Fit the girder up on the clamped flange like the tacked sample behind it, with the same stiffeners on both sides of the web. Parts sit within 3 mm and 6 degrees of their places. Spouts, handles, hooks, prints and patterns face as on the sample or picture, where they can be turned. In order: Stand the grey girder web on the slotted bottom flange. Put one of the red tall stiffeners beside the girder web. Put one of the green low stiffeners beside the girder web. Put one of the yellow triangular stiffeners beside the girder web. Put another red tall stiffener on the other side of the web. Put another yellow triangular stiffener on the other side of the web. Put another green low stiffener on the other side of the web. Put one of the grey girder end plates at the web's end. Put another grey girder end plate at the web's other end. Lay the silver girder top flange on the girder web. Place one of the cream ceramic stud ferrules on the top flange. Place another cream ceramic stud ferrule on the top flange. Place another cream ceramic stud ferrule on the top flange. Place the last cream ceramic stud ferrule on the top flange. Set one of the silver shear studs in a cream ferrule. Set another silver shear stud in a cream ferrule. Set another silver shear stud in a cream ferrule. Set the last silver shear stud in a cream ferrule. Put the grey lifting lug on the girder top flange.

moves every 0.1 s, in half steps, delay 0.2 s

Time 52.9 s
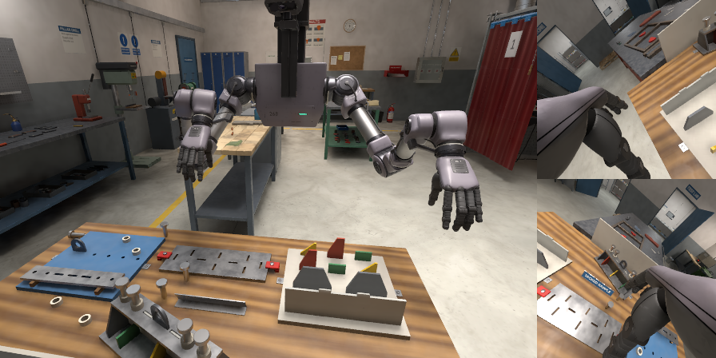C522 R448569453500600500485500401096t515488623i526605624m505606625r484606622l460602603e425582522 L606580402500600500515500599096t515512623i526395624m505394625r484394622l460398603e609578492

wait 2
Rr501490501l500498501
Rr504458494l505476507
Rr505437467l511447495
Rr503450447l512440467
Rr501479458l507463454
Rr500497480l501491467
Rr500499493l499502485
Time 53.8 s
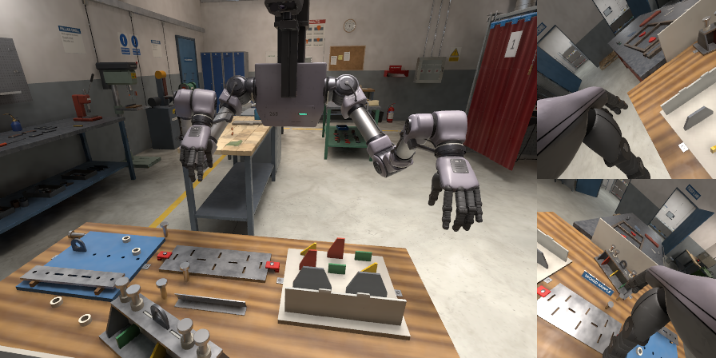C522 R448569453500600500485500401096t515488623i526605624m505606625r489540580l473539585e425582522 L606580402500600500515500599096t515512623i526395624m505394625r484394622l460398603e609578492

Rr500500495l500501494
R501490494498500499500l500500496 L498504510
R503476484496500498500 L494512524
R504472467499500493500 L489522543
R504478447505502485500 L484530563
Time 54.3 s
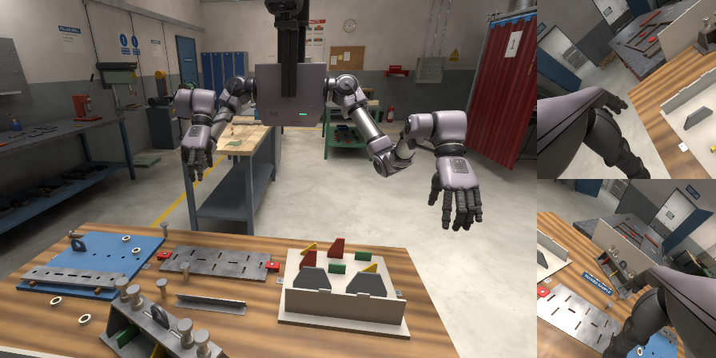C522 R448569452500600499485499401096t515488623i526605624m505606625r489540567l473538560e425582521 L606580403500600500515500599096t515512623i526395624m505394625r484394622l460398603e610578493

R507498442514504480500 L481534575
R507524451520504480500 L481536577
R510544463524504480500 L480538579
R511554472525504483500 L479538580
R511550481522502486500 L480536579
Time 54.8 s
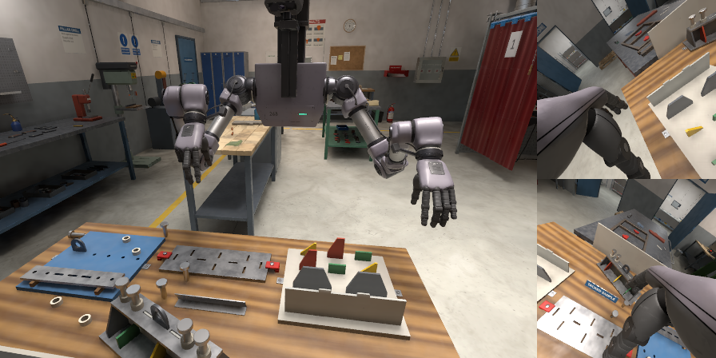C522 R450568440515598509483512402096t515488623i526605624m505606625r489540566l473538559e431577510 L601589421500600500515500599096t515512623i526395624m505394625r484394622l460398603e619587513

R510540487516500490500 L482536578
R505524494510500493500 L483532567
R501512498 L486524551
L491514529
hold
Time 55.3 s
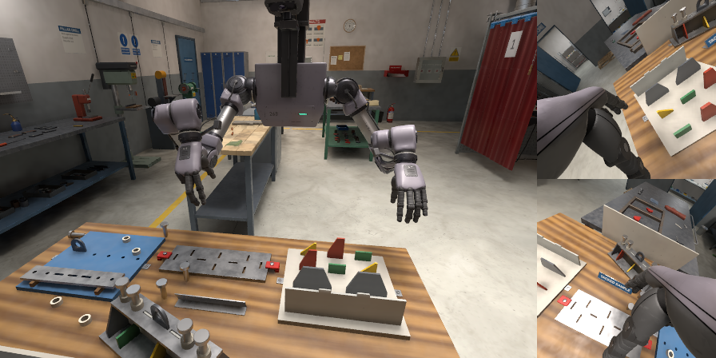C522 R453577437525594524484529405096t515488623i526605624m505606625r489540566l473538559e435577508 L597597439500600500515500599096t515512623i526395624m505394625r484394622l460398603e625589529

hold
hold
L500500500
R503500499500502500500
R504500495499504497500
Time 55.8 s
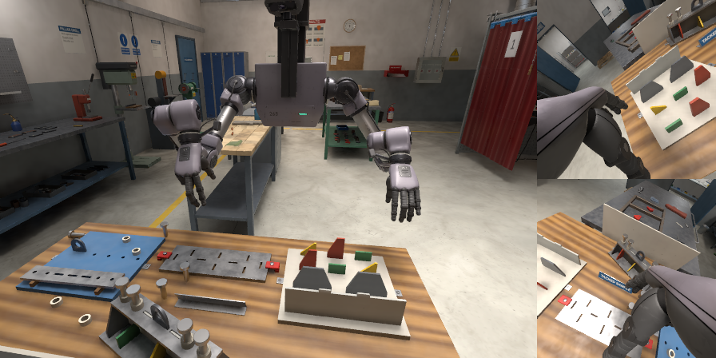C522 R453578437525594524484529406096t515488623i526605624m505606625r489540566l473538559e435578509 L596599442500600500515500599096t515512623i526395624m505394625r484394622l460398603e626589533

R506498492498506495500
R505498489497510492500
R508496486494514489500
R513496482494518484500
R514496478493522481500
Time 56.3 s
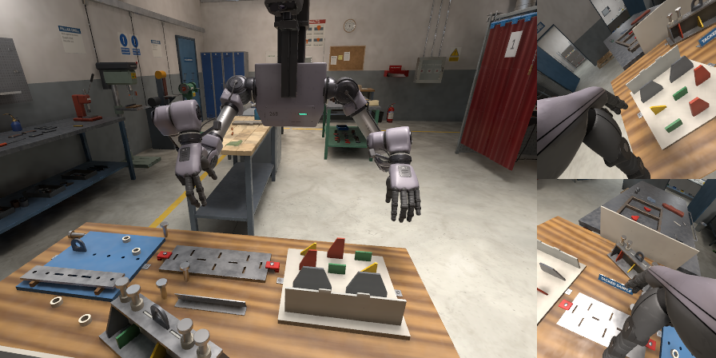C522 R454577435531593521480528406096t515488623i526605624m505606625r489540566l473538559e435578509 L596599442500600500515500599096t515512623i526395624m505394625r484394622l460398603e626589533

R517494473493526477500
R518492471492528474500
R521488468492530470500
R519484467492532465500
R520482465492536459500
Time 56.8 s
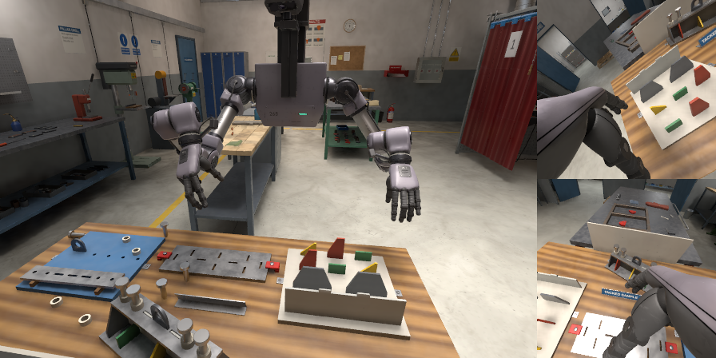C522 R459575427551586506465527410096t515488623i526605624m505606625r489540566l473538559e436579509 L596599442500600500515500599096t515512623i526395624m505394625r484394622l460398603e626589533

R517478462492540455500
R518474460494542449500
R515470458494542445500
R512466459497544439500
R507464459499544434500
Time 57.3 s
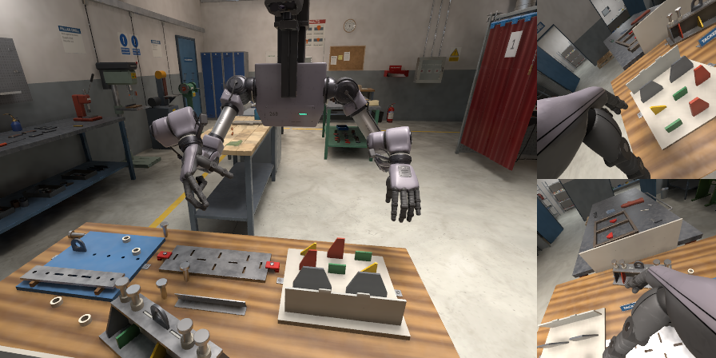C522 R465569418576563482450538422096t515488623i526605624m505606625r489540566l473538559e436580510 L596599442500600500515500599096t515512623i526395624m505394625r484394622l460398603e626589533

R500460461501544430500
R493458462502544422500
R485458465504542418500
R478460466506540415500
R470462469508540409500
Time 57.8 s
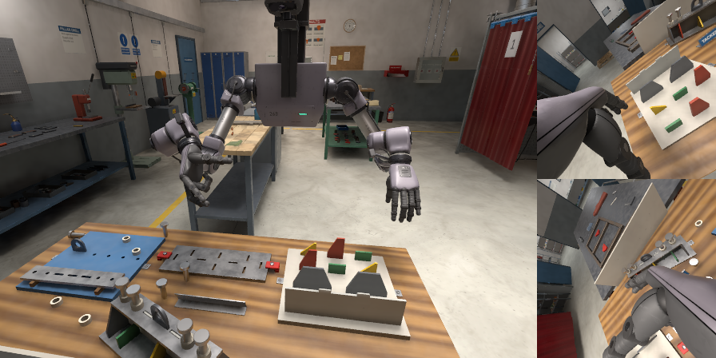C522 R466557406585511449456568442096t515488623i526605624m505606625r489540566l473538559e437582512 L596599442500600500515500599096t515512623i526395624m505394625r484394622l460398603e626589533

R462466472509538403500
R454472475511536399500
R446476478510532397500
R441482480509530392500
R439484485507528387500
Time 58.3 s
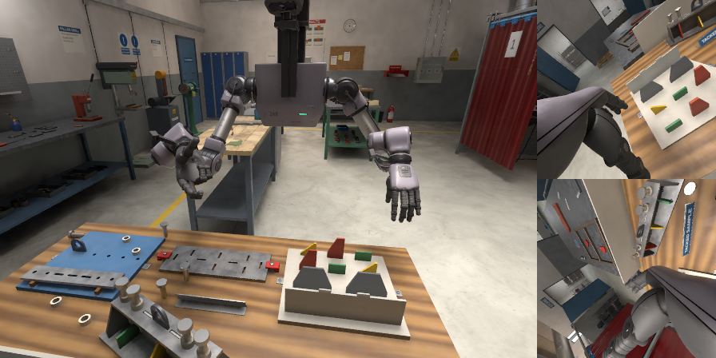C522 R455545396541455421514589456096t515488623i526605624m505606625r489540566l473538559e438584514 L596599442500600500515500599096t515512623i526395624m505394625r484394622l460398603e626589533

R438480487503524378500
R436468491493520365500
R435456493484516352500
R438456496475514348500
R442468498472512349500
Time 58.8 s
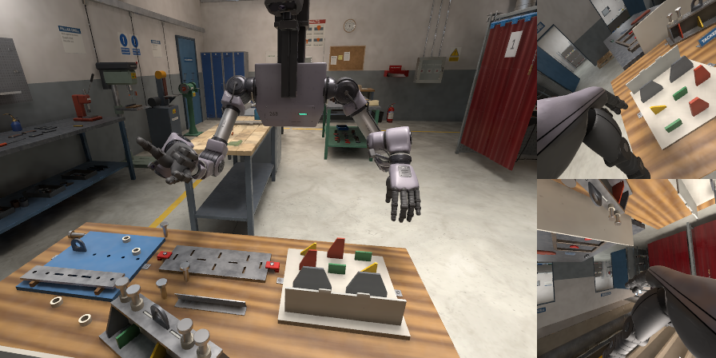C522 R437539392474450418575544450096t515488623i526605624m505606625r489540566l473538559e440586515 L596599442500600500515500599096t515512623i526395624m505394625r484394622l460398603e626589533

R444494497473512347500
R455524493477512351500
R471554491484512357500
R487572490489512363500
R500582489496516378500
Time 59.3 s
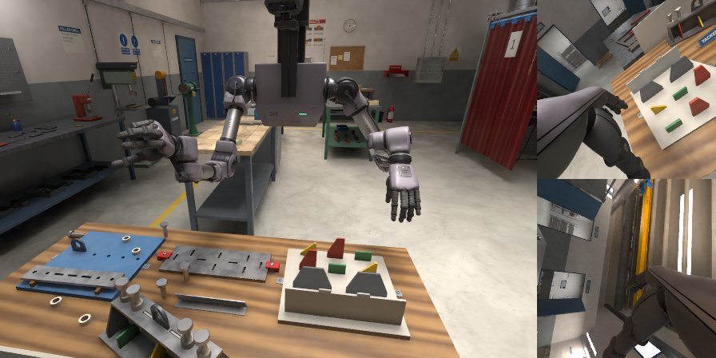C522 R420538391431508428548431446096t515488623i526605624m505606625r489540566l473538559e454585509 L596599442500600500515500599096t515512623i526395624m505394625r484394622l460398603e626589533

R506584492506520395500
R503576499516520417500
R494564508524520438500
R484554517530520454500
R479542523534516469500
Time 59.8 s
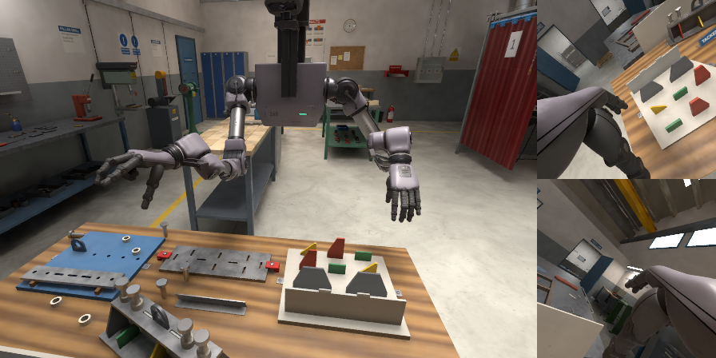C522 R420561390462568437458427446096t515488623i526605624m505606625r489540566l473538559e466581504 L596599442500600500515500599096t515512623i526395624m505394625r484394622l460398603e626589533

R479534528537512477500
R482526529536508479500
R487522529533506480500
R492518532532504482500
R498514530529502485500
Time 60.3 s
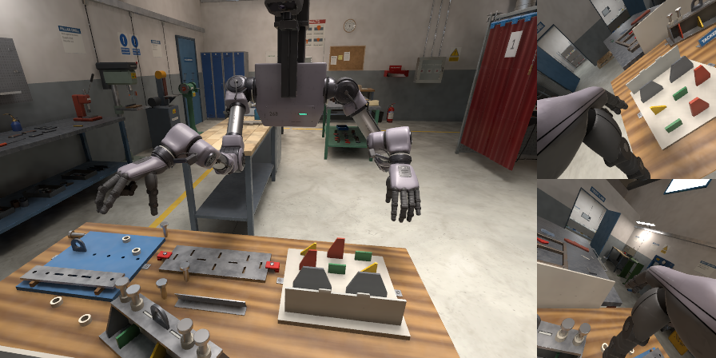C522 R416574398481593467432464436096t515488623i526605624m505606625r489540566l473538559e462575498 L596599442500600500515500599096t515512623i526395624m505394625r484394622l460398603e626589533

R500512529526502486500
R500508524524500487500
R503506521521498488500
R503504517516498490500
R504504515512498492500
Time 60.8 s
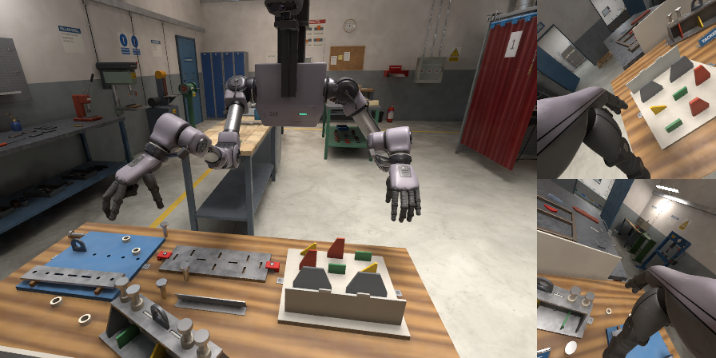C522 R416577406494599491428489432096t515488623i526605624m505606625r489540566l473538559e458570494 L596599442500600500515500599096t515512623i526395624m505394625r484394622l460398603e626589533

R503502512509500495500
R500500509506500496500
hold
hold
hold
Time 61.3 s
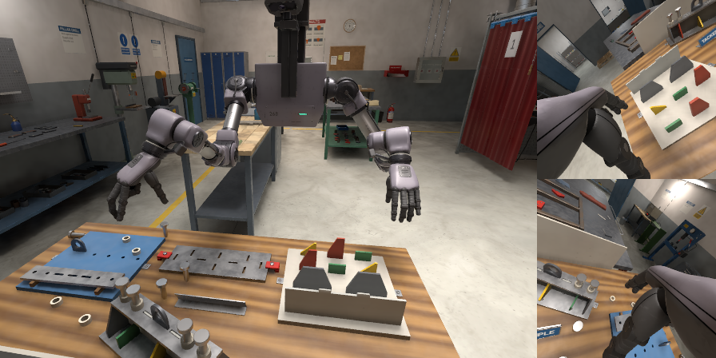C522 R417578409500600499428500430096t515488623i526605624m505606625r489540566l473538559e457569494 L596599442500600500515500599096t515512623i526395624m505394625r484394622l460398603e626589533

R502516501500496500500t500501500i500499500m500499500
R502536501499492502500t500504501i500496501m500495500
R502562501499486502500t500508501i499493501m500492500
R500582500497482503500t500510501i499491501m500490500
R499592502497480503500t500511500i499490500m500489500
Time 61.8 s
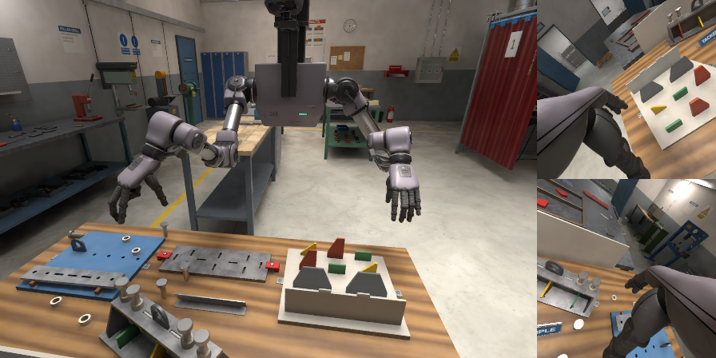C522 R417583409499600499431499428096t515490624i526603625m505603625r489540566l473538559e457573497 L596599442500600500515500599096t515512623i526395624m505394625r484394622l460398603e626589533

R501590503497480503500t500510500i499490500m500489500
R502574501497482503500t500510500i499490500m500489500
R500550500497488503500t500510500i499490500m500490500
R500522500t500511500i499490500m500489500
R500508500t500511500i499490500m500489500
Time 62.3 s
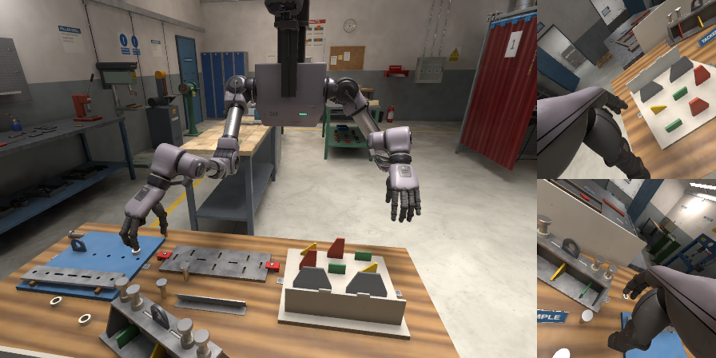C522 R417603409497600497443496418067t515505624i524588626m505588625r489540566l473538559e457581504 L596599442500600500515500599096t515512623i526395624m505394625r484394622l460398603e626589533

Rt500510500i499489500m500489500
R500500500t500510500i499494500m500495500
Rt500508500i499494500m500495500
Rt500503500i500496500m500496500
Rt500499500m500499500
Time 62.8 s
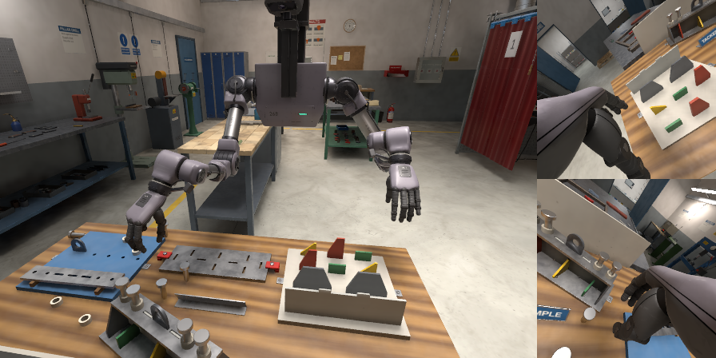C522 R417606409497600496445495417033t515523624i523572626m505572625r489540566l473538559e457582505 L596599442500600500515500599096t515512623i526395624m505394625r484394622l460398603e626589533

Rt500508498i499494498m500495498r500500499l500500499 B500500502
Rt499500500i500499500m500499500r500501500l500499500 B500502511
Rt500506499i500497499m500497499r500500499l500500499 B499504524
Rt500498501i500502501m500501501r500500501l500500501 B499506538
B499507549
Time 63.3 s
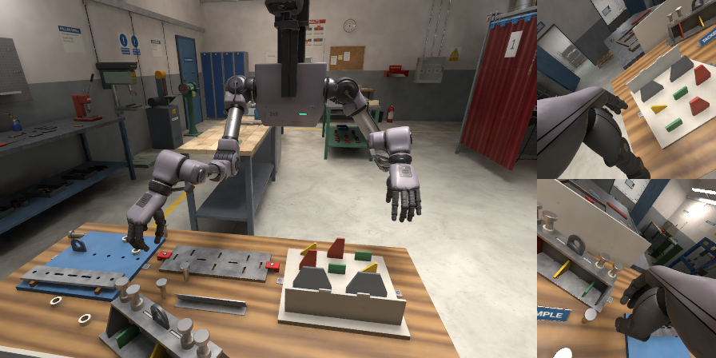C522 R420605407497600496447495416023t515528624i522566625m505567625r489540566l473537559e459582503 L598599444500600500513500599096t515512623i526395624m505394625r484394622l460398603e628589537

B498509561
Ri500501500 B498510569
Rt500499500 B497511575
B497511577
B497511580
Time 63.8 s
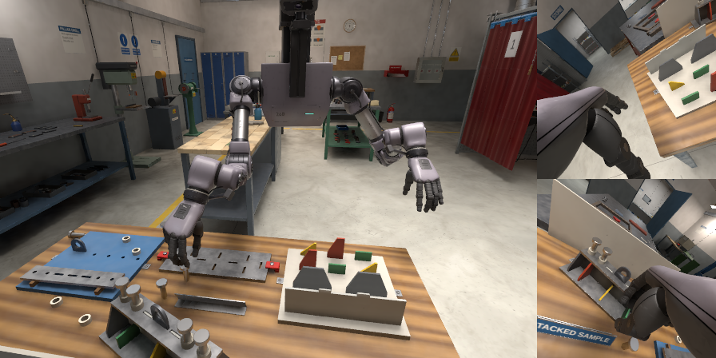C522 R454606392498600495463495407025t515527624i522567626m505567625r489540567l473538560e474582494 L623599459500600500495500600096t515512623i526395624m505394625r484394622l460398603e635589555

B498511578
B498511572
B498510567
B498508558
B499507548
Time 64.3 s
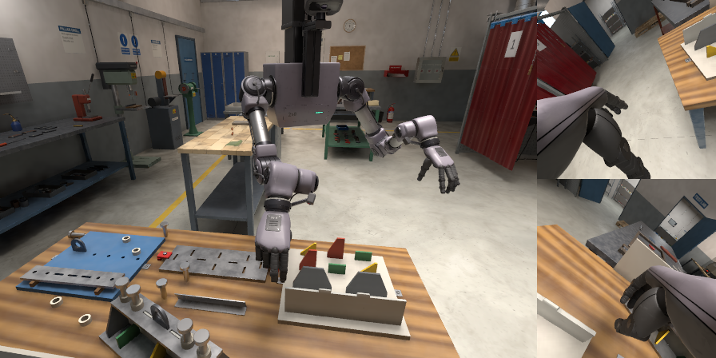C522 R516606380499600495492495400026t515526624i522567626m505567625r489540567l473538560e506582482 L656599495500600500466500594096t515512623i526395624m505394625r484394622l460398603e639589592

B499505535
B499503522
B500501509
hold
hold
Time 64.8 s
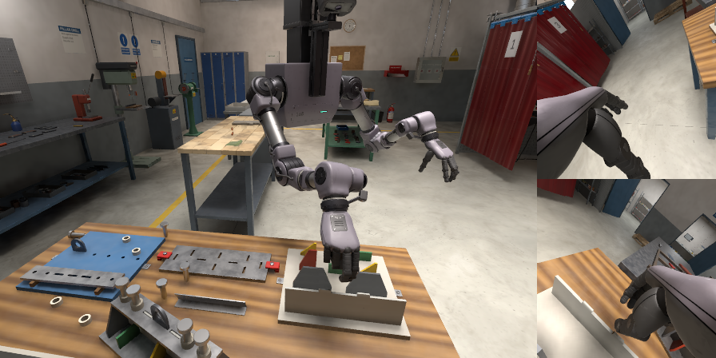C522 R544606381500600495505495400026t515526624i522567626m505567625r489540567l473538560e518582481 L667598514500600500454500589096t515512623i526395624m505394625r484394622l460398603e638589605

hold
hold
hold
hold
R500504500498494499500
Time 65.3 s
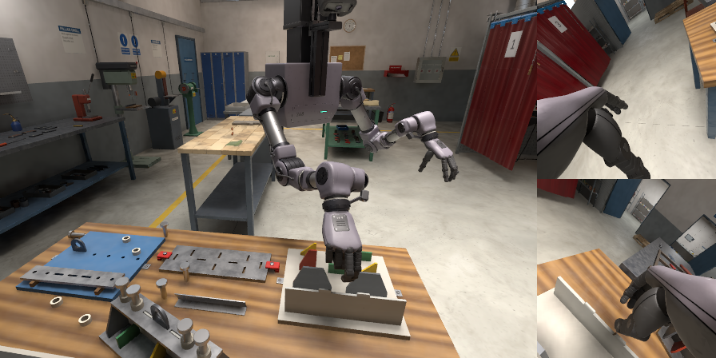C522 R544606381500600495506495400026t515526624i522567626m505567625r489540567l473538560e518582481 L667599514500600500453500588096t515512623i526395624m505394625r484394622l460398603e638589605

R502510501497486501500
R501518503496478500500
R504520502494474499500
R501520503495476498500
R502514501496482498500
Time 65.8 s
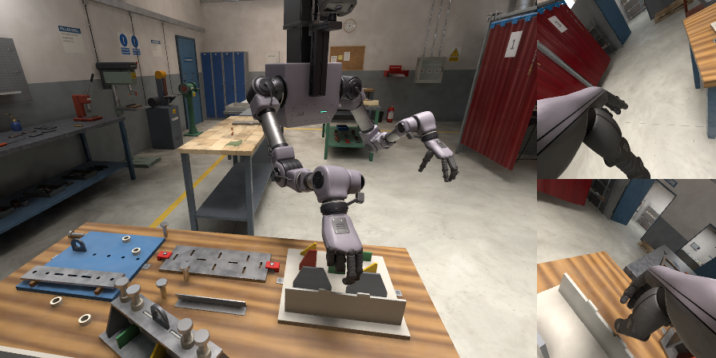C522 R544608381500600492517492402026t515526624i522567626m505567625r489540567l473538560e516584482 L667599514500600500453500588096t515512623i526395624m505394625r484394622l460398603e638589605

R500508500498490499500
hold
hold
hold
R500500500500506500500
R502500501500512500500
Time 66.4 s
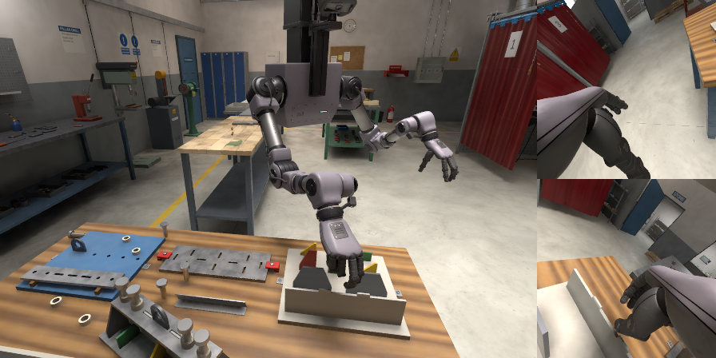C522 R544611381502599490528490404026t515526624i522567626m505567625r489540567l473538560e513586483 L667599514500600500453500588096t515512623i526395624m505394625r484394622l460398603e638589605

R503502503500518500500
R502502505500524500500
R502504505500530500500
R502508505500532500500
R503524503500534500500
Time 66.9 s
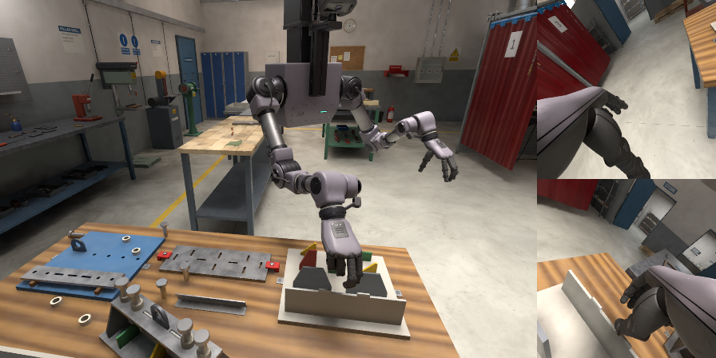C522 R545611382501600490513490401026t515526624i522567626m505567625r489540567l473538560e517586485 L667599514500600500453500588096t515512623i526395624m505394625r484394622l460398603e638589605

R503540503500532500500
R503562503499524502500
R501572503499516502500
R499566502500508500500
R499544502
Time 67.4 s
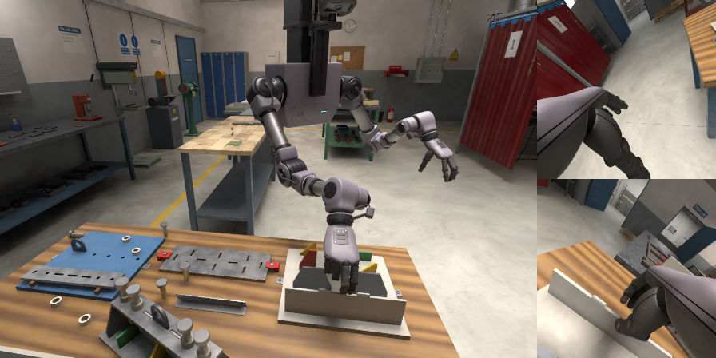C522 R545621382498599490487490401026t515526624i522567626m505567625r489540567l473538560e521586487 L667599514500600500453500588096t515512623i526395624m505394625r484394622l460398603e638589605

R498522499
R500508500
hold
hold
hold
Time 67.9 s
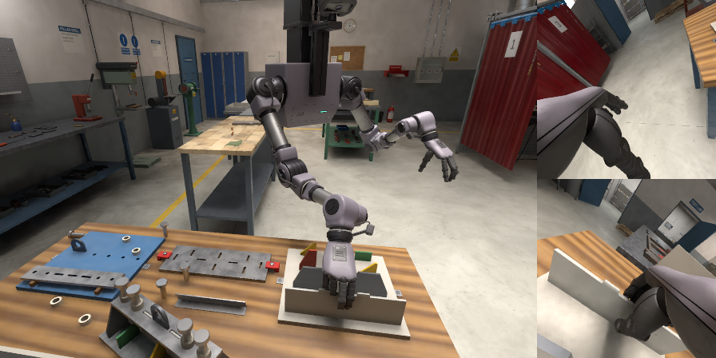C522 R545629383498599490485490402026t515526624i522567626m505567625r489540567l473538560e520586488 L667599514500600500453500588096t515512623i526395624m505394625r484394622l460398603e638589605

R499502497
R498506495
R498504495
hold
hold
hold
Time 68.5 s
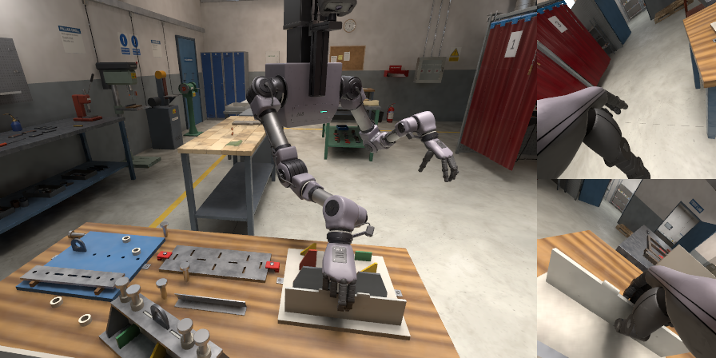C522 R545630382498599490485490402026t515526624i522567626m505567625r489540567l473538560e520586487 L667599514500600500453500588096t515512623i526395624m505394625r484394622l460398603e638589605

Rt500504500i500496500m500496500
Rt500505500i499494500m500495500
Rt500505500i499494500m500495500
Rt500505500i499494500m500495500
Rt500504500i499494500m500495500
Rt500505500i499494500m500495500
Rt500505500i499493500m500495500
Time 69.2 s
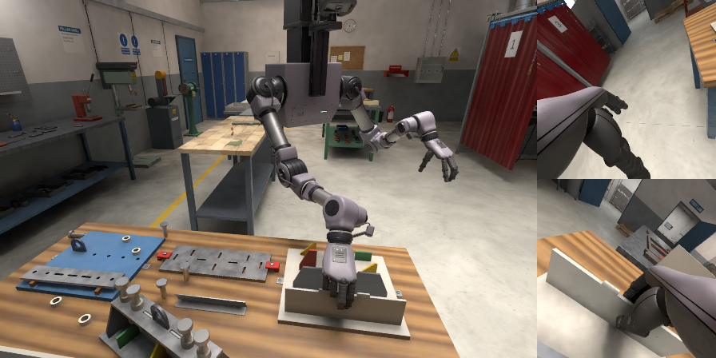C522 R545630382498599490485490402012t515533624i522560626m505560625r489540567l473538560e520586487 L667599514500600500453500588096t515512623i526395624m505394625r484394622l460398603e638589605

Rt500505500i500498499m500495500
Rt500503500m500494500
Rt501506498i499494498m500497498r500500499
Rt502518493i499487496m500493495r500500497l500500498
Rt503528487i499482494m500488492
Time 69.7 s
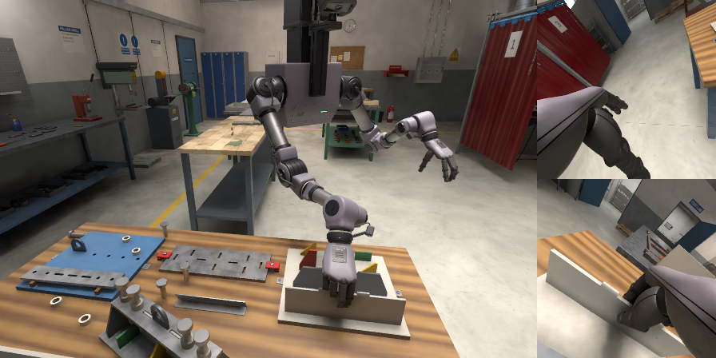C522 R545630382498599490485490402003t515537625i521555625m505554626r489540566l473538560e520586487 L667599514500600500453500588096t515512623i526395624m505394625r484394622l460398603e638589605

R500492500t504531485i499482492m500486492r500500497l500500497
R500478500i498482492r500500497
R491460500r500500497l500500498
R477438496498498499500r500500497l500500498
R450432495498496499500r500500497l500500498
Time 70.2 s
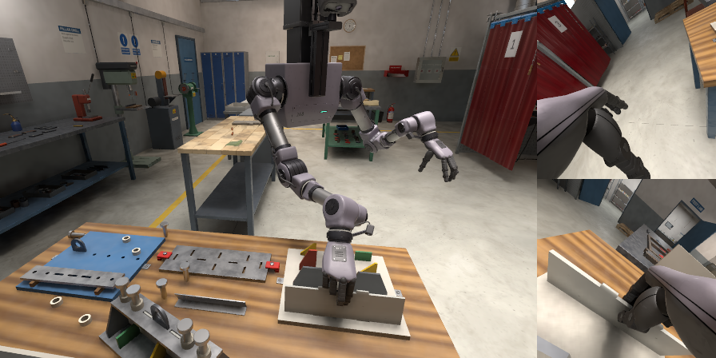C522 R545629383498600491485491402000t514538624i521553626m505553625r489540562l473538557e520586487 L667599514500600500453500588096t515512623i526395624m505394625r484394622l460398603e638589605

R418434498499494502500
R394446502501494503500r500501497l500501498
R385460503500494500500
R385472503500496500500
R385474503500496500500t505531485r500501499l500501498
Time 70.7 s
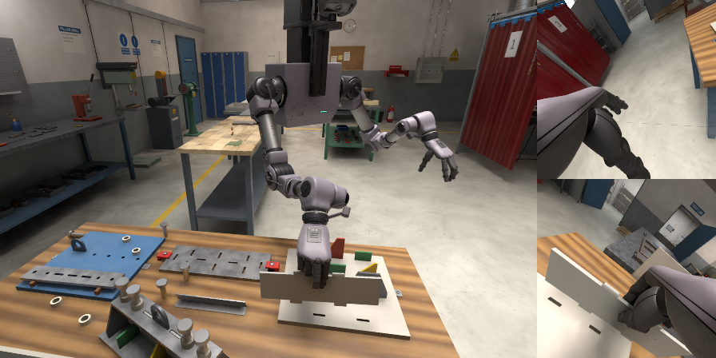C522 R526616383498600490489490401000t514538624i521553626m505553625r488541557l473538554e509590487 L667599514500600500453500588096t515512623i526395624m505394625r484394622l460398603e638589605

R385476503500496500500
R383476502500496500500
R385478503499496502500
R389478502499496502500
R409480503500496500500
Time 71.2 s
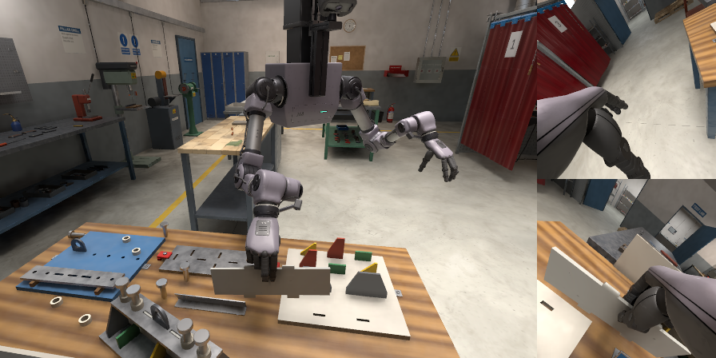C522 R496611385499600490493490401000t514538624i521553626m505553625r488542556l472539551e480591488 L667599514500600500453500588096t515512623i526395624m505394625r484394622l460398603e638589605

R431482502
R458486501
R483490499500500500500
hold
hold
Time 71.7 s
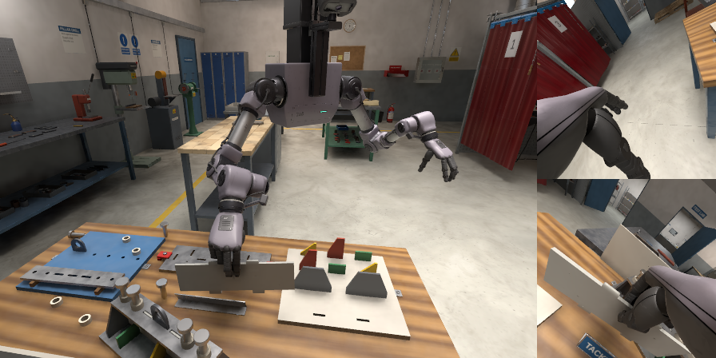C522 R478609386499599490495490401000t514538624i521553626m505553625r488542556l472539551e455584490 L667599514500600500453500588096t515512623i526395624m505394625r484394622l460398603e638589605

hold
hold
R497492497
R496490494
Rt506531484m500488493r500501500l500501499
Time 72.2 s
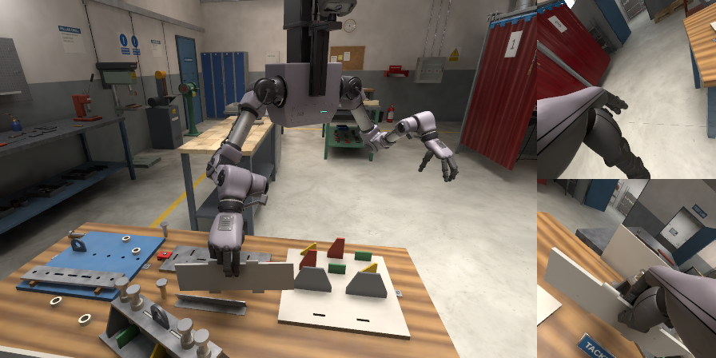C522 R478609386499600490495490401000t514538624i521553626m505553625r488542556l472539551e455584490 L667599514500600500453500588096t515512623i526395624m505394625r484394622l460398603e638589605

hold
hold
hold
B497502498
B488507494
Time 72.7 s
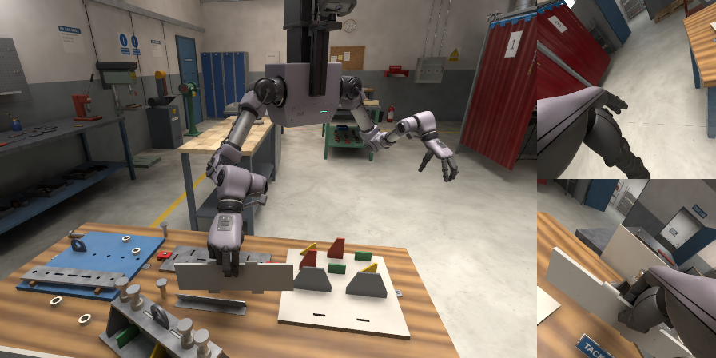C522 R477609385499600490495490401000t515538624i521553626m505553625r488543556l472540550e455583490 L667599514500600500453500588096t515512623i526395624m505394625r484394622l460398603e638589605

B475516489
B463524483
B454529479
B449533477
B450533477
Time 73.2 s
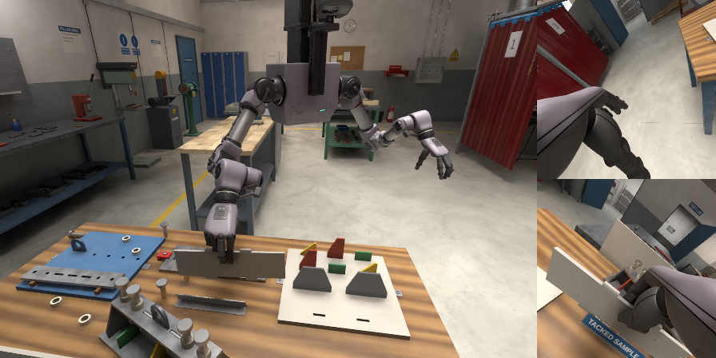C522 R472609400498600490491490401000t515538624i521553626m505553625r488543556l472540550e453583502 L666599522500600500457500590096t515512623i526395624m505394625r484394622l460398603e640589612

B454530478
B460526481
B471518487
R499488493 B483510493
hold
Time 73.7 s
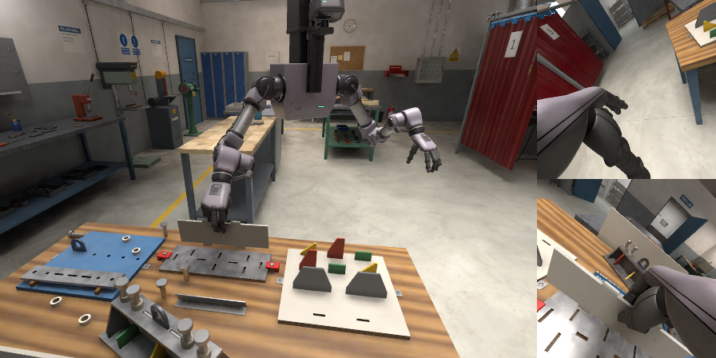C522 R462609435498600491484490402000t515538624i521553626m505553625r488543556l472540550e451583539 L665599541500600500464500593096t515512623i526395624m505394625r484394622l460398603e646589633

hold
hold
hold
hold
hold
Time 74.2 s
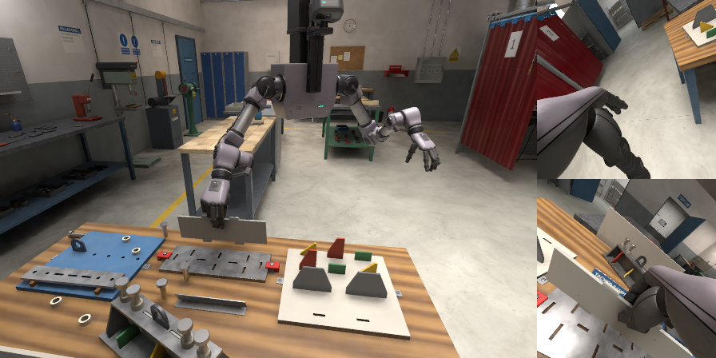C522 R461609438498599490483490402000t515538624i521553626m505553625r488543556l472540550e451583545 L665599543500600500464500593096t515512623i526395624m505394625r484394622l460398603e647589637

hold
R490506498
R480522500501498503500
R471546500503498503500
R470556499503498503500
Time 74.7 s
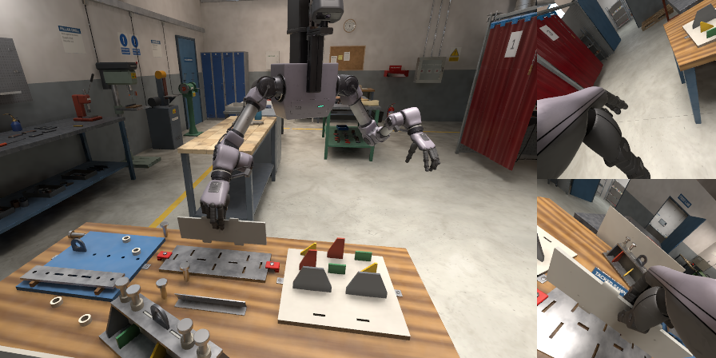C522 R459612438497600491484490402000t515538624i521553626m505553625r488543556l472540550e451583545 L665599543500600500464500593096t515512623i526395624m505394625r484394622l460398603e647589637

R478554499
R489538500
R499516497
hold
hold
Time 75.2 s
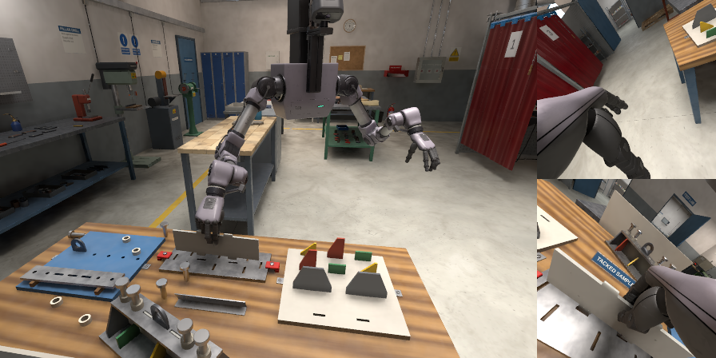C522 R455625439496600492485492402000t515538624i521553626m505553625r488543556l472540550e452586547 L665599543500600500464500593096t515512623i526395624m505394625r484394622l460398603e647589637

hold
hold
hold
R499490497
R500490496
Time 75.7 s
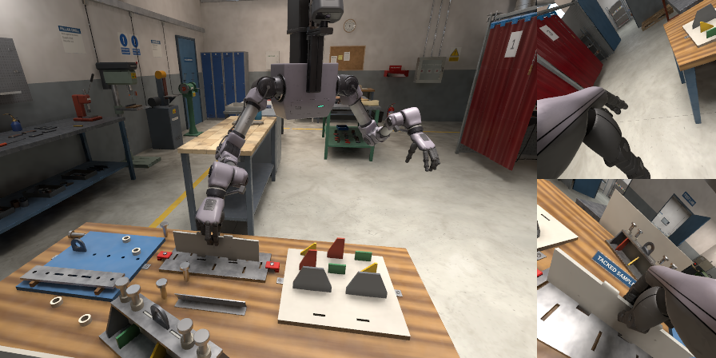C522 R455625438496600492485491402000t515538624i521553626m505553625r488543556l472540550e452586547 L665599543500600500464500593096t515512623i526395624m505394625r484394622l460398603e647589637

hold
hold
hold
Rt506531485i498481491m500489494
R499496497499498502500
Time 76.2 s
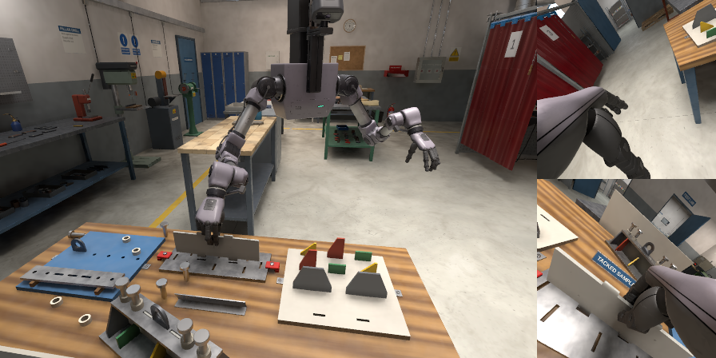C522 R455625438496600492485491402000t515538624i521553626m505553625r488543556l472540550e453586547 L665599543500600500464500593096t515512623i526395624m505394625r484394622l460398603e647589637

R499500497498496504500
R498504499498494504500
R498504499
R499504497
R501502498
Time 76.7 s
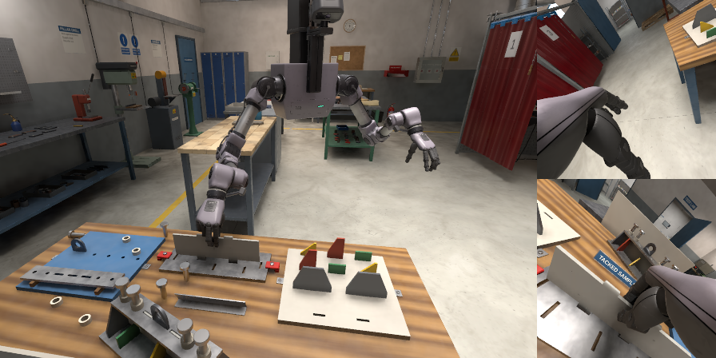C522 R455627438494599491488490401000t515538624i521553626m505554625r488543556l472540550e453586548 L665599543500600500464500593096t515512623i526395624m505394625r484394622l460398603e647589637

R501502498
R499502497
R499502497
R499502497
R499502497
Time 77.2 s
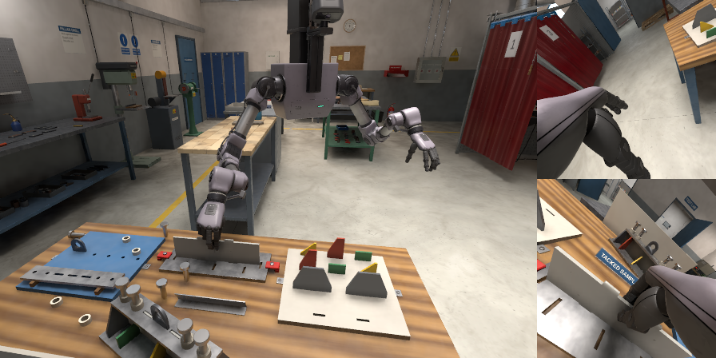C522 R455629438494599491488490401000t515538624i521553626m505554625r488543556l472540550e454587548 L665599543500600500464500593096t515512623i526395624m505394625r484394622l460398603e647589637

hold
hold
hold
R500494500
hold
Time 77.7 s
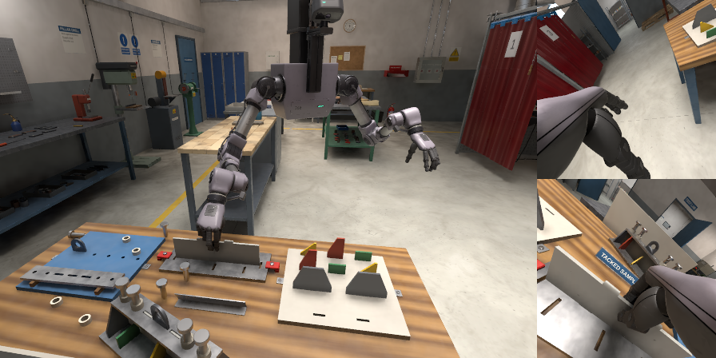C522 R455630438494599491488490401000t515538624i521553626m505553625r488543556l472540550e454587548 L665599543500600500464500593096t515512623i526395624m505394625r484394622l460398603e647589637

hold
R499494497
R500492500
hold
hold
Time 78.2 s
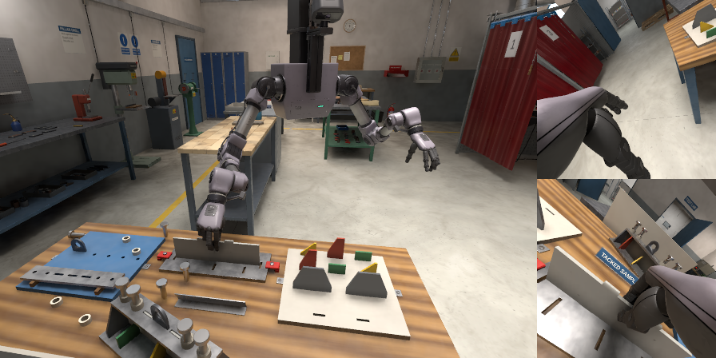C522 R455630438494599491488490401000t515538624i521553626m505553625r488543556l472540550e454587548 L665599543500600500464500593096t515512623i526395624m505394625r484394622l460398603e647589637

hold
R500500496t503525489i499484493m500491495
Rt501510497i500494498m500496499
Rt501500500i500501500m500501500
Rt501500500
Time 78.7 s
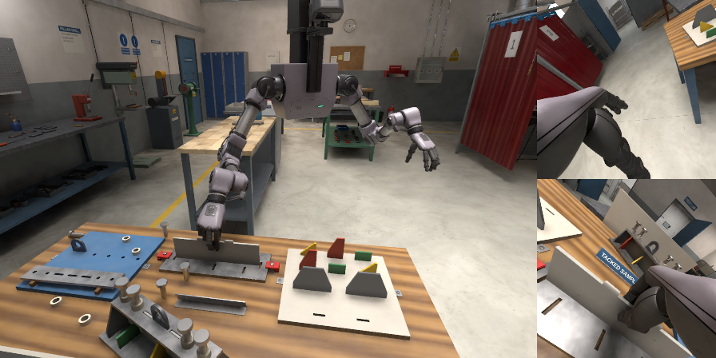C522 R455630438494599491488490401000t515538624i521553626m505554625r488543556l472540550e454587548 L665599543500600500464500593096t515512623i526395624m505394625r484394622l460398603e647589637

R499500502t500500499i500501500
Rt500500499m500501500
Rt500498500i500502500m500503500
Rt500495500i501508500m500506500r500499502l500499502
Rt500491500i501512500m500509500r500499505l501498505
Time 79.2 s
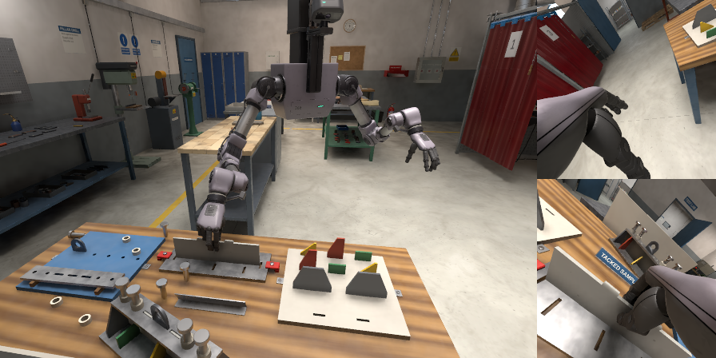C522 R455630438494599491488490401006t515535624i521556626m505556625r488543556l472540550e454587548 L665599543500600500464500593096t515512623i526395624m505394625r484394622l460398603e647589637

Rt500491500i501511500m500510500r500499505l501498506
Rt500495500i501505499m500506500r500499506l500498505
Rr500499505l500500504
Rr500499504l500500503
hold
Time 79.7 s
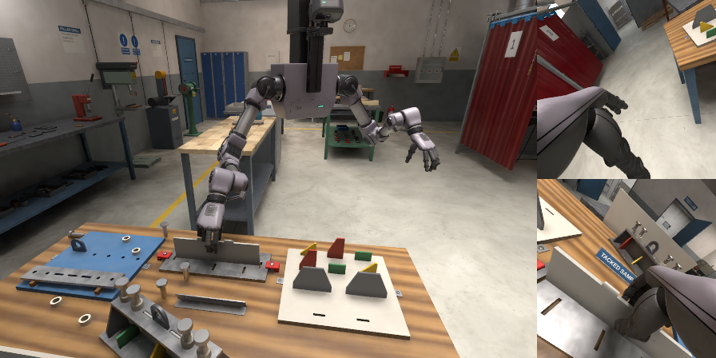C522 R455630438494599491488490401026t515526624i522567625m505567625r489541564l473537558e454587548 L665599543500600500464500593096t515512623i526395624m505394625r484394622l460398603e647589637

R500498500
R500488500
R501472498
R506448496499500497500
R520430496498500495500
R548438491499502493500
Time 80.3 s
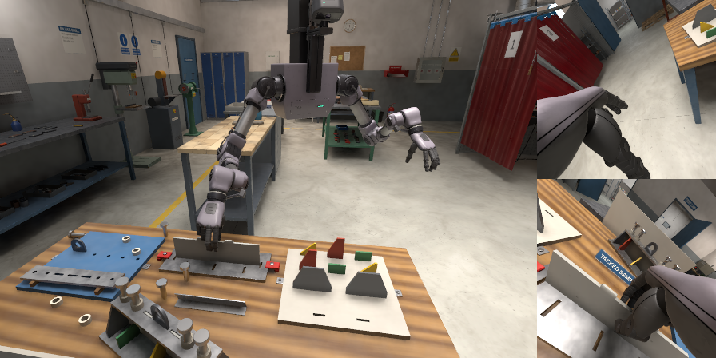C522 R455627438494599491488490401026t515526624i522567625m505567625r489540566l473538559e453587548 L665599543500600500464500593096t515512623i526395624m505394625r484394622l460398603e647589637

R578466487500502489500
R600492484499500488500
R602508483499500488500
R602514483500502489500
R602514483498502490500
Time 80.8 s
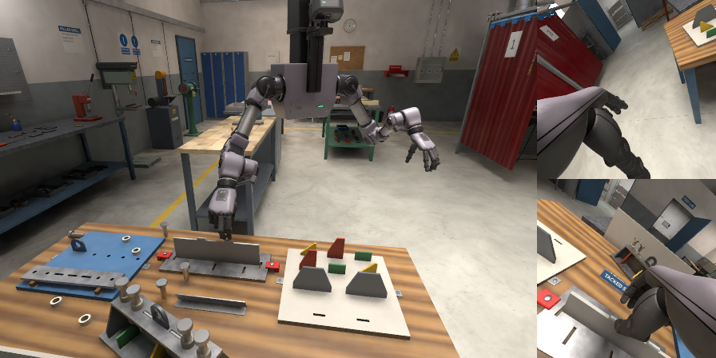C522 R470615435501599489486490401026t515526624i522567625m505567625r489540566l473538559e460588543 L665599543500600500464500593096t515512623i526395624m505394625r484394622l460398603e647589637

R605514482498500490500
R601514485498500490500
R600514484498502490500
R602514483499502488500
R600514482499500488500
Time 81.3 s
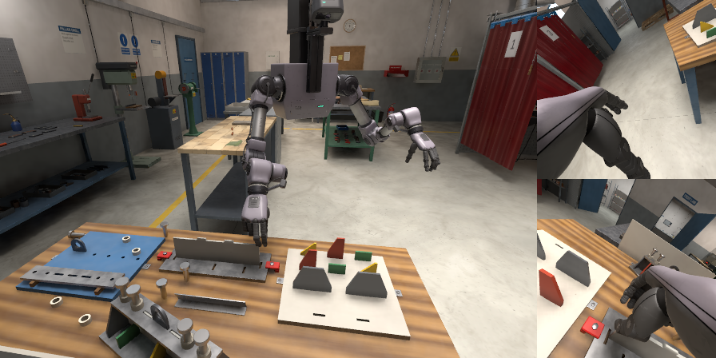C522 R500620430511599488484490402026t515526624i522567625m505567625r489540566l473538559e489593539 L665599543500600500464500593096t515512623i526395624m505394625r484394622l460398603e647589637

R600516482498500490500
R593524485498502490500
R580534488498502490500
R550540492
R519538498
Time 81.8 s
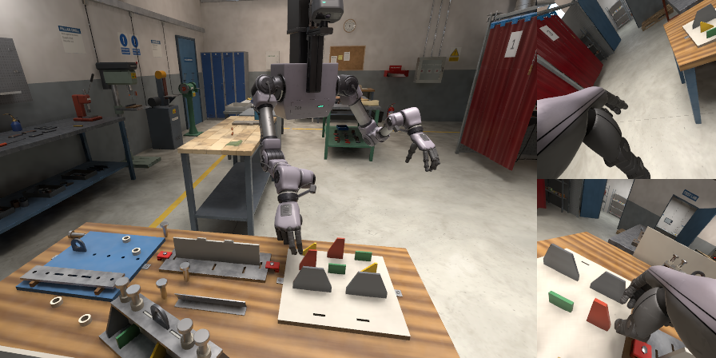C522 R523623426519597487482490402026t515526624i522567625m505567625r489540566l473538559e504590536 L665599543500600500464500593096t515512623i526395624m505394625r484394622l460398603e647589637

R500526500
hold
hold
hold
hold
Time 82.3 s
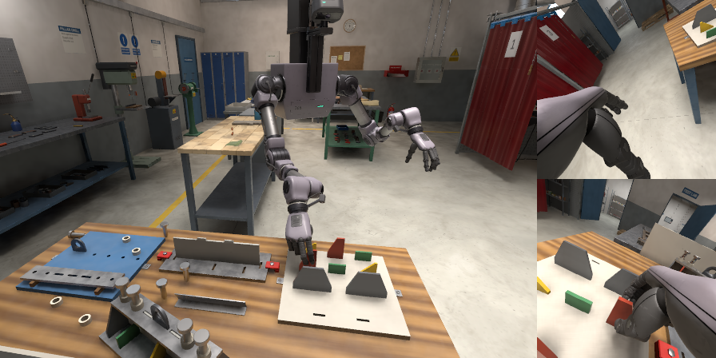C522 R530631425521597486482490402026t515526624i522567625m505567625r489540566l473538559e509589536 L665599543500600500464500593096t515512623i526395624m505394625r484394622l460398603e647589637

hold
R501502503
hold
hold
hold
R500500500
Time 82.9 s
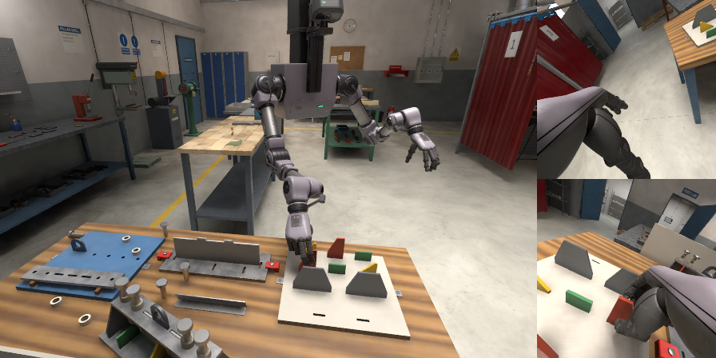C522 R530631425521597486482490402026t515526624i522567625m505567625r489540566l473538559e509589536 L665599543500600500464500593096t515512623i526395624m505394625r484394622l460398603e647589637

Rt500504500i500496500m500496500
Rt500505500m500495500
Rt500505500i500495500m500495500
Rt500504500i500495500m500495500
Rt500504500i500495500m500495500
Rt500504500i500495500m500495500
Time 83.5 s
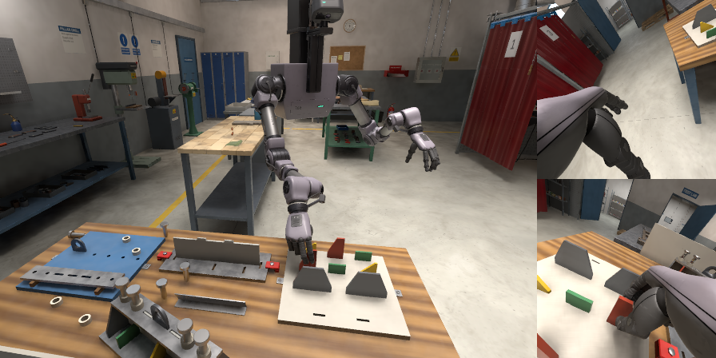C522 R530631426522597486482490402015t515531624i522562625m505561625r489540566l473538559e509590536 L665599543500600500464500593096t515512623i526395624m505394625r484394622l460398603e647589637

Rt500504500i500495500m500495500
Rt500504500i500495500m500495500
Rt500504500i499495500m500495500
Rt500501500m500499500
Rt501513495i500494497m500494496r500500499l500500499
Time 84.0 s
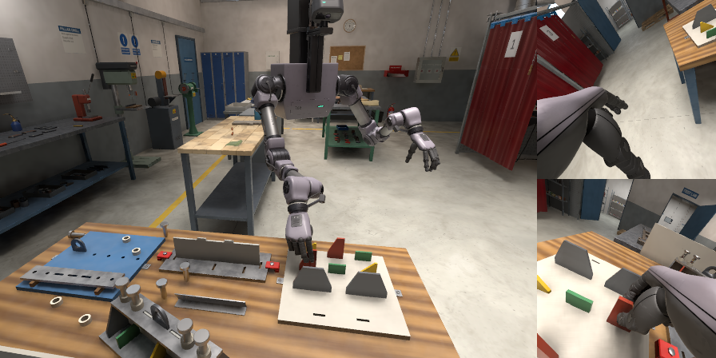C522 R530631425522597486482490402004t515536625i521555626m505554626r489540566l473538559e509590536 L665599543500600500464500593096t515512623i526395624m505394625r484394622l460398603e647589637

Rt503525489i499489494m500489493r500500497l500500497
Rt504530485i499486493m500486492
R500498500t504528486r500500497l500500498
R500488500t504528487r500500497l500500498
R500474500i499485493m500486492l500500498
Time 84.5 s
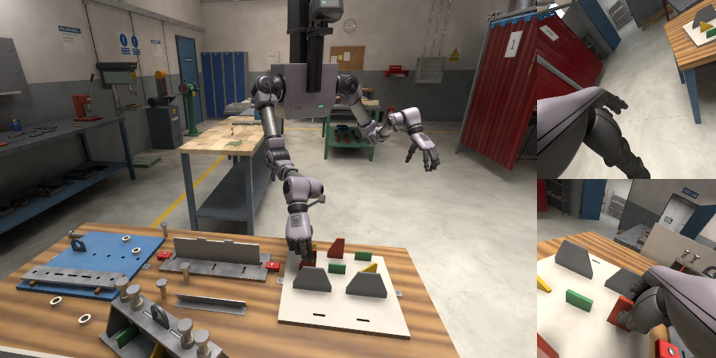C522 R530631426521597486482490402000t515539623i521554625m505554625r489540563l473538557e509590536 L665599543500600500464500593096t515512623i526395624m505394625r484394622l460398603e647589637

R500458500500506500500r500500497l500500498
R500446500500516500500
R499436502500528500500r500501497l500501498
R494430504500536500500
R483436508500540500500
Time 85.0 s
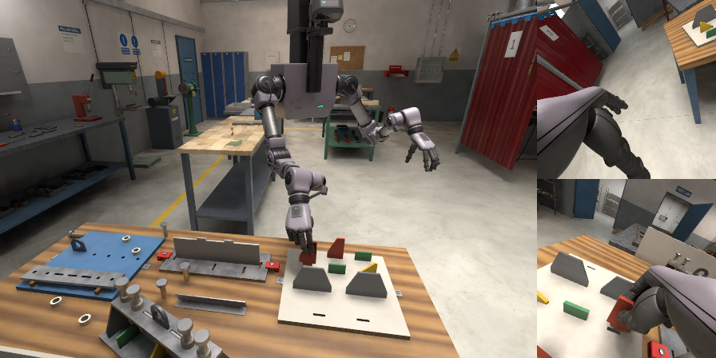C522 R530621426520597484472490405000t515539624i521554625m505553625r488541558l473538554e511589536 L665599543500600500464500593096t515512623i526395624m505394625r484394622l460398603e647589637

R472450514500540500500r500501499l500501498
R458466520500540500500
R447480524500540500500
R442490526502540501500
R438496529502540501500
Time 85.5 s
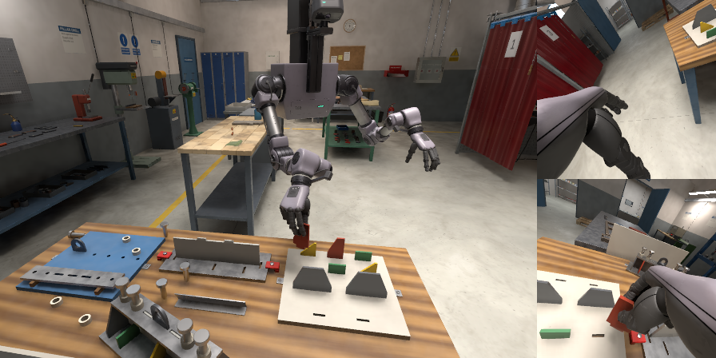C522 R523609429514597478443490419000t515539624i521554625m505553625r488542557l472539551e514588536 L665599543500600500464500593096t515512623i526395624m505394625r484394622l460398603e647589637

R433498531502540501500
R433500531499540502500
R433500531501540503500
R434500529502540501500
R434498529500540500500
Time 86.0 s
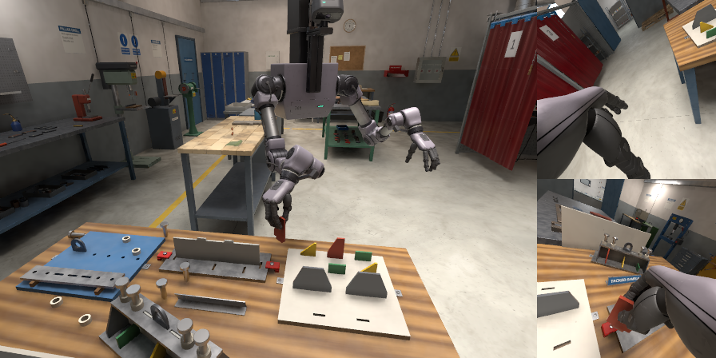C522 R504609438505597475416490447000t515539624i521554625m505553625r488542557l472539551e508592539 L665599543500600500464500593096t515512623i526395624m505394625r484394622l460398603e647589637

R436500530500540500500
R439506527502540501500
R444512521502538501500
R452522513502538501500
R460536506502540501500
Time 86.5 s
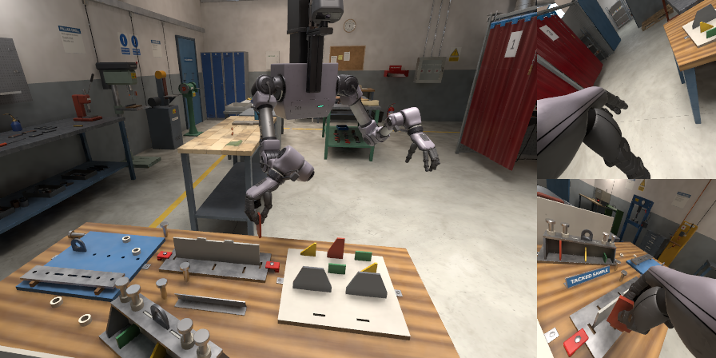C522 R488610445496597475403490480000t515539624i521554625m505553625r488542557l472539551e501592538 L665599543500600500464500593096t515512623i526395624m505394625r484394622l460398603e647589637

R474550495500540500500
R487562485500536500500
R494558484500530500500
R499544487500522500500
R499524493500512500500
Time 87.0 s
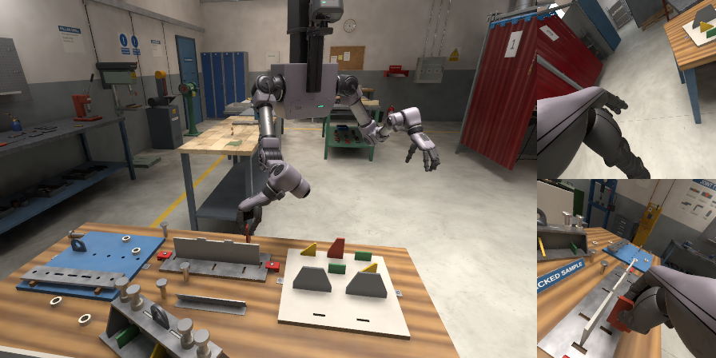C522 R481622444488597478401490511000t515539624i521554625m505553625r488542557l472539551e501589533 L665599543500600500464500593096t515512623i526395624m505394625r484394622l460398603e647589637

R501510498
hold
hold
hold
hold
R499500497
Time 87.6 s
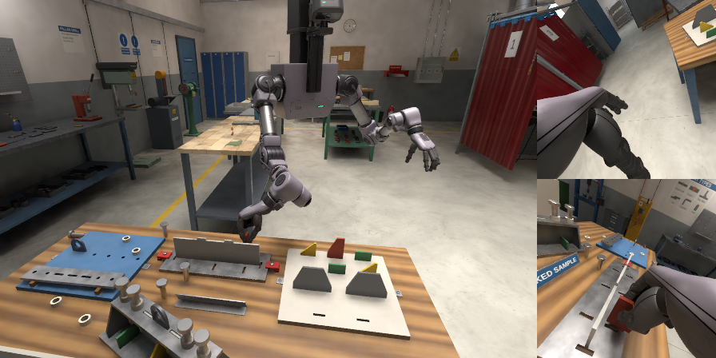C522 R481627443486597479402490519000t515539624i521554625m505553625r488542557l472539551e503585529 L665599543500600500464500593096t515512623i526395624m505394625r484394622l460398603e647589637

R498502495500498500500
R498504490500496500500
R498504490503494499500
R498506490503494499500
R499506493
R500508496
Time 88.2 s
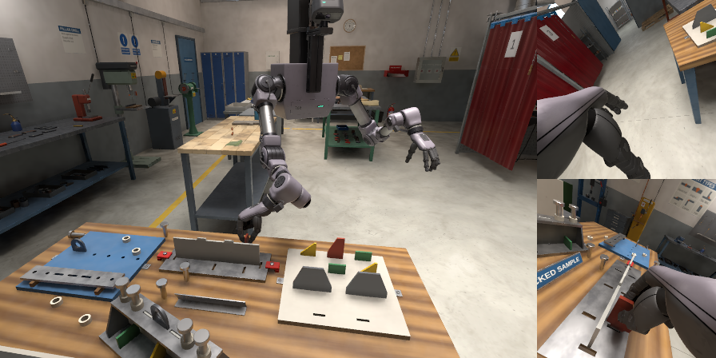C522 R480628441487597479402490516000t515539624i521554625m505553625r488542557l472539551e503585528 L665599543500600500464500593096t515512623i526395624m505394625r484394622l460398603e647589637

R500508500
R500510500
R500510500
R501508498
R500508500
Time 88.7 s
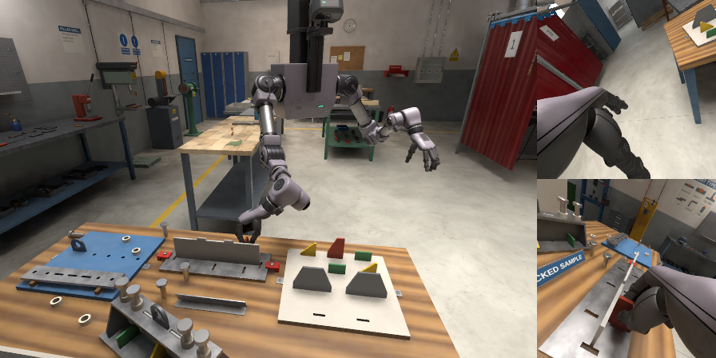C522 R480631441488597480401491514000t515539624i521554625m505553625r488542557l472539551e503584528 L665599543500600500464500593096t515512623i526395624m505394625r484394622l460398603e647589637

R500510500
hold
hold
R500500500
hold
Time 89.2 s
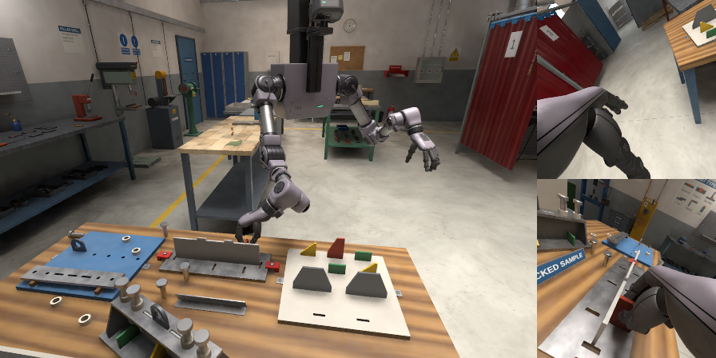C522 R480632440488597479401491514000t515539624i521554625m505553625r488542557l472539551e503584528 L665599543500600500464500593096t515512623i526395624m505394625r484394622l460398603e647589637

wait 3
R500500500
Rt503519493i499490496m500491495r500501499l500501500
Rt501504499i500498499m500498499r500501500l500501500
Rt500499500i500501500m500501500r500499500l500499500
Rr500499501l500499500
Ri500501500m500501500
Rt500500499
Rt500497500i500503500m500504500
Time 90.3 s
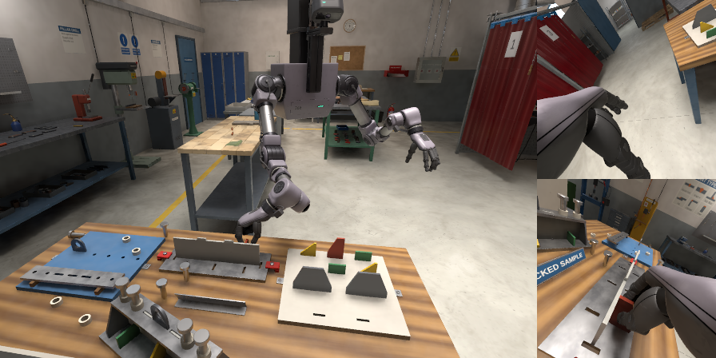C522 R480632440488597479401491514004t515536624i521555625m505555625r488542556l472539551e503584528 L665599543500600500464500593096t515512623i526395624m505394625r484394622l460398603e647589637

Rt500492500i501508500m500509500r500499503l500499503
Rt500489500i501511500m500511500r500499505l500499505
Rt500493500i501508500r500498506l500499506
Rr500499505l500499505
Rr500500504
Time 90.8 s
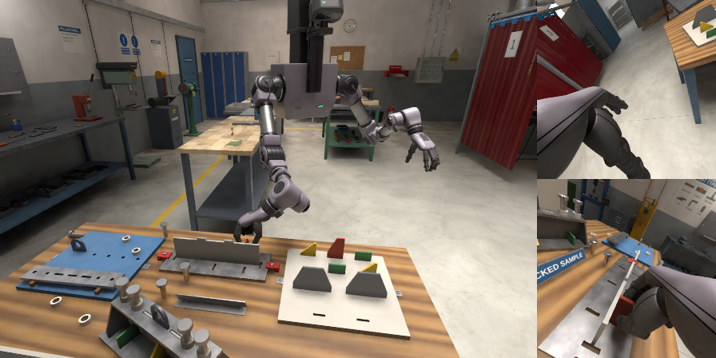C522 R480632440488597479401491514022t515528624i522565625m505565625r489541561l473538555e503584528 L665599543500600500464500593096t515512623i526395624m505394625r484394622l460398603e647589637

R500496500l500500502
R501480503500498500500
R500462504500492500500
R500442511497480501500
R504432515497470501500
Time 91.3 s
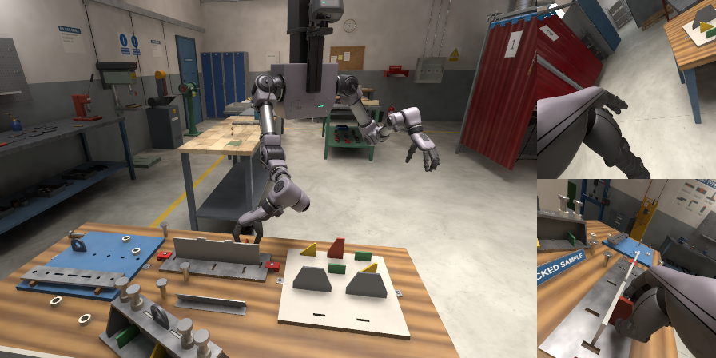C522 R480630441488597479401491514026t515526624i522567625m505567625r489540566l473538559e503584528 L665599543500600500464500593096t515512623i526395624m505394625r484394622l460398603e647589637

R518432515497464501500
R532444506498462499500
R551458494498462499500
R568472485498462499500
R582486478498462499500
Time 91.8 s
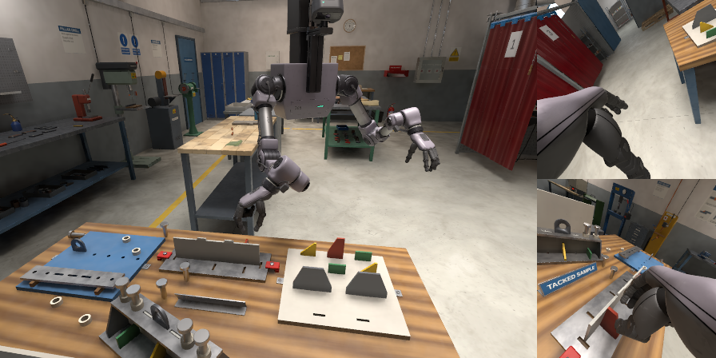C522 R485613443495597475402491485026t515526624i522567625m505567625r489540566l473538559e501591537 L665599543500600500464500593096t515512623i526395624m505394625r484394622l460398603e647589637

R589494472498462499500
R593498470498462499500
R596500467498462499500
R598500468496462498500
R598500468496462498500
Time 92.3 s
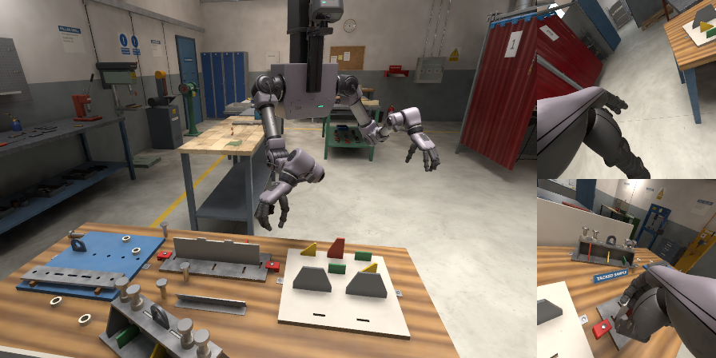C522 R506611437503596473411491455026t515526624i522567625m505567625r489540566l473538559e510590538 L665599543500600500464500593096t515512623i526395624m505394625r484394622l460398603e647589637

R595500469497462497500
R598500468497460497500
R593504470499462497500
R588512472499462497500
R575522475497462497500
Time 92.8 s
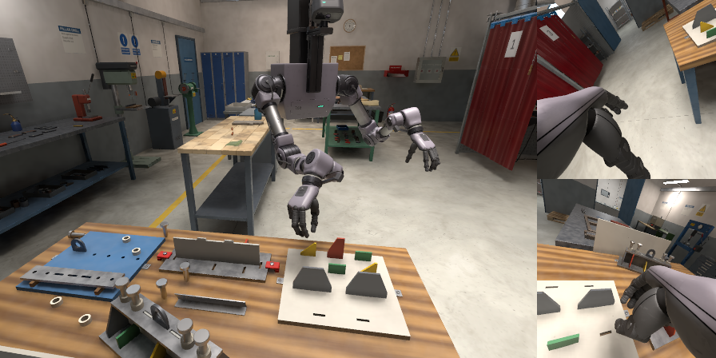C522 R534611428515596475434490425026t515526624i522567625m505567625r489540566l473538559e523584535 L665599543500600500464500593096t515512623i526395624m505394625r484394622l460398603e647589637

R560540479497462497500
R537560486499462497500
R519578491499462497500
R506590496499464497500
R498588499499470497500
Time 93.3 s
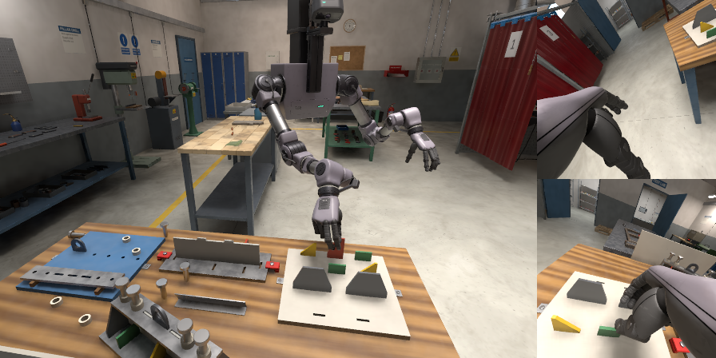C522 R551620423524595481464490407026t515526624i522567625m505567625r489540566l473538559e524582533 L665599543500600500464500593096t515512623i526395624m505394625r484394622l460398603e647589637

R496572500499482497500
R496550500501492498500
R498524499
hold
R498500499
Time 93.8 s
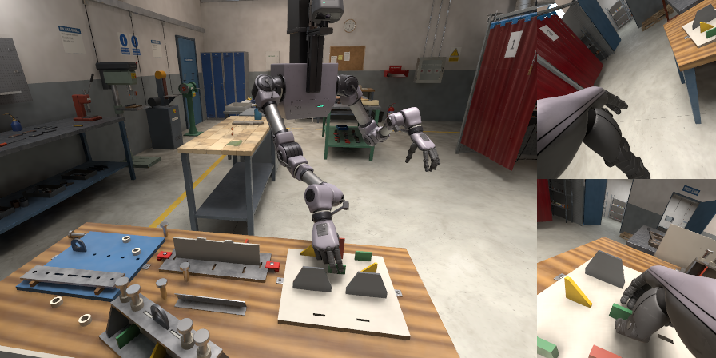C522 R551638423528595486481491402026t515526624i522567625m505567625r489540566l473538559e521581531 L665599543500600500464500593096t515512623i526395624m505394625r484394622l460398603e647589637

hold
Rt500501500i500498500m500498500
Rt500503500i500496500m500495500
Ri500496500
Rt500503501i500496500m500495500
Rt500503501i500496500m500495500
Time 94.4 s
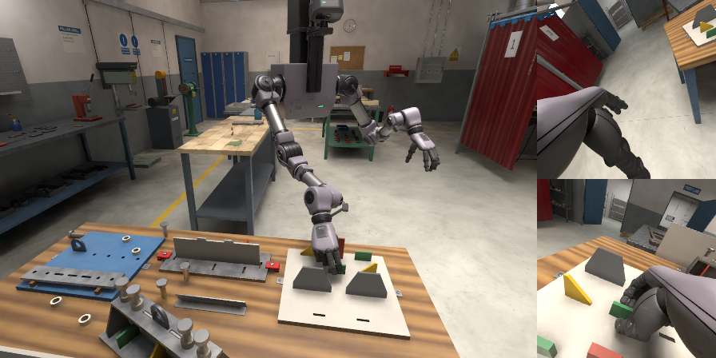C522 R551638422528595485481491402023t515527624i522565625m505565625r489540566l473538559e521581531 L665599543500600500464500593096t515512623i526395624m505394625r484394622l460398603e647589637

Rt500503500i500496500m500495500
Rt500505500i500495500m500495500
Rt500505500i500495500m500495500
Rt500505500i500495500m500495500
Rt500505500i500495500m500495500
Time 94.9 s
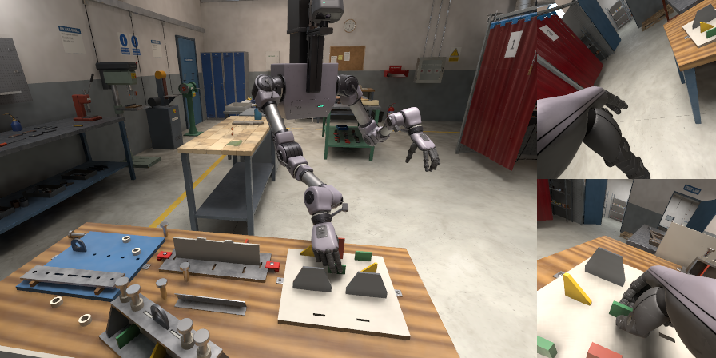C522 R551638422528595485481491402011t515532624i521559625m505557625r489540566l473538559e521581531 L665599543500600500464500593096t515512623i526395624m505394625r484394622l460398603e647589637

Rt500502500i500495500m500499500
Rt501509497i500497498m500496497l500500499
Rt503521492i499492496m500490494r500500497l500500498
Rt504531485i499487493m500485491l500500497
R500496500t504529486r500500497
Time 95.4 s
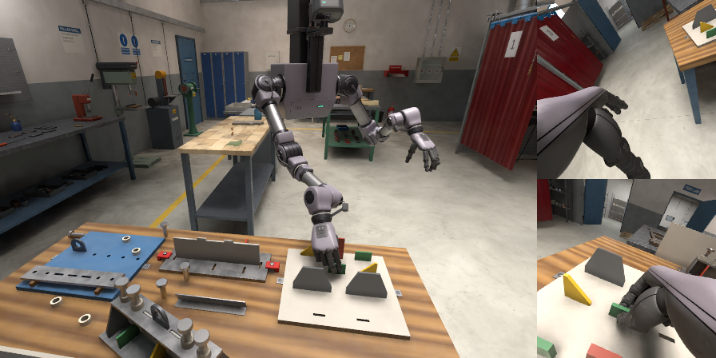C522 R551638422528595485481491402002t515537625i521554625m505554625r489540566l473538559e521581531 L665599543500600500464500593096t515512623i526395624m505394625r484394622l460398603e647589637

R500482500i499485493m500484491r500500497l500500498
R500466500500502500500l500500498
R497450503500510500500r500500497l500500498
R484444506500518500500
R453446516500526500500r500501497l500501498
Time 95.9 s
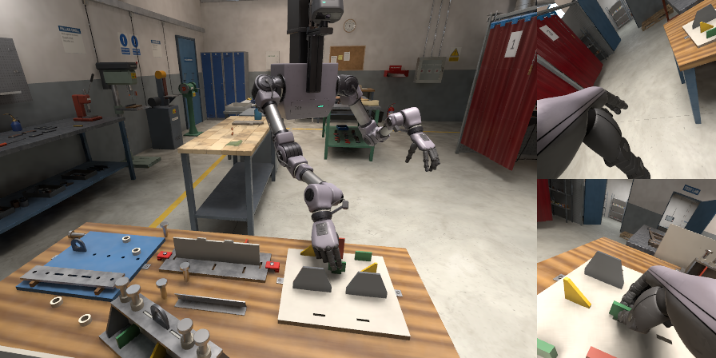C522 R551635422528595485481491402000t515539624i521554625m505553625r489541561l473538555e521582531 L665599543500600500464500593096t515512623i526395624m505394625r484394622l460398603e647589637

R426454523500532500500
R405468531500534500500
R397476533500534500500r500501498l500501498
R397482534502532501500
R397482533501532503500
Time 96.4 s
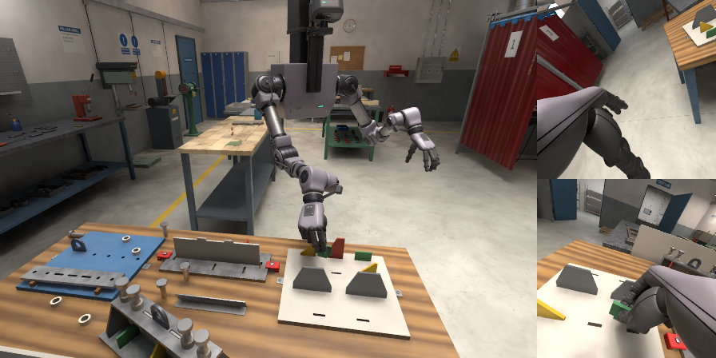C522 R535622428524595478456490411000t515539624i521554625m505553625r488542557l473539553e514591540 L665599543500600500464500593096t515512623i526395624m505394625r484394622l460398603e647589637

R395484534502534501500
R397484533500534500500
R396482532500534500500
R396482532502532501500
R397484533502532501500
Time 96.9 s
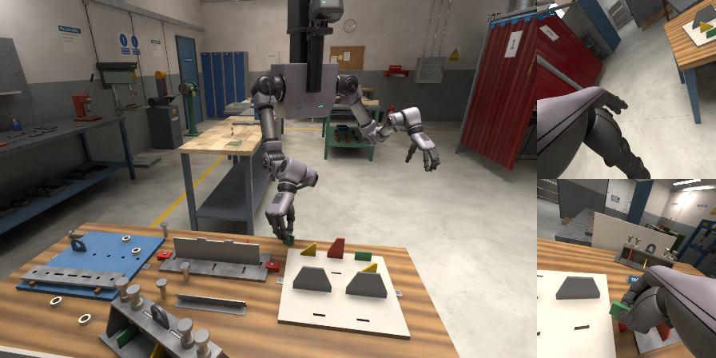C522 R510618435517595473434491426000t515539624i521554625m505553625r488542556l472539551e503596545 L665599543500600500464500593096t515512623i526395624m505394625r484394622l460398603e647589637

R397484533501532503500
R397482533501534503500
R398482531500532500500
R398482531500532500500
R395482534502534501500
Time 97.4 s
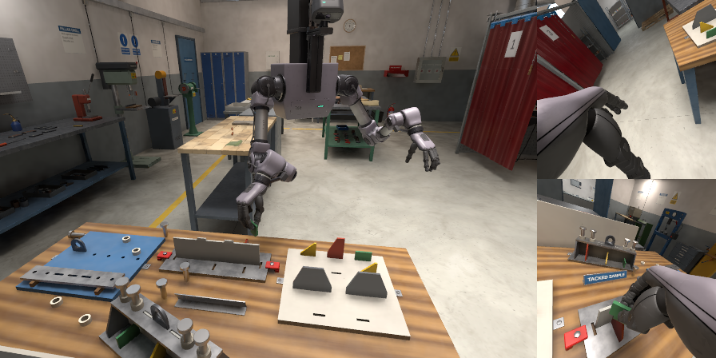C522 R481613445507595469414491451000t515539624i521554625m505553625r488542556l472539551e482597549 L665599543500600500464500593096t515512623i526395624m505394625r484394622l460398603e647589637

R397482533502534501500
R397482533500532500500
R397482533500532500500
R398486531502532501500
R401498525502534501500
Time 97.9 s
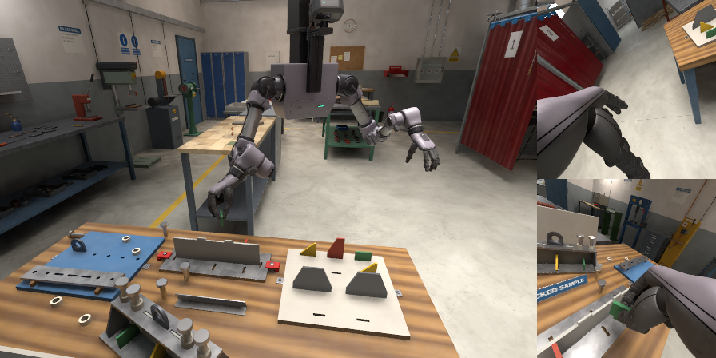C522 R453609453499595468403491478000t515539624i521554625m505553625r488542556l472539551e459591551 L665599543500600500464500593096t515512623i526395624m505394625r484394622l460398603e647589637

R415522514502534501500
R444558497500530500500
R474588479500526500500
R494600471500522500500
R502592472501518503500
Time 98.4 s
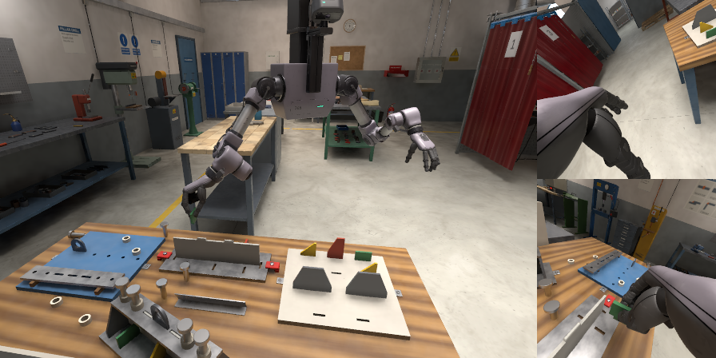C522 R432615457490595470401491506000t515539624i521554625m505553625r488542556l472539551e454587549 L665599543500600500464500593096t515512623i526395624m505394625r484394622l460398603e647589637

R501568478499512502500
R502546486500508500500
R501522494
hold
hold
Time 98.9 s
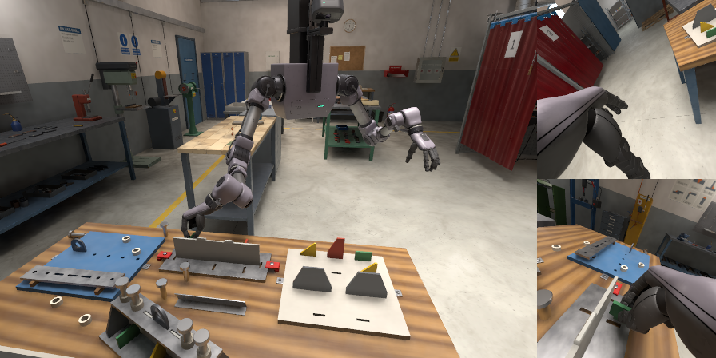C522 R431634451486595472402491519000t515539624i521554625m505553625r488542556l472539551e466589542 L665599543500600500464500593096t515512623i526395624m505394625r484394622l460398603e647589637

hold
R502502496500496500500
R499504493500494500500
R498506490500492500500
R498506490500492500500
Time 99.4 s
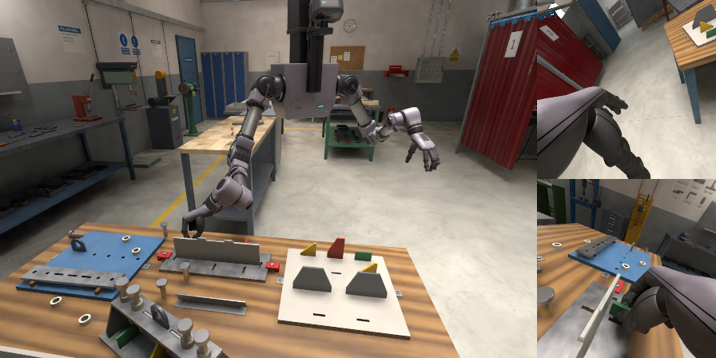C522 R431634451486595472402491517000t515539624i521554625m505553625r488542556l472539551e466589542 L665599543500600500464500593096t515512623i526395624m505394625r484394622l460398603e647589637

R499508493
R499508497
R500510500
R500510500
R500510500
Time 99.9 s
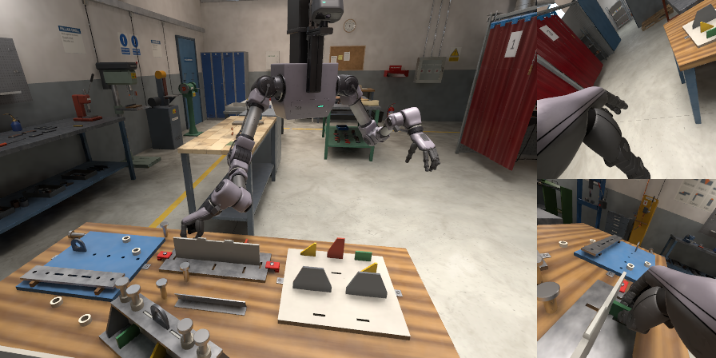C522 R431637449487595472401491514000t515539624i521554625m505553625r488542556l472539551e466589542 L665599543500600500464500593096t515512623i526395624m505394625r484394622l460398603e647589637

R500510500
R500510500501500498500
R500508500
R501506498
hold
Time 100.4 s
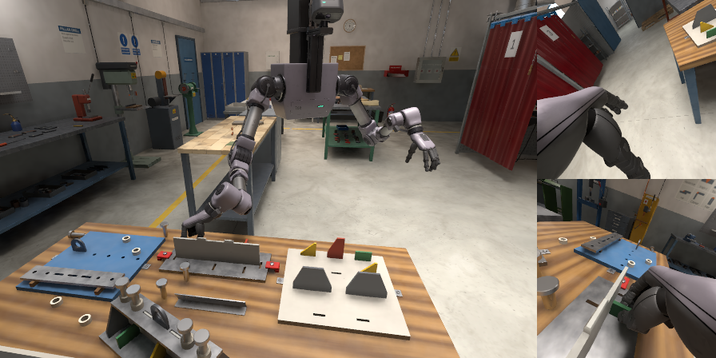C522 R431639449488595472401492514000t515539624i521554625m505553625r488542556l472539551e467589541 L665599543500600500464500593096t515512623i526395624m505394625r484394622l460398603e647589637

hold
R500500500
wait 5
Rt502517493i499490496m500490495
Rt500503499i500498499m500498499
Rt500499500i500501500m500501500
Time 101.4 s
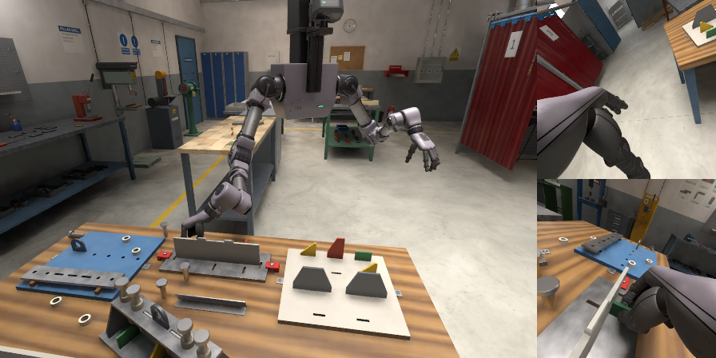C522 R431639449488595472401492514000t515539624i521554625m505553625r488542556l472539551e467589541 L665599543500600500464500593096t515512623i526395624m505394625r484394622l460398603e647589637

R502502501
Ri500501500m500501500
Rt500500499i500501500
Rt500496500i500504500m500504500
Rt500492500i501509500m500510499r500499504l500499503
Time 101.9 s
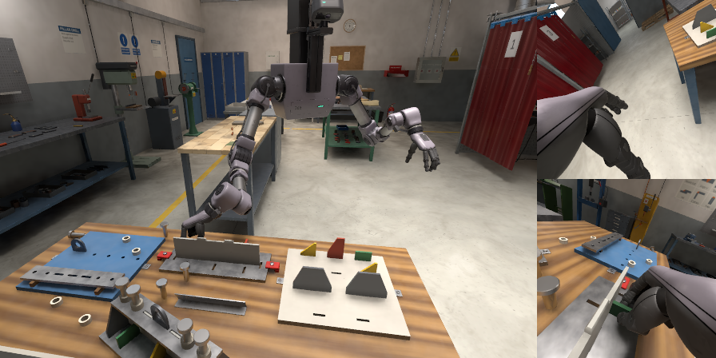C522 R431639449488595472401492514004t515536624i521556625m505555625r488542556l472539551e467589541 L665599543500600500464500593096t515512623i526395624m505394625r484394622l460398603e647589637

Rt500489501i501510500m500512500r500498506l500498505
Rt500493500m500508500r500498508l500498505
Rt500497500l500499505
Rr500500504
R500492500
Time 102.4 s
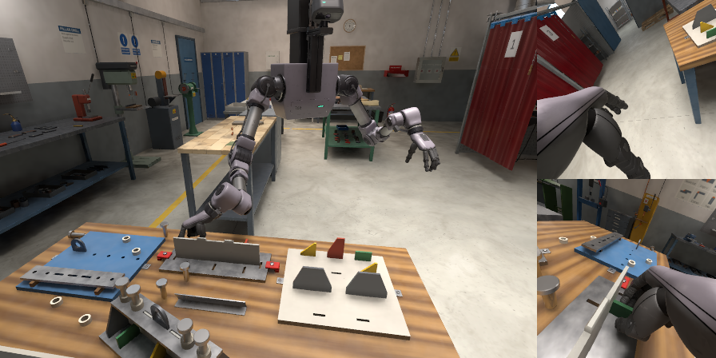C522 R431639449488595472401492514026t515526624i522567625m505567625r489540563l473537556e467589541 L665599543500600500464500593096t515512623i526395624m505394625r484394622l460398603e647589637

R499478502500496500500
R499456506500490500500r500500501l500500501
R498434514500480500500
R504420520500470500500
R515418520500464500500
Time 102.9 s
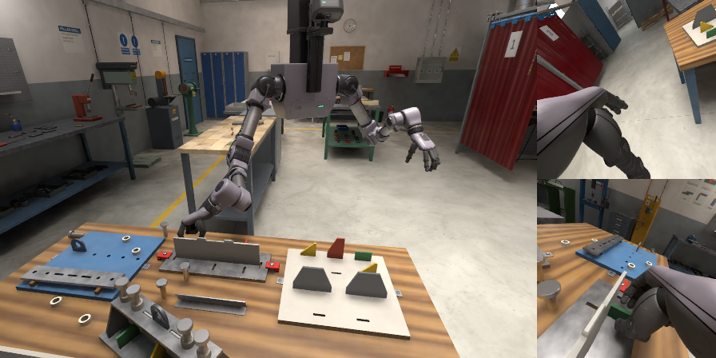C522 R431633450489595471401492509026t515526624i522567625m505567625r489540566l473537559e461589545 L665599543500600500464500593096t515512623i526395624m505394625r484394622l460398603e647589637

R535432514500464500500
R558450507500462500500
R581472501500462500500
R595492495500464500500
R603502490500466500500
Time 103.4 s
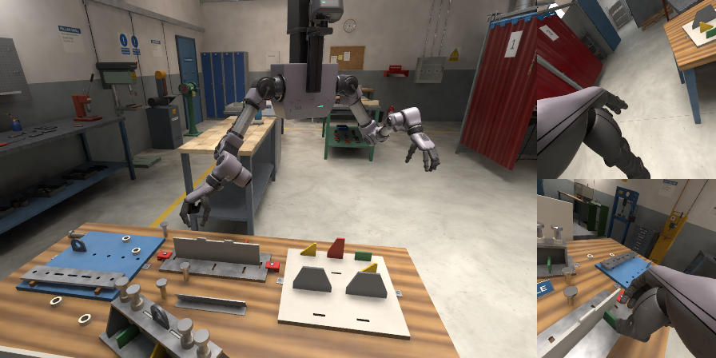C522 R440616454498595469403491477026t515526624i522567625m505568625r489540566l473537560e451588554 L665599543500600500464500593096t515512623i526395624m505394625r484394622l460398603e647589637

R607508487500466500500
R609510488498466499500
R609512488499468497500
R606512489499468497500
R607512487500468500500
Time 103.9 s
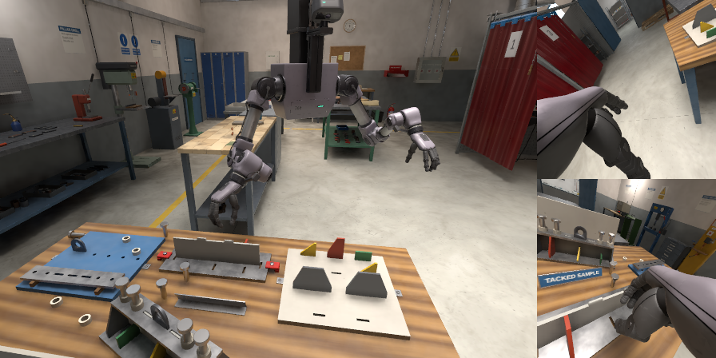C522 R468617451508595470415490449026t515526624i522567625m505568625r489540566l473537560e470597556 L665599543500600500464500593096t515512623i526395624m505394625r484394622l460398603e647589637

R606510489500468500500
R609510488500468500500
R604510488498468499500
R604512488498468499500
R604512488499468497500
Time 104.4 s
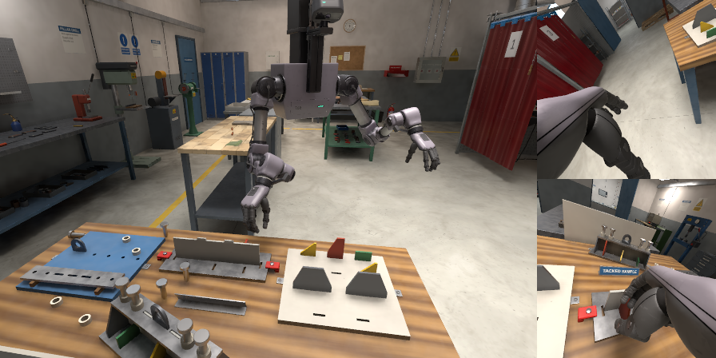C522 R497620448516595473433491426026t515526624i522567625m505568625r489540566l473537560e492601556 L665599543500600500464500593096t515512623i526395624m505394625r484394622l460398603e647589637

R604514488501468498500
R602518487500466500500
R595526488498464499500
R577538491499462497500
R544554496501464498500
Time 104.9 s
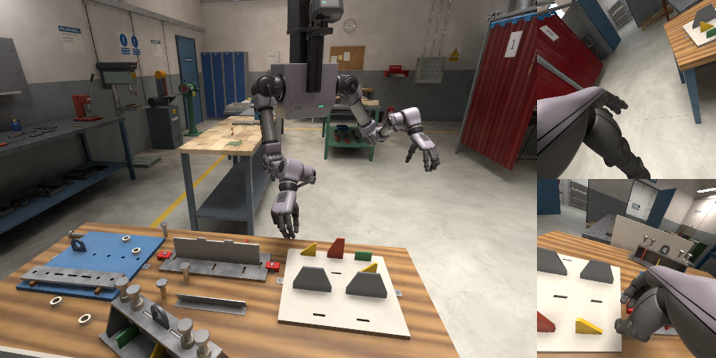C522 R524624445523595479458490410026t515526624i522567625m505568625r489540566l473537560e508599555 L665599543500600500464500593096t515512623i526395624m505394625r484394622l460398603e647589637

R517562497500470500500
R501554498498484499500
R500540500
R500520500501498498500
hold
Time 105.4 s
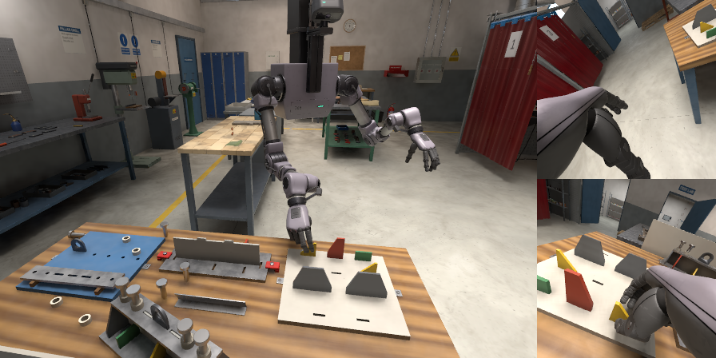C522 R533637444528595485481490402026t515526624i522567625m505568625r489540566l473537560e507599555 L665599543500600500464500593096t515512623i526395624m505394625r484394622l460398603e647589637

R498500499500500500500
hold
hold
Rt500502500i500498500m500497500
Rt500504500i500496500m500495500
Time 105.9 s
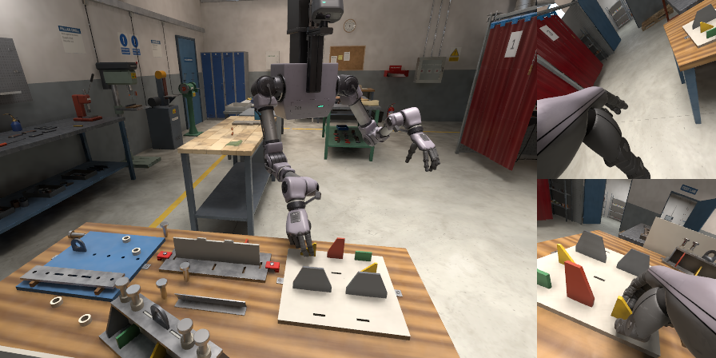C522 R533638444529595485481490402026t515526624i522567625m505568625r489540566l473537560e507599555 L665599543500600500464500593096t515512623i526395624m505394625r484394622l460398603e647589637

Ri500496500
Rt500504500i500496500m500495500
Rt500503500i500496500m500495500
Rt500503500i500496500m500495500
Rt500503500i500495500m500495500
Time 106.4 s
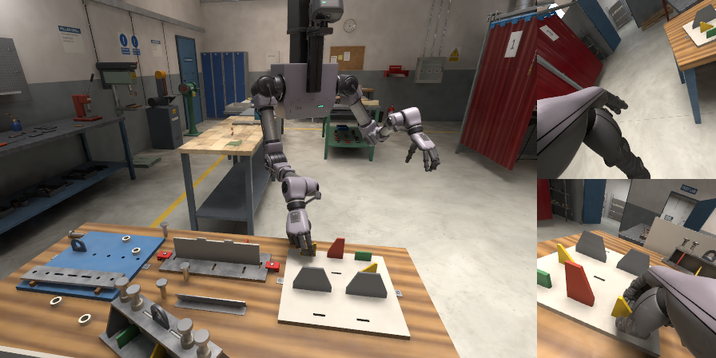C522 R533638444529595485481491402017t515530624i522563625m505562625r489540566l473537560e507599555 L665599543500600500464500593096t515512623i526395624m505394625r484394622l460398603e647589637

Rt500503500i500495500m500495500
Rt500503500i500495500m500495500
Rt500504500i500495500m500495500
Rt500504500i500495500m500499500
Rt501508497i500496498m500495497r500500499l500500499
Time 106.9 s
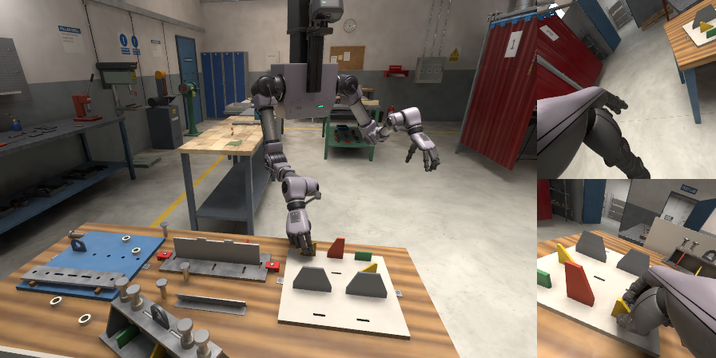C522 R533638444529595485481490402005t515535624i521555625m505554626r489540566l473537560e507599555 L665599543500600500464500593096t515512623i526395624m505394625r484394622l460398603e647589637

Rt502519492i499491495m500490494r500500497l500500498
Rt504529486i499487493m500485491l500500497
R500494500r500500497
R500480500i499486494m500485492r500500497l500500498
R500464500500504500500l500500498
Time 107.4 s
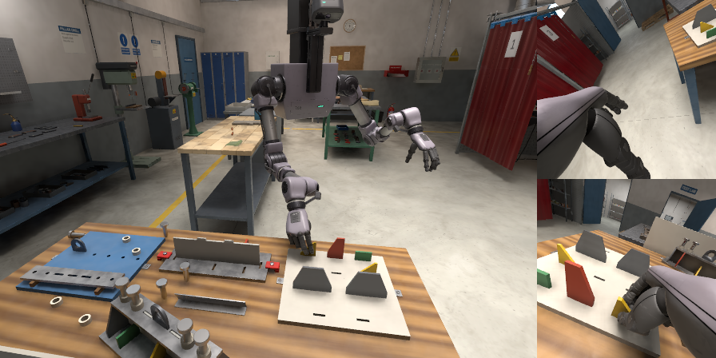C522 R533638444529595485481490402000t515538623i521553625m505553625r489540564l473537558e507599555 L665599543500600500464500593096t515512623i526395624m505394625r484394622l460398603e647589637

R500454500500512500500r500500497l500500498
R499444502500522500500
R495432502500532500500t503526488i499484493r500501497l500501498
R483432503500538500500
R463444503500540500500
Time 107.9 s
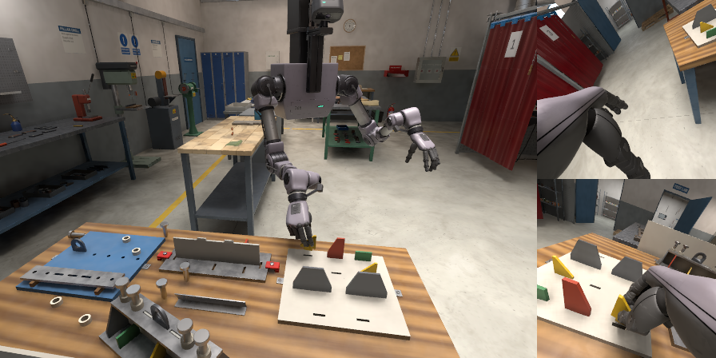C522 R533629444527595483473490404000t515538623i521554625m505552625r489540559l473537555e509599555 L665599543500600500464500593096t515512623i526395624m505394625r484394622l460398603e647589637

R442462507502540501500r500501498l500501498
R423476509502540501500
R412488511500538500500
R403496511499540502500
R400500512501540503500r500501500l500501499
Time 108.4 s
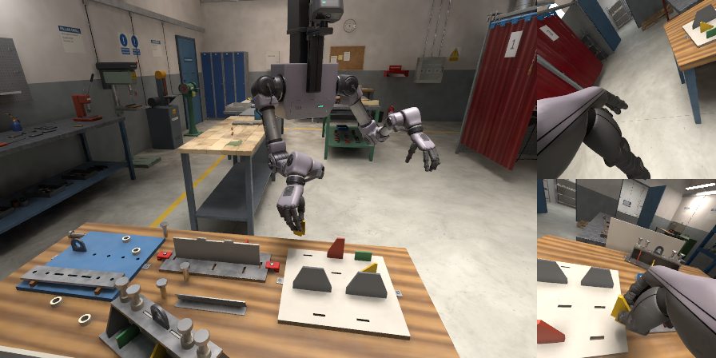C522 R521616445520595475441491419000t515538623i521553625m505552625r488542556l473539552e510598554 L665599543500600500464500593096t515512623i526395624m505394625r484394622l460398603e647589637

R397498510502540501500
R399500509500538500500
R397500510500540500500
R397500510500540500500
R398500511502540501500
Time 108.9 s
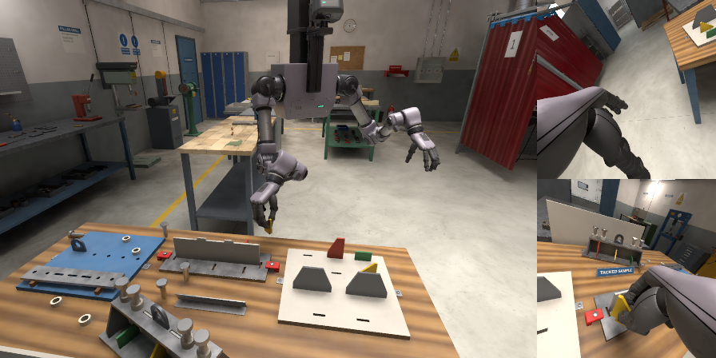C522 R495616448510595469417491445000t515538623i521553625m505552625r488543556l472540551e495600553 L665599543500600500464500593096t515512623i526395624m505394625r484394622l460398603e647589637

R401502510502540501500
R407508506502540501500
R418516502499538502500
R435530497499538502500
R453544492502540501500
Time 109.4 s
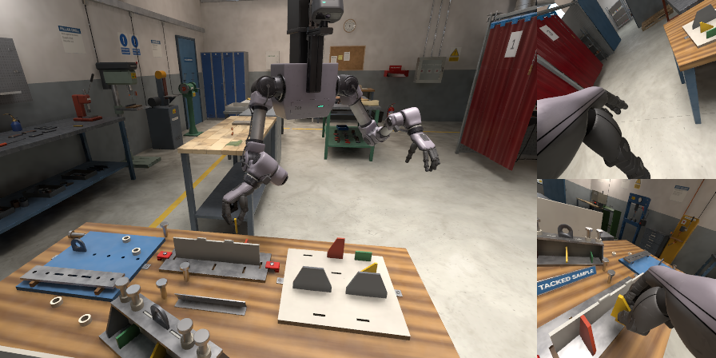C522 R466617451498595468402491482000t515538623i521553625m505552625r488543556l472540551e477596548 L665599543500600500464500593096t515512623i526395624m505394625r484394622l460398603e647589637

R473560483502538501500
R489562480500534500500
R498554484500526500500
R500534489500516500500
R500516496
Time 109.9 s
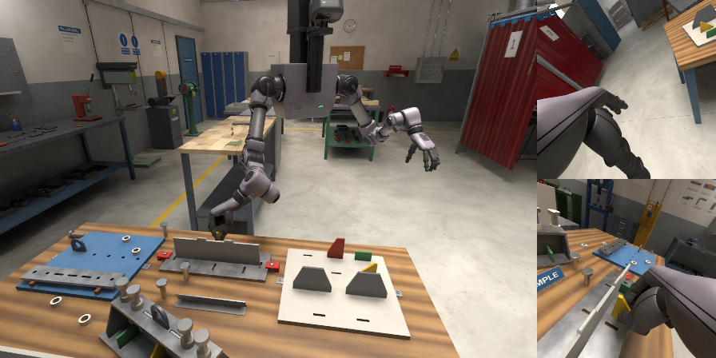C522 R456630447487595471401491514000t515538623i521553625m505552625r488543556l472540551e483592539 L665599543500600500464500593096t515512623i526395624m505394625r484394622l460398603e647589637

hold
hold
hold
R499500497
R498504495501498503500
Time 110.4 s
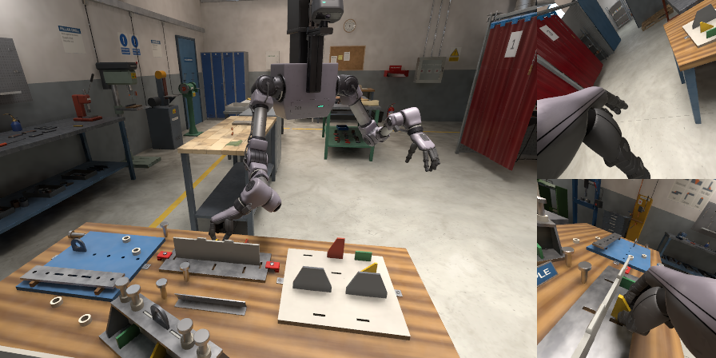C522 R456634447486595472402491519000t515538623i521553625m505552625r488543556l472540551e484591537 L665599543500600500464500593096t515512623i526395624m505394625r484394622l460398603e647589637

R500506491502494505500
R500506489502492505500
R500506491502494505500
R499506493
R499508497
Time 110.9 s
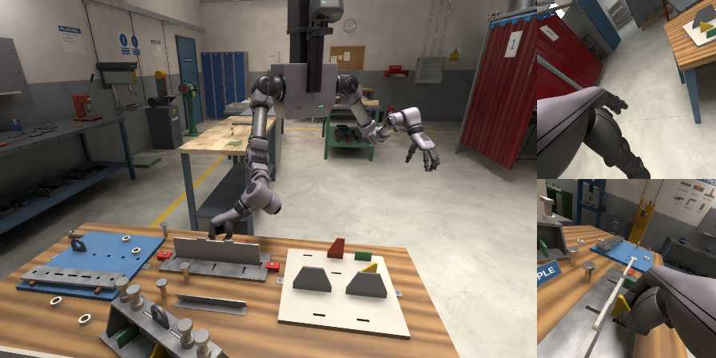C522 R456635445484595473402487514000t515538623i521553625m505552625r488543556l472540551e486591536 L665599543500600500464500593096t515512623i526395624m505394625r484394622l460398603e647589637

R500510500500498500500
R500512500
R500512500
R501514503
R502512501
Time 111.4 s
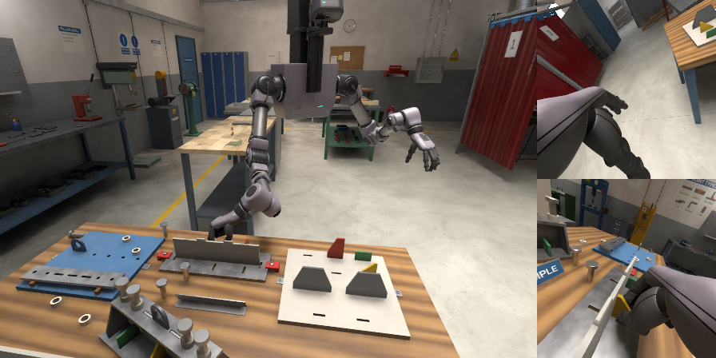C522 R455638444483595473402487513000t515538623i521553625m505552625r488543556l472540551e486590536 L665599543500600500464500593096t515512623i526395624m505394625r484394622l460398603e647589637

R500510500t502525489m500485491
hold
hold
R502500501
hold
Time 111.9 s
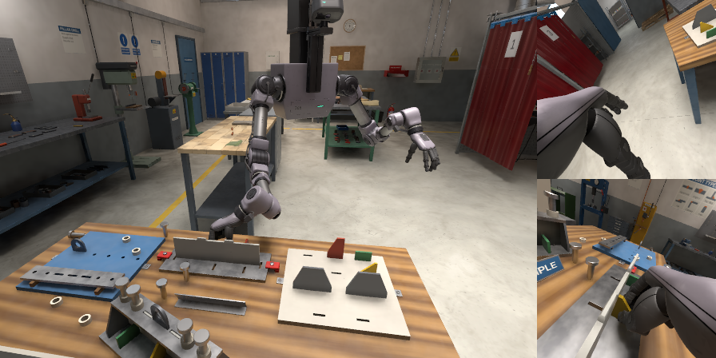C522 R455639444483595472402486513000t515538623i521553625m505552625r488543556l472540551e486590536 L665599543500600500464500593096t515512623i526395624m505394625r484394622l460398603e647589637

hold
hold
hold
hold
hold
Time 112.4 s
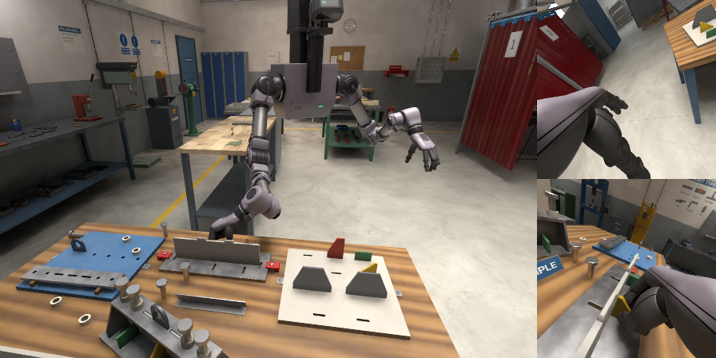C522 R455639444483595473402486513000t515538623i521553625m505552625r488543556l472540551e486590536 L665599543500600500464500593096t515512623i526395624m505394625r484394622l460398603e647589637

hold
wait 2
Rt501513495i499492497m500492496
Rt500499500i500499500m500499500
Ri500501500m500501500
hold
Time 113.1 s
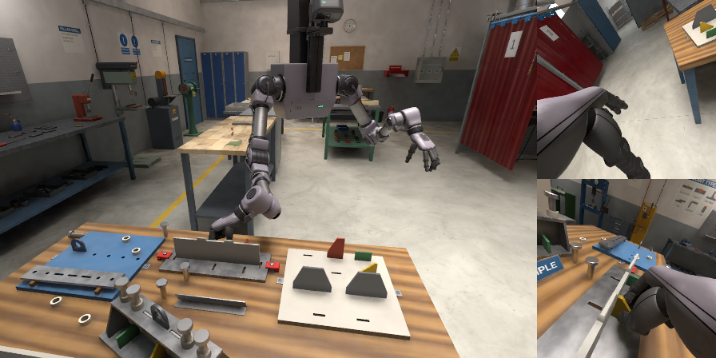C522 R456639444483595473402487513000t515538623i521553625m505552625r488543556l472540551e486590536 L665599543500600500464500593096t515512623i526395624m505394625r484394622l460398603e647589637

R500502500t500500499i500501500m500501500
Ri500501500m500501500
Rt500496500i501505500m500505500
Rt500490501i501511499m500512499r500498504l500499504
Rt500490501i501511500m500512500r500497506
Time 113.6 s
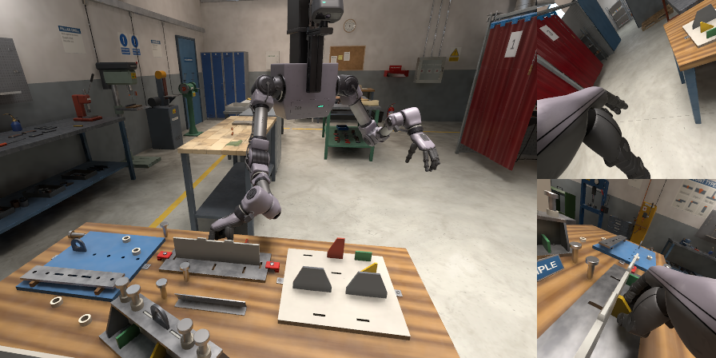C522 R456639444483595473402487513005t515535623i521556625m505555626r488543556l472540551e486590536 L665599543500600500464500593096t515512623i526395624m505394625r484394622l460398603e647589637

Rt500494501r500497507l500499504
Rt500499500r500499506l500499505
hold
R500490500t500501500l500499503
R501472503500498500500
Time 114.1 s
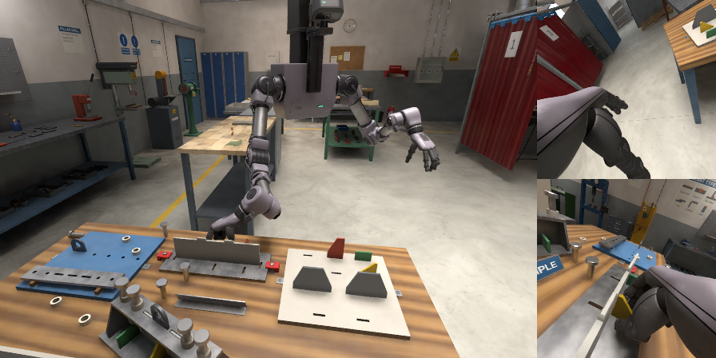C522 R456639444483595473402487513026t515526624i522567625m505568626r489540564l473538557e486590536 L665599543500600500464500593096t515512623i526395624m505394625r484394622l460398603e647589637

R500446509500494500500r500500501l500500501
R501422518502486501500
R509406524503478499500
R523404526503470499500
R543420522503466499500
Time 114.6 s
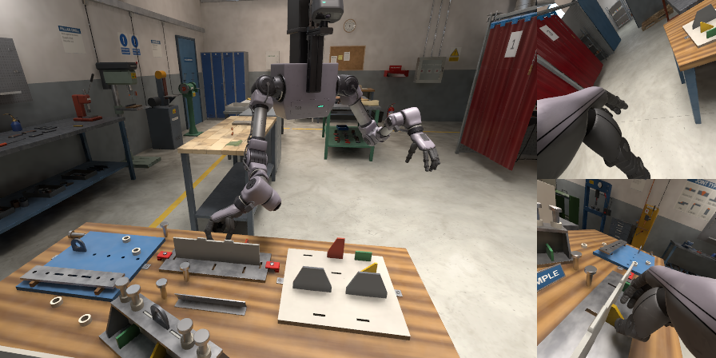C522 R456626447485595472401486506026t515526624i522567625m505568626r489540566l473538559e481593541 L665599543500600500464500593096t515512623i526395624m505394625r484394622l460398603e647589637

R560446518503462499500
R571470513503462499500
R577484509501460498500
R580490508501460498500
R578492507503462499500
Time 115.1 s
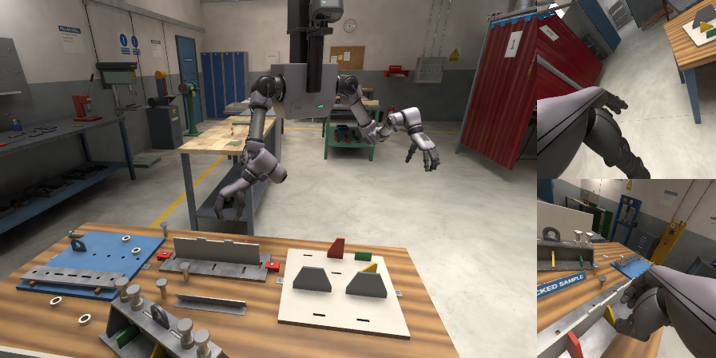C522 R470611452495595471404487474026t515526624i522567625m505568626r489540566l473538559e483597548 L665599543500600500464500593096t515512623i526395624m505394625r484394622l460398603e647589637

R581492506503462499500
R581492506503460499500
R580494508503460499500
R580492508502460501500
R579492505500462500500
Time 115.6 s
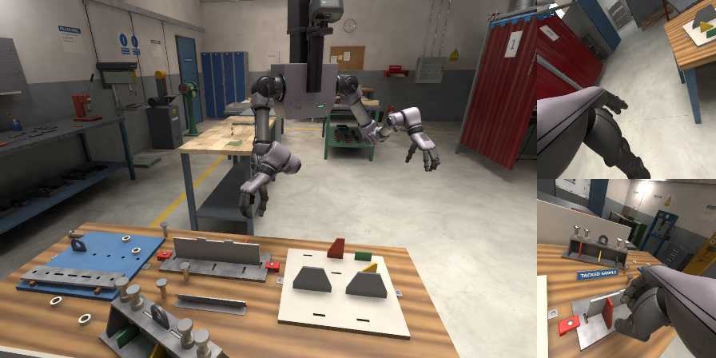C522 R489609453505596472417489446026t515526624i522567625m505568626r489540566l473538559e492600553 L665599543500600500464500593096t515512623i526395624m505394625r484394622l460398603e647589637

R574492505501464498500
R564494505503468499500
R547494504502476501500
R530496502500486500500
R513498501
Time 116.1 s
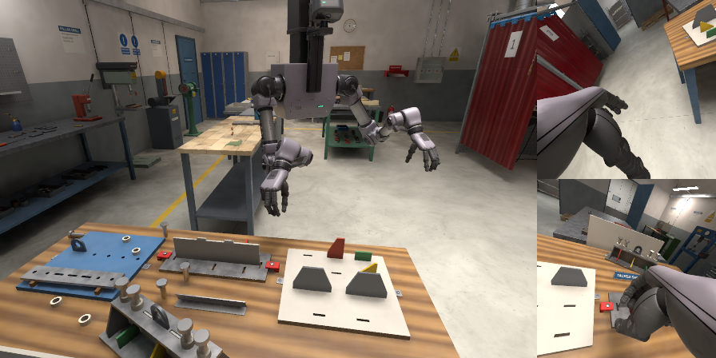C522 R511607455513597478441490420026t515526624i522567625m505568626r489540566l473538559e506600557 L665599543500600500464500593096t515512623i526395624m505394625r484394622l460398603e647589637

hold
hold
B500500501
B502496510
B506490526
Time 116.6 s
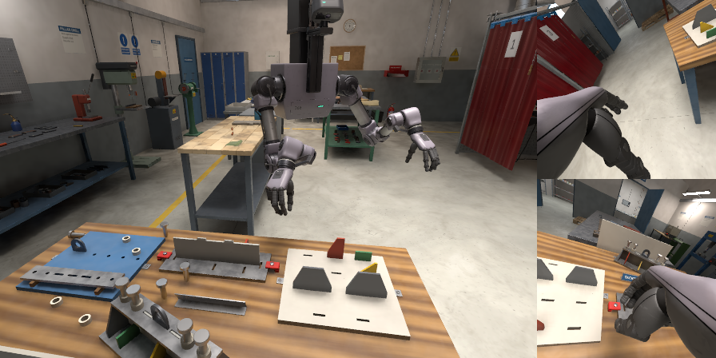C522 R513606455514596478444489418026t515526624i522567625m505568626r489540566l473538559e507600558 L665599543500600500464500593096t515512623i526395624m505394625r484394622l460398603e647589637

B511483544
B515478558
B517476564
B516477563
B514480554
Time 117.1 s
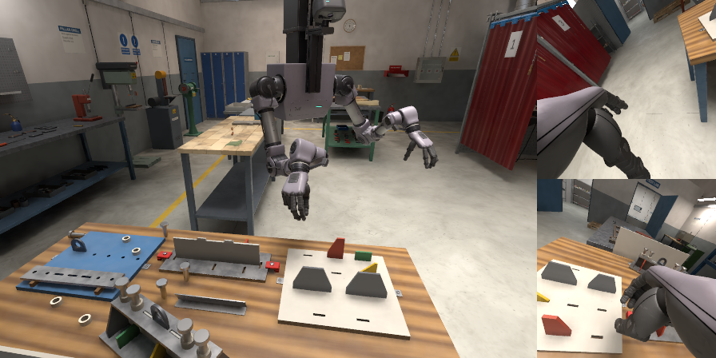C522 R530606446517596480456489411026t515526624i522567625m505568626r489540566l473538559e509600548 L669599553500600500452500588096t515512623i526395624m505394625r484394622l460398603e640589643

B510485541
B505492522
hold
hold
hold
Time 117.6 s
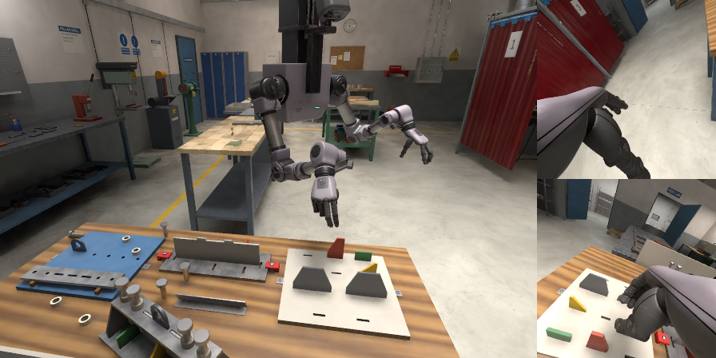C522 R550606437520596483470489405026t515526624i522567625m505568626r489540566l473538559e515600534 L671599564500600500439500580096t515512623i526395624m505394625r484394622l460398603e627589650

hold
hold
R502500501
R511504505500494500500
R520512509500488500500
R525540513502484501500
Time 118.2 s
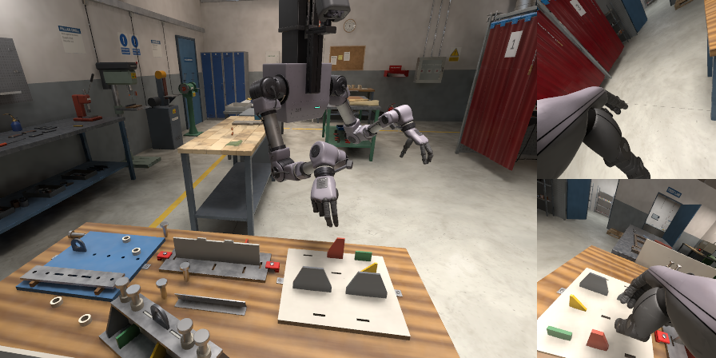C522 R550606438520596483471489405026t515526624i522567625m505568626r489540566l473538559e515600535 L671599564500600500440500580096t515512623i526395624m505394625r484394622l460398603e627589650

R525570513502484501500
R516592509500490500500
R507594503
R500576500500498500500
R500554500
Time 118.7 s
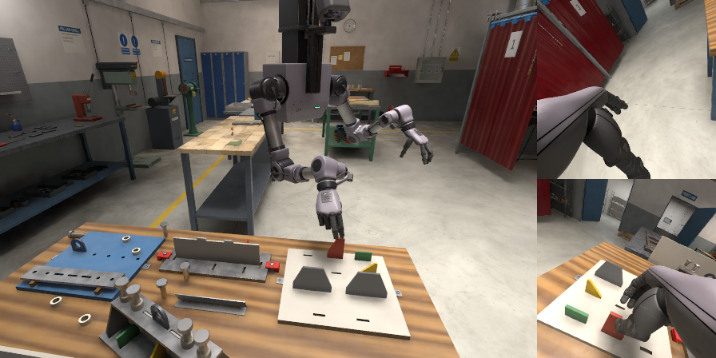C522 R555624441521597486481490402026t515526624i522567625m505568626r489540566l473538559e513602541 L671599564500600500440500580096t515512623i526395624m505394625r484394622l460398603e627589650

R500526500
hold
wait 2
Rt500503500i500497500m500496500
Rt500504500i500495500m500494500
Rt500504500i500495500
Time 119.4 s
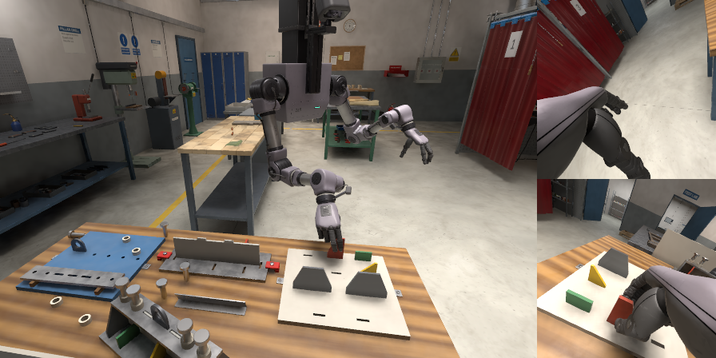C522 R555631441521597486481490402026t515526624i522567625m505568626r489540566l473538559e511603542 L671599564500600500440500580096t515512623i526395624m505394625r484394622l460398603e627589650

Rt500504500i500495500m500494500
Rt500503500i500495500m500494500
Rt500504500i499495500m500494500
Rt500504500i499494500m500494500
Rt500504501i499494500m500494500
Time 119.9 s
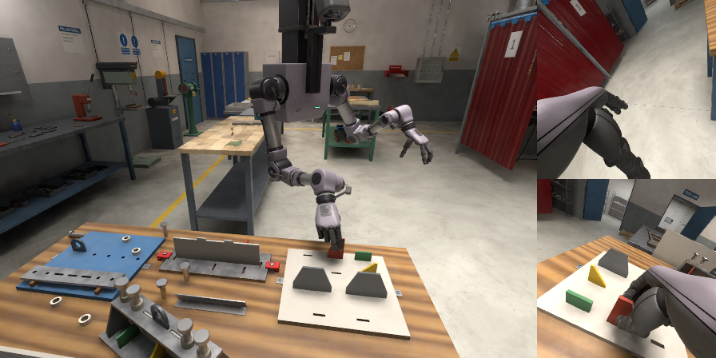C522 R555631441521597486481490402011t515532624i522559626m505558626r489540566l473538559e511603542 L671599564500600500440500580096t515512623i526395624m505394625r484394622l460398603e627589650

Rt500504500i499494499m500495499
Rt500505498i500497499
Rt502517493i499493497m500492495r500500498l500500498
Rt503527487i499488494m500487492r500500497
R500492500t504529486i499486493m500486491r500500497l500500497
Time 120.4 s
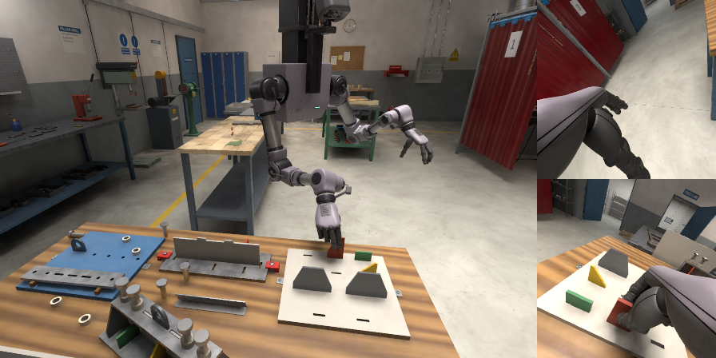C522 R555631441521597486481490402002t515535624i521553625m505553626r489540566l473538559e511603542 L671599564500600500440500580096t515512623i526395624m505394625r484394622l460398603e627589650

R500478500i499485493m500485491r500500497
R501460498498494499500t504528487r500500497l500500498
R501448498498486499500r500500497l500500498
R495438498500476500500r500500497l500500498
R489430495502468501500
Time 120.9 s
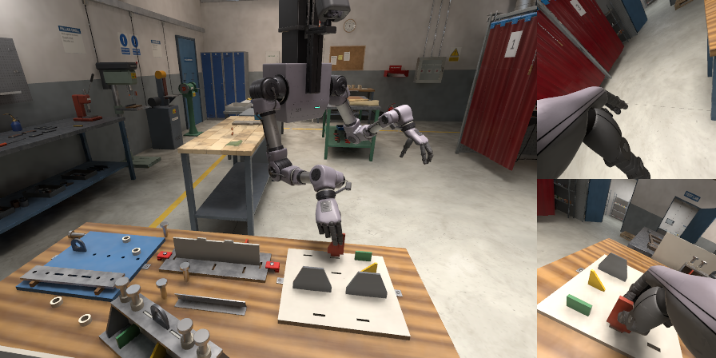C522 R555626441522597486484490402000t515538623i521553625m505553625r489540561l473538556e512603542 L671599564500600500440500580096t515512623i526395624m505394625r484394622l460398603e627589650

R474434490500462500500r500501497l500501498
R456446485500460500500
R436464482500460500500
R418478478500460500500r500501499l500501498
R401488475500460500500
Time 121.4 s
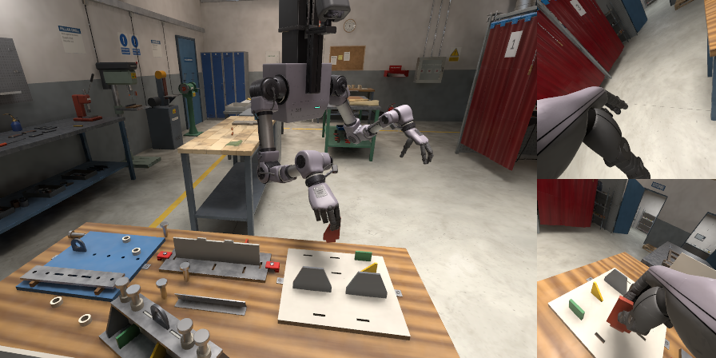C522 R549611439525597493515490402000t515538623i521553625m505553625r488541557l473539553e499602532 L671599564500600500440500580096t515512623i526395624m505394625r484394622l460398603e627589650

R393496474502460501500
R392498473503462499500r500502499l500501499
R392500471501462498500
R392500471501462498500
R394500472501462498500
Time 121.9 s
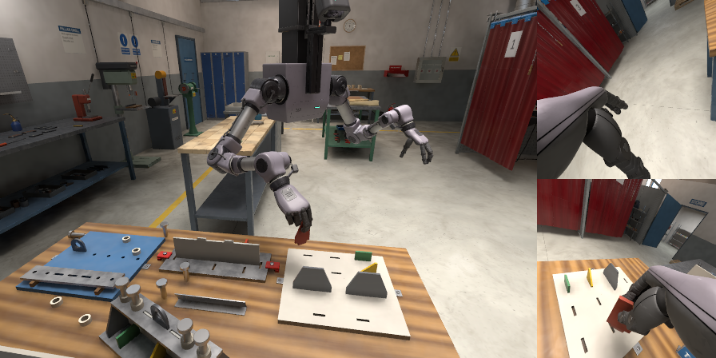C522 R521609432525597504552490415000t515538623i521553625m505553625r488543556l472540551e442573513 L671599564500600500440500580096t515512623i526395624m505394625r484394622l460398603e627589650

R399498472500466500500
R401498471500468500500
R404498470500468500500
R409502474500464500500
R416510482500462500500
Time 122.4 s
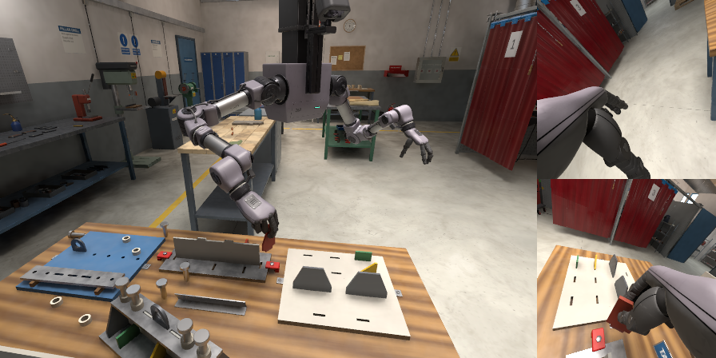C522 R494609425522597511576490436000t515538623i521553625m505552625r488543555l472540550e429539503 L671599564500600500440500580096t515512623i526395624m505394625r484394622l460398603e627589650

R429526492500460500500
R447542500500460500500
R472560509502460501500
R493568516501464503500
R503560517501470503500
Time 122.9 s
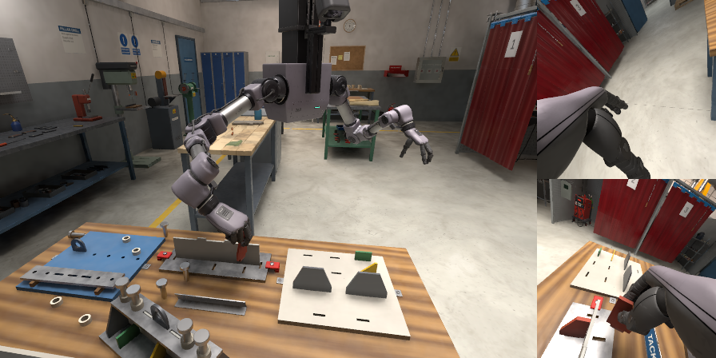C522 R478617424518597518593489465000t515538623i521553625m505552625r488543555l472540550e441555499 L671599564500600500440500580096t515512623i526395624m505394625r484394622l460398603e627589650

R502544514501480503500
R502522505502490501500
hold
R500500500
hold
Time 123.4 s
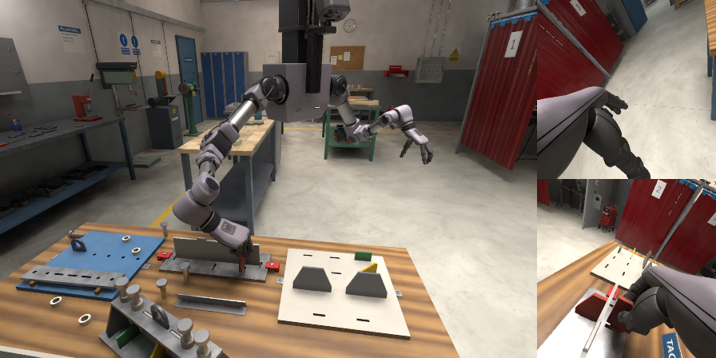C522 R478627427514597521598490481000t515538623i521553625m505552625r488543555l472540550e450563496 L671599564500600500440500580096t515512623i526395624m505394625r484394622l460398603e627589650

hold
hold
R501502503499496502500
R504504506499494502500
R505506509500494500500
R503506508500494500500
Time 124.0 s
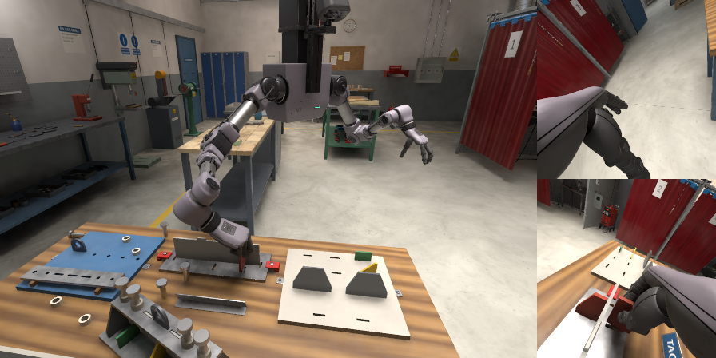C522 R478627427513597521598491482000t515538623i521553625m505552625r488543555l472540550e451563496 L671599564500600500440500580096t515512623i526395624m505394625r484394622l460398603e627589650

R502508505
R501508503
R500510500
R498510499
R500510500
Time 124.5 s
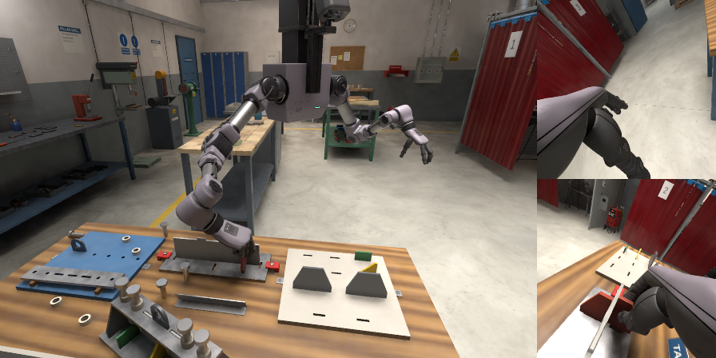C522 R479629429513597521598491485000t515538623i521553625m505552625r488543555l472540550e451564496 L671599564500600500440500580096t515512623i526395624m505394625r484394622l460398603e627589650

R500508500
R500510500
R501510498t505528487
hold
R500500500
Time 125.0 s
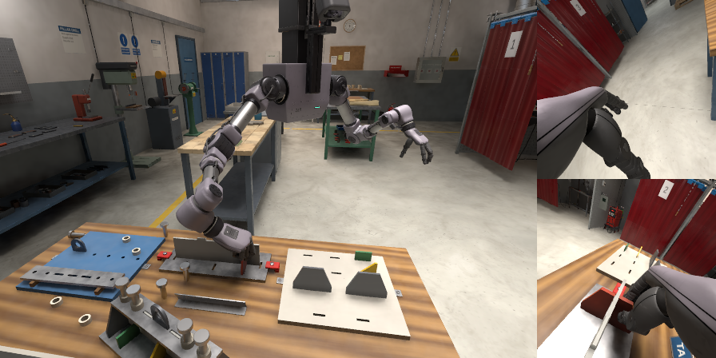C522 R479632429513597521598490485000t515538623i521553625m505552625r488543555l472540550e454565495 L671599564500600500440500580096t515512623i526395624m505394625r484394622l460398603e627589650

hold
R499500502
hold
hold
hold
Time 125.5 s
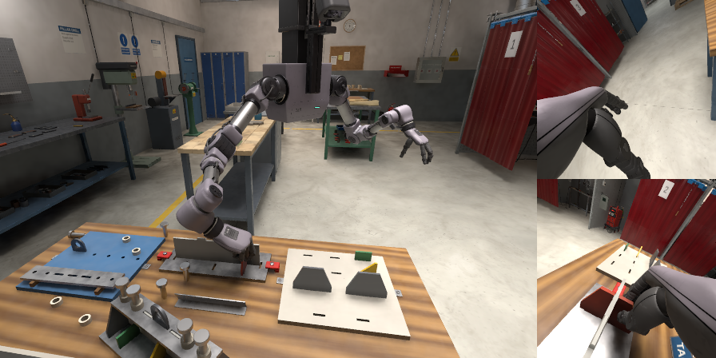C522 R479632429512597521598491485000t515538623i521553625m505552625r488543555l472540550e454565495 L671599564500600500440500580096t515512623i526395624m505394625r484394622l460398603e627589650

Rt504527488m500486492
Rt502513495i499493497m500493496
Rt500499500i500501500m500499500
Rm500501500
hold
Rt500500499i500501500m500501500
Rt500499500i500501500m500501500
Rt500495500i501506500m500506500r500499501l500500501
Rt500491500i501510500m500511499r500498505l500499504
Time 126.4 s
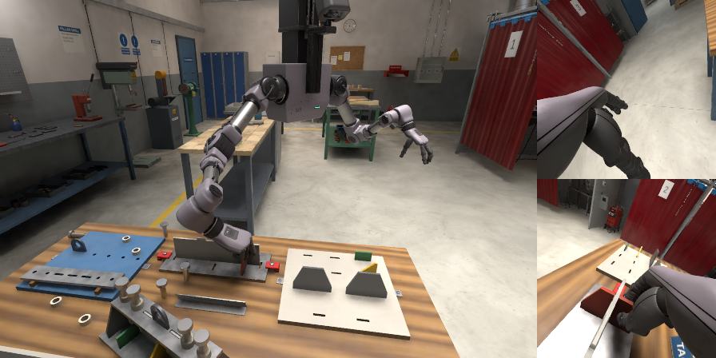C522 R479632429512597521598491485004t515535624i521555625m505554626r488543555l472540550e454565495 L671599564500600500440500580096t515512623i526395624m505394625r484394622l460398603e627589650

Rt500491501i501511500m500511500l501497505
Rt500495501r500499505l501498506
Rr500499505
Rr500499505l500500503
R500490500l500500502
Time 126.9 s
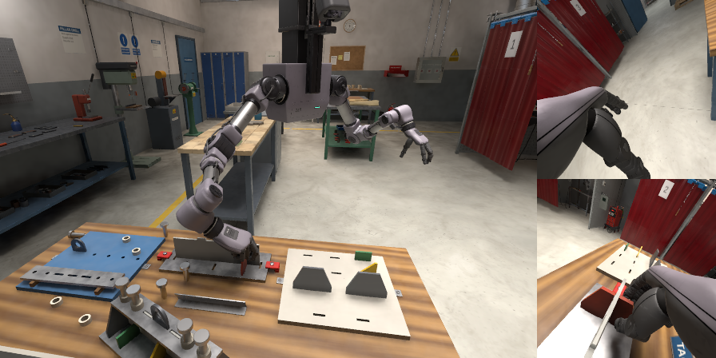C522 R479632429512597521598491485025t515526624i522567625m505566625r488541561l473538556e454565495 L671599564500600500440500580096t515512623i526395624m505394625r484394622l460398603e627589650

R499474497500504500500
R497452492500512500500
R496432485501524498500r500500501
R499422482501532498500
R506424481501536498500
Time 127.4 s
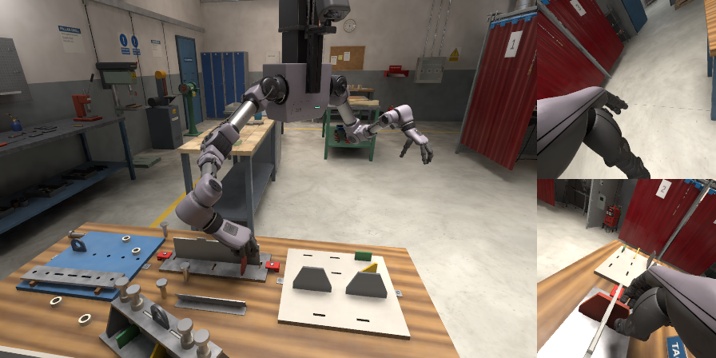C522 R479625428514597521597491480026t515526625i522568625m505567625r489540565l473538559e445560498 L671599564500600500440500580096t515512623i526395624m505394625r484394622l460398603e627589650

R525438483501538498500
R546458486503538499500
R568482491503536497500
R585500492502536496500
R595512495501536498500
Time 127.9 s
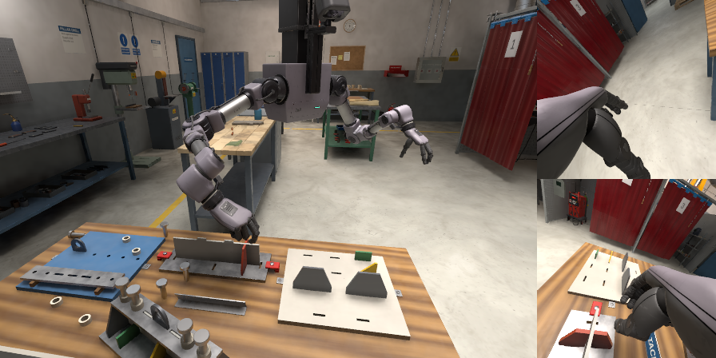C522 R483610423519597517587491452026t515526625i522568625m505567625r489540566l473538559e434548501 L671599564500600500440500580096t515512623i526395624m505394625r484394622l460398603e627589650

R605520497501538498500
R607522496499538497500
R607522496499538497500
R610522495499538497500
R610524495500538500500
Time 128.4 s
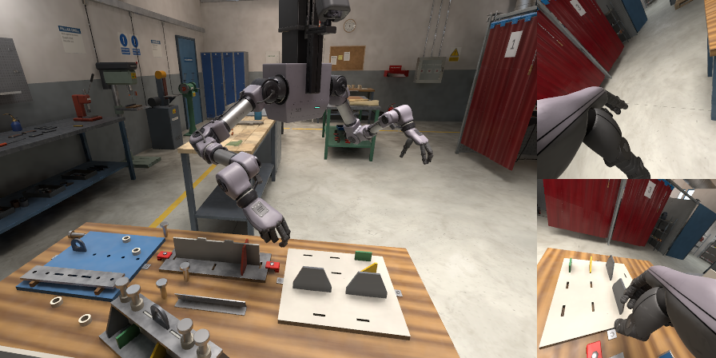C522 R508613422526596511567491426026t515526625i522568625m505567625r489540566l473538559e441564505 L671599564500600500440500580096t515512623i526395624m505394625r484394622l460398603e627589649

R610524495500538500500
R609524497500538500500
R606524498500536500500
R609526497501538498500
R611526498501538498500
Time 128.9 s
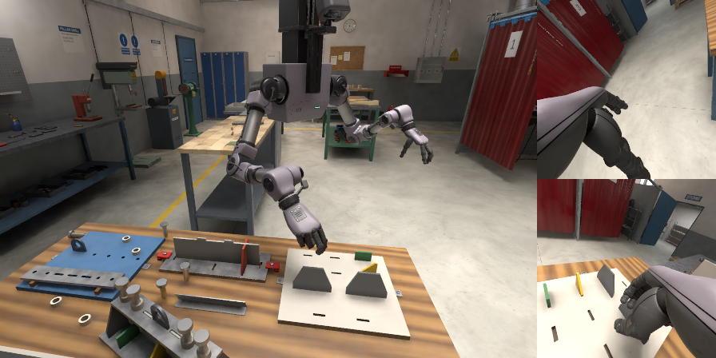C522 R536618420530595502539490408026t515526625i522568625m505567625r489540566l473538559e474591512 L671599564500600500440500580096t515512623i526395624m505394625r484394622l460398603e627589649

R608526499502536501500
R604528499500538500500
R595532499500538500500
R572544500500536500500
R546554501500534500500
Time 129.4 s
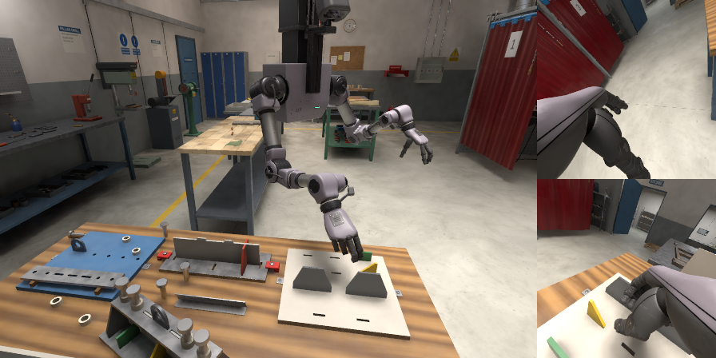C522 R564624419531595492506490401026t515526625i522568625m505567625r489540566l473538559e511595519 L671599564500600500440500580096t515512623i526395624m505394625r484394622l460398603e627589649

R523558502500526500500
R508550501
R502534501500504500500
hold
hold
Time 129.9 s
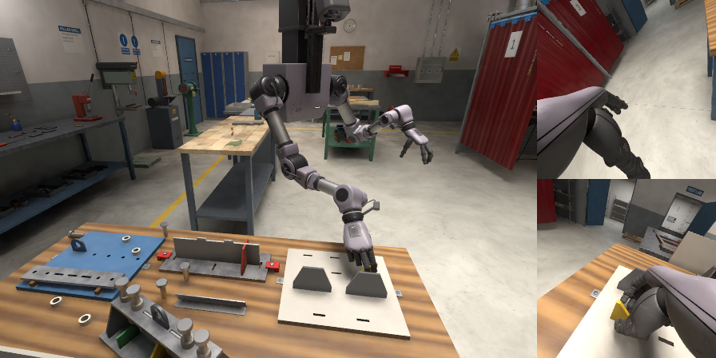C522 R575636419528595485481491402026t515526625i522568625m505567625r489540566l473538559e525592521 L671599564500600500440500580096t515512623i526395624m505394625r484394622l460398603e627589650

hold
Rt500501500m500499500
Rt500505500i500497500m500496500
Rt500506500i500496500m500495500
Rt500506500i500496500m500495500
Rt500505500i500496500m500495500
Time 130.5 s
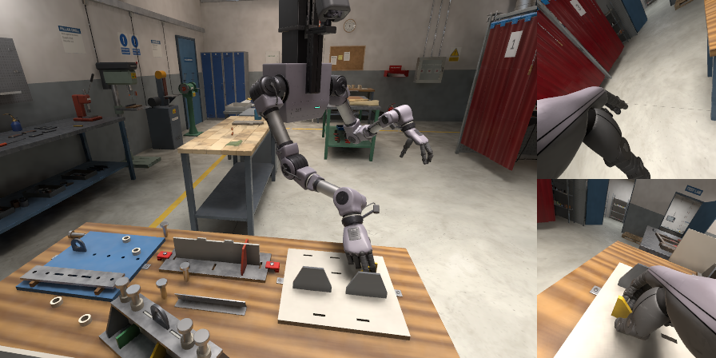C522 R575638419528595485481491402022t515528625i522566625m505564626r489540566l473538559e525592521 L671599564500600500440500580096t515512623i526395624m505394625r484394622l460398603e627589650

Rt500505500i500496500m500495500
Rt500505500i500495500m500494500
Rt500505500i500495500m500494500
Rt500505500i500495500m500494500
Rt500501499i500495500m500499499
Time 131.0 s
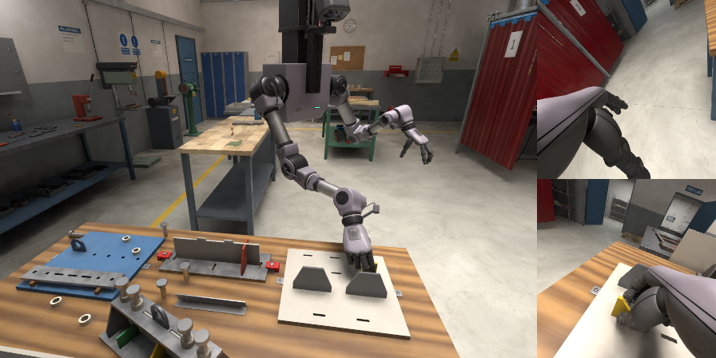C522 R575638419528595485481491402006t515536625i522559625m505556626r489540566l473538559e525592521 L671599564500600500440500580096t515512623i526395624m505394625r484394622l460398603e627589650

Rt500500499i500495500
Rt500505499i500499500m500496499
Rt501518495i500495498m500491497r500500498l500500499
Rt503529489i499490495m500486494r500500497l500500497
Rt504533484i499485493m500483490r500500497
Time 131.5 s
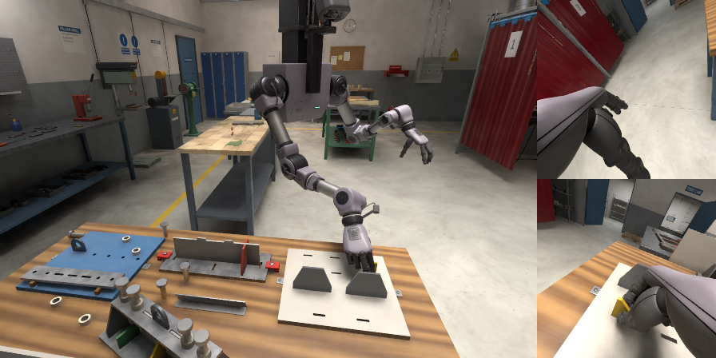C522 R575638419528595485481491402003t515537625i521555626m505555626r489540566l473538559e525592521 L671599564500600500440500580096t515512623i526395624m505394625r484394622l460398603e627589650

R500492500m500482490r500500497l500500498
R500478500i499484493r500500497l500500498
R500466500498496499500t505531485r500500497l500500498
R501460498498488499500r500500497l500500498
R489460500500480500500
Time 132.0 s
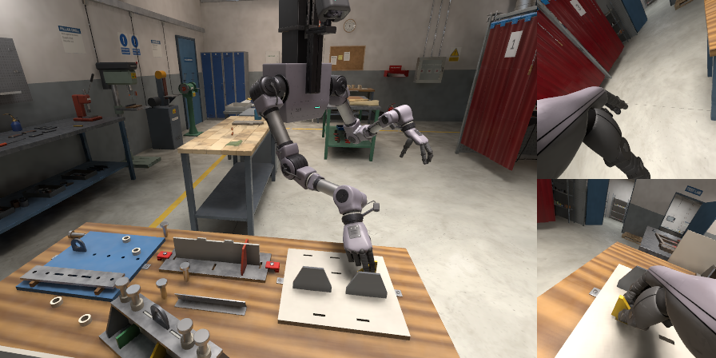C522 R575634419529595485482490402000t514540625i521555625m505555626r489540561l473538555e525592521 L671599564500600500440500580096t515512623i526395624m505394625r484394622l460398603e627589650

R475458502500472500500r500501497l500501498
R457462507502466501500
R447472511502464501500
R440478512500464500500r500501499l500501498
R432482513500462500500
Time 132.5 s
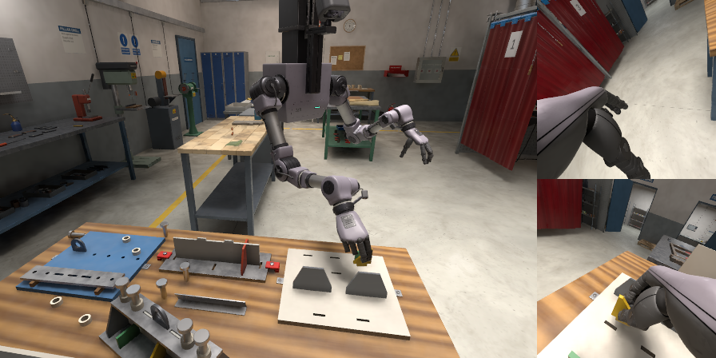C522 R569626420531595492503490401000t515540625i521555625m505555626r488541557l473539553e518595521 L671599564500600500440500580096t515512623i526395624m505394625r484394622l460398603e627589650

R430482514500462500500
R430484514500464500500
R430486514500464500500
R430486514503464499500
R431484512503466499500
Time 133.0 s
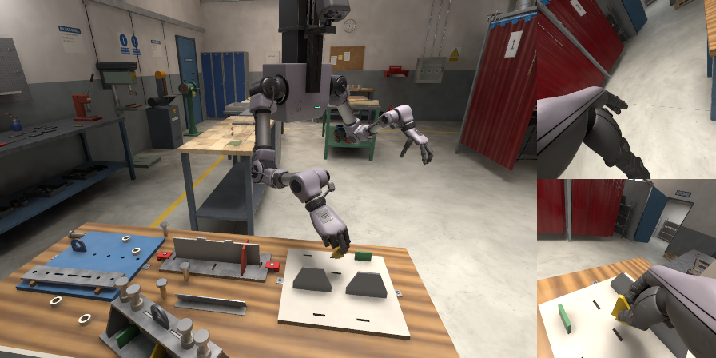C522 R551621424531595502536490407000t515540625i521555625m505554626r488542556l472540551e494596517 L671599564500600500440500580096t515512623i526395624m505394625r484394622l460398603e627589650

R435484512500468500500
R445488510500472500500
R460494506503480499500
R477496503503488499500
hold
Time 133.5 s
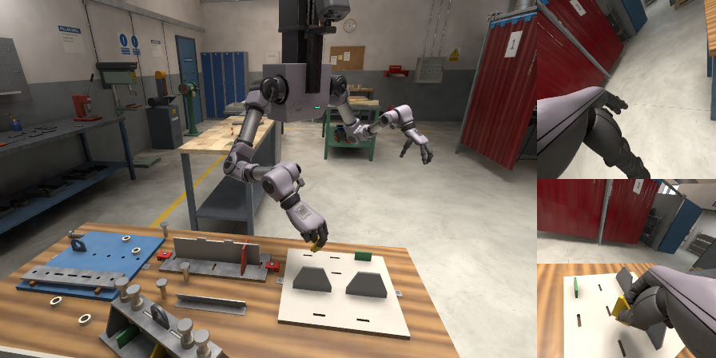C522 R535618428529595511562490422000t515540625i521555625m505554626r488542556l472540551e464587511 L671599564500600500440500580096t515512623i526395624m505394625r484394622l460398603e627589650

hold
R500500500
hold
B502497494
B508488479
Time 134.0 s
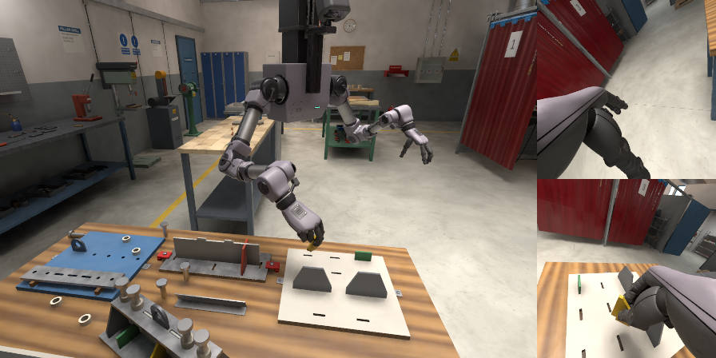C522 R534617429529595513563491423000t515540625i521555625m505554626r488542556l472540551e463585510 L671599564500600500440500580096t515512623i526395624m505394625r484394622l460398603e627589650

B516477461
B521468448
B522466443
R498500499 B520470449
B514479463
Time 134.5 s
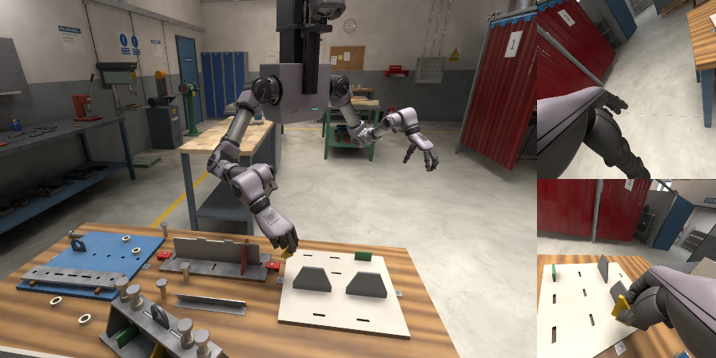C522 R505617416531595508552490415000t515540625i521555625m505554626r488542556l472540551e446585508 L660599532500600500451500587096t515512623i526395624m505394625r484394622l460398603e628589623

B507490483
hold
Rt506531485i499483492r500501499l500501500
hold
hold
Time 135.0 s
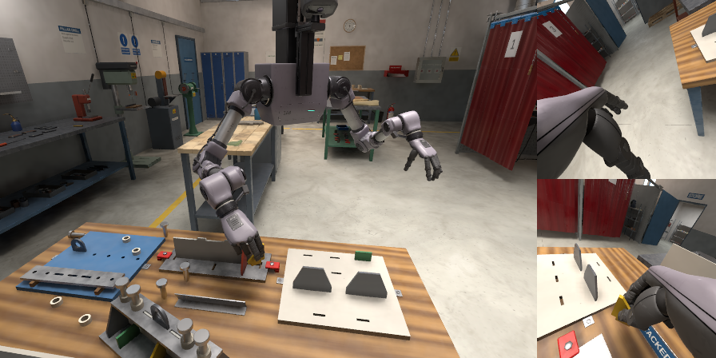C522 R491618413531595506546491412000t515540625i521555625m505554626r488543556l472540551e438585507 L654599518500600500457500590096t515512623i526395624m505394625r484394622l460398603e628589610

hold
hold
R489502504500494500500
R476504509500486500500
R458508516500476500500
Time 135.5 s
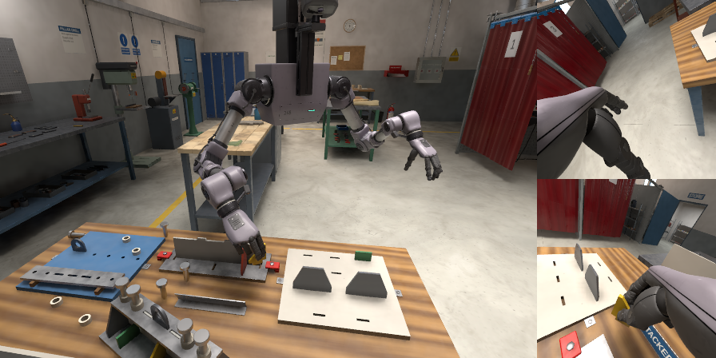C522 R491617413531595506547491412000t516540625i521555625m505554626r488543555l472540551e438585507 L654599518500600500457500590096t515512623i526395624m505394625r484394622l460398603e628589610

R447512520500468500500
R437512522500464500500
R436512524500462500500
R433514527499462502500
R433514527499460502500
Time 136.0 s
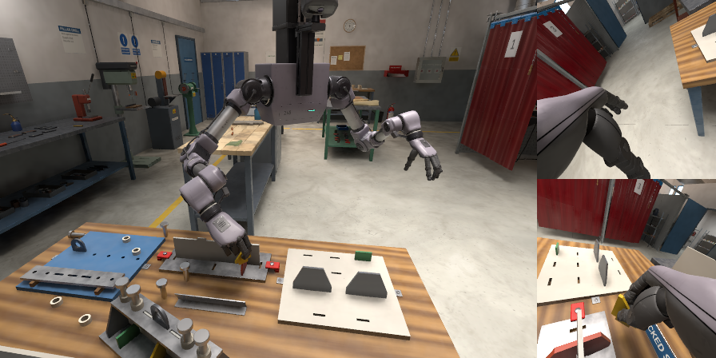C522 R479620418528595514567490426000t516540625i521555625m505553626r488543555l472540551e427576506 L653599518500600500457500590096t515512623i526395624m505394625r484394622l460398603e628589610

R436512526500462500500
R438512525501460498500
R440516526500460500500
R447522524500462500500
R459530523499464502500
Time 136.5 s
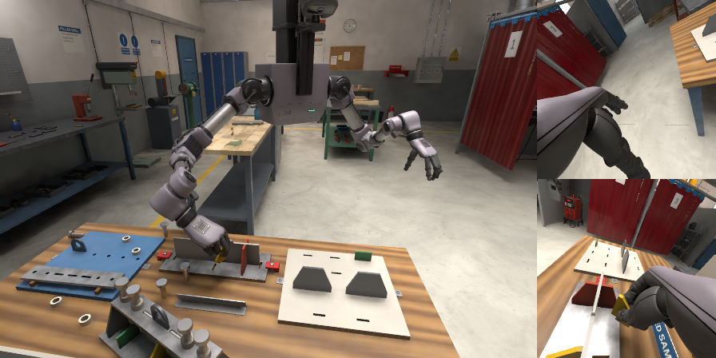C522 R462624425522595522588490454000t516540625i521555625m505553626r488543555l472540551e422568503 L653599518500600500457500590096t515512623i526395624m505394625r484394622l460398603e628589610

R473538521499464502500
R488538517500470500500
R500530511500480500500
R502516505500490500500
R499506502t503531485m500484491
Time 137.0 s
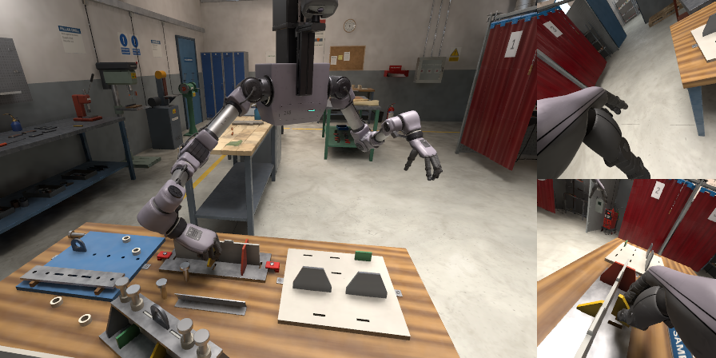C522 R454633431515595527598489483000t516540625i521555625m505553626r488543555l472540551e431571496 L653599518500600500457500590096t515512623i526395624m505394625r484394622l460398603e628589610

hold
R501500498501500503500
hold
hold
hold
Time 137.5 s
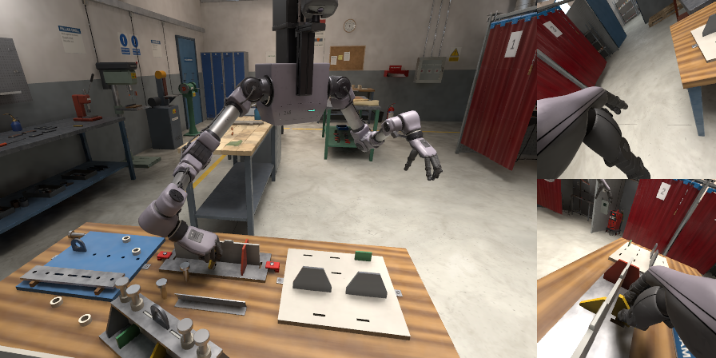C522 R454634431514595527598490485000t515540625i521555625m505554626r488543555l472540551e432571495 L653599518500600500457500590096t515512623i526395624m505394625r484394622l460398603e628589610

R498502504500498500500
R501506507500494500500
R500508509500494500500
R501508507498494499500
R500508504
R499510502500498500500
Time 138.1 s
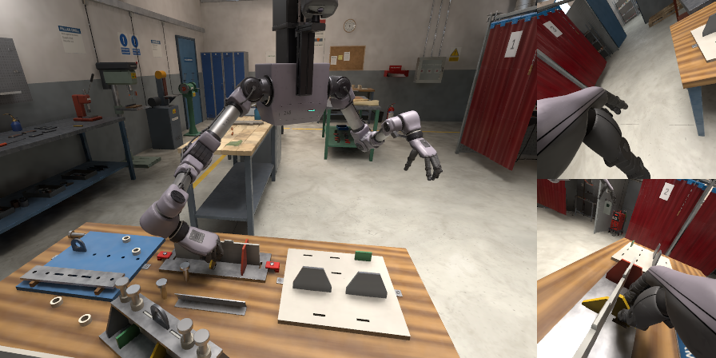C522 R454635432513595528599490488000t515540625i521555625m505554626r488543555l472540551e432572495 L653599518500600500457500590096t515512623i526395624m505394625r484394622l460398603e628589610

R500510500
R501510498
R500510500
R500510500
R500510500
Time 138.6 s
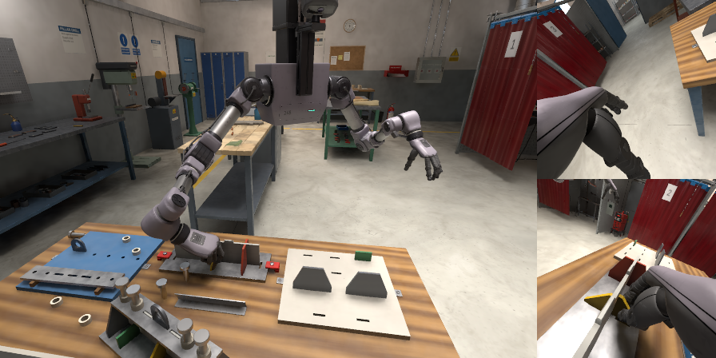C522 R454638433513595528599490490000t515540625i521555625m505554626r488543555l472540551e434573495 L653599518500600500457500590096t515512623i526395624m505394625r484394622l460398603e628589610

R500510500
R500500500
hold
hold
hold
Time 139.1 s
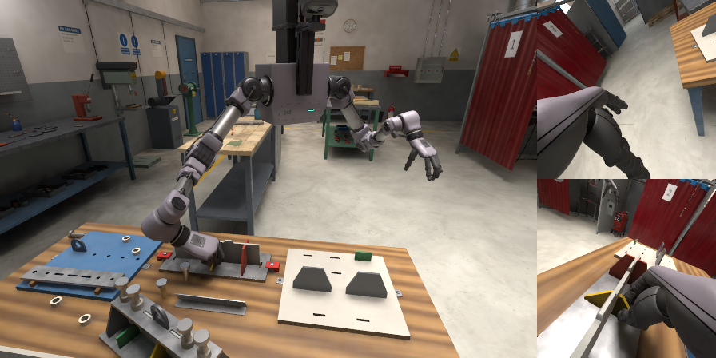C522 R454639432513595527599490490000t515540625i521555625m505554626r488543555l472540551e435573494 L653599518500600500457500590096t515512623i526395624m505394625r484394622l460398603e628589610

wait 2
Rt503525489i499486494m500487493
Rt501510497i500494498m500495498
Rt500499500i500501500m500501500
hold
Ri500501500
Rt500500499m500501500
Rt500498500i500502500m500502500
Rt500494499i501506499m500507499r500499502l500499502
Rt500491500i501509500m500509499r500499505l500499504
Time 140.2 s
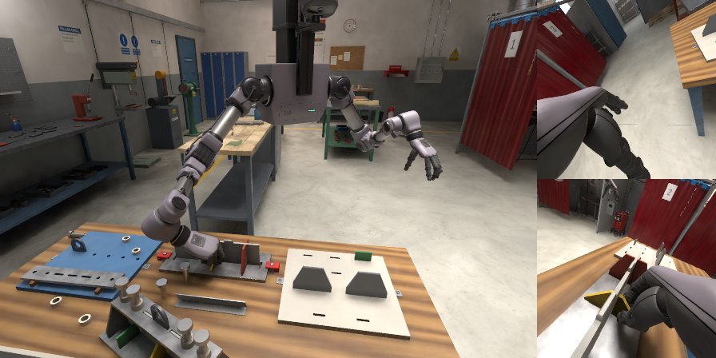C522 R454639433513595527599490490005t515537625i521558626m505556627r488543555l472540551e435573494 L653599518500600500457500590096t515512623i526395624m505394625r484394622l460398603e628589610

Rt500490500i501511500m500510499r500499506l500499504
Rt500494500i501506500m500506500r500499505l500499505
Ri500502500r500499505l500499504
R500498500i500499500r500498504l500499503
R500484500r500499503l500499502
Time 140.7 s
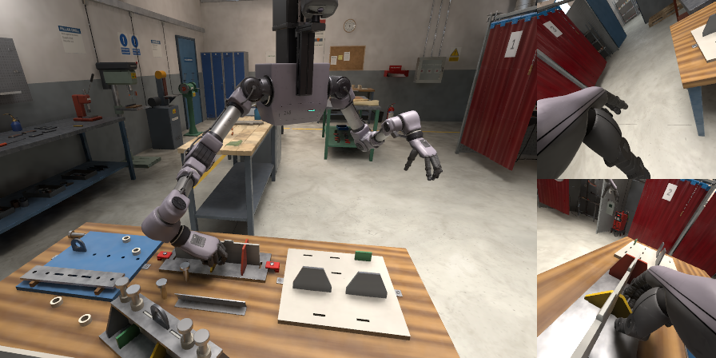C522 R454639433513595527599490490026t515526625i522569625m505567625r488541562l473539557e435573494 L653599518500600500457500590096t515512623i526395624m505394625r484394622l460398603e628589610

R499466497500504500500i500499500
R497438488500510500500
R498420481500516500500
R508422477498524499500
R522438479498534499500
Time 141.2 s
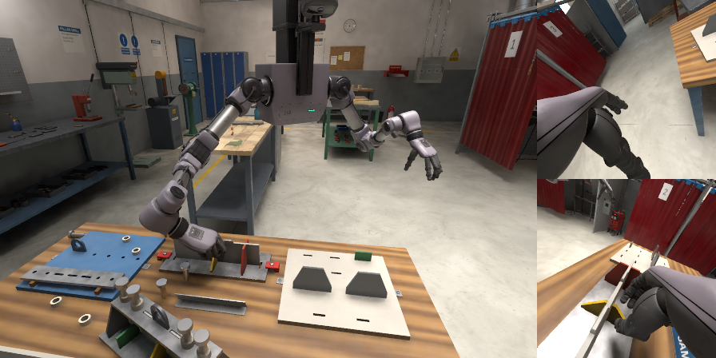C522 R453630431514595527598490485026t515526624i522568625m505568626r489540566l473538559e430571496 L653599518500600500457500590096t515512623i526395624m505394625r484394622l460398603e628589610

R536464483498538499500
R542486486498538499500
R545498488497538501500
R546500490497538501500
R544500489497538501500
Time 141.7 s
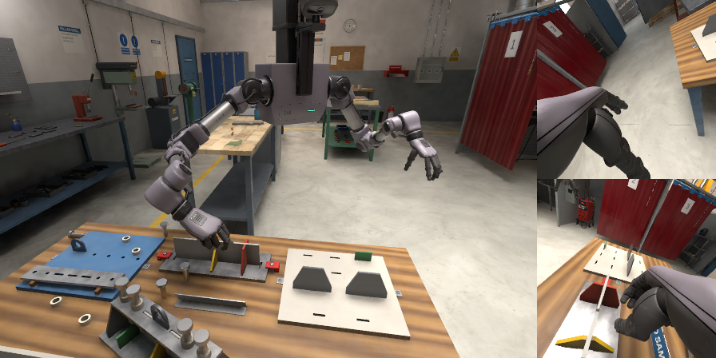C522 R462619426520596519588491454026t515526624i522568625m505568626r489540566l473538559e417563504 L653599518500600500457500590096t515512623i526395624m505394625r484394622l460398603e628589610

R545500488497538501500
R547500488497538501500
R548502491497538501500
R548502491497536501500
R549500489497538501500
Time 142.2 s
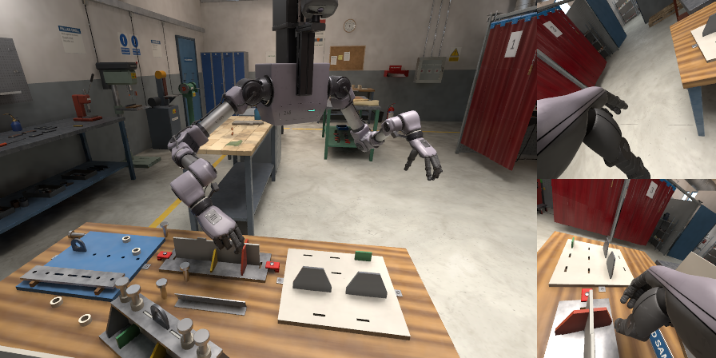C522 R474619422524597510568491427026t515526624i522568625m505568626r489540566l473538559e417568510 L653599518500600500457500590096t515512623i526395624m505394625r484394622l460398603e628589610

R547500488497538501500
R547500488497538501500
R545500488499536502500
R547500488499538502500
R545500488498536504500
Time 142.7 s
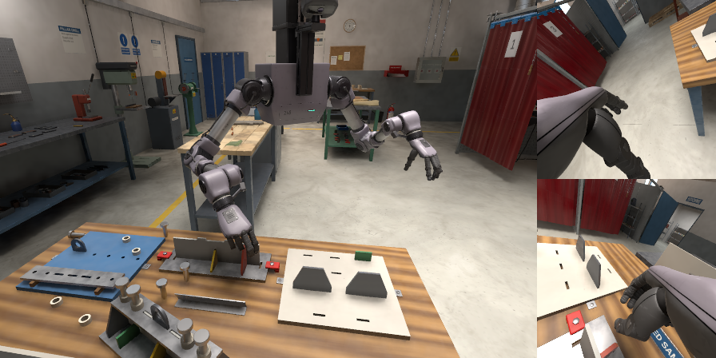C522 R486618420525597501543490410026t515526624i522568625m505568626r489540566l473538559e428582515 L653599518500600500457500590096t515512623i526395624m505394625r484394622l460398603e628589610

R542500490498534504500
R535500492499528502500
R525500494499520502500
R511502496501510503500
hold
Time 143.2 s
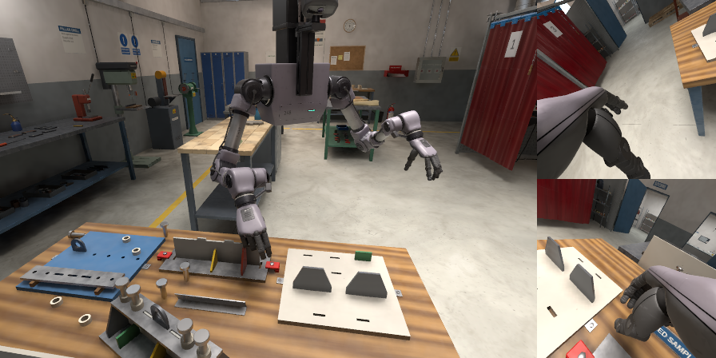C522 R496618417523597493515490402026t515526624i522568625m505568626r489540566l473538559e451596517 L654599518500600500457500590096t515512623i526395624m505394625r484394622l460398603e628589610

hold
R499500502
hold
B497507509
B492518526
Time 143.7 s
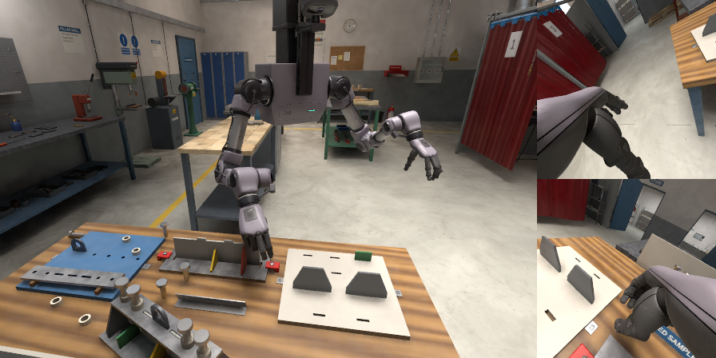C522 R497618416522597493513490401026t515526624i522568625m505568626r489540566l473538559e456598517 L653599518500600500457500590096t515512623i526395624m505394625r484394622l460398603e628589610

B485531544
B480541558
B477545563
B478543561
B482536551
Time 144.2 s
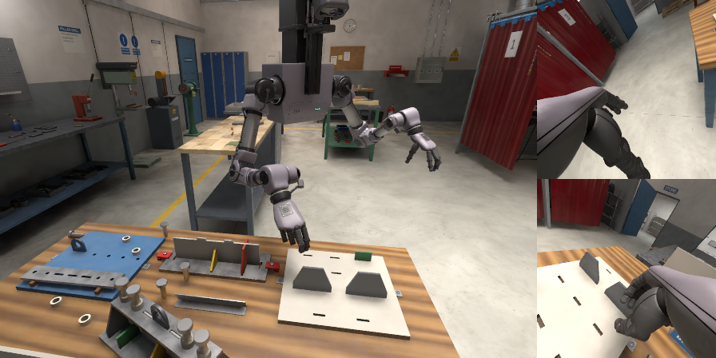C522 R528618426523597496526490404026t515526624i522568625m505568626r489540566l473538559e471598520 L670599547500600500445500584096t515512623i526395624m505394625r484394622l460398603e631589631

B489524534
B495511515
hold
hold
hold
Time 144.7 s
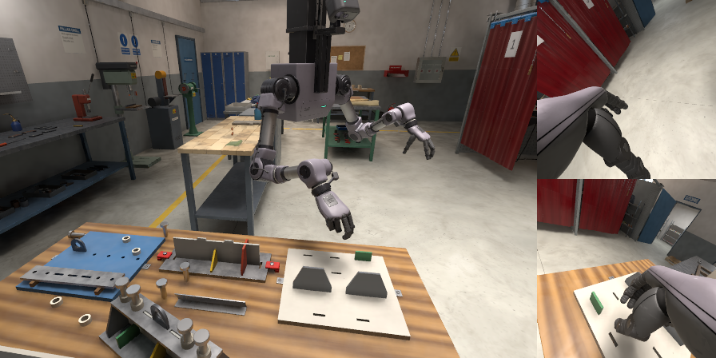C522 R557618440523597499538490408026t515526624i522568625m505568626r489540566l473538559e491598527 L682599579500600500435500576096t515512623i526395624m505394625r484394622l460398603e633589661

hold
hold
hold
R507504499500506500500
R519508498500514500500
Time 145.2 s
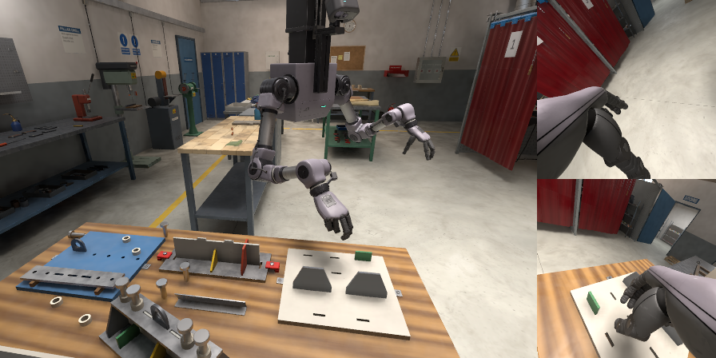C522 R556618439523597499538490408026t515526624i522568625m505568626r489540566l473538559e491598526 L681599578500600500435500576096t515512623i526395624m505394625r484394622l460398603e632589661

R534514498499522502500
R546518496499530502500
R552522497499534502500
R554522496499536502500
R553528495498538504500
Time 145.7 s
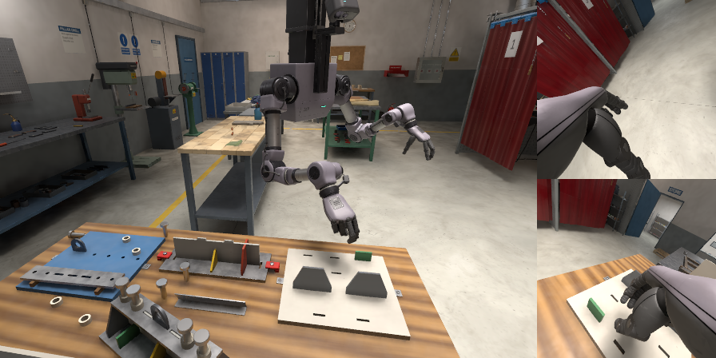C522 R565622439521598494518490402026t515526624i522568625m505568626r489540566l473538559e509601532 L681599578500600500435500576096t515512623i526395624m505394625r484394622l460398603e632589661

R550534496500538504500
R540544498500536504500
R527552499499532502500
R513554499499520502500
R504546500
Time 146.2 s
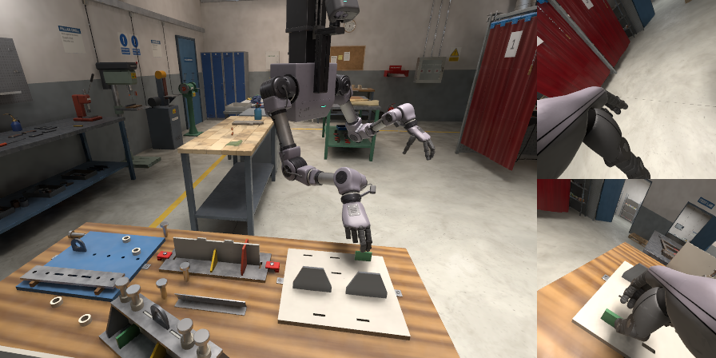C522 R576631438516598489489491401026t515526624i522568625m505568626r489540566l473538559e527599536 L681599578500600500435500576096t515512623i526395624m505394625r484394622l460398603e632589661

R500526500500502500500
R497510501
hold
hold
hold
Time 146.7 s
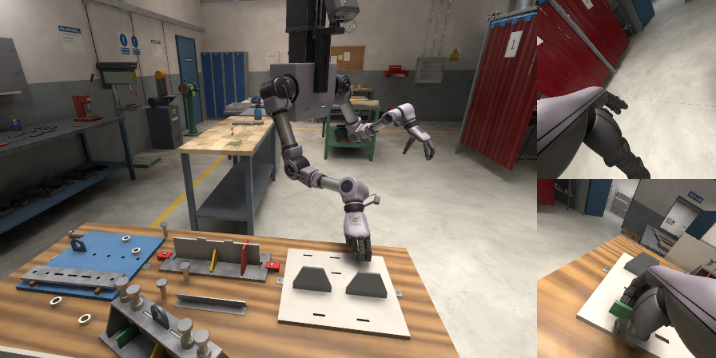C522 R577638438515598488482491402026t515526624i522568625m505568626r489540566l473538559e530599536 L681599578500600500435500576096t515512623i526395624m505394625r484394622l460398603e632589661

hold
Rt500503500i500497500m500496500
Rt500505500i500495500m500495500
Rm500494500
Rt500504500i500495500m500494500
Rt500504500i500495500m500494500
Rt500504500i500495500m500494500
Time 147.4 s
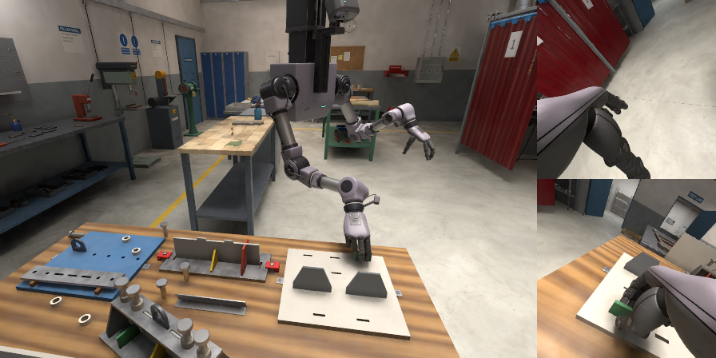C522 R577638438515598488482491402016t515531624i522563625m505562626r489540566l473538559e530599536 L681599578500600500435500576096t515512623i526395624m505394625r484394622l460398603e632589661

Rt500504500i500495500m500494500
Rt500504500i500495500m500494500
Rt500504500i500495500m500497499
Rt499500500i499495500m500499499
Rt501511496i500495498m500493496r500500499l500500499
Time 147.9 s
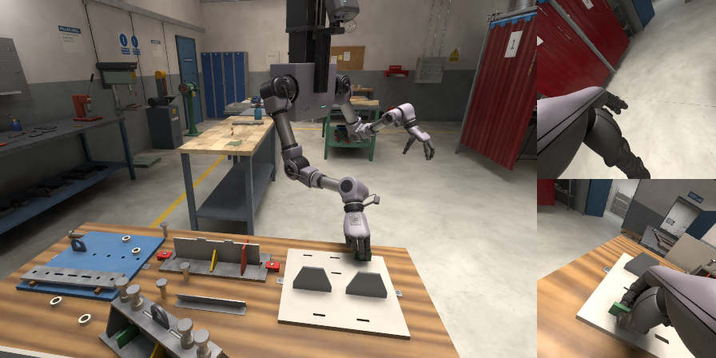C522 R577638438515598488482491402004t515536625i521555626m505554627r489540566l473538559e530599536 L681599578500600500435500576096t515512623i526395624m505394625r484394622l460398603e632589661

Rt502523490i499490495m500487493r500500497l500500497
Rt504531485i499486492m500483491
Rt504529486i499486493r500500497l500500498
R500492500t504528487r500500497l500500498
R502480501l500500498
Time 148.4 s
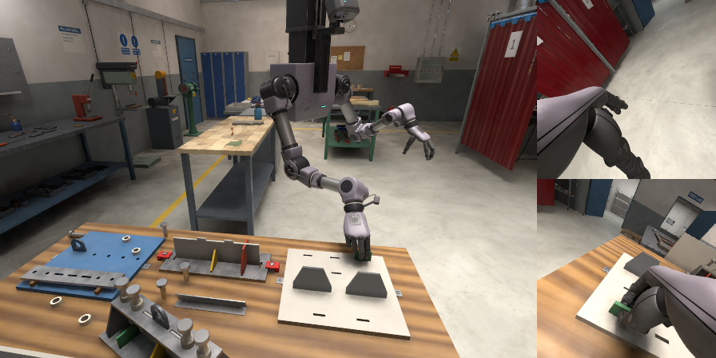C522 R577639438515598488482491402000t515539624i521554625m505554626r489540563l473538556e530599536 L681599578500600500435500576096t515512623i526395624m505394625r484394622l460398603e632589661

R500468500500498500500r500500497l500500498
R498458499500492500500
R489454500500482500500r500501497l500501498
R477452498500474500500
R461458498500470500500
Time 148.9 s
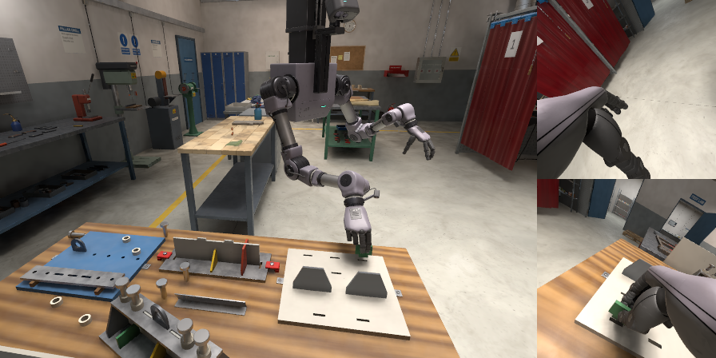C522 R576630438516598489489490401000t515538624i521554625m505553626r488541558l473538554e528599536 L681599578500600500435500576096t515512623i526395624m505394625r484394622l460398603e632589661

R452466498500466500500r500501499l500501498
R450472499500464500500
R447476500500466500500
R447476500500468500500
R450478499502468501500
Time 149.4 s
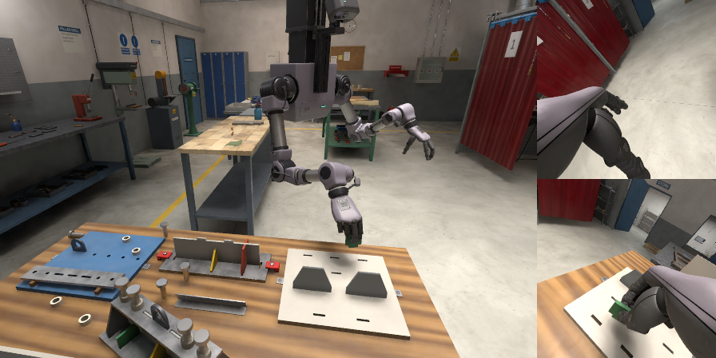C522 R565622438518598493518490402000t515538624i521554625m505553626r488542557l472539551e510601531 L681599578500600500435500576096t515512623i526395624m505394625r484394622l460398603e632589661

R459482499502472501500
R470488499501480498500
R482492501501488498500
R491498500
hold
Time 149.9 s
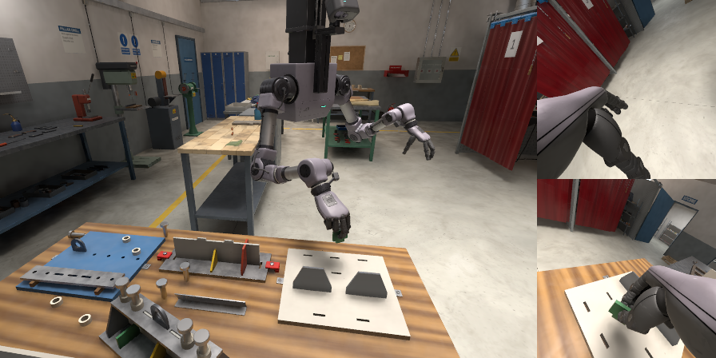C522 R555618438519598498538490408000t515538624i521554625m505553626r488542557l472539551e493598526 L681599578500600500435500576096t515512623i526395624m505394625r484394622l460398603e632589661

hold
hold
B501497496
B504489484
B509479467
B513468450
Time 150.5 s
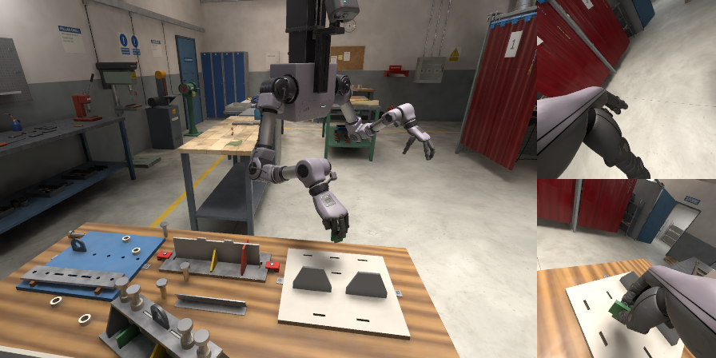C522 R553618437520598498538491408000t515538624i521554625m505553626r488542557l472539551e488597524 L681599577500600500436500577096t515512623i526395624m505394625r484394622l460398603e632589658

B516460438
B517456431
B516456430
R501500503 B515458435
B513465445
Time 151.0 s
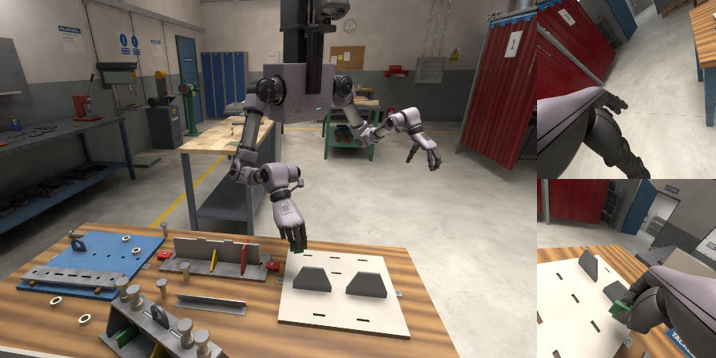C522 R516618422519598495521491403000t515538624i521554625m505553626r488542557l472539551e468597520 L665599537500600500450500587096t515512623i526395624m505394625r484394622l460398603e632589628

B511474459
B506485476
Rt505528486i499485493r500501499l500501500
hold
hold
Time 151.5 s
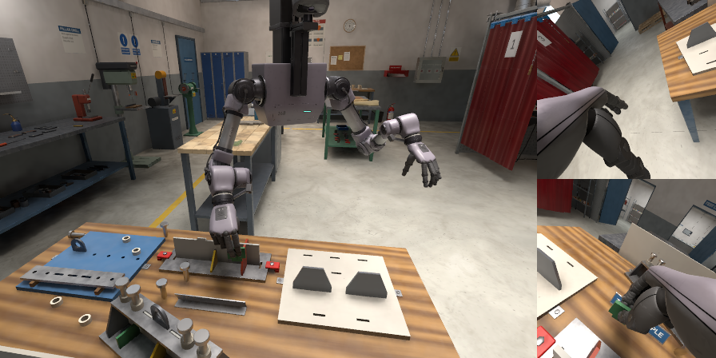C522 R474617414518598491504490401000t515538624i521554625m505553626r488542557l472539551e445597519 L642599501500600500466500594096t515512623i526395624m505394625r484394622l460398603e626589595

hold
hold
hold
hold
hold
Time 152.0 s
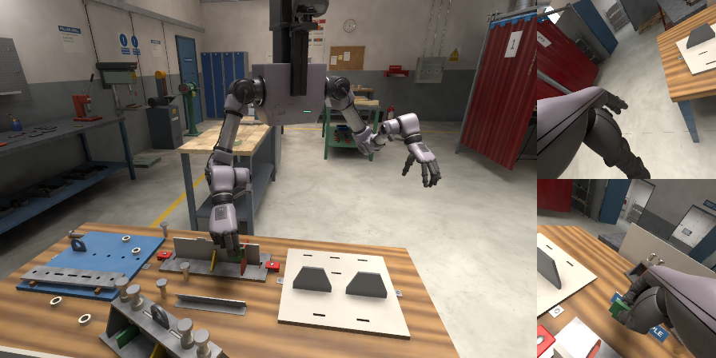C522 R475618415518598491504491401000t516539623i521554625m505552625r488543556l472540551e446597519 L643599502500600500466500594096t515512623i526395624m505394625r484394622l460398603e626589596

R491500500500494500500
R482500505500486500500
R470500508500476500500
R460500510502470501500t503527487
R453498512502464501500
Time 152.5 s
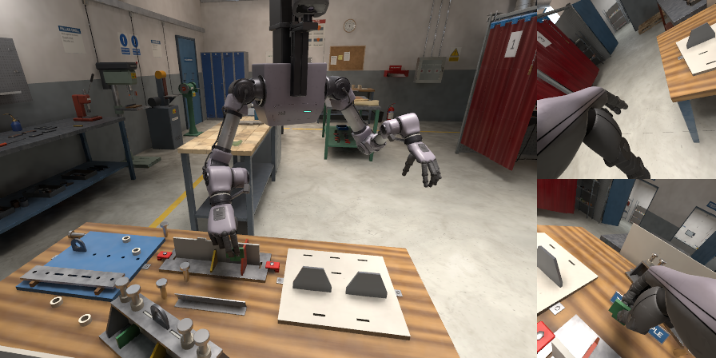C522 R473618416518598493510491401000t516539623i521554625m505552625r488543556l472540551e438594520 L643599502500600500466500594096t515512623i526395624m505394625r484394622l460398603e626589596

R453498512500462500500
R450498513500462500500
R452500513502462501500
R452500513502462501500
R451498511500462500500
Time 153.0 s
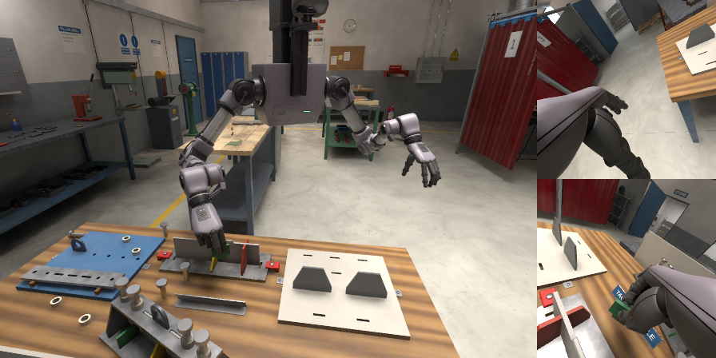C522 R461618419518598499542492409000t516539623i521554625m505552625r488543556l472540551e415578519 L643599502500600500466500594096t515512623i526395624m505394625r484394622l460398603e626589596

R451498511500462500500
R453500512502462501500
R455498512502462501500
R453498512499462502500
R452498513499460502500
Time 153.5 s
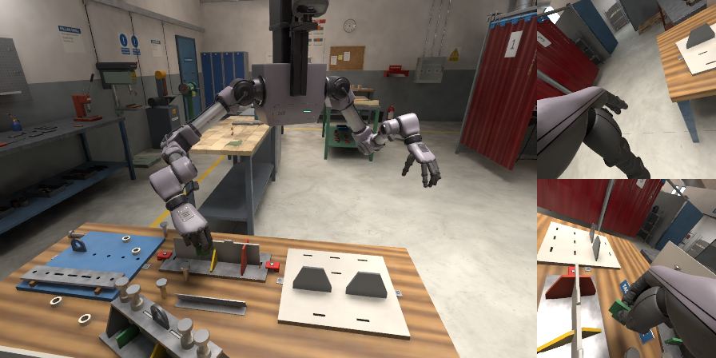C522 R448618423516598506570493429000t516539623i521554625m505552625r488543556l472540551e406565514 L643599502500600500466500594096t515512623i526395624m505394625r484394622l460398603e626589596

R452500513500460500500
R455500512500462500500
R455500512499462502500
R456508515501462503500
R461522518501462503500
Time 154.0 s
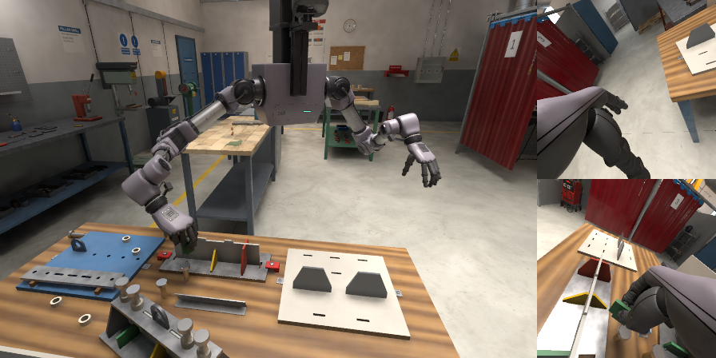C522 R437618426514599510589492454000t516539623i521554625m505552625r488543556l472540551e406562510 L643599502500600500466500594096t515512623i526395624m505394625r484394622l460398603e626589596

R474550523502464501500t502527488i499484493
R488572526502470501500
R498570523499480502500
R502550516499488502500
R499528508
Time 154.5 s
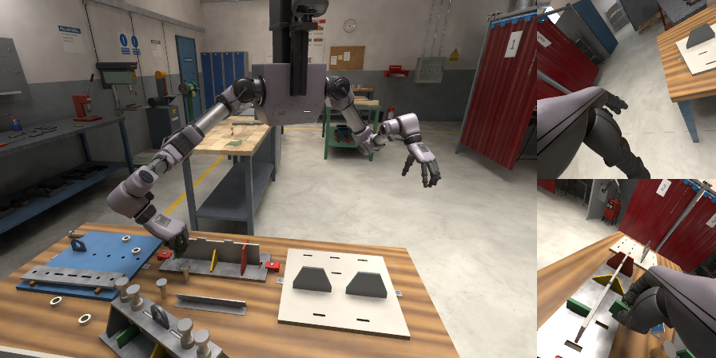C522 R429629432509599514599493486000t516538624i521554625m505552625r488543556l472540551e416569502 L643599502500600500466500594096t515512623i526395624m505394625r484394622l460398603e626589596

hold
hold
R500498500
hold
hold
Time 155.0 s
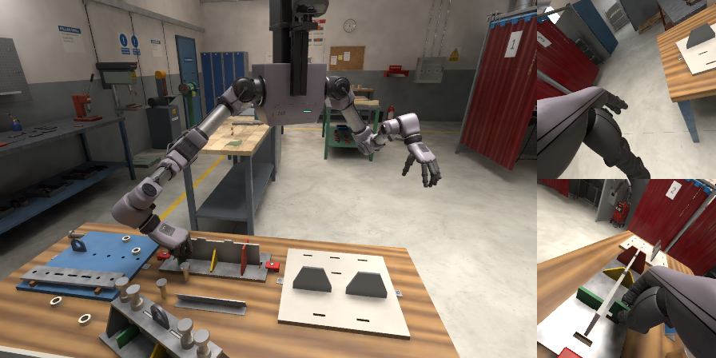C522 R429634433508599514599494490000t516539624i521554625m505552625r488543556l472540551e418570502 L643599502500600500466500594096t515512623i526395624m505394625r484394622l460398603e626589596

R501502503500496500500
R501504507499494497500
R500506509499492497500
R498506510501492498500
R500508504501496498500
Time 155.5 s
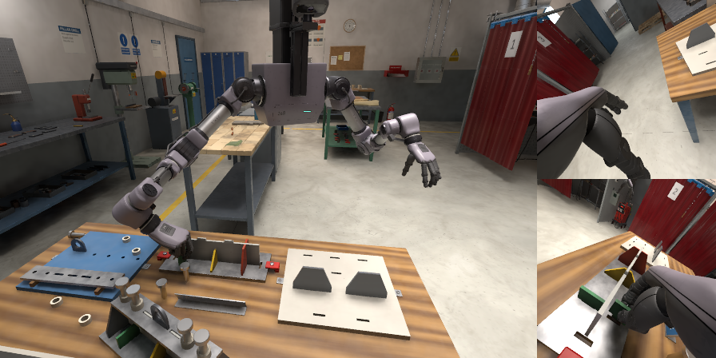C522 R429635434509599514599492492000t516539624i521554625m505552625r488543556l472540551e418570502 L643599502500600500466500594096t515512623i526395624m505394625r484394622l460398603e626589596

R502510501
R500510500
R500510500
R500510500
R500510500
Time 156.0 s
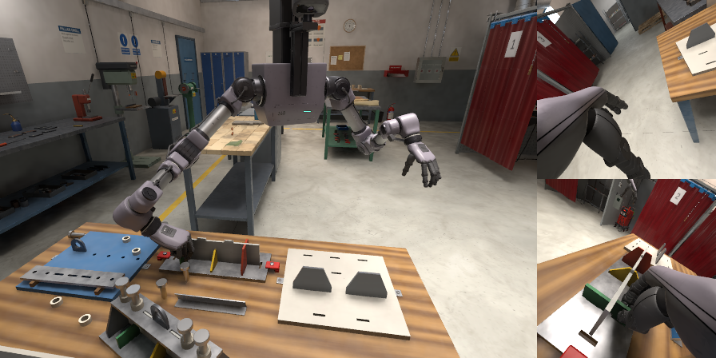C522 R429637435509599514600492495000t516539624i521554625m505552625r488543556l472540551e420571501 L643599502500600500466500594096t515512623i526395624m505394625r484394622l460398603e626589596

R500510500
R500510500
hold
R500500500
hold
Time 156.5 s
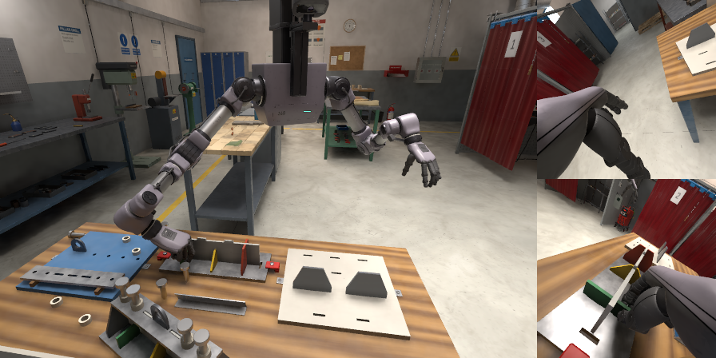C522 R429639435509599514600491495000t516539624i521554625m505552625r488543556l472540551e421572500 L643599502500600500466500594096t515512623i526395624m505394625r484394622l460398603e626589596

R500500500
hold
Rt502527487i499483492m500486492
hold
Rt501525489i499485493m500487493
Rt501512496i499493497m500494497
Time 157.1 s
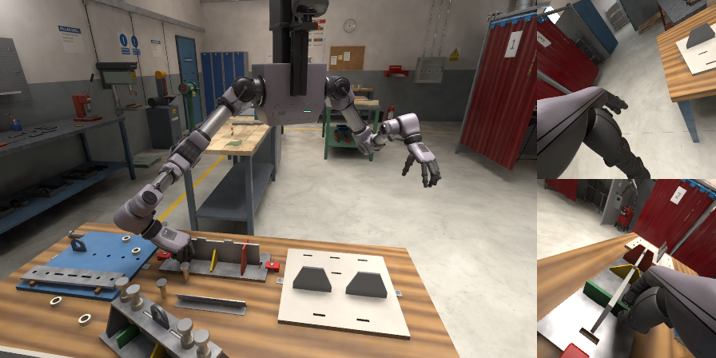C522 R429639435509599514600492495000t515539624i521554625m505552625r488543556l472540551e421572500 L643599502500600500466500594096t515512623i526395624m505394625r484394622l460398603e626589596

Rt501500500i500501500m500499500
Rt500499500m500501500
hold
Rt500500499i500501500m500501500
Rt500499500i500502500m500502500
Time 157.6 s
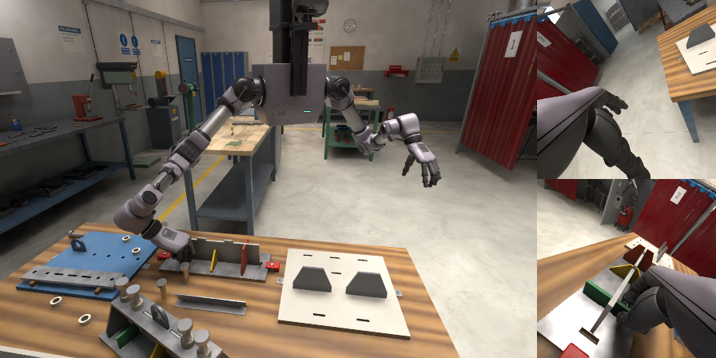C522 R429639435509599514600492495004t516536624i521556625m505554626r488543556l472540551e421572500 L643599502500600500466500594096t515512623i526395624m505394625r484394622l460398603e626589596

Rt500495500i501506500m500507499r500499502l500499501
Rt500490500i501508500m500511499r500499505l500499504
Ri501508500r500499505l501497505
Rt499496500m500506500r500499505l501498506
Rr500499505
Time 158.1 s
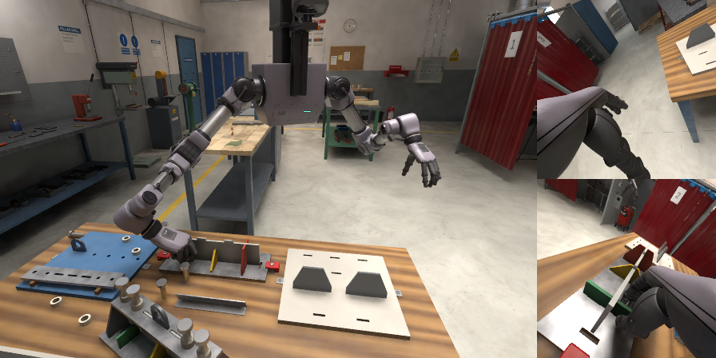C522 R429639435509599514600492495018t516529624i522563625m505563625r488542559l473539553e421572500 L643599502500600500466500594096t515512623i526395624m505394625r484394622l460398603e626589596

Rr500499504l500500503
R500488500r500499503
R499472497500504500500
R500454491498514499500
R502442486497528501500
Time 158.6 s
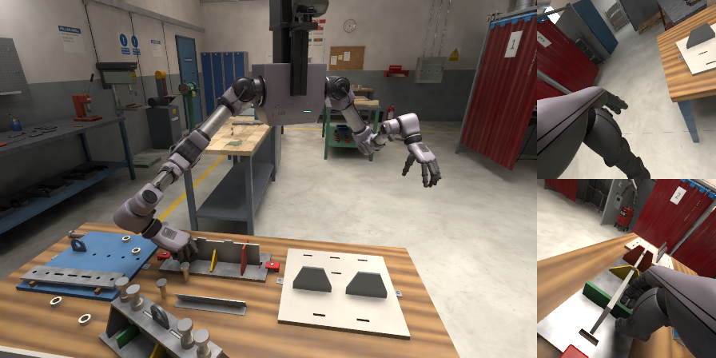C522 R429638435509599514600492495024t515527624i522566625m505567625r489540565l473537559e420572501 L643599502500600500466500594096t515512623i526395624m505394625r484394622l460398603e626589596

R515444481497536501500
R530454476498538499500
R544464471496538498500
R549470469496540500500
R553476469496540500500
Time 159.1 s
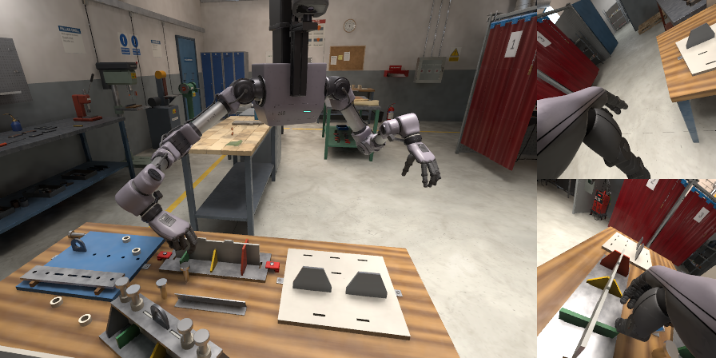C522 R433625430511599510595492468024t515527624i522566625m505567625r489540566l473537559e409565509 L643599502500600500466500594096t515512623i526395624m505394625r484394622l460398603e626589596

R556478468496540500500
R559480467496540500500
R559480467497540501500
R558482469497538501500
R556480468497538501500
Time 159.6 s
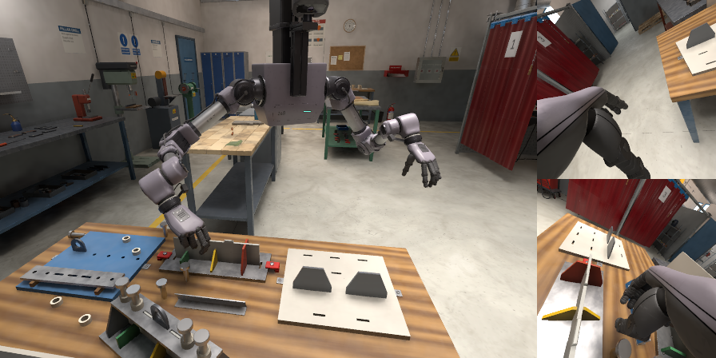C522 R448619422512599502578492438024t515527624i522566625m505567625r489540566l473537559e407566514 L643599502500600500466500594096t515512623i526395624m505394625r484394622l460398603e626589596

R545484474497532501500
R532488482497524501500
R518494490497514501500
hold
R501500498
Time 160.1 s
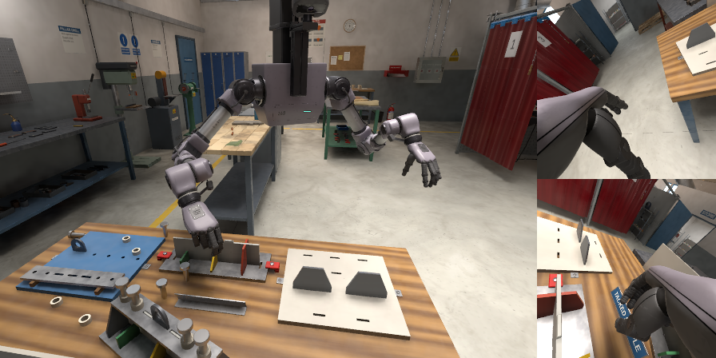C522 R459614415511599497557491418024t515527624i522566625m505567625r489540566l473537559e418578514 L643599502500600500466500594096t515512623i526395624m505394625r484394622l460398603e626589596

hold
hold
B499506506
B496520519
B492535534
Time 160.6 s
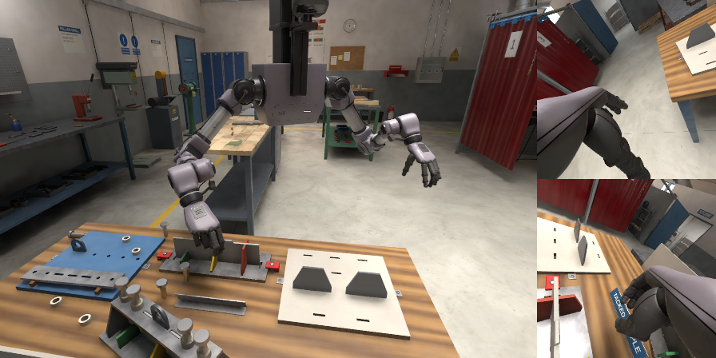C522 R460614415511599496557491419024t515527624i522566625m505567625r489540566l473537559e419578513 L643599503500600500466500594096t515512623i526395624m505394625r484394622l460398603e627589597

B489545543
B490544542
B492534532
B496517516
hold
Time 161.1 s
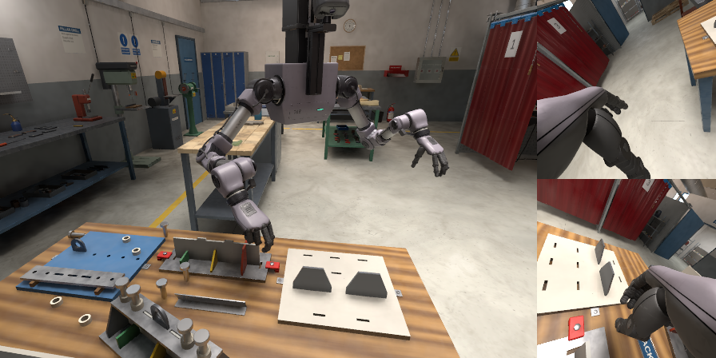C522 R497615420512599498567491426024t515527624i522566625m505567625r489540566l473537559e440578512 L668598529500600500454500589096t515512623i526395624m505394625r484394622l460398603e637589618

hold
hold
hold
hold
hold
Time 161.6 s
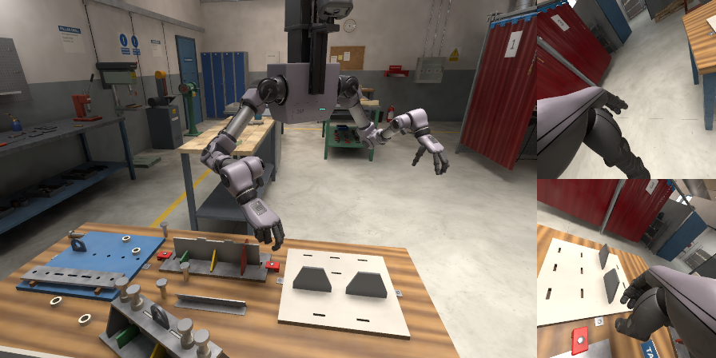C522 R501614420512599498568491427024t515527624i522566625m505567625r489540566l473537559e446578512 L670599532500600500453500588096t515512623i526395624m505394625r484394622l460398603e640589624

R506500496500506500500
R517500492500512500500
R530500487499522502500
R539500482498528504500
R547500479497534503500
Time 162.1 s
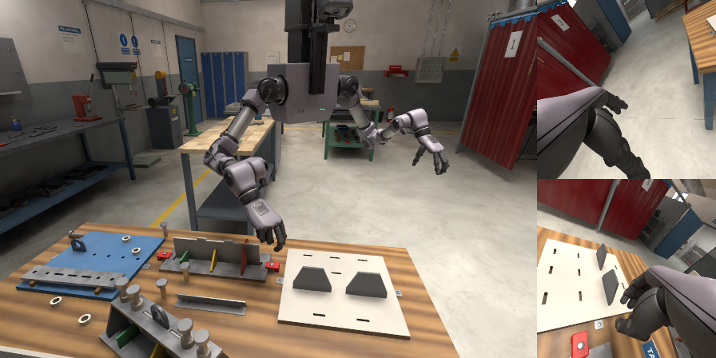C522 R504614419511599497562491422024t515527624i522566625m505567625r489540566l473537559e451583512 L670599532500600500453500588096t515512623i526395624m505394625r484394622l460398603e640589624

R549500478497536501500
R549502478499538502500
R550500477498538504500
R550500477498536505500
R552500477498536504500
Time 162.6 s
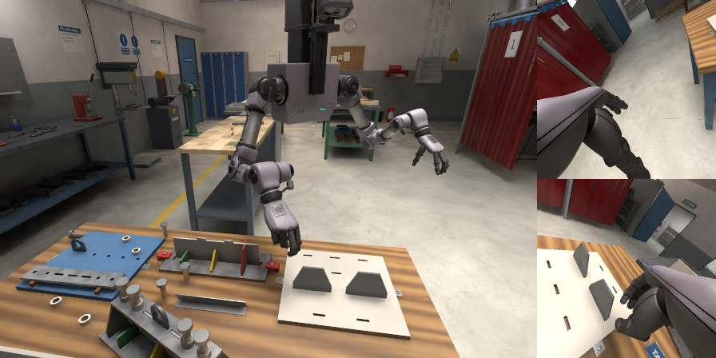C522 R516614413508599493534491407024t515527624i522566625m505567625r489540566l473537559e477594512 L670599533500600500453500588096t515512623i526395624m505394625r484394622l460398603e640589624

R550500477498538504500
R550502477498538504500
R549508478500536504500
R547518479500536504500
R535544485498532504500
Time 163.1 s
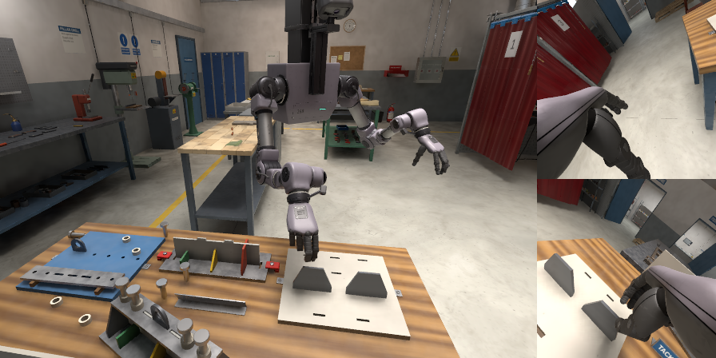C522 R527615408503600490505490401024t515527624i522566625m505567625r489540566l473537559e499595510 L670599533500600500453500588096t515512623i526395624m505394625r484394622l460398603e640589624

R522566490498524504500
R508568497499514502500
R503548499
R500528500
hold
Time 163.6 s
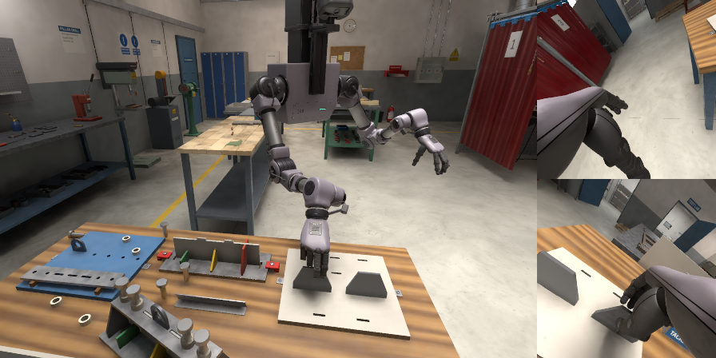C522 R534628405498600490484490402024t515527624i522566625m505567625r489540566l473537559e513592510 L670599533500600500453500588096t515512623i526395624m505394625r484394622l460398603e640589624

hold
hold
Rt500502500i500497500m500497500
Rt500504500i500495500m500495500
hold
Rt500503500i500495500m500495500
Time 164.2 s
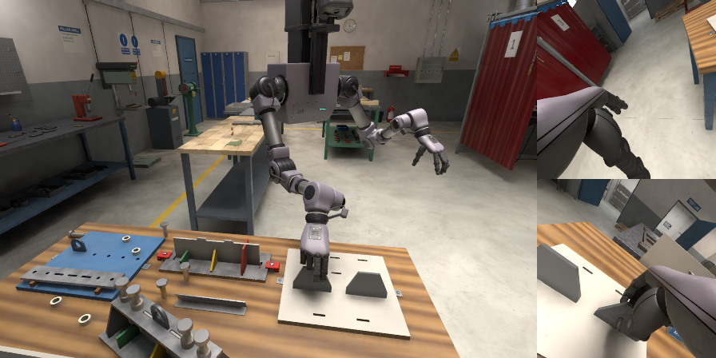C522 R534629405498599490484490402020t515529624i522564625m505564625r489540566l473537559e513593510 L670599533500600500453500588096t515512623i526395624m505394625r484394622l460398603e640589624

Rt500503500i500495500m500495500
Rt500503500i500495500m500495500
Rt500503500i500495500m500495500
Rt500503500i500495500m500495500
Rt500503500i499495500m500495500
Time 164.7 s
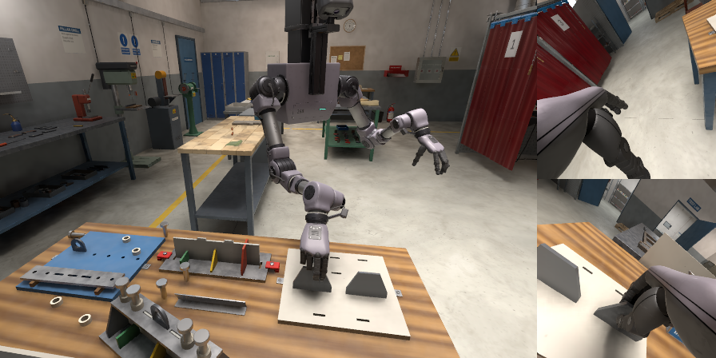C522 R534629405498599490484490402008t515534624i521557625m505557625r489540566l473537559e512593510 L670599533500600500453500588096t515512623i526395624m505394625r484394622l460398603e640589624

Rt500504501i500496500m500495500
Rt501505498i500497498m500497498
Rt502517493i499492496m500493495r500500498l500501498
Rt504528487i499487494m500488492r500500497l500500497
Rt504529486i499486493m500487492r500500497
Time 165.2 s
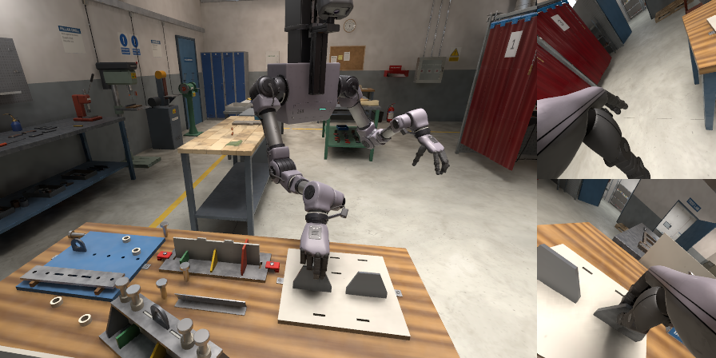C522 R534629405498599490484490402002t515535625i521553625m505553625r489540566l473537559e512593510 L670599532500600500453500588096t515512623i526395624m505394625r484394622l460398603e640589624

R498490499t504528487i499485493m500486492r500500497l500500498
R498476499r500500497l500500498
R498458499500506500500r500500497l500500498
R499442497500514500500r500500497l500501498
R486434502500524500500
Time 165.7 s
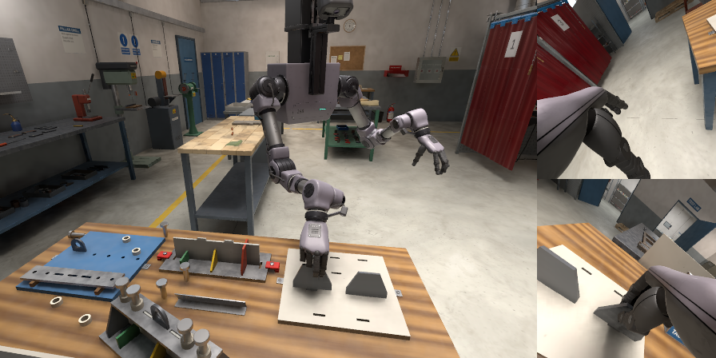C522 R533626405498599490483490402000t515537623i521552625m505553625r489540560l473538555e513592510 L670599533500600500453500588096t515512623i526395624m505394625r484394622l460398603e640589624

R459430508500532500500r500501498l500501498
R428436513500536500500
R405448516501538503500
R397464519501534503500r500501499l500501499
R392470521502534501500
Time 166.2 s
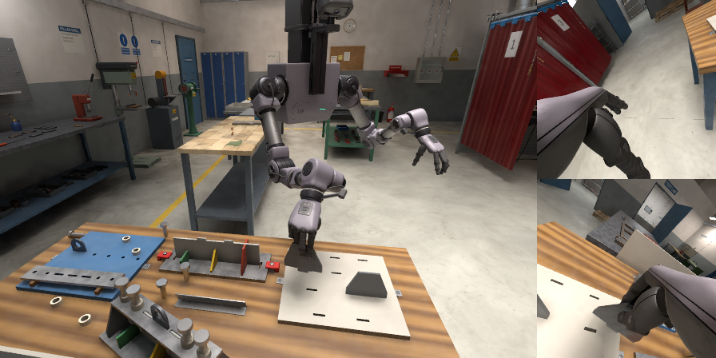C522 R523611407497599490460490409000t515537623i521552625m505552625r488541557l473539552e512591508 L670599533500600500453500588096t515512623i526395624m505394625r484394622l460398603e640589624

R387476521502532501500
R390476520502530501500r500501499l500501499
R390478520502530501500
R389476522499532502500
R392476521499532502500
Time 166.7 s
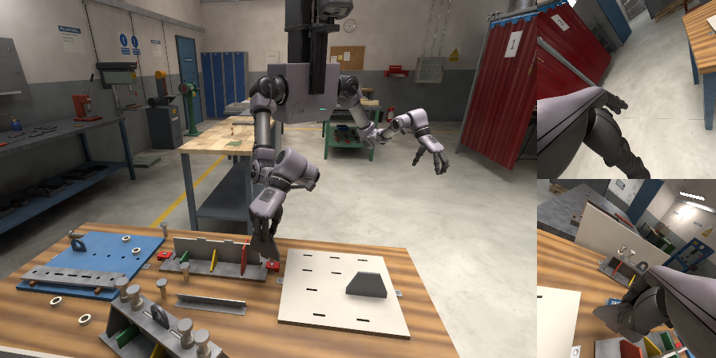C522 R495604413494600492435490424000t515537623i521552625m505552625r488542556l472540551e494592506 L670599533500600500453500588096t515512623i526395624m505394625r484394622l460398603e640589624

R399478520502530501500
R412480515502524501500
R433484511502518501500
R462490507502512501500
R484494502
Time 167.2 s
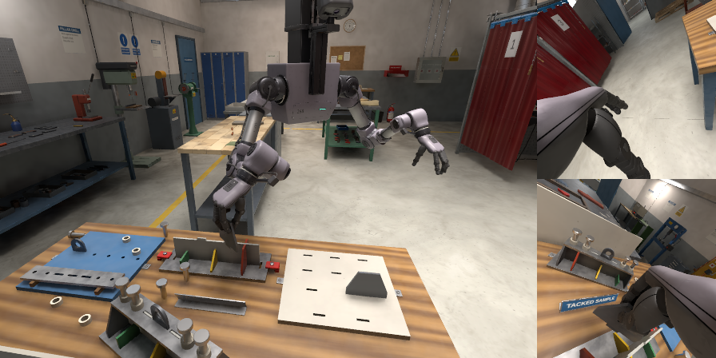C522 R469599418492600494418490443000t515537623i521552625m505552625r488543556l472541551e470588506 L670599533500600500453500588096t515512623i526395624m505394625r484394622l460398603e640589624

hold
R500498500
hold
B497502503
B487510510
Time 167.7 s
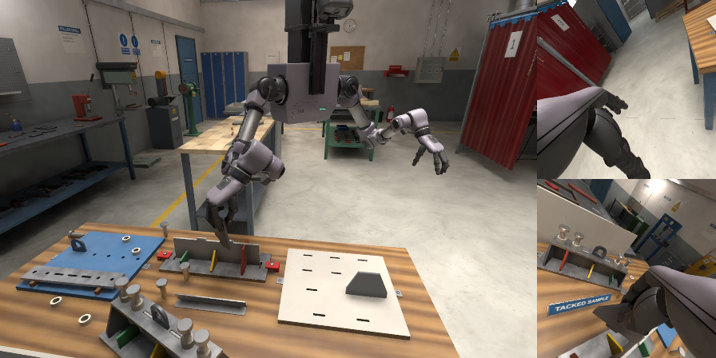C522 R466599418492600495416490446000t515537623i521552625m505552625r488543556l472541551e466586505 L670599533500600500453500588096t515512623i526395624m505394625r484394622l460398603e640589624

B475520520
B466528527
B465529528
B473523522
B485512512
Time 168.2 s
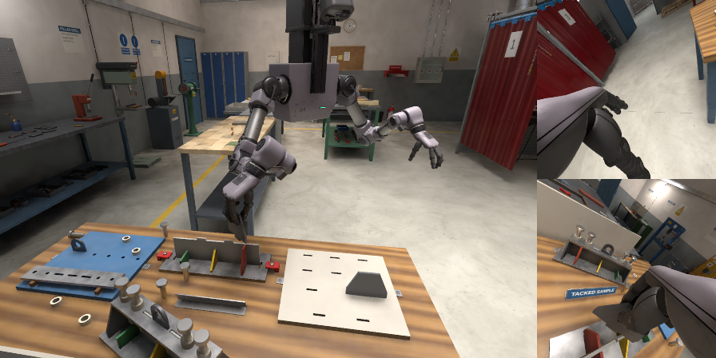C522 R479599428492600495420491441000t515537623i521552625m505552625r488543556l472541551e472586513 L675599555500600500448500585096t515512623i526395624m505394625r484394622l460398603e640589640

hold
hold
hold
hold
hold
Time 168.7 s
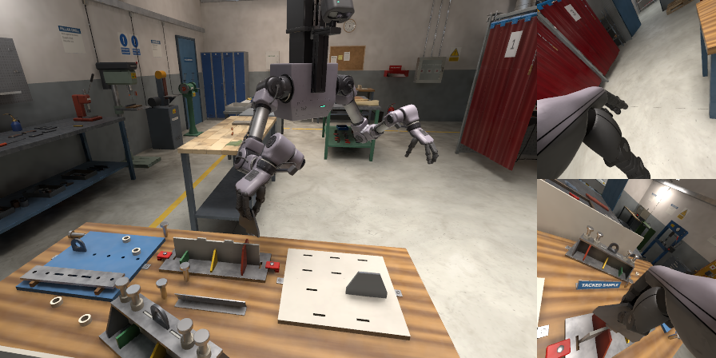C522 R485598433492600494422490439000t515537623i521552625m505552625r488543556l472541551e477586520 L677599565500600500445500584096t515512623i526395624m505394625r484394622l460398603e639589653

hold
R480498500500506500500
R458498505500512500500
R426498508500520500500
R404498509500526500500
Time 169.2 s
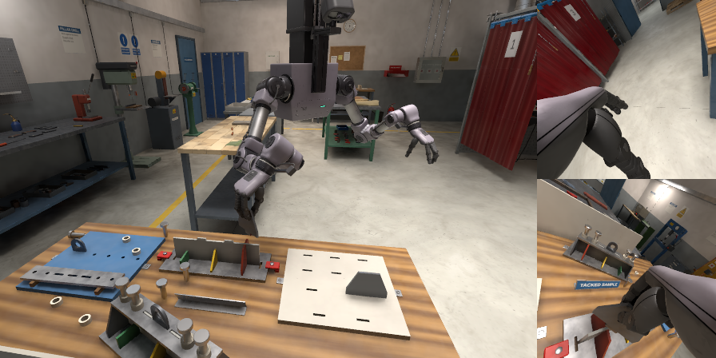C522 R483599433492600494420490441000t515537623i521552625m505552625r488543556l472541551e476586520 L678599565500600500445500584096t515512623i526395624m505394625r484394622l460398603e639589653

R389498511502532501500
R387498512502532501500
R387498512499534502500
R382498513499534502500
R384498513500532500500
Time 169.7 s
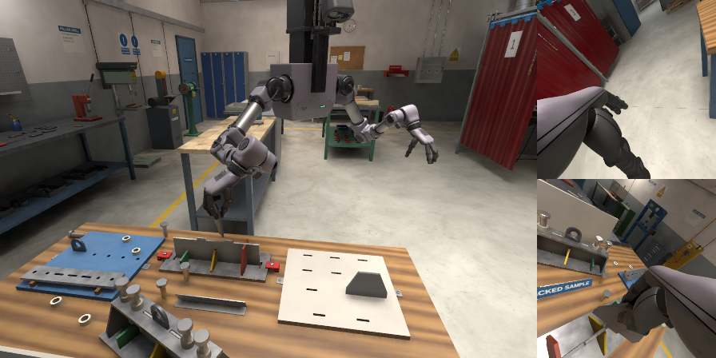C522 R457599436491600497408490463000t515537623i521552625m505552625r488543556l472541551e454573521 L678599565500600500445500584096t515512623i526395624m505394625r484394622l460398603e640589653

R382498513502532501500
R385498512502534501500
R388504511500534500500
R406530508500530500500
R429564507500526500500
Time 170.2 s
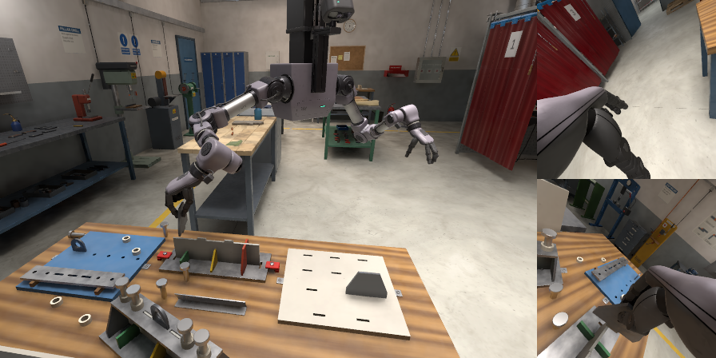C522 R423600440490600500401490495000t515537623i521552625m505552625r488543556l472541551e433544522 L678599565500600500445500584096t515512623i526395624m505394625r484394622l460398603e640589654

R469596506500518500500
R499600502501510503500
R517582497
R520558496
R512528497
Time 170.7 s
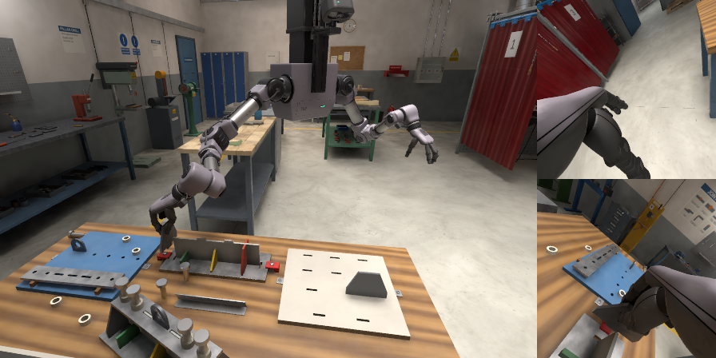C522 R414619441491600502401491510000t515537623i521552625m505552625r488543556l472541551e444564521 L678599565500600500445500584096t515512623i526395624m505394625r484394622l460398603e639589653

hold
hold
hold
hold
hold
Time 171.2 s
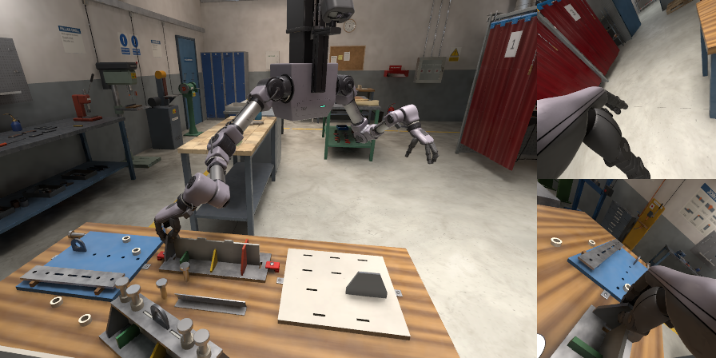C522 R416625441490599501401490510000t515537623i521552625m505552625r488543556l472541551e451570520 L678599565500600500445500584096t515512623i526395624m505394625r484394622l460398603e639589653

R499500497503500499500
R501504494506504496500
R501506492509506495500
R504506491511504496500
R502508495508502497500
R501508498
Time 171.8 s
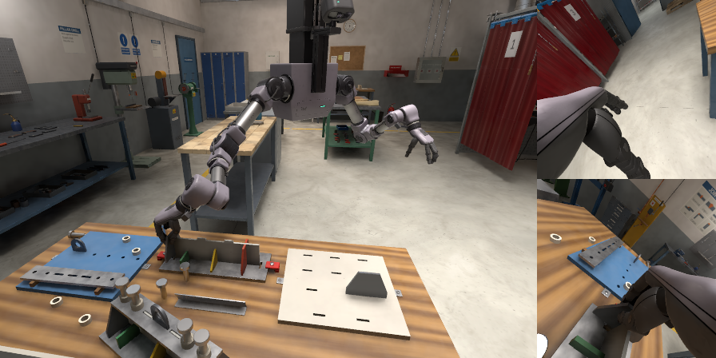C522 R417626440492600506401492512000t515537623i521552625m505552625r488543556l472541551e458571515 L678599565500600500445500584096t515512623i526395624m505394625r484394622l460398603e639589653

R497508501
R498508499
R501508498
R501508498
R500510500
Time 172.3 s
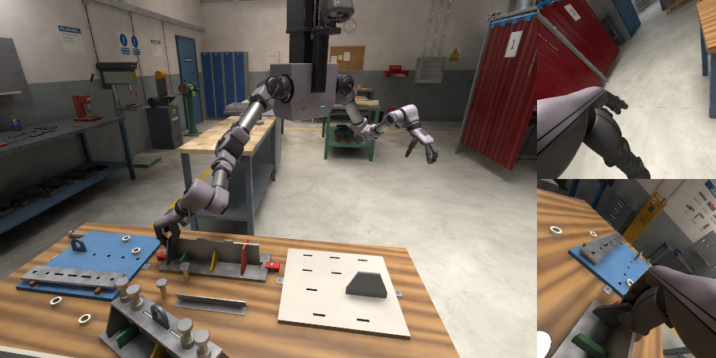C522 R417629440493599508401492512000t515537623i521552625m505552625r488543556l472541551e461571513 L678599565500600500445500584096t515512623i526395624m505394625r484394622l460398603e639589653

R500508500
hold
R500498500
hold
hold
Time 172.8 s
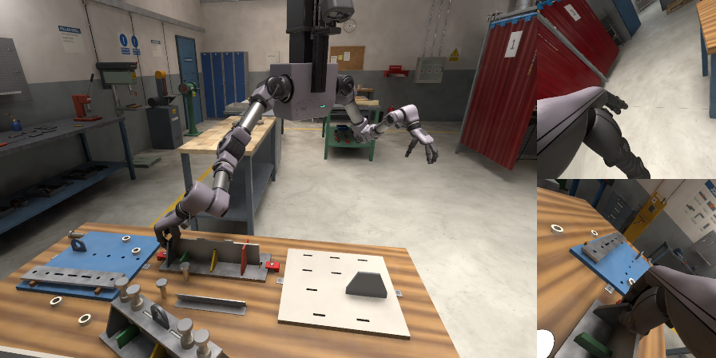C522 R417630439493599508401492512000t515537623i521553625m505552625r488543556l472541551e461572513 L678599565500600500445500584096t515512623i526395624m505394625r484394622l460398603e639589653

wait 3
R500500500t502515495i499492497m500493497
Rt501500500i500499500m500499500
Rt500499500i500501500m500501500
hold
Rt500500499i500501499m500501499
Ri500501500m500501500
Rt500496500i501505500m500505500
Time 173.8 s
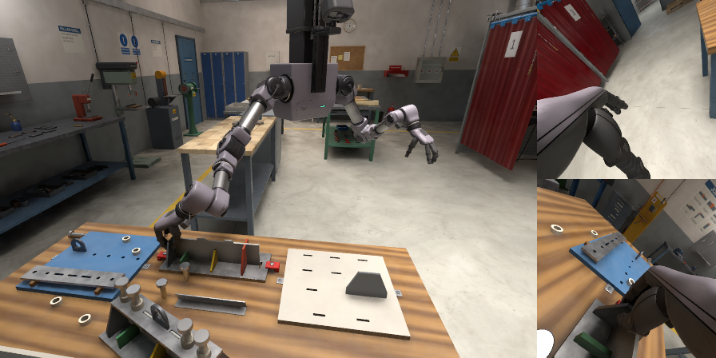C522 R417630440493599509401492512005t515535624i521555625m505554625r488543556l472541551e461572513 L678599565500600500445500584096t515512623i526395624m505394625r484394622l460398603e639589653

Rt500491500i501510500m500510500r500498505l500499504
Rt500491501i501510500m500510500r500499505
Rt500495500m500507500r500499505l500499504
Rt500500501r500499505l500499504
Rr500499505l500499504
R500490500l500499503
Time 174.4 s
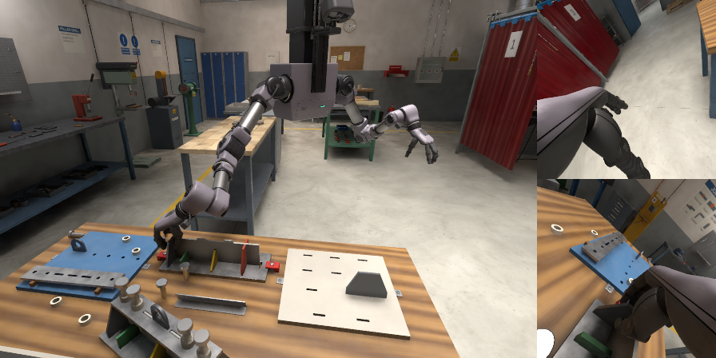C522 R417630439493599509401492512024t515526624i522565625m505565625r488541561l472539555e461572513 L678599565500600500445500584096t515512623i526395624m505394625r484394622l460398603e639589653

R500474500l500499502
R503452499497496501500
R514432498498488499500
R538432498500482500500
R573452494498476499500
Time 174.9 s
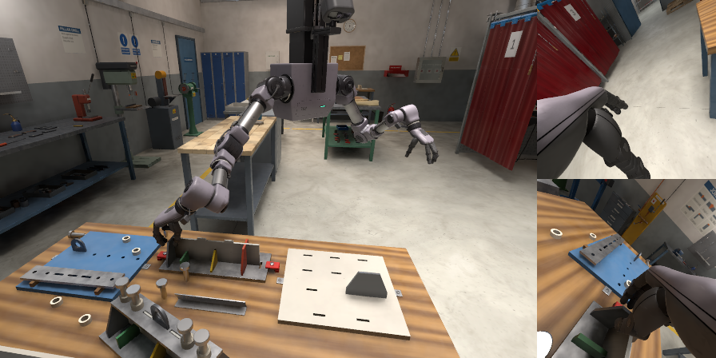C522 R417623439493599507401492510023t515527625i522566625m505566625r489540566l473538559e454569516 L678599565500600500445500584096t515512623i526395624m505394625r484394622l460398603e640589653

R598476492498472499500
R609492492498470499500
R607500491498472499500
R606500489496472498500
R606500489496472498500
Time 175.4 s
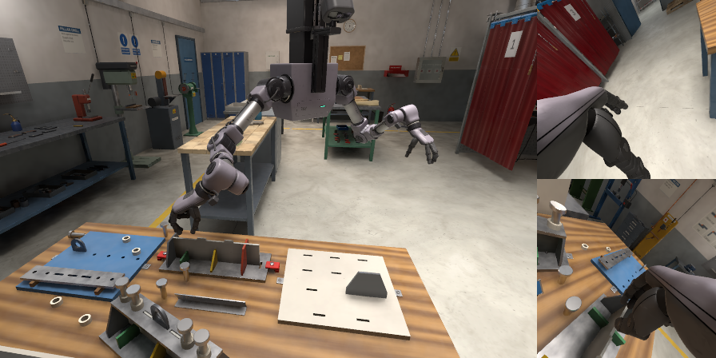C522 R438614438491600504401491487023t515527625i522566625m505566625r489540566l473538559e454573521 L678599565500600500445500584096t515512623i526395624m505394625r484394622l460398603e639589653

R607500491496472498500
R605502491498472499500
R605502491498472499500
R605500491496472498500
R603500490496472498500
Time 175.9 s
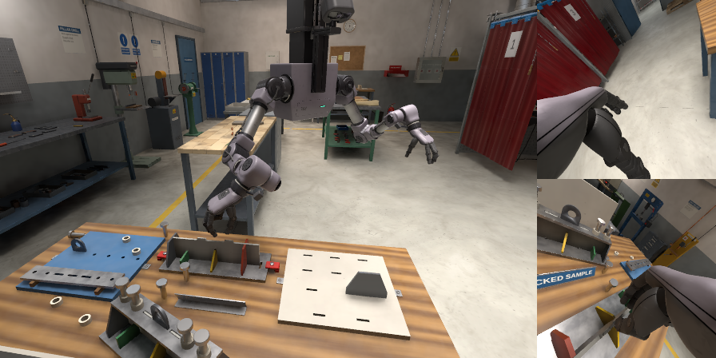C522 R466614435491600499408491463023t515527625i522566625m505566625r489540566l473538559e471585522 L678599565500600500445500584096t515512623i526395624m505394625r484394622l460398603e639589653

R601502491496472498500
R598502492498474499500
R585500492499478497500
R562500493499484497500
R535500496498490499500
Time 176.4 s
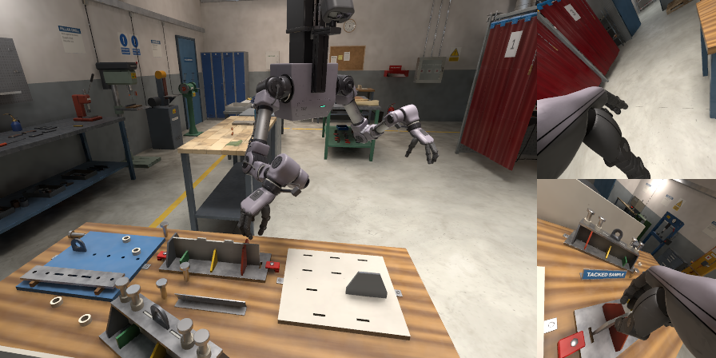C522 R490614433493600495418491444023t515527625i522566625m505566625r489540566l473538559e487591523 L678599565500600500445500584096t515512623i526395624m505394625r484394622l460398603e639589653

hold
R504500500
R500500500
hold
B503497497
B513490490
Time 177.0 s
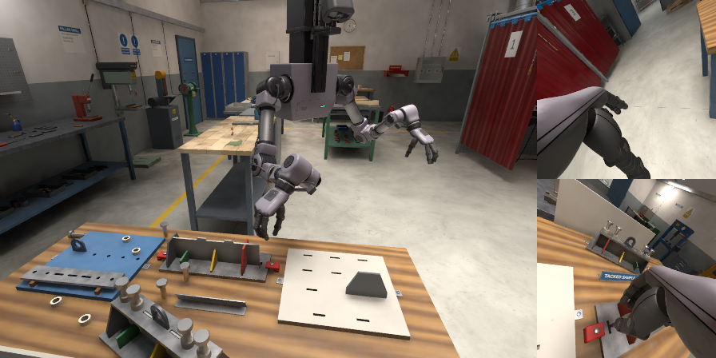C522 R500614432494600493423491437023t515527625i522566625m505566625r489540566l473538559e494593524 L678599565500600500445500584096t515512623i526395624m505394625r484394622l460398603e639589653

B525480480
B534472473
B535471472
B528477477
B515488488
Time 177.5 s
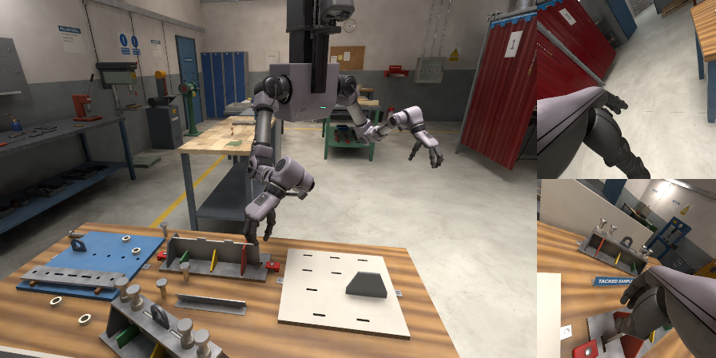C522 R490614423494600493420491441023t515527625i522566625m505566625r489540566l473538559e488593515 L674599547500600500449500586096t515512623i526395624m505394625r484394622l460398603e640589637

hold
hold
hold
hold
hold
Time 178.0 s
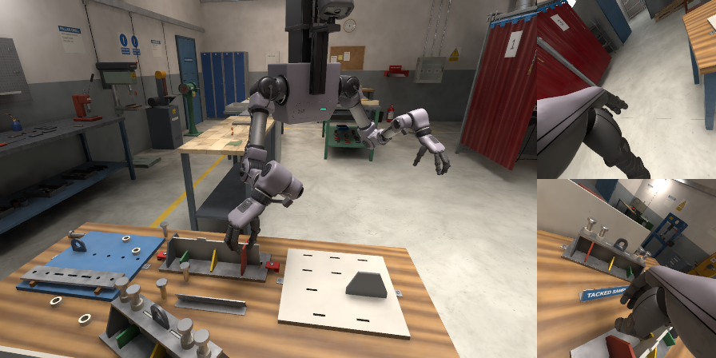C522 R481614416493600494417491444023t515527625i522566625m505566625r489540566l473538559e483593508 L671599533500600500453500588096t515512623i526395624m505394625r484394622l460398603e640589623

hold
R516500498500496500500
R536500492498490499500
R565500488498482499500
R584500485498476499500
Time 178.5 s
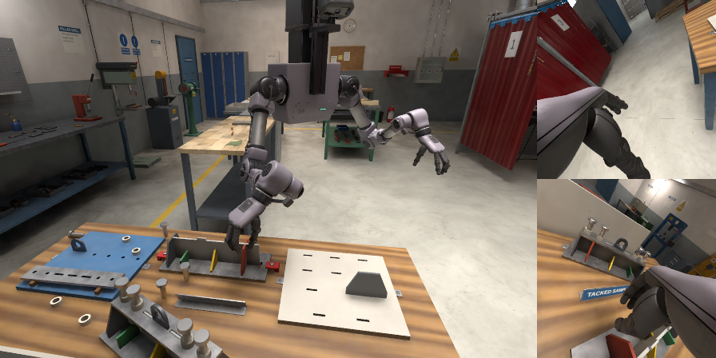C522 R483614415494600494418491443023t515527625i522566625m505566625r489540566l473538559e486593508 L670599532500600500453500588096t515512623i526395624m505394625r484394622l460398603e640589623

R595500484498472499500
R603500481497470497500
R606502480497470497500
R605502482497470497500
R605500482497468497500
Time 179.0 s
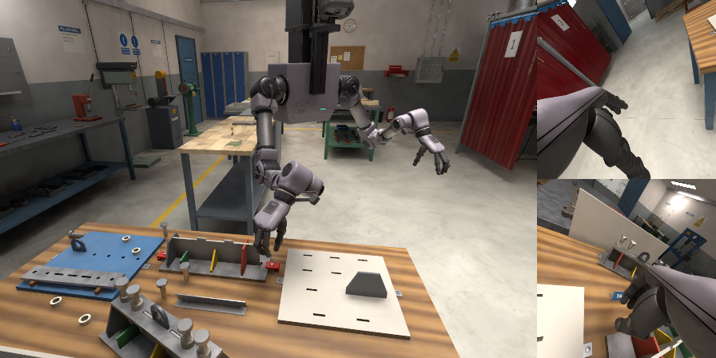C522 R506614411497600491434491426023t515527625i522566625m505566625r489540566l473538559e503593508 L670599532500600500453500588096t515512623i526395624m505394625r484394622l460398603e640589623

R600500482497470497500
R603500481497470497500
R606500480497470497500
R603500481497470497500
R604500479497468497500
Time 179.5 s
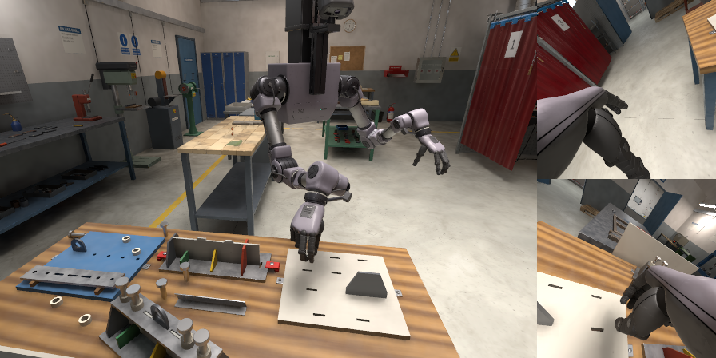C522 R531614406501599489454491412023t515527625i522566625m505566625r489540566l473538559e516590508 L670599532500600500453500588096t515512623i526395624m505394625r484394622l460398603e640589623

R601504480498470495500
R596514482500472496500
R567544489499480497500
R531570494
R506572501
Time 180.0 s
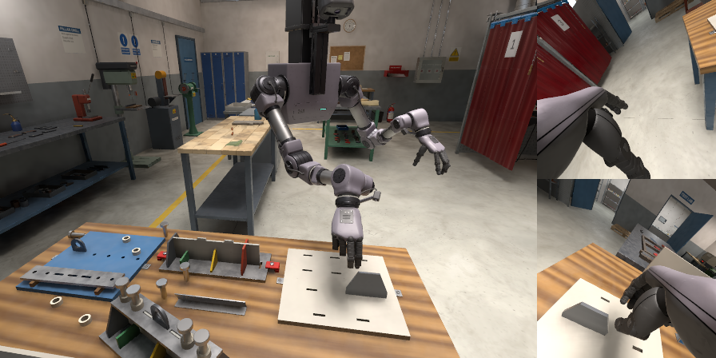C522 R560616401507599489481490402023t515527625i522566625m505566625r489540566l473538559e530582505 L670599532500600500453500588096t515512623i526395624m505394625r484394622l460398603e640589623

R497552501
R498528499
hold
hold
hold
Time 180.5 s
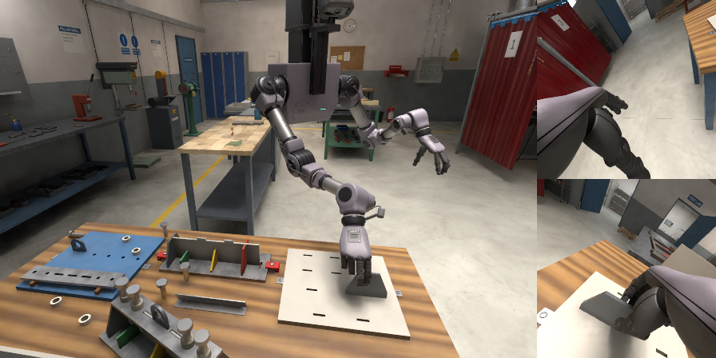C522 R562629400508599489482490402023t515527625i522566625m505566625r489540566l473538559e530582505 L670599532500600500453500588096t515512623i526395624m505394625r484394622l460398603e640589623

R500500500500498500500t500505499i500498500m500497500
Rt500506499i500496500m500496500
Rt500505500m500496500
Rt500503500i500496500m500496500
Rt500503500i500496500m500496500
Rt500504500i500496500m500496500
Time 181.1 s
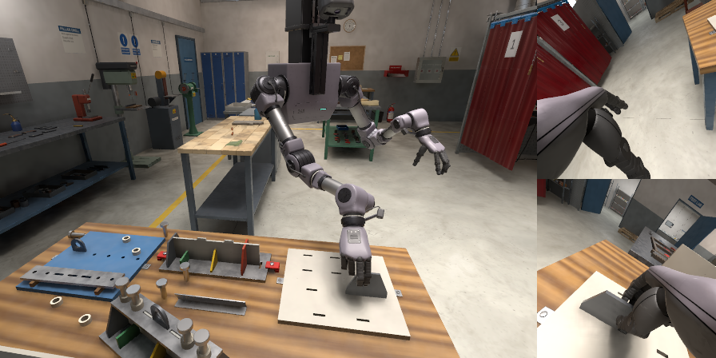C522 R562629400508599488483490402015t515533624i522563625m505563625r489540566l473538559e530583505 L670599532500600500453500588096t515512623i526395624m505394625r484394622l460398603e640589623

Ri500496500m500495500
Rt500504500i500496500m500495500
Rt500504500i500496500m500495500
Rt500499500i500495500m500499500
Ri500495500m500501500
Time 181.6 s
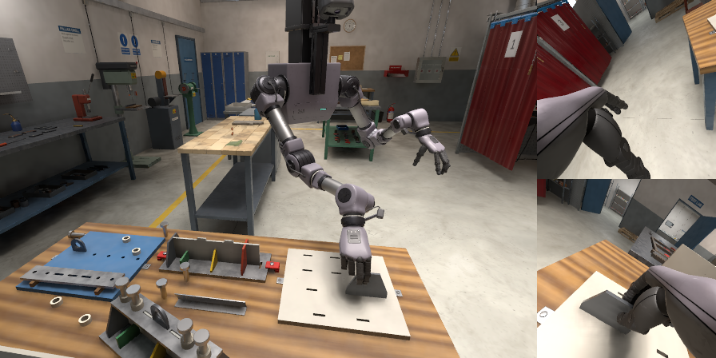C522 R562629400508599489483490402005t515537624i521557625m505556625r489540566l473538559e530583505 L670599532500600500453500588096t515512623i526395624m505394625r484394622l460398603e640589623

Rt501508497i500498499m500496498
Rt502522492i499493496m500490495r500500498l500500498
Rt504531487i499488494m500486493r500500497
R500492500t504531486i499486493m500485492l500500497
R500478500t504529486i499485493r500500497
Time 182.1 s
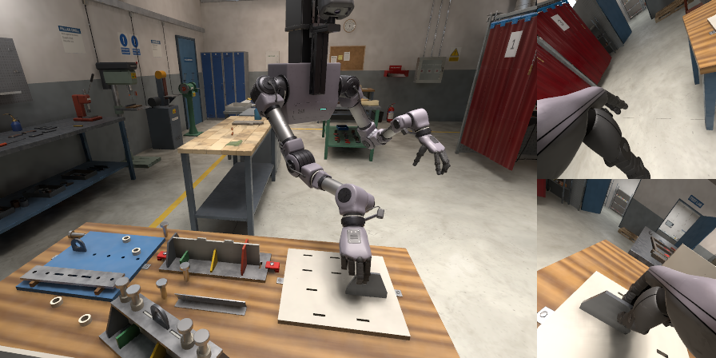C522 R562629400508599489483490402001t515538624i521554625m505554625r489540565l473538559e530583505 L670599532500600500453500588096t515512623i526395624m505394625r484394622l460398603e640589623

R498460499500496500500r500500497l500500498
R499446497500486500500l500500498
R496434498500476500500r500500497l500500498
R493426501500466500500
R480432506500464500500r500501497l500501498
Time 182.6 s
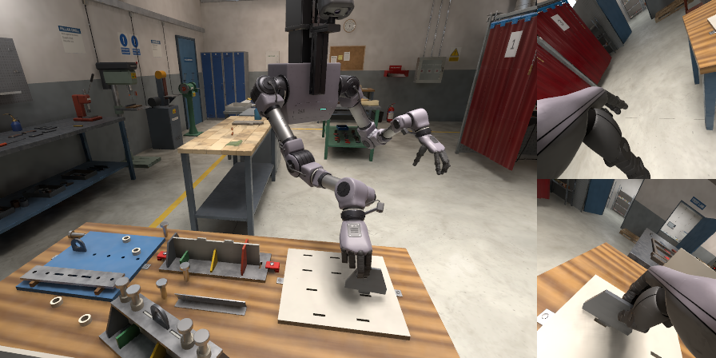C522 R562621401509599490490490401000t515539624i521555625m505554625r489540560l473538555e529583505 L670599532500600500453500588096t515512623i526395624m505394625r484394622l460398603e641589623

R462444511500462500500
R444464521501460498500
R431476526501460498500r500501499l500501498
R420488532500460500500
R414494534500460500500
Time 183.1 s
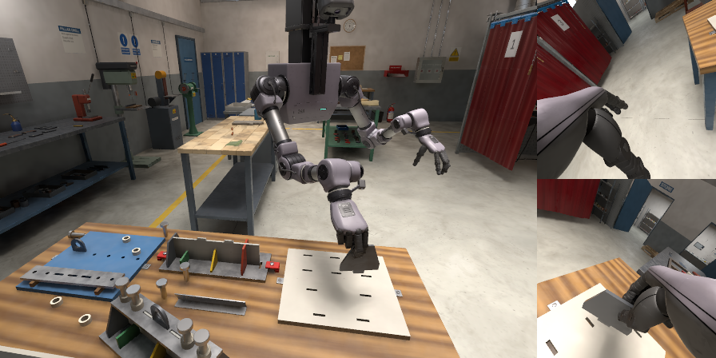C522 R553608404512599493523490403000t515539624i521555625m505554625r488541557l473539552e515588504 L670599532500600500453500588096t515512623i526395624m505394625r484394622l460398603e641589624

R409498536503460499500
R407498535503460499500
R407498535502460501500
R409498536502462501500
R409500536501462498500
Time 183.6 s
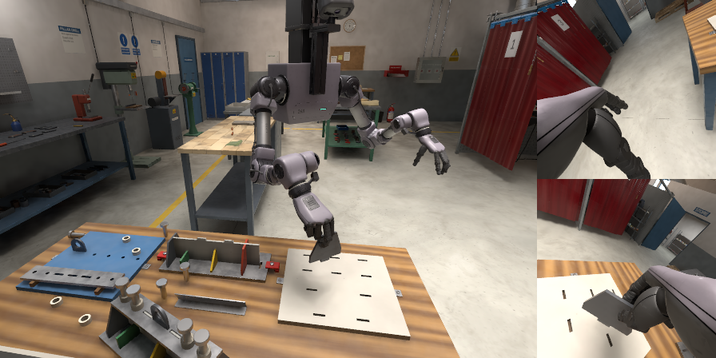C522 R533607412513599497553490416000t515539624i521555625m505554625r488542556l472539551e489591505 L670599532500600500453500588096t515512623i526395624m505394625r484394622l460398603e641589624

R407500535501462498500
R407504535503460499500
R416508530503462499500
R424518527503462499500
R433530522501464498500
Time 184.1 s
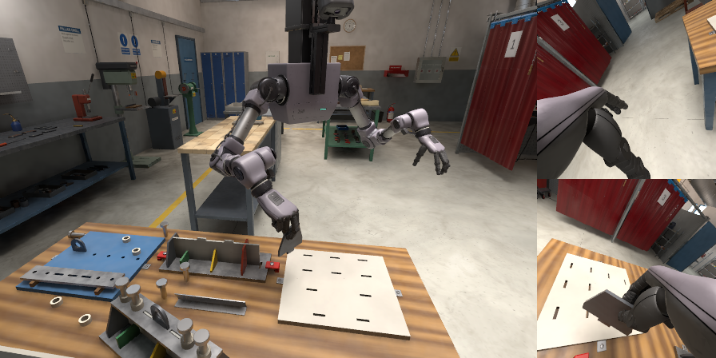C522 R508607423513599502582491443000t515539624i521555625m505554625r488542556l472539551e446575507 L670599532500600500453500588096t515512623i526395624m505394625r484394622l460398603e641589624

R443546514501464498500
R457562507502464501500
R473562505502466501500
R485548504500476500500
R488530501500486500500
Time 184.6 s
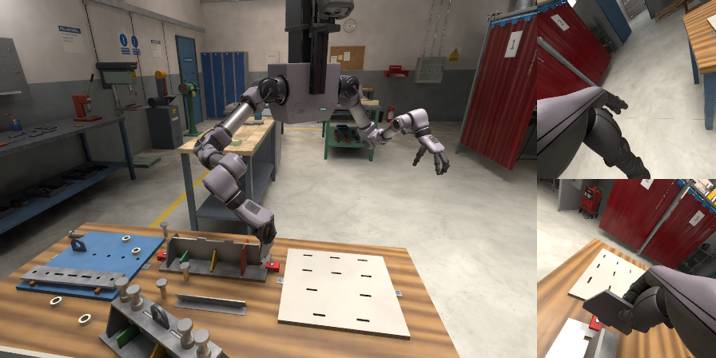C522 R494617428512599506595491469000t515539624i521555625m505554625r488542556l472539551e442570507 L670599532500600500453500588096t515512623i526395624m505394625r484394622l460398603e640589623

hold
hold
hold
hold
R500498500502498501500
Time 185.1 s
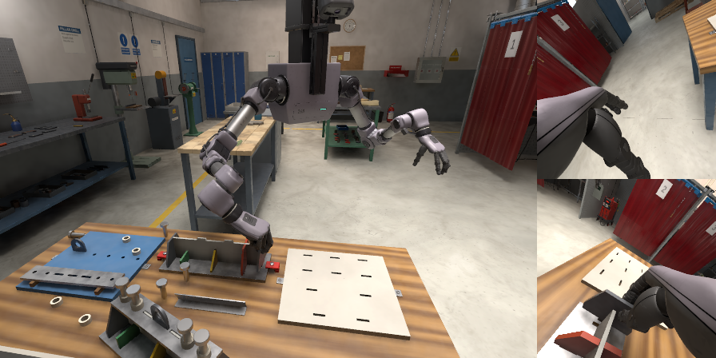C522 R492625428511599507598490481000t515539624i521555625m505554625r488542556l472539551e447573505 L670599532500600500453500588096t515512623i526395624m505394625r484394622l460398603e640589623

R496502498504494500500
R493506497507490499500
R493506497508488497500
R495506498507492499500
R498508499
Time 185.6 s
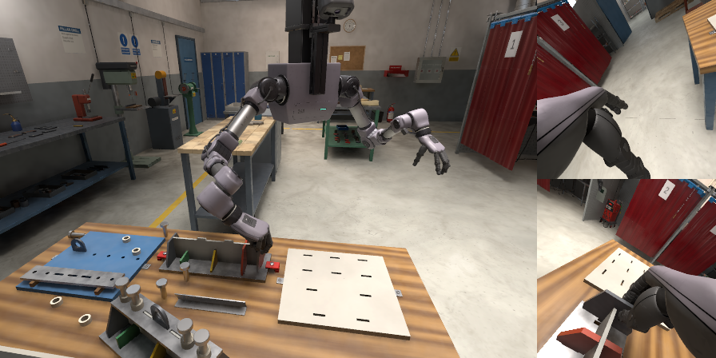C522 R491626428511599511598490485000t515539624i521555625m505554625r488542556l472539551e449574503 L670599532500600500453500588096t515512623i526395624m505394625r484394622l460398603e640589623

R500510500
R500508500
R499506497
R498508499
R500508500
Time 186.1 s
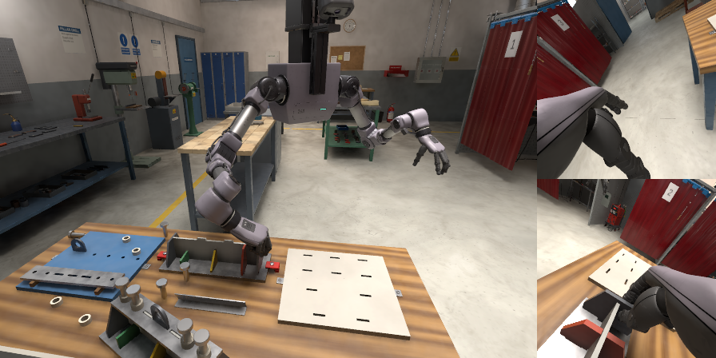C522 R491628428511598514599490488000t515539624i521555625m505554625r488542556l472539551e453575501 L670599532500600500453500588096t515512623i526395624m505394625r484394622l460398603e640589623

R500508500
R501504498
R500498500t504528487i499484493m500485491r500501499l500501500
hold
hold
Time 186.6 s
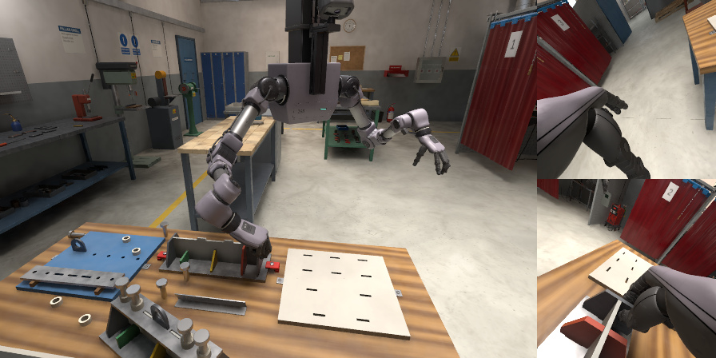C522 R491630428511598514599490488000t515540624i521555625m505554625r488542556l472539551e454575501 L670599532500600500453500588096t515512623i526395624m505394625r484394622l460398603e640589623

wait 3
R500500500t504525489i499485494m500487493
Rt502512496i499493497m500494497
Rt499500500i500501500m500500501
Rt499500500m500501500
Rt500500499i500501500
Rt500500499m500501499
Rt500499500i500502500m500502500
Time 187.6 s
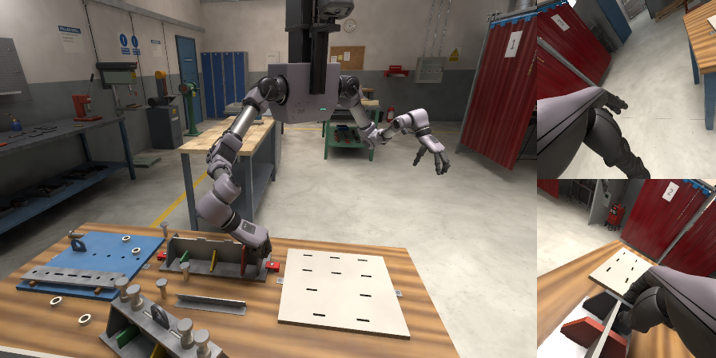C522 R491630428511598514599490488004t515537624i521557625m505555625r488543555l472540551e454575501 L670599532500600500453500588096t515512623i526395624m505394625r484394622l460398603e640589623

Rt500495500i501506500m500506500r500499502l500499501
Rt500491500i501509500m500509500r500499505l500499504
Rt500489500i501510500m500511500r500499505l501497505
Rt500489500i501511500m500511500r500499505l501498506
Rt500489500i501511500m500511500r500499505
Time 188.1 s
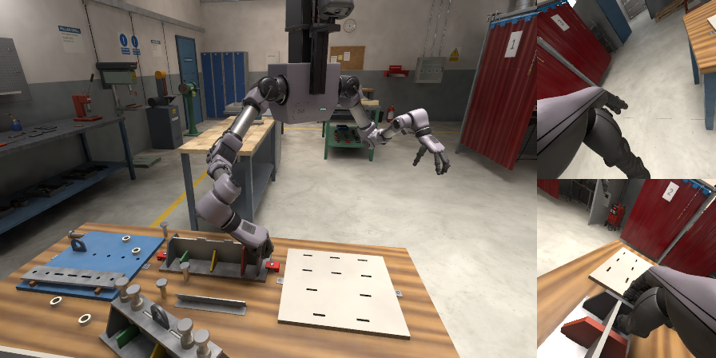C522 R491630428511598514599490488021t515529624i522565625m505565625r488542560l473539554e454575501 L670599532500600500453500588096t515512623i526395624m505394625r484394622l460398603e640589623

Rt500489500i501511500m500511500r500499504l500500503
Rt500489500i501511500m500511500r500499503
Rt500489500i501510500m500511500r500499502
Rt500489500i501510500m500511500
Rt500490500i501509500m500510500
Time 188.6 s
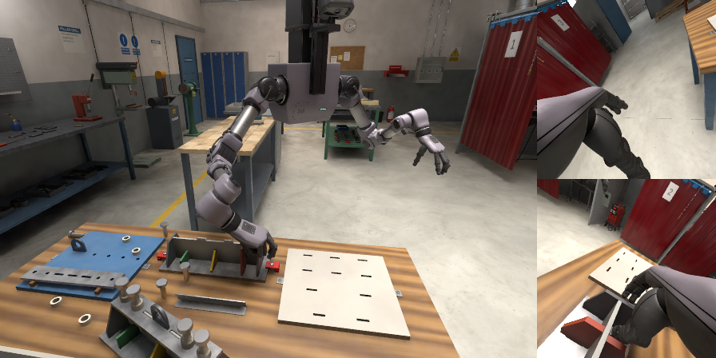C522 R491630428511598514599490488056t515512624i524583625m505583625r489540565l473537559e454575501 L670599532500600500453500588096t515512623i526395624m505394625r484394622l460398603e640589623

Rt501490500
Rt501490500
Rt501490499
hold
Rt500491498
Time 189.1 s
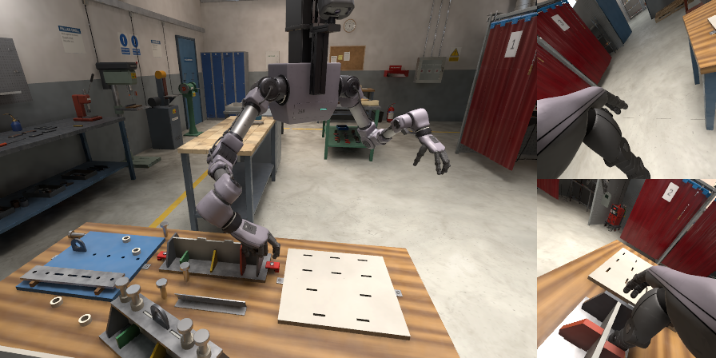C522 R491630428512598514599490488073t515504625i525592625m505592625r489540566l473537559e454576501 L671599532500600500453500588096t515512623i526395624m505394625r484394622l460398603e640589623

hold
hold
hold
R491486500t500492499
R491470500499502502500t500491499
R485454495497512501500
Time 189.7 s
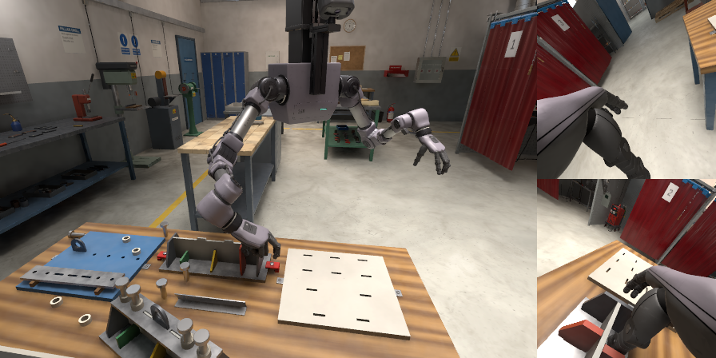C522 R492630428512598514599490488074t515503624i525592625m505592625r489540566l473537559e454575501 L671598532500600500453500588096t515512623i526395624m505394625r484394622l460398603e640589623

R475444491497524501500
R466452487499534502500
R457468483498538504500
R456482480497538503500t500502500
R455490478497538501500t500506501
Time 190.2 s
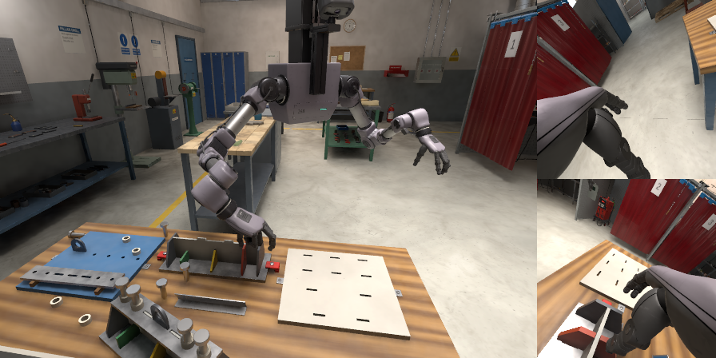C522 R487619426512599511596491474081t515496624i525592625m505592625r489540566l473537559e443569504 L670599532500600500453500588096t515512623i526395624m505394625r484394622l460398603e641589623

R453494477497538501500t500506501
R452496476498538504500
R452498476498538505500
R453498477498538504500
R456496476498536504500
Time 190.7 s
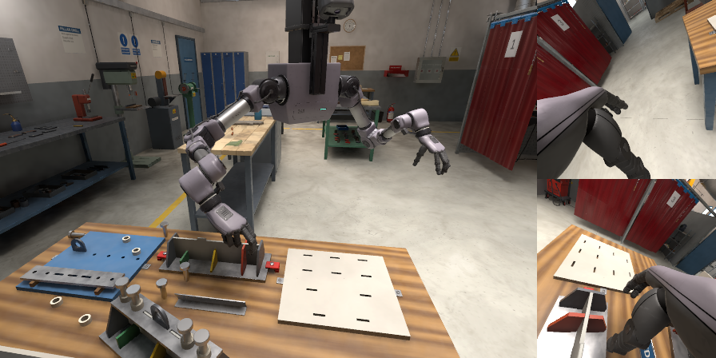C522 R474616420512599504580493440076t515500625i525592625m505592625r489540566l473537559e431558509 L670599532500600500453500588096t515512623i526395624m505394625r484394622l460398603e641589624

R456496476498534504500
R466498482498528504500
R474498488499522502500
R485498493499512502500
hold
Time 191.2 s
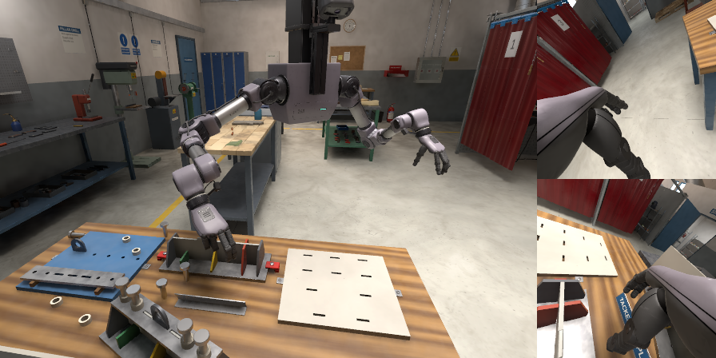C522 R464615414510600500559494419076t515501625i525592625m505592625r489540566l473537559e427553511 L670599532500600500453500588096t515512623i526395624m505394625r484394622l460398603e641589623

hold
hold
hold
hold
hold
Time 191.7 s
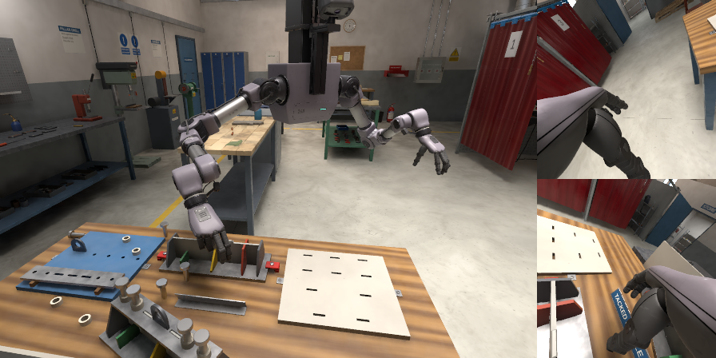C522 R462615413509600499556494417076t515501625i525592625m505592625r489540566l473537559e427553511 L670599532500600500453500588096t515512623i526395624m505394625r484394622l460398603e640589623

B498498500
B493494501
B486487503
B479480504
R496500500 B473473505
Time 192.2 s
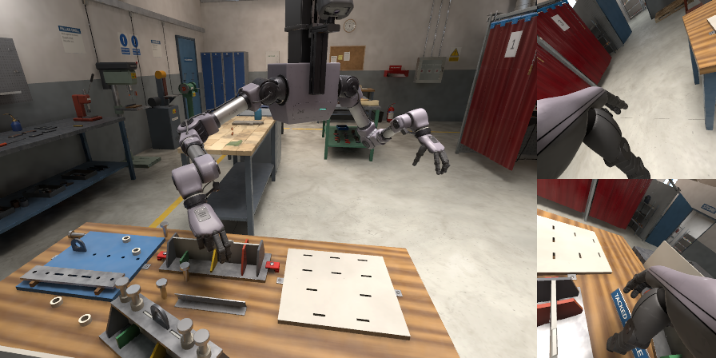C522 R462615414509600499556494418076t515501625i525592625m505592625r489540566l473537559e425553512 L670598533500600500453500588096t515512623i526395624m505394625r484394622l460398603e639589624

B467467506
B461462508
B457458509
B454455509
B451452509
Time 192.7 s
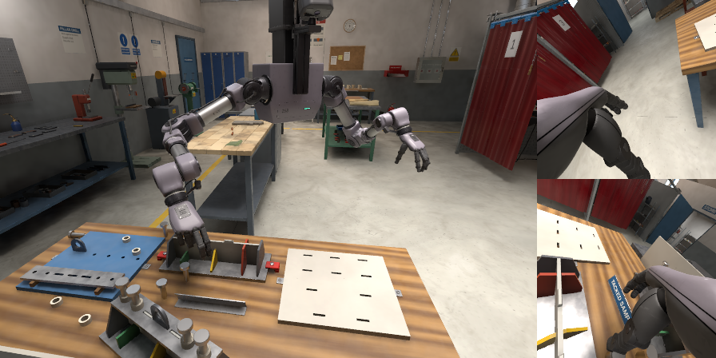C522 R445615418509600500558494419076t515501625i525592625m505592625r489540566l473537559e407554515 L651598542500600500451500587096t515512623i526395624m505394625r484394622l460398603e619589632

B449451510
B449450510
B449450510
B450451509
B452453509
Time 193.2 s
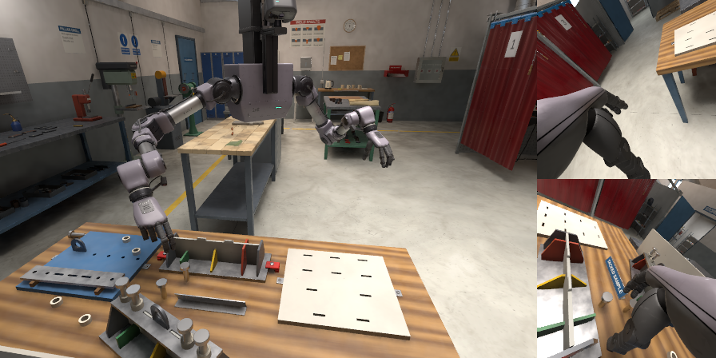C522 R414615427509600500561494421076t515501625i525592625m505592625r489540566l473537559e369554523 L614599558500600500448500585096t515512623i526395624m505394625r484394622l460398603e575589648

B454455509
B459460508
B463464507
B469470506
B475476505
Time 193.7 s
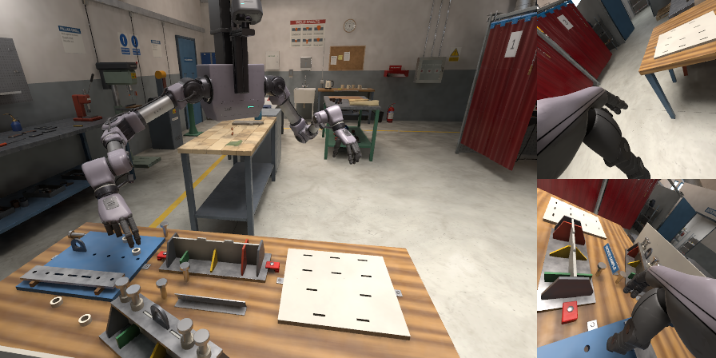C522 R387615432509600500564494423076t515501625i525592625m505592625r489540566l473537559e341554527 L583599570500600500445500584096t515512623i526395624m505394625r484394622l460398603e543589659

B482482504
B488489502
hold
hold
hold
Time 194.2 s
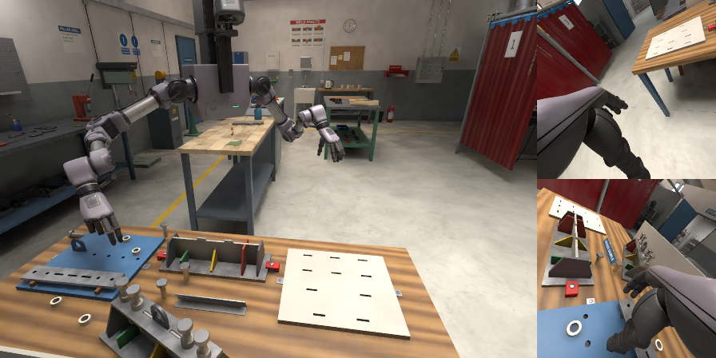C522 R375615435509600500565494424076t515501625i525592625m505592625r489540566l473537559e330554528 L570599575500600500444500583096t515512623i526395624m505394625r484394622l460398603e531589662

hold
hold
hold
hold
hold
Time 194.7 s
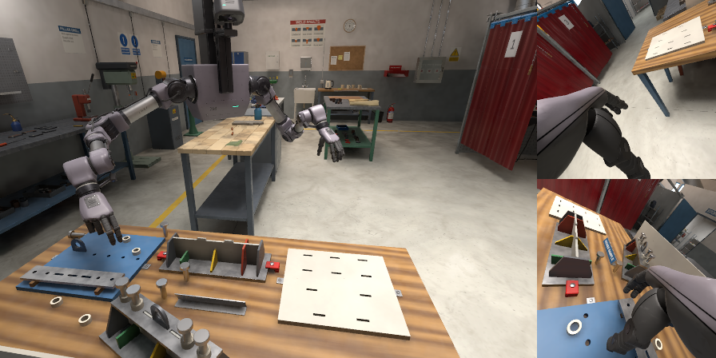C522 R376615435509600500565494424076t515501625i525592625m505592625r489540566l473537559e330554528 L570599575500600500444500583096t515512623i526395624m505394625r484394622l460398603e531589662

hold
R494502495500506500500
R485504489499512502500
R475506482499520502500
R469506477499528502500
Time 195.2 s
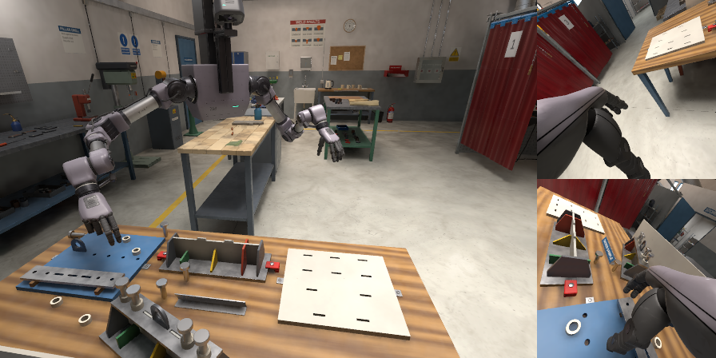C522 R374616434509600500561495421076t515501625i525592625m505592625r489540566l473537559e330554529 L570599575500600500444500583096t515512623i526395624m505394625r484394622l460398603e531589662

R462508472500534504500
R459508468500536504500
R459510468500536504500
R459510468500536504500
R459510468500536504500
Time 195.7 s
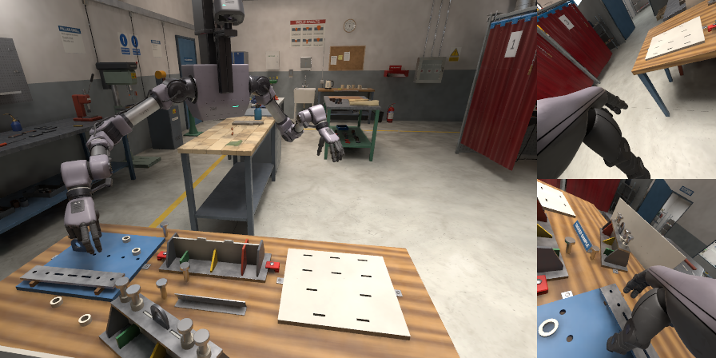C522 R364618426506600498536496407076t515501625i525592625m505592625r489540566l473537559e333560529 L570599575500600500444500583096t515512623i526395624m505394625r484394622l460398603e531589662

R460510467500536504500
R462512467500536504500
R463514470500536504500
R465520475500534504500
R474524479500530504500
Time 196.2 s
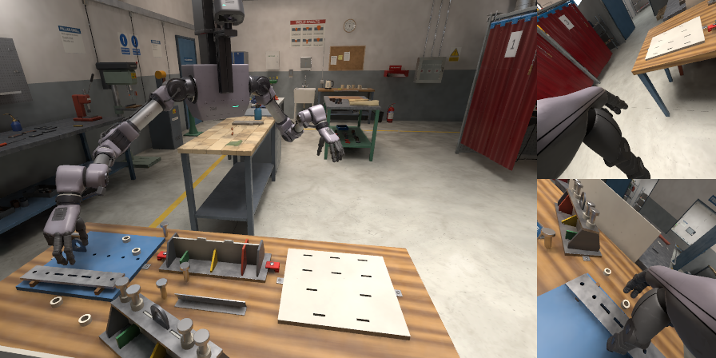C522 R354621418502600498505498400076t515501625i525592625m505592625r489540566l473537559e343567525 L570599575500600500444500583096t515512623i526395624m505394625r484394622l460398603e531589662

R485528489501524503500
R495526496501518503500
R498518499
hold
hold
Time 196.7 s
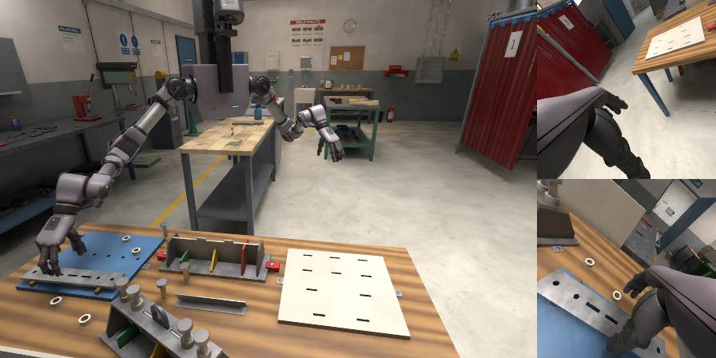C522 R350627416500600499485499401076t515501625i525592625m505592625r489540566l473537559e352572522 L570599575500600500444500583096t515512623i526395624m505394625r484394622l460398603e531589662

hold
hold
hold
R502500501
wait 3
R500512500
R502526501
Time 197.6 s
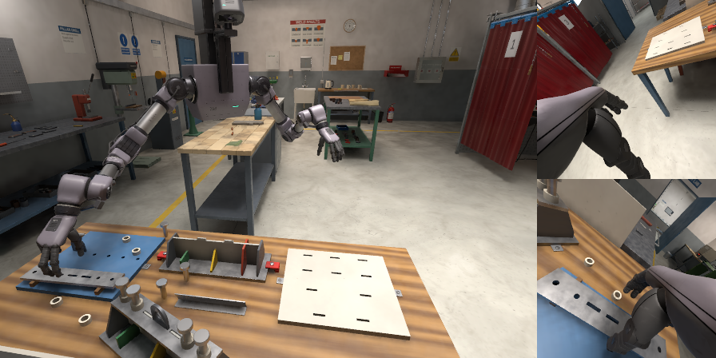C522 R350627416499600498486498401076t515501625i525592625m505592625r489540566l473537559e352572522 L570599575500600500444500583096t515512623i526395624m505394625r484394622l460398603e531589662

R501542503
R500552500500498500500
R500548500
R500534500
R500518500
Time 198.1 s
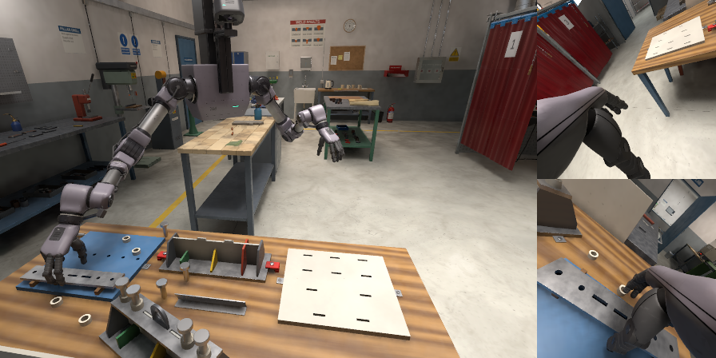C522 R350637416500600499487499401076t515501625i525592625m505592625r489540566l473537559e357575521 L570599575500600500444500583096t515512623i526395624m505394625r484394622l460398603e531589662

hold
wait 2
Ri500499500m500498500
Rt500504500i500495500m500495500
Rm500495500
Rt500504500i500495500m500495500
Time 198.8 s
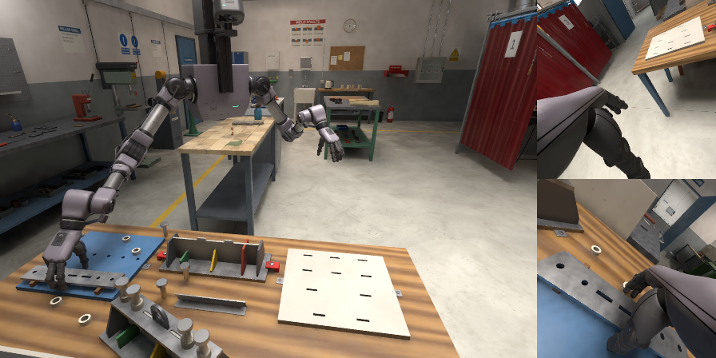C522 R350639416499600499487499401076t515501625i525592625m505592625r489540566l473537559e359576521 L570599575500600500444500583096t515512623i526395624m505394625r484394622l460398603e531589662

Rt500504500i500495500m500495500
Rt500504500i500495500m500495500
Rt500504500i500495500m500495500
Rt500504500i500495500m500495500
Rt500504500i500495500m500495500
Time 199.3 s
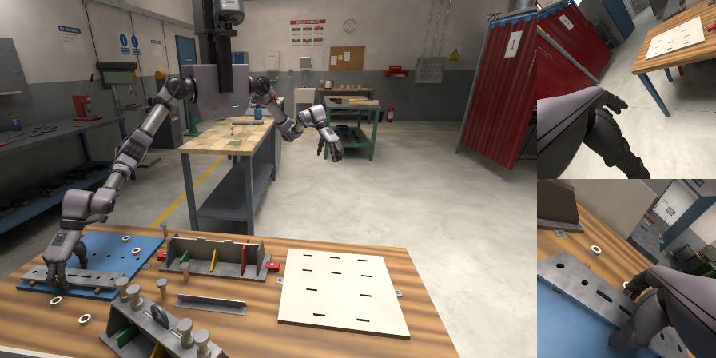C522 R350639416499600499487499401060t515507625i524583625m505583625r489540566l473537559e359576521 L570599575500600500444500583096t515512623i526395624m505394625r484394622l460398603e531589662

Rt500504500i500501500m500501500
Rt500504500i500501500m500501500
Rt500504500
Rt500505500i500496500m500496500
Rt501516498i499489499m500489498r500500498l500500498
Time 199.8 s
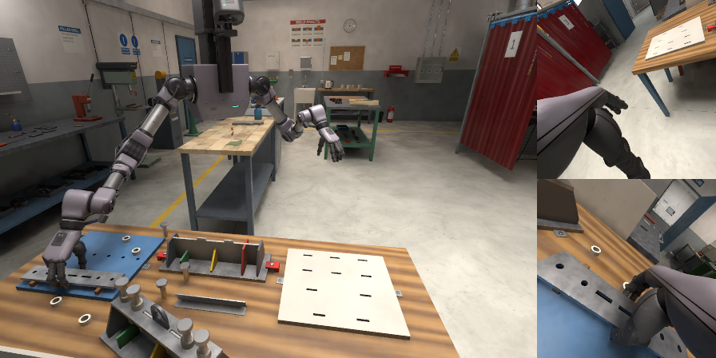C522 R350639416499600499487499401054t515512625i524582626m505582625r489540566l473537559e359576521 L570599575500600500444500583096t515512623i526395624m505394625r484394622l460398603e531589662

Rt502527494i499484498m500484496r500500497
Rt502530493i499484497m500484496r500500497l500500497
R500498500t502532492i499482497m500482495r500500497
R500484500r500500497l500500498
R504466502r500500497l500500498
R517440501t503532492r500500497l500500498
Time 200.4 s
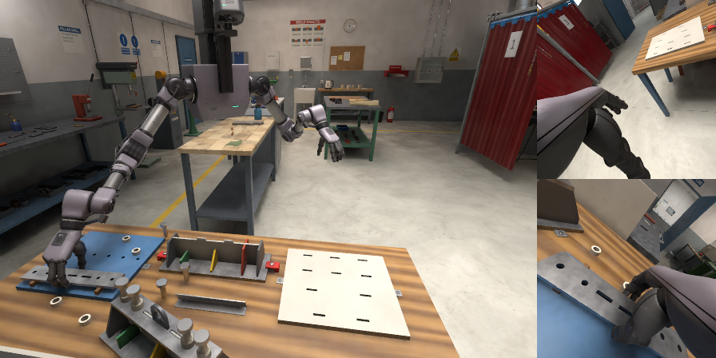C522 R351639416499600499486499401050t515514625i523579625m505580625r489540561l473537556e359576521 L570599575500600500444500583096t515512623i526395624m505394625r484394622l460398603e531589662

R535420500
R563420507500502500500r500501497l500501498
R587432515
R604454518
R605472519r500501499l500501499
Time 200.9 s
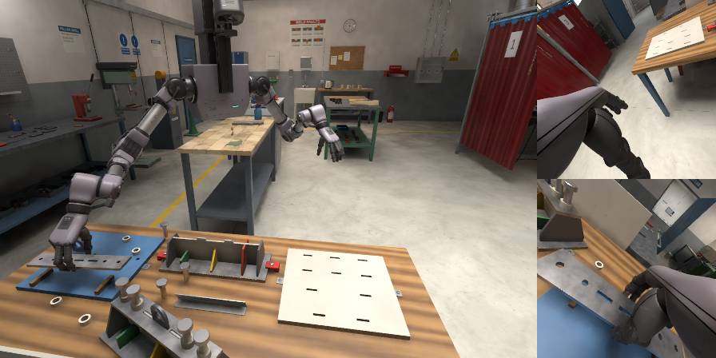C522 R363623419499600499486499401050t515514625i523579625m505579625r488541557l473538553e353576525 L570599575500600500444500583096t515512623i526395624m505394625r484394622l460398603e531589662

R608478518
R609480521
R607482520500500500500t504532492r500501500l500501499
R605484519
R610484519
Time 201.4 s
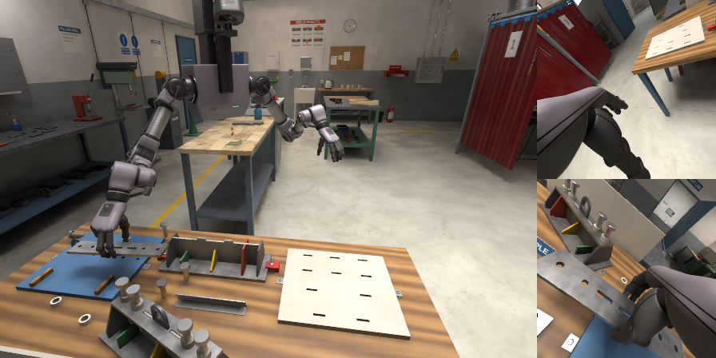C522 R388619424499600499485499401050t515514625i523579625m505579625r488542556l472539552e365583526 L570599575500600500444500583096t515512623i526395624m505394625r484394622l460398603e531589662

R610484519
R609482521
R605482521500502500500
R607482520
R607484520
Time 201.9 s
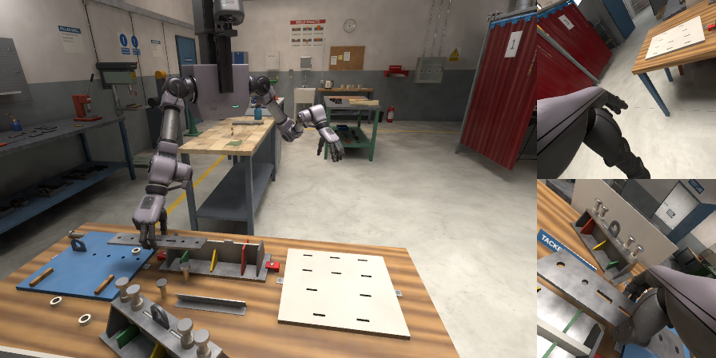C522 R418616431499600499485499401050t516514625i523579625m505579625r488543556l472540551e394591529 L570599575500600500444500583096t515512623i526395624m505394625r484394622l460398603e531589662

R607486520
R605488519
R605492521
R596498517
R565510512
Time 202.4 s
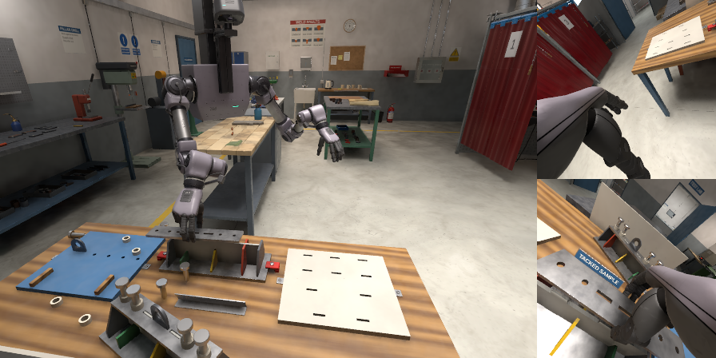C522 R443615436499600499484499401050t516514625i523579625m505579625r488543556l472540551e414590532 L570599575500600500444500583096t515512623i526395624m505394625r484394622l460398603e531589662

R535518505
R511512500
hold
hold
hold
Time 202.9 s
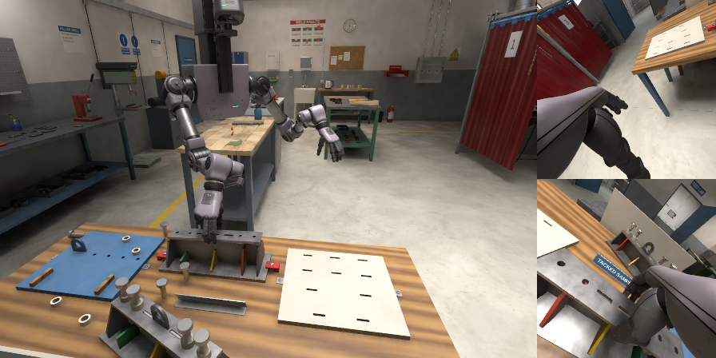C522 R455619439499600499484499401050t516514625i523579625m505579625r488543556l472540551e425588535 L570599575500600500444500583096t515512623i526395624m505394625r484394622l460398603e531589662

R499494497
Rt501533492m500484496
hold
R500492496
hold
R500492496
hold
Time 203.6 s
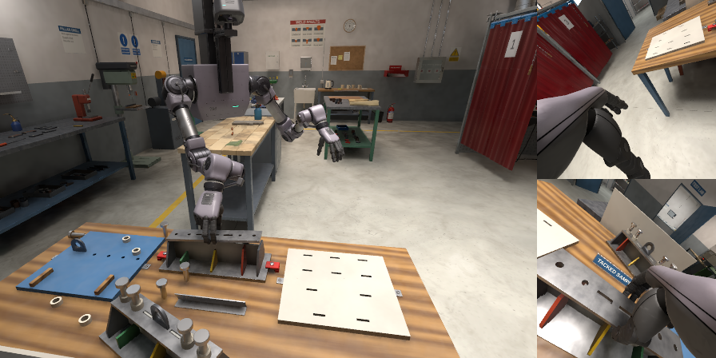C522 R455619438499600499484499401050t514514625i523579625m505579626r488543556l472540551e425588535 L570599575500600500444500583096t515512623i526395624m505394625r484394622l460398603e531589662

hold
R501494498502502505500t504532492m500483495
R503498497503504512500
R505500498503504512500
R503502497
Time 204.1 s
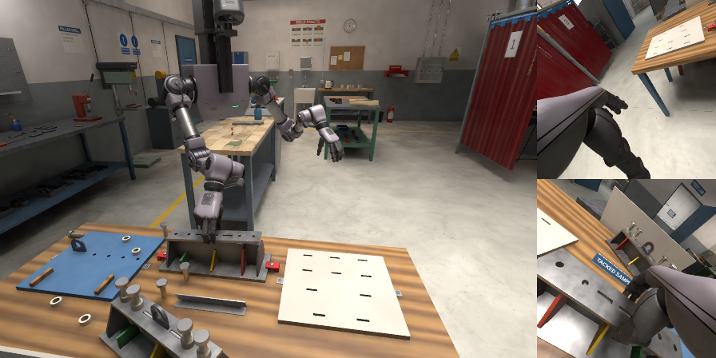C522 R455619438495600500483499401050t514514625i523579625m505579626r488543556l472540551e426587534 L570599575500600500444500583096t515512623i526395624m505394625r484394622l460398603e531589662

R501502498
R499504497
R501504498
R499504497
R499504497
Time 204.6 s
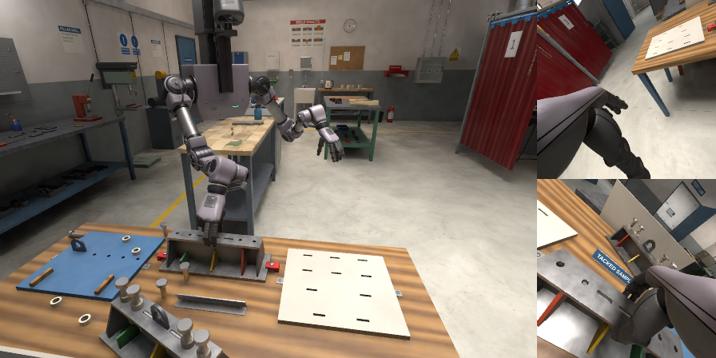C522 R456622438493600501482500402050t515514625i523579625m505579626r488543556l472540551e427586534 L570599575500600500444500583096t515512623i526395624m505394625r484394622l460398603e531589662

R501504498
R501504498
R501494498
hold
hold
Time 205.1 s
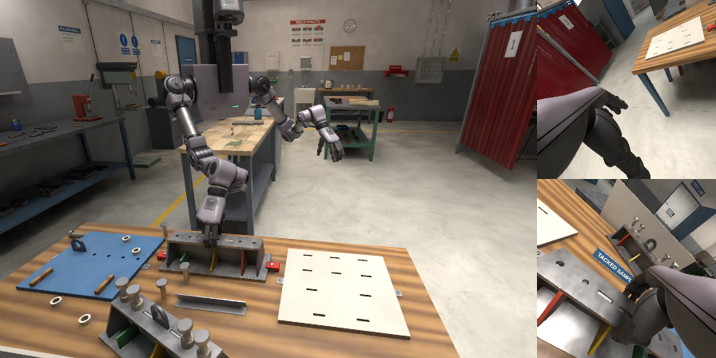C522 R456623438493600500482499402050t514514625i523579625m505579626r488543556l472540551e427586534 L570599575500600500444500583096t515512623i526395624m505394625r484394622l460398603e531589662

Rt504533491
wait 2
Rt504531493i499484497m500484495
R501500498t502515498i499492499m500492498
Rt499500500i500500501m500500501
Rt500499500i500501500m500501500
Ri500501500m500501500
Rt500501500i500501500m500501500
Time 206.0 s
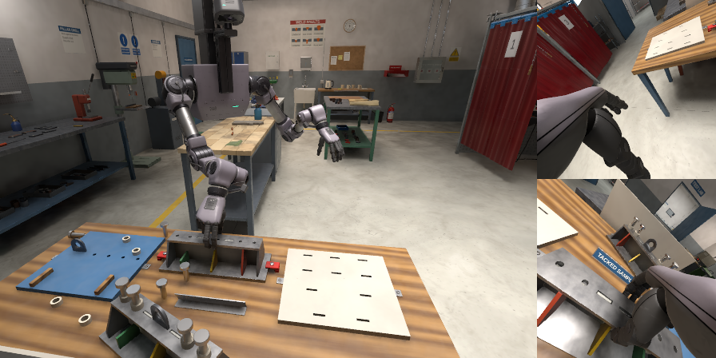C522 R456623438493600500482499402053t514511625i523579626m505580626r488543556l472540551e427586534 L570599575500600500444500583096t515512623i526395624m505394625r484394622l460398603e531589662

R500500500t501500500i500502500m500502500
Rt501496500i500505500m500505500r500500501l500500501
Rt501493500i501508500m500508500r500499505l500499504
Ri501507500r500497506l501498505
Rt500497500i500503500r500498507l501498506
Rt499500500r500499505
Rt500501500l500500503
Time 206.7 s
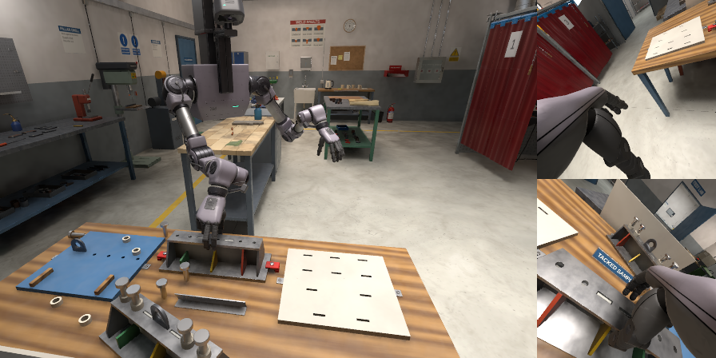C522 R456623438493600501482499402068t515505625i524588626m505588626r488541560l473539554e427586534 L570599575500600500444500583096t515512623i526395624m505394625r484394622l460398603e531589662

R500488500
R500472500r500500501l500500501
R481462502
R453462507
R422476513498500499500
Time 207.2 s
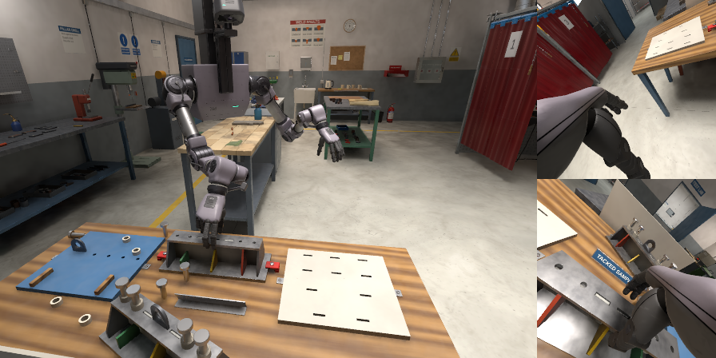C522 R456619438493600501482499402069t515505625i524588626m505589626r489540566l473538559e427586533 L570599575500600500444500583096t515512623i526395624m505394625r484394622l460398603e531589662

R401492514499500497500
R390506516499498497500
R390512516499498497500
R391514517
R391514517499500497500
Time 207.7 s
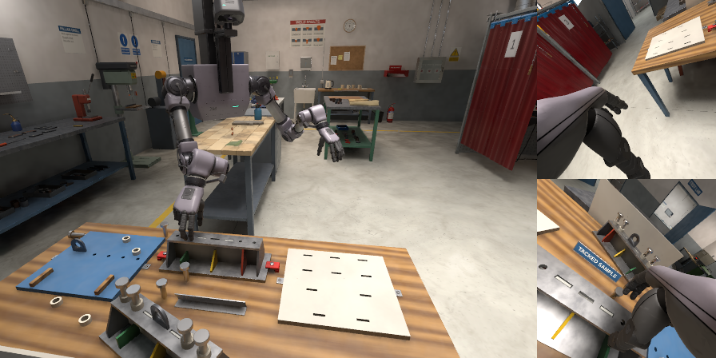C522 R433616441494600499483498401069t515505625i524588626m505589626r489540566l473538559e405595537 L570599575500600500444500583096t515512623i526395624m505394625r484394622l460398603e531589662

R388514515
R388514515499500497500
R388516515
R390516516499498497500
R394520516499498497500
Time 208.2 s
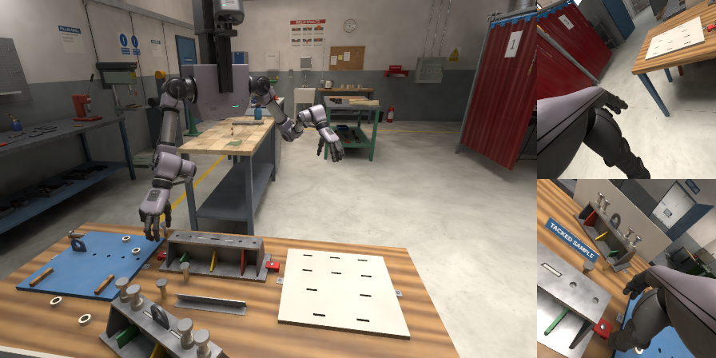C522 R407619445496600498483498401069t515505625i524588626m505589626r489540566l473538559e378596540 L570599575500600500444500583096t515512623i526395624m505394625r484394622l460398603e531589663

R401526514499500497500
R422532513499500497500
R448534507
R476524504
R493512501
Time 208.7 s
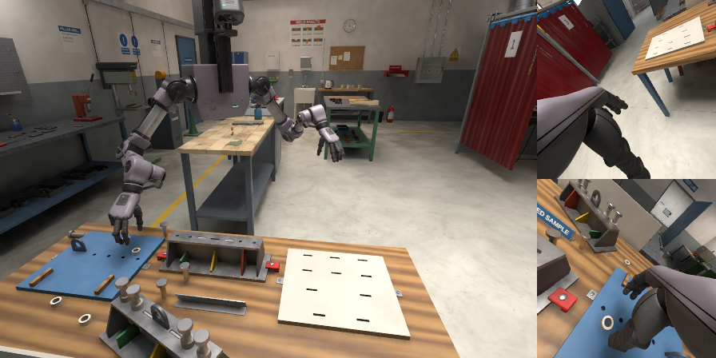C522 R380626449498600497484497401069t515505625i524588626m505589626r489540566l473538559e341581545 L570599575500600500444500583096t515512623i526395624m505394625r484394622l460398603e531589662

hold
hold
hold
hold
hold
R501500503
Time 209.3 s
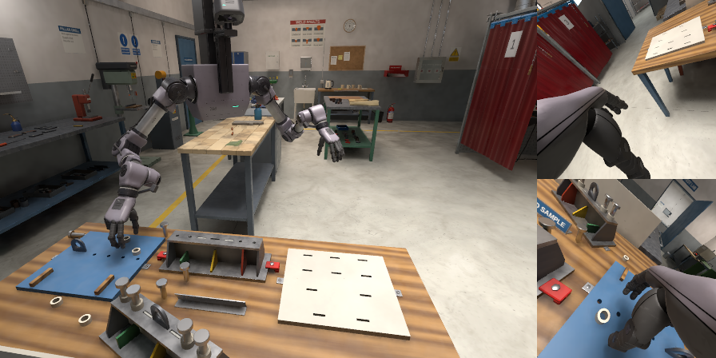C522 R378628449499600497484497401069t515505625i524588626m505589626r489540566l473538559e340580546 L570599575500600500444500583096t515512623i526395624m505394625r484394622l460398603e531589662

hold
hold
hold
R512508499t500501500m500498500
R521520497t500505500i500496500m500495500
R526540496t500508500i499493500m500491500
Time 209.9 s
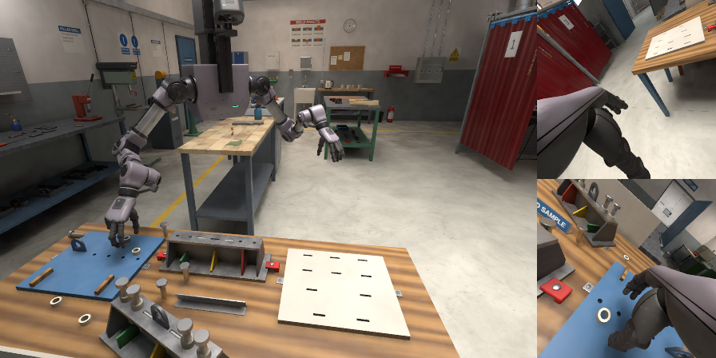C522 R379629449499600497484497401068t515505625i524588626m505588626r489540566l473538559e341582546 L570599575500600500444500583096t515512623i526395624m505394625r484394622l460398603e531589662

R521554498t500510500i499490500m500495500
R511550500t500504500i500497500m500495500
R504538500t500503500i500496500m500496500
R500522500m500497499
Rt500512499i499492499m500494498r500500498l500500499
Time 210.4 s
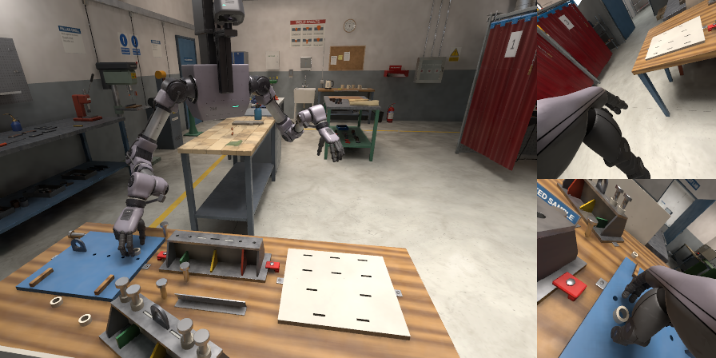C522 R383640449499600497484497401050t515514625i523580626m505579626r489540566l473538559e353590549 L570599575500600500444500583096t515512623i526395624m505394625r484394622l460398603e531589662

Rt500502500i500499500m500499500r500500501l500500501
Ri500501500m500501500r500500501
Rt500499500i500498500m500499500r500500501l500500501
Rt500504500i499494500m500495500
hold
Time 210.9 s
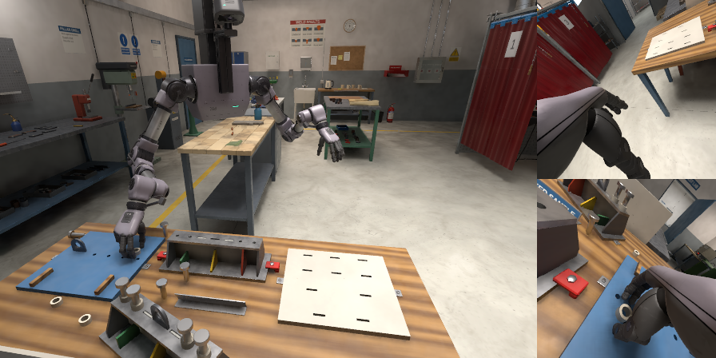C522 R383641449499600497484497401043t515518624i523576626m505577625r489540566l473538560e353591549 L570599575500600500444500583096t515512623i526395624m505394625r484394622l460398603e531589662

Rt500505500i499494500m500495500
Rt500505500i499494500m500495500
Ri499494500m500495500
Rt500505500i499494500m500495500
Rt500505500i499494500m500495500
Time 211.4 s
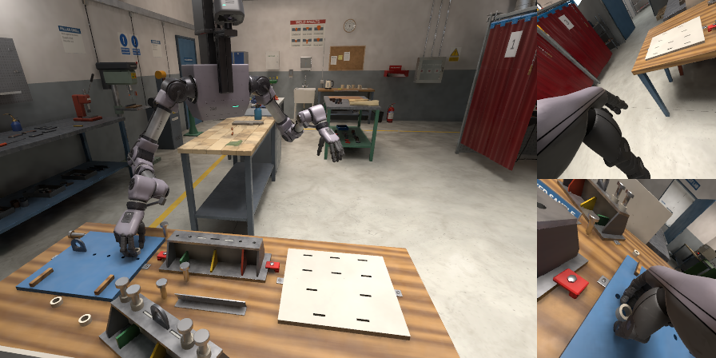C522 R383641449499600497484497401029t515523625i522566626m505569625r489540566l473538560e353591549 L570599575500600500444500583096t515512623i526395624m505394625r484394622l460398603e531589662

Rt500505500i499494500m500495500
Rt500506500i499493500m500495500
Rt500501499i500498499m500498500
Rt501509498i500495498m500497499r500500499l500500499
R500502500t502517495i499492497m500494497r500500497l500500497
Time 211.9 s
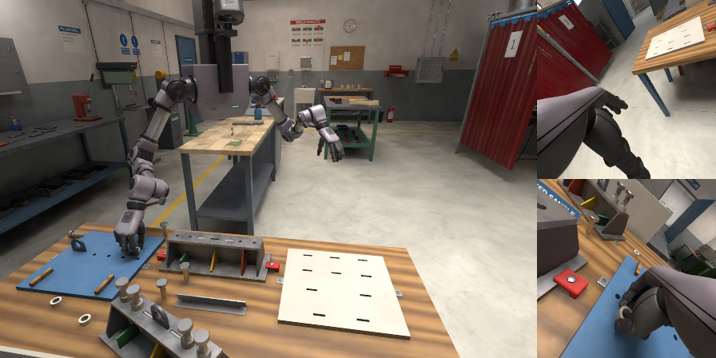C522 R383641449499600497484497401019t515526625i521559626m505562626r489540566l473538560e353591549 L570599575500600500444500583096t515512623i526395624m505394625r484394622l460398603e531589662

Rt502523493i499490496m500492496
R500498500i499490496m500492496r500500497l500500497
R500484500i499489496m500491496r500500497l500500498
R501468498500498500500r500500497l500500498
R508444497500494500500r500500497l500500498
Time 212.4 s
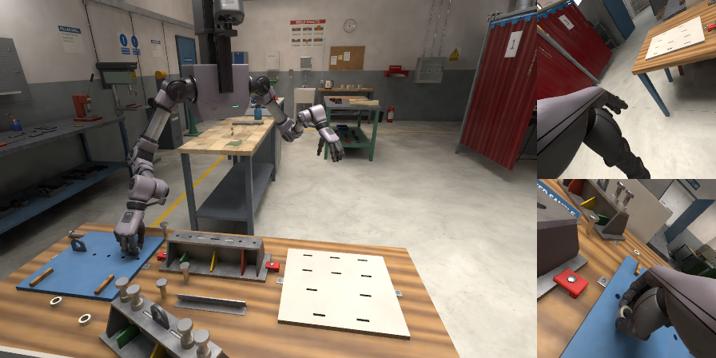C522 R383641449499600497484497401017t514528624i521558625m505562625r489540563l473538556e353591549 L570599575500600500444500583096t515512623i526395624m505394625r484394622l460398603e531589662

R520424496500490500500
R540420494500488500500t503521494r500501497l500501498
R564426490500488500500
R587438487500488500500
R596454487502490501500m500490496r500501498l500501498
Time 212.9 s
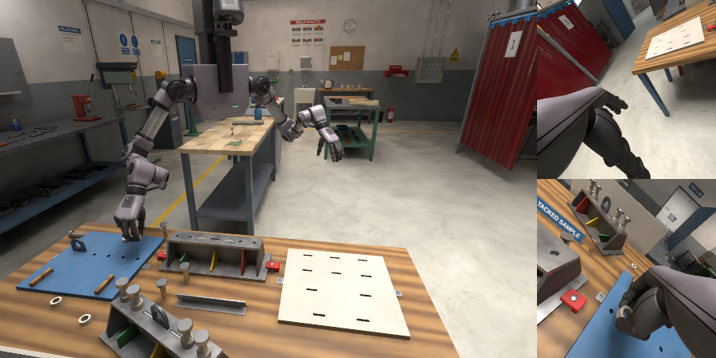C522 R391622447499600497492496400016t514529624i521558625m505562625r488541558l473538553e352588543 L570599575500600500444500583096t515512623i526395624m505394625r484394622l460398603e531589662

R601468486502490501500
R603474485500490500500
R606476484500492500500
R606478484500492500500
R606478484500492500500
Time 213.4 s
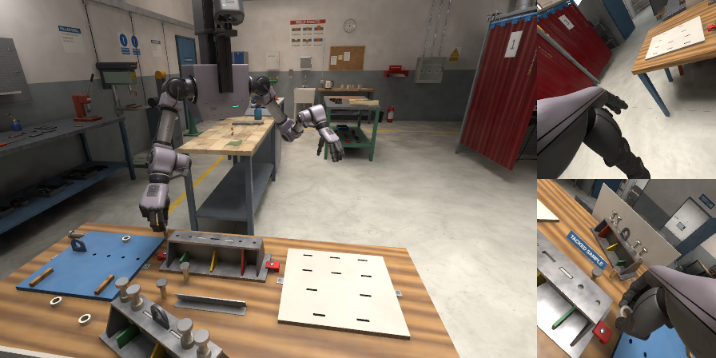C522 R418613444499600497501497400016t514529624i521558625m505562625r488542556l472539551e384596537 L570599575500600500444500583096t515512623i526395624m505394625r484394622l460398603e531589662

R606478484500492500500
R604478484500492500500
R604478484500490500500
R605478486498490499500
R605480486498492499500
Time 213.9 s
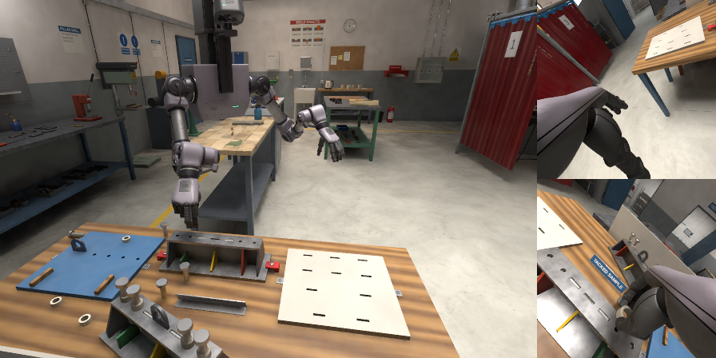C522 R442608440499600498508498400016t514529624i521558625m505562625r488542556l472539551e408593534 L570599575500600500444500583096t515512623i526395624m505394625r484394622l460398603e531589662

R608488485500490500500
R604500484500488500500
R589528488500488500500
R568550491500488500500
R537558495498490499500
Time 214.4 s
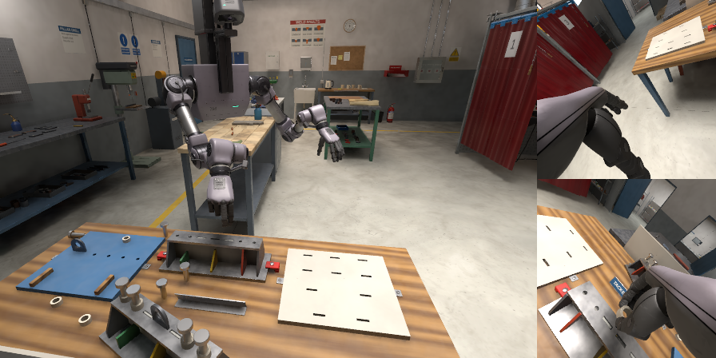C522 R469605436499600497517497402016t514529624i521558625m505562625r488542556l472539551e430583531 L570599575500600500444500583096t515512623i526395624m505394625r484394622l460398603e531589662

R512546497498494499500
R500528500
R497510501
hold
hold
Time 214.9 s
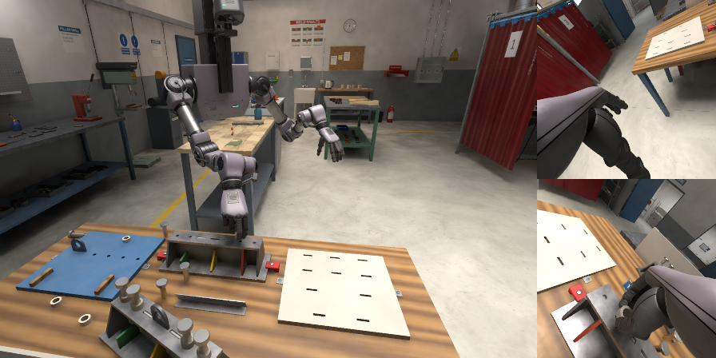C522 R477616435499600497523497403016t514529624i521558625m505562625r488542556l472539551e434581531 L570599575500600500444500583096t515512623i526395624m505394625r484394622l460398603e531589662

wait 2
R501502498
R503506497
R506508496
R505510498
R503510499
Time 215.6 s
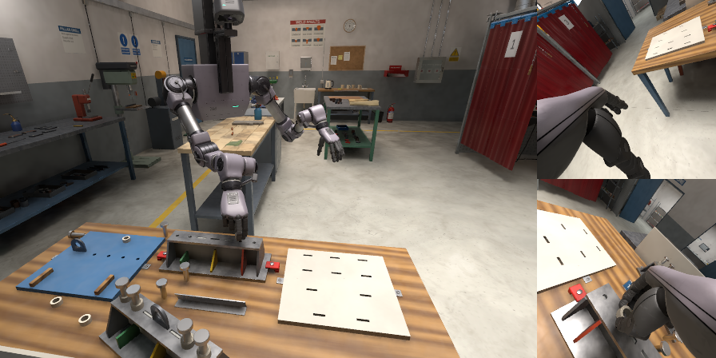C522 R477617435499600497523497403016t514529624i521558625m505562625r488542556l472539551e434580531 L570599575500600500444500583096t515512623i526395624m505394625r484394622l460398603e531589662

R500512500
R500510500
R500510500t504521493r500501500l500501499
R500508500
R499506502
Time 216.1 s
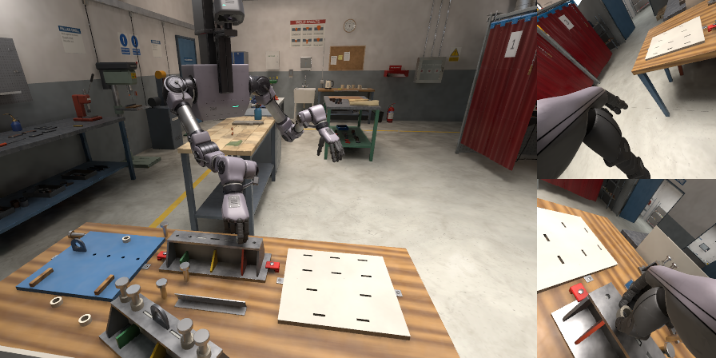C522 R477619435499600497523497403016t514529624i521558625m505562625r488542556l472539551e434580531 L570599575500600500444500583096t515512623i526395624m505394625r484394622l460398603e531589662

R499500502
hold
hold
hold
hold
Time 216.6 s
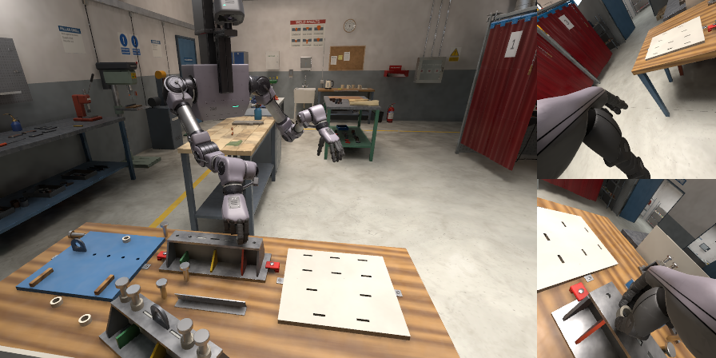C522 R477619435499600497523497403016t516529624i521559626m505562625r488543556l472540550e434581531 L570599575500600500444500583096t515512623i526395624m505394625r484394622l460398603e531589662

hold
Rt501511497i500494498m500495498
Rt500499500i500499500m500499500
Ri500501500m500501500
hold
Rt500501500i500501500m500501500
Rt500499500i500501500m500501500
Rt500496500i501505500m500505500
Rt500492499i501513499m500509499r500498505l500499504
Rt500487500i501514500m500511500r500497506l500499505
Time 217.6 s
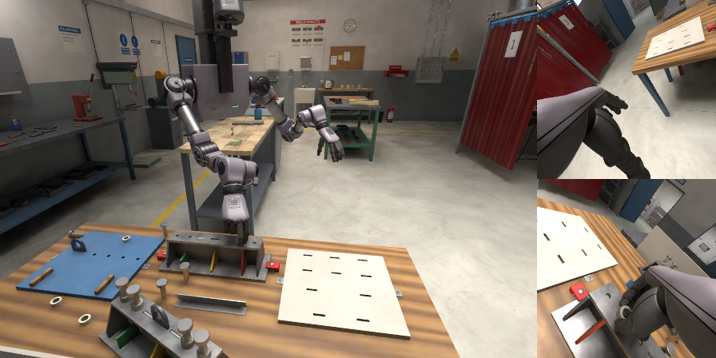C522 R477619435499600497523497403021t515526624i522561626m505564625r488543556l472540550e434581531 L570599575500600500444500583096t515512623i526395624m505394625r484394622l460398603e531589662

Rt500488500i501512500m500509500r500498507l500499505
Rt500495500r500499505l500499504
Rt500501500i500502500r500500504l500499504
Rt500503500l500499503
hold
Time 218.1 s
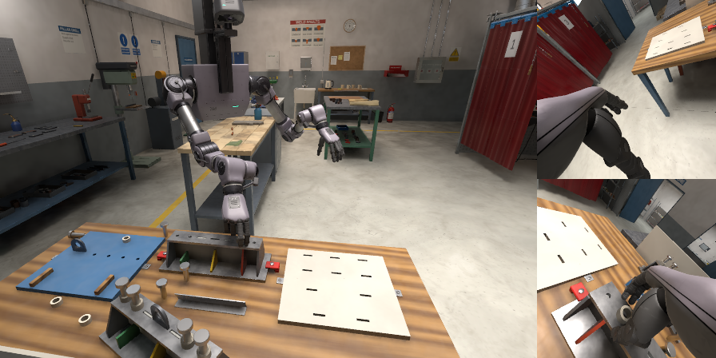C522 R477620435499600497523497403049t515513624i523577626m505577625r489540563l473539556e434581531 L570599575500600500444500583096t515512623i526395624m505394625r484394622l460398603e531589662

R500490500
R500474500
R488460503501508498500
R466458511501518498500
R438470520500526500500
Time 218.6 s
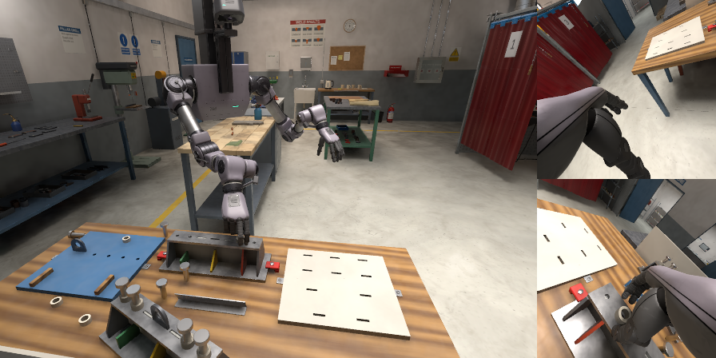C522 R477616435499600497523497403046t515516624i523577626m505577625r489540566l473538559e434581531 L570599575500600500444500583096t515512623i526395624m505394625r484394622l460398603e531589662

R412488528500528500500
R398502531500528500500
R391508532500528500500
R392510535502528501500
R395510534502526501500
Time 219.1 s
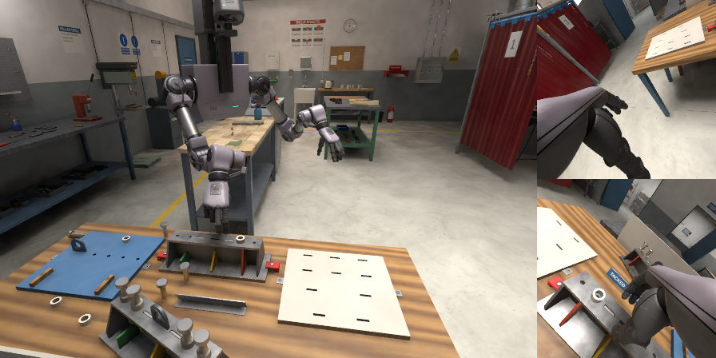C522 R460611440500600497502497400046t515516624i523577626m505577625r489540566l473538559e426588536 L570599575500600500444500583096t515512623i526395624m505394625r484394622l460398603e531589662

R392510535501528503500
R393510533499528502500
R393510533500528500500
R393510533502526501500
R396508532502526501500
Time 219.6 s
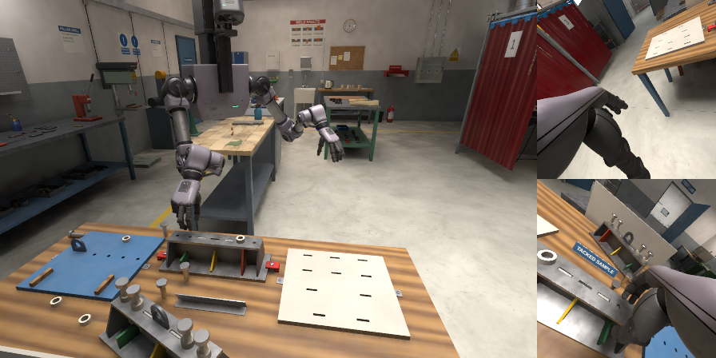C522 R429614450499600497475496403046t515516624i523577626m505577625r489540566l473538559e402599544 L570599575500600500444500583096t515512623i526395624m505394625r484394622l460398603e531589662

R393510533502528501500
R395510534500526500500
R395510534500526500500
R392510535500528500500
R396508532502526501500
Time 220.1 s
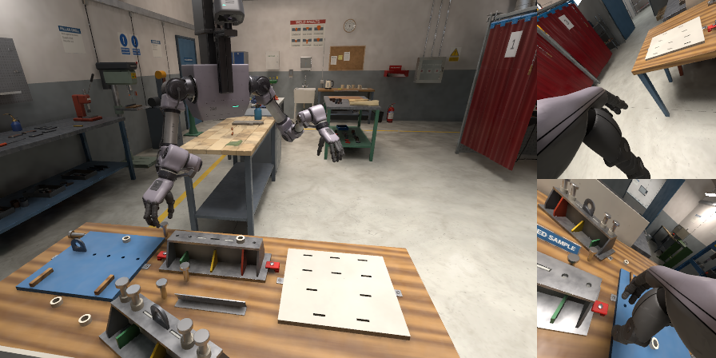C522 R405616458499600497455497411046t515516624i523577626m505577625r489540566l473538559e380600548 L570599575500600500444500583096t515512623i526395624m505394625r484394622l460398603e531589663

R396510532502526501500
R396512532500528500500
R400522532500530500500
R410534529500532500500
R434542520502530501500
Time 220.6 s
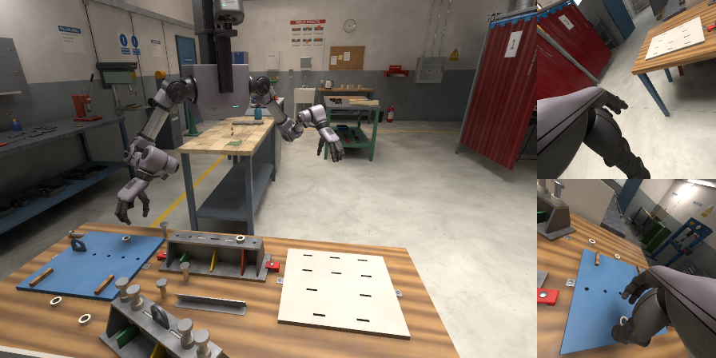C522 R374619467498600498432497426046t515516624i523577626m505577625r489540566l473538559e338581551 L570599575500600500444500583096t515512623i526395624m505394625r484394622l460398603e531589663

R467542509500522500500
R492534503500514500500
hold
R500504500
hold
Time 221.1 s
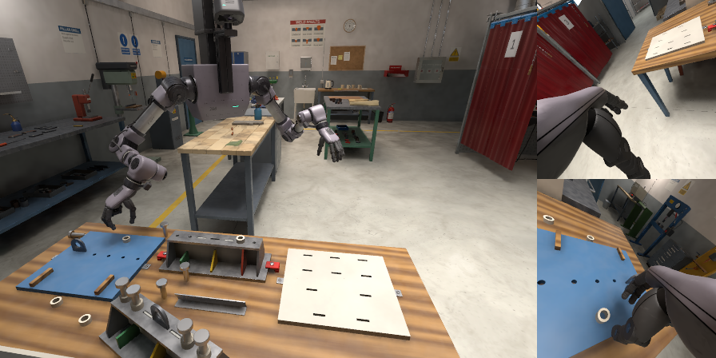C522 R363629471498600499419497441046t515516624i523577626m505577625r489540566l473538559e336580554 L570599575500600500444500583096t515512623i526395624m505394625r484394622l460398603e531589662

hold
R507508490
R513520482
R515538481
R513552486
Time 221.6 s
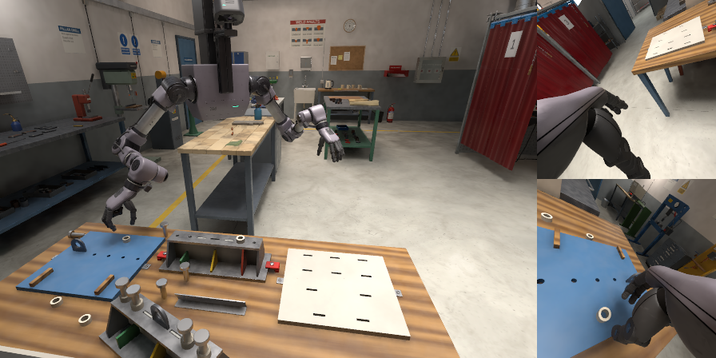C522 R363629470497600499419497441046t515516624i523577626m505577625r489540566l473538559e337581554 L570599575500600500444500583096t515512623i526395624m505394625r484394622l460398603e531589662

R506552492
R502540496
R501520498
R500508500
hold
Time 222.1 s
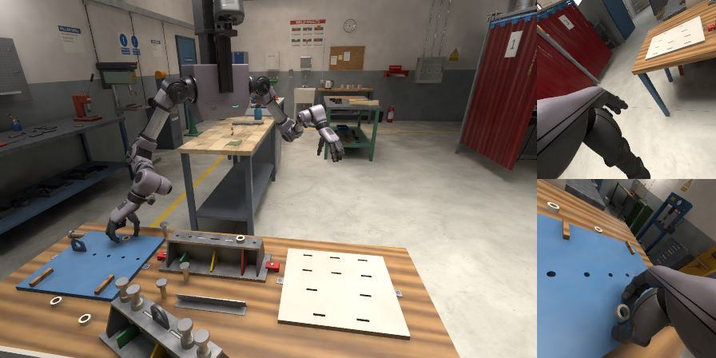C522 R366641467497600499419497441046t515516624i523577626m505577625r489540566l473538559e349591556 L570599575500600500444500583096t515512623i526395624m505394625r484394622l460398603e531589662

hold
Rt500503500i500496500m500497500
Rt500505500i499494500m500495500
Ri499494500
Rt500505500i499494500m500495500
Rt500504500i499494500m500495500
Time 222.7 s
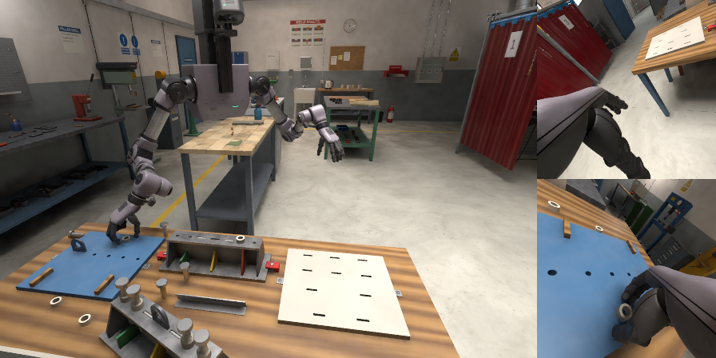C522 R366641467498600499419497441041t515517624i523573626m505574625r489540566l473538559e349591556 L570599575500600500444500583096t515512623i526395624m505394625r484394622l460398603e531589662

Rt500504500i499494500m500495500
Rt500505500i499494500m500495500
Rt500505500i499494500m500495500
Rt500506500i499493500m500495500
Rt500506500i499493499m500495500
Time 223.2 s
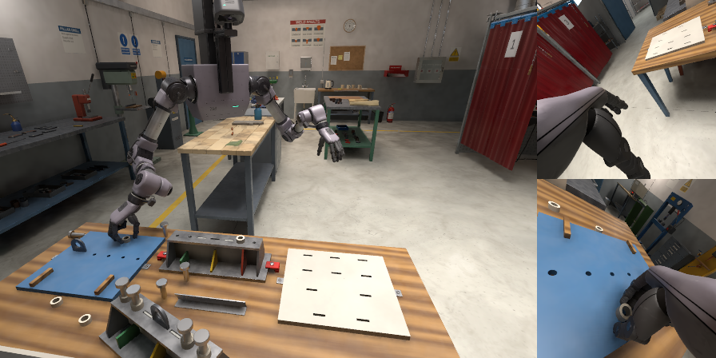C522 R366641467498600499419497441030t515521624i522564626m505567625r489540566l473538559e349591556 L570599575500600500444500583096t515512623i526395624m505394625r484394622l460398603e531589662

Rt501506500i499493499m500495500
Rt501502500i500498500m500495500
Rt501506498i500498499m500499499
Rt501515497i500494498m500496498r500500498l500500499
Rt502522494i499491496m500493496r500500497l500500497
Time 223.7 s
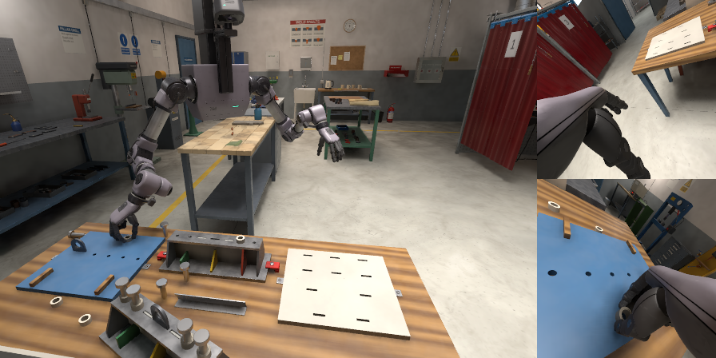C522 R366641467498600498419497441020t515524625i521557626m505560626r489540566l473538559e349591556 L570599575500600500444500583096t515512623i526395624m505394625r484394622l460398603e531589662

Rt502523494i499489496m500491496r500500497
R497492501i499488496m500490496r500500497l500500498
R499478502500498500500r500500497l500500498
R511458496500492500500r500500497l500500498
R533440486500482500500r500501497l500500498
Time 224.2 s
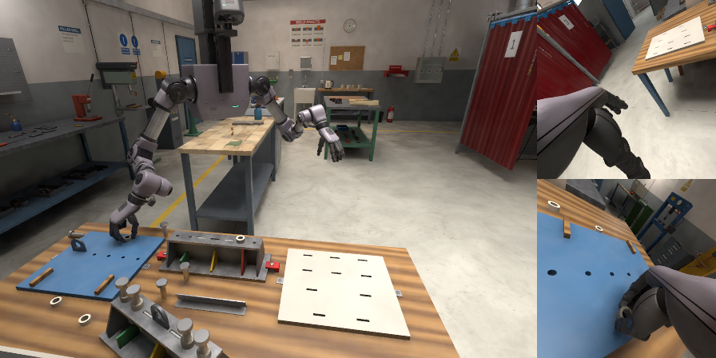C522 R366641467498600499419497441017t515527625i521557626m505560625r489540562l473538556e349591556 L570599575500600500444500583096t515512623i526395624m505394625r484394622l460398603e531589662

R559436476500474500500
R581446471500470500500r500501498l500501498
R594458468500470500500
R600466464500470500500r500501498l500501498
R601470462500472500500
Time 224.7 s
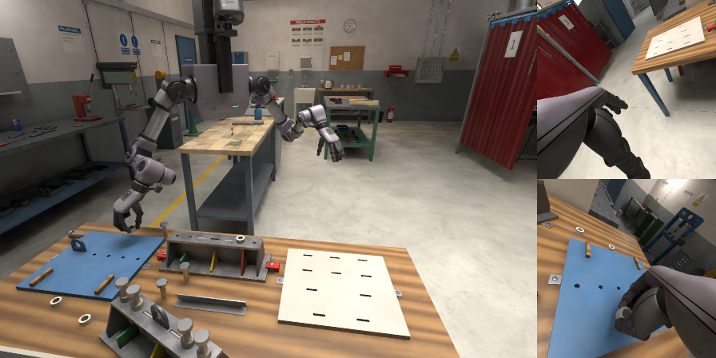C522 R379626462498600498432497426017t515527625i521557626m505560625r488541558l473538553e357593551 L570599575500600500444500583096t515512623i526395624m505394625r484394622l460398603e531589662

R602470463500472500500
R602470463500472500500r500501499l500501499
R600472464500472500500
R600472464500472500500
R601472462500472500500
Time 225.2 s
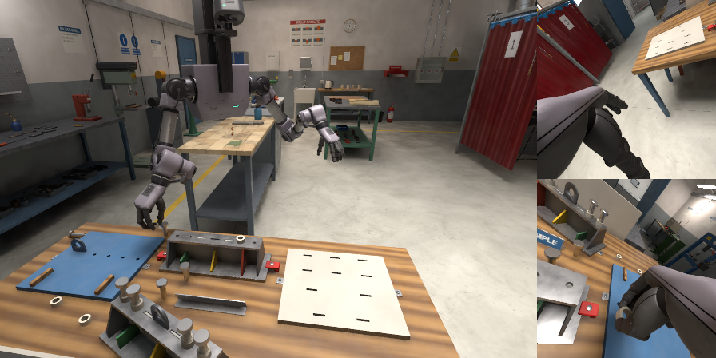C522 R405618452498600498453497412017t515527625i521557626m505560625r488543556l472540551e386599543 L570599575500600500444500583096t515512623i526395624m505394625r484394622l460398603e531589662

R600478464500470500500
R597484465498470499500
R578500474499474497500
R544520485501482498500
R516526494500490500500
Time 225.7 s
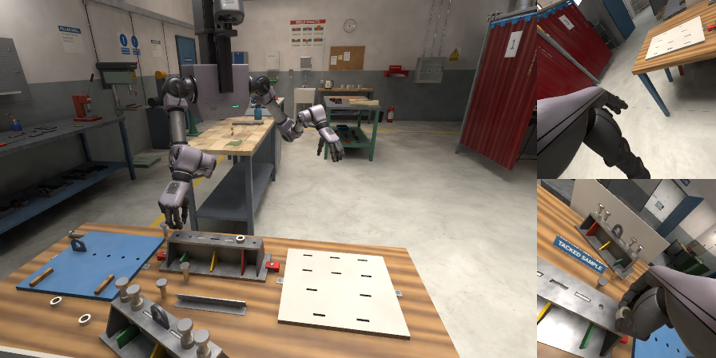C522 R429613444498600498476497403017t515527625i521557626m505560625r488543555l472540551e405596538 L570599575500600500444500583096t515512623i526395624m505394625r484394622l460398603e531589662

hold
R500504500
hold
hold
hold
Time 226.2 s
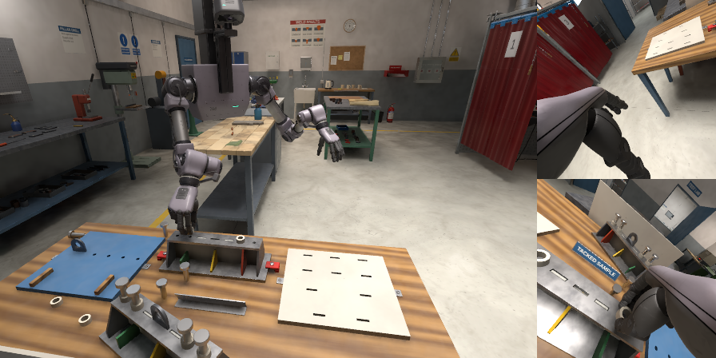C522 R435616442499600498484497401017t515527625i521557626m505560625r488543555l472540551e408595538 L570599575500600500444500583096t515512623i526395624m505394625r484394622l460398603e531589662

hold
R499502497499500497500
R499506493
R499510493499500497500
R502510496
R500510500
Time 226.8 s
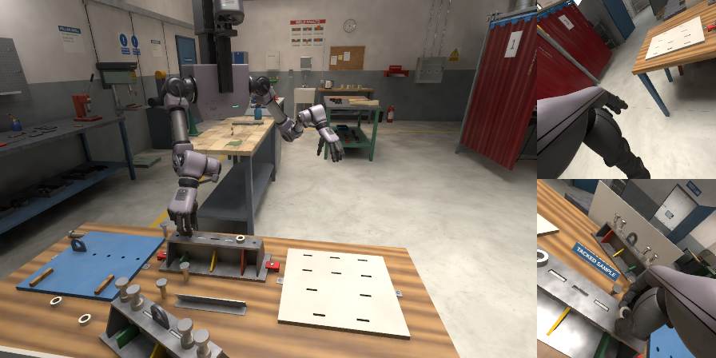C522 R435617441500600497484497401017t515527625i521557626m505560625r488543555l472540551e407595537 L570599575500600500444500583096t515512623i526395624m505394625r484394622l460398603e531589662

R500510500
R500510500
R500510500
R502508501
R500500500
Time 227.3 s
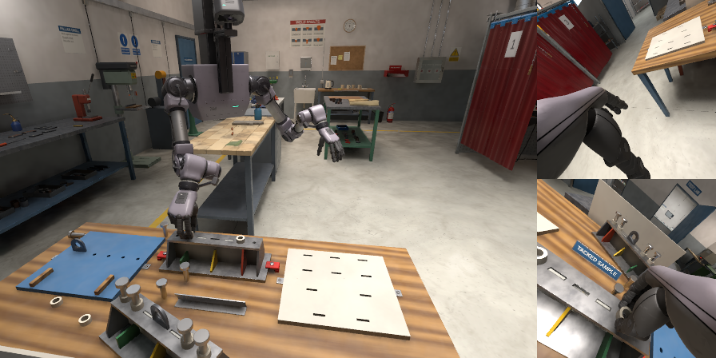C522 R435619441500600497484497401017t515527625i521556626m505560625r488543555l472540551e407596538 L570599575500600500444500583096t515512623i526395624m505394625r484394622l460398603e531589662

hold
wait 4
Rt501516496i499491497m500492497
Rt500506499i500497499m500497499
Rt500499500i500501500m500501500
hold
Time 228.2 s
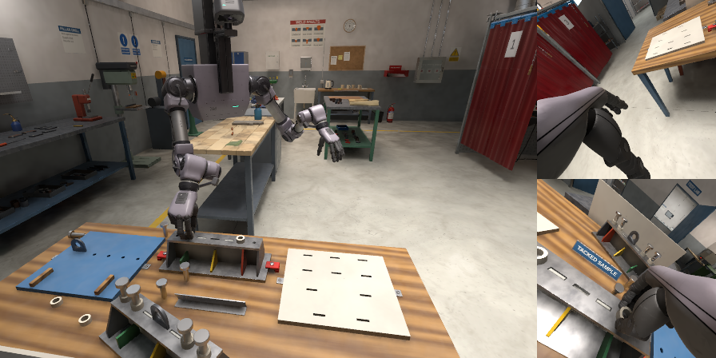C522 R435619441500600497484497401017t514526625i521557626m505561625r488543555l472540551e407596538 L570599575500600500444500583096t515512623i526395624m505394625r484394622l460398603e531589662

Ri500501500m500501500
Rt500499500i500501500m500501500
Rt500497500i500503500m500503500
Rt501494499i501508499m500507499r500499503l500499502
Rt501491499i501513499m500509499r500497506l501498505
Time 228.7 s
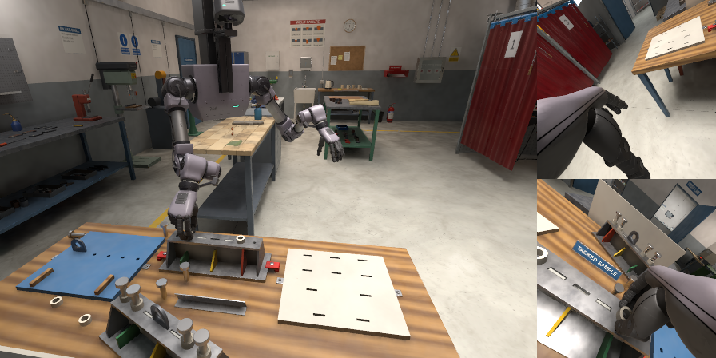C522 R435619441500600497484497401021t514524625i521559626m505563626r488543555l472540551e407596538 L570599575500600500444500583096t515512623i526395624m505394625r484394622l460398603e531589662

Rt501490500i501514500m500510500r500498507l501498506
Ri501511500m500509500r500499506l500499505
Rt500498500m500505500r500500504l500500504
Rt500502500r500500503
Rt500503500
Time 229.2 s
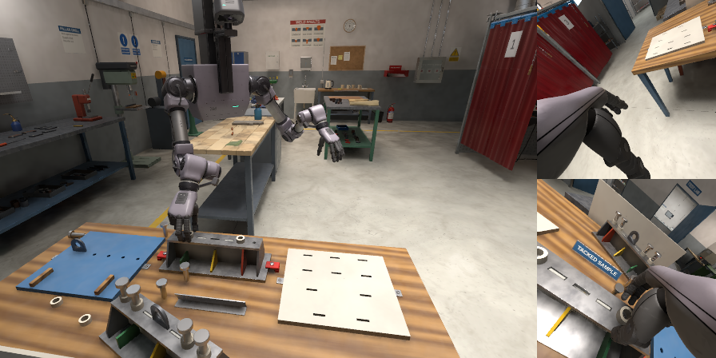C522 R435619441500600497484497401048t515513624i523576625m505576625r489540563l473538558e407596538 L570599575500600500444500583096t515512623i526395624m505394625r484394622l460398603e531589662

R500498500
R500484500
R497466501
R482454496500502500500
R464454492500504500500
R456464491500504500500
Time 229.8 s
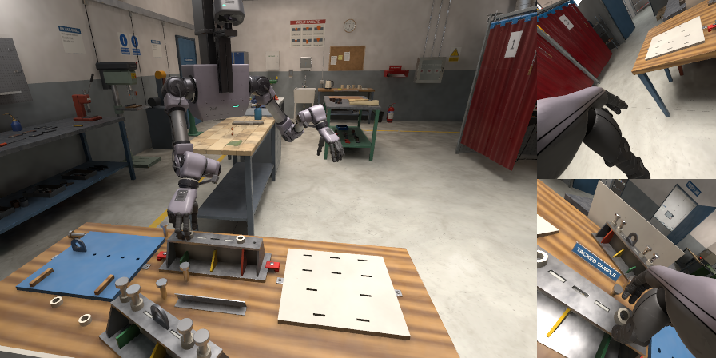C522 R435616441501600497484497401046t515516624i523577625m505577625r489540566l473538559e407595537 L570599575500600500444500583096t515512623i526395624m505394625r484394622l460398603e531589662

R461476493
R477490496500502500500
hold
hold
hold
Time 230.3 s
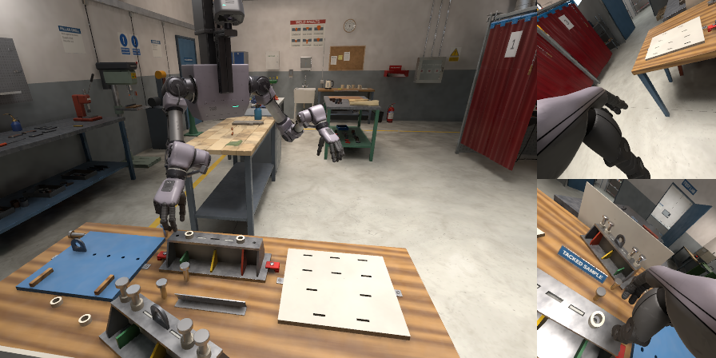C522 R426608439501600497482497402046t515516624i523577625m505577625r489540566l473538559e400594533 L570599575500600500444500583096t515512623i526395624m505394625r484394622l460398603e531589662

B500499501
B501491509
B502477524
B504461541
B506449554
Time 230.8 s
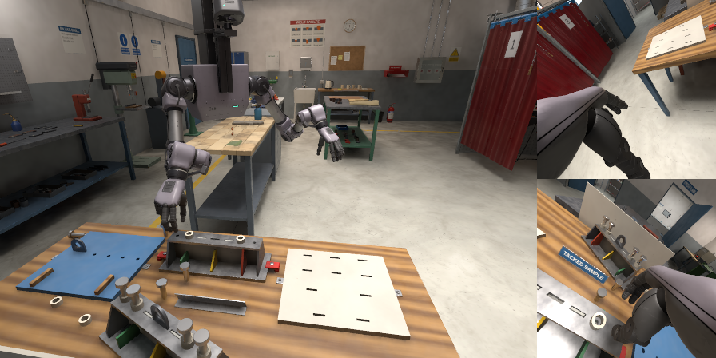C522 R428609438501600497483497402046t515516624i523577625m505577625r489540566l473538559e400594532 L569598576500600500443500582096t515512623i526395624m505394625r484394622l460398603e529589662

B508444559
B508447557
R502500501500500500500 B506454549
B504466536
B502482519
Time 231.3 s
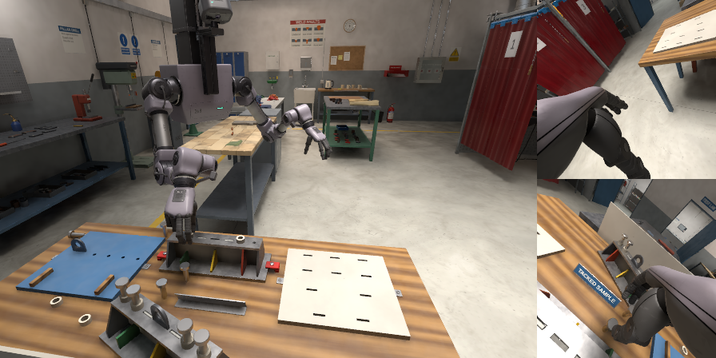C522 R444608420501600497503497400046t515516624i523577625m505577625r489540566l473538559e398594506 L554599584500600500427500568096t515512623i526395624m505394625r484394622l460398603e496589661

hold
hold
hold
hold
hold
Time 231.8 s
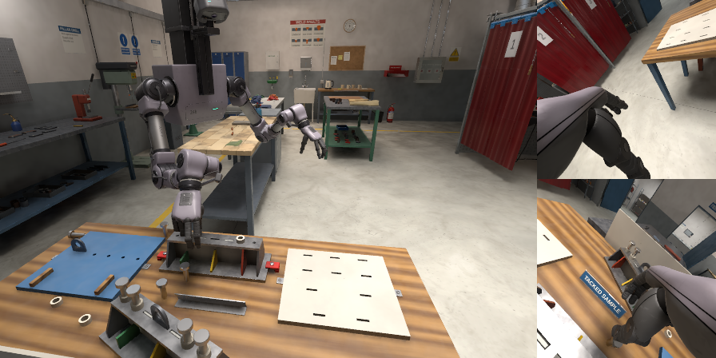C522 R447608418501600497507497400046t515516624i523577625m505577625r489540566l473538559e398594502 L552599586500600500425500566096t515512623i526395624m505394625r484394622l460398603e491589660

hold
R484502493
R464506483500502500500
R437510469500506500500
R421514462500506500500
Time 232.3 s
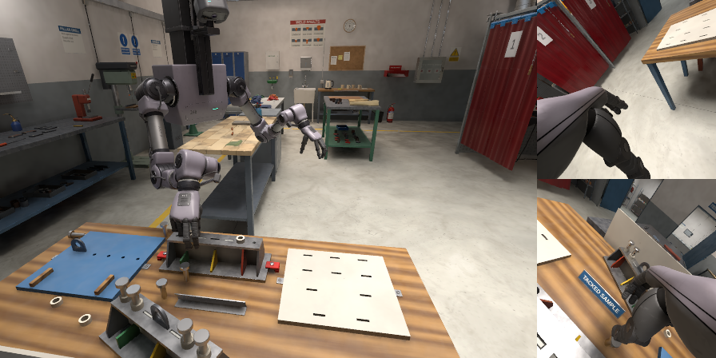C522 R445609417501600497507497400046t515516624i523577625m505577625r489540566l473538559e397594502 L552599586500600500425500566096t515512623i526395624m505394625r484394622l460398603e491589660

R408514456500506500500
R401516453500506500500
R399516452500508500500
R399516452499508502500
R401516453499508502500
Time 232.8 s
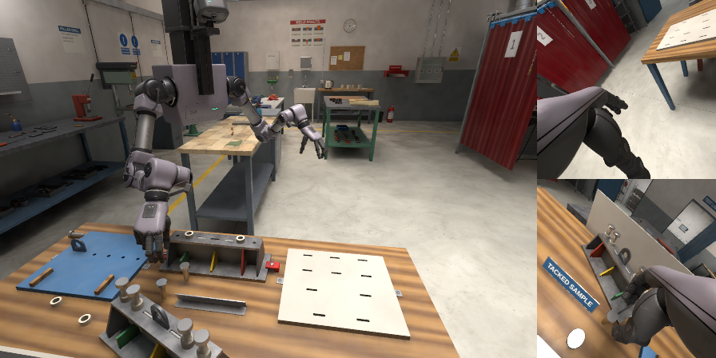C522 R423612406501600497501497400046t515516624i523577625m505577625r489540566l473538559e375591494 L552599586500600500425500566096t515512623i526395624m505394625r484394622l460398603e491589661

R401516453500508500500
R400518455500508500500
R401518453500508500500
R402524454500508500500
R406532455500508500500
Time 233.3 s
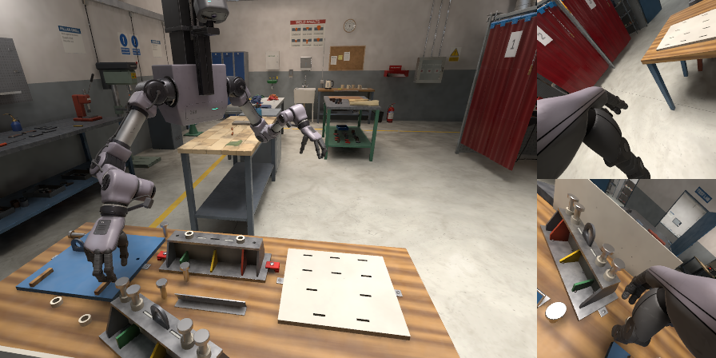C522 R394617393500600497493497400046t515516624i523577625m505577625r489540566l473538559e349577486 L552599586500600500425500566096t515512623i526395624m505394625r484394622l460398603e491589661

R414546461499510502500
R429556468499510502500
R459554479499508502500
R484546491499506502500
R498528499
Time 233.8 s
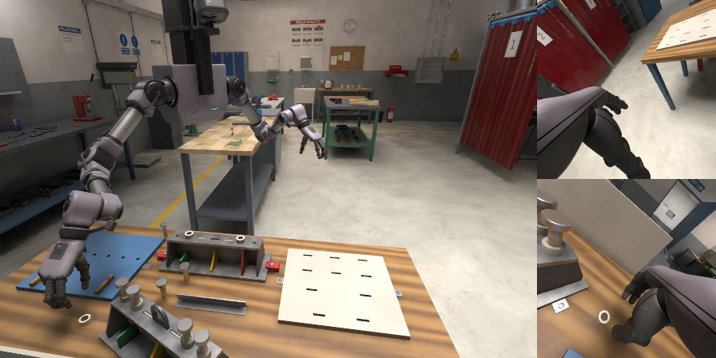C522 R374629383499600498486497401046t515516624i523577625m505577625r489540566l473538559e346574485 L552599586500600500425500566096t515512623i526395624m505394625r484394622l460398603e491589660

hold
R498500499498500499500
hold
hold
R512508499
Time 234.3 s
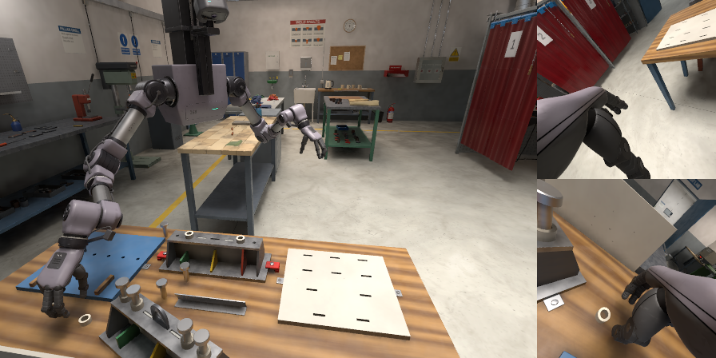C522 R374632383499600497484497401046t515516624i523577625m505577625r489540566l473538559e348576485 L552599586500600500425500566096t515512623i526395624m505394625r484394622l460398603e491589660

R521520497
R528540497
R523552497
R513550499
R504538500
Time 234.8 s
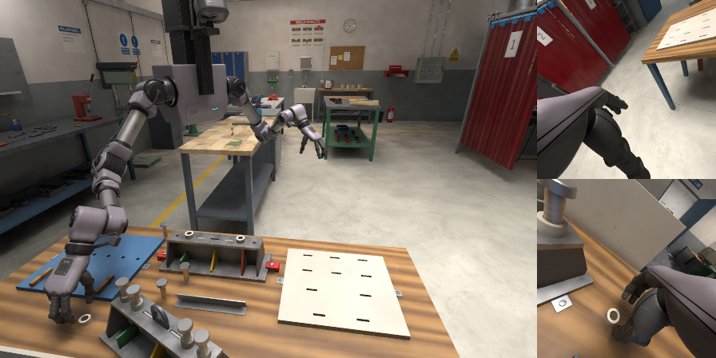C522 R378639382499600497484497401046t515516624i523577625m505577625r489540566l473538559e357580486 L552599586500600500425500566096t515512623i526395624m505394625r484394622l460398603e491589660

R500522500
hold
hold
Rt500501500
Rt500502500i500498500m500499500
Rt500505500i500495500m500495500
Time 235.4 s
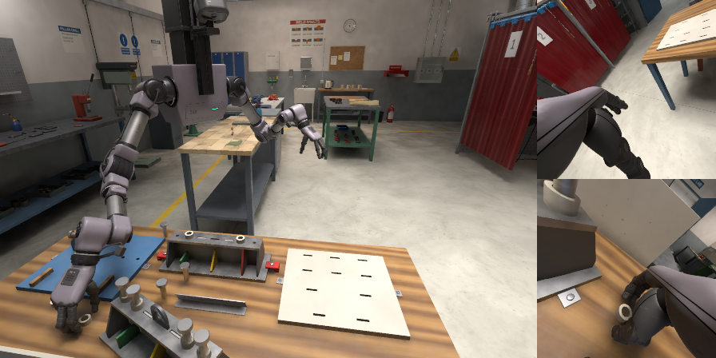C522 R379644382499600497484497401046t515516624i523577625m505577625r489540566l473538559e361582486 L552599586500600500425500566096t515512623i526395624m505394625r484394622l460398603e491589660

hold
Rt500505500i500495500m500496500
Rt500505500i500495500m500496500
Rt500505500i500495500m500496500
Rt500505500i500495500m500496500
Rt500505500i500495500m500496500
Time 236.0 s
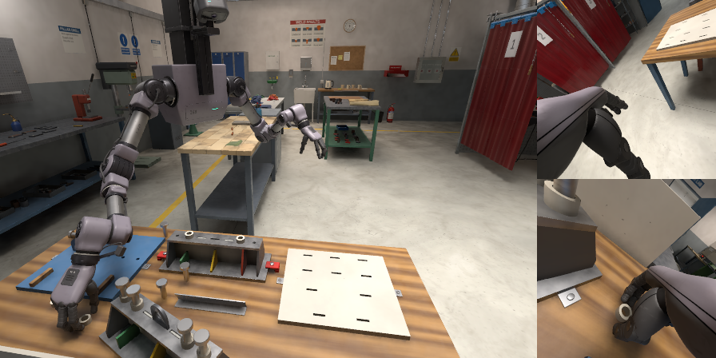C522 R379644382499600497484497401036t515519625i523570625m505571625r489540566l473538559e361582486 L552599586500600500425500566096t515512623i526395624m505394625r484394622l460398603e491589660

Rt500506500i500495500m500496500
Rt500506500i500495500m500496500
Rt500507499i500495500m500496500
Rt501504499i500497500m500496500
Rt501502499i500500499m500495500
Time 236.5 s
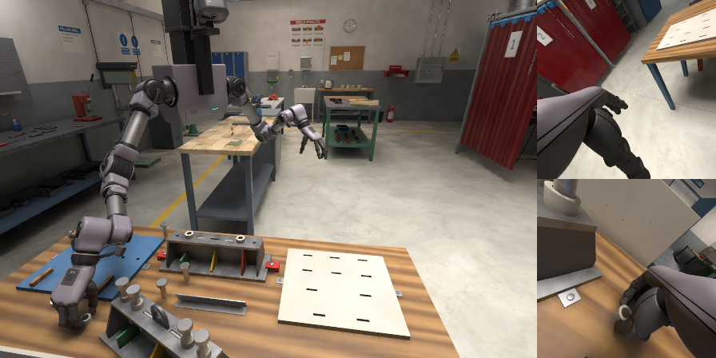C522 R379644382499600497484497401024t514525625i522563625m505565625r489540566l473538559e361582486 L552599586500600500425500566096t515512623i526395624m505394625r484394622l460398603e491589660

Rt501509498i500495498m500498499
Rt501517496i499492497m500495497r500500497l500500497
Rt502523493i499489497m500493496
R500498500r500500497
R500484500m500492497r500500497l500500498
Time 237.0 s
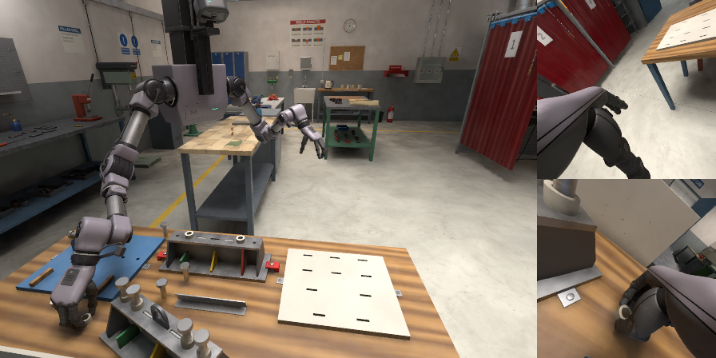C522 R379644382499600497484497401019t514527624i522561625m505562625r489540564l473538558e361582486 L552599586500600500425500566096t515512623i526395624m505394625r484394622l460398603e491589660

R500464500500498500500t502520494i499488496l500500498
R499436497500492500500m500491496r500500497l500500498
R501412498500488500500
R505396502500484500500r500501497l500501498
R518396508500482500500
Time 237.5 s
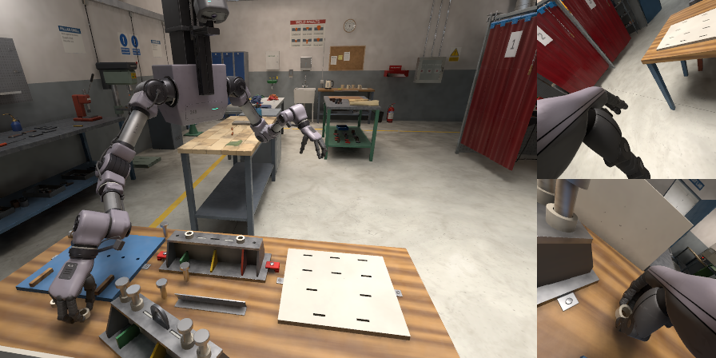C522 R379635382499600497488497401019t514528624i522562626m505562625r489541560l473538554e352578485 L552599586500600500425500566096t515512623i526395624m505394625r484394622l460398603e491589660

R544408520502480501500
R571428532503478499500r500501498l500501498
R592456544503480499500
R599476547501482498500
R603492549500482500500
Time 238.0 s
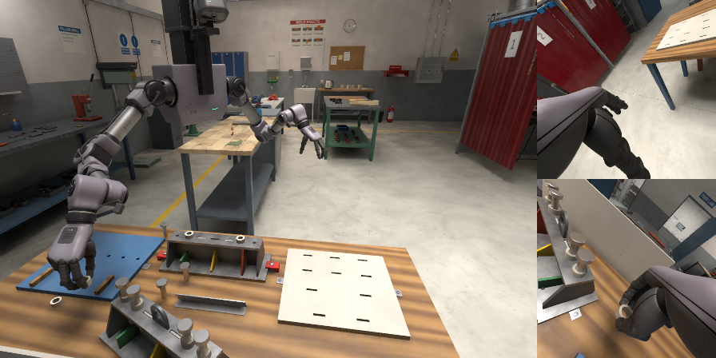C522 R390612387500600497505497400018t514528624i522562626m505562625r488542556l472539552e344571483 L552599586500600500425500566096t515512623i526395624m505394625r484394622l460398603e491589660

R601498548500482500500
R603500549500484500500
R606500548501484498500
R607500549503482499500
R606500548502482501500
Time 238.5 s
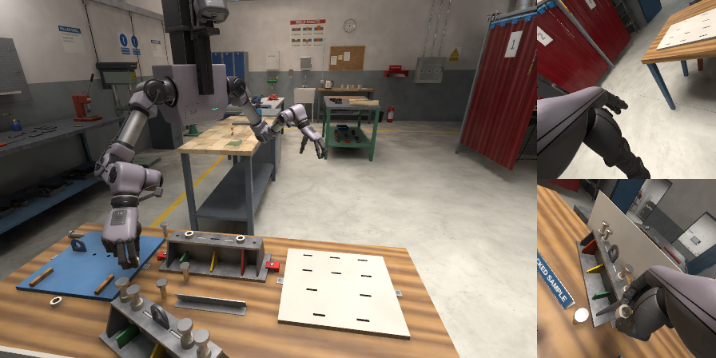C522 R416611400500600496520496402018t514528624i522562626m505562625r488542556l472540551e363585488 L552599586500600500425500566096t515512623i526395624m505394625r484394622l460398603e491589660

R603500549500484500500
R601502548500484500500
R601502548500484500500
R603500549500484500500
R605500550500484500500
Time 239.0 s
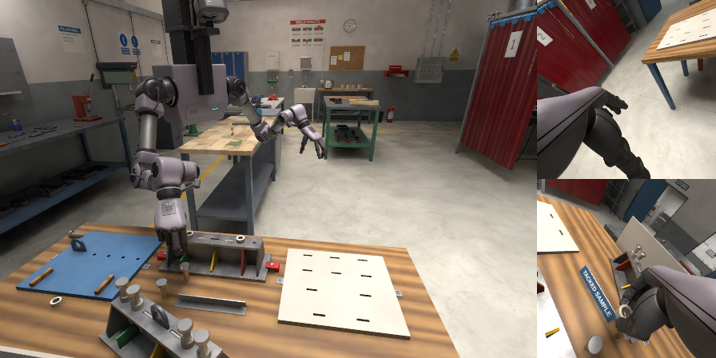C522 R443611413500600497534497406018t514528624i522562626m505562625r488542556l472540551e389593497 L552599586500600500425500566096t515512623i526395624m505394625r484394622l460398603e491589660

R603502549500484500500
R603502549501484498500t503519495r500501500l500501500
R603502549501482498500
R600506545500482500500
R591512541500482500500
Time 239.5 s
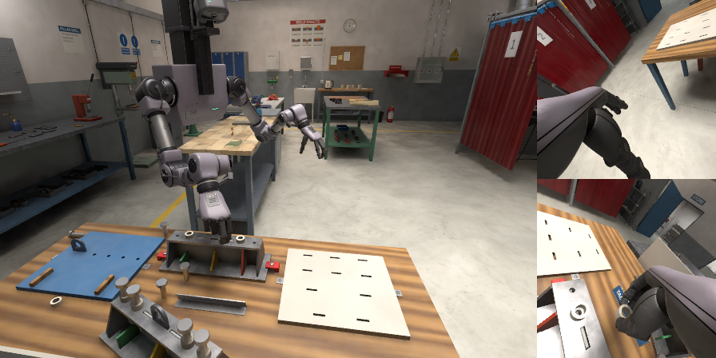C522 R468611424501600497546497411019t514528624i522562625m505562625r488543556l472540551e409593506 L552599586500600500425500566096t515512623i526395624m505394625r484394622l460398603e491589660

R563522531500486500500
R532528517500490500500
R509522504
R502510501
hold
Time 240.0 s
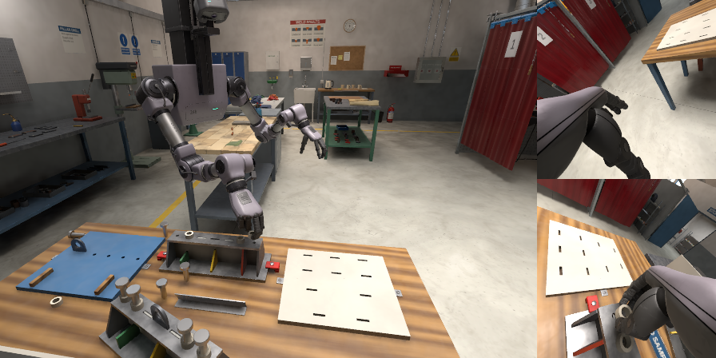C522 R487615433501600497558497419019t515528624i522561625m505562625r488543556l472541551e422590513 L552599586500600500425500566096t515512623i526395624m505394625r484394622l460398603e491589660

hold
R500500500501500498500
R503504499503500493500
R503508499505502489500
R501510498
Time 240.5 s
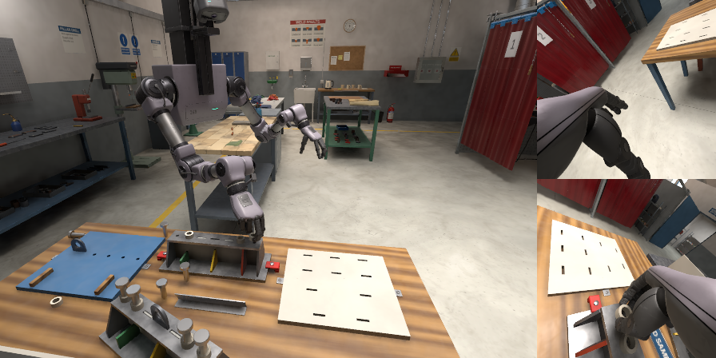C522 R487616433503600499558497419019t515528624i522561625m505562625r488543556l472541551e421590513 L552599586500600500425500566096t515512623i526395624m505394625r484394622l460398603e491589660

R498510499503500497500
R500510500
R500510500500500500500
R500510500
R500510500
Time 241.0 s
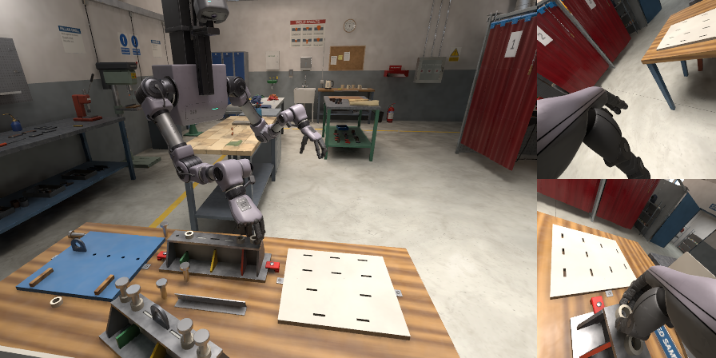C522 R488619433507600501558497418019t515528624i522561625m505562625r488543556l472541551e419590512 L552599586500600500425500566096t515512623i526395624m505394625r484394622l460398603e491589660

hold
R500500500
R499500502
hold
hold
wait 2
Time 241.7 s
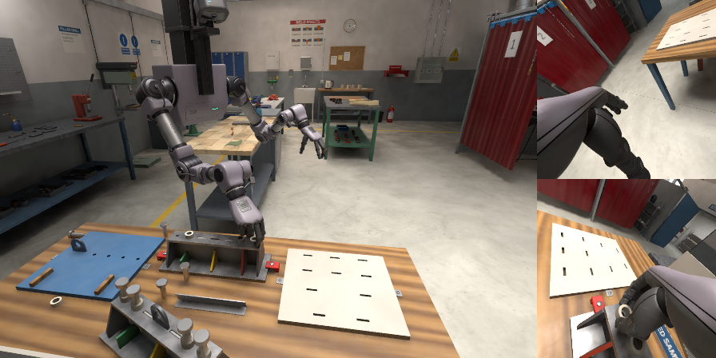C522 R488619433507600501558497418019t515528624i522561625m505562625r488543556l472541551e419591513 L552599586500600500425500566096t515512623i526395624m505394625r484394622l460398603e491589660

Rt501511497i499493498m500496498
Rt500501500i500499500m500499500
Rt500499500i500501500m500501500
hold
Rt500500499i500501500m500501500
Rt500499500i500501500m500501500
Rt500496500i500504500m500505500
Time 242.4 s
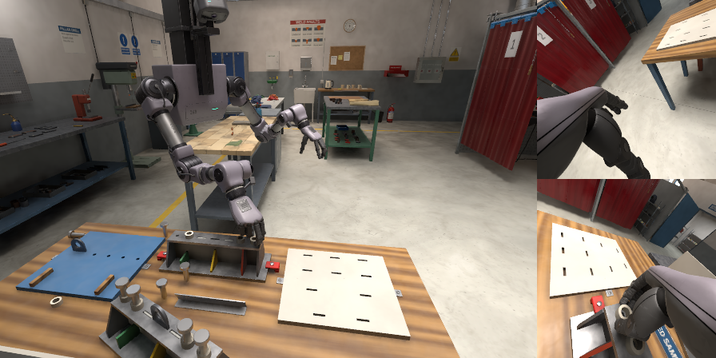C522 R488619433507600501558497418022t515526625i522563626m505563625r488543556l472541551e419591513 L552599586500600500425500566096t515512623i526395624m505394625r484394622l460398603e491589660

Rt500492500i501510499m500509500r500498504l500498503
Rt501488499i501512499m500511500r500497506l501497505
Rt501488500i501510500m500509501r500497507l501498506
Rt500494500m500505500r500499506l500499505
Rt500501500m500502500r500500504
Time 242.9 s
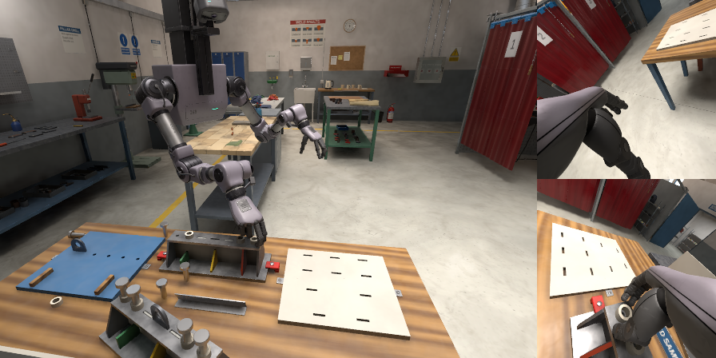C522 R488619433507600501558497418043t515516624i523574625m505574625r489541560l473538555e419591513 L552599586500600500425500566096t515512623i526395624m505394625r484394622l460398603e491589660

R500492500t500504500l500500502
R500476500r500500501
R498456499500506500500
R492440499500516500500
R474442495500526500500
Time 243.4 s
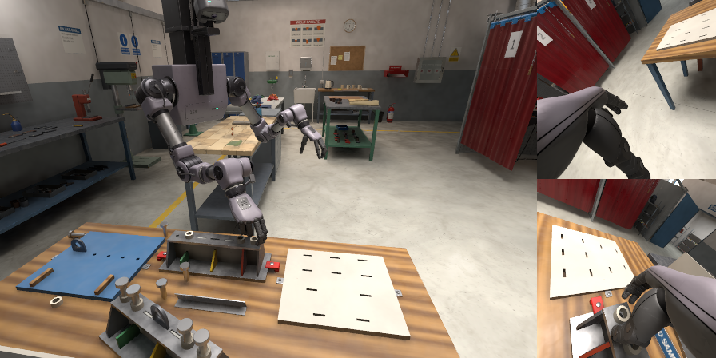C522 R487615433507600500556497417046t515516624i523578625m505577625r489540566l473538559e420590512 L552599586500600500425500566096t515512623i526395624m505394625r484394622l460398603e491589660

R445464486499534502500
R419490481499538502500
R400504479499538502500
R395514479501538503500
R396516477501538503500
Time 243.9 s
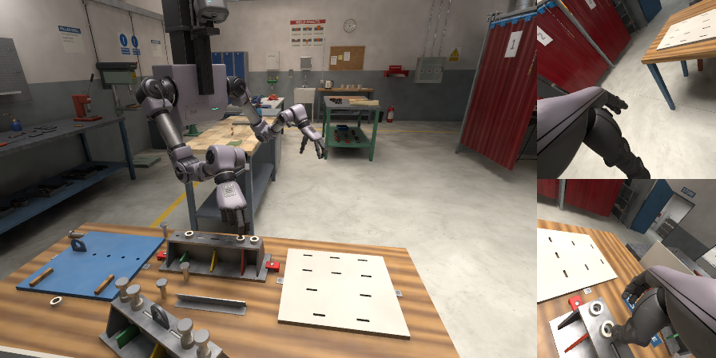C522 R471607430506600498530496405046t515516624i523578625m505577625r489540566l473538559e414593512 L552599586500600500425500566096t515512623i526395624m505394625r484394622l460398603e491589660

R394516476499538502500
R394514476499538502500
R394516476501538503500
R397514475501538503500
R394516476501540503500
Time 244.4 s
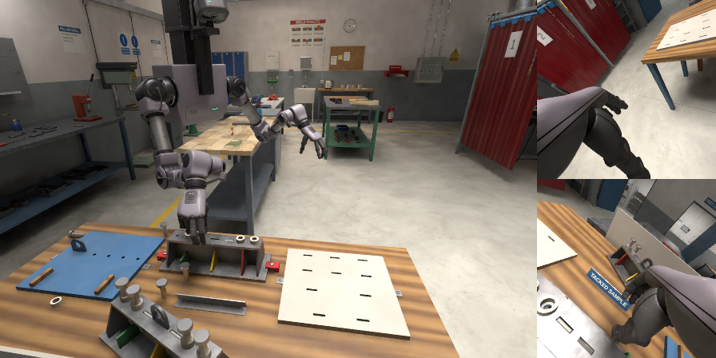C522 R444611424504600496496497400046t515516624i523578625m505577625r489540566l473538559e396597508 L552599586500600500425500566096t515512623i526395624m505394625r484394622l460398603e491589660

R394514476499538502500
R394516476501538503500
R394514476501538503500
R396514477501538503500
R394516476499538502500
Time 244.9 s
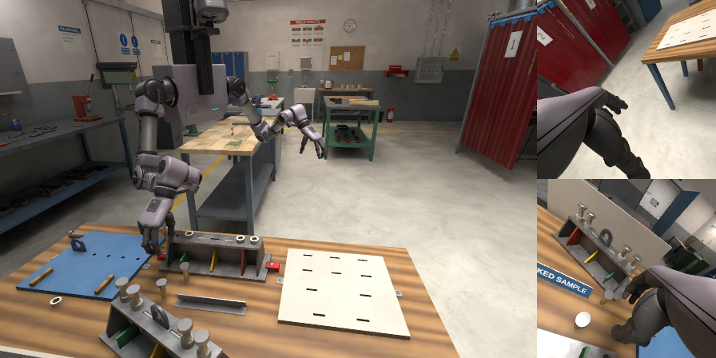C522 R416615417501600496462497408046t515516624i523578625m505577625r489540566l473538559e375595501 L552599586500600500425500566096t515512623i526395624m505394625r484394622l460398603e491589660

R397516475500538500500
R394516476502538501500
R393514475502538501500
R394514476501538503500
R394514476501538503500
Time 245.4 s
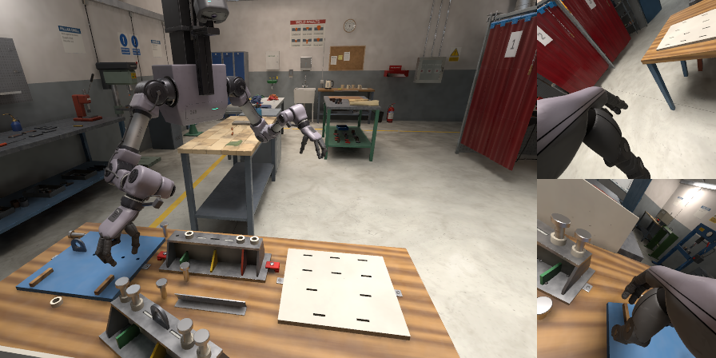C522 R389619411500600497433497426046t515516624i523578625m505577625r489540566l473538559e354586494 L552599586500600500425500566096t515512623i526395624m505394625r484394622l460398603e491589661

R396514477502538501500
R396514477502538501500
R394514476501538503500
R402518478499538502500
R419528481500536500500
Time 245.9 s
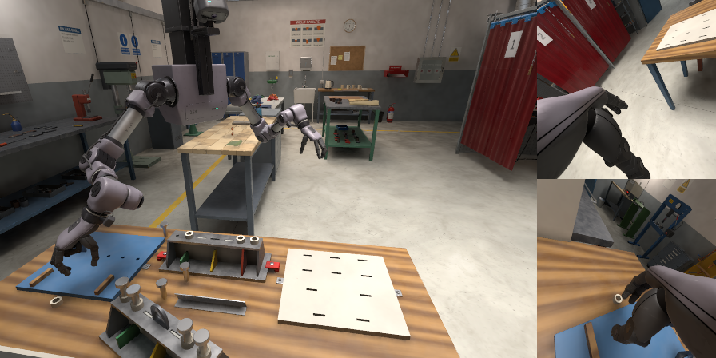C522 R361623405498600499411497454046t515516624i523578625m505577625r489540566l473538559e341574488 L552599586500600500425500566096t515512623i526395624m505394625r484394622l460398603e491589660

R439536485500532500500
R468540492502524501500
R492532499501514503500
R502518501
hold
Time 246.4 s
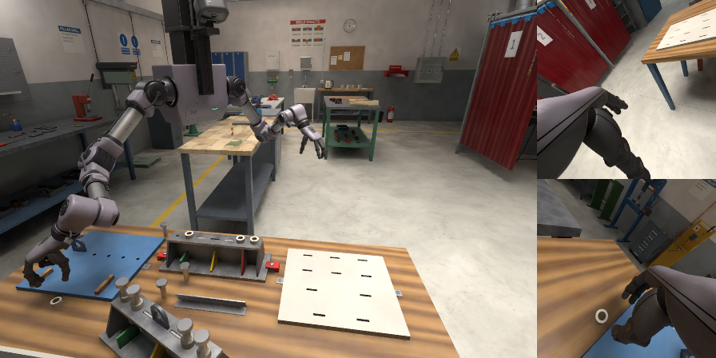C522 R347631402497600500403498476046t515516624i523578625m505577625r489540566l473538559e344574486 L552599586500600500425500566096t515512623i526395624m505394625r484394622l460398603e491589660

hold
hold
R504510491
R505520480
R507538475
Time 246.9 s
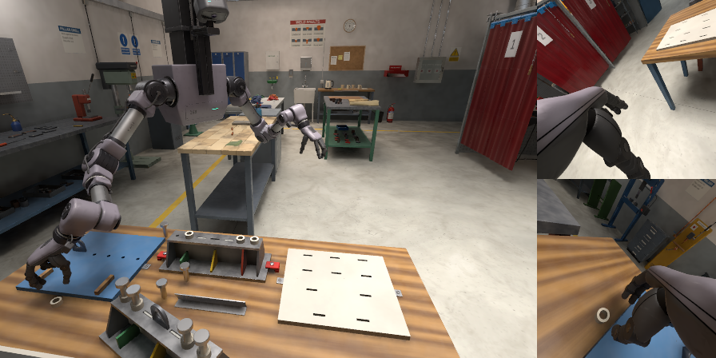C522 R347632402496600500403496477046t515516624i523578625m505577625r489540566l473538559e347576486 L552599586500600500425500566096t515512623i526395624m505394625r484394622l460398603e491589660

R507552479
R505552489
R504538495
R501520498
R500508500498500499500
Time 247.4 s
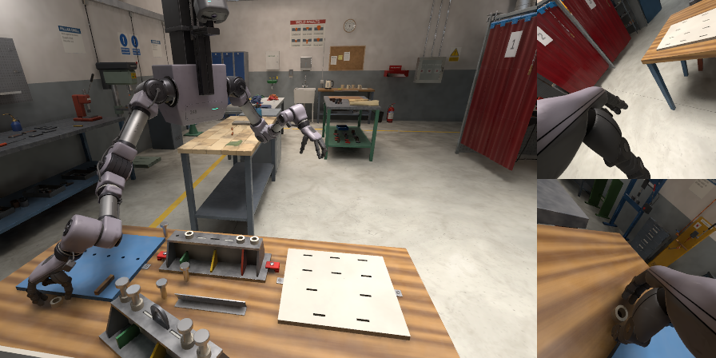C522 R349643397497600500403497477046t515516624i523578625m505577625r489540566l473538559e360579483 L552599586500600500425500566096t515512623i526395624m505394625r484394622l460398603e491589660

hold
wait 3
Rt499501500
R498502499
hold
hold
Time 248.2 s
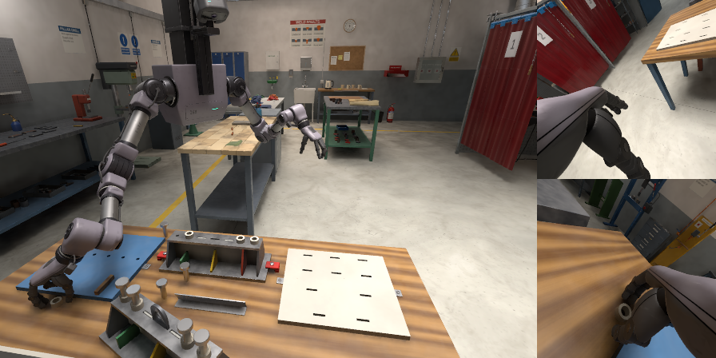C522 R349644397497600499403497477046t515516624i523578625m505577625r489540566l473538559e362580483 L552599586500600500425500566096t515512623i526395624m505394625r484394622l460398603e491589660

hold
Rt500504500i500496500m500497500
Rt501505500i500495500m500495500
Ri500495500m500495500
Rt501505500i499495500m500495500
R499502502t500504500i499495500m500495500
Rt500504500i499495500m500495500
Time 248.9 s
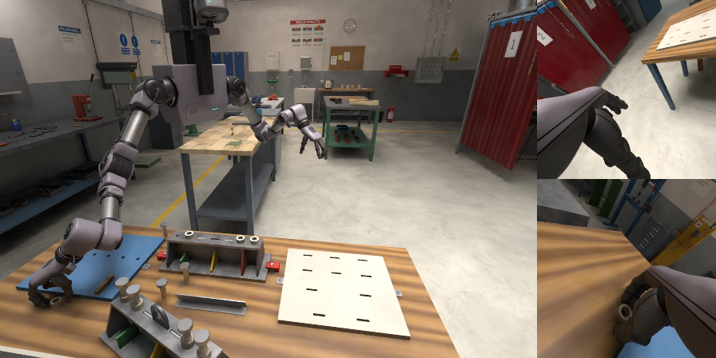C522 R349644397497600499403497477039t515518624i523573625m505573625r489540566l473538559e362580483 L552599586500600500425500566096t515512623i526395624m505394625r484394622l460398603e491589660

Rt500505500i499494500m500495500
Rt500505500i499494500m500495500
Rt500505500i499494500m500495500
Rt500506500i499494500m500495500
Rt500506500i499494500m500495500
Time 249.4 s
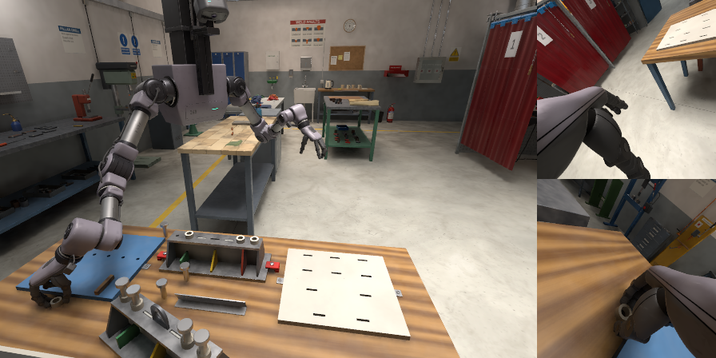C522 R349644397497600499403497477025t515523625i522563626m505564625r489540566l473538559e362580483 L552599586500600500425500566096t515512623i526395624m505394625r484394622l460398603e491589660

Rt500501500i499493500m500495500
Rt501509498i500496498m500497498
Rt502517495i500494497m500495497r500500497l500500497
Rt502525493i499492496m500493496
Rt502522493r500500497
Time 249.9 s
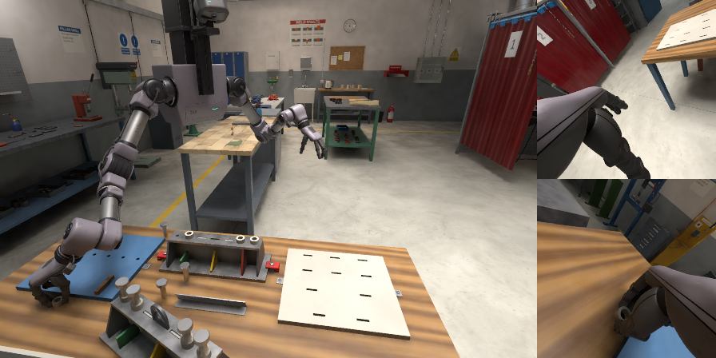C522 R349644397497600499403497477020t515524625i521558626m505560626r489540566l473538559e362580483 L552599586500600500425500566096t515512623i526395624m505394625r484394622l460398603e491589660

R500492500500498500500t502521494i499489496m500490496r500500497l500500498
R499476502500496500500l500500498
R506456505500488500500t501515496i499491497m500492497r500500497l500500498
R522444514500476500500i499492497m500493497r500501497l500500498
R547444528500466500500t501516496i499491497m500492497l500501498
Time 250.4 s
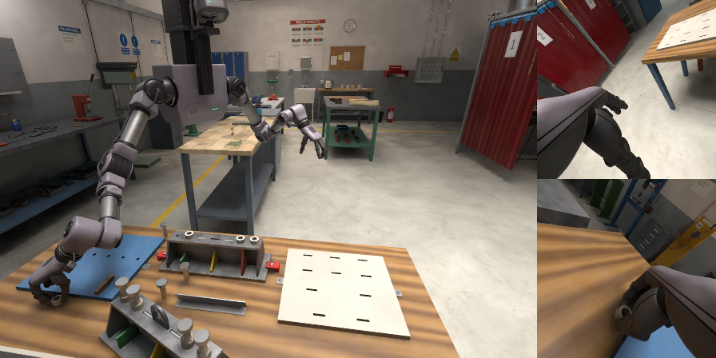C522 R349642397497600499403497476018t515527624i521559625m505561625r489540561l473538555e360579484 L552599586500600500425500566096t515512623i526395624m505394625r484394622l460398603e491589660

R570452545502462501500t501518495i499490497m500491496r500501498l500501498
R587464555503460499500t501520494i499489496m500490496r500501498l500501498
R595470561501460498500t502521494
R597474562501460498500r500501499l500501499
R597476562503462499500r500501499
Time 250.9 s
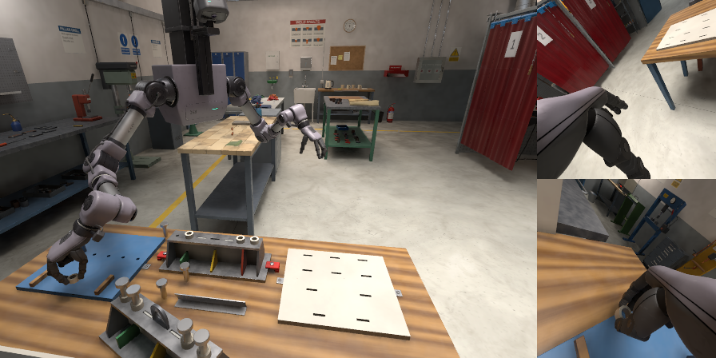C522 R364629407497600498416497447018t514527624i521559625m505561625r488542557l473539552e343579492 L552599586500600500425500566096t515512623i526395624m505394625r484394622l460398603e491589660

R596476559503462499500
R596474559501462498500
R596476559501462498500
R598476560501460498500
R596476559500462500500
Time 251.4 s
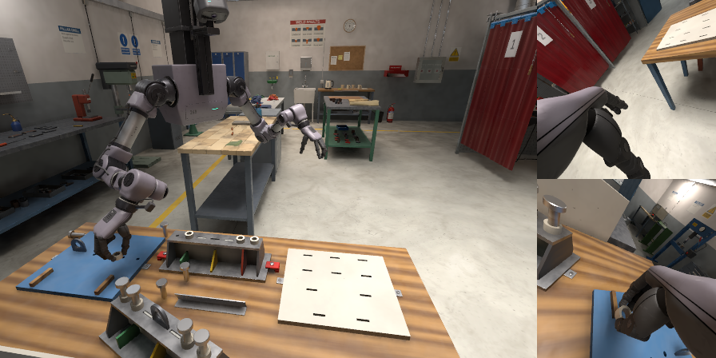C522 R387623421498600498436497423017t515527624i521558625m505561625r488543556l472540551e347587500 L552599586500600500425500566096t515512623i526395624m505394625r484394622l460398603e491589660

R595474561500462500500
R594476560500462500500
R589480556503462499500
R574490545503468499500
R547504528500478500500t502515496i499493498m500493497l500501499
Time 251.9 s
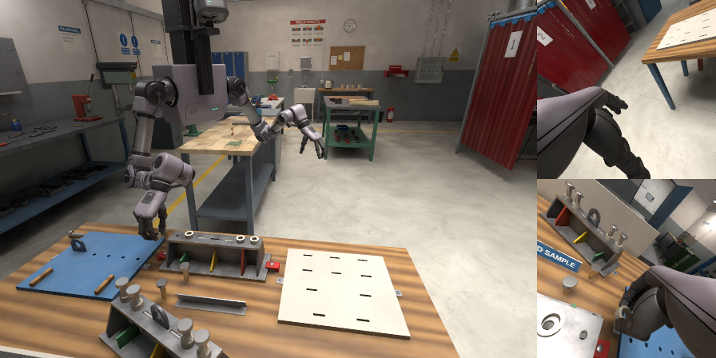C522 R414616438498600497470497405017t515527624i521558625m505561625r488543555l472540551e371602518 L552599586500600500425500566096t515512623i526395624m505394625r484394622l460398603e491589660

R522510514500488500500
R506508505t501515496
Ri499492497
hold
hold
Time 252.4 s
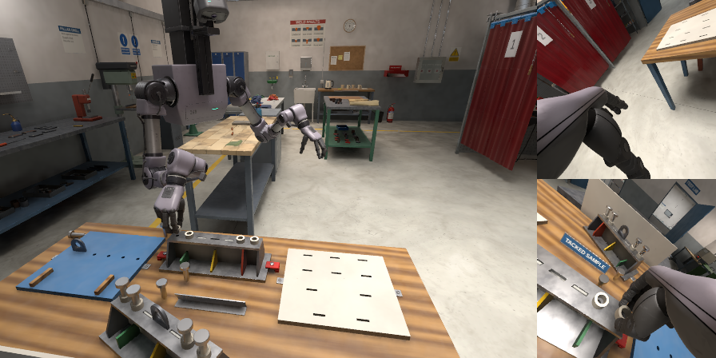C522 R423616444499600498483498401018t515527624i521559626m505561625r488543555l472541550e378604524 L552599586500600500425500566096t515512623i526395624m505394625r484394622l460398603e491589660

R498502499
R500506496498500499500
R501510494
R502510496
R501510498
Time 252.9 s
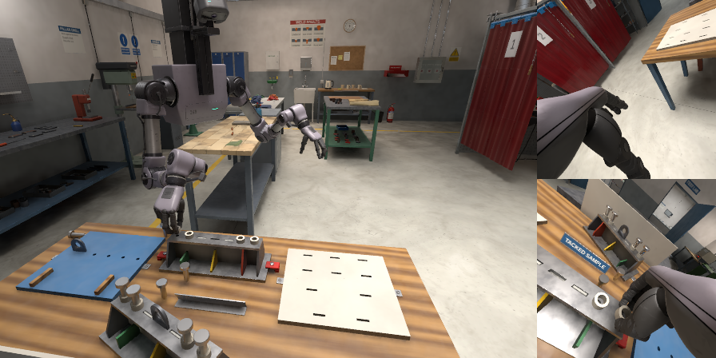C522 R423617443499600497483497401018t515527624i521559626m505561625r488543555l472541550e377604524 L552599586500600500425500566096t515512623i526395624m505394625r484394622l460398603e491589660

R500510500
R500510500
R500510500
R500508500
R500500500t501517496m500492497
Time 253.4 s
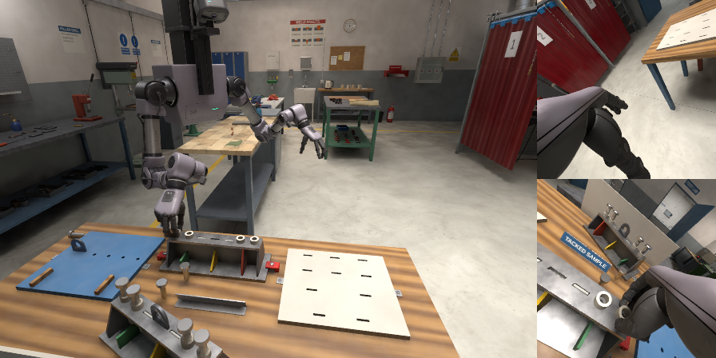C522 R423619443499600497483497401018t515527624i521559626m505561625r488543555l472541550e377604524 L552599586500600500425500566096t515512623i526395624m505394625r484394622l460398603e491589660

Rt502518495i499492497m500492496
hold
hold
hold
hold
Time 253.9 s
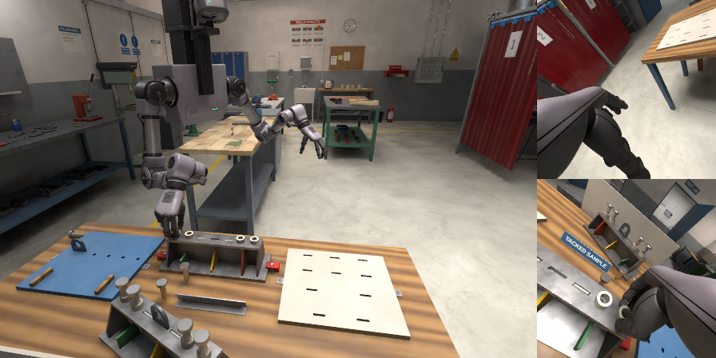C522 R423619443499600497483497401018t514527624i521559625m505561625r488543555l472541550e377604524 L552599586500600500425500566096t515512623i526395624m505394625r484394622l460398603e491589660

Rt501513497i500494498m500494498
Rt500504499i500498499m500498499
Rt500499500i500501500m500501500
hold
Rt500499500
Rt500499500i500501500m500501500
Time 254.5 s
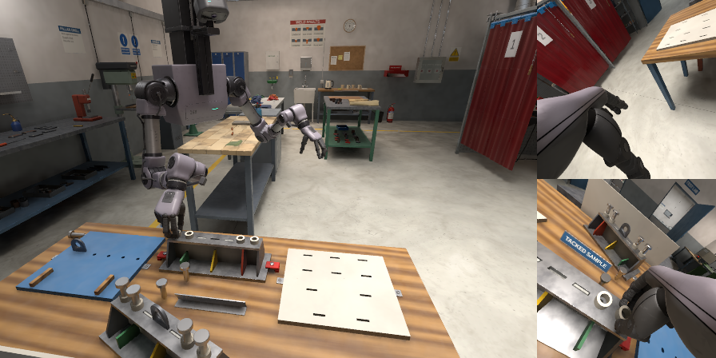C522 R423619443499600497483497401021t514525624i522560626m505562625r488543555l472541550e377604524 L552599586500600500425500566096t515512623i526395624m505394625r484394622l460398603e491589660

Rt500497500i500503500m500503500
Rt500494500i501509500m500508500r500499503l500499503
Rt501490500i501513500m500510500r500499505l501498505
Rt501487499i501513500m500511500r500499506l501498506
Rt501489499r500499506l500498505
Rt500498500m500504500r500499505l500499504
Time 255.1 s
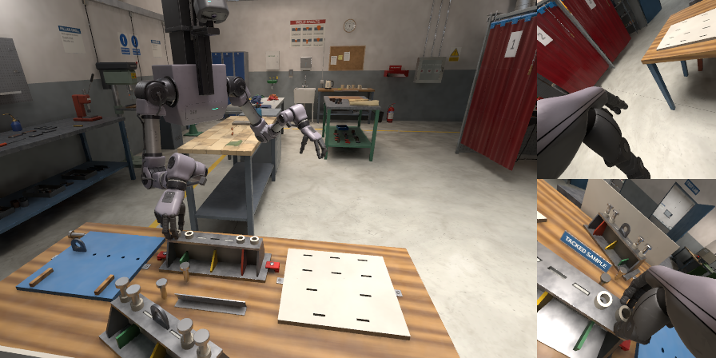C522 R423619443499600497483497401039t515517624i523571626m505571625r488542559l473539554e377604524 L552599586500600500425500566096t515512623i526395624m505394625r484394622l460398603e491589660

R500498500t500504501
R500484500t500506501r500499502
R499468497
R497460477
R494466451
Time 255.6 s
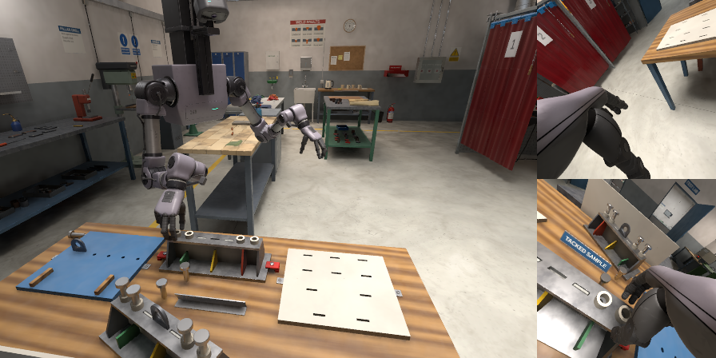C522 R423618443499600497483497401047t515515625i523577626m505577625r489540566l473537559e377603523 L552599586500600500425500566096t515512623i526395624m505394625r484394622l460398603e491589660

R492486422
R488506405
R488520400
R488524400
R489526403
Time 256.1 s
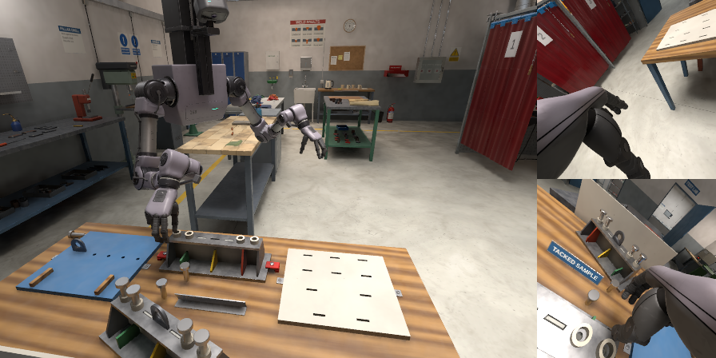C522 R421614426499600497483497401046t515516625i523577626m505577625r489540566l473537559e374597505 L552599586500600500425500566096t515512623i526395624m505394625r484394622l460398603e491589660

R491524413
R493522433
R495518454
R497512477
hold
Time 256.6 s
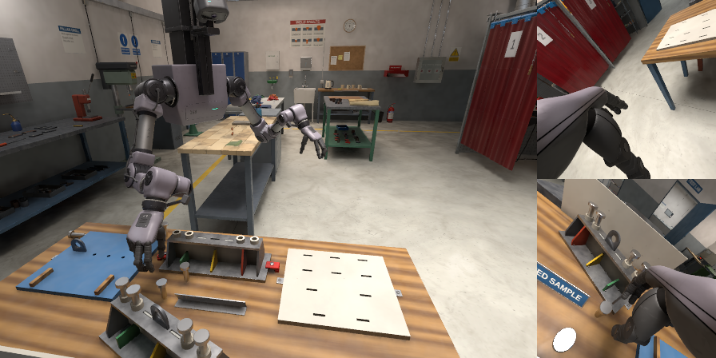C522 R419620404499600498483498401046t515516625i523577626m505577625r489540566l473537559e376591494 L552599586500600500425500566096t515512623i526395624m505394625r484394622l460398603e491589660

hold
hold
hold
R512508499
R523520497
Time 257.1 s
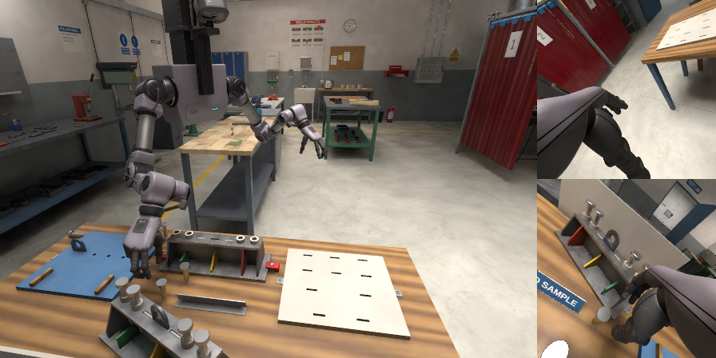C522 R419620402499600497483497401046t515516625i523577626m505577625r489540566l473537559e376591494 L552599586500600500425500566096t515512623i526395624m505394625r484394622l460398603e491589660

R526538496
R521552497
R512552499
R506540501
R501520498
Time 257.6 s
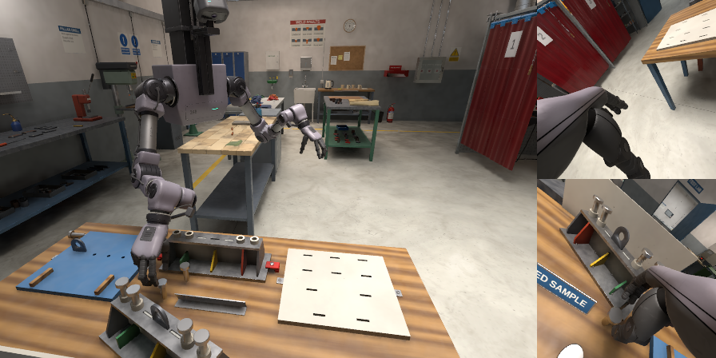C522 R424629402499600497483497401046t515516625i523577626m505577625r489540566l473537559e383592496 L552599586500600500425500566096t515512623i526395624m505394625r484394622l460398603e491589660

hold
hold
R500500500
Rt500502500i500498500m500498500
Rt500505500i499495500m500495500
Ri499494500m500495500
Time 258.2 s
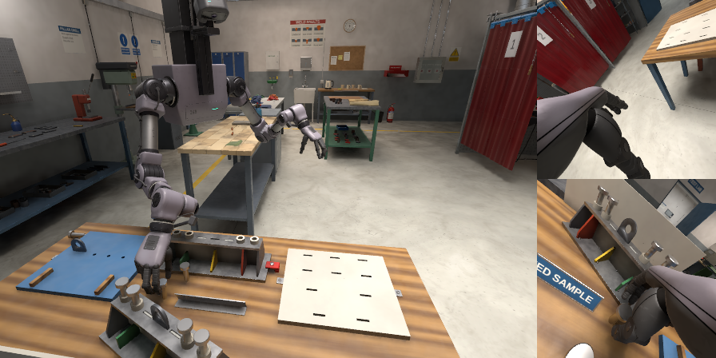C522 R424633402499600497483497401045t515516625i523577626m505577625r489540566l473537559e384592496 L552599586500600500425500566096t515512623i526395624m505394625r484394622l460398603e491589660

Rt500505500i499494500m500495500
Rt500505500i499494500m500495500
Rt500505500i499494500m500495500
Rt500505500i499494500m500495500
Rt500505500i499494500m500495500
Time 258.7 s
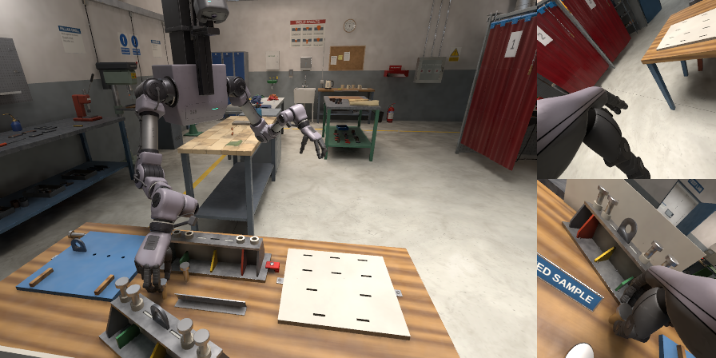C522 R424633402499600497483497401030t515523625i522568626m505569625r489540566l473537559e384592496 L552599586500600500425500566096t515512623i526395624m505394625r484394622l460398603e491589660

Rt500501500i500499500m500495500
Rt500508498i500496499m500497499
Rt501521494i499490497m500493497r500501498l500500498
Rt503531489i499485495m500488494r500500497
R500498500500498500500t503532488i499484494m500486493r500500497l500500497
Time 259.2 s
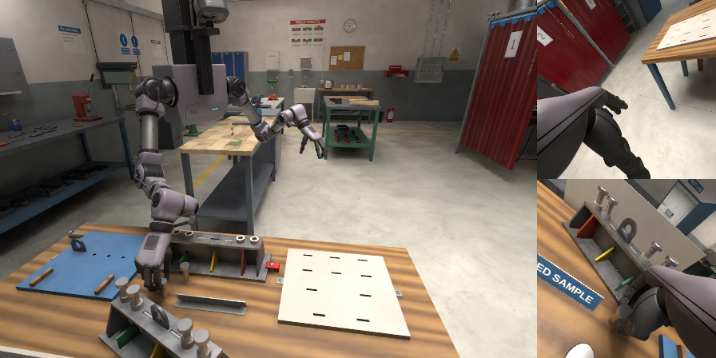C522 R424633402499600497483497401023t515527625i522564626m505565626r489540565l473537559e384592496 L552599586500600500425500566096t515512623i526395624m505394625r484394622l460398603e491589660

R500482500t504532488i499482494m500484493r500500497
R502464501500498500500r500500497l500500498
R515438507500492500500i499483494r500500497l500500498
R531422519500488500500t504532487r500500497l500500498
R553422533500486500500
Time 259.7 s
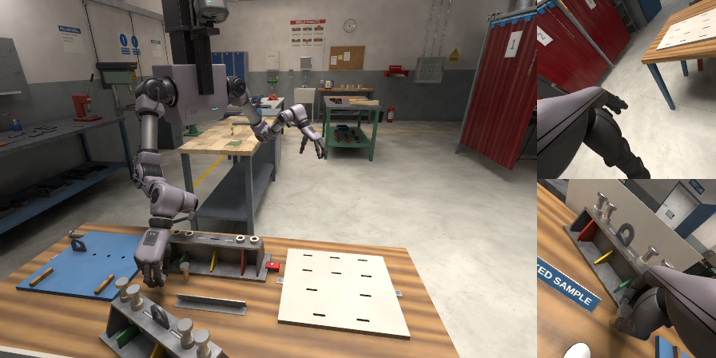C522 R424628402499600497485497401021t515528625i522563626m505565625r489540561l473537555e383592496 L552599586500600500425500566096t515512623i526395624m505394625r484394622l460398603e491589660

R573430546500484500500r500501498l500501498
R587444555502482501500
R589456556502484501500
R593462557500484500500r500501498l500501499
R592464559500484500500
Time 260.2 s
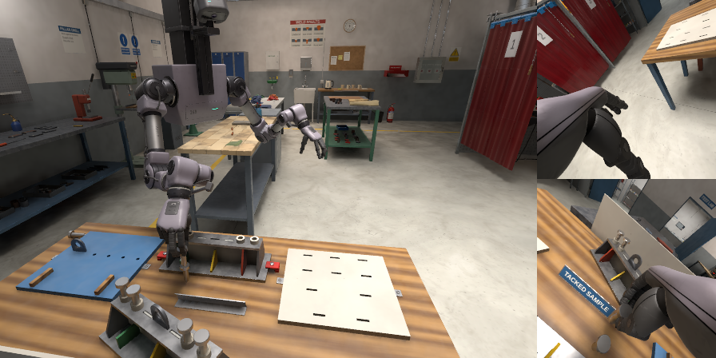C522 R443610414499600497500497400021t515528624i522563626m505565625r488541557l473538552e397593500 L552599586500600500425500566096t515512623i526395624m505394625r484394622l460398603e491589660

R592466559502484501500
R591466557502484501500t505532488r500501500l500501499
R591470557500484500500
R585478554500484500500
R561500539500488500500
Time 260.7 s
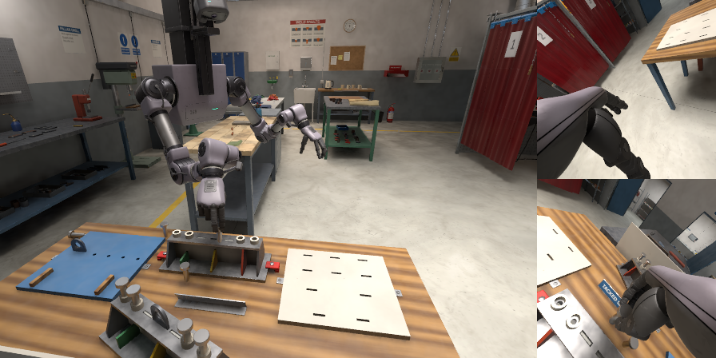C522 R467601429499600497515497401021t515528625i522563626m505565625r488543556l472540551e419590511 L552599586500600500425500566096t515512623i526395624m505394625r484394622l460398603e491589660

R537514521500492500500
R512516508
R503506503501498498500
hold
hold
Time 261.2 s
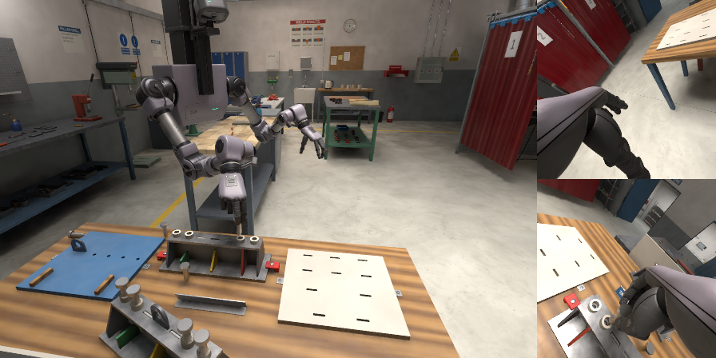C522 R476602435500600497521497402021t515528625i522563626m505565625r488543556l472540551e424589517 L552599586500600500425500566096t515512623i526395624m505394625r484394622l460398603e491589660

hold
R502504496503500499500
R502508496503502497500
R502508496
R501510498
R500510500
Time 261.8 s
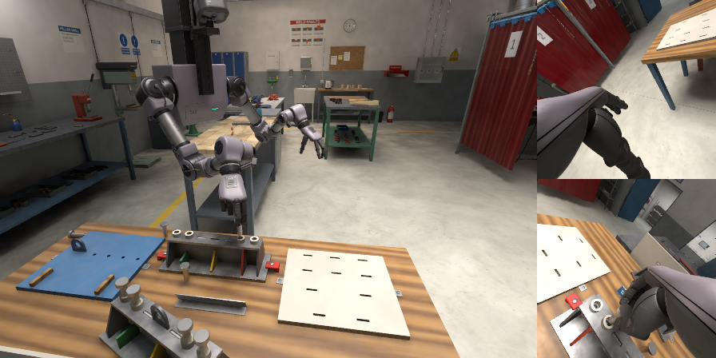C522 R477603435501600499521498402021t515528625i522563626m505565625r488543556l472540551e424589516 L552599586500600500425500566096t515512623i526395624m505394625r484394622l460398603e491589660

R500510500
R500510500
R500508500
R500508500
R500508500
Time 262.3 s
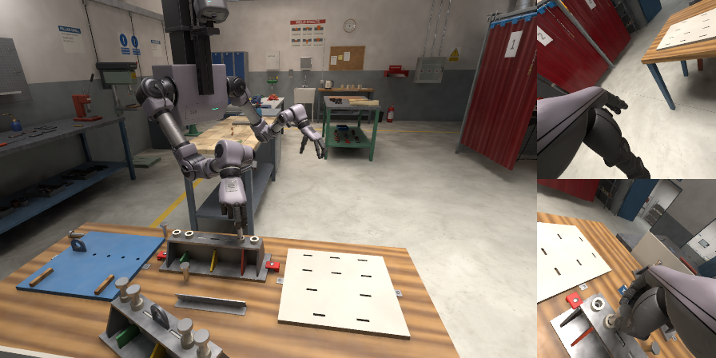C522 R477606435501600499521499402021t515528625i522563626m505565625r488543556l472540551e423590516 L552599586500600500425500566096t515512623i526395624m505394625r484394622l460398603e491589660

R500506500
R499504502
R499504502
R500506500
R500508500
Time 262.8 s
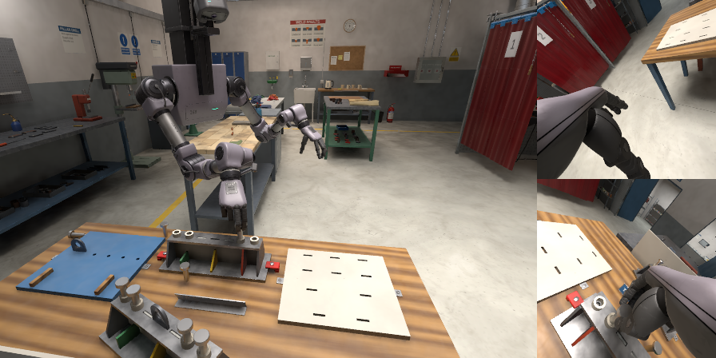C522 R477608435501600499521499402021t515528625i522563626m505565625r488543556l472540551e422590517 L552599586500600500425500566096t515512623i526395624m505394625r484394622l460398603e491589660

R500510500
R500510500
R500508500
R500506500
hold
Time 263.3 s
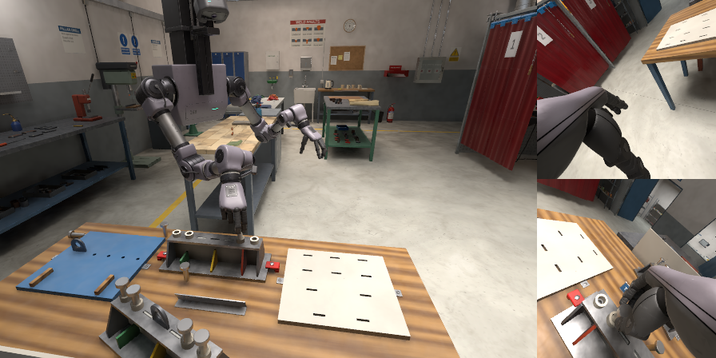C522 R477610435501600499521499402021t515528625i522563626m505565625r488543556l472540551e422591517 L552599586500600500425500566096t515512623i526395624m505394625r484394622l460398603e491589660

R500500500
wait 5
Rt502520494i499490497m500490497
Rt500503499i500498499m500498499
Rt500499500i500501500m500501500
hold
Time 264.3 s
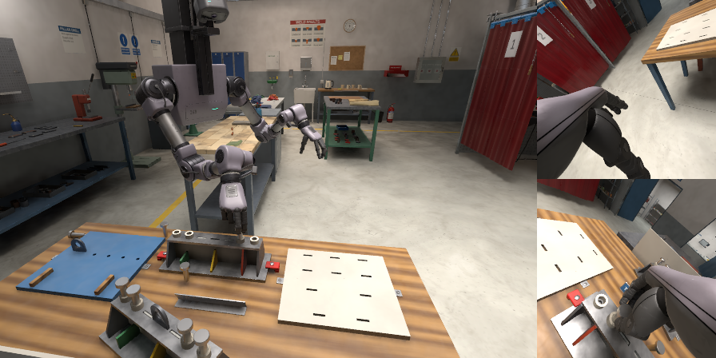C522 R477610435501600499521499402022t515527625i522563626m505565625r488543556l472540551e422591517 L552599586500600500425500566096t515512623i526395624m505394625r484394622l460398603e491589660

Ri500501500m500501500
Rt500500499i500501500m500501500
Rt500497500i500504500m500504500
Rt500494500i501509500m500508500r500498504l500499503
Rt500492500i501510500m500510500r500499505l500499504
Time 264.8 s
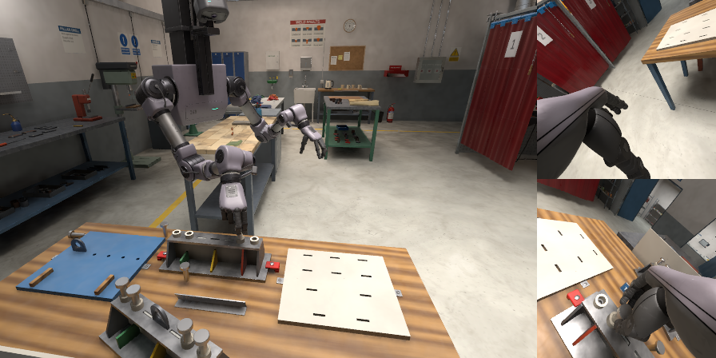C522 R477610435501600499521499402026t515525624i522565626m505567626r488543556l472540551e422591517 L552599586500600500425500566096t515512623i526395624m505394625r484394622l460398603e491589660

Rt500493500i501509500m500508500r500499505l500499504
Rt500496500m500504500r500499505l500499505
Rt500499500m500501500r500499505
Rm500499500l500499503
hold
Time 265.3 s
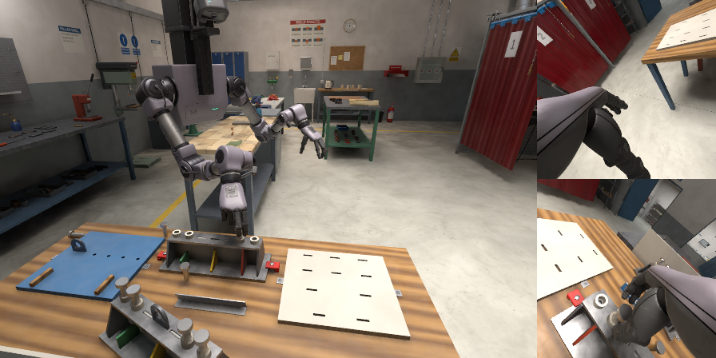C522 R477610435501600499521499402047t515516625i523578626m505578626r489540564l473538558e422591517 L552599586500600500425500566096t515512623i526395624m505394625r484394622l460398603e491589660

R500494500
R500480500l500500501
R490472498500502500500
R466478489500508500500
R438496481500514500500
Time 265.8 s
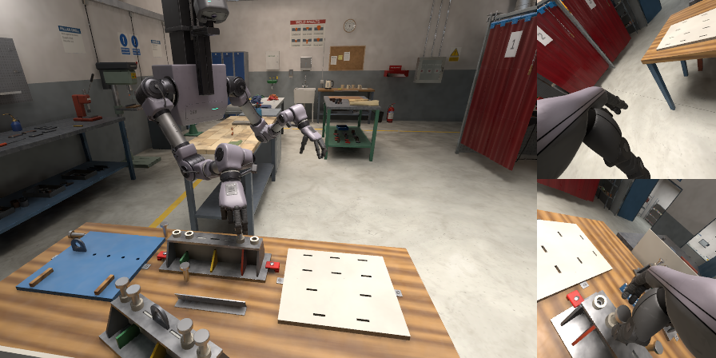C522 R476607435501600499520498402046t515516625i523578626m505577626r489540566l473538559e422590516 L552599586500600500425500566096t515512623i526395624m505394625r484394622l460398603e491589660

R418510474499518502500
R408516469499520502500
R402520469499520502500
R402522469499520502500
R402524469499520502500
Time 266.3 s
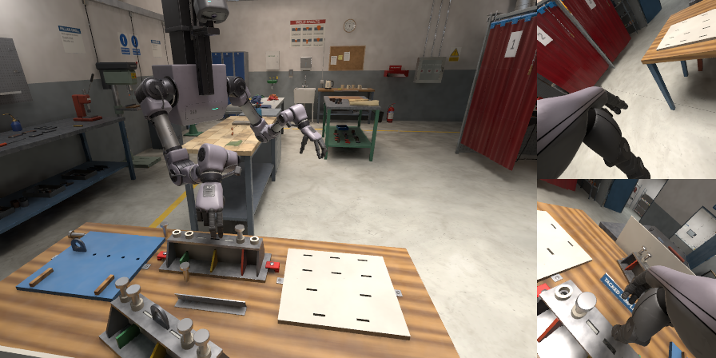C522 R458608429501600498506498400046t515516625i523578626m505577626r489540566l473538560e412594512 L552599586500600500425500566096t515512623i526395624m505394625r484394622l460398603e491589660

R408528469500520500500
R416534473498520499500
R431538478499518502500
R457538487499512502500
R480532491499508502500
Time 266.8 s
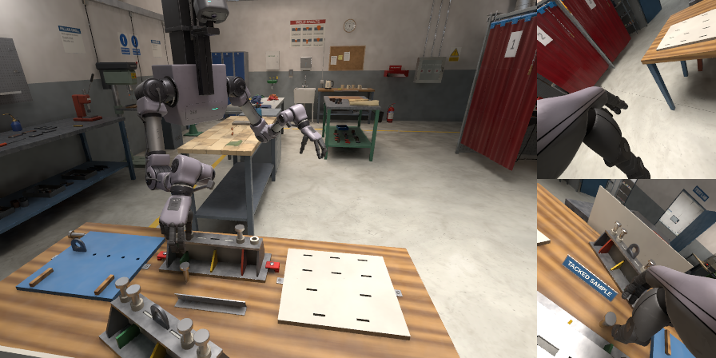C522 R434615421500600497489497401046t515516625i523578626m505577626r489540566l473538560e390597506 L552599586500600500425500566096t515512623i526395624m505394625r484394622l460398603e491589660

hold
R500504500
hold
hold
hold
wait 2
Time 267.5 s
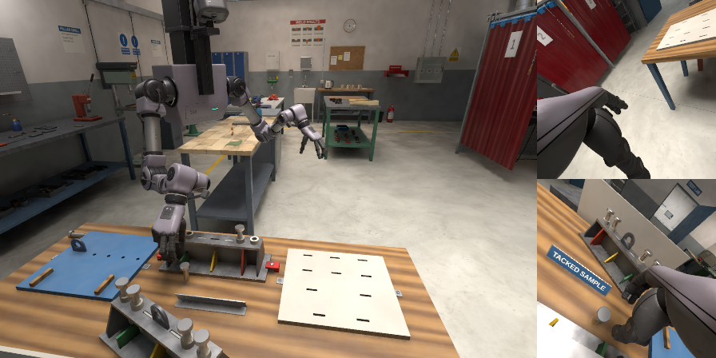C522 R430621420499600497484497401046t515516625i523578626m505577626r489540566l473538560e385598506 L552599586500600500425500566096t515512623i526395624m505394625r484394622l460398603e491589660

R503500499
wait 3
R510508498
R521518497
R526538496
R521552498
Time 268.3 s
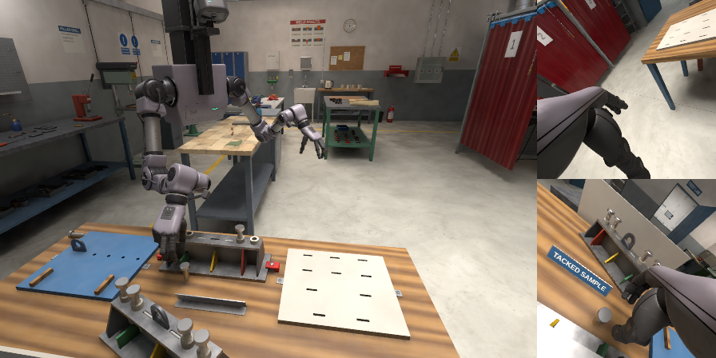C522 R431621419499600497484497401046t515516625i523578626m505577626r489540566l473538560e386598506 L552599586500600500425500566096t515512623i526395624m505394625r484394622l460398603e491589660

R511550500
R503540499
R501522498
hold
R500500500
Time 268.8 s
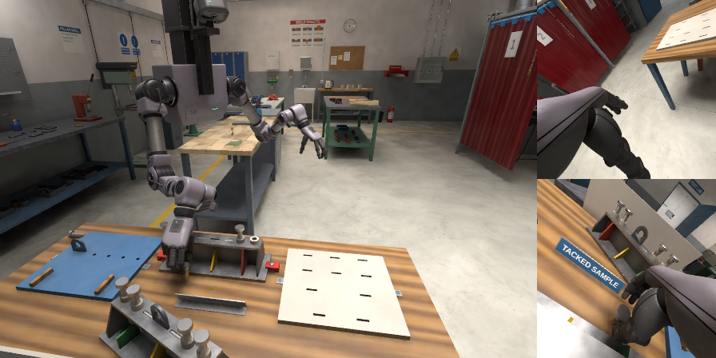C522 R435633419499600497484497401046t515516625i523578626m505577626r489540566l473538560e390598509 L552599586500600500425500566096t515512623i526395624m505394625r484394622l460398603e491589660

hold
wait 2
Rt500504500i500495500m500496500
Rt500505500i499494500m500495500
Rt500505500i499493500m500494500
Rt500505500i499493500m500494500
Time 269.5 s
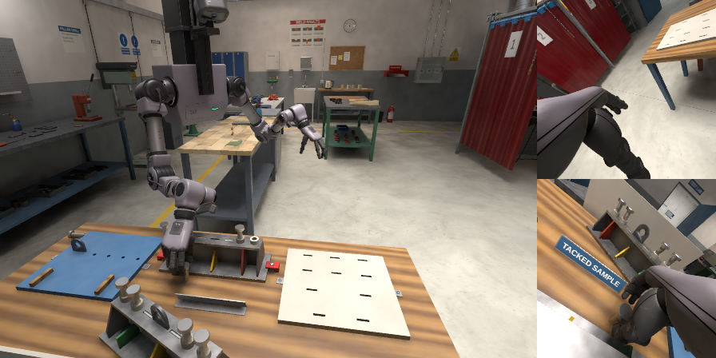C522 R435633419499600497484497401042t515518625i523575626m505575626r489540566l473538560e390598509 L552599586500600500425500566096t515512623i526395624m505394625r484394622l460398603e491589660

Rt500504500i499493500m500494500
Rt500505500i499493500m500494500
Rt500505500i499493500m500494500
Rt500502500i499493500m500494500
Rt500507498i500495498m500497498
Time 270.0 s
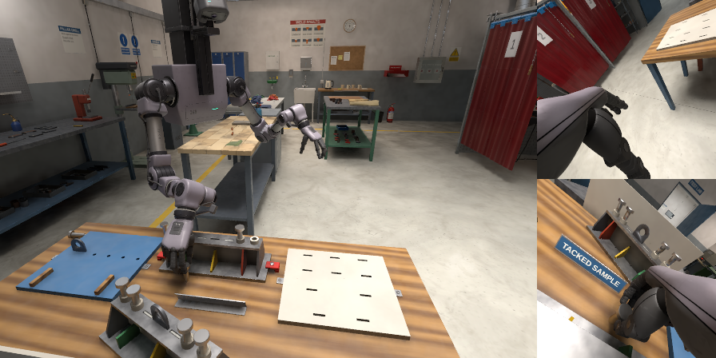C522 R435633419499600497484497401027t515524625i522565626m505567626r489540566l473538560e390598509 L552599586500600500425500566096t515512623i526395624m505394625r484394622l460398603e491589660

Rt502520494i499491496m500493496r500500498l500500498
Rt503532489i499487494m500489494r500500497
Rt504532488i499484494m500487494l500500497
R500490500i499483494m500485494r500500497
R500474500t503524493i499487496m500489496r500500497l500500498
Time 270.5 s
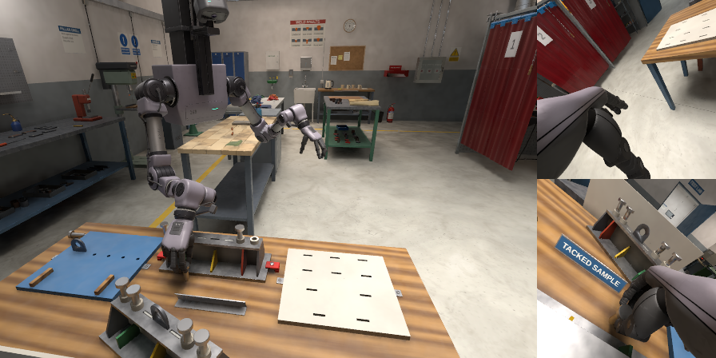C522 R435633419499600497484497401022t515527624i522562625m505564625r489540563l473538558e390598509 L552599586500600500425500566096t515512623i526395624m505394625r484394622l460398603e491589660

R501452498500496500500t503522493i499488496l500500498
R501426498500492500500r500501497l500500498
R503406499500490500500l500500498
R504394500500490500500t503525492i499487496m500488495r500501497l500501498
R524400506500484500500t503528490i499485495m500486494l500501498
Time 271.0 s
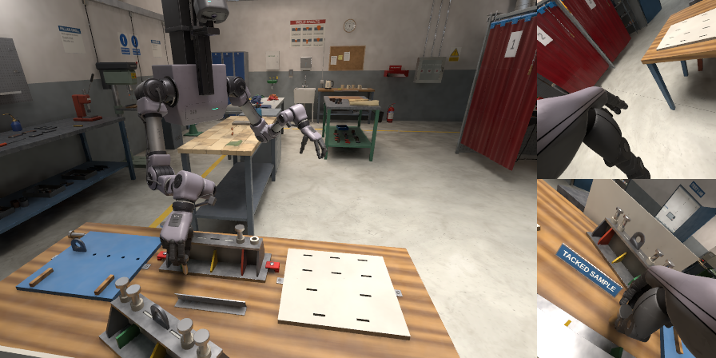C522 R435621419499600497487497401022t515527624i522562626m505564625r488541559l473538554e390597505 L552599586500600500425500566096t515512623i526395624m505394625r484394622l460398603e491589660

R551414514500476500500t504531488i499483494m500485493r500501498l500501498
R576430521502470501500
R593448527502468501500r500501499l500501499
R598458527500468500500
R601462528500466500500
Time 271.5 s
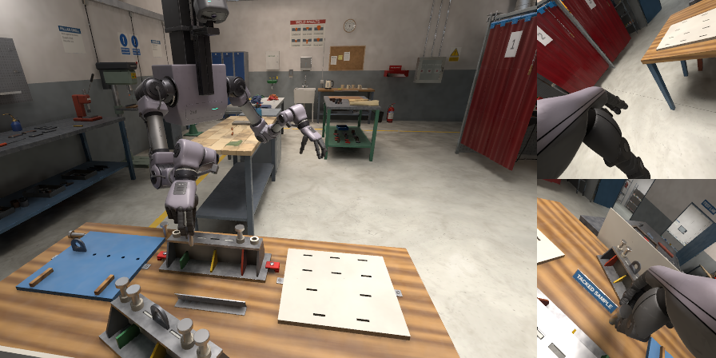C522 R445600421499600497504497400021t515527624i522562626m505564625r488542556l473539552e399593502 L552599586500600500425500566096t515512623i526395624m505394625r484394622l460398603e491589660

R600462528500466500500
R600462528500466500500
R600468528500466500500
R598480527500466500500
R580512523501468498500
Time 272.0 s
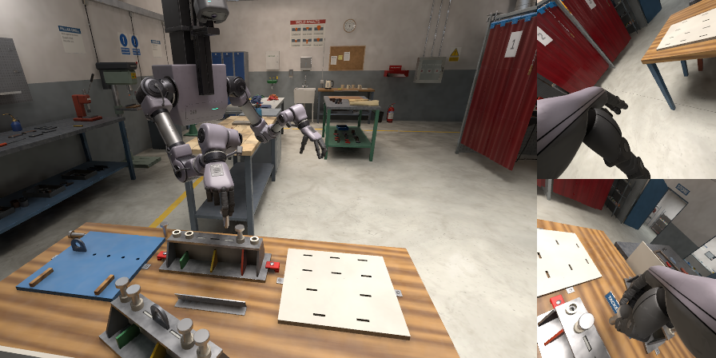C522 R473589429500600497537497407021t515527624i522562626m505564625r488543556l472540551e424585507 L552599586500600500425500566096t515512623i526395624m505394625r484394622l460398603e491589660

R546556514501474498500
R517578506500482500500
R504570502500490500500
R498542499
hold
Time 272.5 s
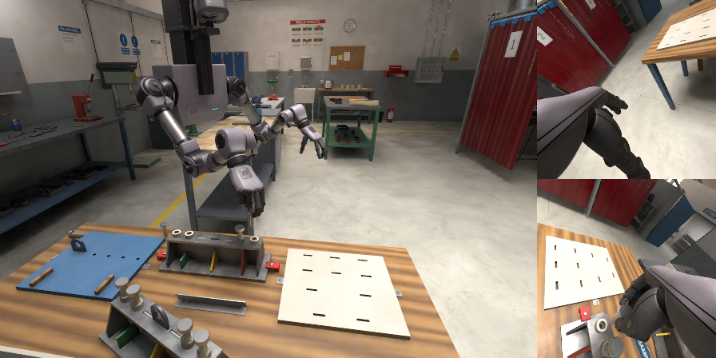C522 R487597434500600497556498417021t515527624i522562626m505564625r488543556l472540551e427584510 L552599586500600500425500566096t515512623i526395624m505394625r484394622l460398603e491589660

R498504499
hold
hold
R500502500
R502506501
R504508500
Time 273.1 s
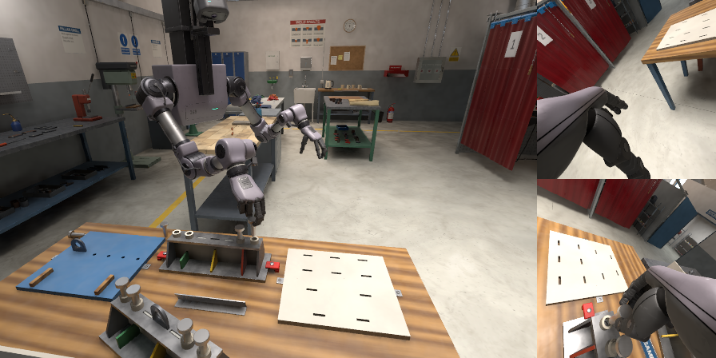C522 R487602433501600497558497418021t515527624i522562626m505564625r488543556l472540551e425586511 L552599586500600500425500566096t515512623i526395624m505394625r484394622l460398603e491589660

R504508500500502500500
R502508501
R500510500
R500510500
R500510500
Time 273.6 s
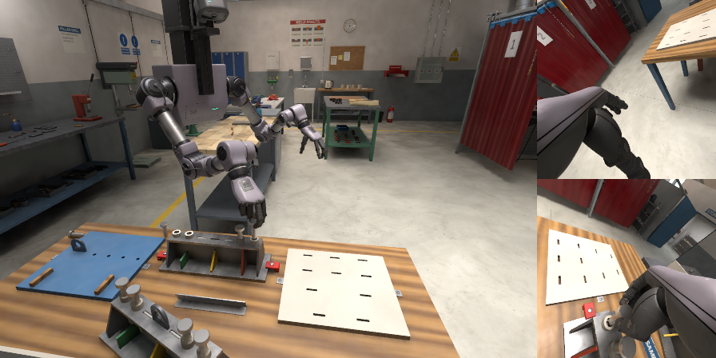C522 R488604434500600497557497418021t515527624i522562626m505564625r488543556l472540551e425587512 L552599586500600500425500566096t515512623i526395624m505394625r484394622l460398603e491589660

R500508500
R500508500
R500506500
R498506499
hold
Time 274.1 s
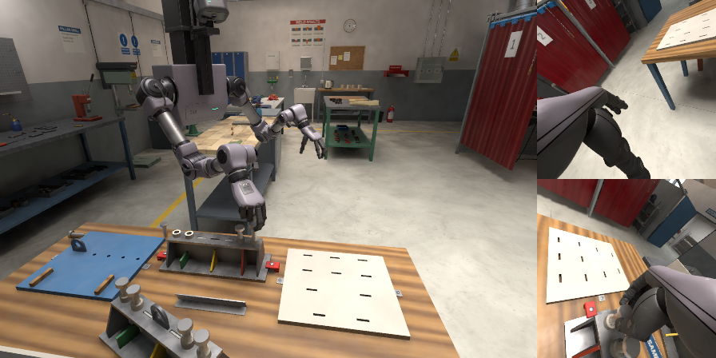C522 R488607434501600497557497418021t515527624i522562626m505564625r488543556l472540551e425587512 L552599586500600500425500566096t515512623i526395624m505394625r484394622l460398603e491589660

R501506498
R501508498
R500510500
R499508502
R500508500
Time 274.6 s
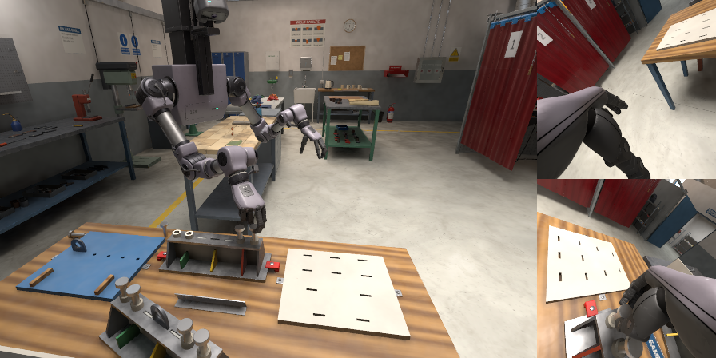C522 R488608433501600497557497418021t515527624i522562626m505564625r488543556l472540551e424588513 L552599586500600500425500566096t515512623i526395624m505394625r484394622l460398603e491589660

R500506500
R500504500
R500504500
hold
R500500500
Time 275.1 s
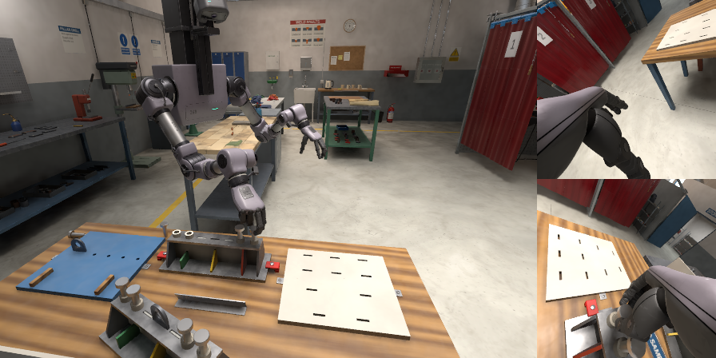C522 R488610433501600497557497418021t515527624i522562626m505564625r488543556l472540551e424588513 L552599586500600500425500566096t515512623i526395624m505394625r484394622l460398603e491589660

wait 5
Rt503520494i499489496m500490496
Rt501505499i500497499m500497499
Rt500499500i500501500m500501500
hold
Ri500501500m500501500
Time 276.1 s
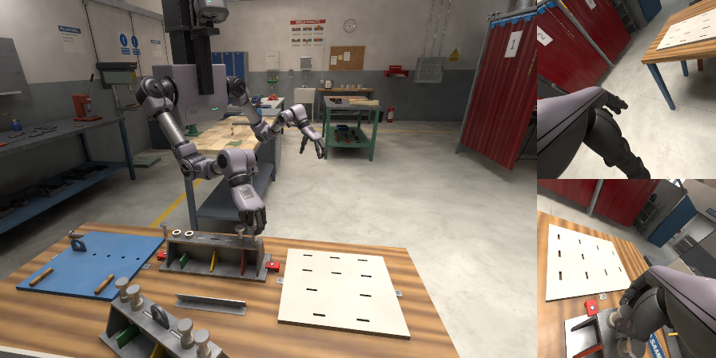C522 R488610433501600497557497418024t515525624i522563626m505565625r488543556l472540551e424588513 L552599586500600500425500566096t515512623i526395624m505394625r484394622l460398603e491589660

Rt500500499i500501500m500501500
Rt500497500i500504500m500504500
Rt500494500i501509500m500508500r500498504l500499503
Rt500492500i501511500m500510500r500499505l500498505
Ri501510500r500499505l501498505
Rt500497500r500499506l500499505
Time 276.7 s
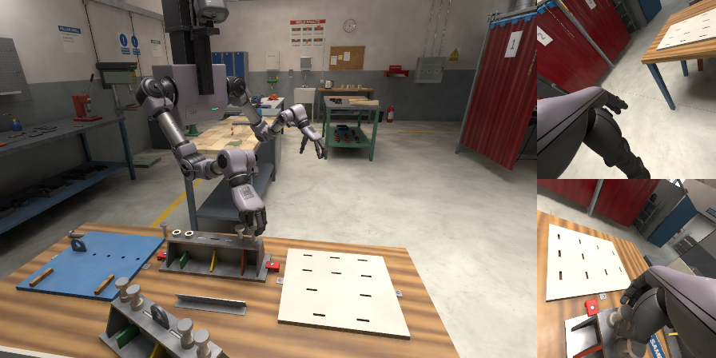C522 R488610433501600497557497418035t515521624i523570626m505572625r488542558l473539553e424588513 L552599586500600500425500566096t515512623i526395624m505394625r484394622l460398603e491589660

Ri500502500
R500496500r500499504
R500484500l500500501
R498468499
R495452498
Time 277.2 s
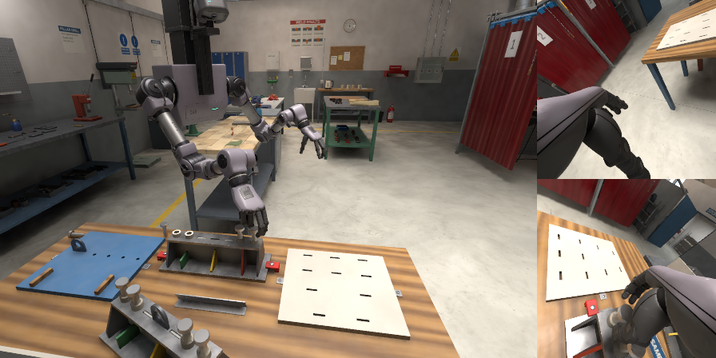C522 R488610433500600497557497418046t515516624i523577626m505577625r489540565l473537559e424588513 L552599586500600500425500566096t515512623i526395624m505394625r484394622l460398603e491589660

R481450494503498497500
R449462486509496491500
R423482476511496485500
R415494475511496485500
R427498478510496487500
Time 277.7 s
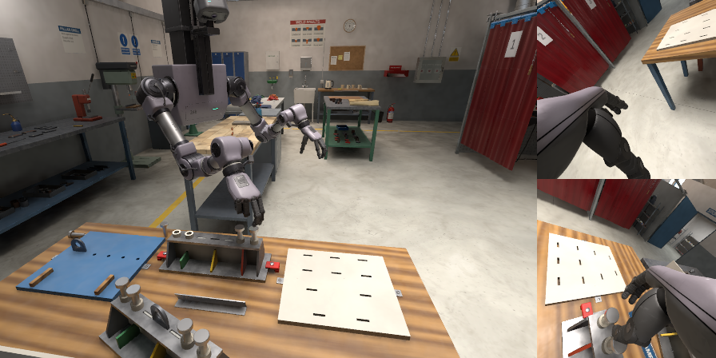C522 R484600432504600499558497418046t515516624i523577626m505577625r489540566l473537559e422587508 L552598586500600500425500566096t515512623i526395624m505394625r484394622l460398603e491589660

R446500484509496491500
R463500490505496494500
hold
R496500498
hold
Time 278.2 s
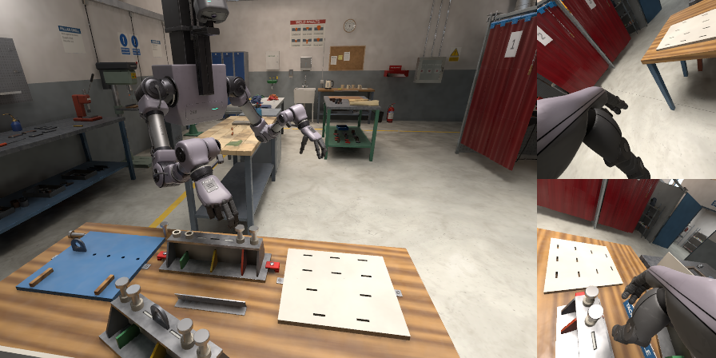C522 R467599427514599507560497420046t515516624i523577626m505577625r489540566l473537559e400591498 L552599586500600500425500566096t515512623i526395624m505394625r484394622l460398603e491589660

hold
B500500498
B497501491
B493503480
B488506466
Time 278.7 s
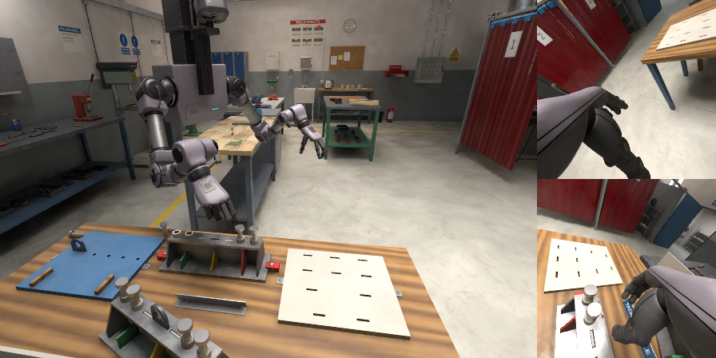C522 R466599427514599508560497420046t515516624i523577626m505577625r489540566l473537559e398591498 L552599585500600500425500566096t515512623i526395624m505394625r484394622l460398603e492589660

B484508453
B481510442
B479512433
B477513427
B476513424
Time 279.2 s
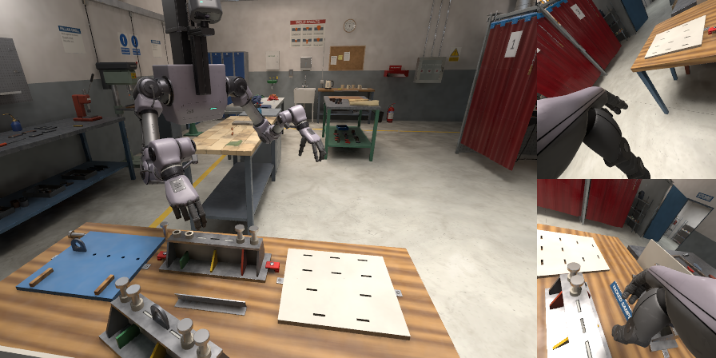C522 R441599428515599506549497413046t515516624i523577626m505577625r489540566l473537559e384591506 L547599573500600500434500575096t515512623i526395624m505394625r484394622l460398603e497589655

B474514421
B475514423
B476513425
B478512432
B480510439
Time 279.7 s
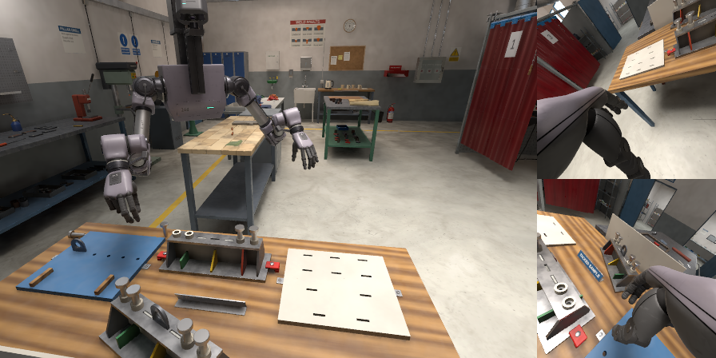C522 R387599441516599501521497402046t515516624i523577626m505577625r489540566l473537559e354591536 L531599548500600501460500592096t515512623i526395624m505394625r484394622l460398603e509589640

B483509449
B487507461
B492505473
B496502486
hold
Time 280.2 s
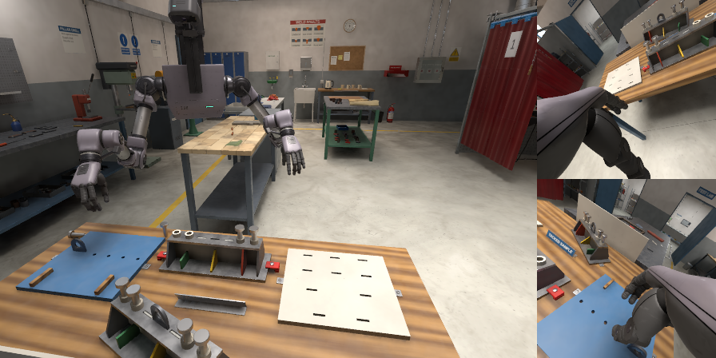C522 R357599457516599498503497400046t515516624i523577626m505577625r489540566l473537559e343591553 L519599536500600500477500597096t515512623i526395624m505394625r484394622l460398603e513589632

hold
hold
hold
hold
R483506508499500497500
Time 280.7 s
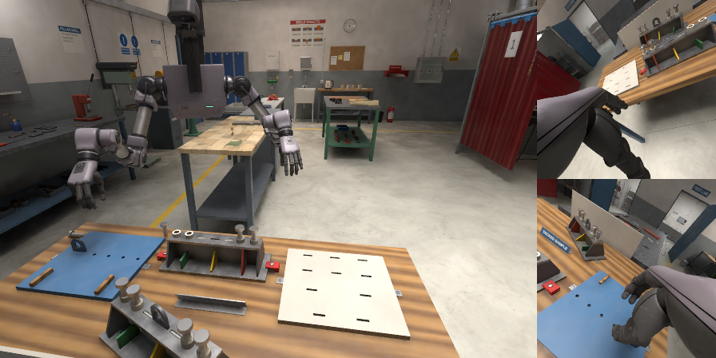C522 R354599459516599498500497400046t515516624i523577626m505577625r489540566l473537559e342591556 L517599534500600500480500598096t515512623i526395624m505394625r484394622l460398603e514589630

R463512514501498494500
R434522525501496487500
R412528530501496483500
R399532538500496480500
R398534541500496480500
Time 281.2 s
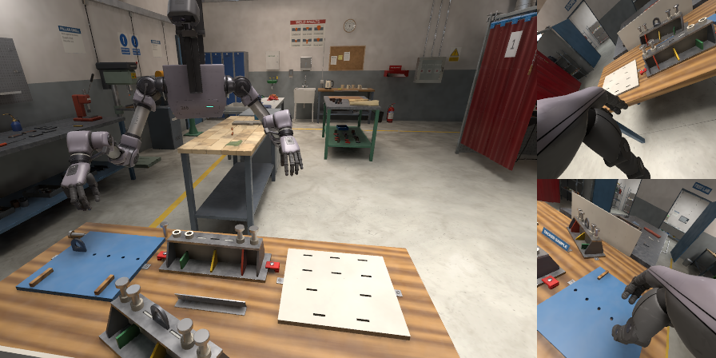C522 R342603464523597498502498400046t515516624i523577626m505577625r489540566l473537559e323590563 L517599534500600500480500598096t515512623i526395624m505394625r484394622l460398603e514589630

R395536542500496480500
R396540541501494478500
R400550536501494478500
R408558533501496478500
R426572528501496478500
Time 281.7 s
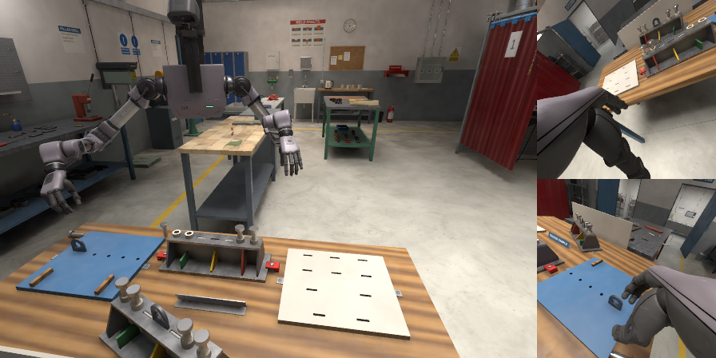C522 R316613474540592501507498400046t515516624i523577626m505577625r489540566l473537559e288571580 L517599534500600500480500598096t515512623i526395624m505394625r484394622l460398603e514589630

R443580520502496481500
R469572510500498485500
R489552504500498489500
R497530501
hold
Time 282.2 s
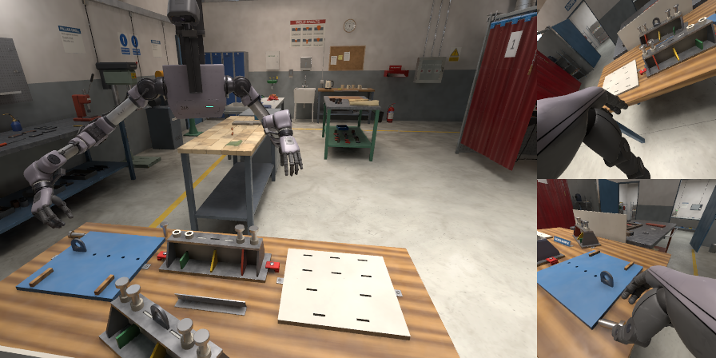C522 R304630479554584502509497400046t515516624i523577626m505577625r489540566l473537559e289571579 L517599534500600500480500598096t515512623i526395624m505394625r484394622l460398603e514589630

hold
hold
R502500501
Rt500497501i500504501m500495498
Rt500488502i501513502m500480487
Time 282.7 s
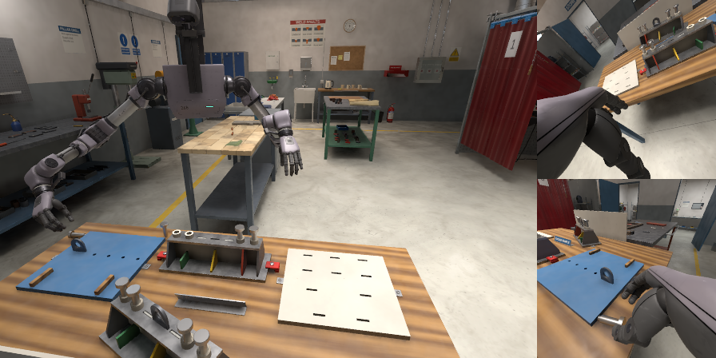C522 R304631479554584503509497400046t515516624i523577626m505577625r489540566l473537559e290571578 L517599534500600500480500598096t515512623i526395624m505394625r484394622l460398603e514589630

Rt500479501i502518501m500472471
Rt500478498i502521497m500474459
Rt500484497m500487465
Ri501508498
Rm500499492
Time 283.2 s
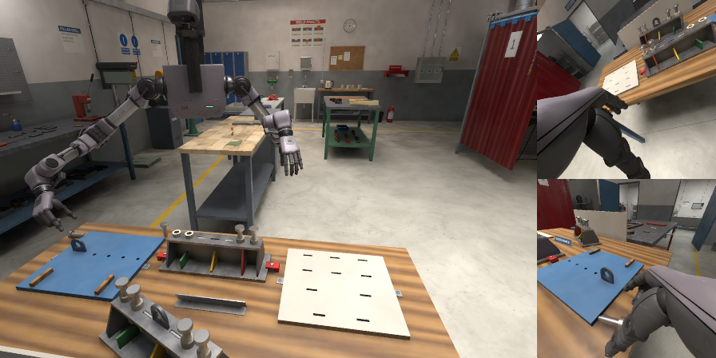C522 R304631479554584503509497400067t515491624i526602625m505544582r489540566l473537559e289572579 L517599534500600500480500598096t515512623i526395624m505394625r484394622l460398603e514589630

hold
Rt500502500i499495501m500500499
Rt500506501i499491501
Rt500509501i499490500
Rt500510501i499490500
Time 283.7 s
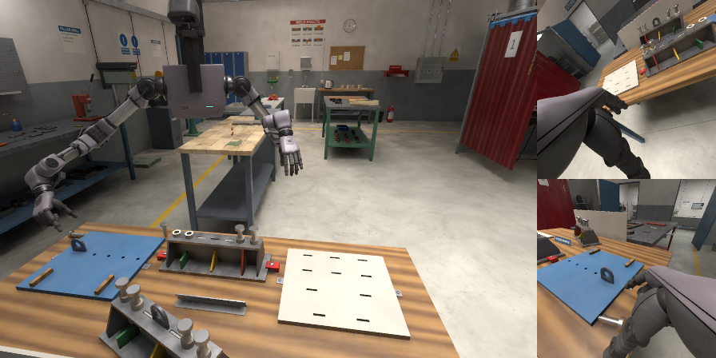C522 R304631479554584503509497400065t515491624i525599626m505544574r489540566l473537559e289571579 L517599534500600500480500598096t515512623i526395624m505394625r484394622l460398603e514589630

Rt500510500i499490500
Rt500510500i499490500
Rt500511500i499490500
Rt500511500i499495500
Rt500509500i499495500
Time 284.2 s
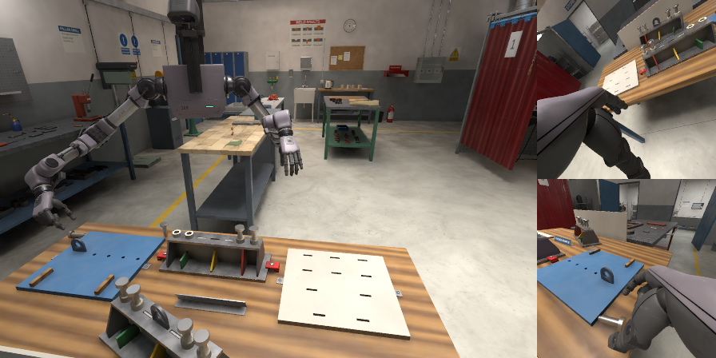C522 R304631479554584503509497400041t515507624i524583626m505544574r489540566l473537559e289572579 L517599534500600500480500598096t515512623i526395624m505394625r484394622l460398603e514589630

Rt500503500i499496500
Rt500501500
Rt500501500i500498500
Rt500502500i499496500m500500499
Rt501511499i499488498m500500497r500500498l500500498
R500502500t500501500i500499500m500499500r500500501l500500501
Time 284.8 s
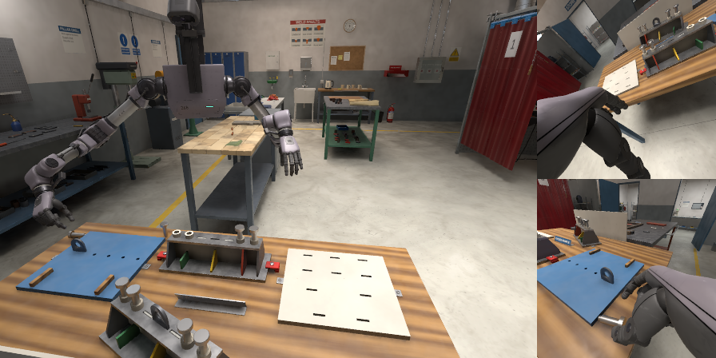C522 R304631479554584503509497400030t515515624i523577626m505544574r489540566l473537559e289572579 L517599534500600500480500598096t515512623i526395624m505394625r484394622l460398603e514589630

R500510500500504500500i501504500m500500501r500500501l500500501
R502522501500508500500r500500501l500500501
R501542503500508500500
R500552500500506500500
R501548498
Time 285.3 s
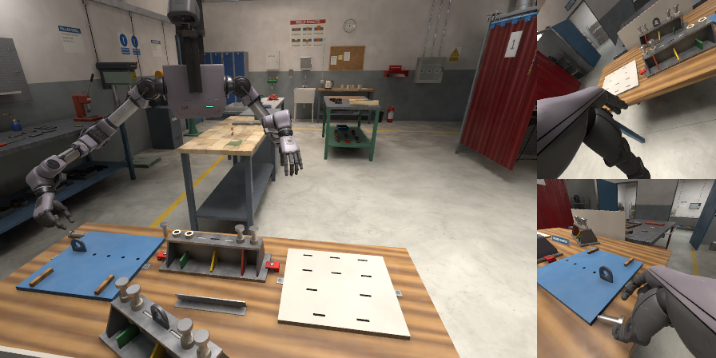C522 R304634479554584502507497400027t515517624i523575625m505543574r489540566l473537560e290573579 L517599534500600500480500598096t515512623i526395624m505394625r484394622l460398603e514589630

R500536500
R500520500
hold
hold
hold
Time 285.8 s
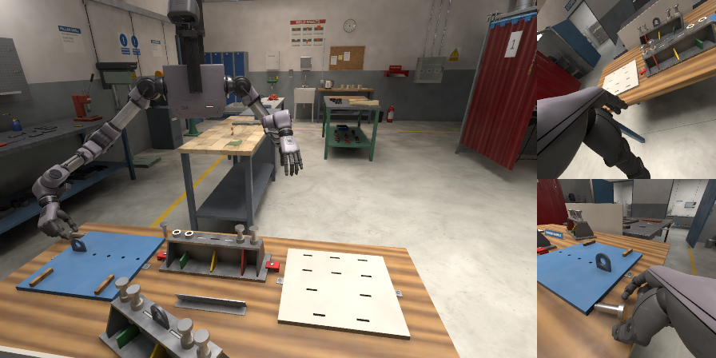C522 R304644479554584500504497400028t515516624i523576625m505544574r489540566l473537560e296578577 L517599534500600500480500598096t515512623i526395624m505394625r484394622l460398603e514589630

R499500502
Rt500503500i500499500
Rt500506500i500496500
hold
Rt500505500i500496500
Rt500504500i500496500
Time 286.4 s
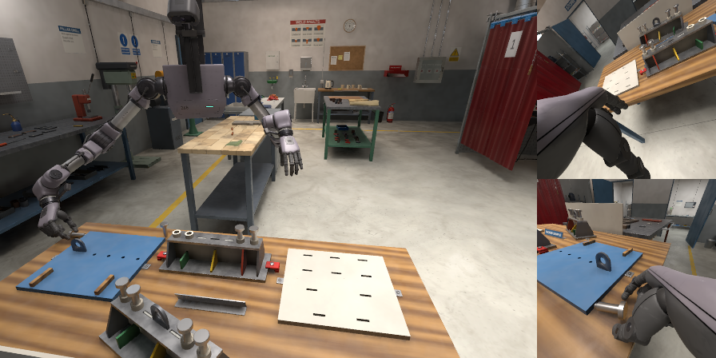C522 R304644479554584500504497400023t515520624i523574625m505544574r489540566l473537560e296578577 L517599534500600500480500598096t515512623i526395624m505394625r484394622l460398603e514589630

Rt500504500
Rt500504500i500496500
Rt500504500i500497500
Rt500504500i500496500
Rt501510498i499491498m500500499r500500499l500500499
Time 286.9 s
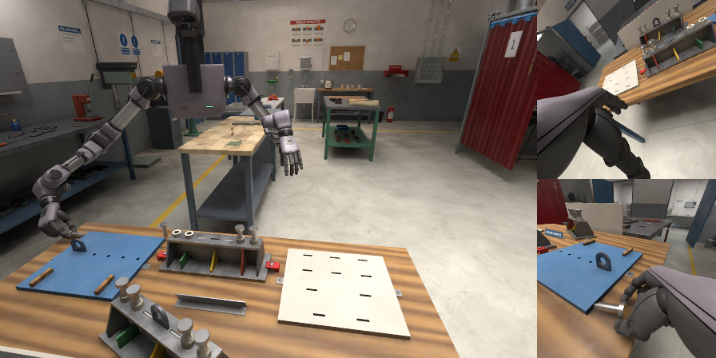C522 R304644479554584500504497400015t515526624i522569625m505544574r489540566l473537560e296578577 L517599534500600500480500598096t515512623i526395624m505394625r484394622l460398603e514589630

Rt502521493i498480493m500500497r500500497l500500497
Rt504530488i498472488
R500498500m500500497r500500497l500500497
R500486500499500502500t506529489i498471488m500500497r500500497l500500498
R500470500500500504500m500500497r500500497l500500498
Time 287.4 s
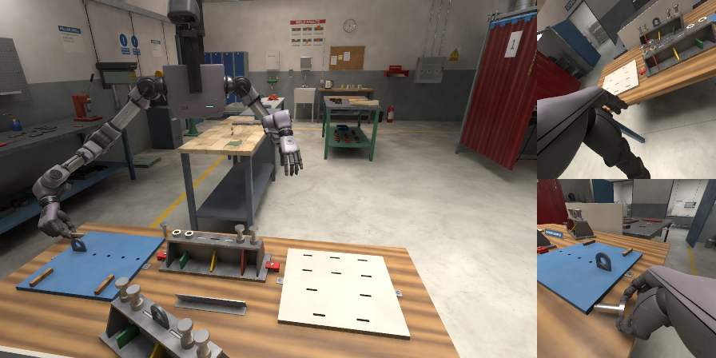C522 R304644479554584500504497400011t513530624i522567625m505544572r489540564l473537557e296578577 L517599534500600500480500598096t515512623i526395624m505394625r484394622l460398603e514589630

R499446497500500509500m500500497r500500497l500500498
R502424496499502513500
R508406493498502519500t509529488m500500497r500501497l500501498
R517400488500500524500
R527404479500500529500m500500497r500501498l500501498
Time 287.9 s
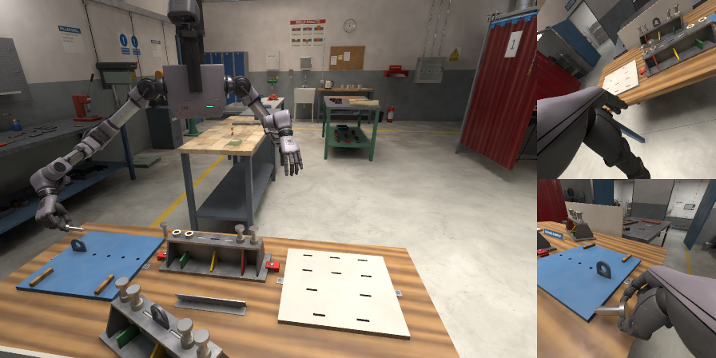C522 R304631478547588499504497400010t511530624i522566625m505544567r489540559l473537554e288571583 L517599534500600500480500598096t515512623i526395624m505394625r484394622l460398603e514589630

R532410473499500532500
R536424468498500534500i497470487m500501498r500501499l500501499
R539436467497502536500
R541442464497502536500
R541446464500500535500
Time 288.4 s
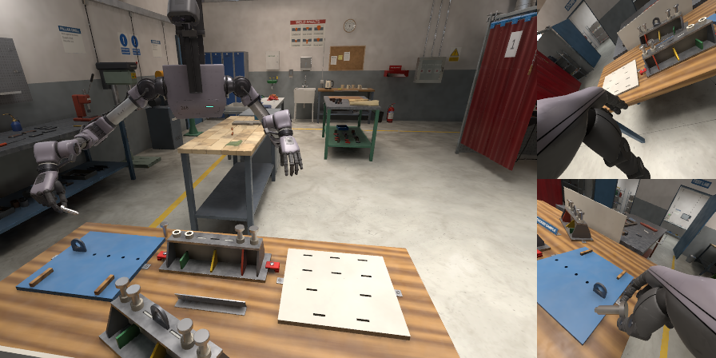C522 R310609472521598498504497400010t512530624i522567625m505544563r488542557l473539551e292573577 L517599534500600500480500598096t515512623i526395624m505394625r484394622l460398603e514589630

R538452465500500533500
R536456468499500530500
R530468476500500524500t509529489r500501499l500501499
R521480483501500518500
R510490492
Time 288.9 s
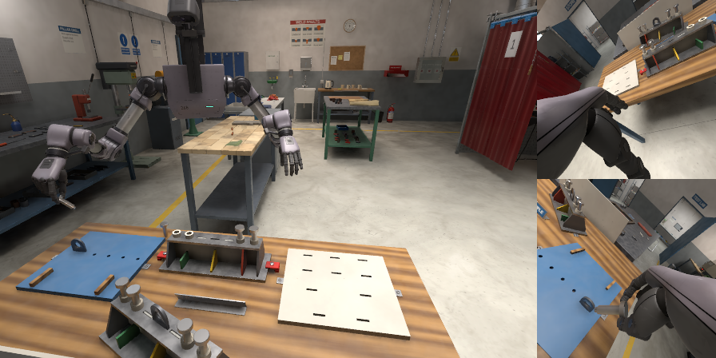C522 R319596464492600496504497400011t513530624i522567625m505545563r488542556l472539551e316585561 L517599534500600500480500598096t515512623i526395624m505394625r484394622l460398603e514589630

R503496497
hold
hold
B500501501
B501508506
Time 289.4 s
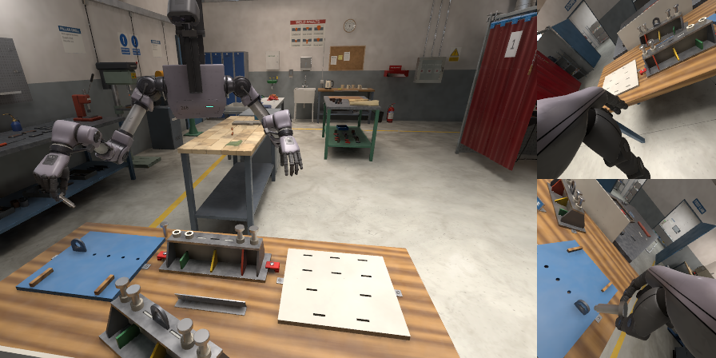C522 R320594462486599497504497400011t515529624i522567625m505545563r488543555l472540550e320586559 L517599534500600500480500598096t515512623i526395624m505394625r484394622l460398603e514589630

B502521514
B504536524
B505549533
B505557538
B505562541
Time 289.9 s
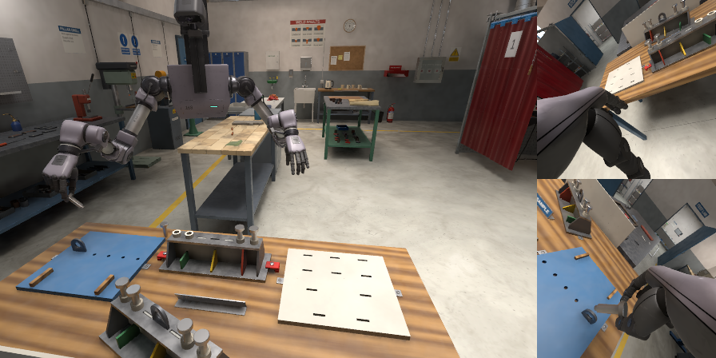C522 R339594459486599496509497400011t515529624i522566625m505545563r488543555l472540550e338586555 L531599541500600500475500597096t515512623i526395624m505394625r484394622l460398603e526589638

B505561540
B505554536
B504544530
B502530521
B501516511
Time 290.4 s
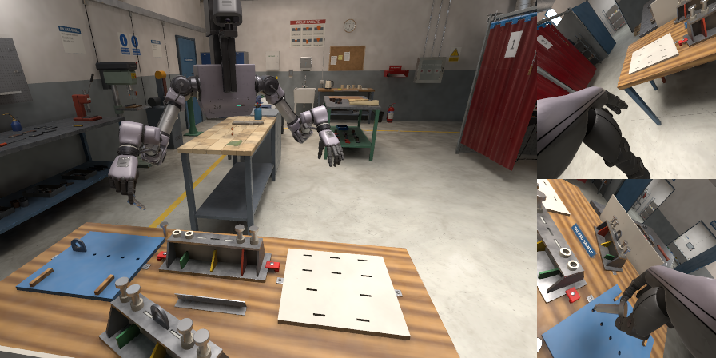C522 R393594456487599494522497403011t515529624i522566625m505545563r488543555l472540550e377586551 L572598564500600500462500592096t515512623i526395624m505394625r484394622l460398603e552589659

hold
hold
hold
hold
hold
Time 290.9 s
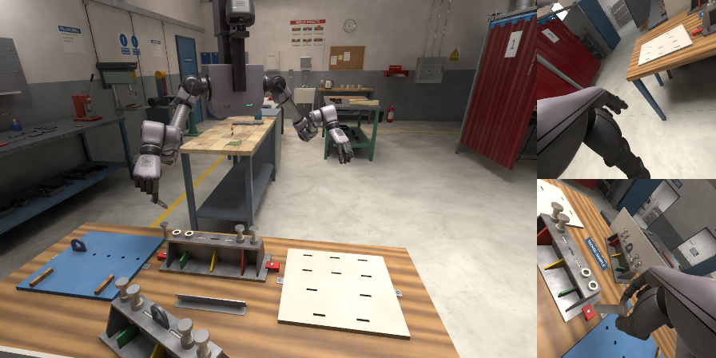C522 R403594456487599494525497403011t515529624i522566625m505545563r488543555l472540550e382586551 L579599569500600500459500591096t515512623i526395624m505394625r484394622l460398603e555589662

hold
R506500496498500505500
R514502493495500511500
R527504488494500517500
R534506483491500525500
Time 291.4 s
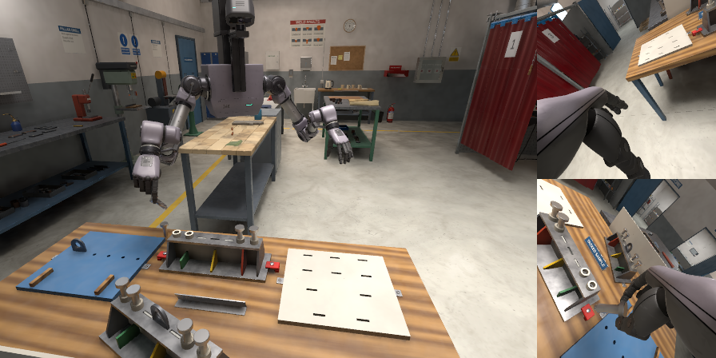C522 R403594456486599493525497403011t515529624i522566625m505545563r488543555l472540550e383586551 L579599569500600500459500591096t515512623i526395624m505394625r484394622l460398603e555589662

R540506479489500530500
R543508478488500532500
R543508478488500532500
R542508480488500532500
R542510480488502532500
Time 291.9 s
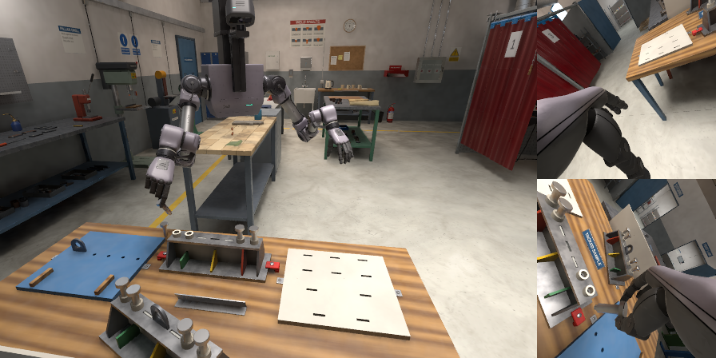C522 R412596451462591485526494404011t515529624i522566625m505545563r488543555l472540550e409589550 L579599569500600500459500591096t515512623i526395624m505394625r484394622l460398603e555589662

R540512479486502531500
R538514480486500531500
R533518484487500529500
R521522492491500520500
R509526495495500511500
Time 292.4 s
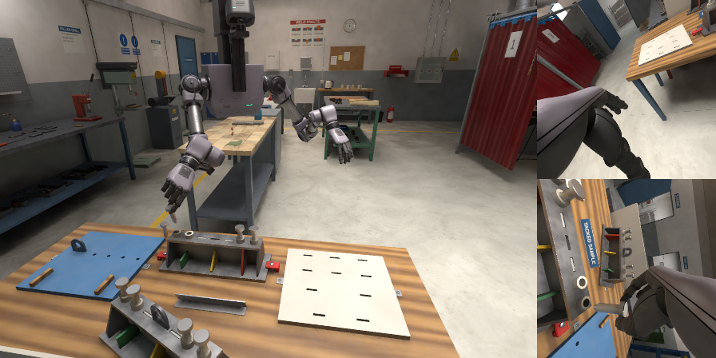C522 R421598445441577476527491404011t515529624i522566625m505545563r488543555l472540550e422589552 L579599569500600500459500591096t515512623i526395624m505394625r484394622l460398603e555589662

R501518498
hold
R500500500
hold
hold
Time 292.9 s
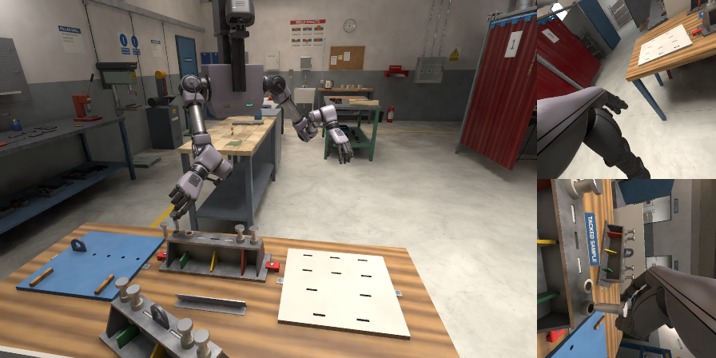C522 R424602444433570473528490404011t515529624i522566625m505545563r488543555l472540550e426589554 L579599569500600500459500591096t515512623i526395624m505394625r484394622l460398603e555589662

hold
R498498499
R496498500
hold
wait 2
R500500500499500502500
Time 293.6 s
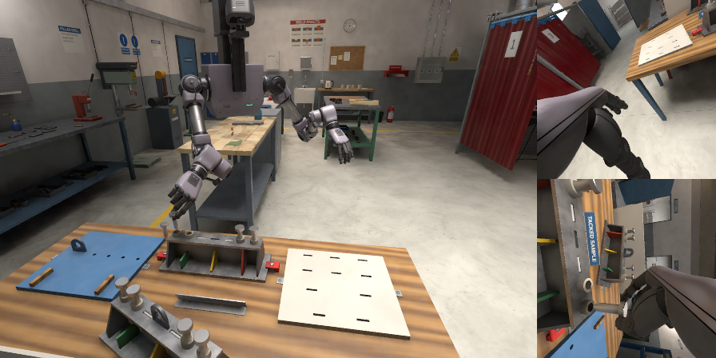C522 R423602444433570473528490404011t515529624i522566625m505545563r488543555l472540550e425589554 L579599569500600500459500591096t515512623i526395624m505394625r484394622l460398603e555589662

R503506499499500506500
R503510499500500509500
R503510499501500507500
R500510500
R500510500
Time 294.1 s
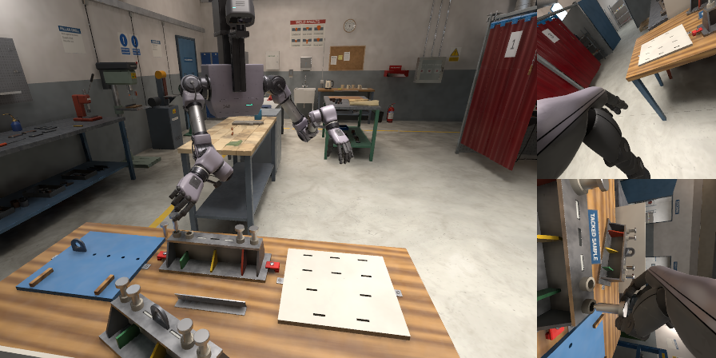C522 R423604444430566473528491404011t515529624i522566625m505545563r488543555l472540550e426589554 L579599569500600500459500591096t515512623i526395624m505394625r484394622l460398603e555589662

R500510500
R500508500
R500510500
R500510500
R500508500
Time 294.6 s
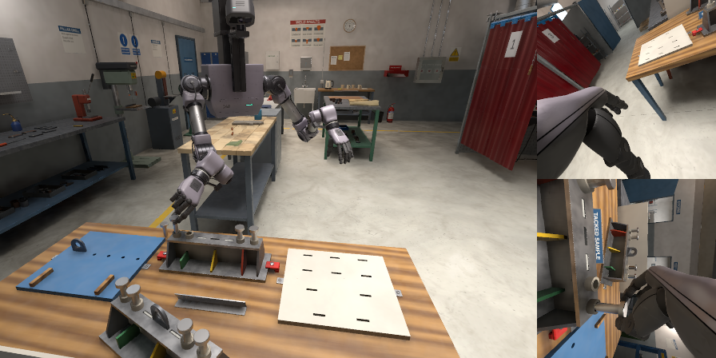C522 R423606444430566473528492404011t515529624i522566625m505545563r488543555l472540550e425589555 L579599569500600500459500591096t515512623i526395624m505394625r484394622l460398603e555589662

R500504500
R502502501
R502504501
R502508501
R500510500
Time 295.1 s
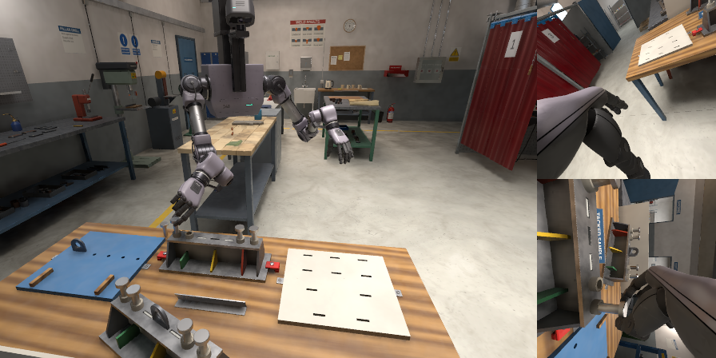C522 R423608444430566473528492404011t515529624i522566625m505545563r488543555l472540550e425590555 L579599569500600500459500591096t515512623i526395624m505394625r484394622l460398603e555589662

R500510500
R500508500
R500508500
hold
hold
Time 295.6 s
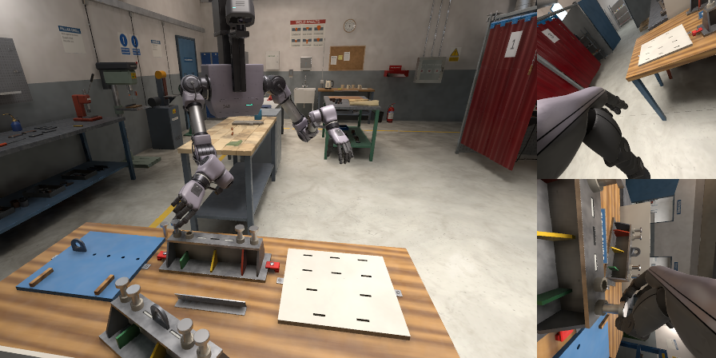C522 R423610444430566473528491404011t515529624i522566625m505545563r488543555l472540550e425590555 L579599569500600500459500591096t515512623i526395624m505394625r484394622l460398603e555589662

R499500502500500500500
hold
hold
hold
hold
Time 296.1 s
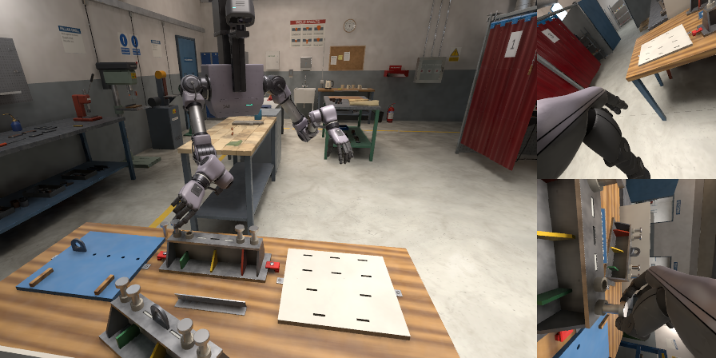C522 R423610444430566473528491405011t515529624i522566625m505545563r488543555l472540550e425590555 L579599569500600500459500591096t515512623i526395624m505394625r484394622l460398603e555589662

hold
Rt504519494i499481493
Rt501503499i500497499
Rt500499500i500501500
hold
Rt501500500
Rt501500500i500501500
Rt500496500i500504500
Rt500490500i501508500m500499505r500498504l500498504
Rt500489500i501509500m500500506r500499505l500499504
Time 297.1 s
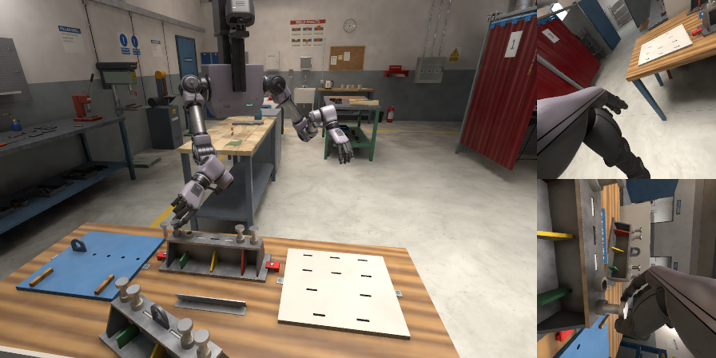C522 R423610444430566473528491405016t515526624i523570625m505545563r488543555l472540550e425590555 L579599569500600500459500591096t515512623i526395624m505394625r484394622l460398603e555589662

Rt500493500i500505500m500500506r500499505l500499505
Ri500501500m500500506r500499506l500499505
Ri500499500m500499505
R500494500r500499504l500499503
R500478500t500501500i500499500
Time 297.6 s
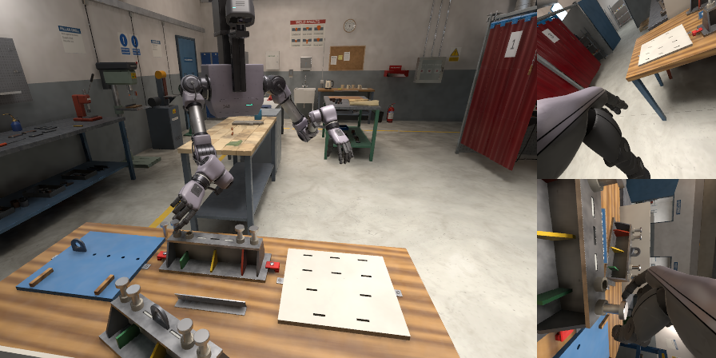C522 R423610444430566473528491405030t515516624i523577625m505544573r489541564l473538558e425590555 L579599569500600500459500591096t515512623i526395624m505394625r484394622l460398603e555589662

R498456499501502498500m500500501
R498430499503506488500
R491420505506510481500
R479428517508514473500
R465454533510514469500
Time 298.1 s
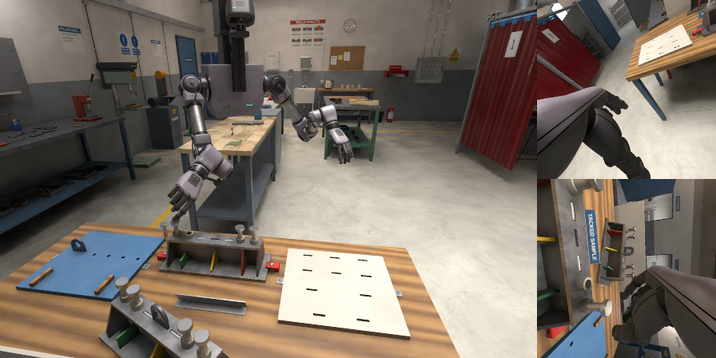C522 R423599445433570476525491404028t515516625i523577625m505543574r489540566l473537559e426589554 L579599569500600500459500591096t515512623i526395624m505394625r484394622l460398603e555589662

R454480547509516467500
R447506559508516468500
R442526566508516468500
R436536570506516468500
R434540569504516467500
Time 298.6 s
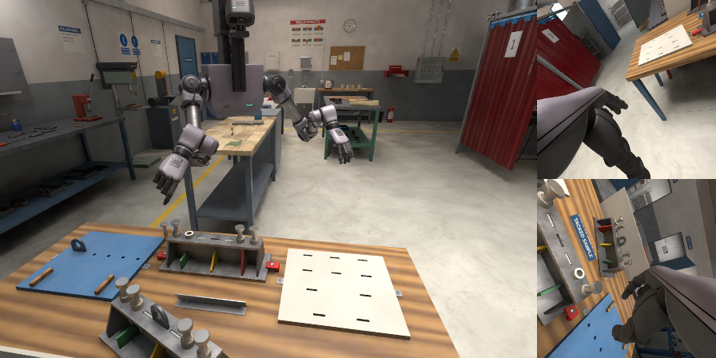C522 R412594458455589490509493401028t515516625i523576625m505543574r489540566l473537559e413592554 L579599569500600500459500591096t515512623i526395624m505394625r484394622l460398603e556589662

R434542569504516467500
R438548564502516466500
R446558557502516466500
R460570545501516468500
R473574530500514471500
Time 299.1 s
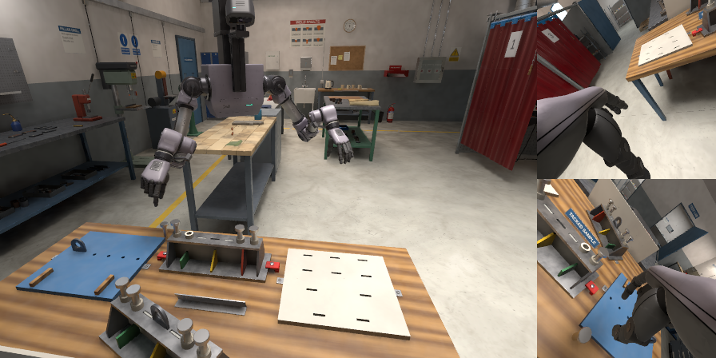C522 R396607475483598497493495400028t515516625i523576625m505543574r489540566l473537559e378595570 L579599569500600500459500591096t515512623i526395624m505394625r484394622l460398603e556589662

R487562514498510479500
R494544504499506487500
R498520499
hold
hold
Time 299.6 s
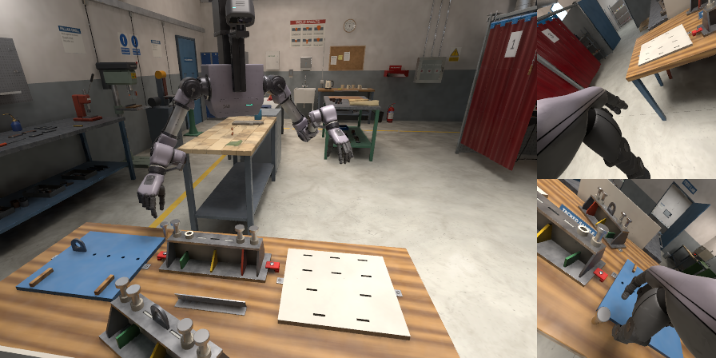C522 R393621479499600497484497401028t515516625i523576625m505543574r489540566l473537559e366593578 L579599569500600500459500591096t515512623i526395624m505394625r484394622l460398603e555589662

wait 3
R503500499
hold
R503500499
hold
hold
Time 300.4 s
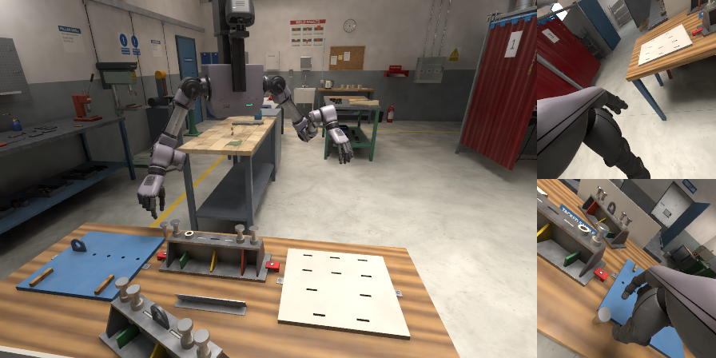C522 R393621479499600497484497401028t515516625i523576625m505543574r489540566l473537559e367593578 L579599569500600500459500591096t515512623i526395624m505394625r484394622l460398603e555589662

hold
Rt500498500i500503501m500500502
Rt500490501i501512502m500502517
Rt500480501i502518501m500521540
Rt500476498i502523498m500545544
Rt501482497i501515498m500554531
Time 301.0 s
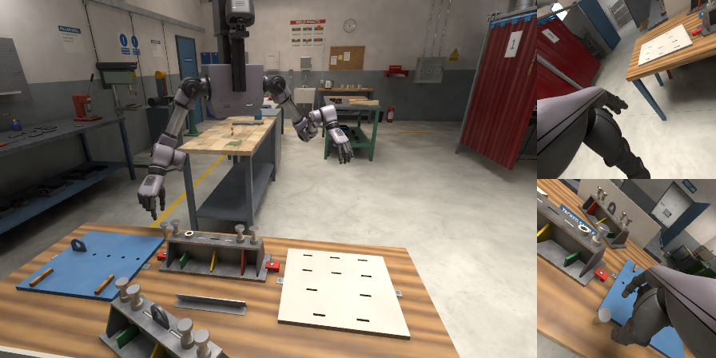C522 R394621479499600497484497401046t514506626i524589627m505546595r489540566l473537559e367593578 L579599569500600500459500591096t515512623i526395624m505394625r484394622l460398603e555589662

Ri501509498m500537512
Ri500503499m500522501
hold
hold
hold
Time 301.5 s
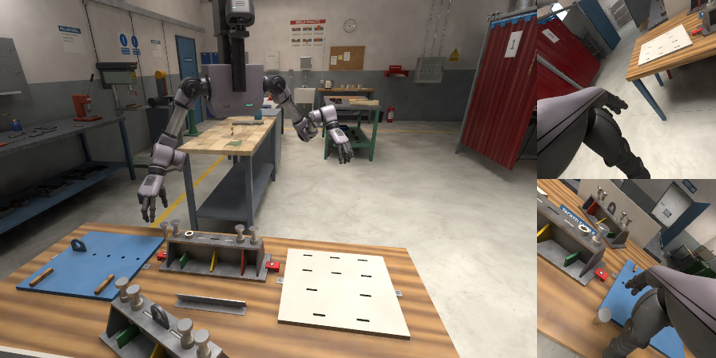C522 R394621479499600497484497401096t515488623i526605625m505603626r489540566l473537559e367593578 L579599569500600500459500591096t515512623i526395624m505394625r484394622l460398603e555589662

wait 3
Rt500505501i500499500m500499500
Rt500509502i500496501m500496500
Rt500512501i499493500m500492500
Rt500512500i499493499m500490500
Rt500511500i499493499m500489500
Rt499510500i499493499m500490500
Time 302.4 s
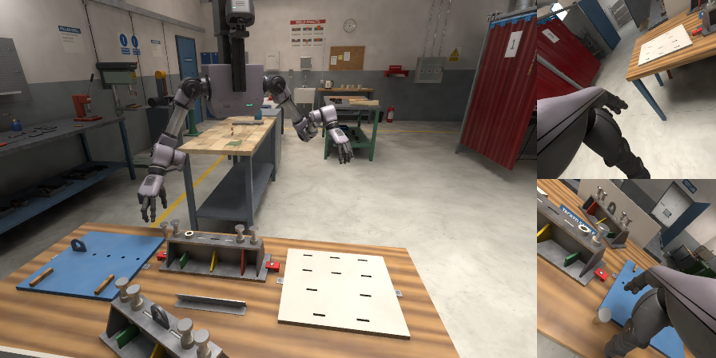C522 R394621479499600497484497401088t515497625i525598627m505602625r489540566l473537559e367593578 L579599569500600500459500591096t515512623i526395624m505394625r484394622l460398603e555589662

Rt499508500i499492500m500490500
Rt500506500i499490500m500489500
Rt500504500i499490500m500489500
Rt500503500i500495500m500495500
Rt500503500i500496500m500497500
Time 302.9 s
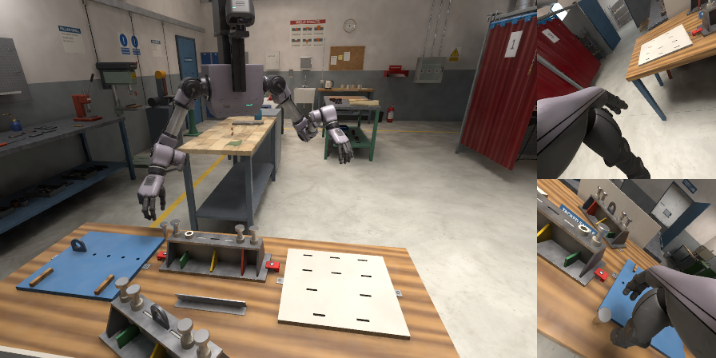C522 R394621479499600497484497401058t515511624i524585625m505585625r489540566l473537559e367593578 L579599569500600500459500591096t515512623i526395624m505394625r484394622l460398603e555589662

Rt500501500i500499500
Rt501509499i500495500m500494499r500500499l500500499
Rt500501500i500499500m500499500r500500501l500500501
Rr500500501
R507506499l500500501
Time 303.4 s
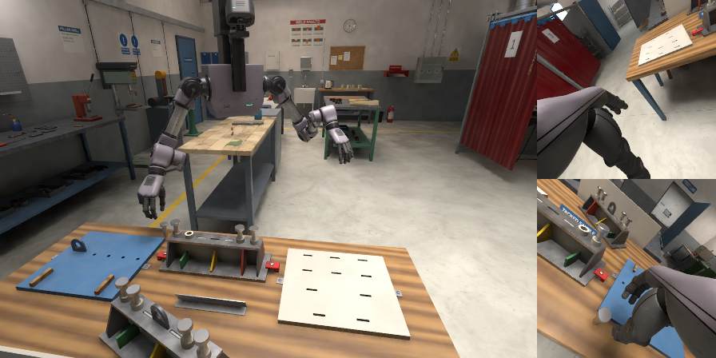C522 R394621479499600497484497401042t516519624i523576625m505575625r489540565l473537559e367593578 L579599569500600500459500591096t515512623i526395624m505394625r484394622l460398603e555589662

R519514498t500499500
R524532496
R522552495
R514552498
R507544499
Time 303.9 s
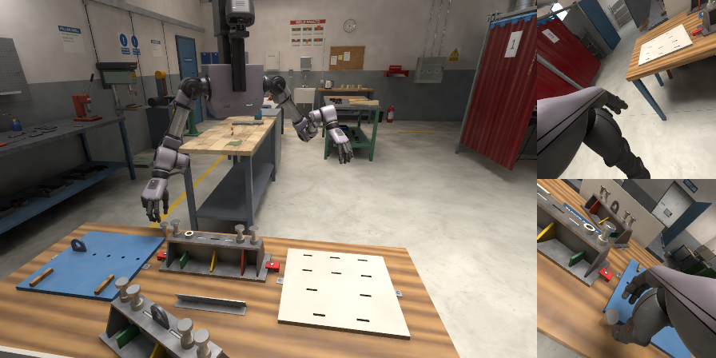C522 R398627478499600497484497401046t515516624i523577625m505577625r489540566l473537560e375597579 L579599569500600500459500591096t515512623i526395624m505394625r484394622l460398603e555589662

R500526500
hold
R500502500
hold
R500500500t500501500i500499500m500499500
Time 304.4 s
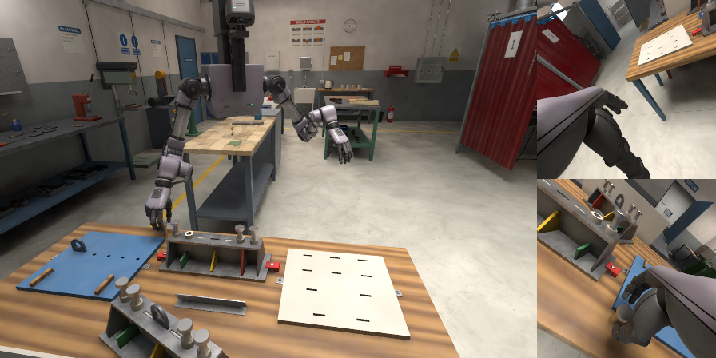C522 R398633478499600497484497401046t515516624i523577625m505577625r489540566l473537560e378599581 L579599569500600500459500591096t515512623i526395624m505394625r484394622l460398603e555589662

Rt500504500i500496500m500496500
Rt500505500i500495500m500495500
Rt500505500i500495500m500495500
Rt500504500i500495500m500495500
Rt500504500i500495500m500495500
Rt500504500i500495500m500495500
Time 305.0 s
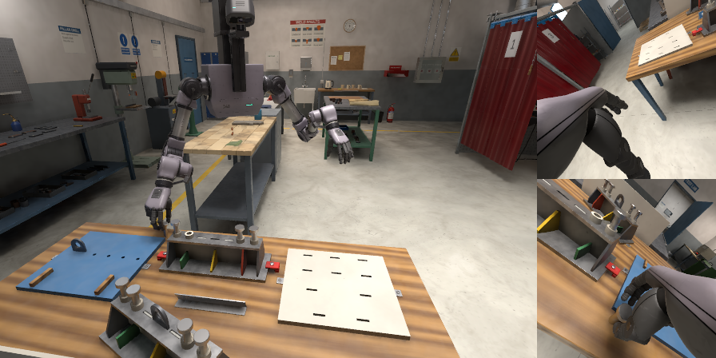C522 R398633478499600497484497401035t515521624i523572625m505572625r489540566l473537560e378599581 L579599569500600500459500591096t515512623i526395624m505394625r484394622l460398603e555589662

Rt500504500i500495500m500495500
Rt500504500i500495500m500495500
Rt500499500i500495500m500499500
Ri500497500m500501500
Rt501511498i500497499m500495498r500500499l500500499
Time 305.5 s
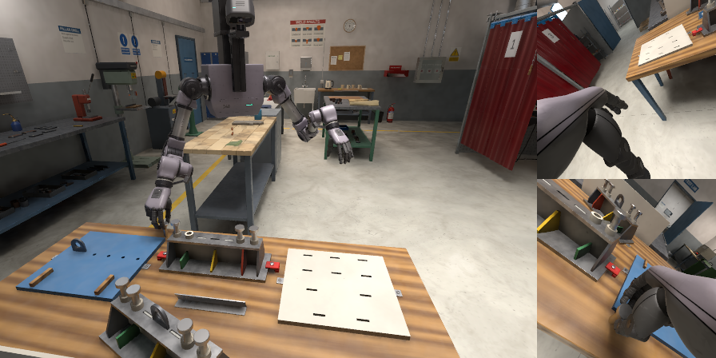C522 R398633478499600497484497401025t515525625i522565626m505565626r489540566l473537560e378599581 L579599569500600500459500591096t515512623i526395624m505394625r484394622l460398603e555589662

Rt502523494i499493497m500490496r500500497l500500497
Rt501521494
Rt501521493i499490497m500489496r500500497l500500497
R500488500t502521493r500500497l500500498
R500474500m500488495r500500497l500500498
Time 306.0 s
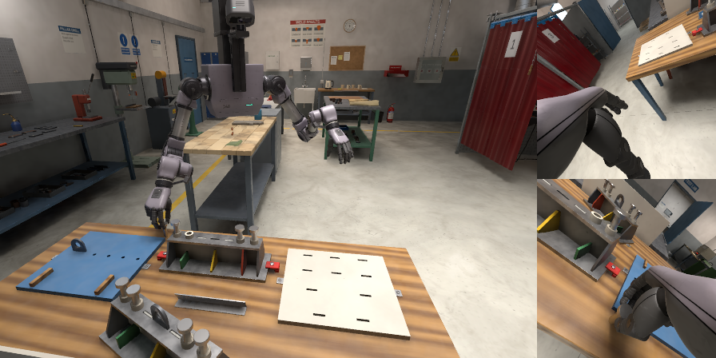C522 R398633478499600497484497401022t515527624i522563625m505565625r489540564l473537557e378599581 L579599569500600500459500591096t515512623i526395624m505394625r484394622l460398603e555589662

R501450498r500500497l500500498
R501426498r500500497l500500498
R501408498t502524492i499488496m500486494l500501498
R502400495t502527490i499486495m500485493r500501498l500501498
R517402481t503529489m500484493r500501498l500501498
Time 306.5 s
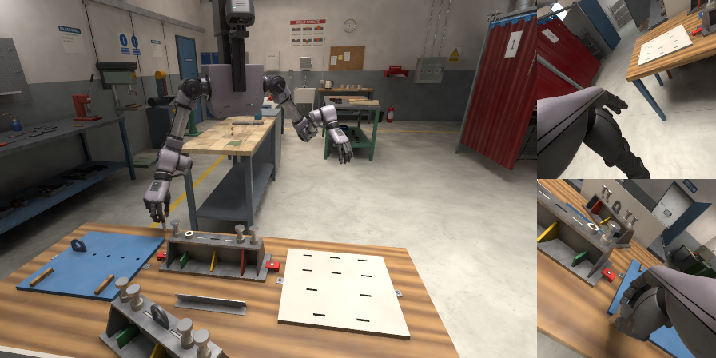C522 R399624478499600497484497401021t515528624i522563625m505565625r489540559l473537554e375597578 L579599569500600500459500591096t515512623i526395624m505394625r484394622l460398603e555589662

R536412464i499486495
R555428446r500501499l500501499
R565444435
R568456432
R571460431
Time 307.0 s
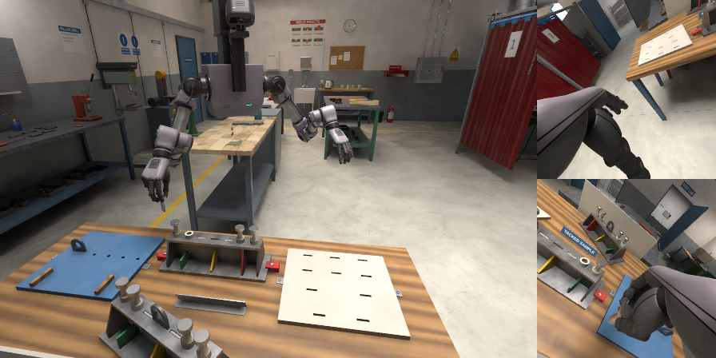C522 R407599470499600497484497401021t515528624i522563625m505565625r488542557l472539552e390593559 L579599569500600500459500591096t515512623i526395624m505394625r484394622l460398603e555589662

R572462429
R572462427r500501499l500501499
R570472428
R570488428
R553524447
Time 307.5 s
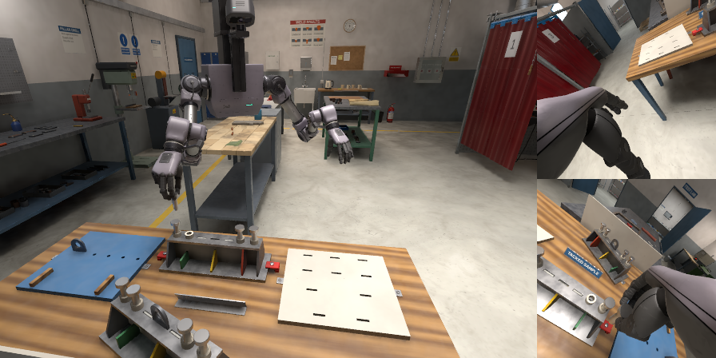C522 R423590453499600498484498401021t515528624i522563625m505565625r488542556l472540551e412585546 L579599569500600500459500591096t515512623i526395624m505394625r484394622l460398603e555589662

R529562469
R509576491
R500562500
R498534499
R498514499500500500500
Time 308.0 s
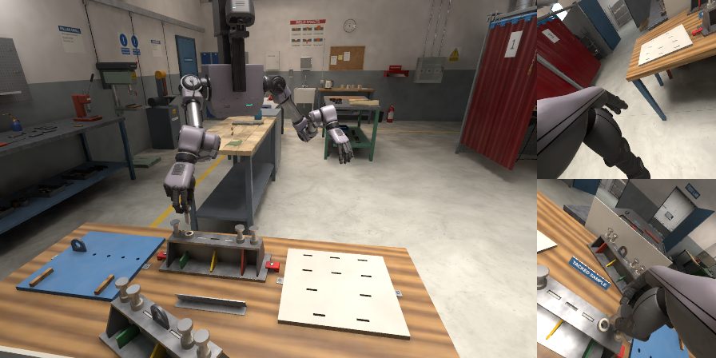C522 R435599442499600498485498401021t515528624i522563625m505565625r488543555l472540550e422580542 L579599569500600500459500591096t515512623i526395624m505394625r484394622l460398603e555589662

hold
hold
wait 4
R500502500499500502500
R500506500498500504500
R503510499499500506500
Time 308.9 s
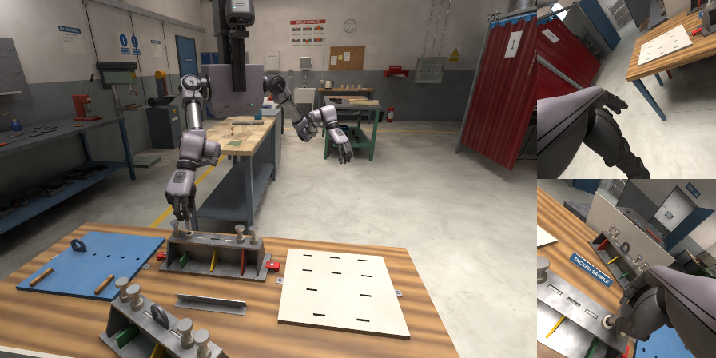C522 R434602442499600498484497401021t515528624i522563625m505565625r488543555l472540550e422580542 L579599569500600500459500591096t515512623i526395624m505394625r484394622l460398603e555589662

R503510499
R501508498499500502500
R498508499
R500510500
R500510500
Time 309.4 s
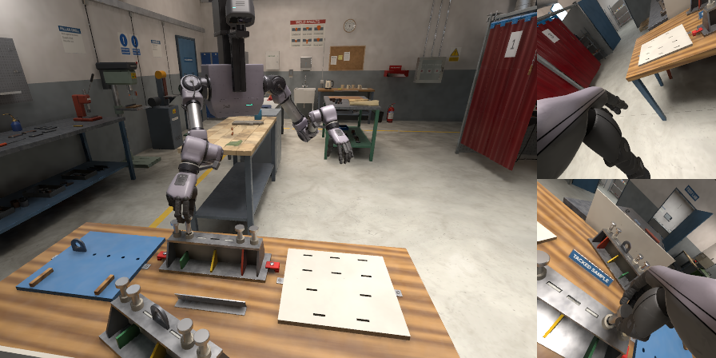C522 R434605442495600497485496401021t515528624i522563625m505565625r488543555l472540550e423581543 L579599569500600500459500591096t515512623i526395624m505394625r484394622l460398603e555589662

R500508500
R500508500
R500506500
R500504500
hold
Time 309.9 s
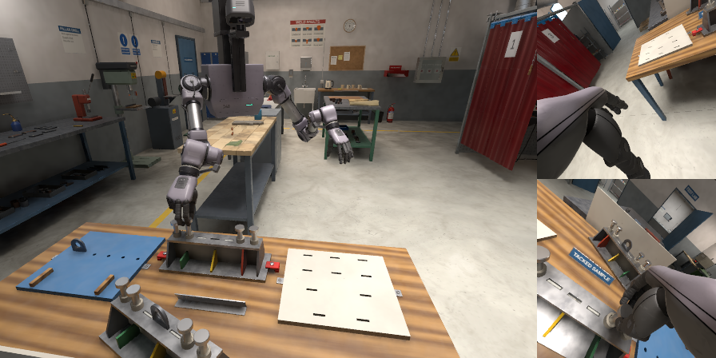C522 R435607442495600497485496401021t515528624i522563625m505565625r488543555l472540550e423582544 L579599569500600500459500591096t515512623i526395624m505394625r484394622l460398603e555589662

R502500501
hold
R502500501
R500502500
R500504500
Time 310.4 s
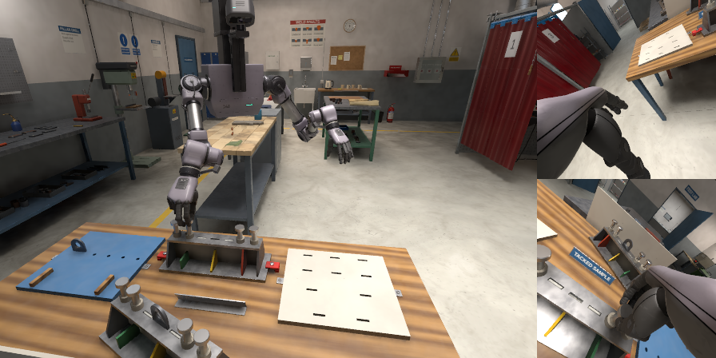C522 R435608442496600497484496401021t515528624i522563625m505565625r488543555l472540550e423582544 L579599569500600500459500591096t515512623i526395624m505394625r484394622l460398603e555589662

R500508500
R500508500
R500510500
R500508500
R500508500
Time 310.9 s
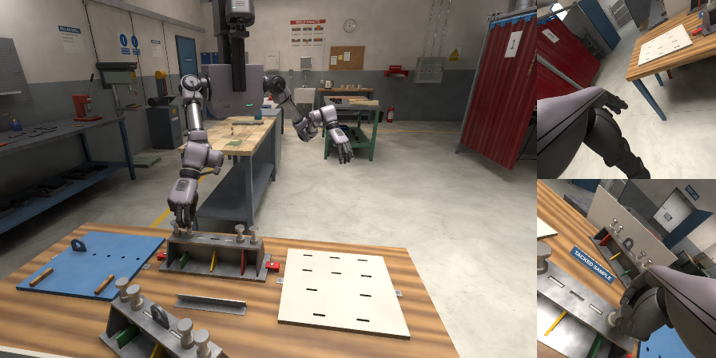C522 R435610442496600497484496401021t515528624i522563625m505565625r488543555l472540550e423582544 L579599569500600500459500591096t515512623i526395624m505394625r484394622l460398603e555589662

hold
hold
hold
R500500500
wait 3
R500500500
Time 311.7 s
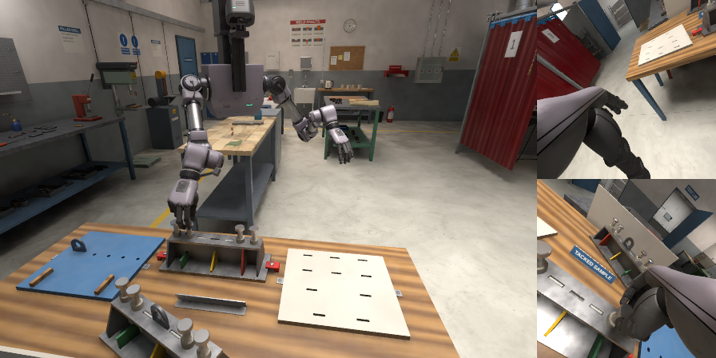C522 R435610442496600497484496401021t515528624i522563625m505565625r488543555l472540550e423582544 L579599569500600500459500591096t515512623i526395624m505394625r484394622l460398603e555589662

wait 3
Rt503521493i499490497m500488495
Rt501506499i500497499m500496499
Rt500499500i500501500m500501500
hold
Ri500501500m500501500
Rt500500499i500501500m500501500
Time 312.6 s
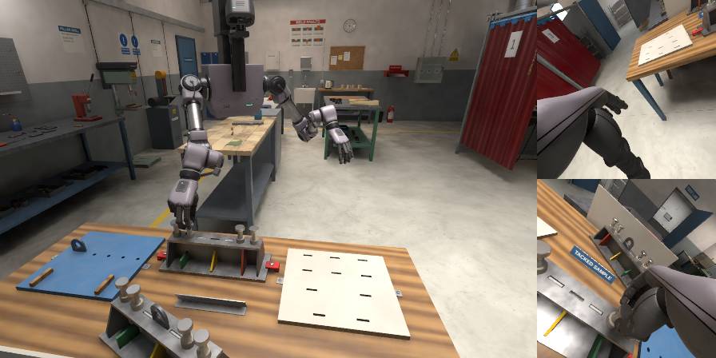C522 R435610442496600497484496401025t515526624i522565625m505567626r488543555l472540550e423582544 L579599569500600500459500591096t515512623i526395624m505394625r484394622l460398603e555589662

Rt500497500i500503500m500503500
Rt500494500i501508500m500507500r500499503l500499503
Rt500491500i501510500m500509499r500497506l500499504
Rt500494500m500506500r500497507l500499504
Rr500499506l500499505
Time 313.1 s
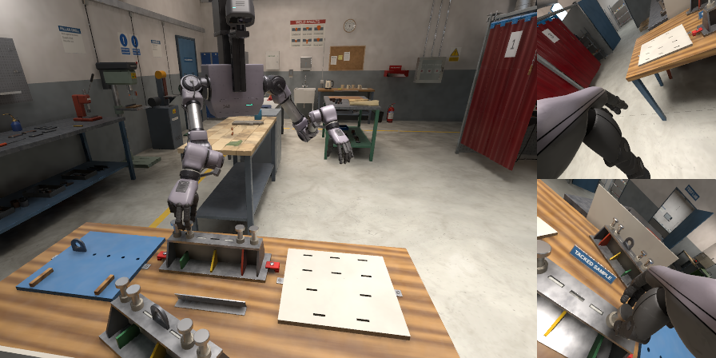C522 R435610442496600497484496401035t515521624i523570625m505572626r488542557l472540552e423582544 L579599569500600500459500591096t515512623i526395624m505394625r484394622l460398603e555589662

Rr500500504
R500496500r500500503l500499504
R499484502
R495468502
R474452504
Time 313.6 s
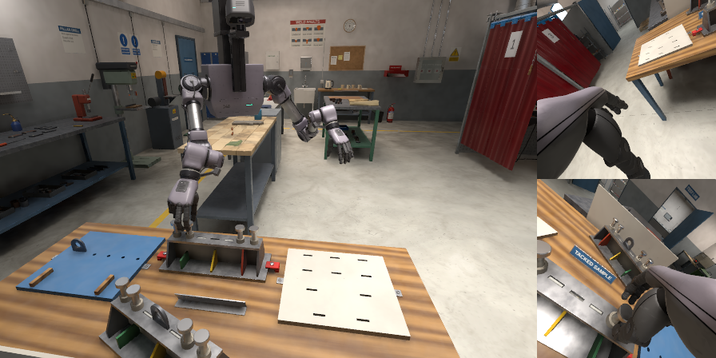C522 R435609442495600497484496401044t515517624i523576625m505576626r489540566l473538559e423582544 L579599569500600500459500591096t515512623i526395624m505394625r484394622l460398603e555589662

R447448507498500499500
R414466510
R396492512498500499500
R389508511
R387516512498500499500
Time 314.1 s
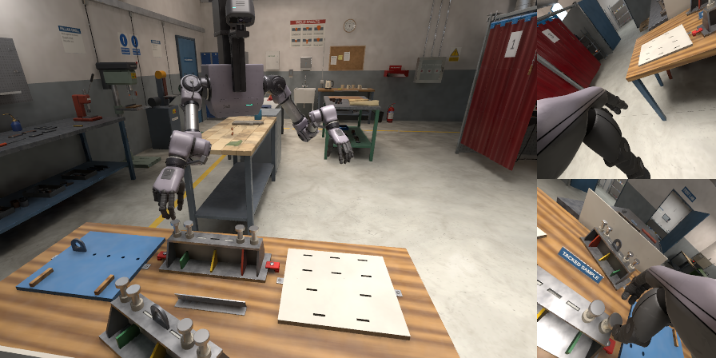C522 R419600444496600495484495401044t515517624i523576625m505576626r489540566l473538559e410584544 L579599569500600500459500591096t515512623i526395624m505394625r484394622l460398603e556589662

R387520512
R387522512
R387522512498500499500
R387522512
R389520511498500499500
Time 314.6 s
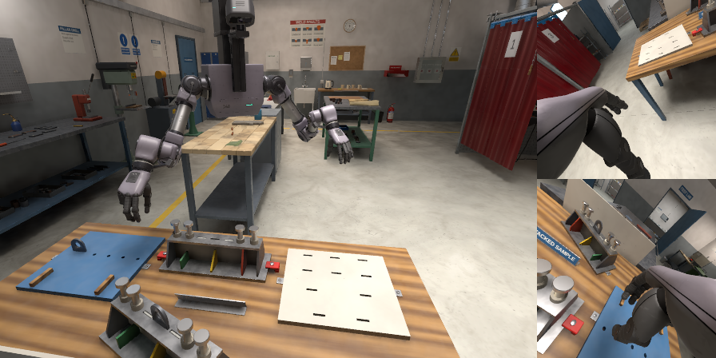C522 R393605446496600495485494401044t515517624i523576625m505576626r489540566l473538559e387585548 L579599569500600500459500591096t515512623i526395624m505394625r484394622l460398603e556589662

R389522511
R389522513498500499500
R389522513
R387522512498500499500
R389526511496502498500
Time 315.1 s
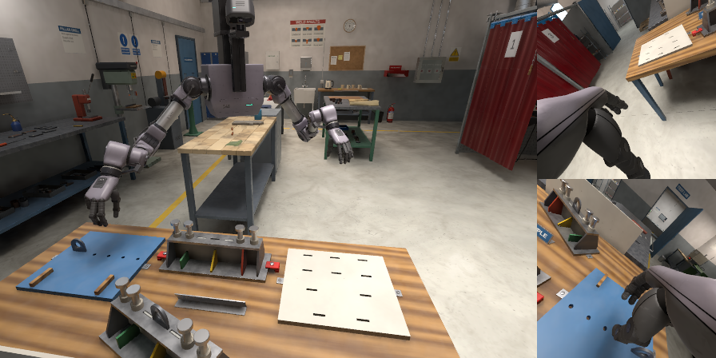C522 R361611450497600493485493401044t515517624i523576625m505576626r489540566l473538559e354575558 L579599569500600500459500591096t515512623i526395624m505394625r484394622l460398603e556589662

R394536511
R403550511497500501500
R423566509497500501500
R444578507498500499500
R474570504498500499500
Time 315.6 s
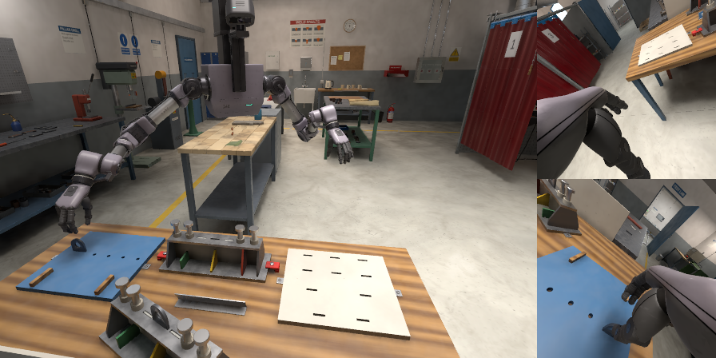C522 R336620452498600491484491402044t515517624i523576625m505576626r489540566l473538559e344567562 L579599569500600500459500591096t515512623i526395624m505394625r484394622l460398603e556589662

R493552501
R503526499
R501508498
hold
R500500500
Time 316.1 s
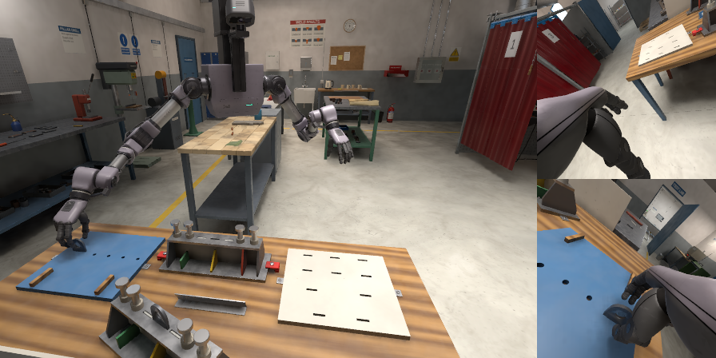C522 R331633453498600490484490402044t515517624i523576625m505576626r489540566l473538559e350572561 L579599569500600500459500591096t515512623i526395624m505394625r484394622l460398603e555589662

Rt500502500i500498500m500497500
Rt500505500i500495500m500494500
hold
Rt500504500i500495500m500494500
Rt500504500i500496500m500494500
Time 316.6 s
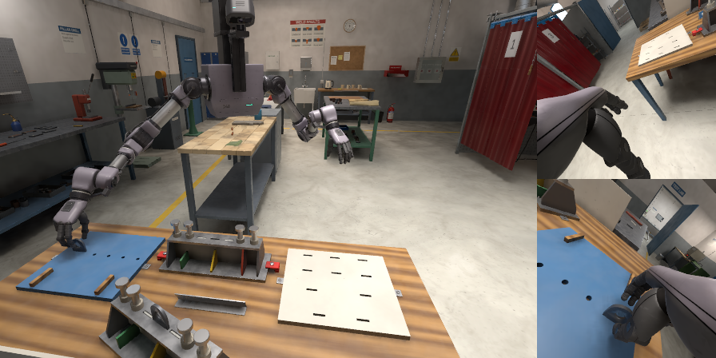C522 R331633453498599490484490402038t515520624i523573625m505572626r489540566l473538559e350572561 L579599569500600500459500591096t515512623i526395624m505394625r484394622l460398603e555589662

Ri500496500m500494500
Rt500504500i500496500m500494500
Rt500504500i500495500m500494500
Rt500504500i500495500m500494500
Rt500504500i500495500m500494499
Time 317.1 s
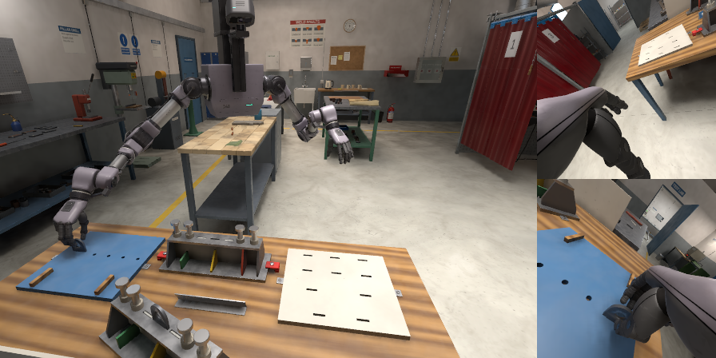C522 R331633453498599490484490402023t515526624i522565625m505562626r489540566l473538559e350572561 L579599569500600500459500591096t515512623i526395624m505394625r484394622l460398603e555589662

Rt500504500i500495500m500494499
Rt500504500i500495500m500495500
Rt500504500i500495500m500496500
Rt500504500i500495500m500496500
Rt500504500i500495500m500497500
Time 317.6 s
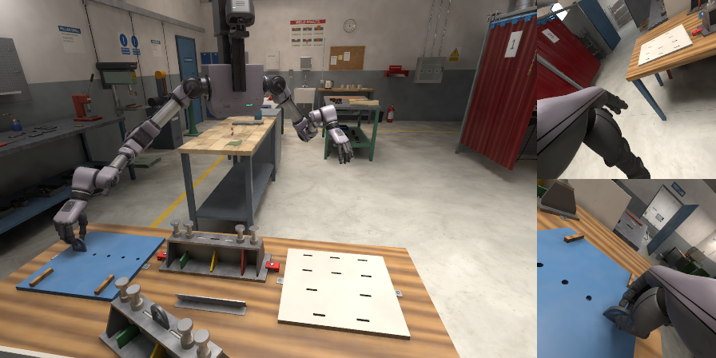C522 R331633453498599490484490402009t515532624i521558625m505554625r489540566l473538559e350572561 L579599569500600500459500591096t515512623i526395624m505394625r484394622l460398603e555589662

Rt500505500i499495500
Rt500507498i500497499m500496498
Rt502518493i499493496m500491494r500500498l500500498
Rt503528487i499488493m500486491r500500497
Rt504528487i499487493m500485491r500500497l500500497
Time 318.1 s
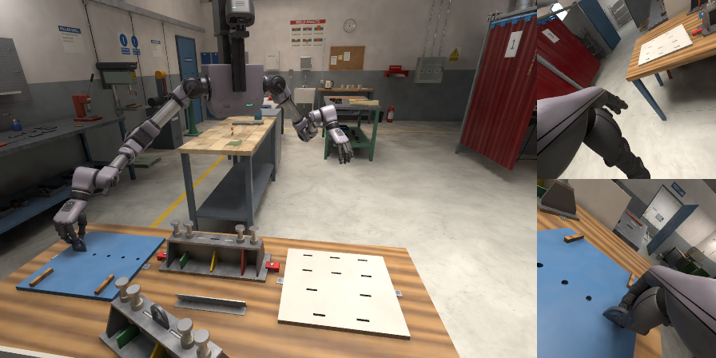C522 R331633453498599490484490402002t515535624i521553625m505552626r489540566l473538559e350572561 L579599569500600500459500591096t515512623i526395624m505394625r484394622l460398603e555589662

R500496500i499486494m500484491r500500497
R500482500r500500497l500500498
R498466499r500500497l500500498
R498448499r500501497l500500498
R500434500
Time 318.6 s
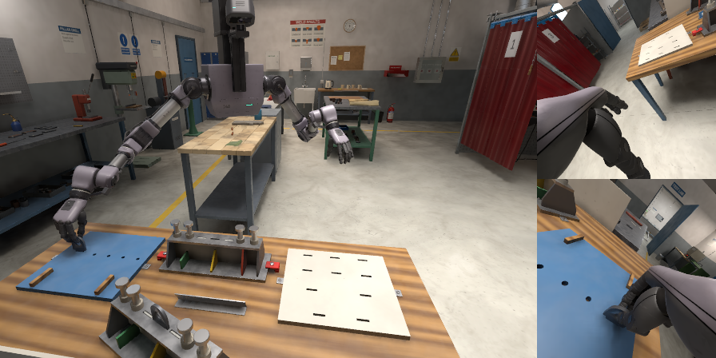C522 R331631453498599490484490402000t515537623i521553625m505551625r489540561l473538556e349572561 L579599569500600500459500591096t515512623i526395624m505394625r484394622l460398603e555589662

R500412500i499485493r500501498l500501498
R505398498
R526396496t502527488r500501498l500501498
R551406494
R578426492
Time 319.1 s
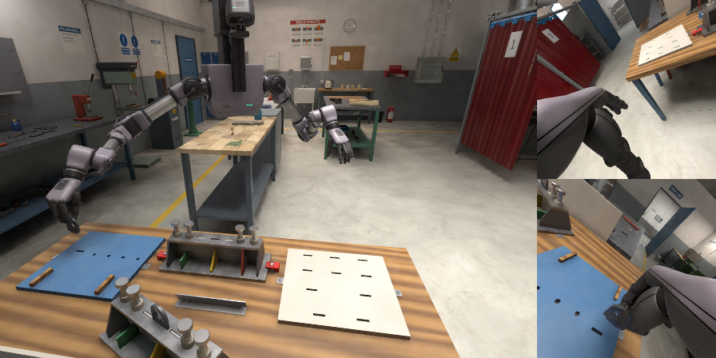C522 R333608453498599490484490402000t516537623i521553625m505551625r488541557l473539552e336555564 L579599569500600500459500591096t515512623i526395624m505394625r484394622l460398603e556589662

R595448488r500501499l500501499
R604470488
R607482487
R610488486
R612490485
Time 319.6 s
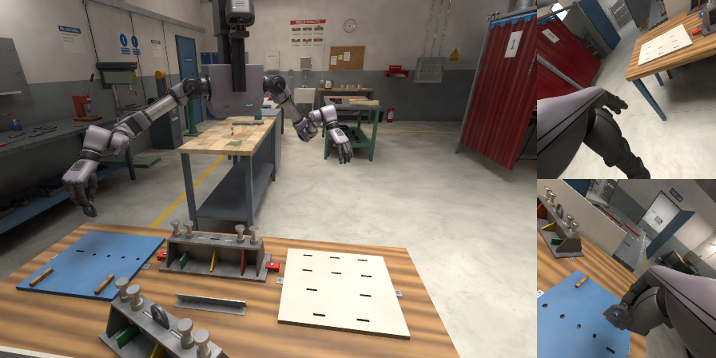C522 R357595450498599490484490402000t516537623i521553625m505551625r488543555l472540551e344563559 L579599569500600500459500591096t515512623i526395624m505394625r484394622l460398603e555589662

R616490487
R613490488
R611492487500502500500
R610492486
R611492487
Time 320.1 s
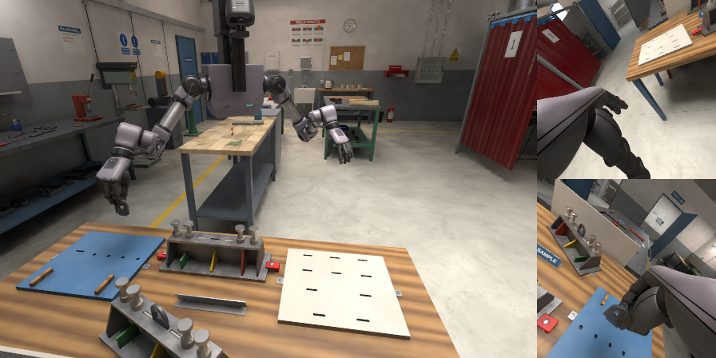C522 R386592447498599490484490402000t516537623i521553625m505551625r488543555l472540551e374580548 L579599569500600500459500591096t515512623i526395624m505394625r484394622l460398603e555589662

R611490487
R609492488
R610490486
R612490485
R610492486
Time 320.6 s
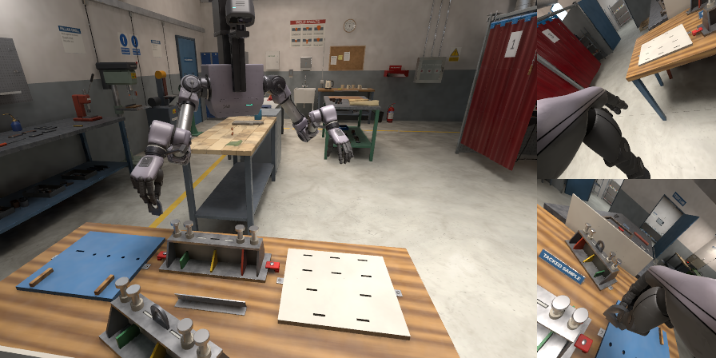C522 R412590444498599490483490402000t516537623i521553625m505551625r488543555l472540551e400583543 L579599569500600500459500591096t515512623i526395624m505394625r484394622l460398603e555589662

R611496487
R611502489
R604516488
R597534489
R577560491500500500500
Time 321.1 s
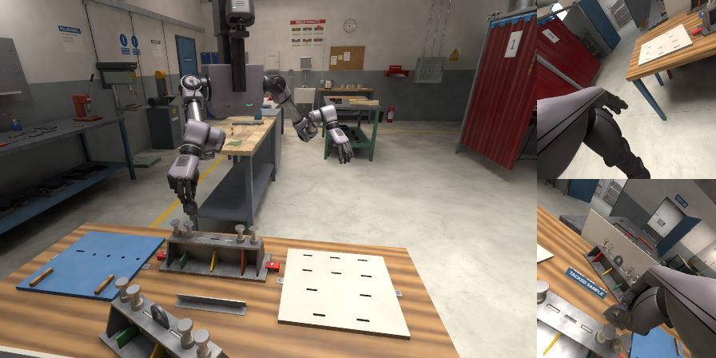C522 R441590440498599490483490402000t516537623i521553625m505551625r488543555l472540551e426578541 L579599569500600500459500591096t515512623i526395624m505394625r484394622l460398603e555589662

R551576494
R521570498
R504550500
R500526500
hold
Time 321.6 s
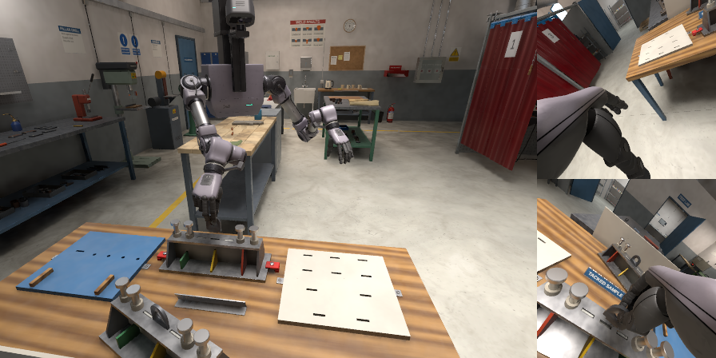C522 R455605439498600491483490402000t516537623i521553625m505551625r488543555l472540551e437575543 L579599569500600500459500591096t515512623i526395624m505394625r484394622l460398603e555589662

hold
hold
R499502497502492501500
R500506496504480502500
R501508494504476500500
R500508496
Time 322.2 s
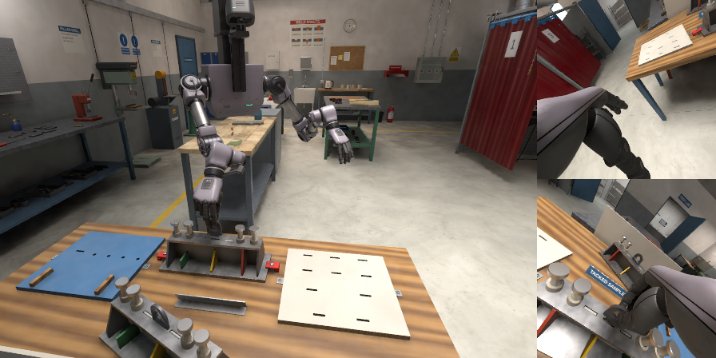C522 R455608438498600491487491401000t516537623i521553625m505551625r488543555l472540551e435576543 L579599569500600500459500591096t515512623i526395624m505394625r484394622l460398603e555589662

R501508498502496501500
R502508501
R502508501
R500510500
R500510500
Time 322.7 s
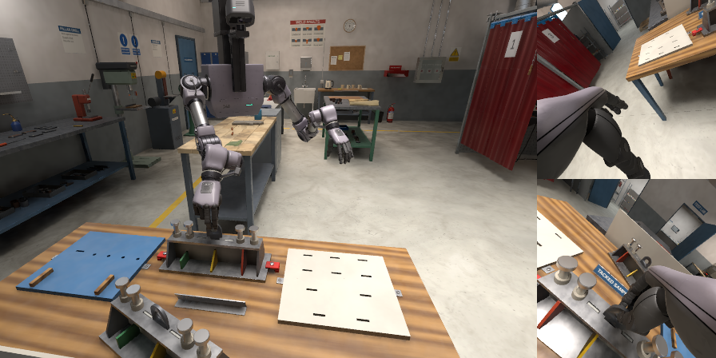C522 R456610438498600493496493400000t516537623i521553625m505551625r488543555l472540551e434576543 L579599569500600500459500591096t515512623i526395624m505394625r484394622l460398603e555589662

R500510500
R500508500
hold
R499504502
hold
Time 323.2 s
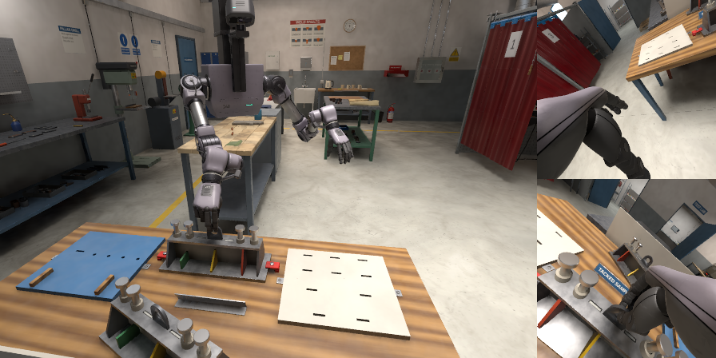C522 R456612438498600493496493400000t515537623i521553625m505551625r488543555l472540551e434576543 L579599569500600500459500591096t515512623i526395624m505394625r484394622l460398603e555589662

hold
R500500500
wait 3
Rt501519493i499490496m500489494
R500502500t500506498i500497499m500497498
R499504502t500499500i500501500m500501500
hold
Ri500501500m500501500
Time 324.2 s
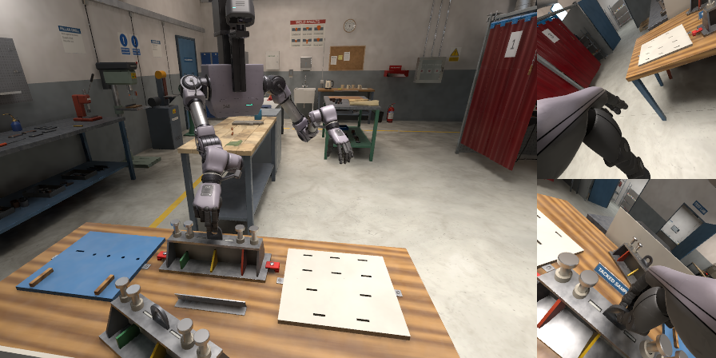C522 R455612438498600493496493400001t515536624i521553625m505552625r488543555l472540551e434576543 L579599569500600500459500591096t515512623i526395624m505394625r484394622l460398603e555589662

Rt500500499i500501500
Rt500497500i500503500m500503500
Rt500493500i501509500m500510500r500499503l500499503
Rt500489501i501511500m500514500r500498506l500499504
Rt500489501i501512500m500514500r500497507l500499504
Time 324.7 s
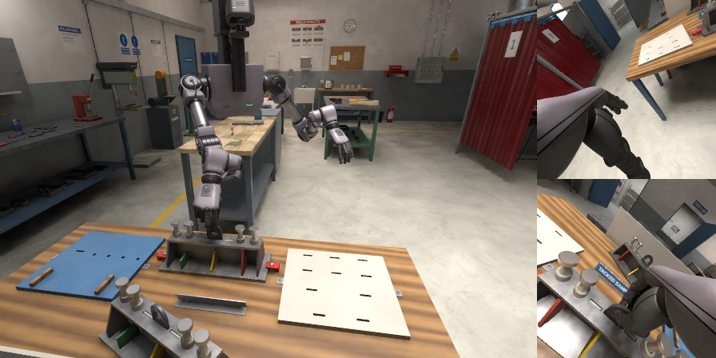C522 R455612438498600493496493400010t515532624i521558625m505557625r488542556l472540552e434576543 L579599569500600500459500591096t515512623i526395624m505394625r484394622l460398603e555589662

Rt500489500i501511500m500512500r500499506l500499504
Rt500490500i501511500m500511500r500500504l500499504
Rt500489500i501511500m500510500r500500503
Rt500489500i501511500m500510500l500499502
Rt500488500i501511500m500511500
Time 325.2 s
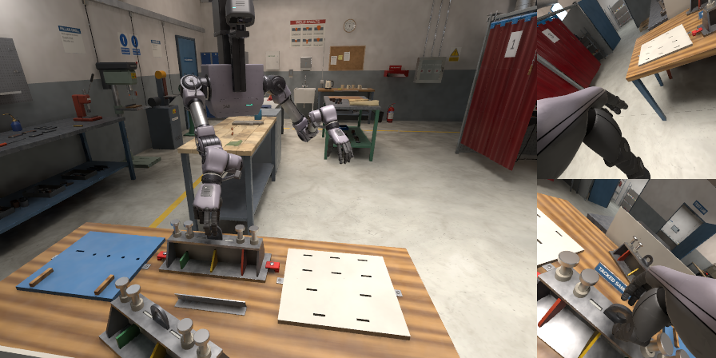C522 R455612438498600493496493400043t515517624i523575625m505576625r489540565l473538558e434576543 L579599569500600500459500591096t515512623i526395624m505394625r484394622l460398603e555589662

Rt500489500i501511500m500511500
Rt500489500i501510500m500511500
Rt500489500i501510500m500511500
Rt500489499i501507501m500511500
Rt500491498i501510499m500511500
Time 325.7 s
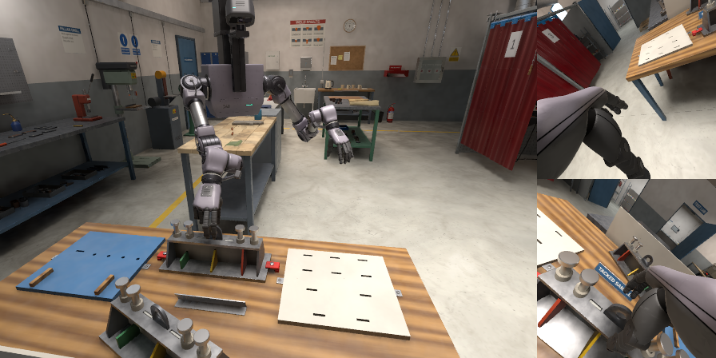C522 R455612438498600493496493400082t515497624i525594625m505595625r489540566l473537559e434576543 L579599569500600500459500591096t515512623i526395624m505394625r484394622l460398603e555589662

Ri501508499m500508500
hold
Rt500499500
hold
hold
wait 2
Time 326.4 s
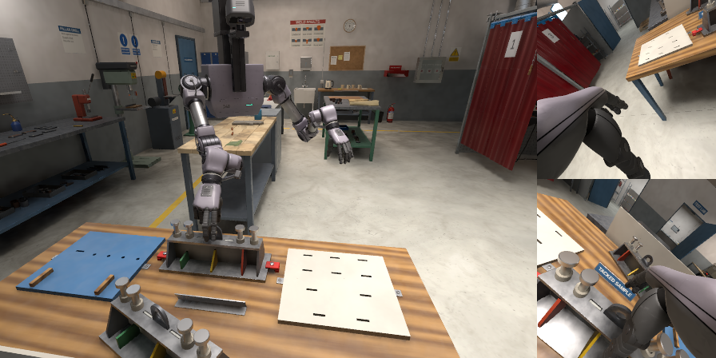C522 R455612438498600493496493400096t515488623i526606624m505606626r489540566l473537559e434576543 L579599569500600500459500591096t515512623i526395624m505394625r484394622l460398603e555589662

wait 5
R500496500
R500480500
R501460503
R503438512
R505426528
R508430550
R509440563
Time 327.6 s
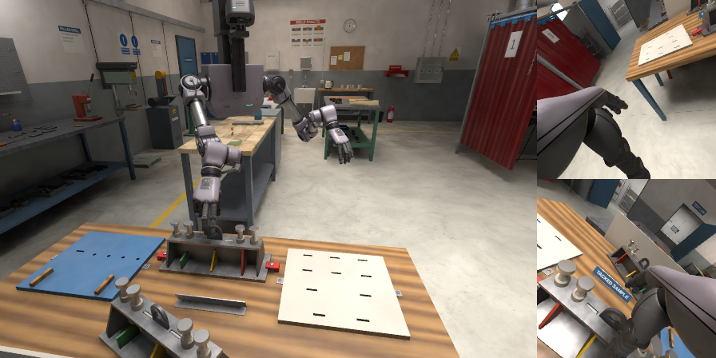C522 R456605439498600493496493400096t515488623i526606624m505606626r489540566l473537559e435576543 L579599569500600500459500591096t515512623i526395624m505394625r484394622l460398603e555589662

R509458557
R506470540
R503484521
hold
hold
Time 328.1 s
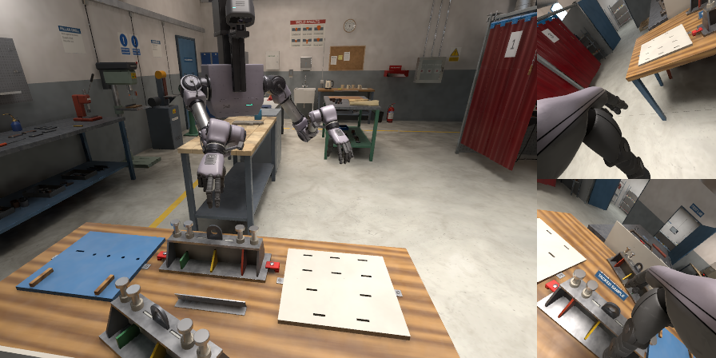C522 R458590452498600492496492400096t515488623i526606624m505606626r489540566l473537559e439580550 L579599569500600500459500591096t515512623i526395624m505394625r484394622l460398603e555589662

hold
hold
hold
hold
hold
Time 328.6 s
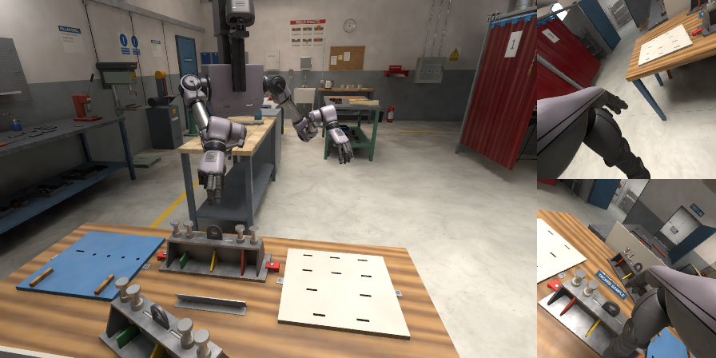C522 R458590453498600493496493400096t515488623i526606624m505606626r489540566l473537559e439580550 L579599569500600500459500591096t515512623i526395624m505394625r484394622l460398603e555589662

hold
hold
hold
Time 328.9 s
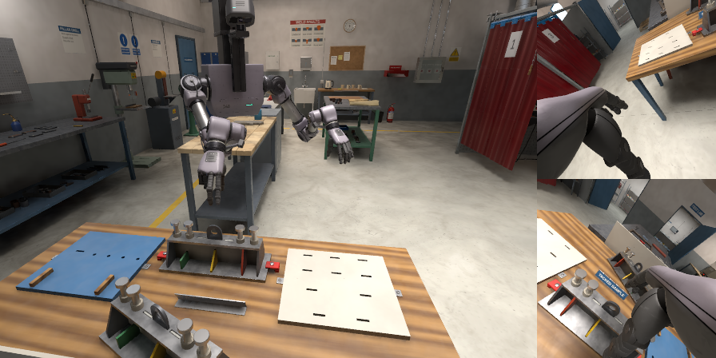C522 R458590453498600493496493400096t515488623i526606624m505606626r489540566l473537559e439580550 L579599569500600500459500591096t515512623i526395624m505394625r484394622l460398603e555589662

hold
hold
hold
hold
hold
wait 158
done
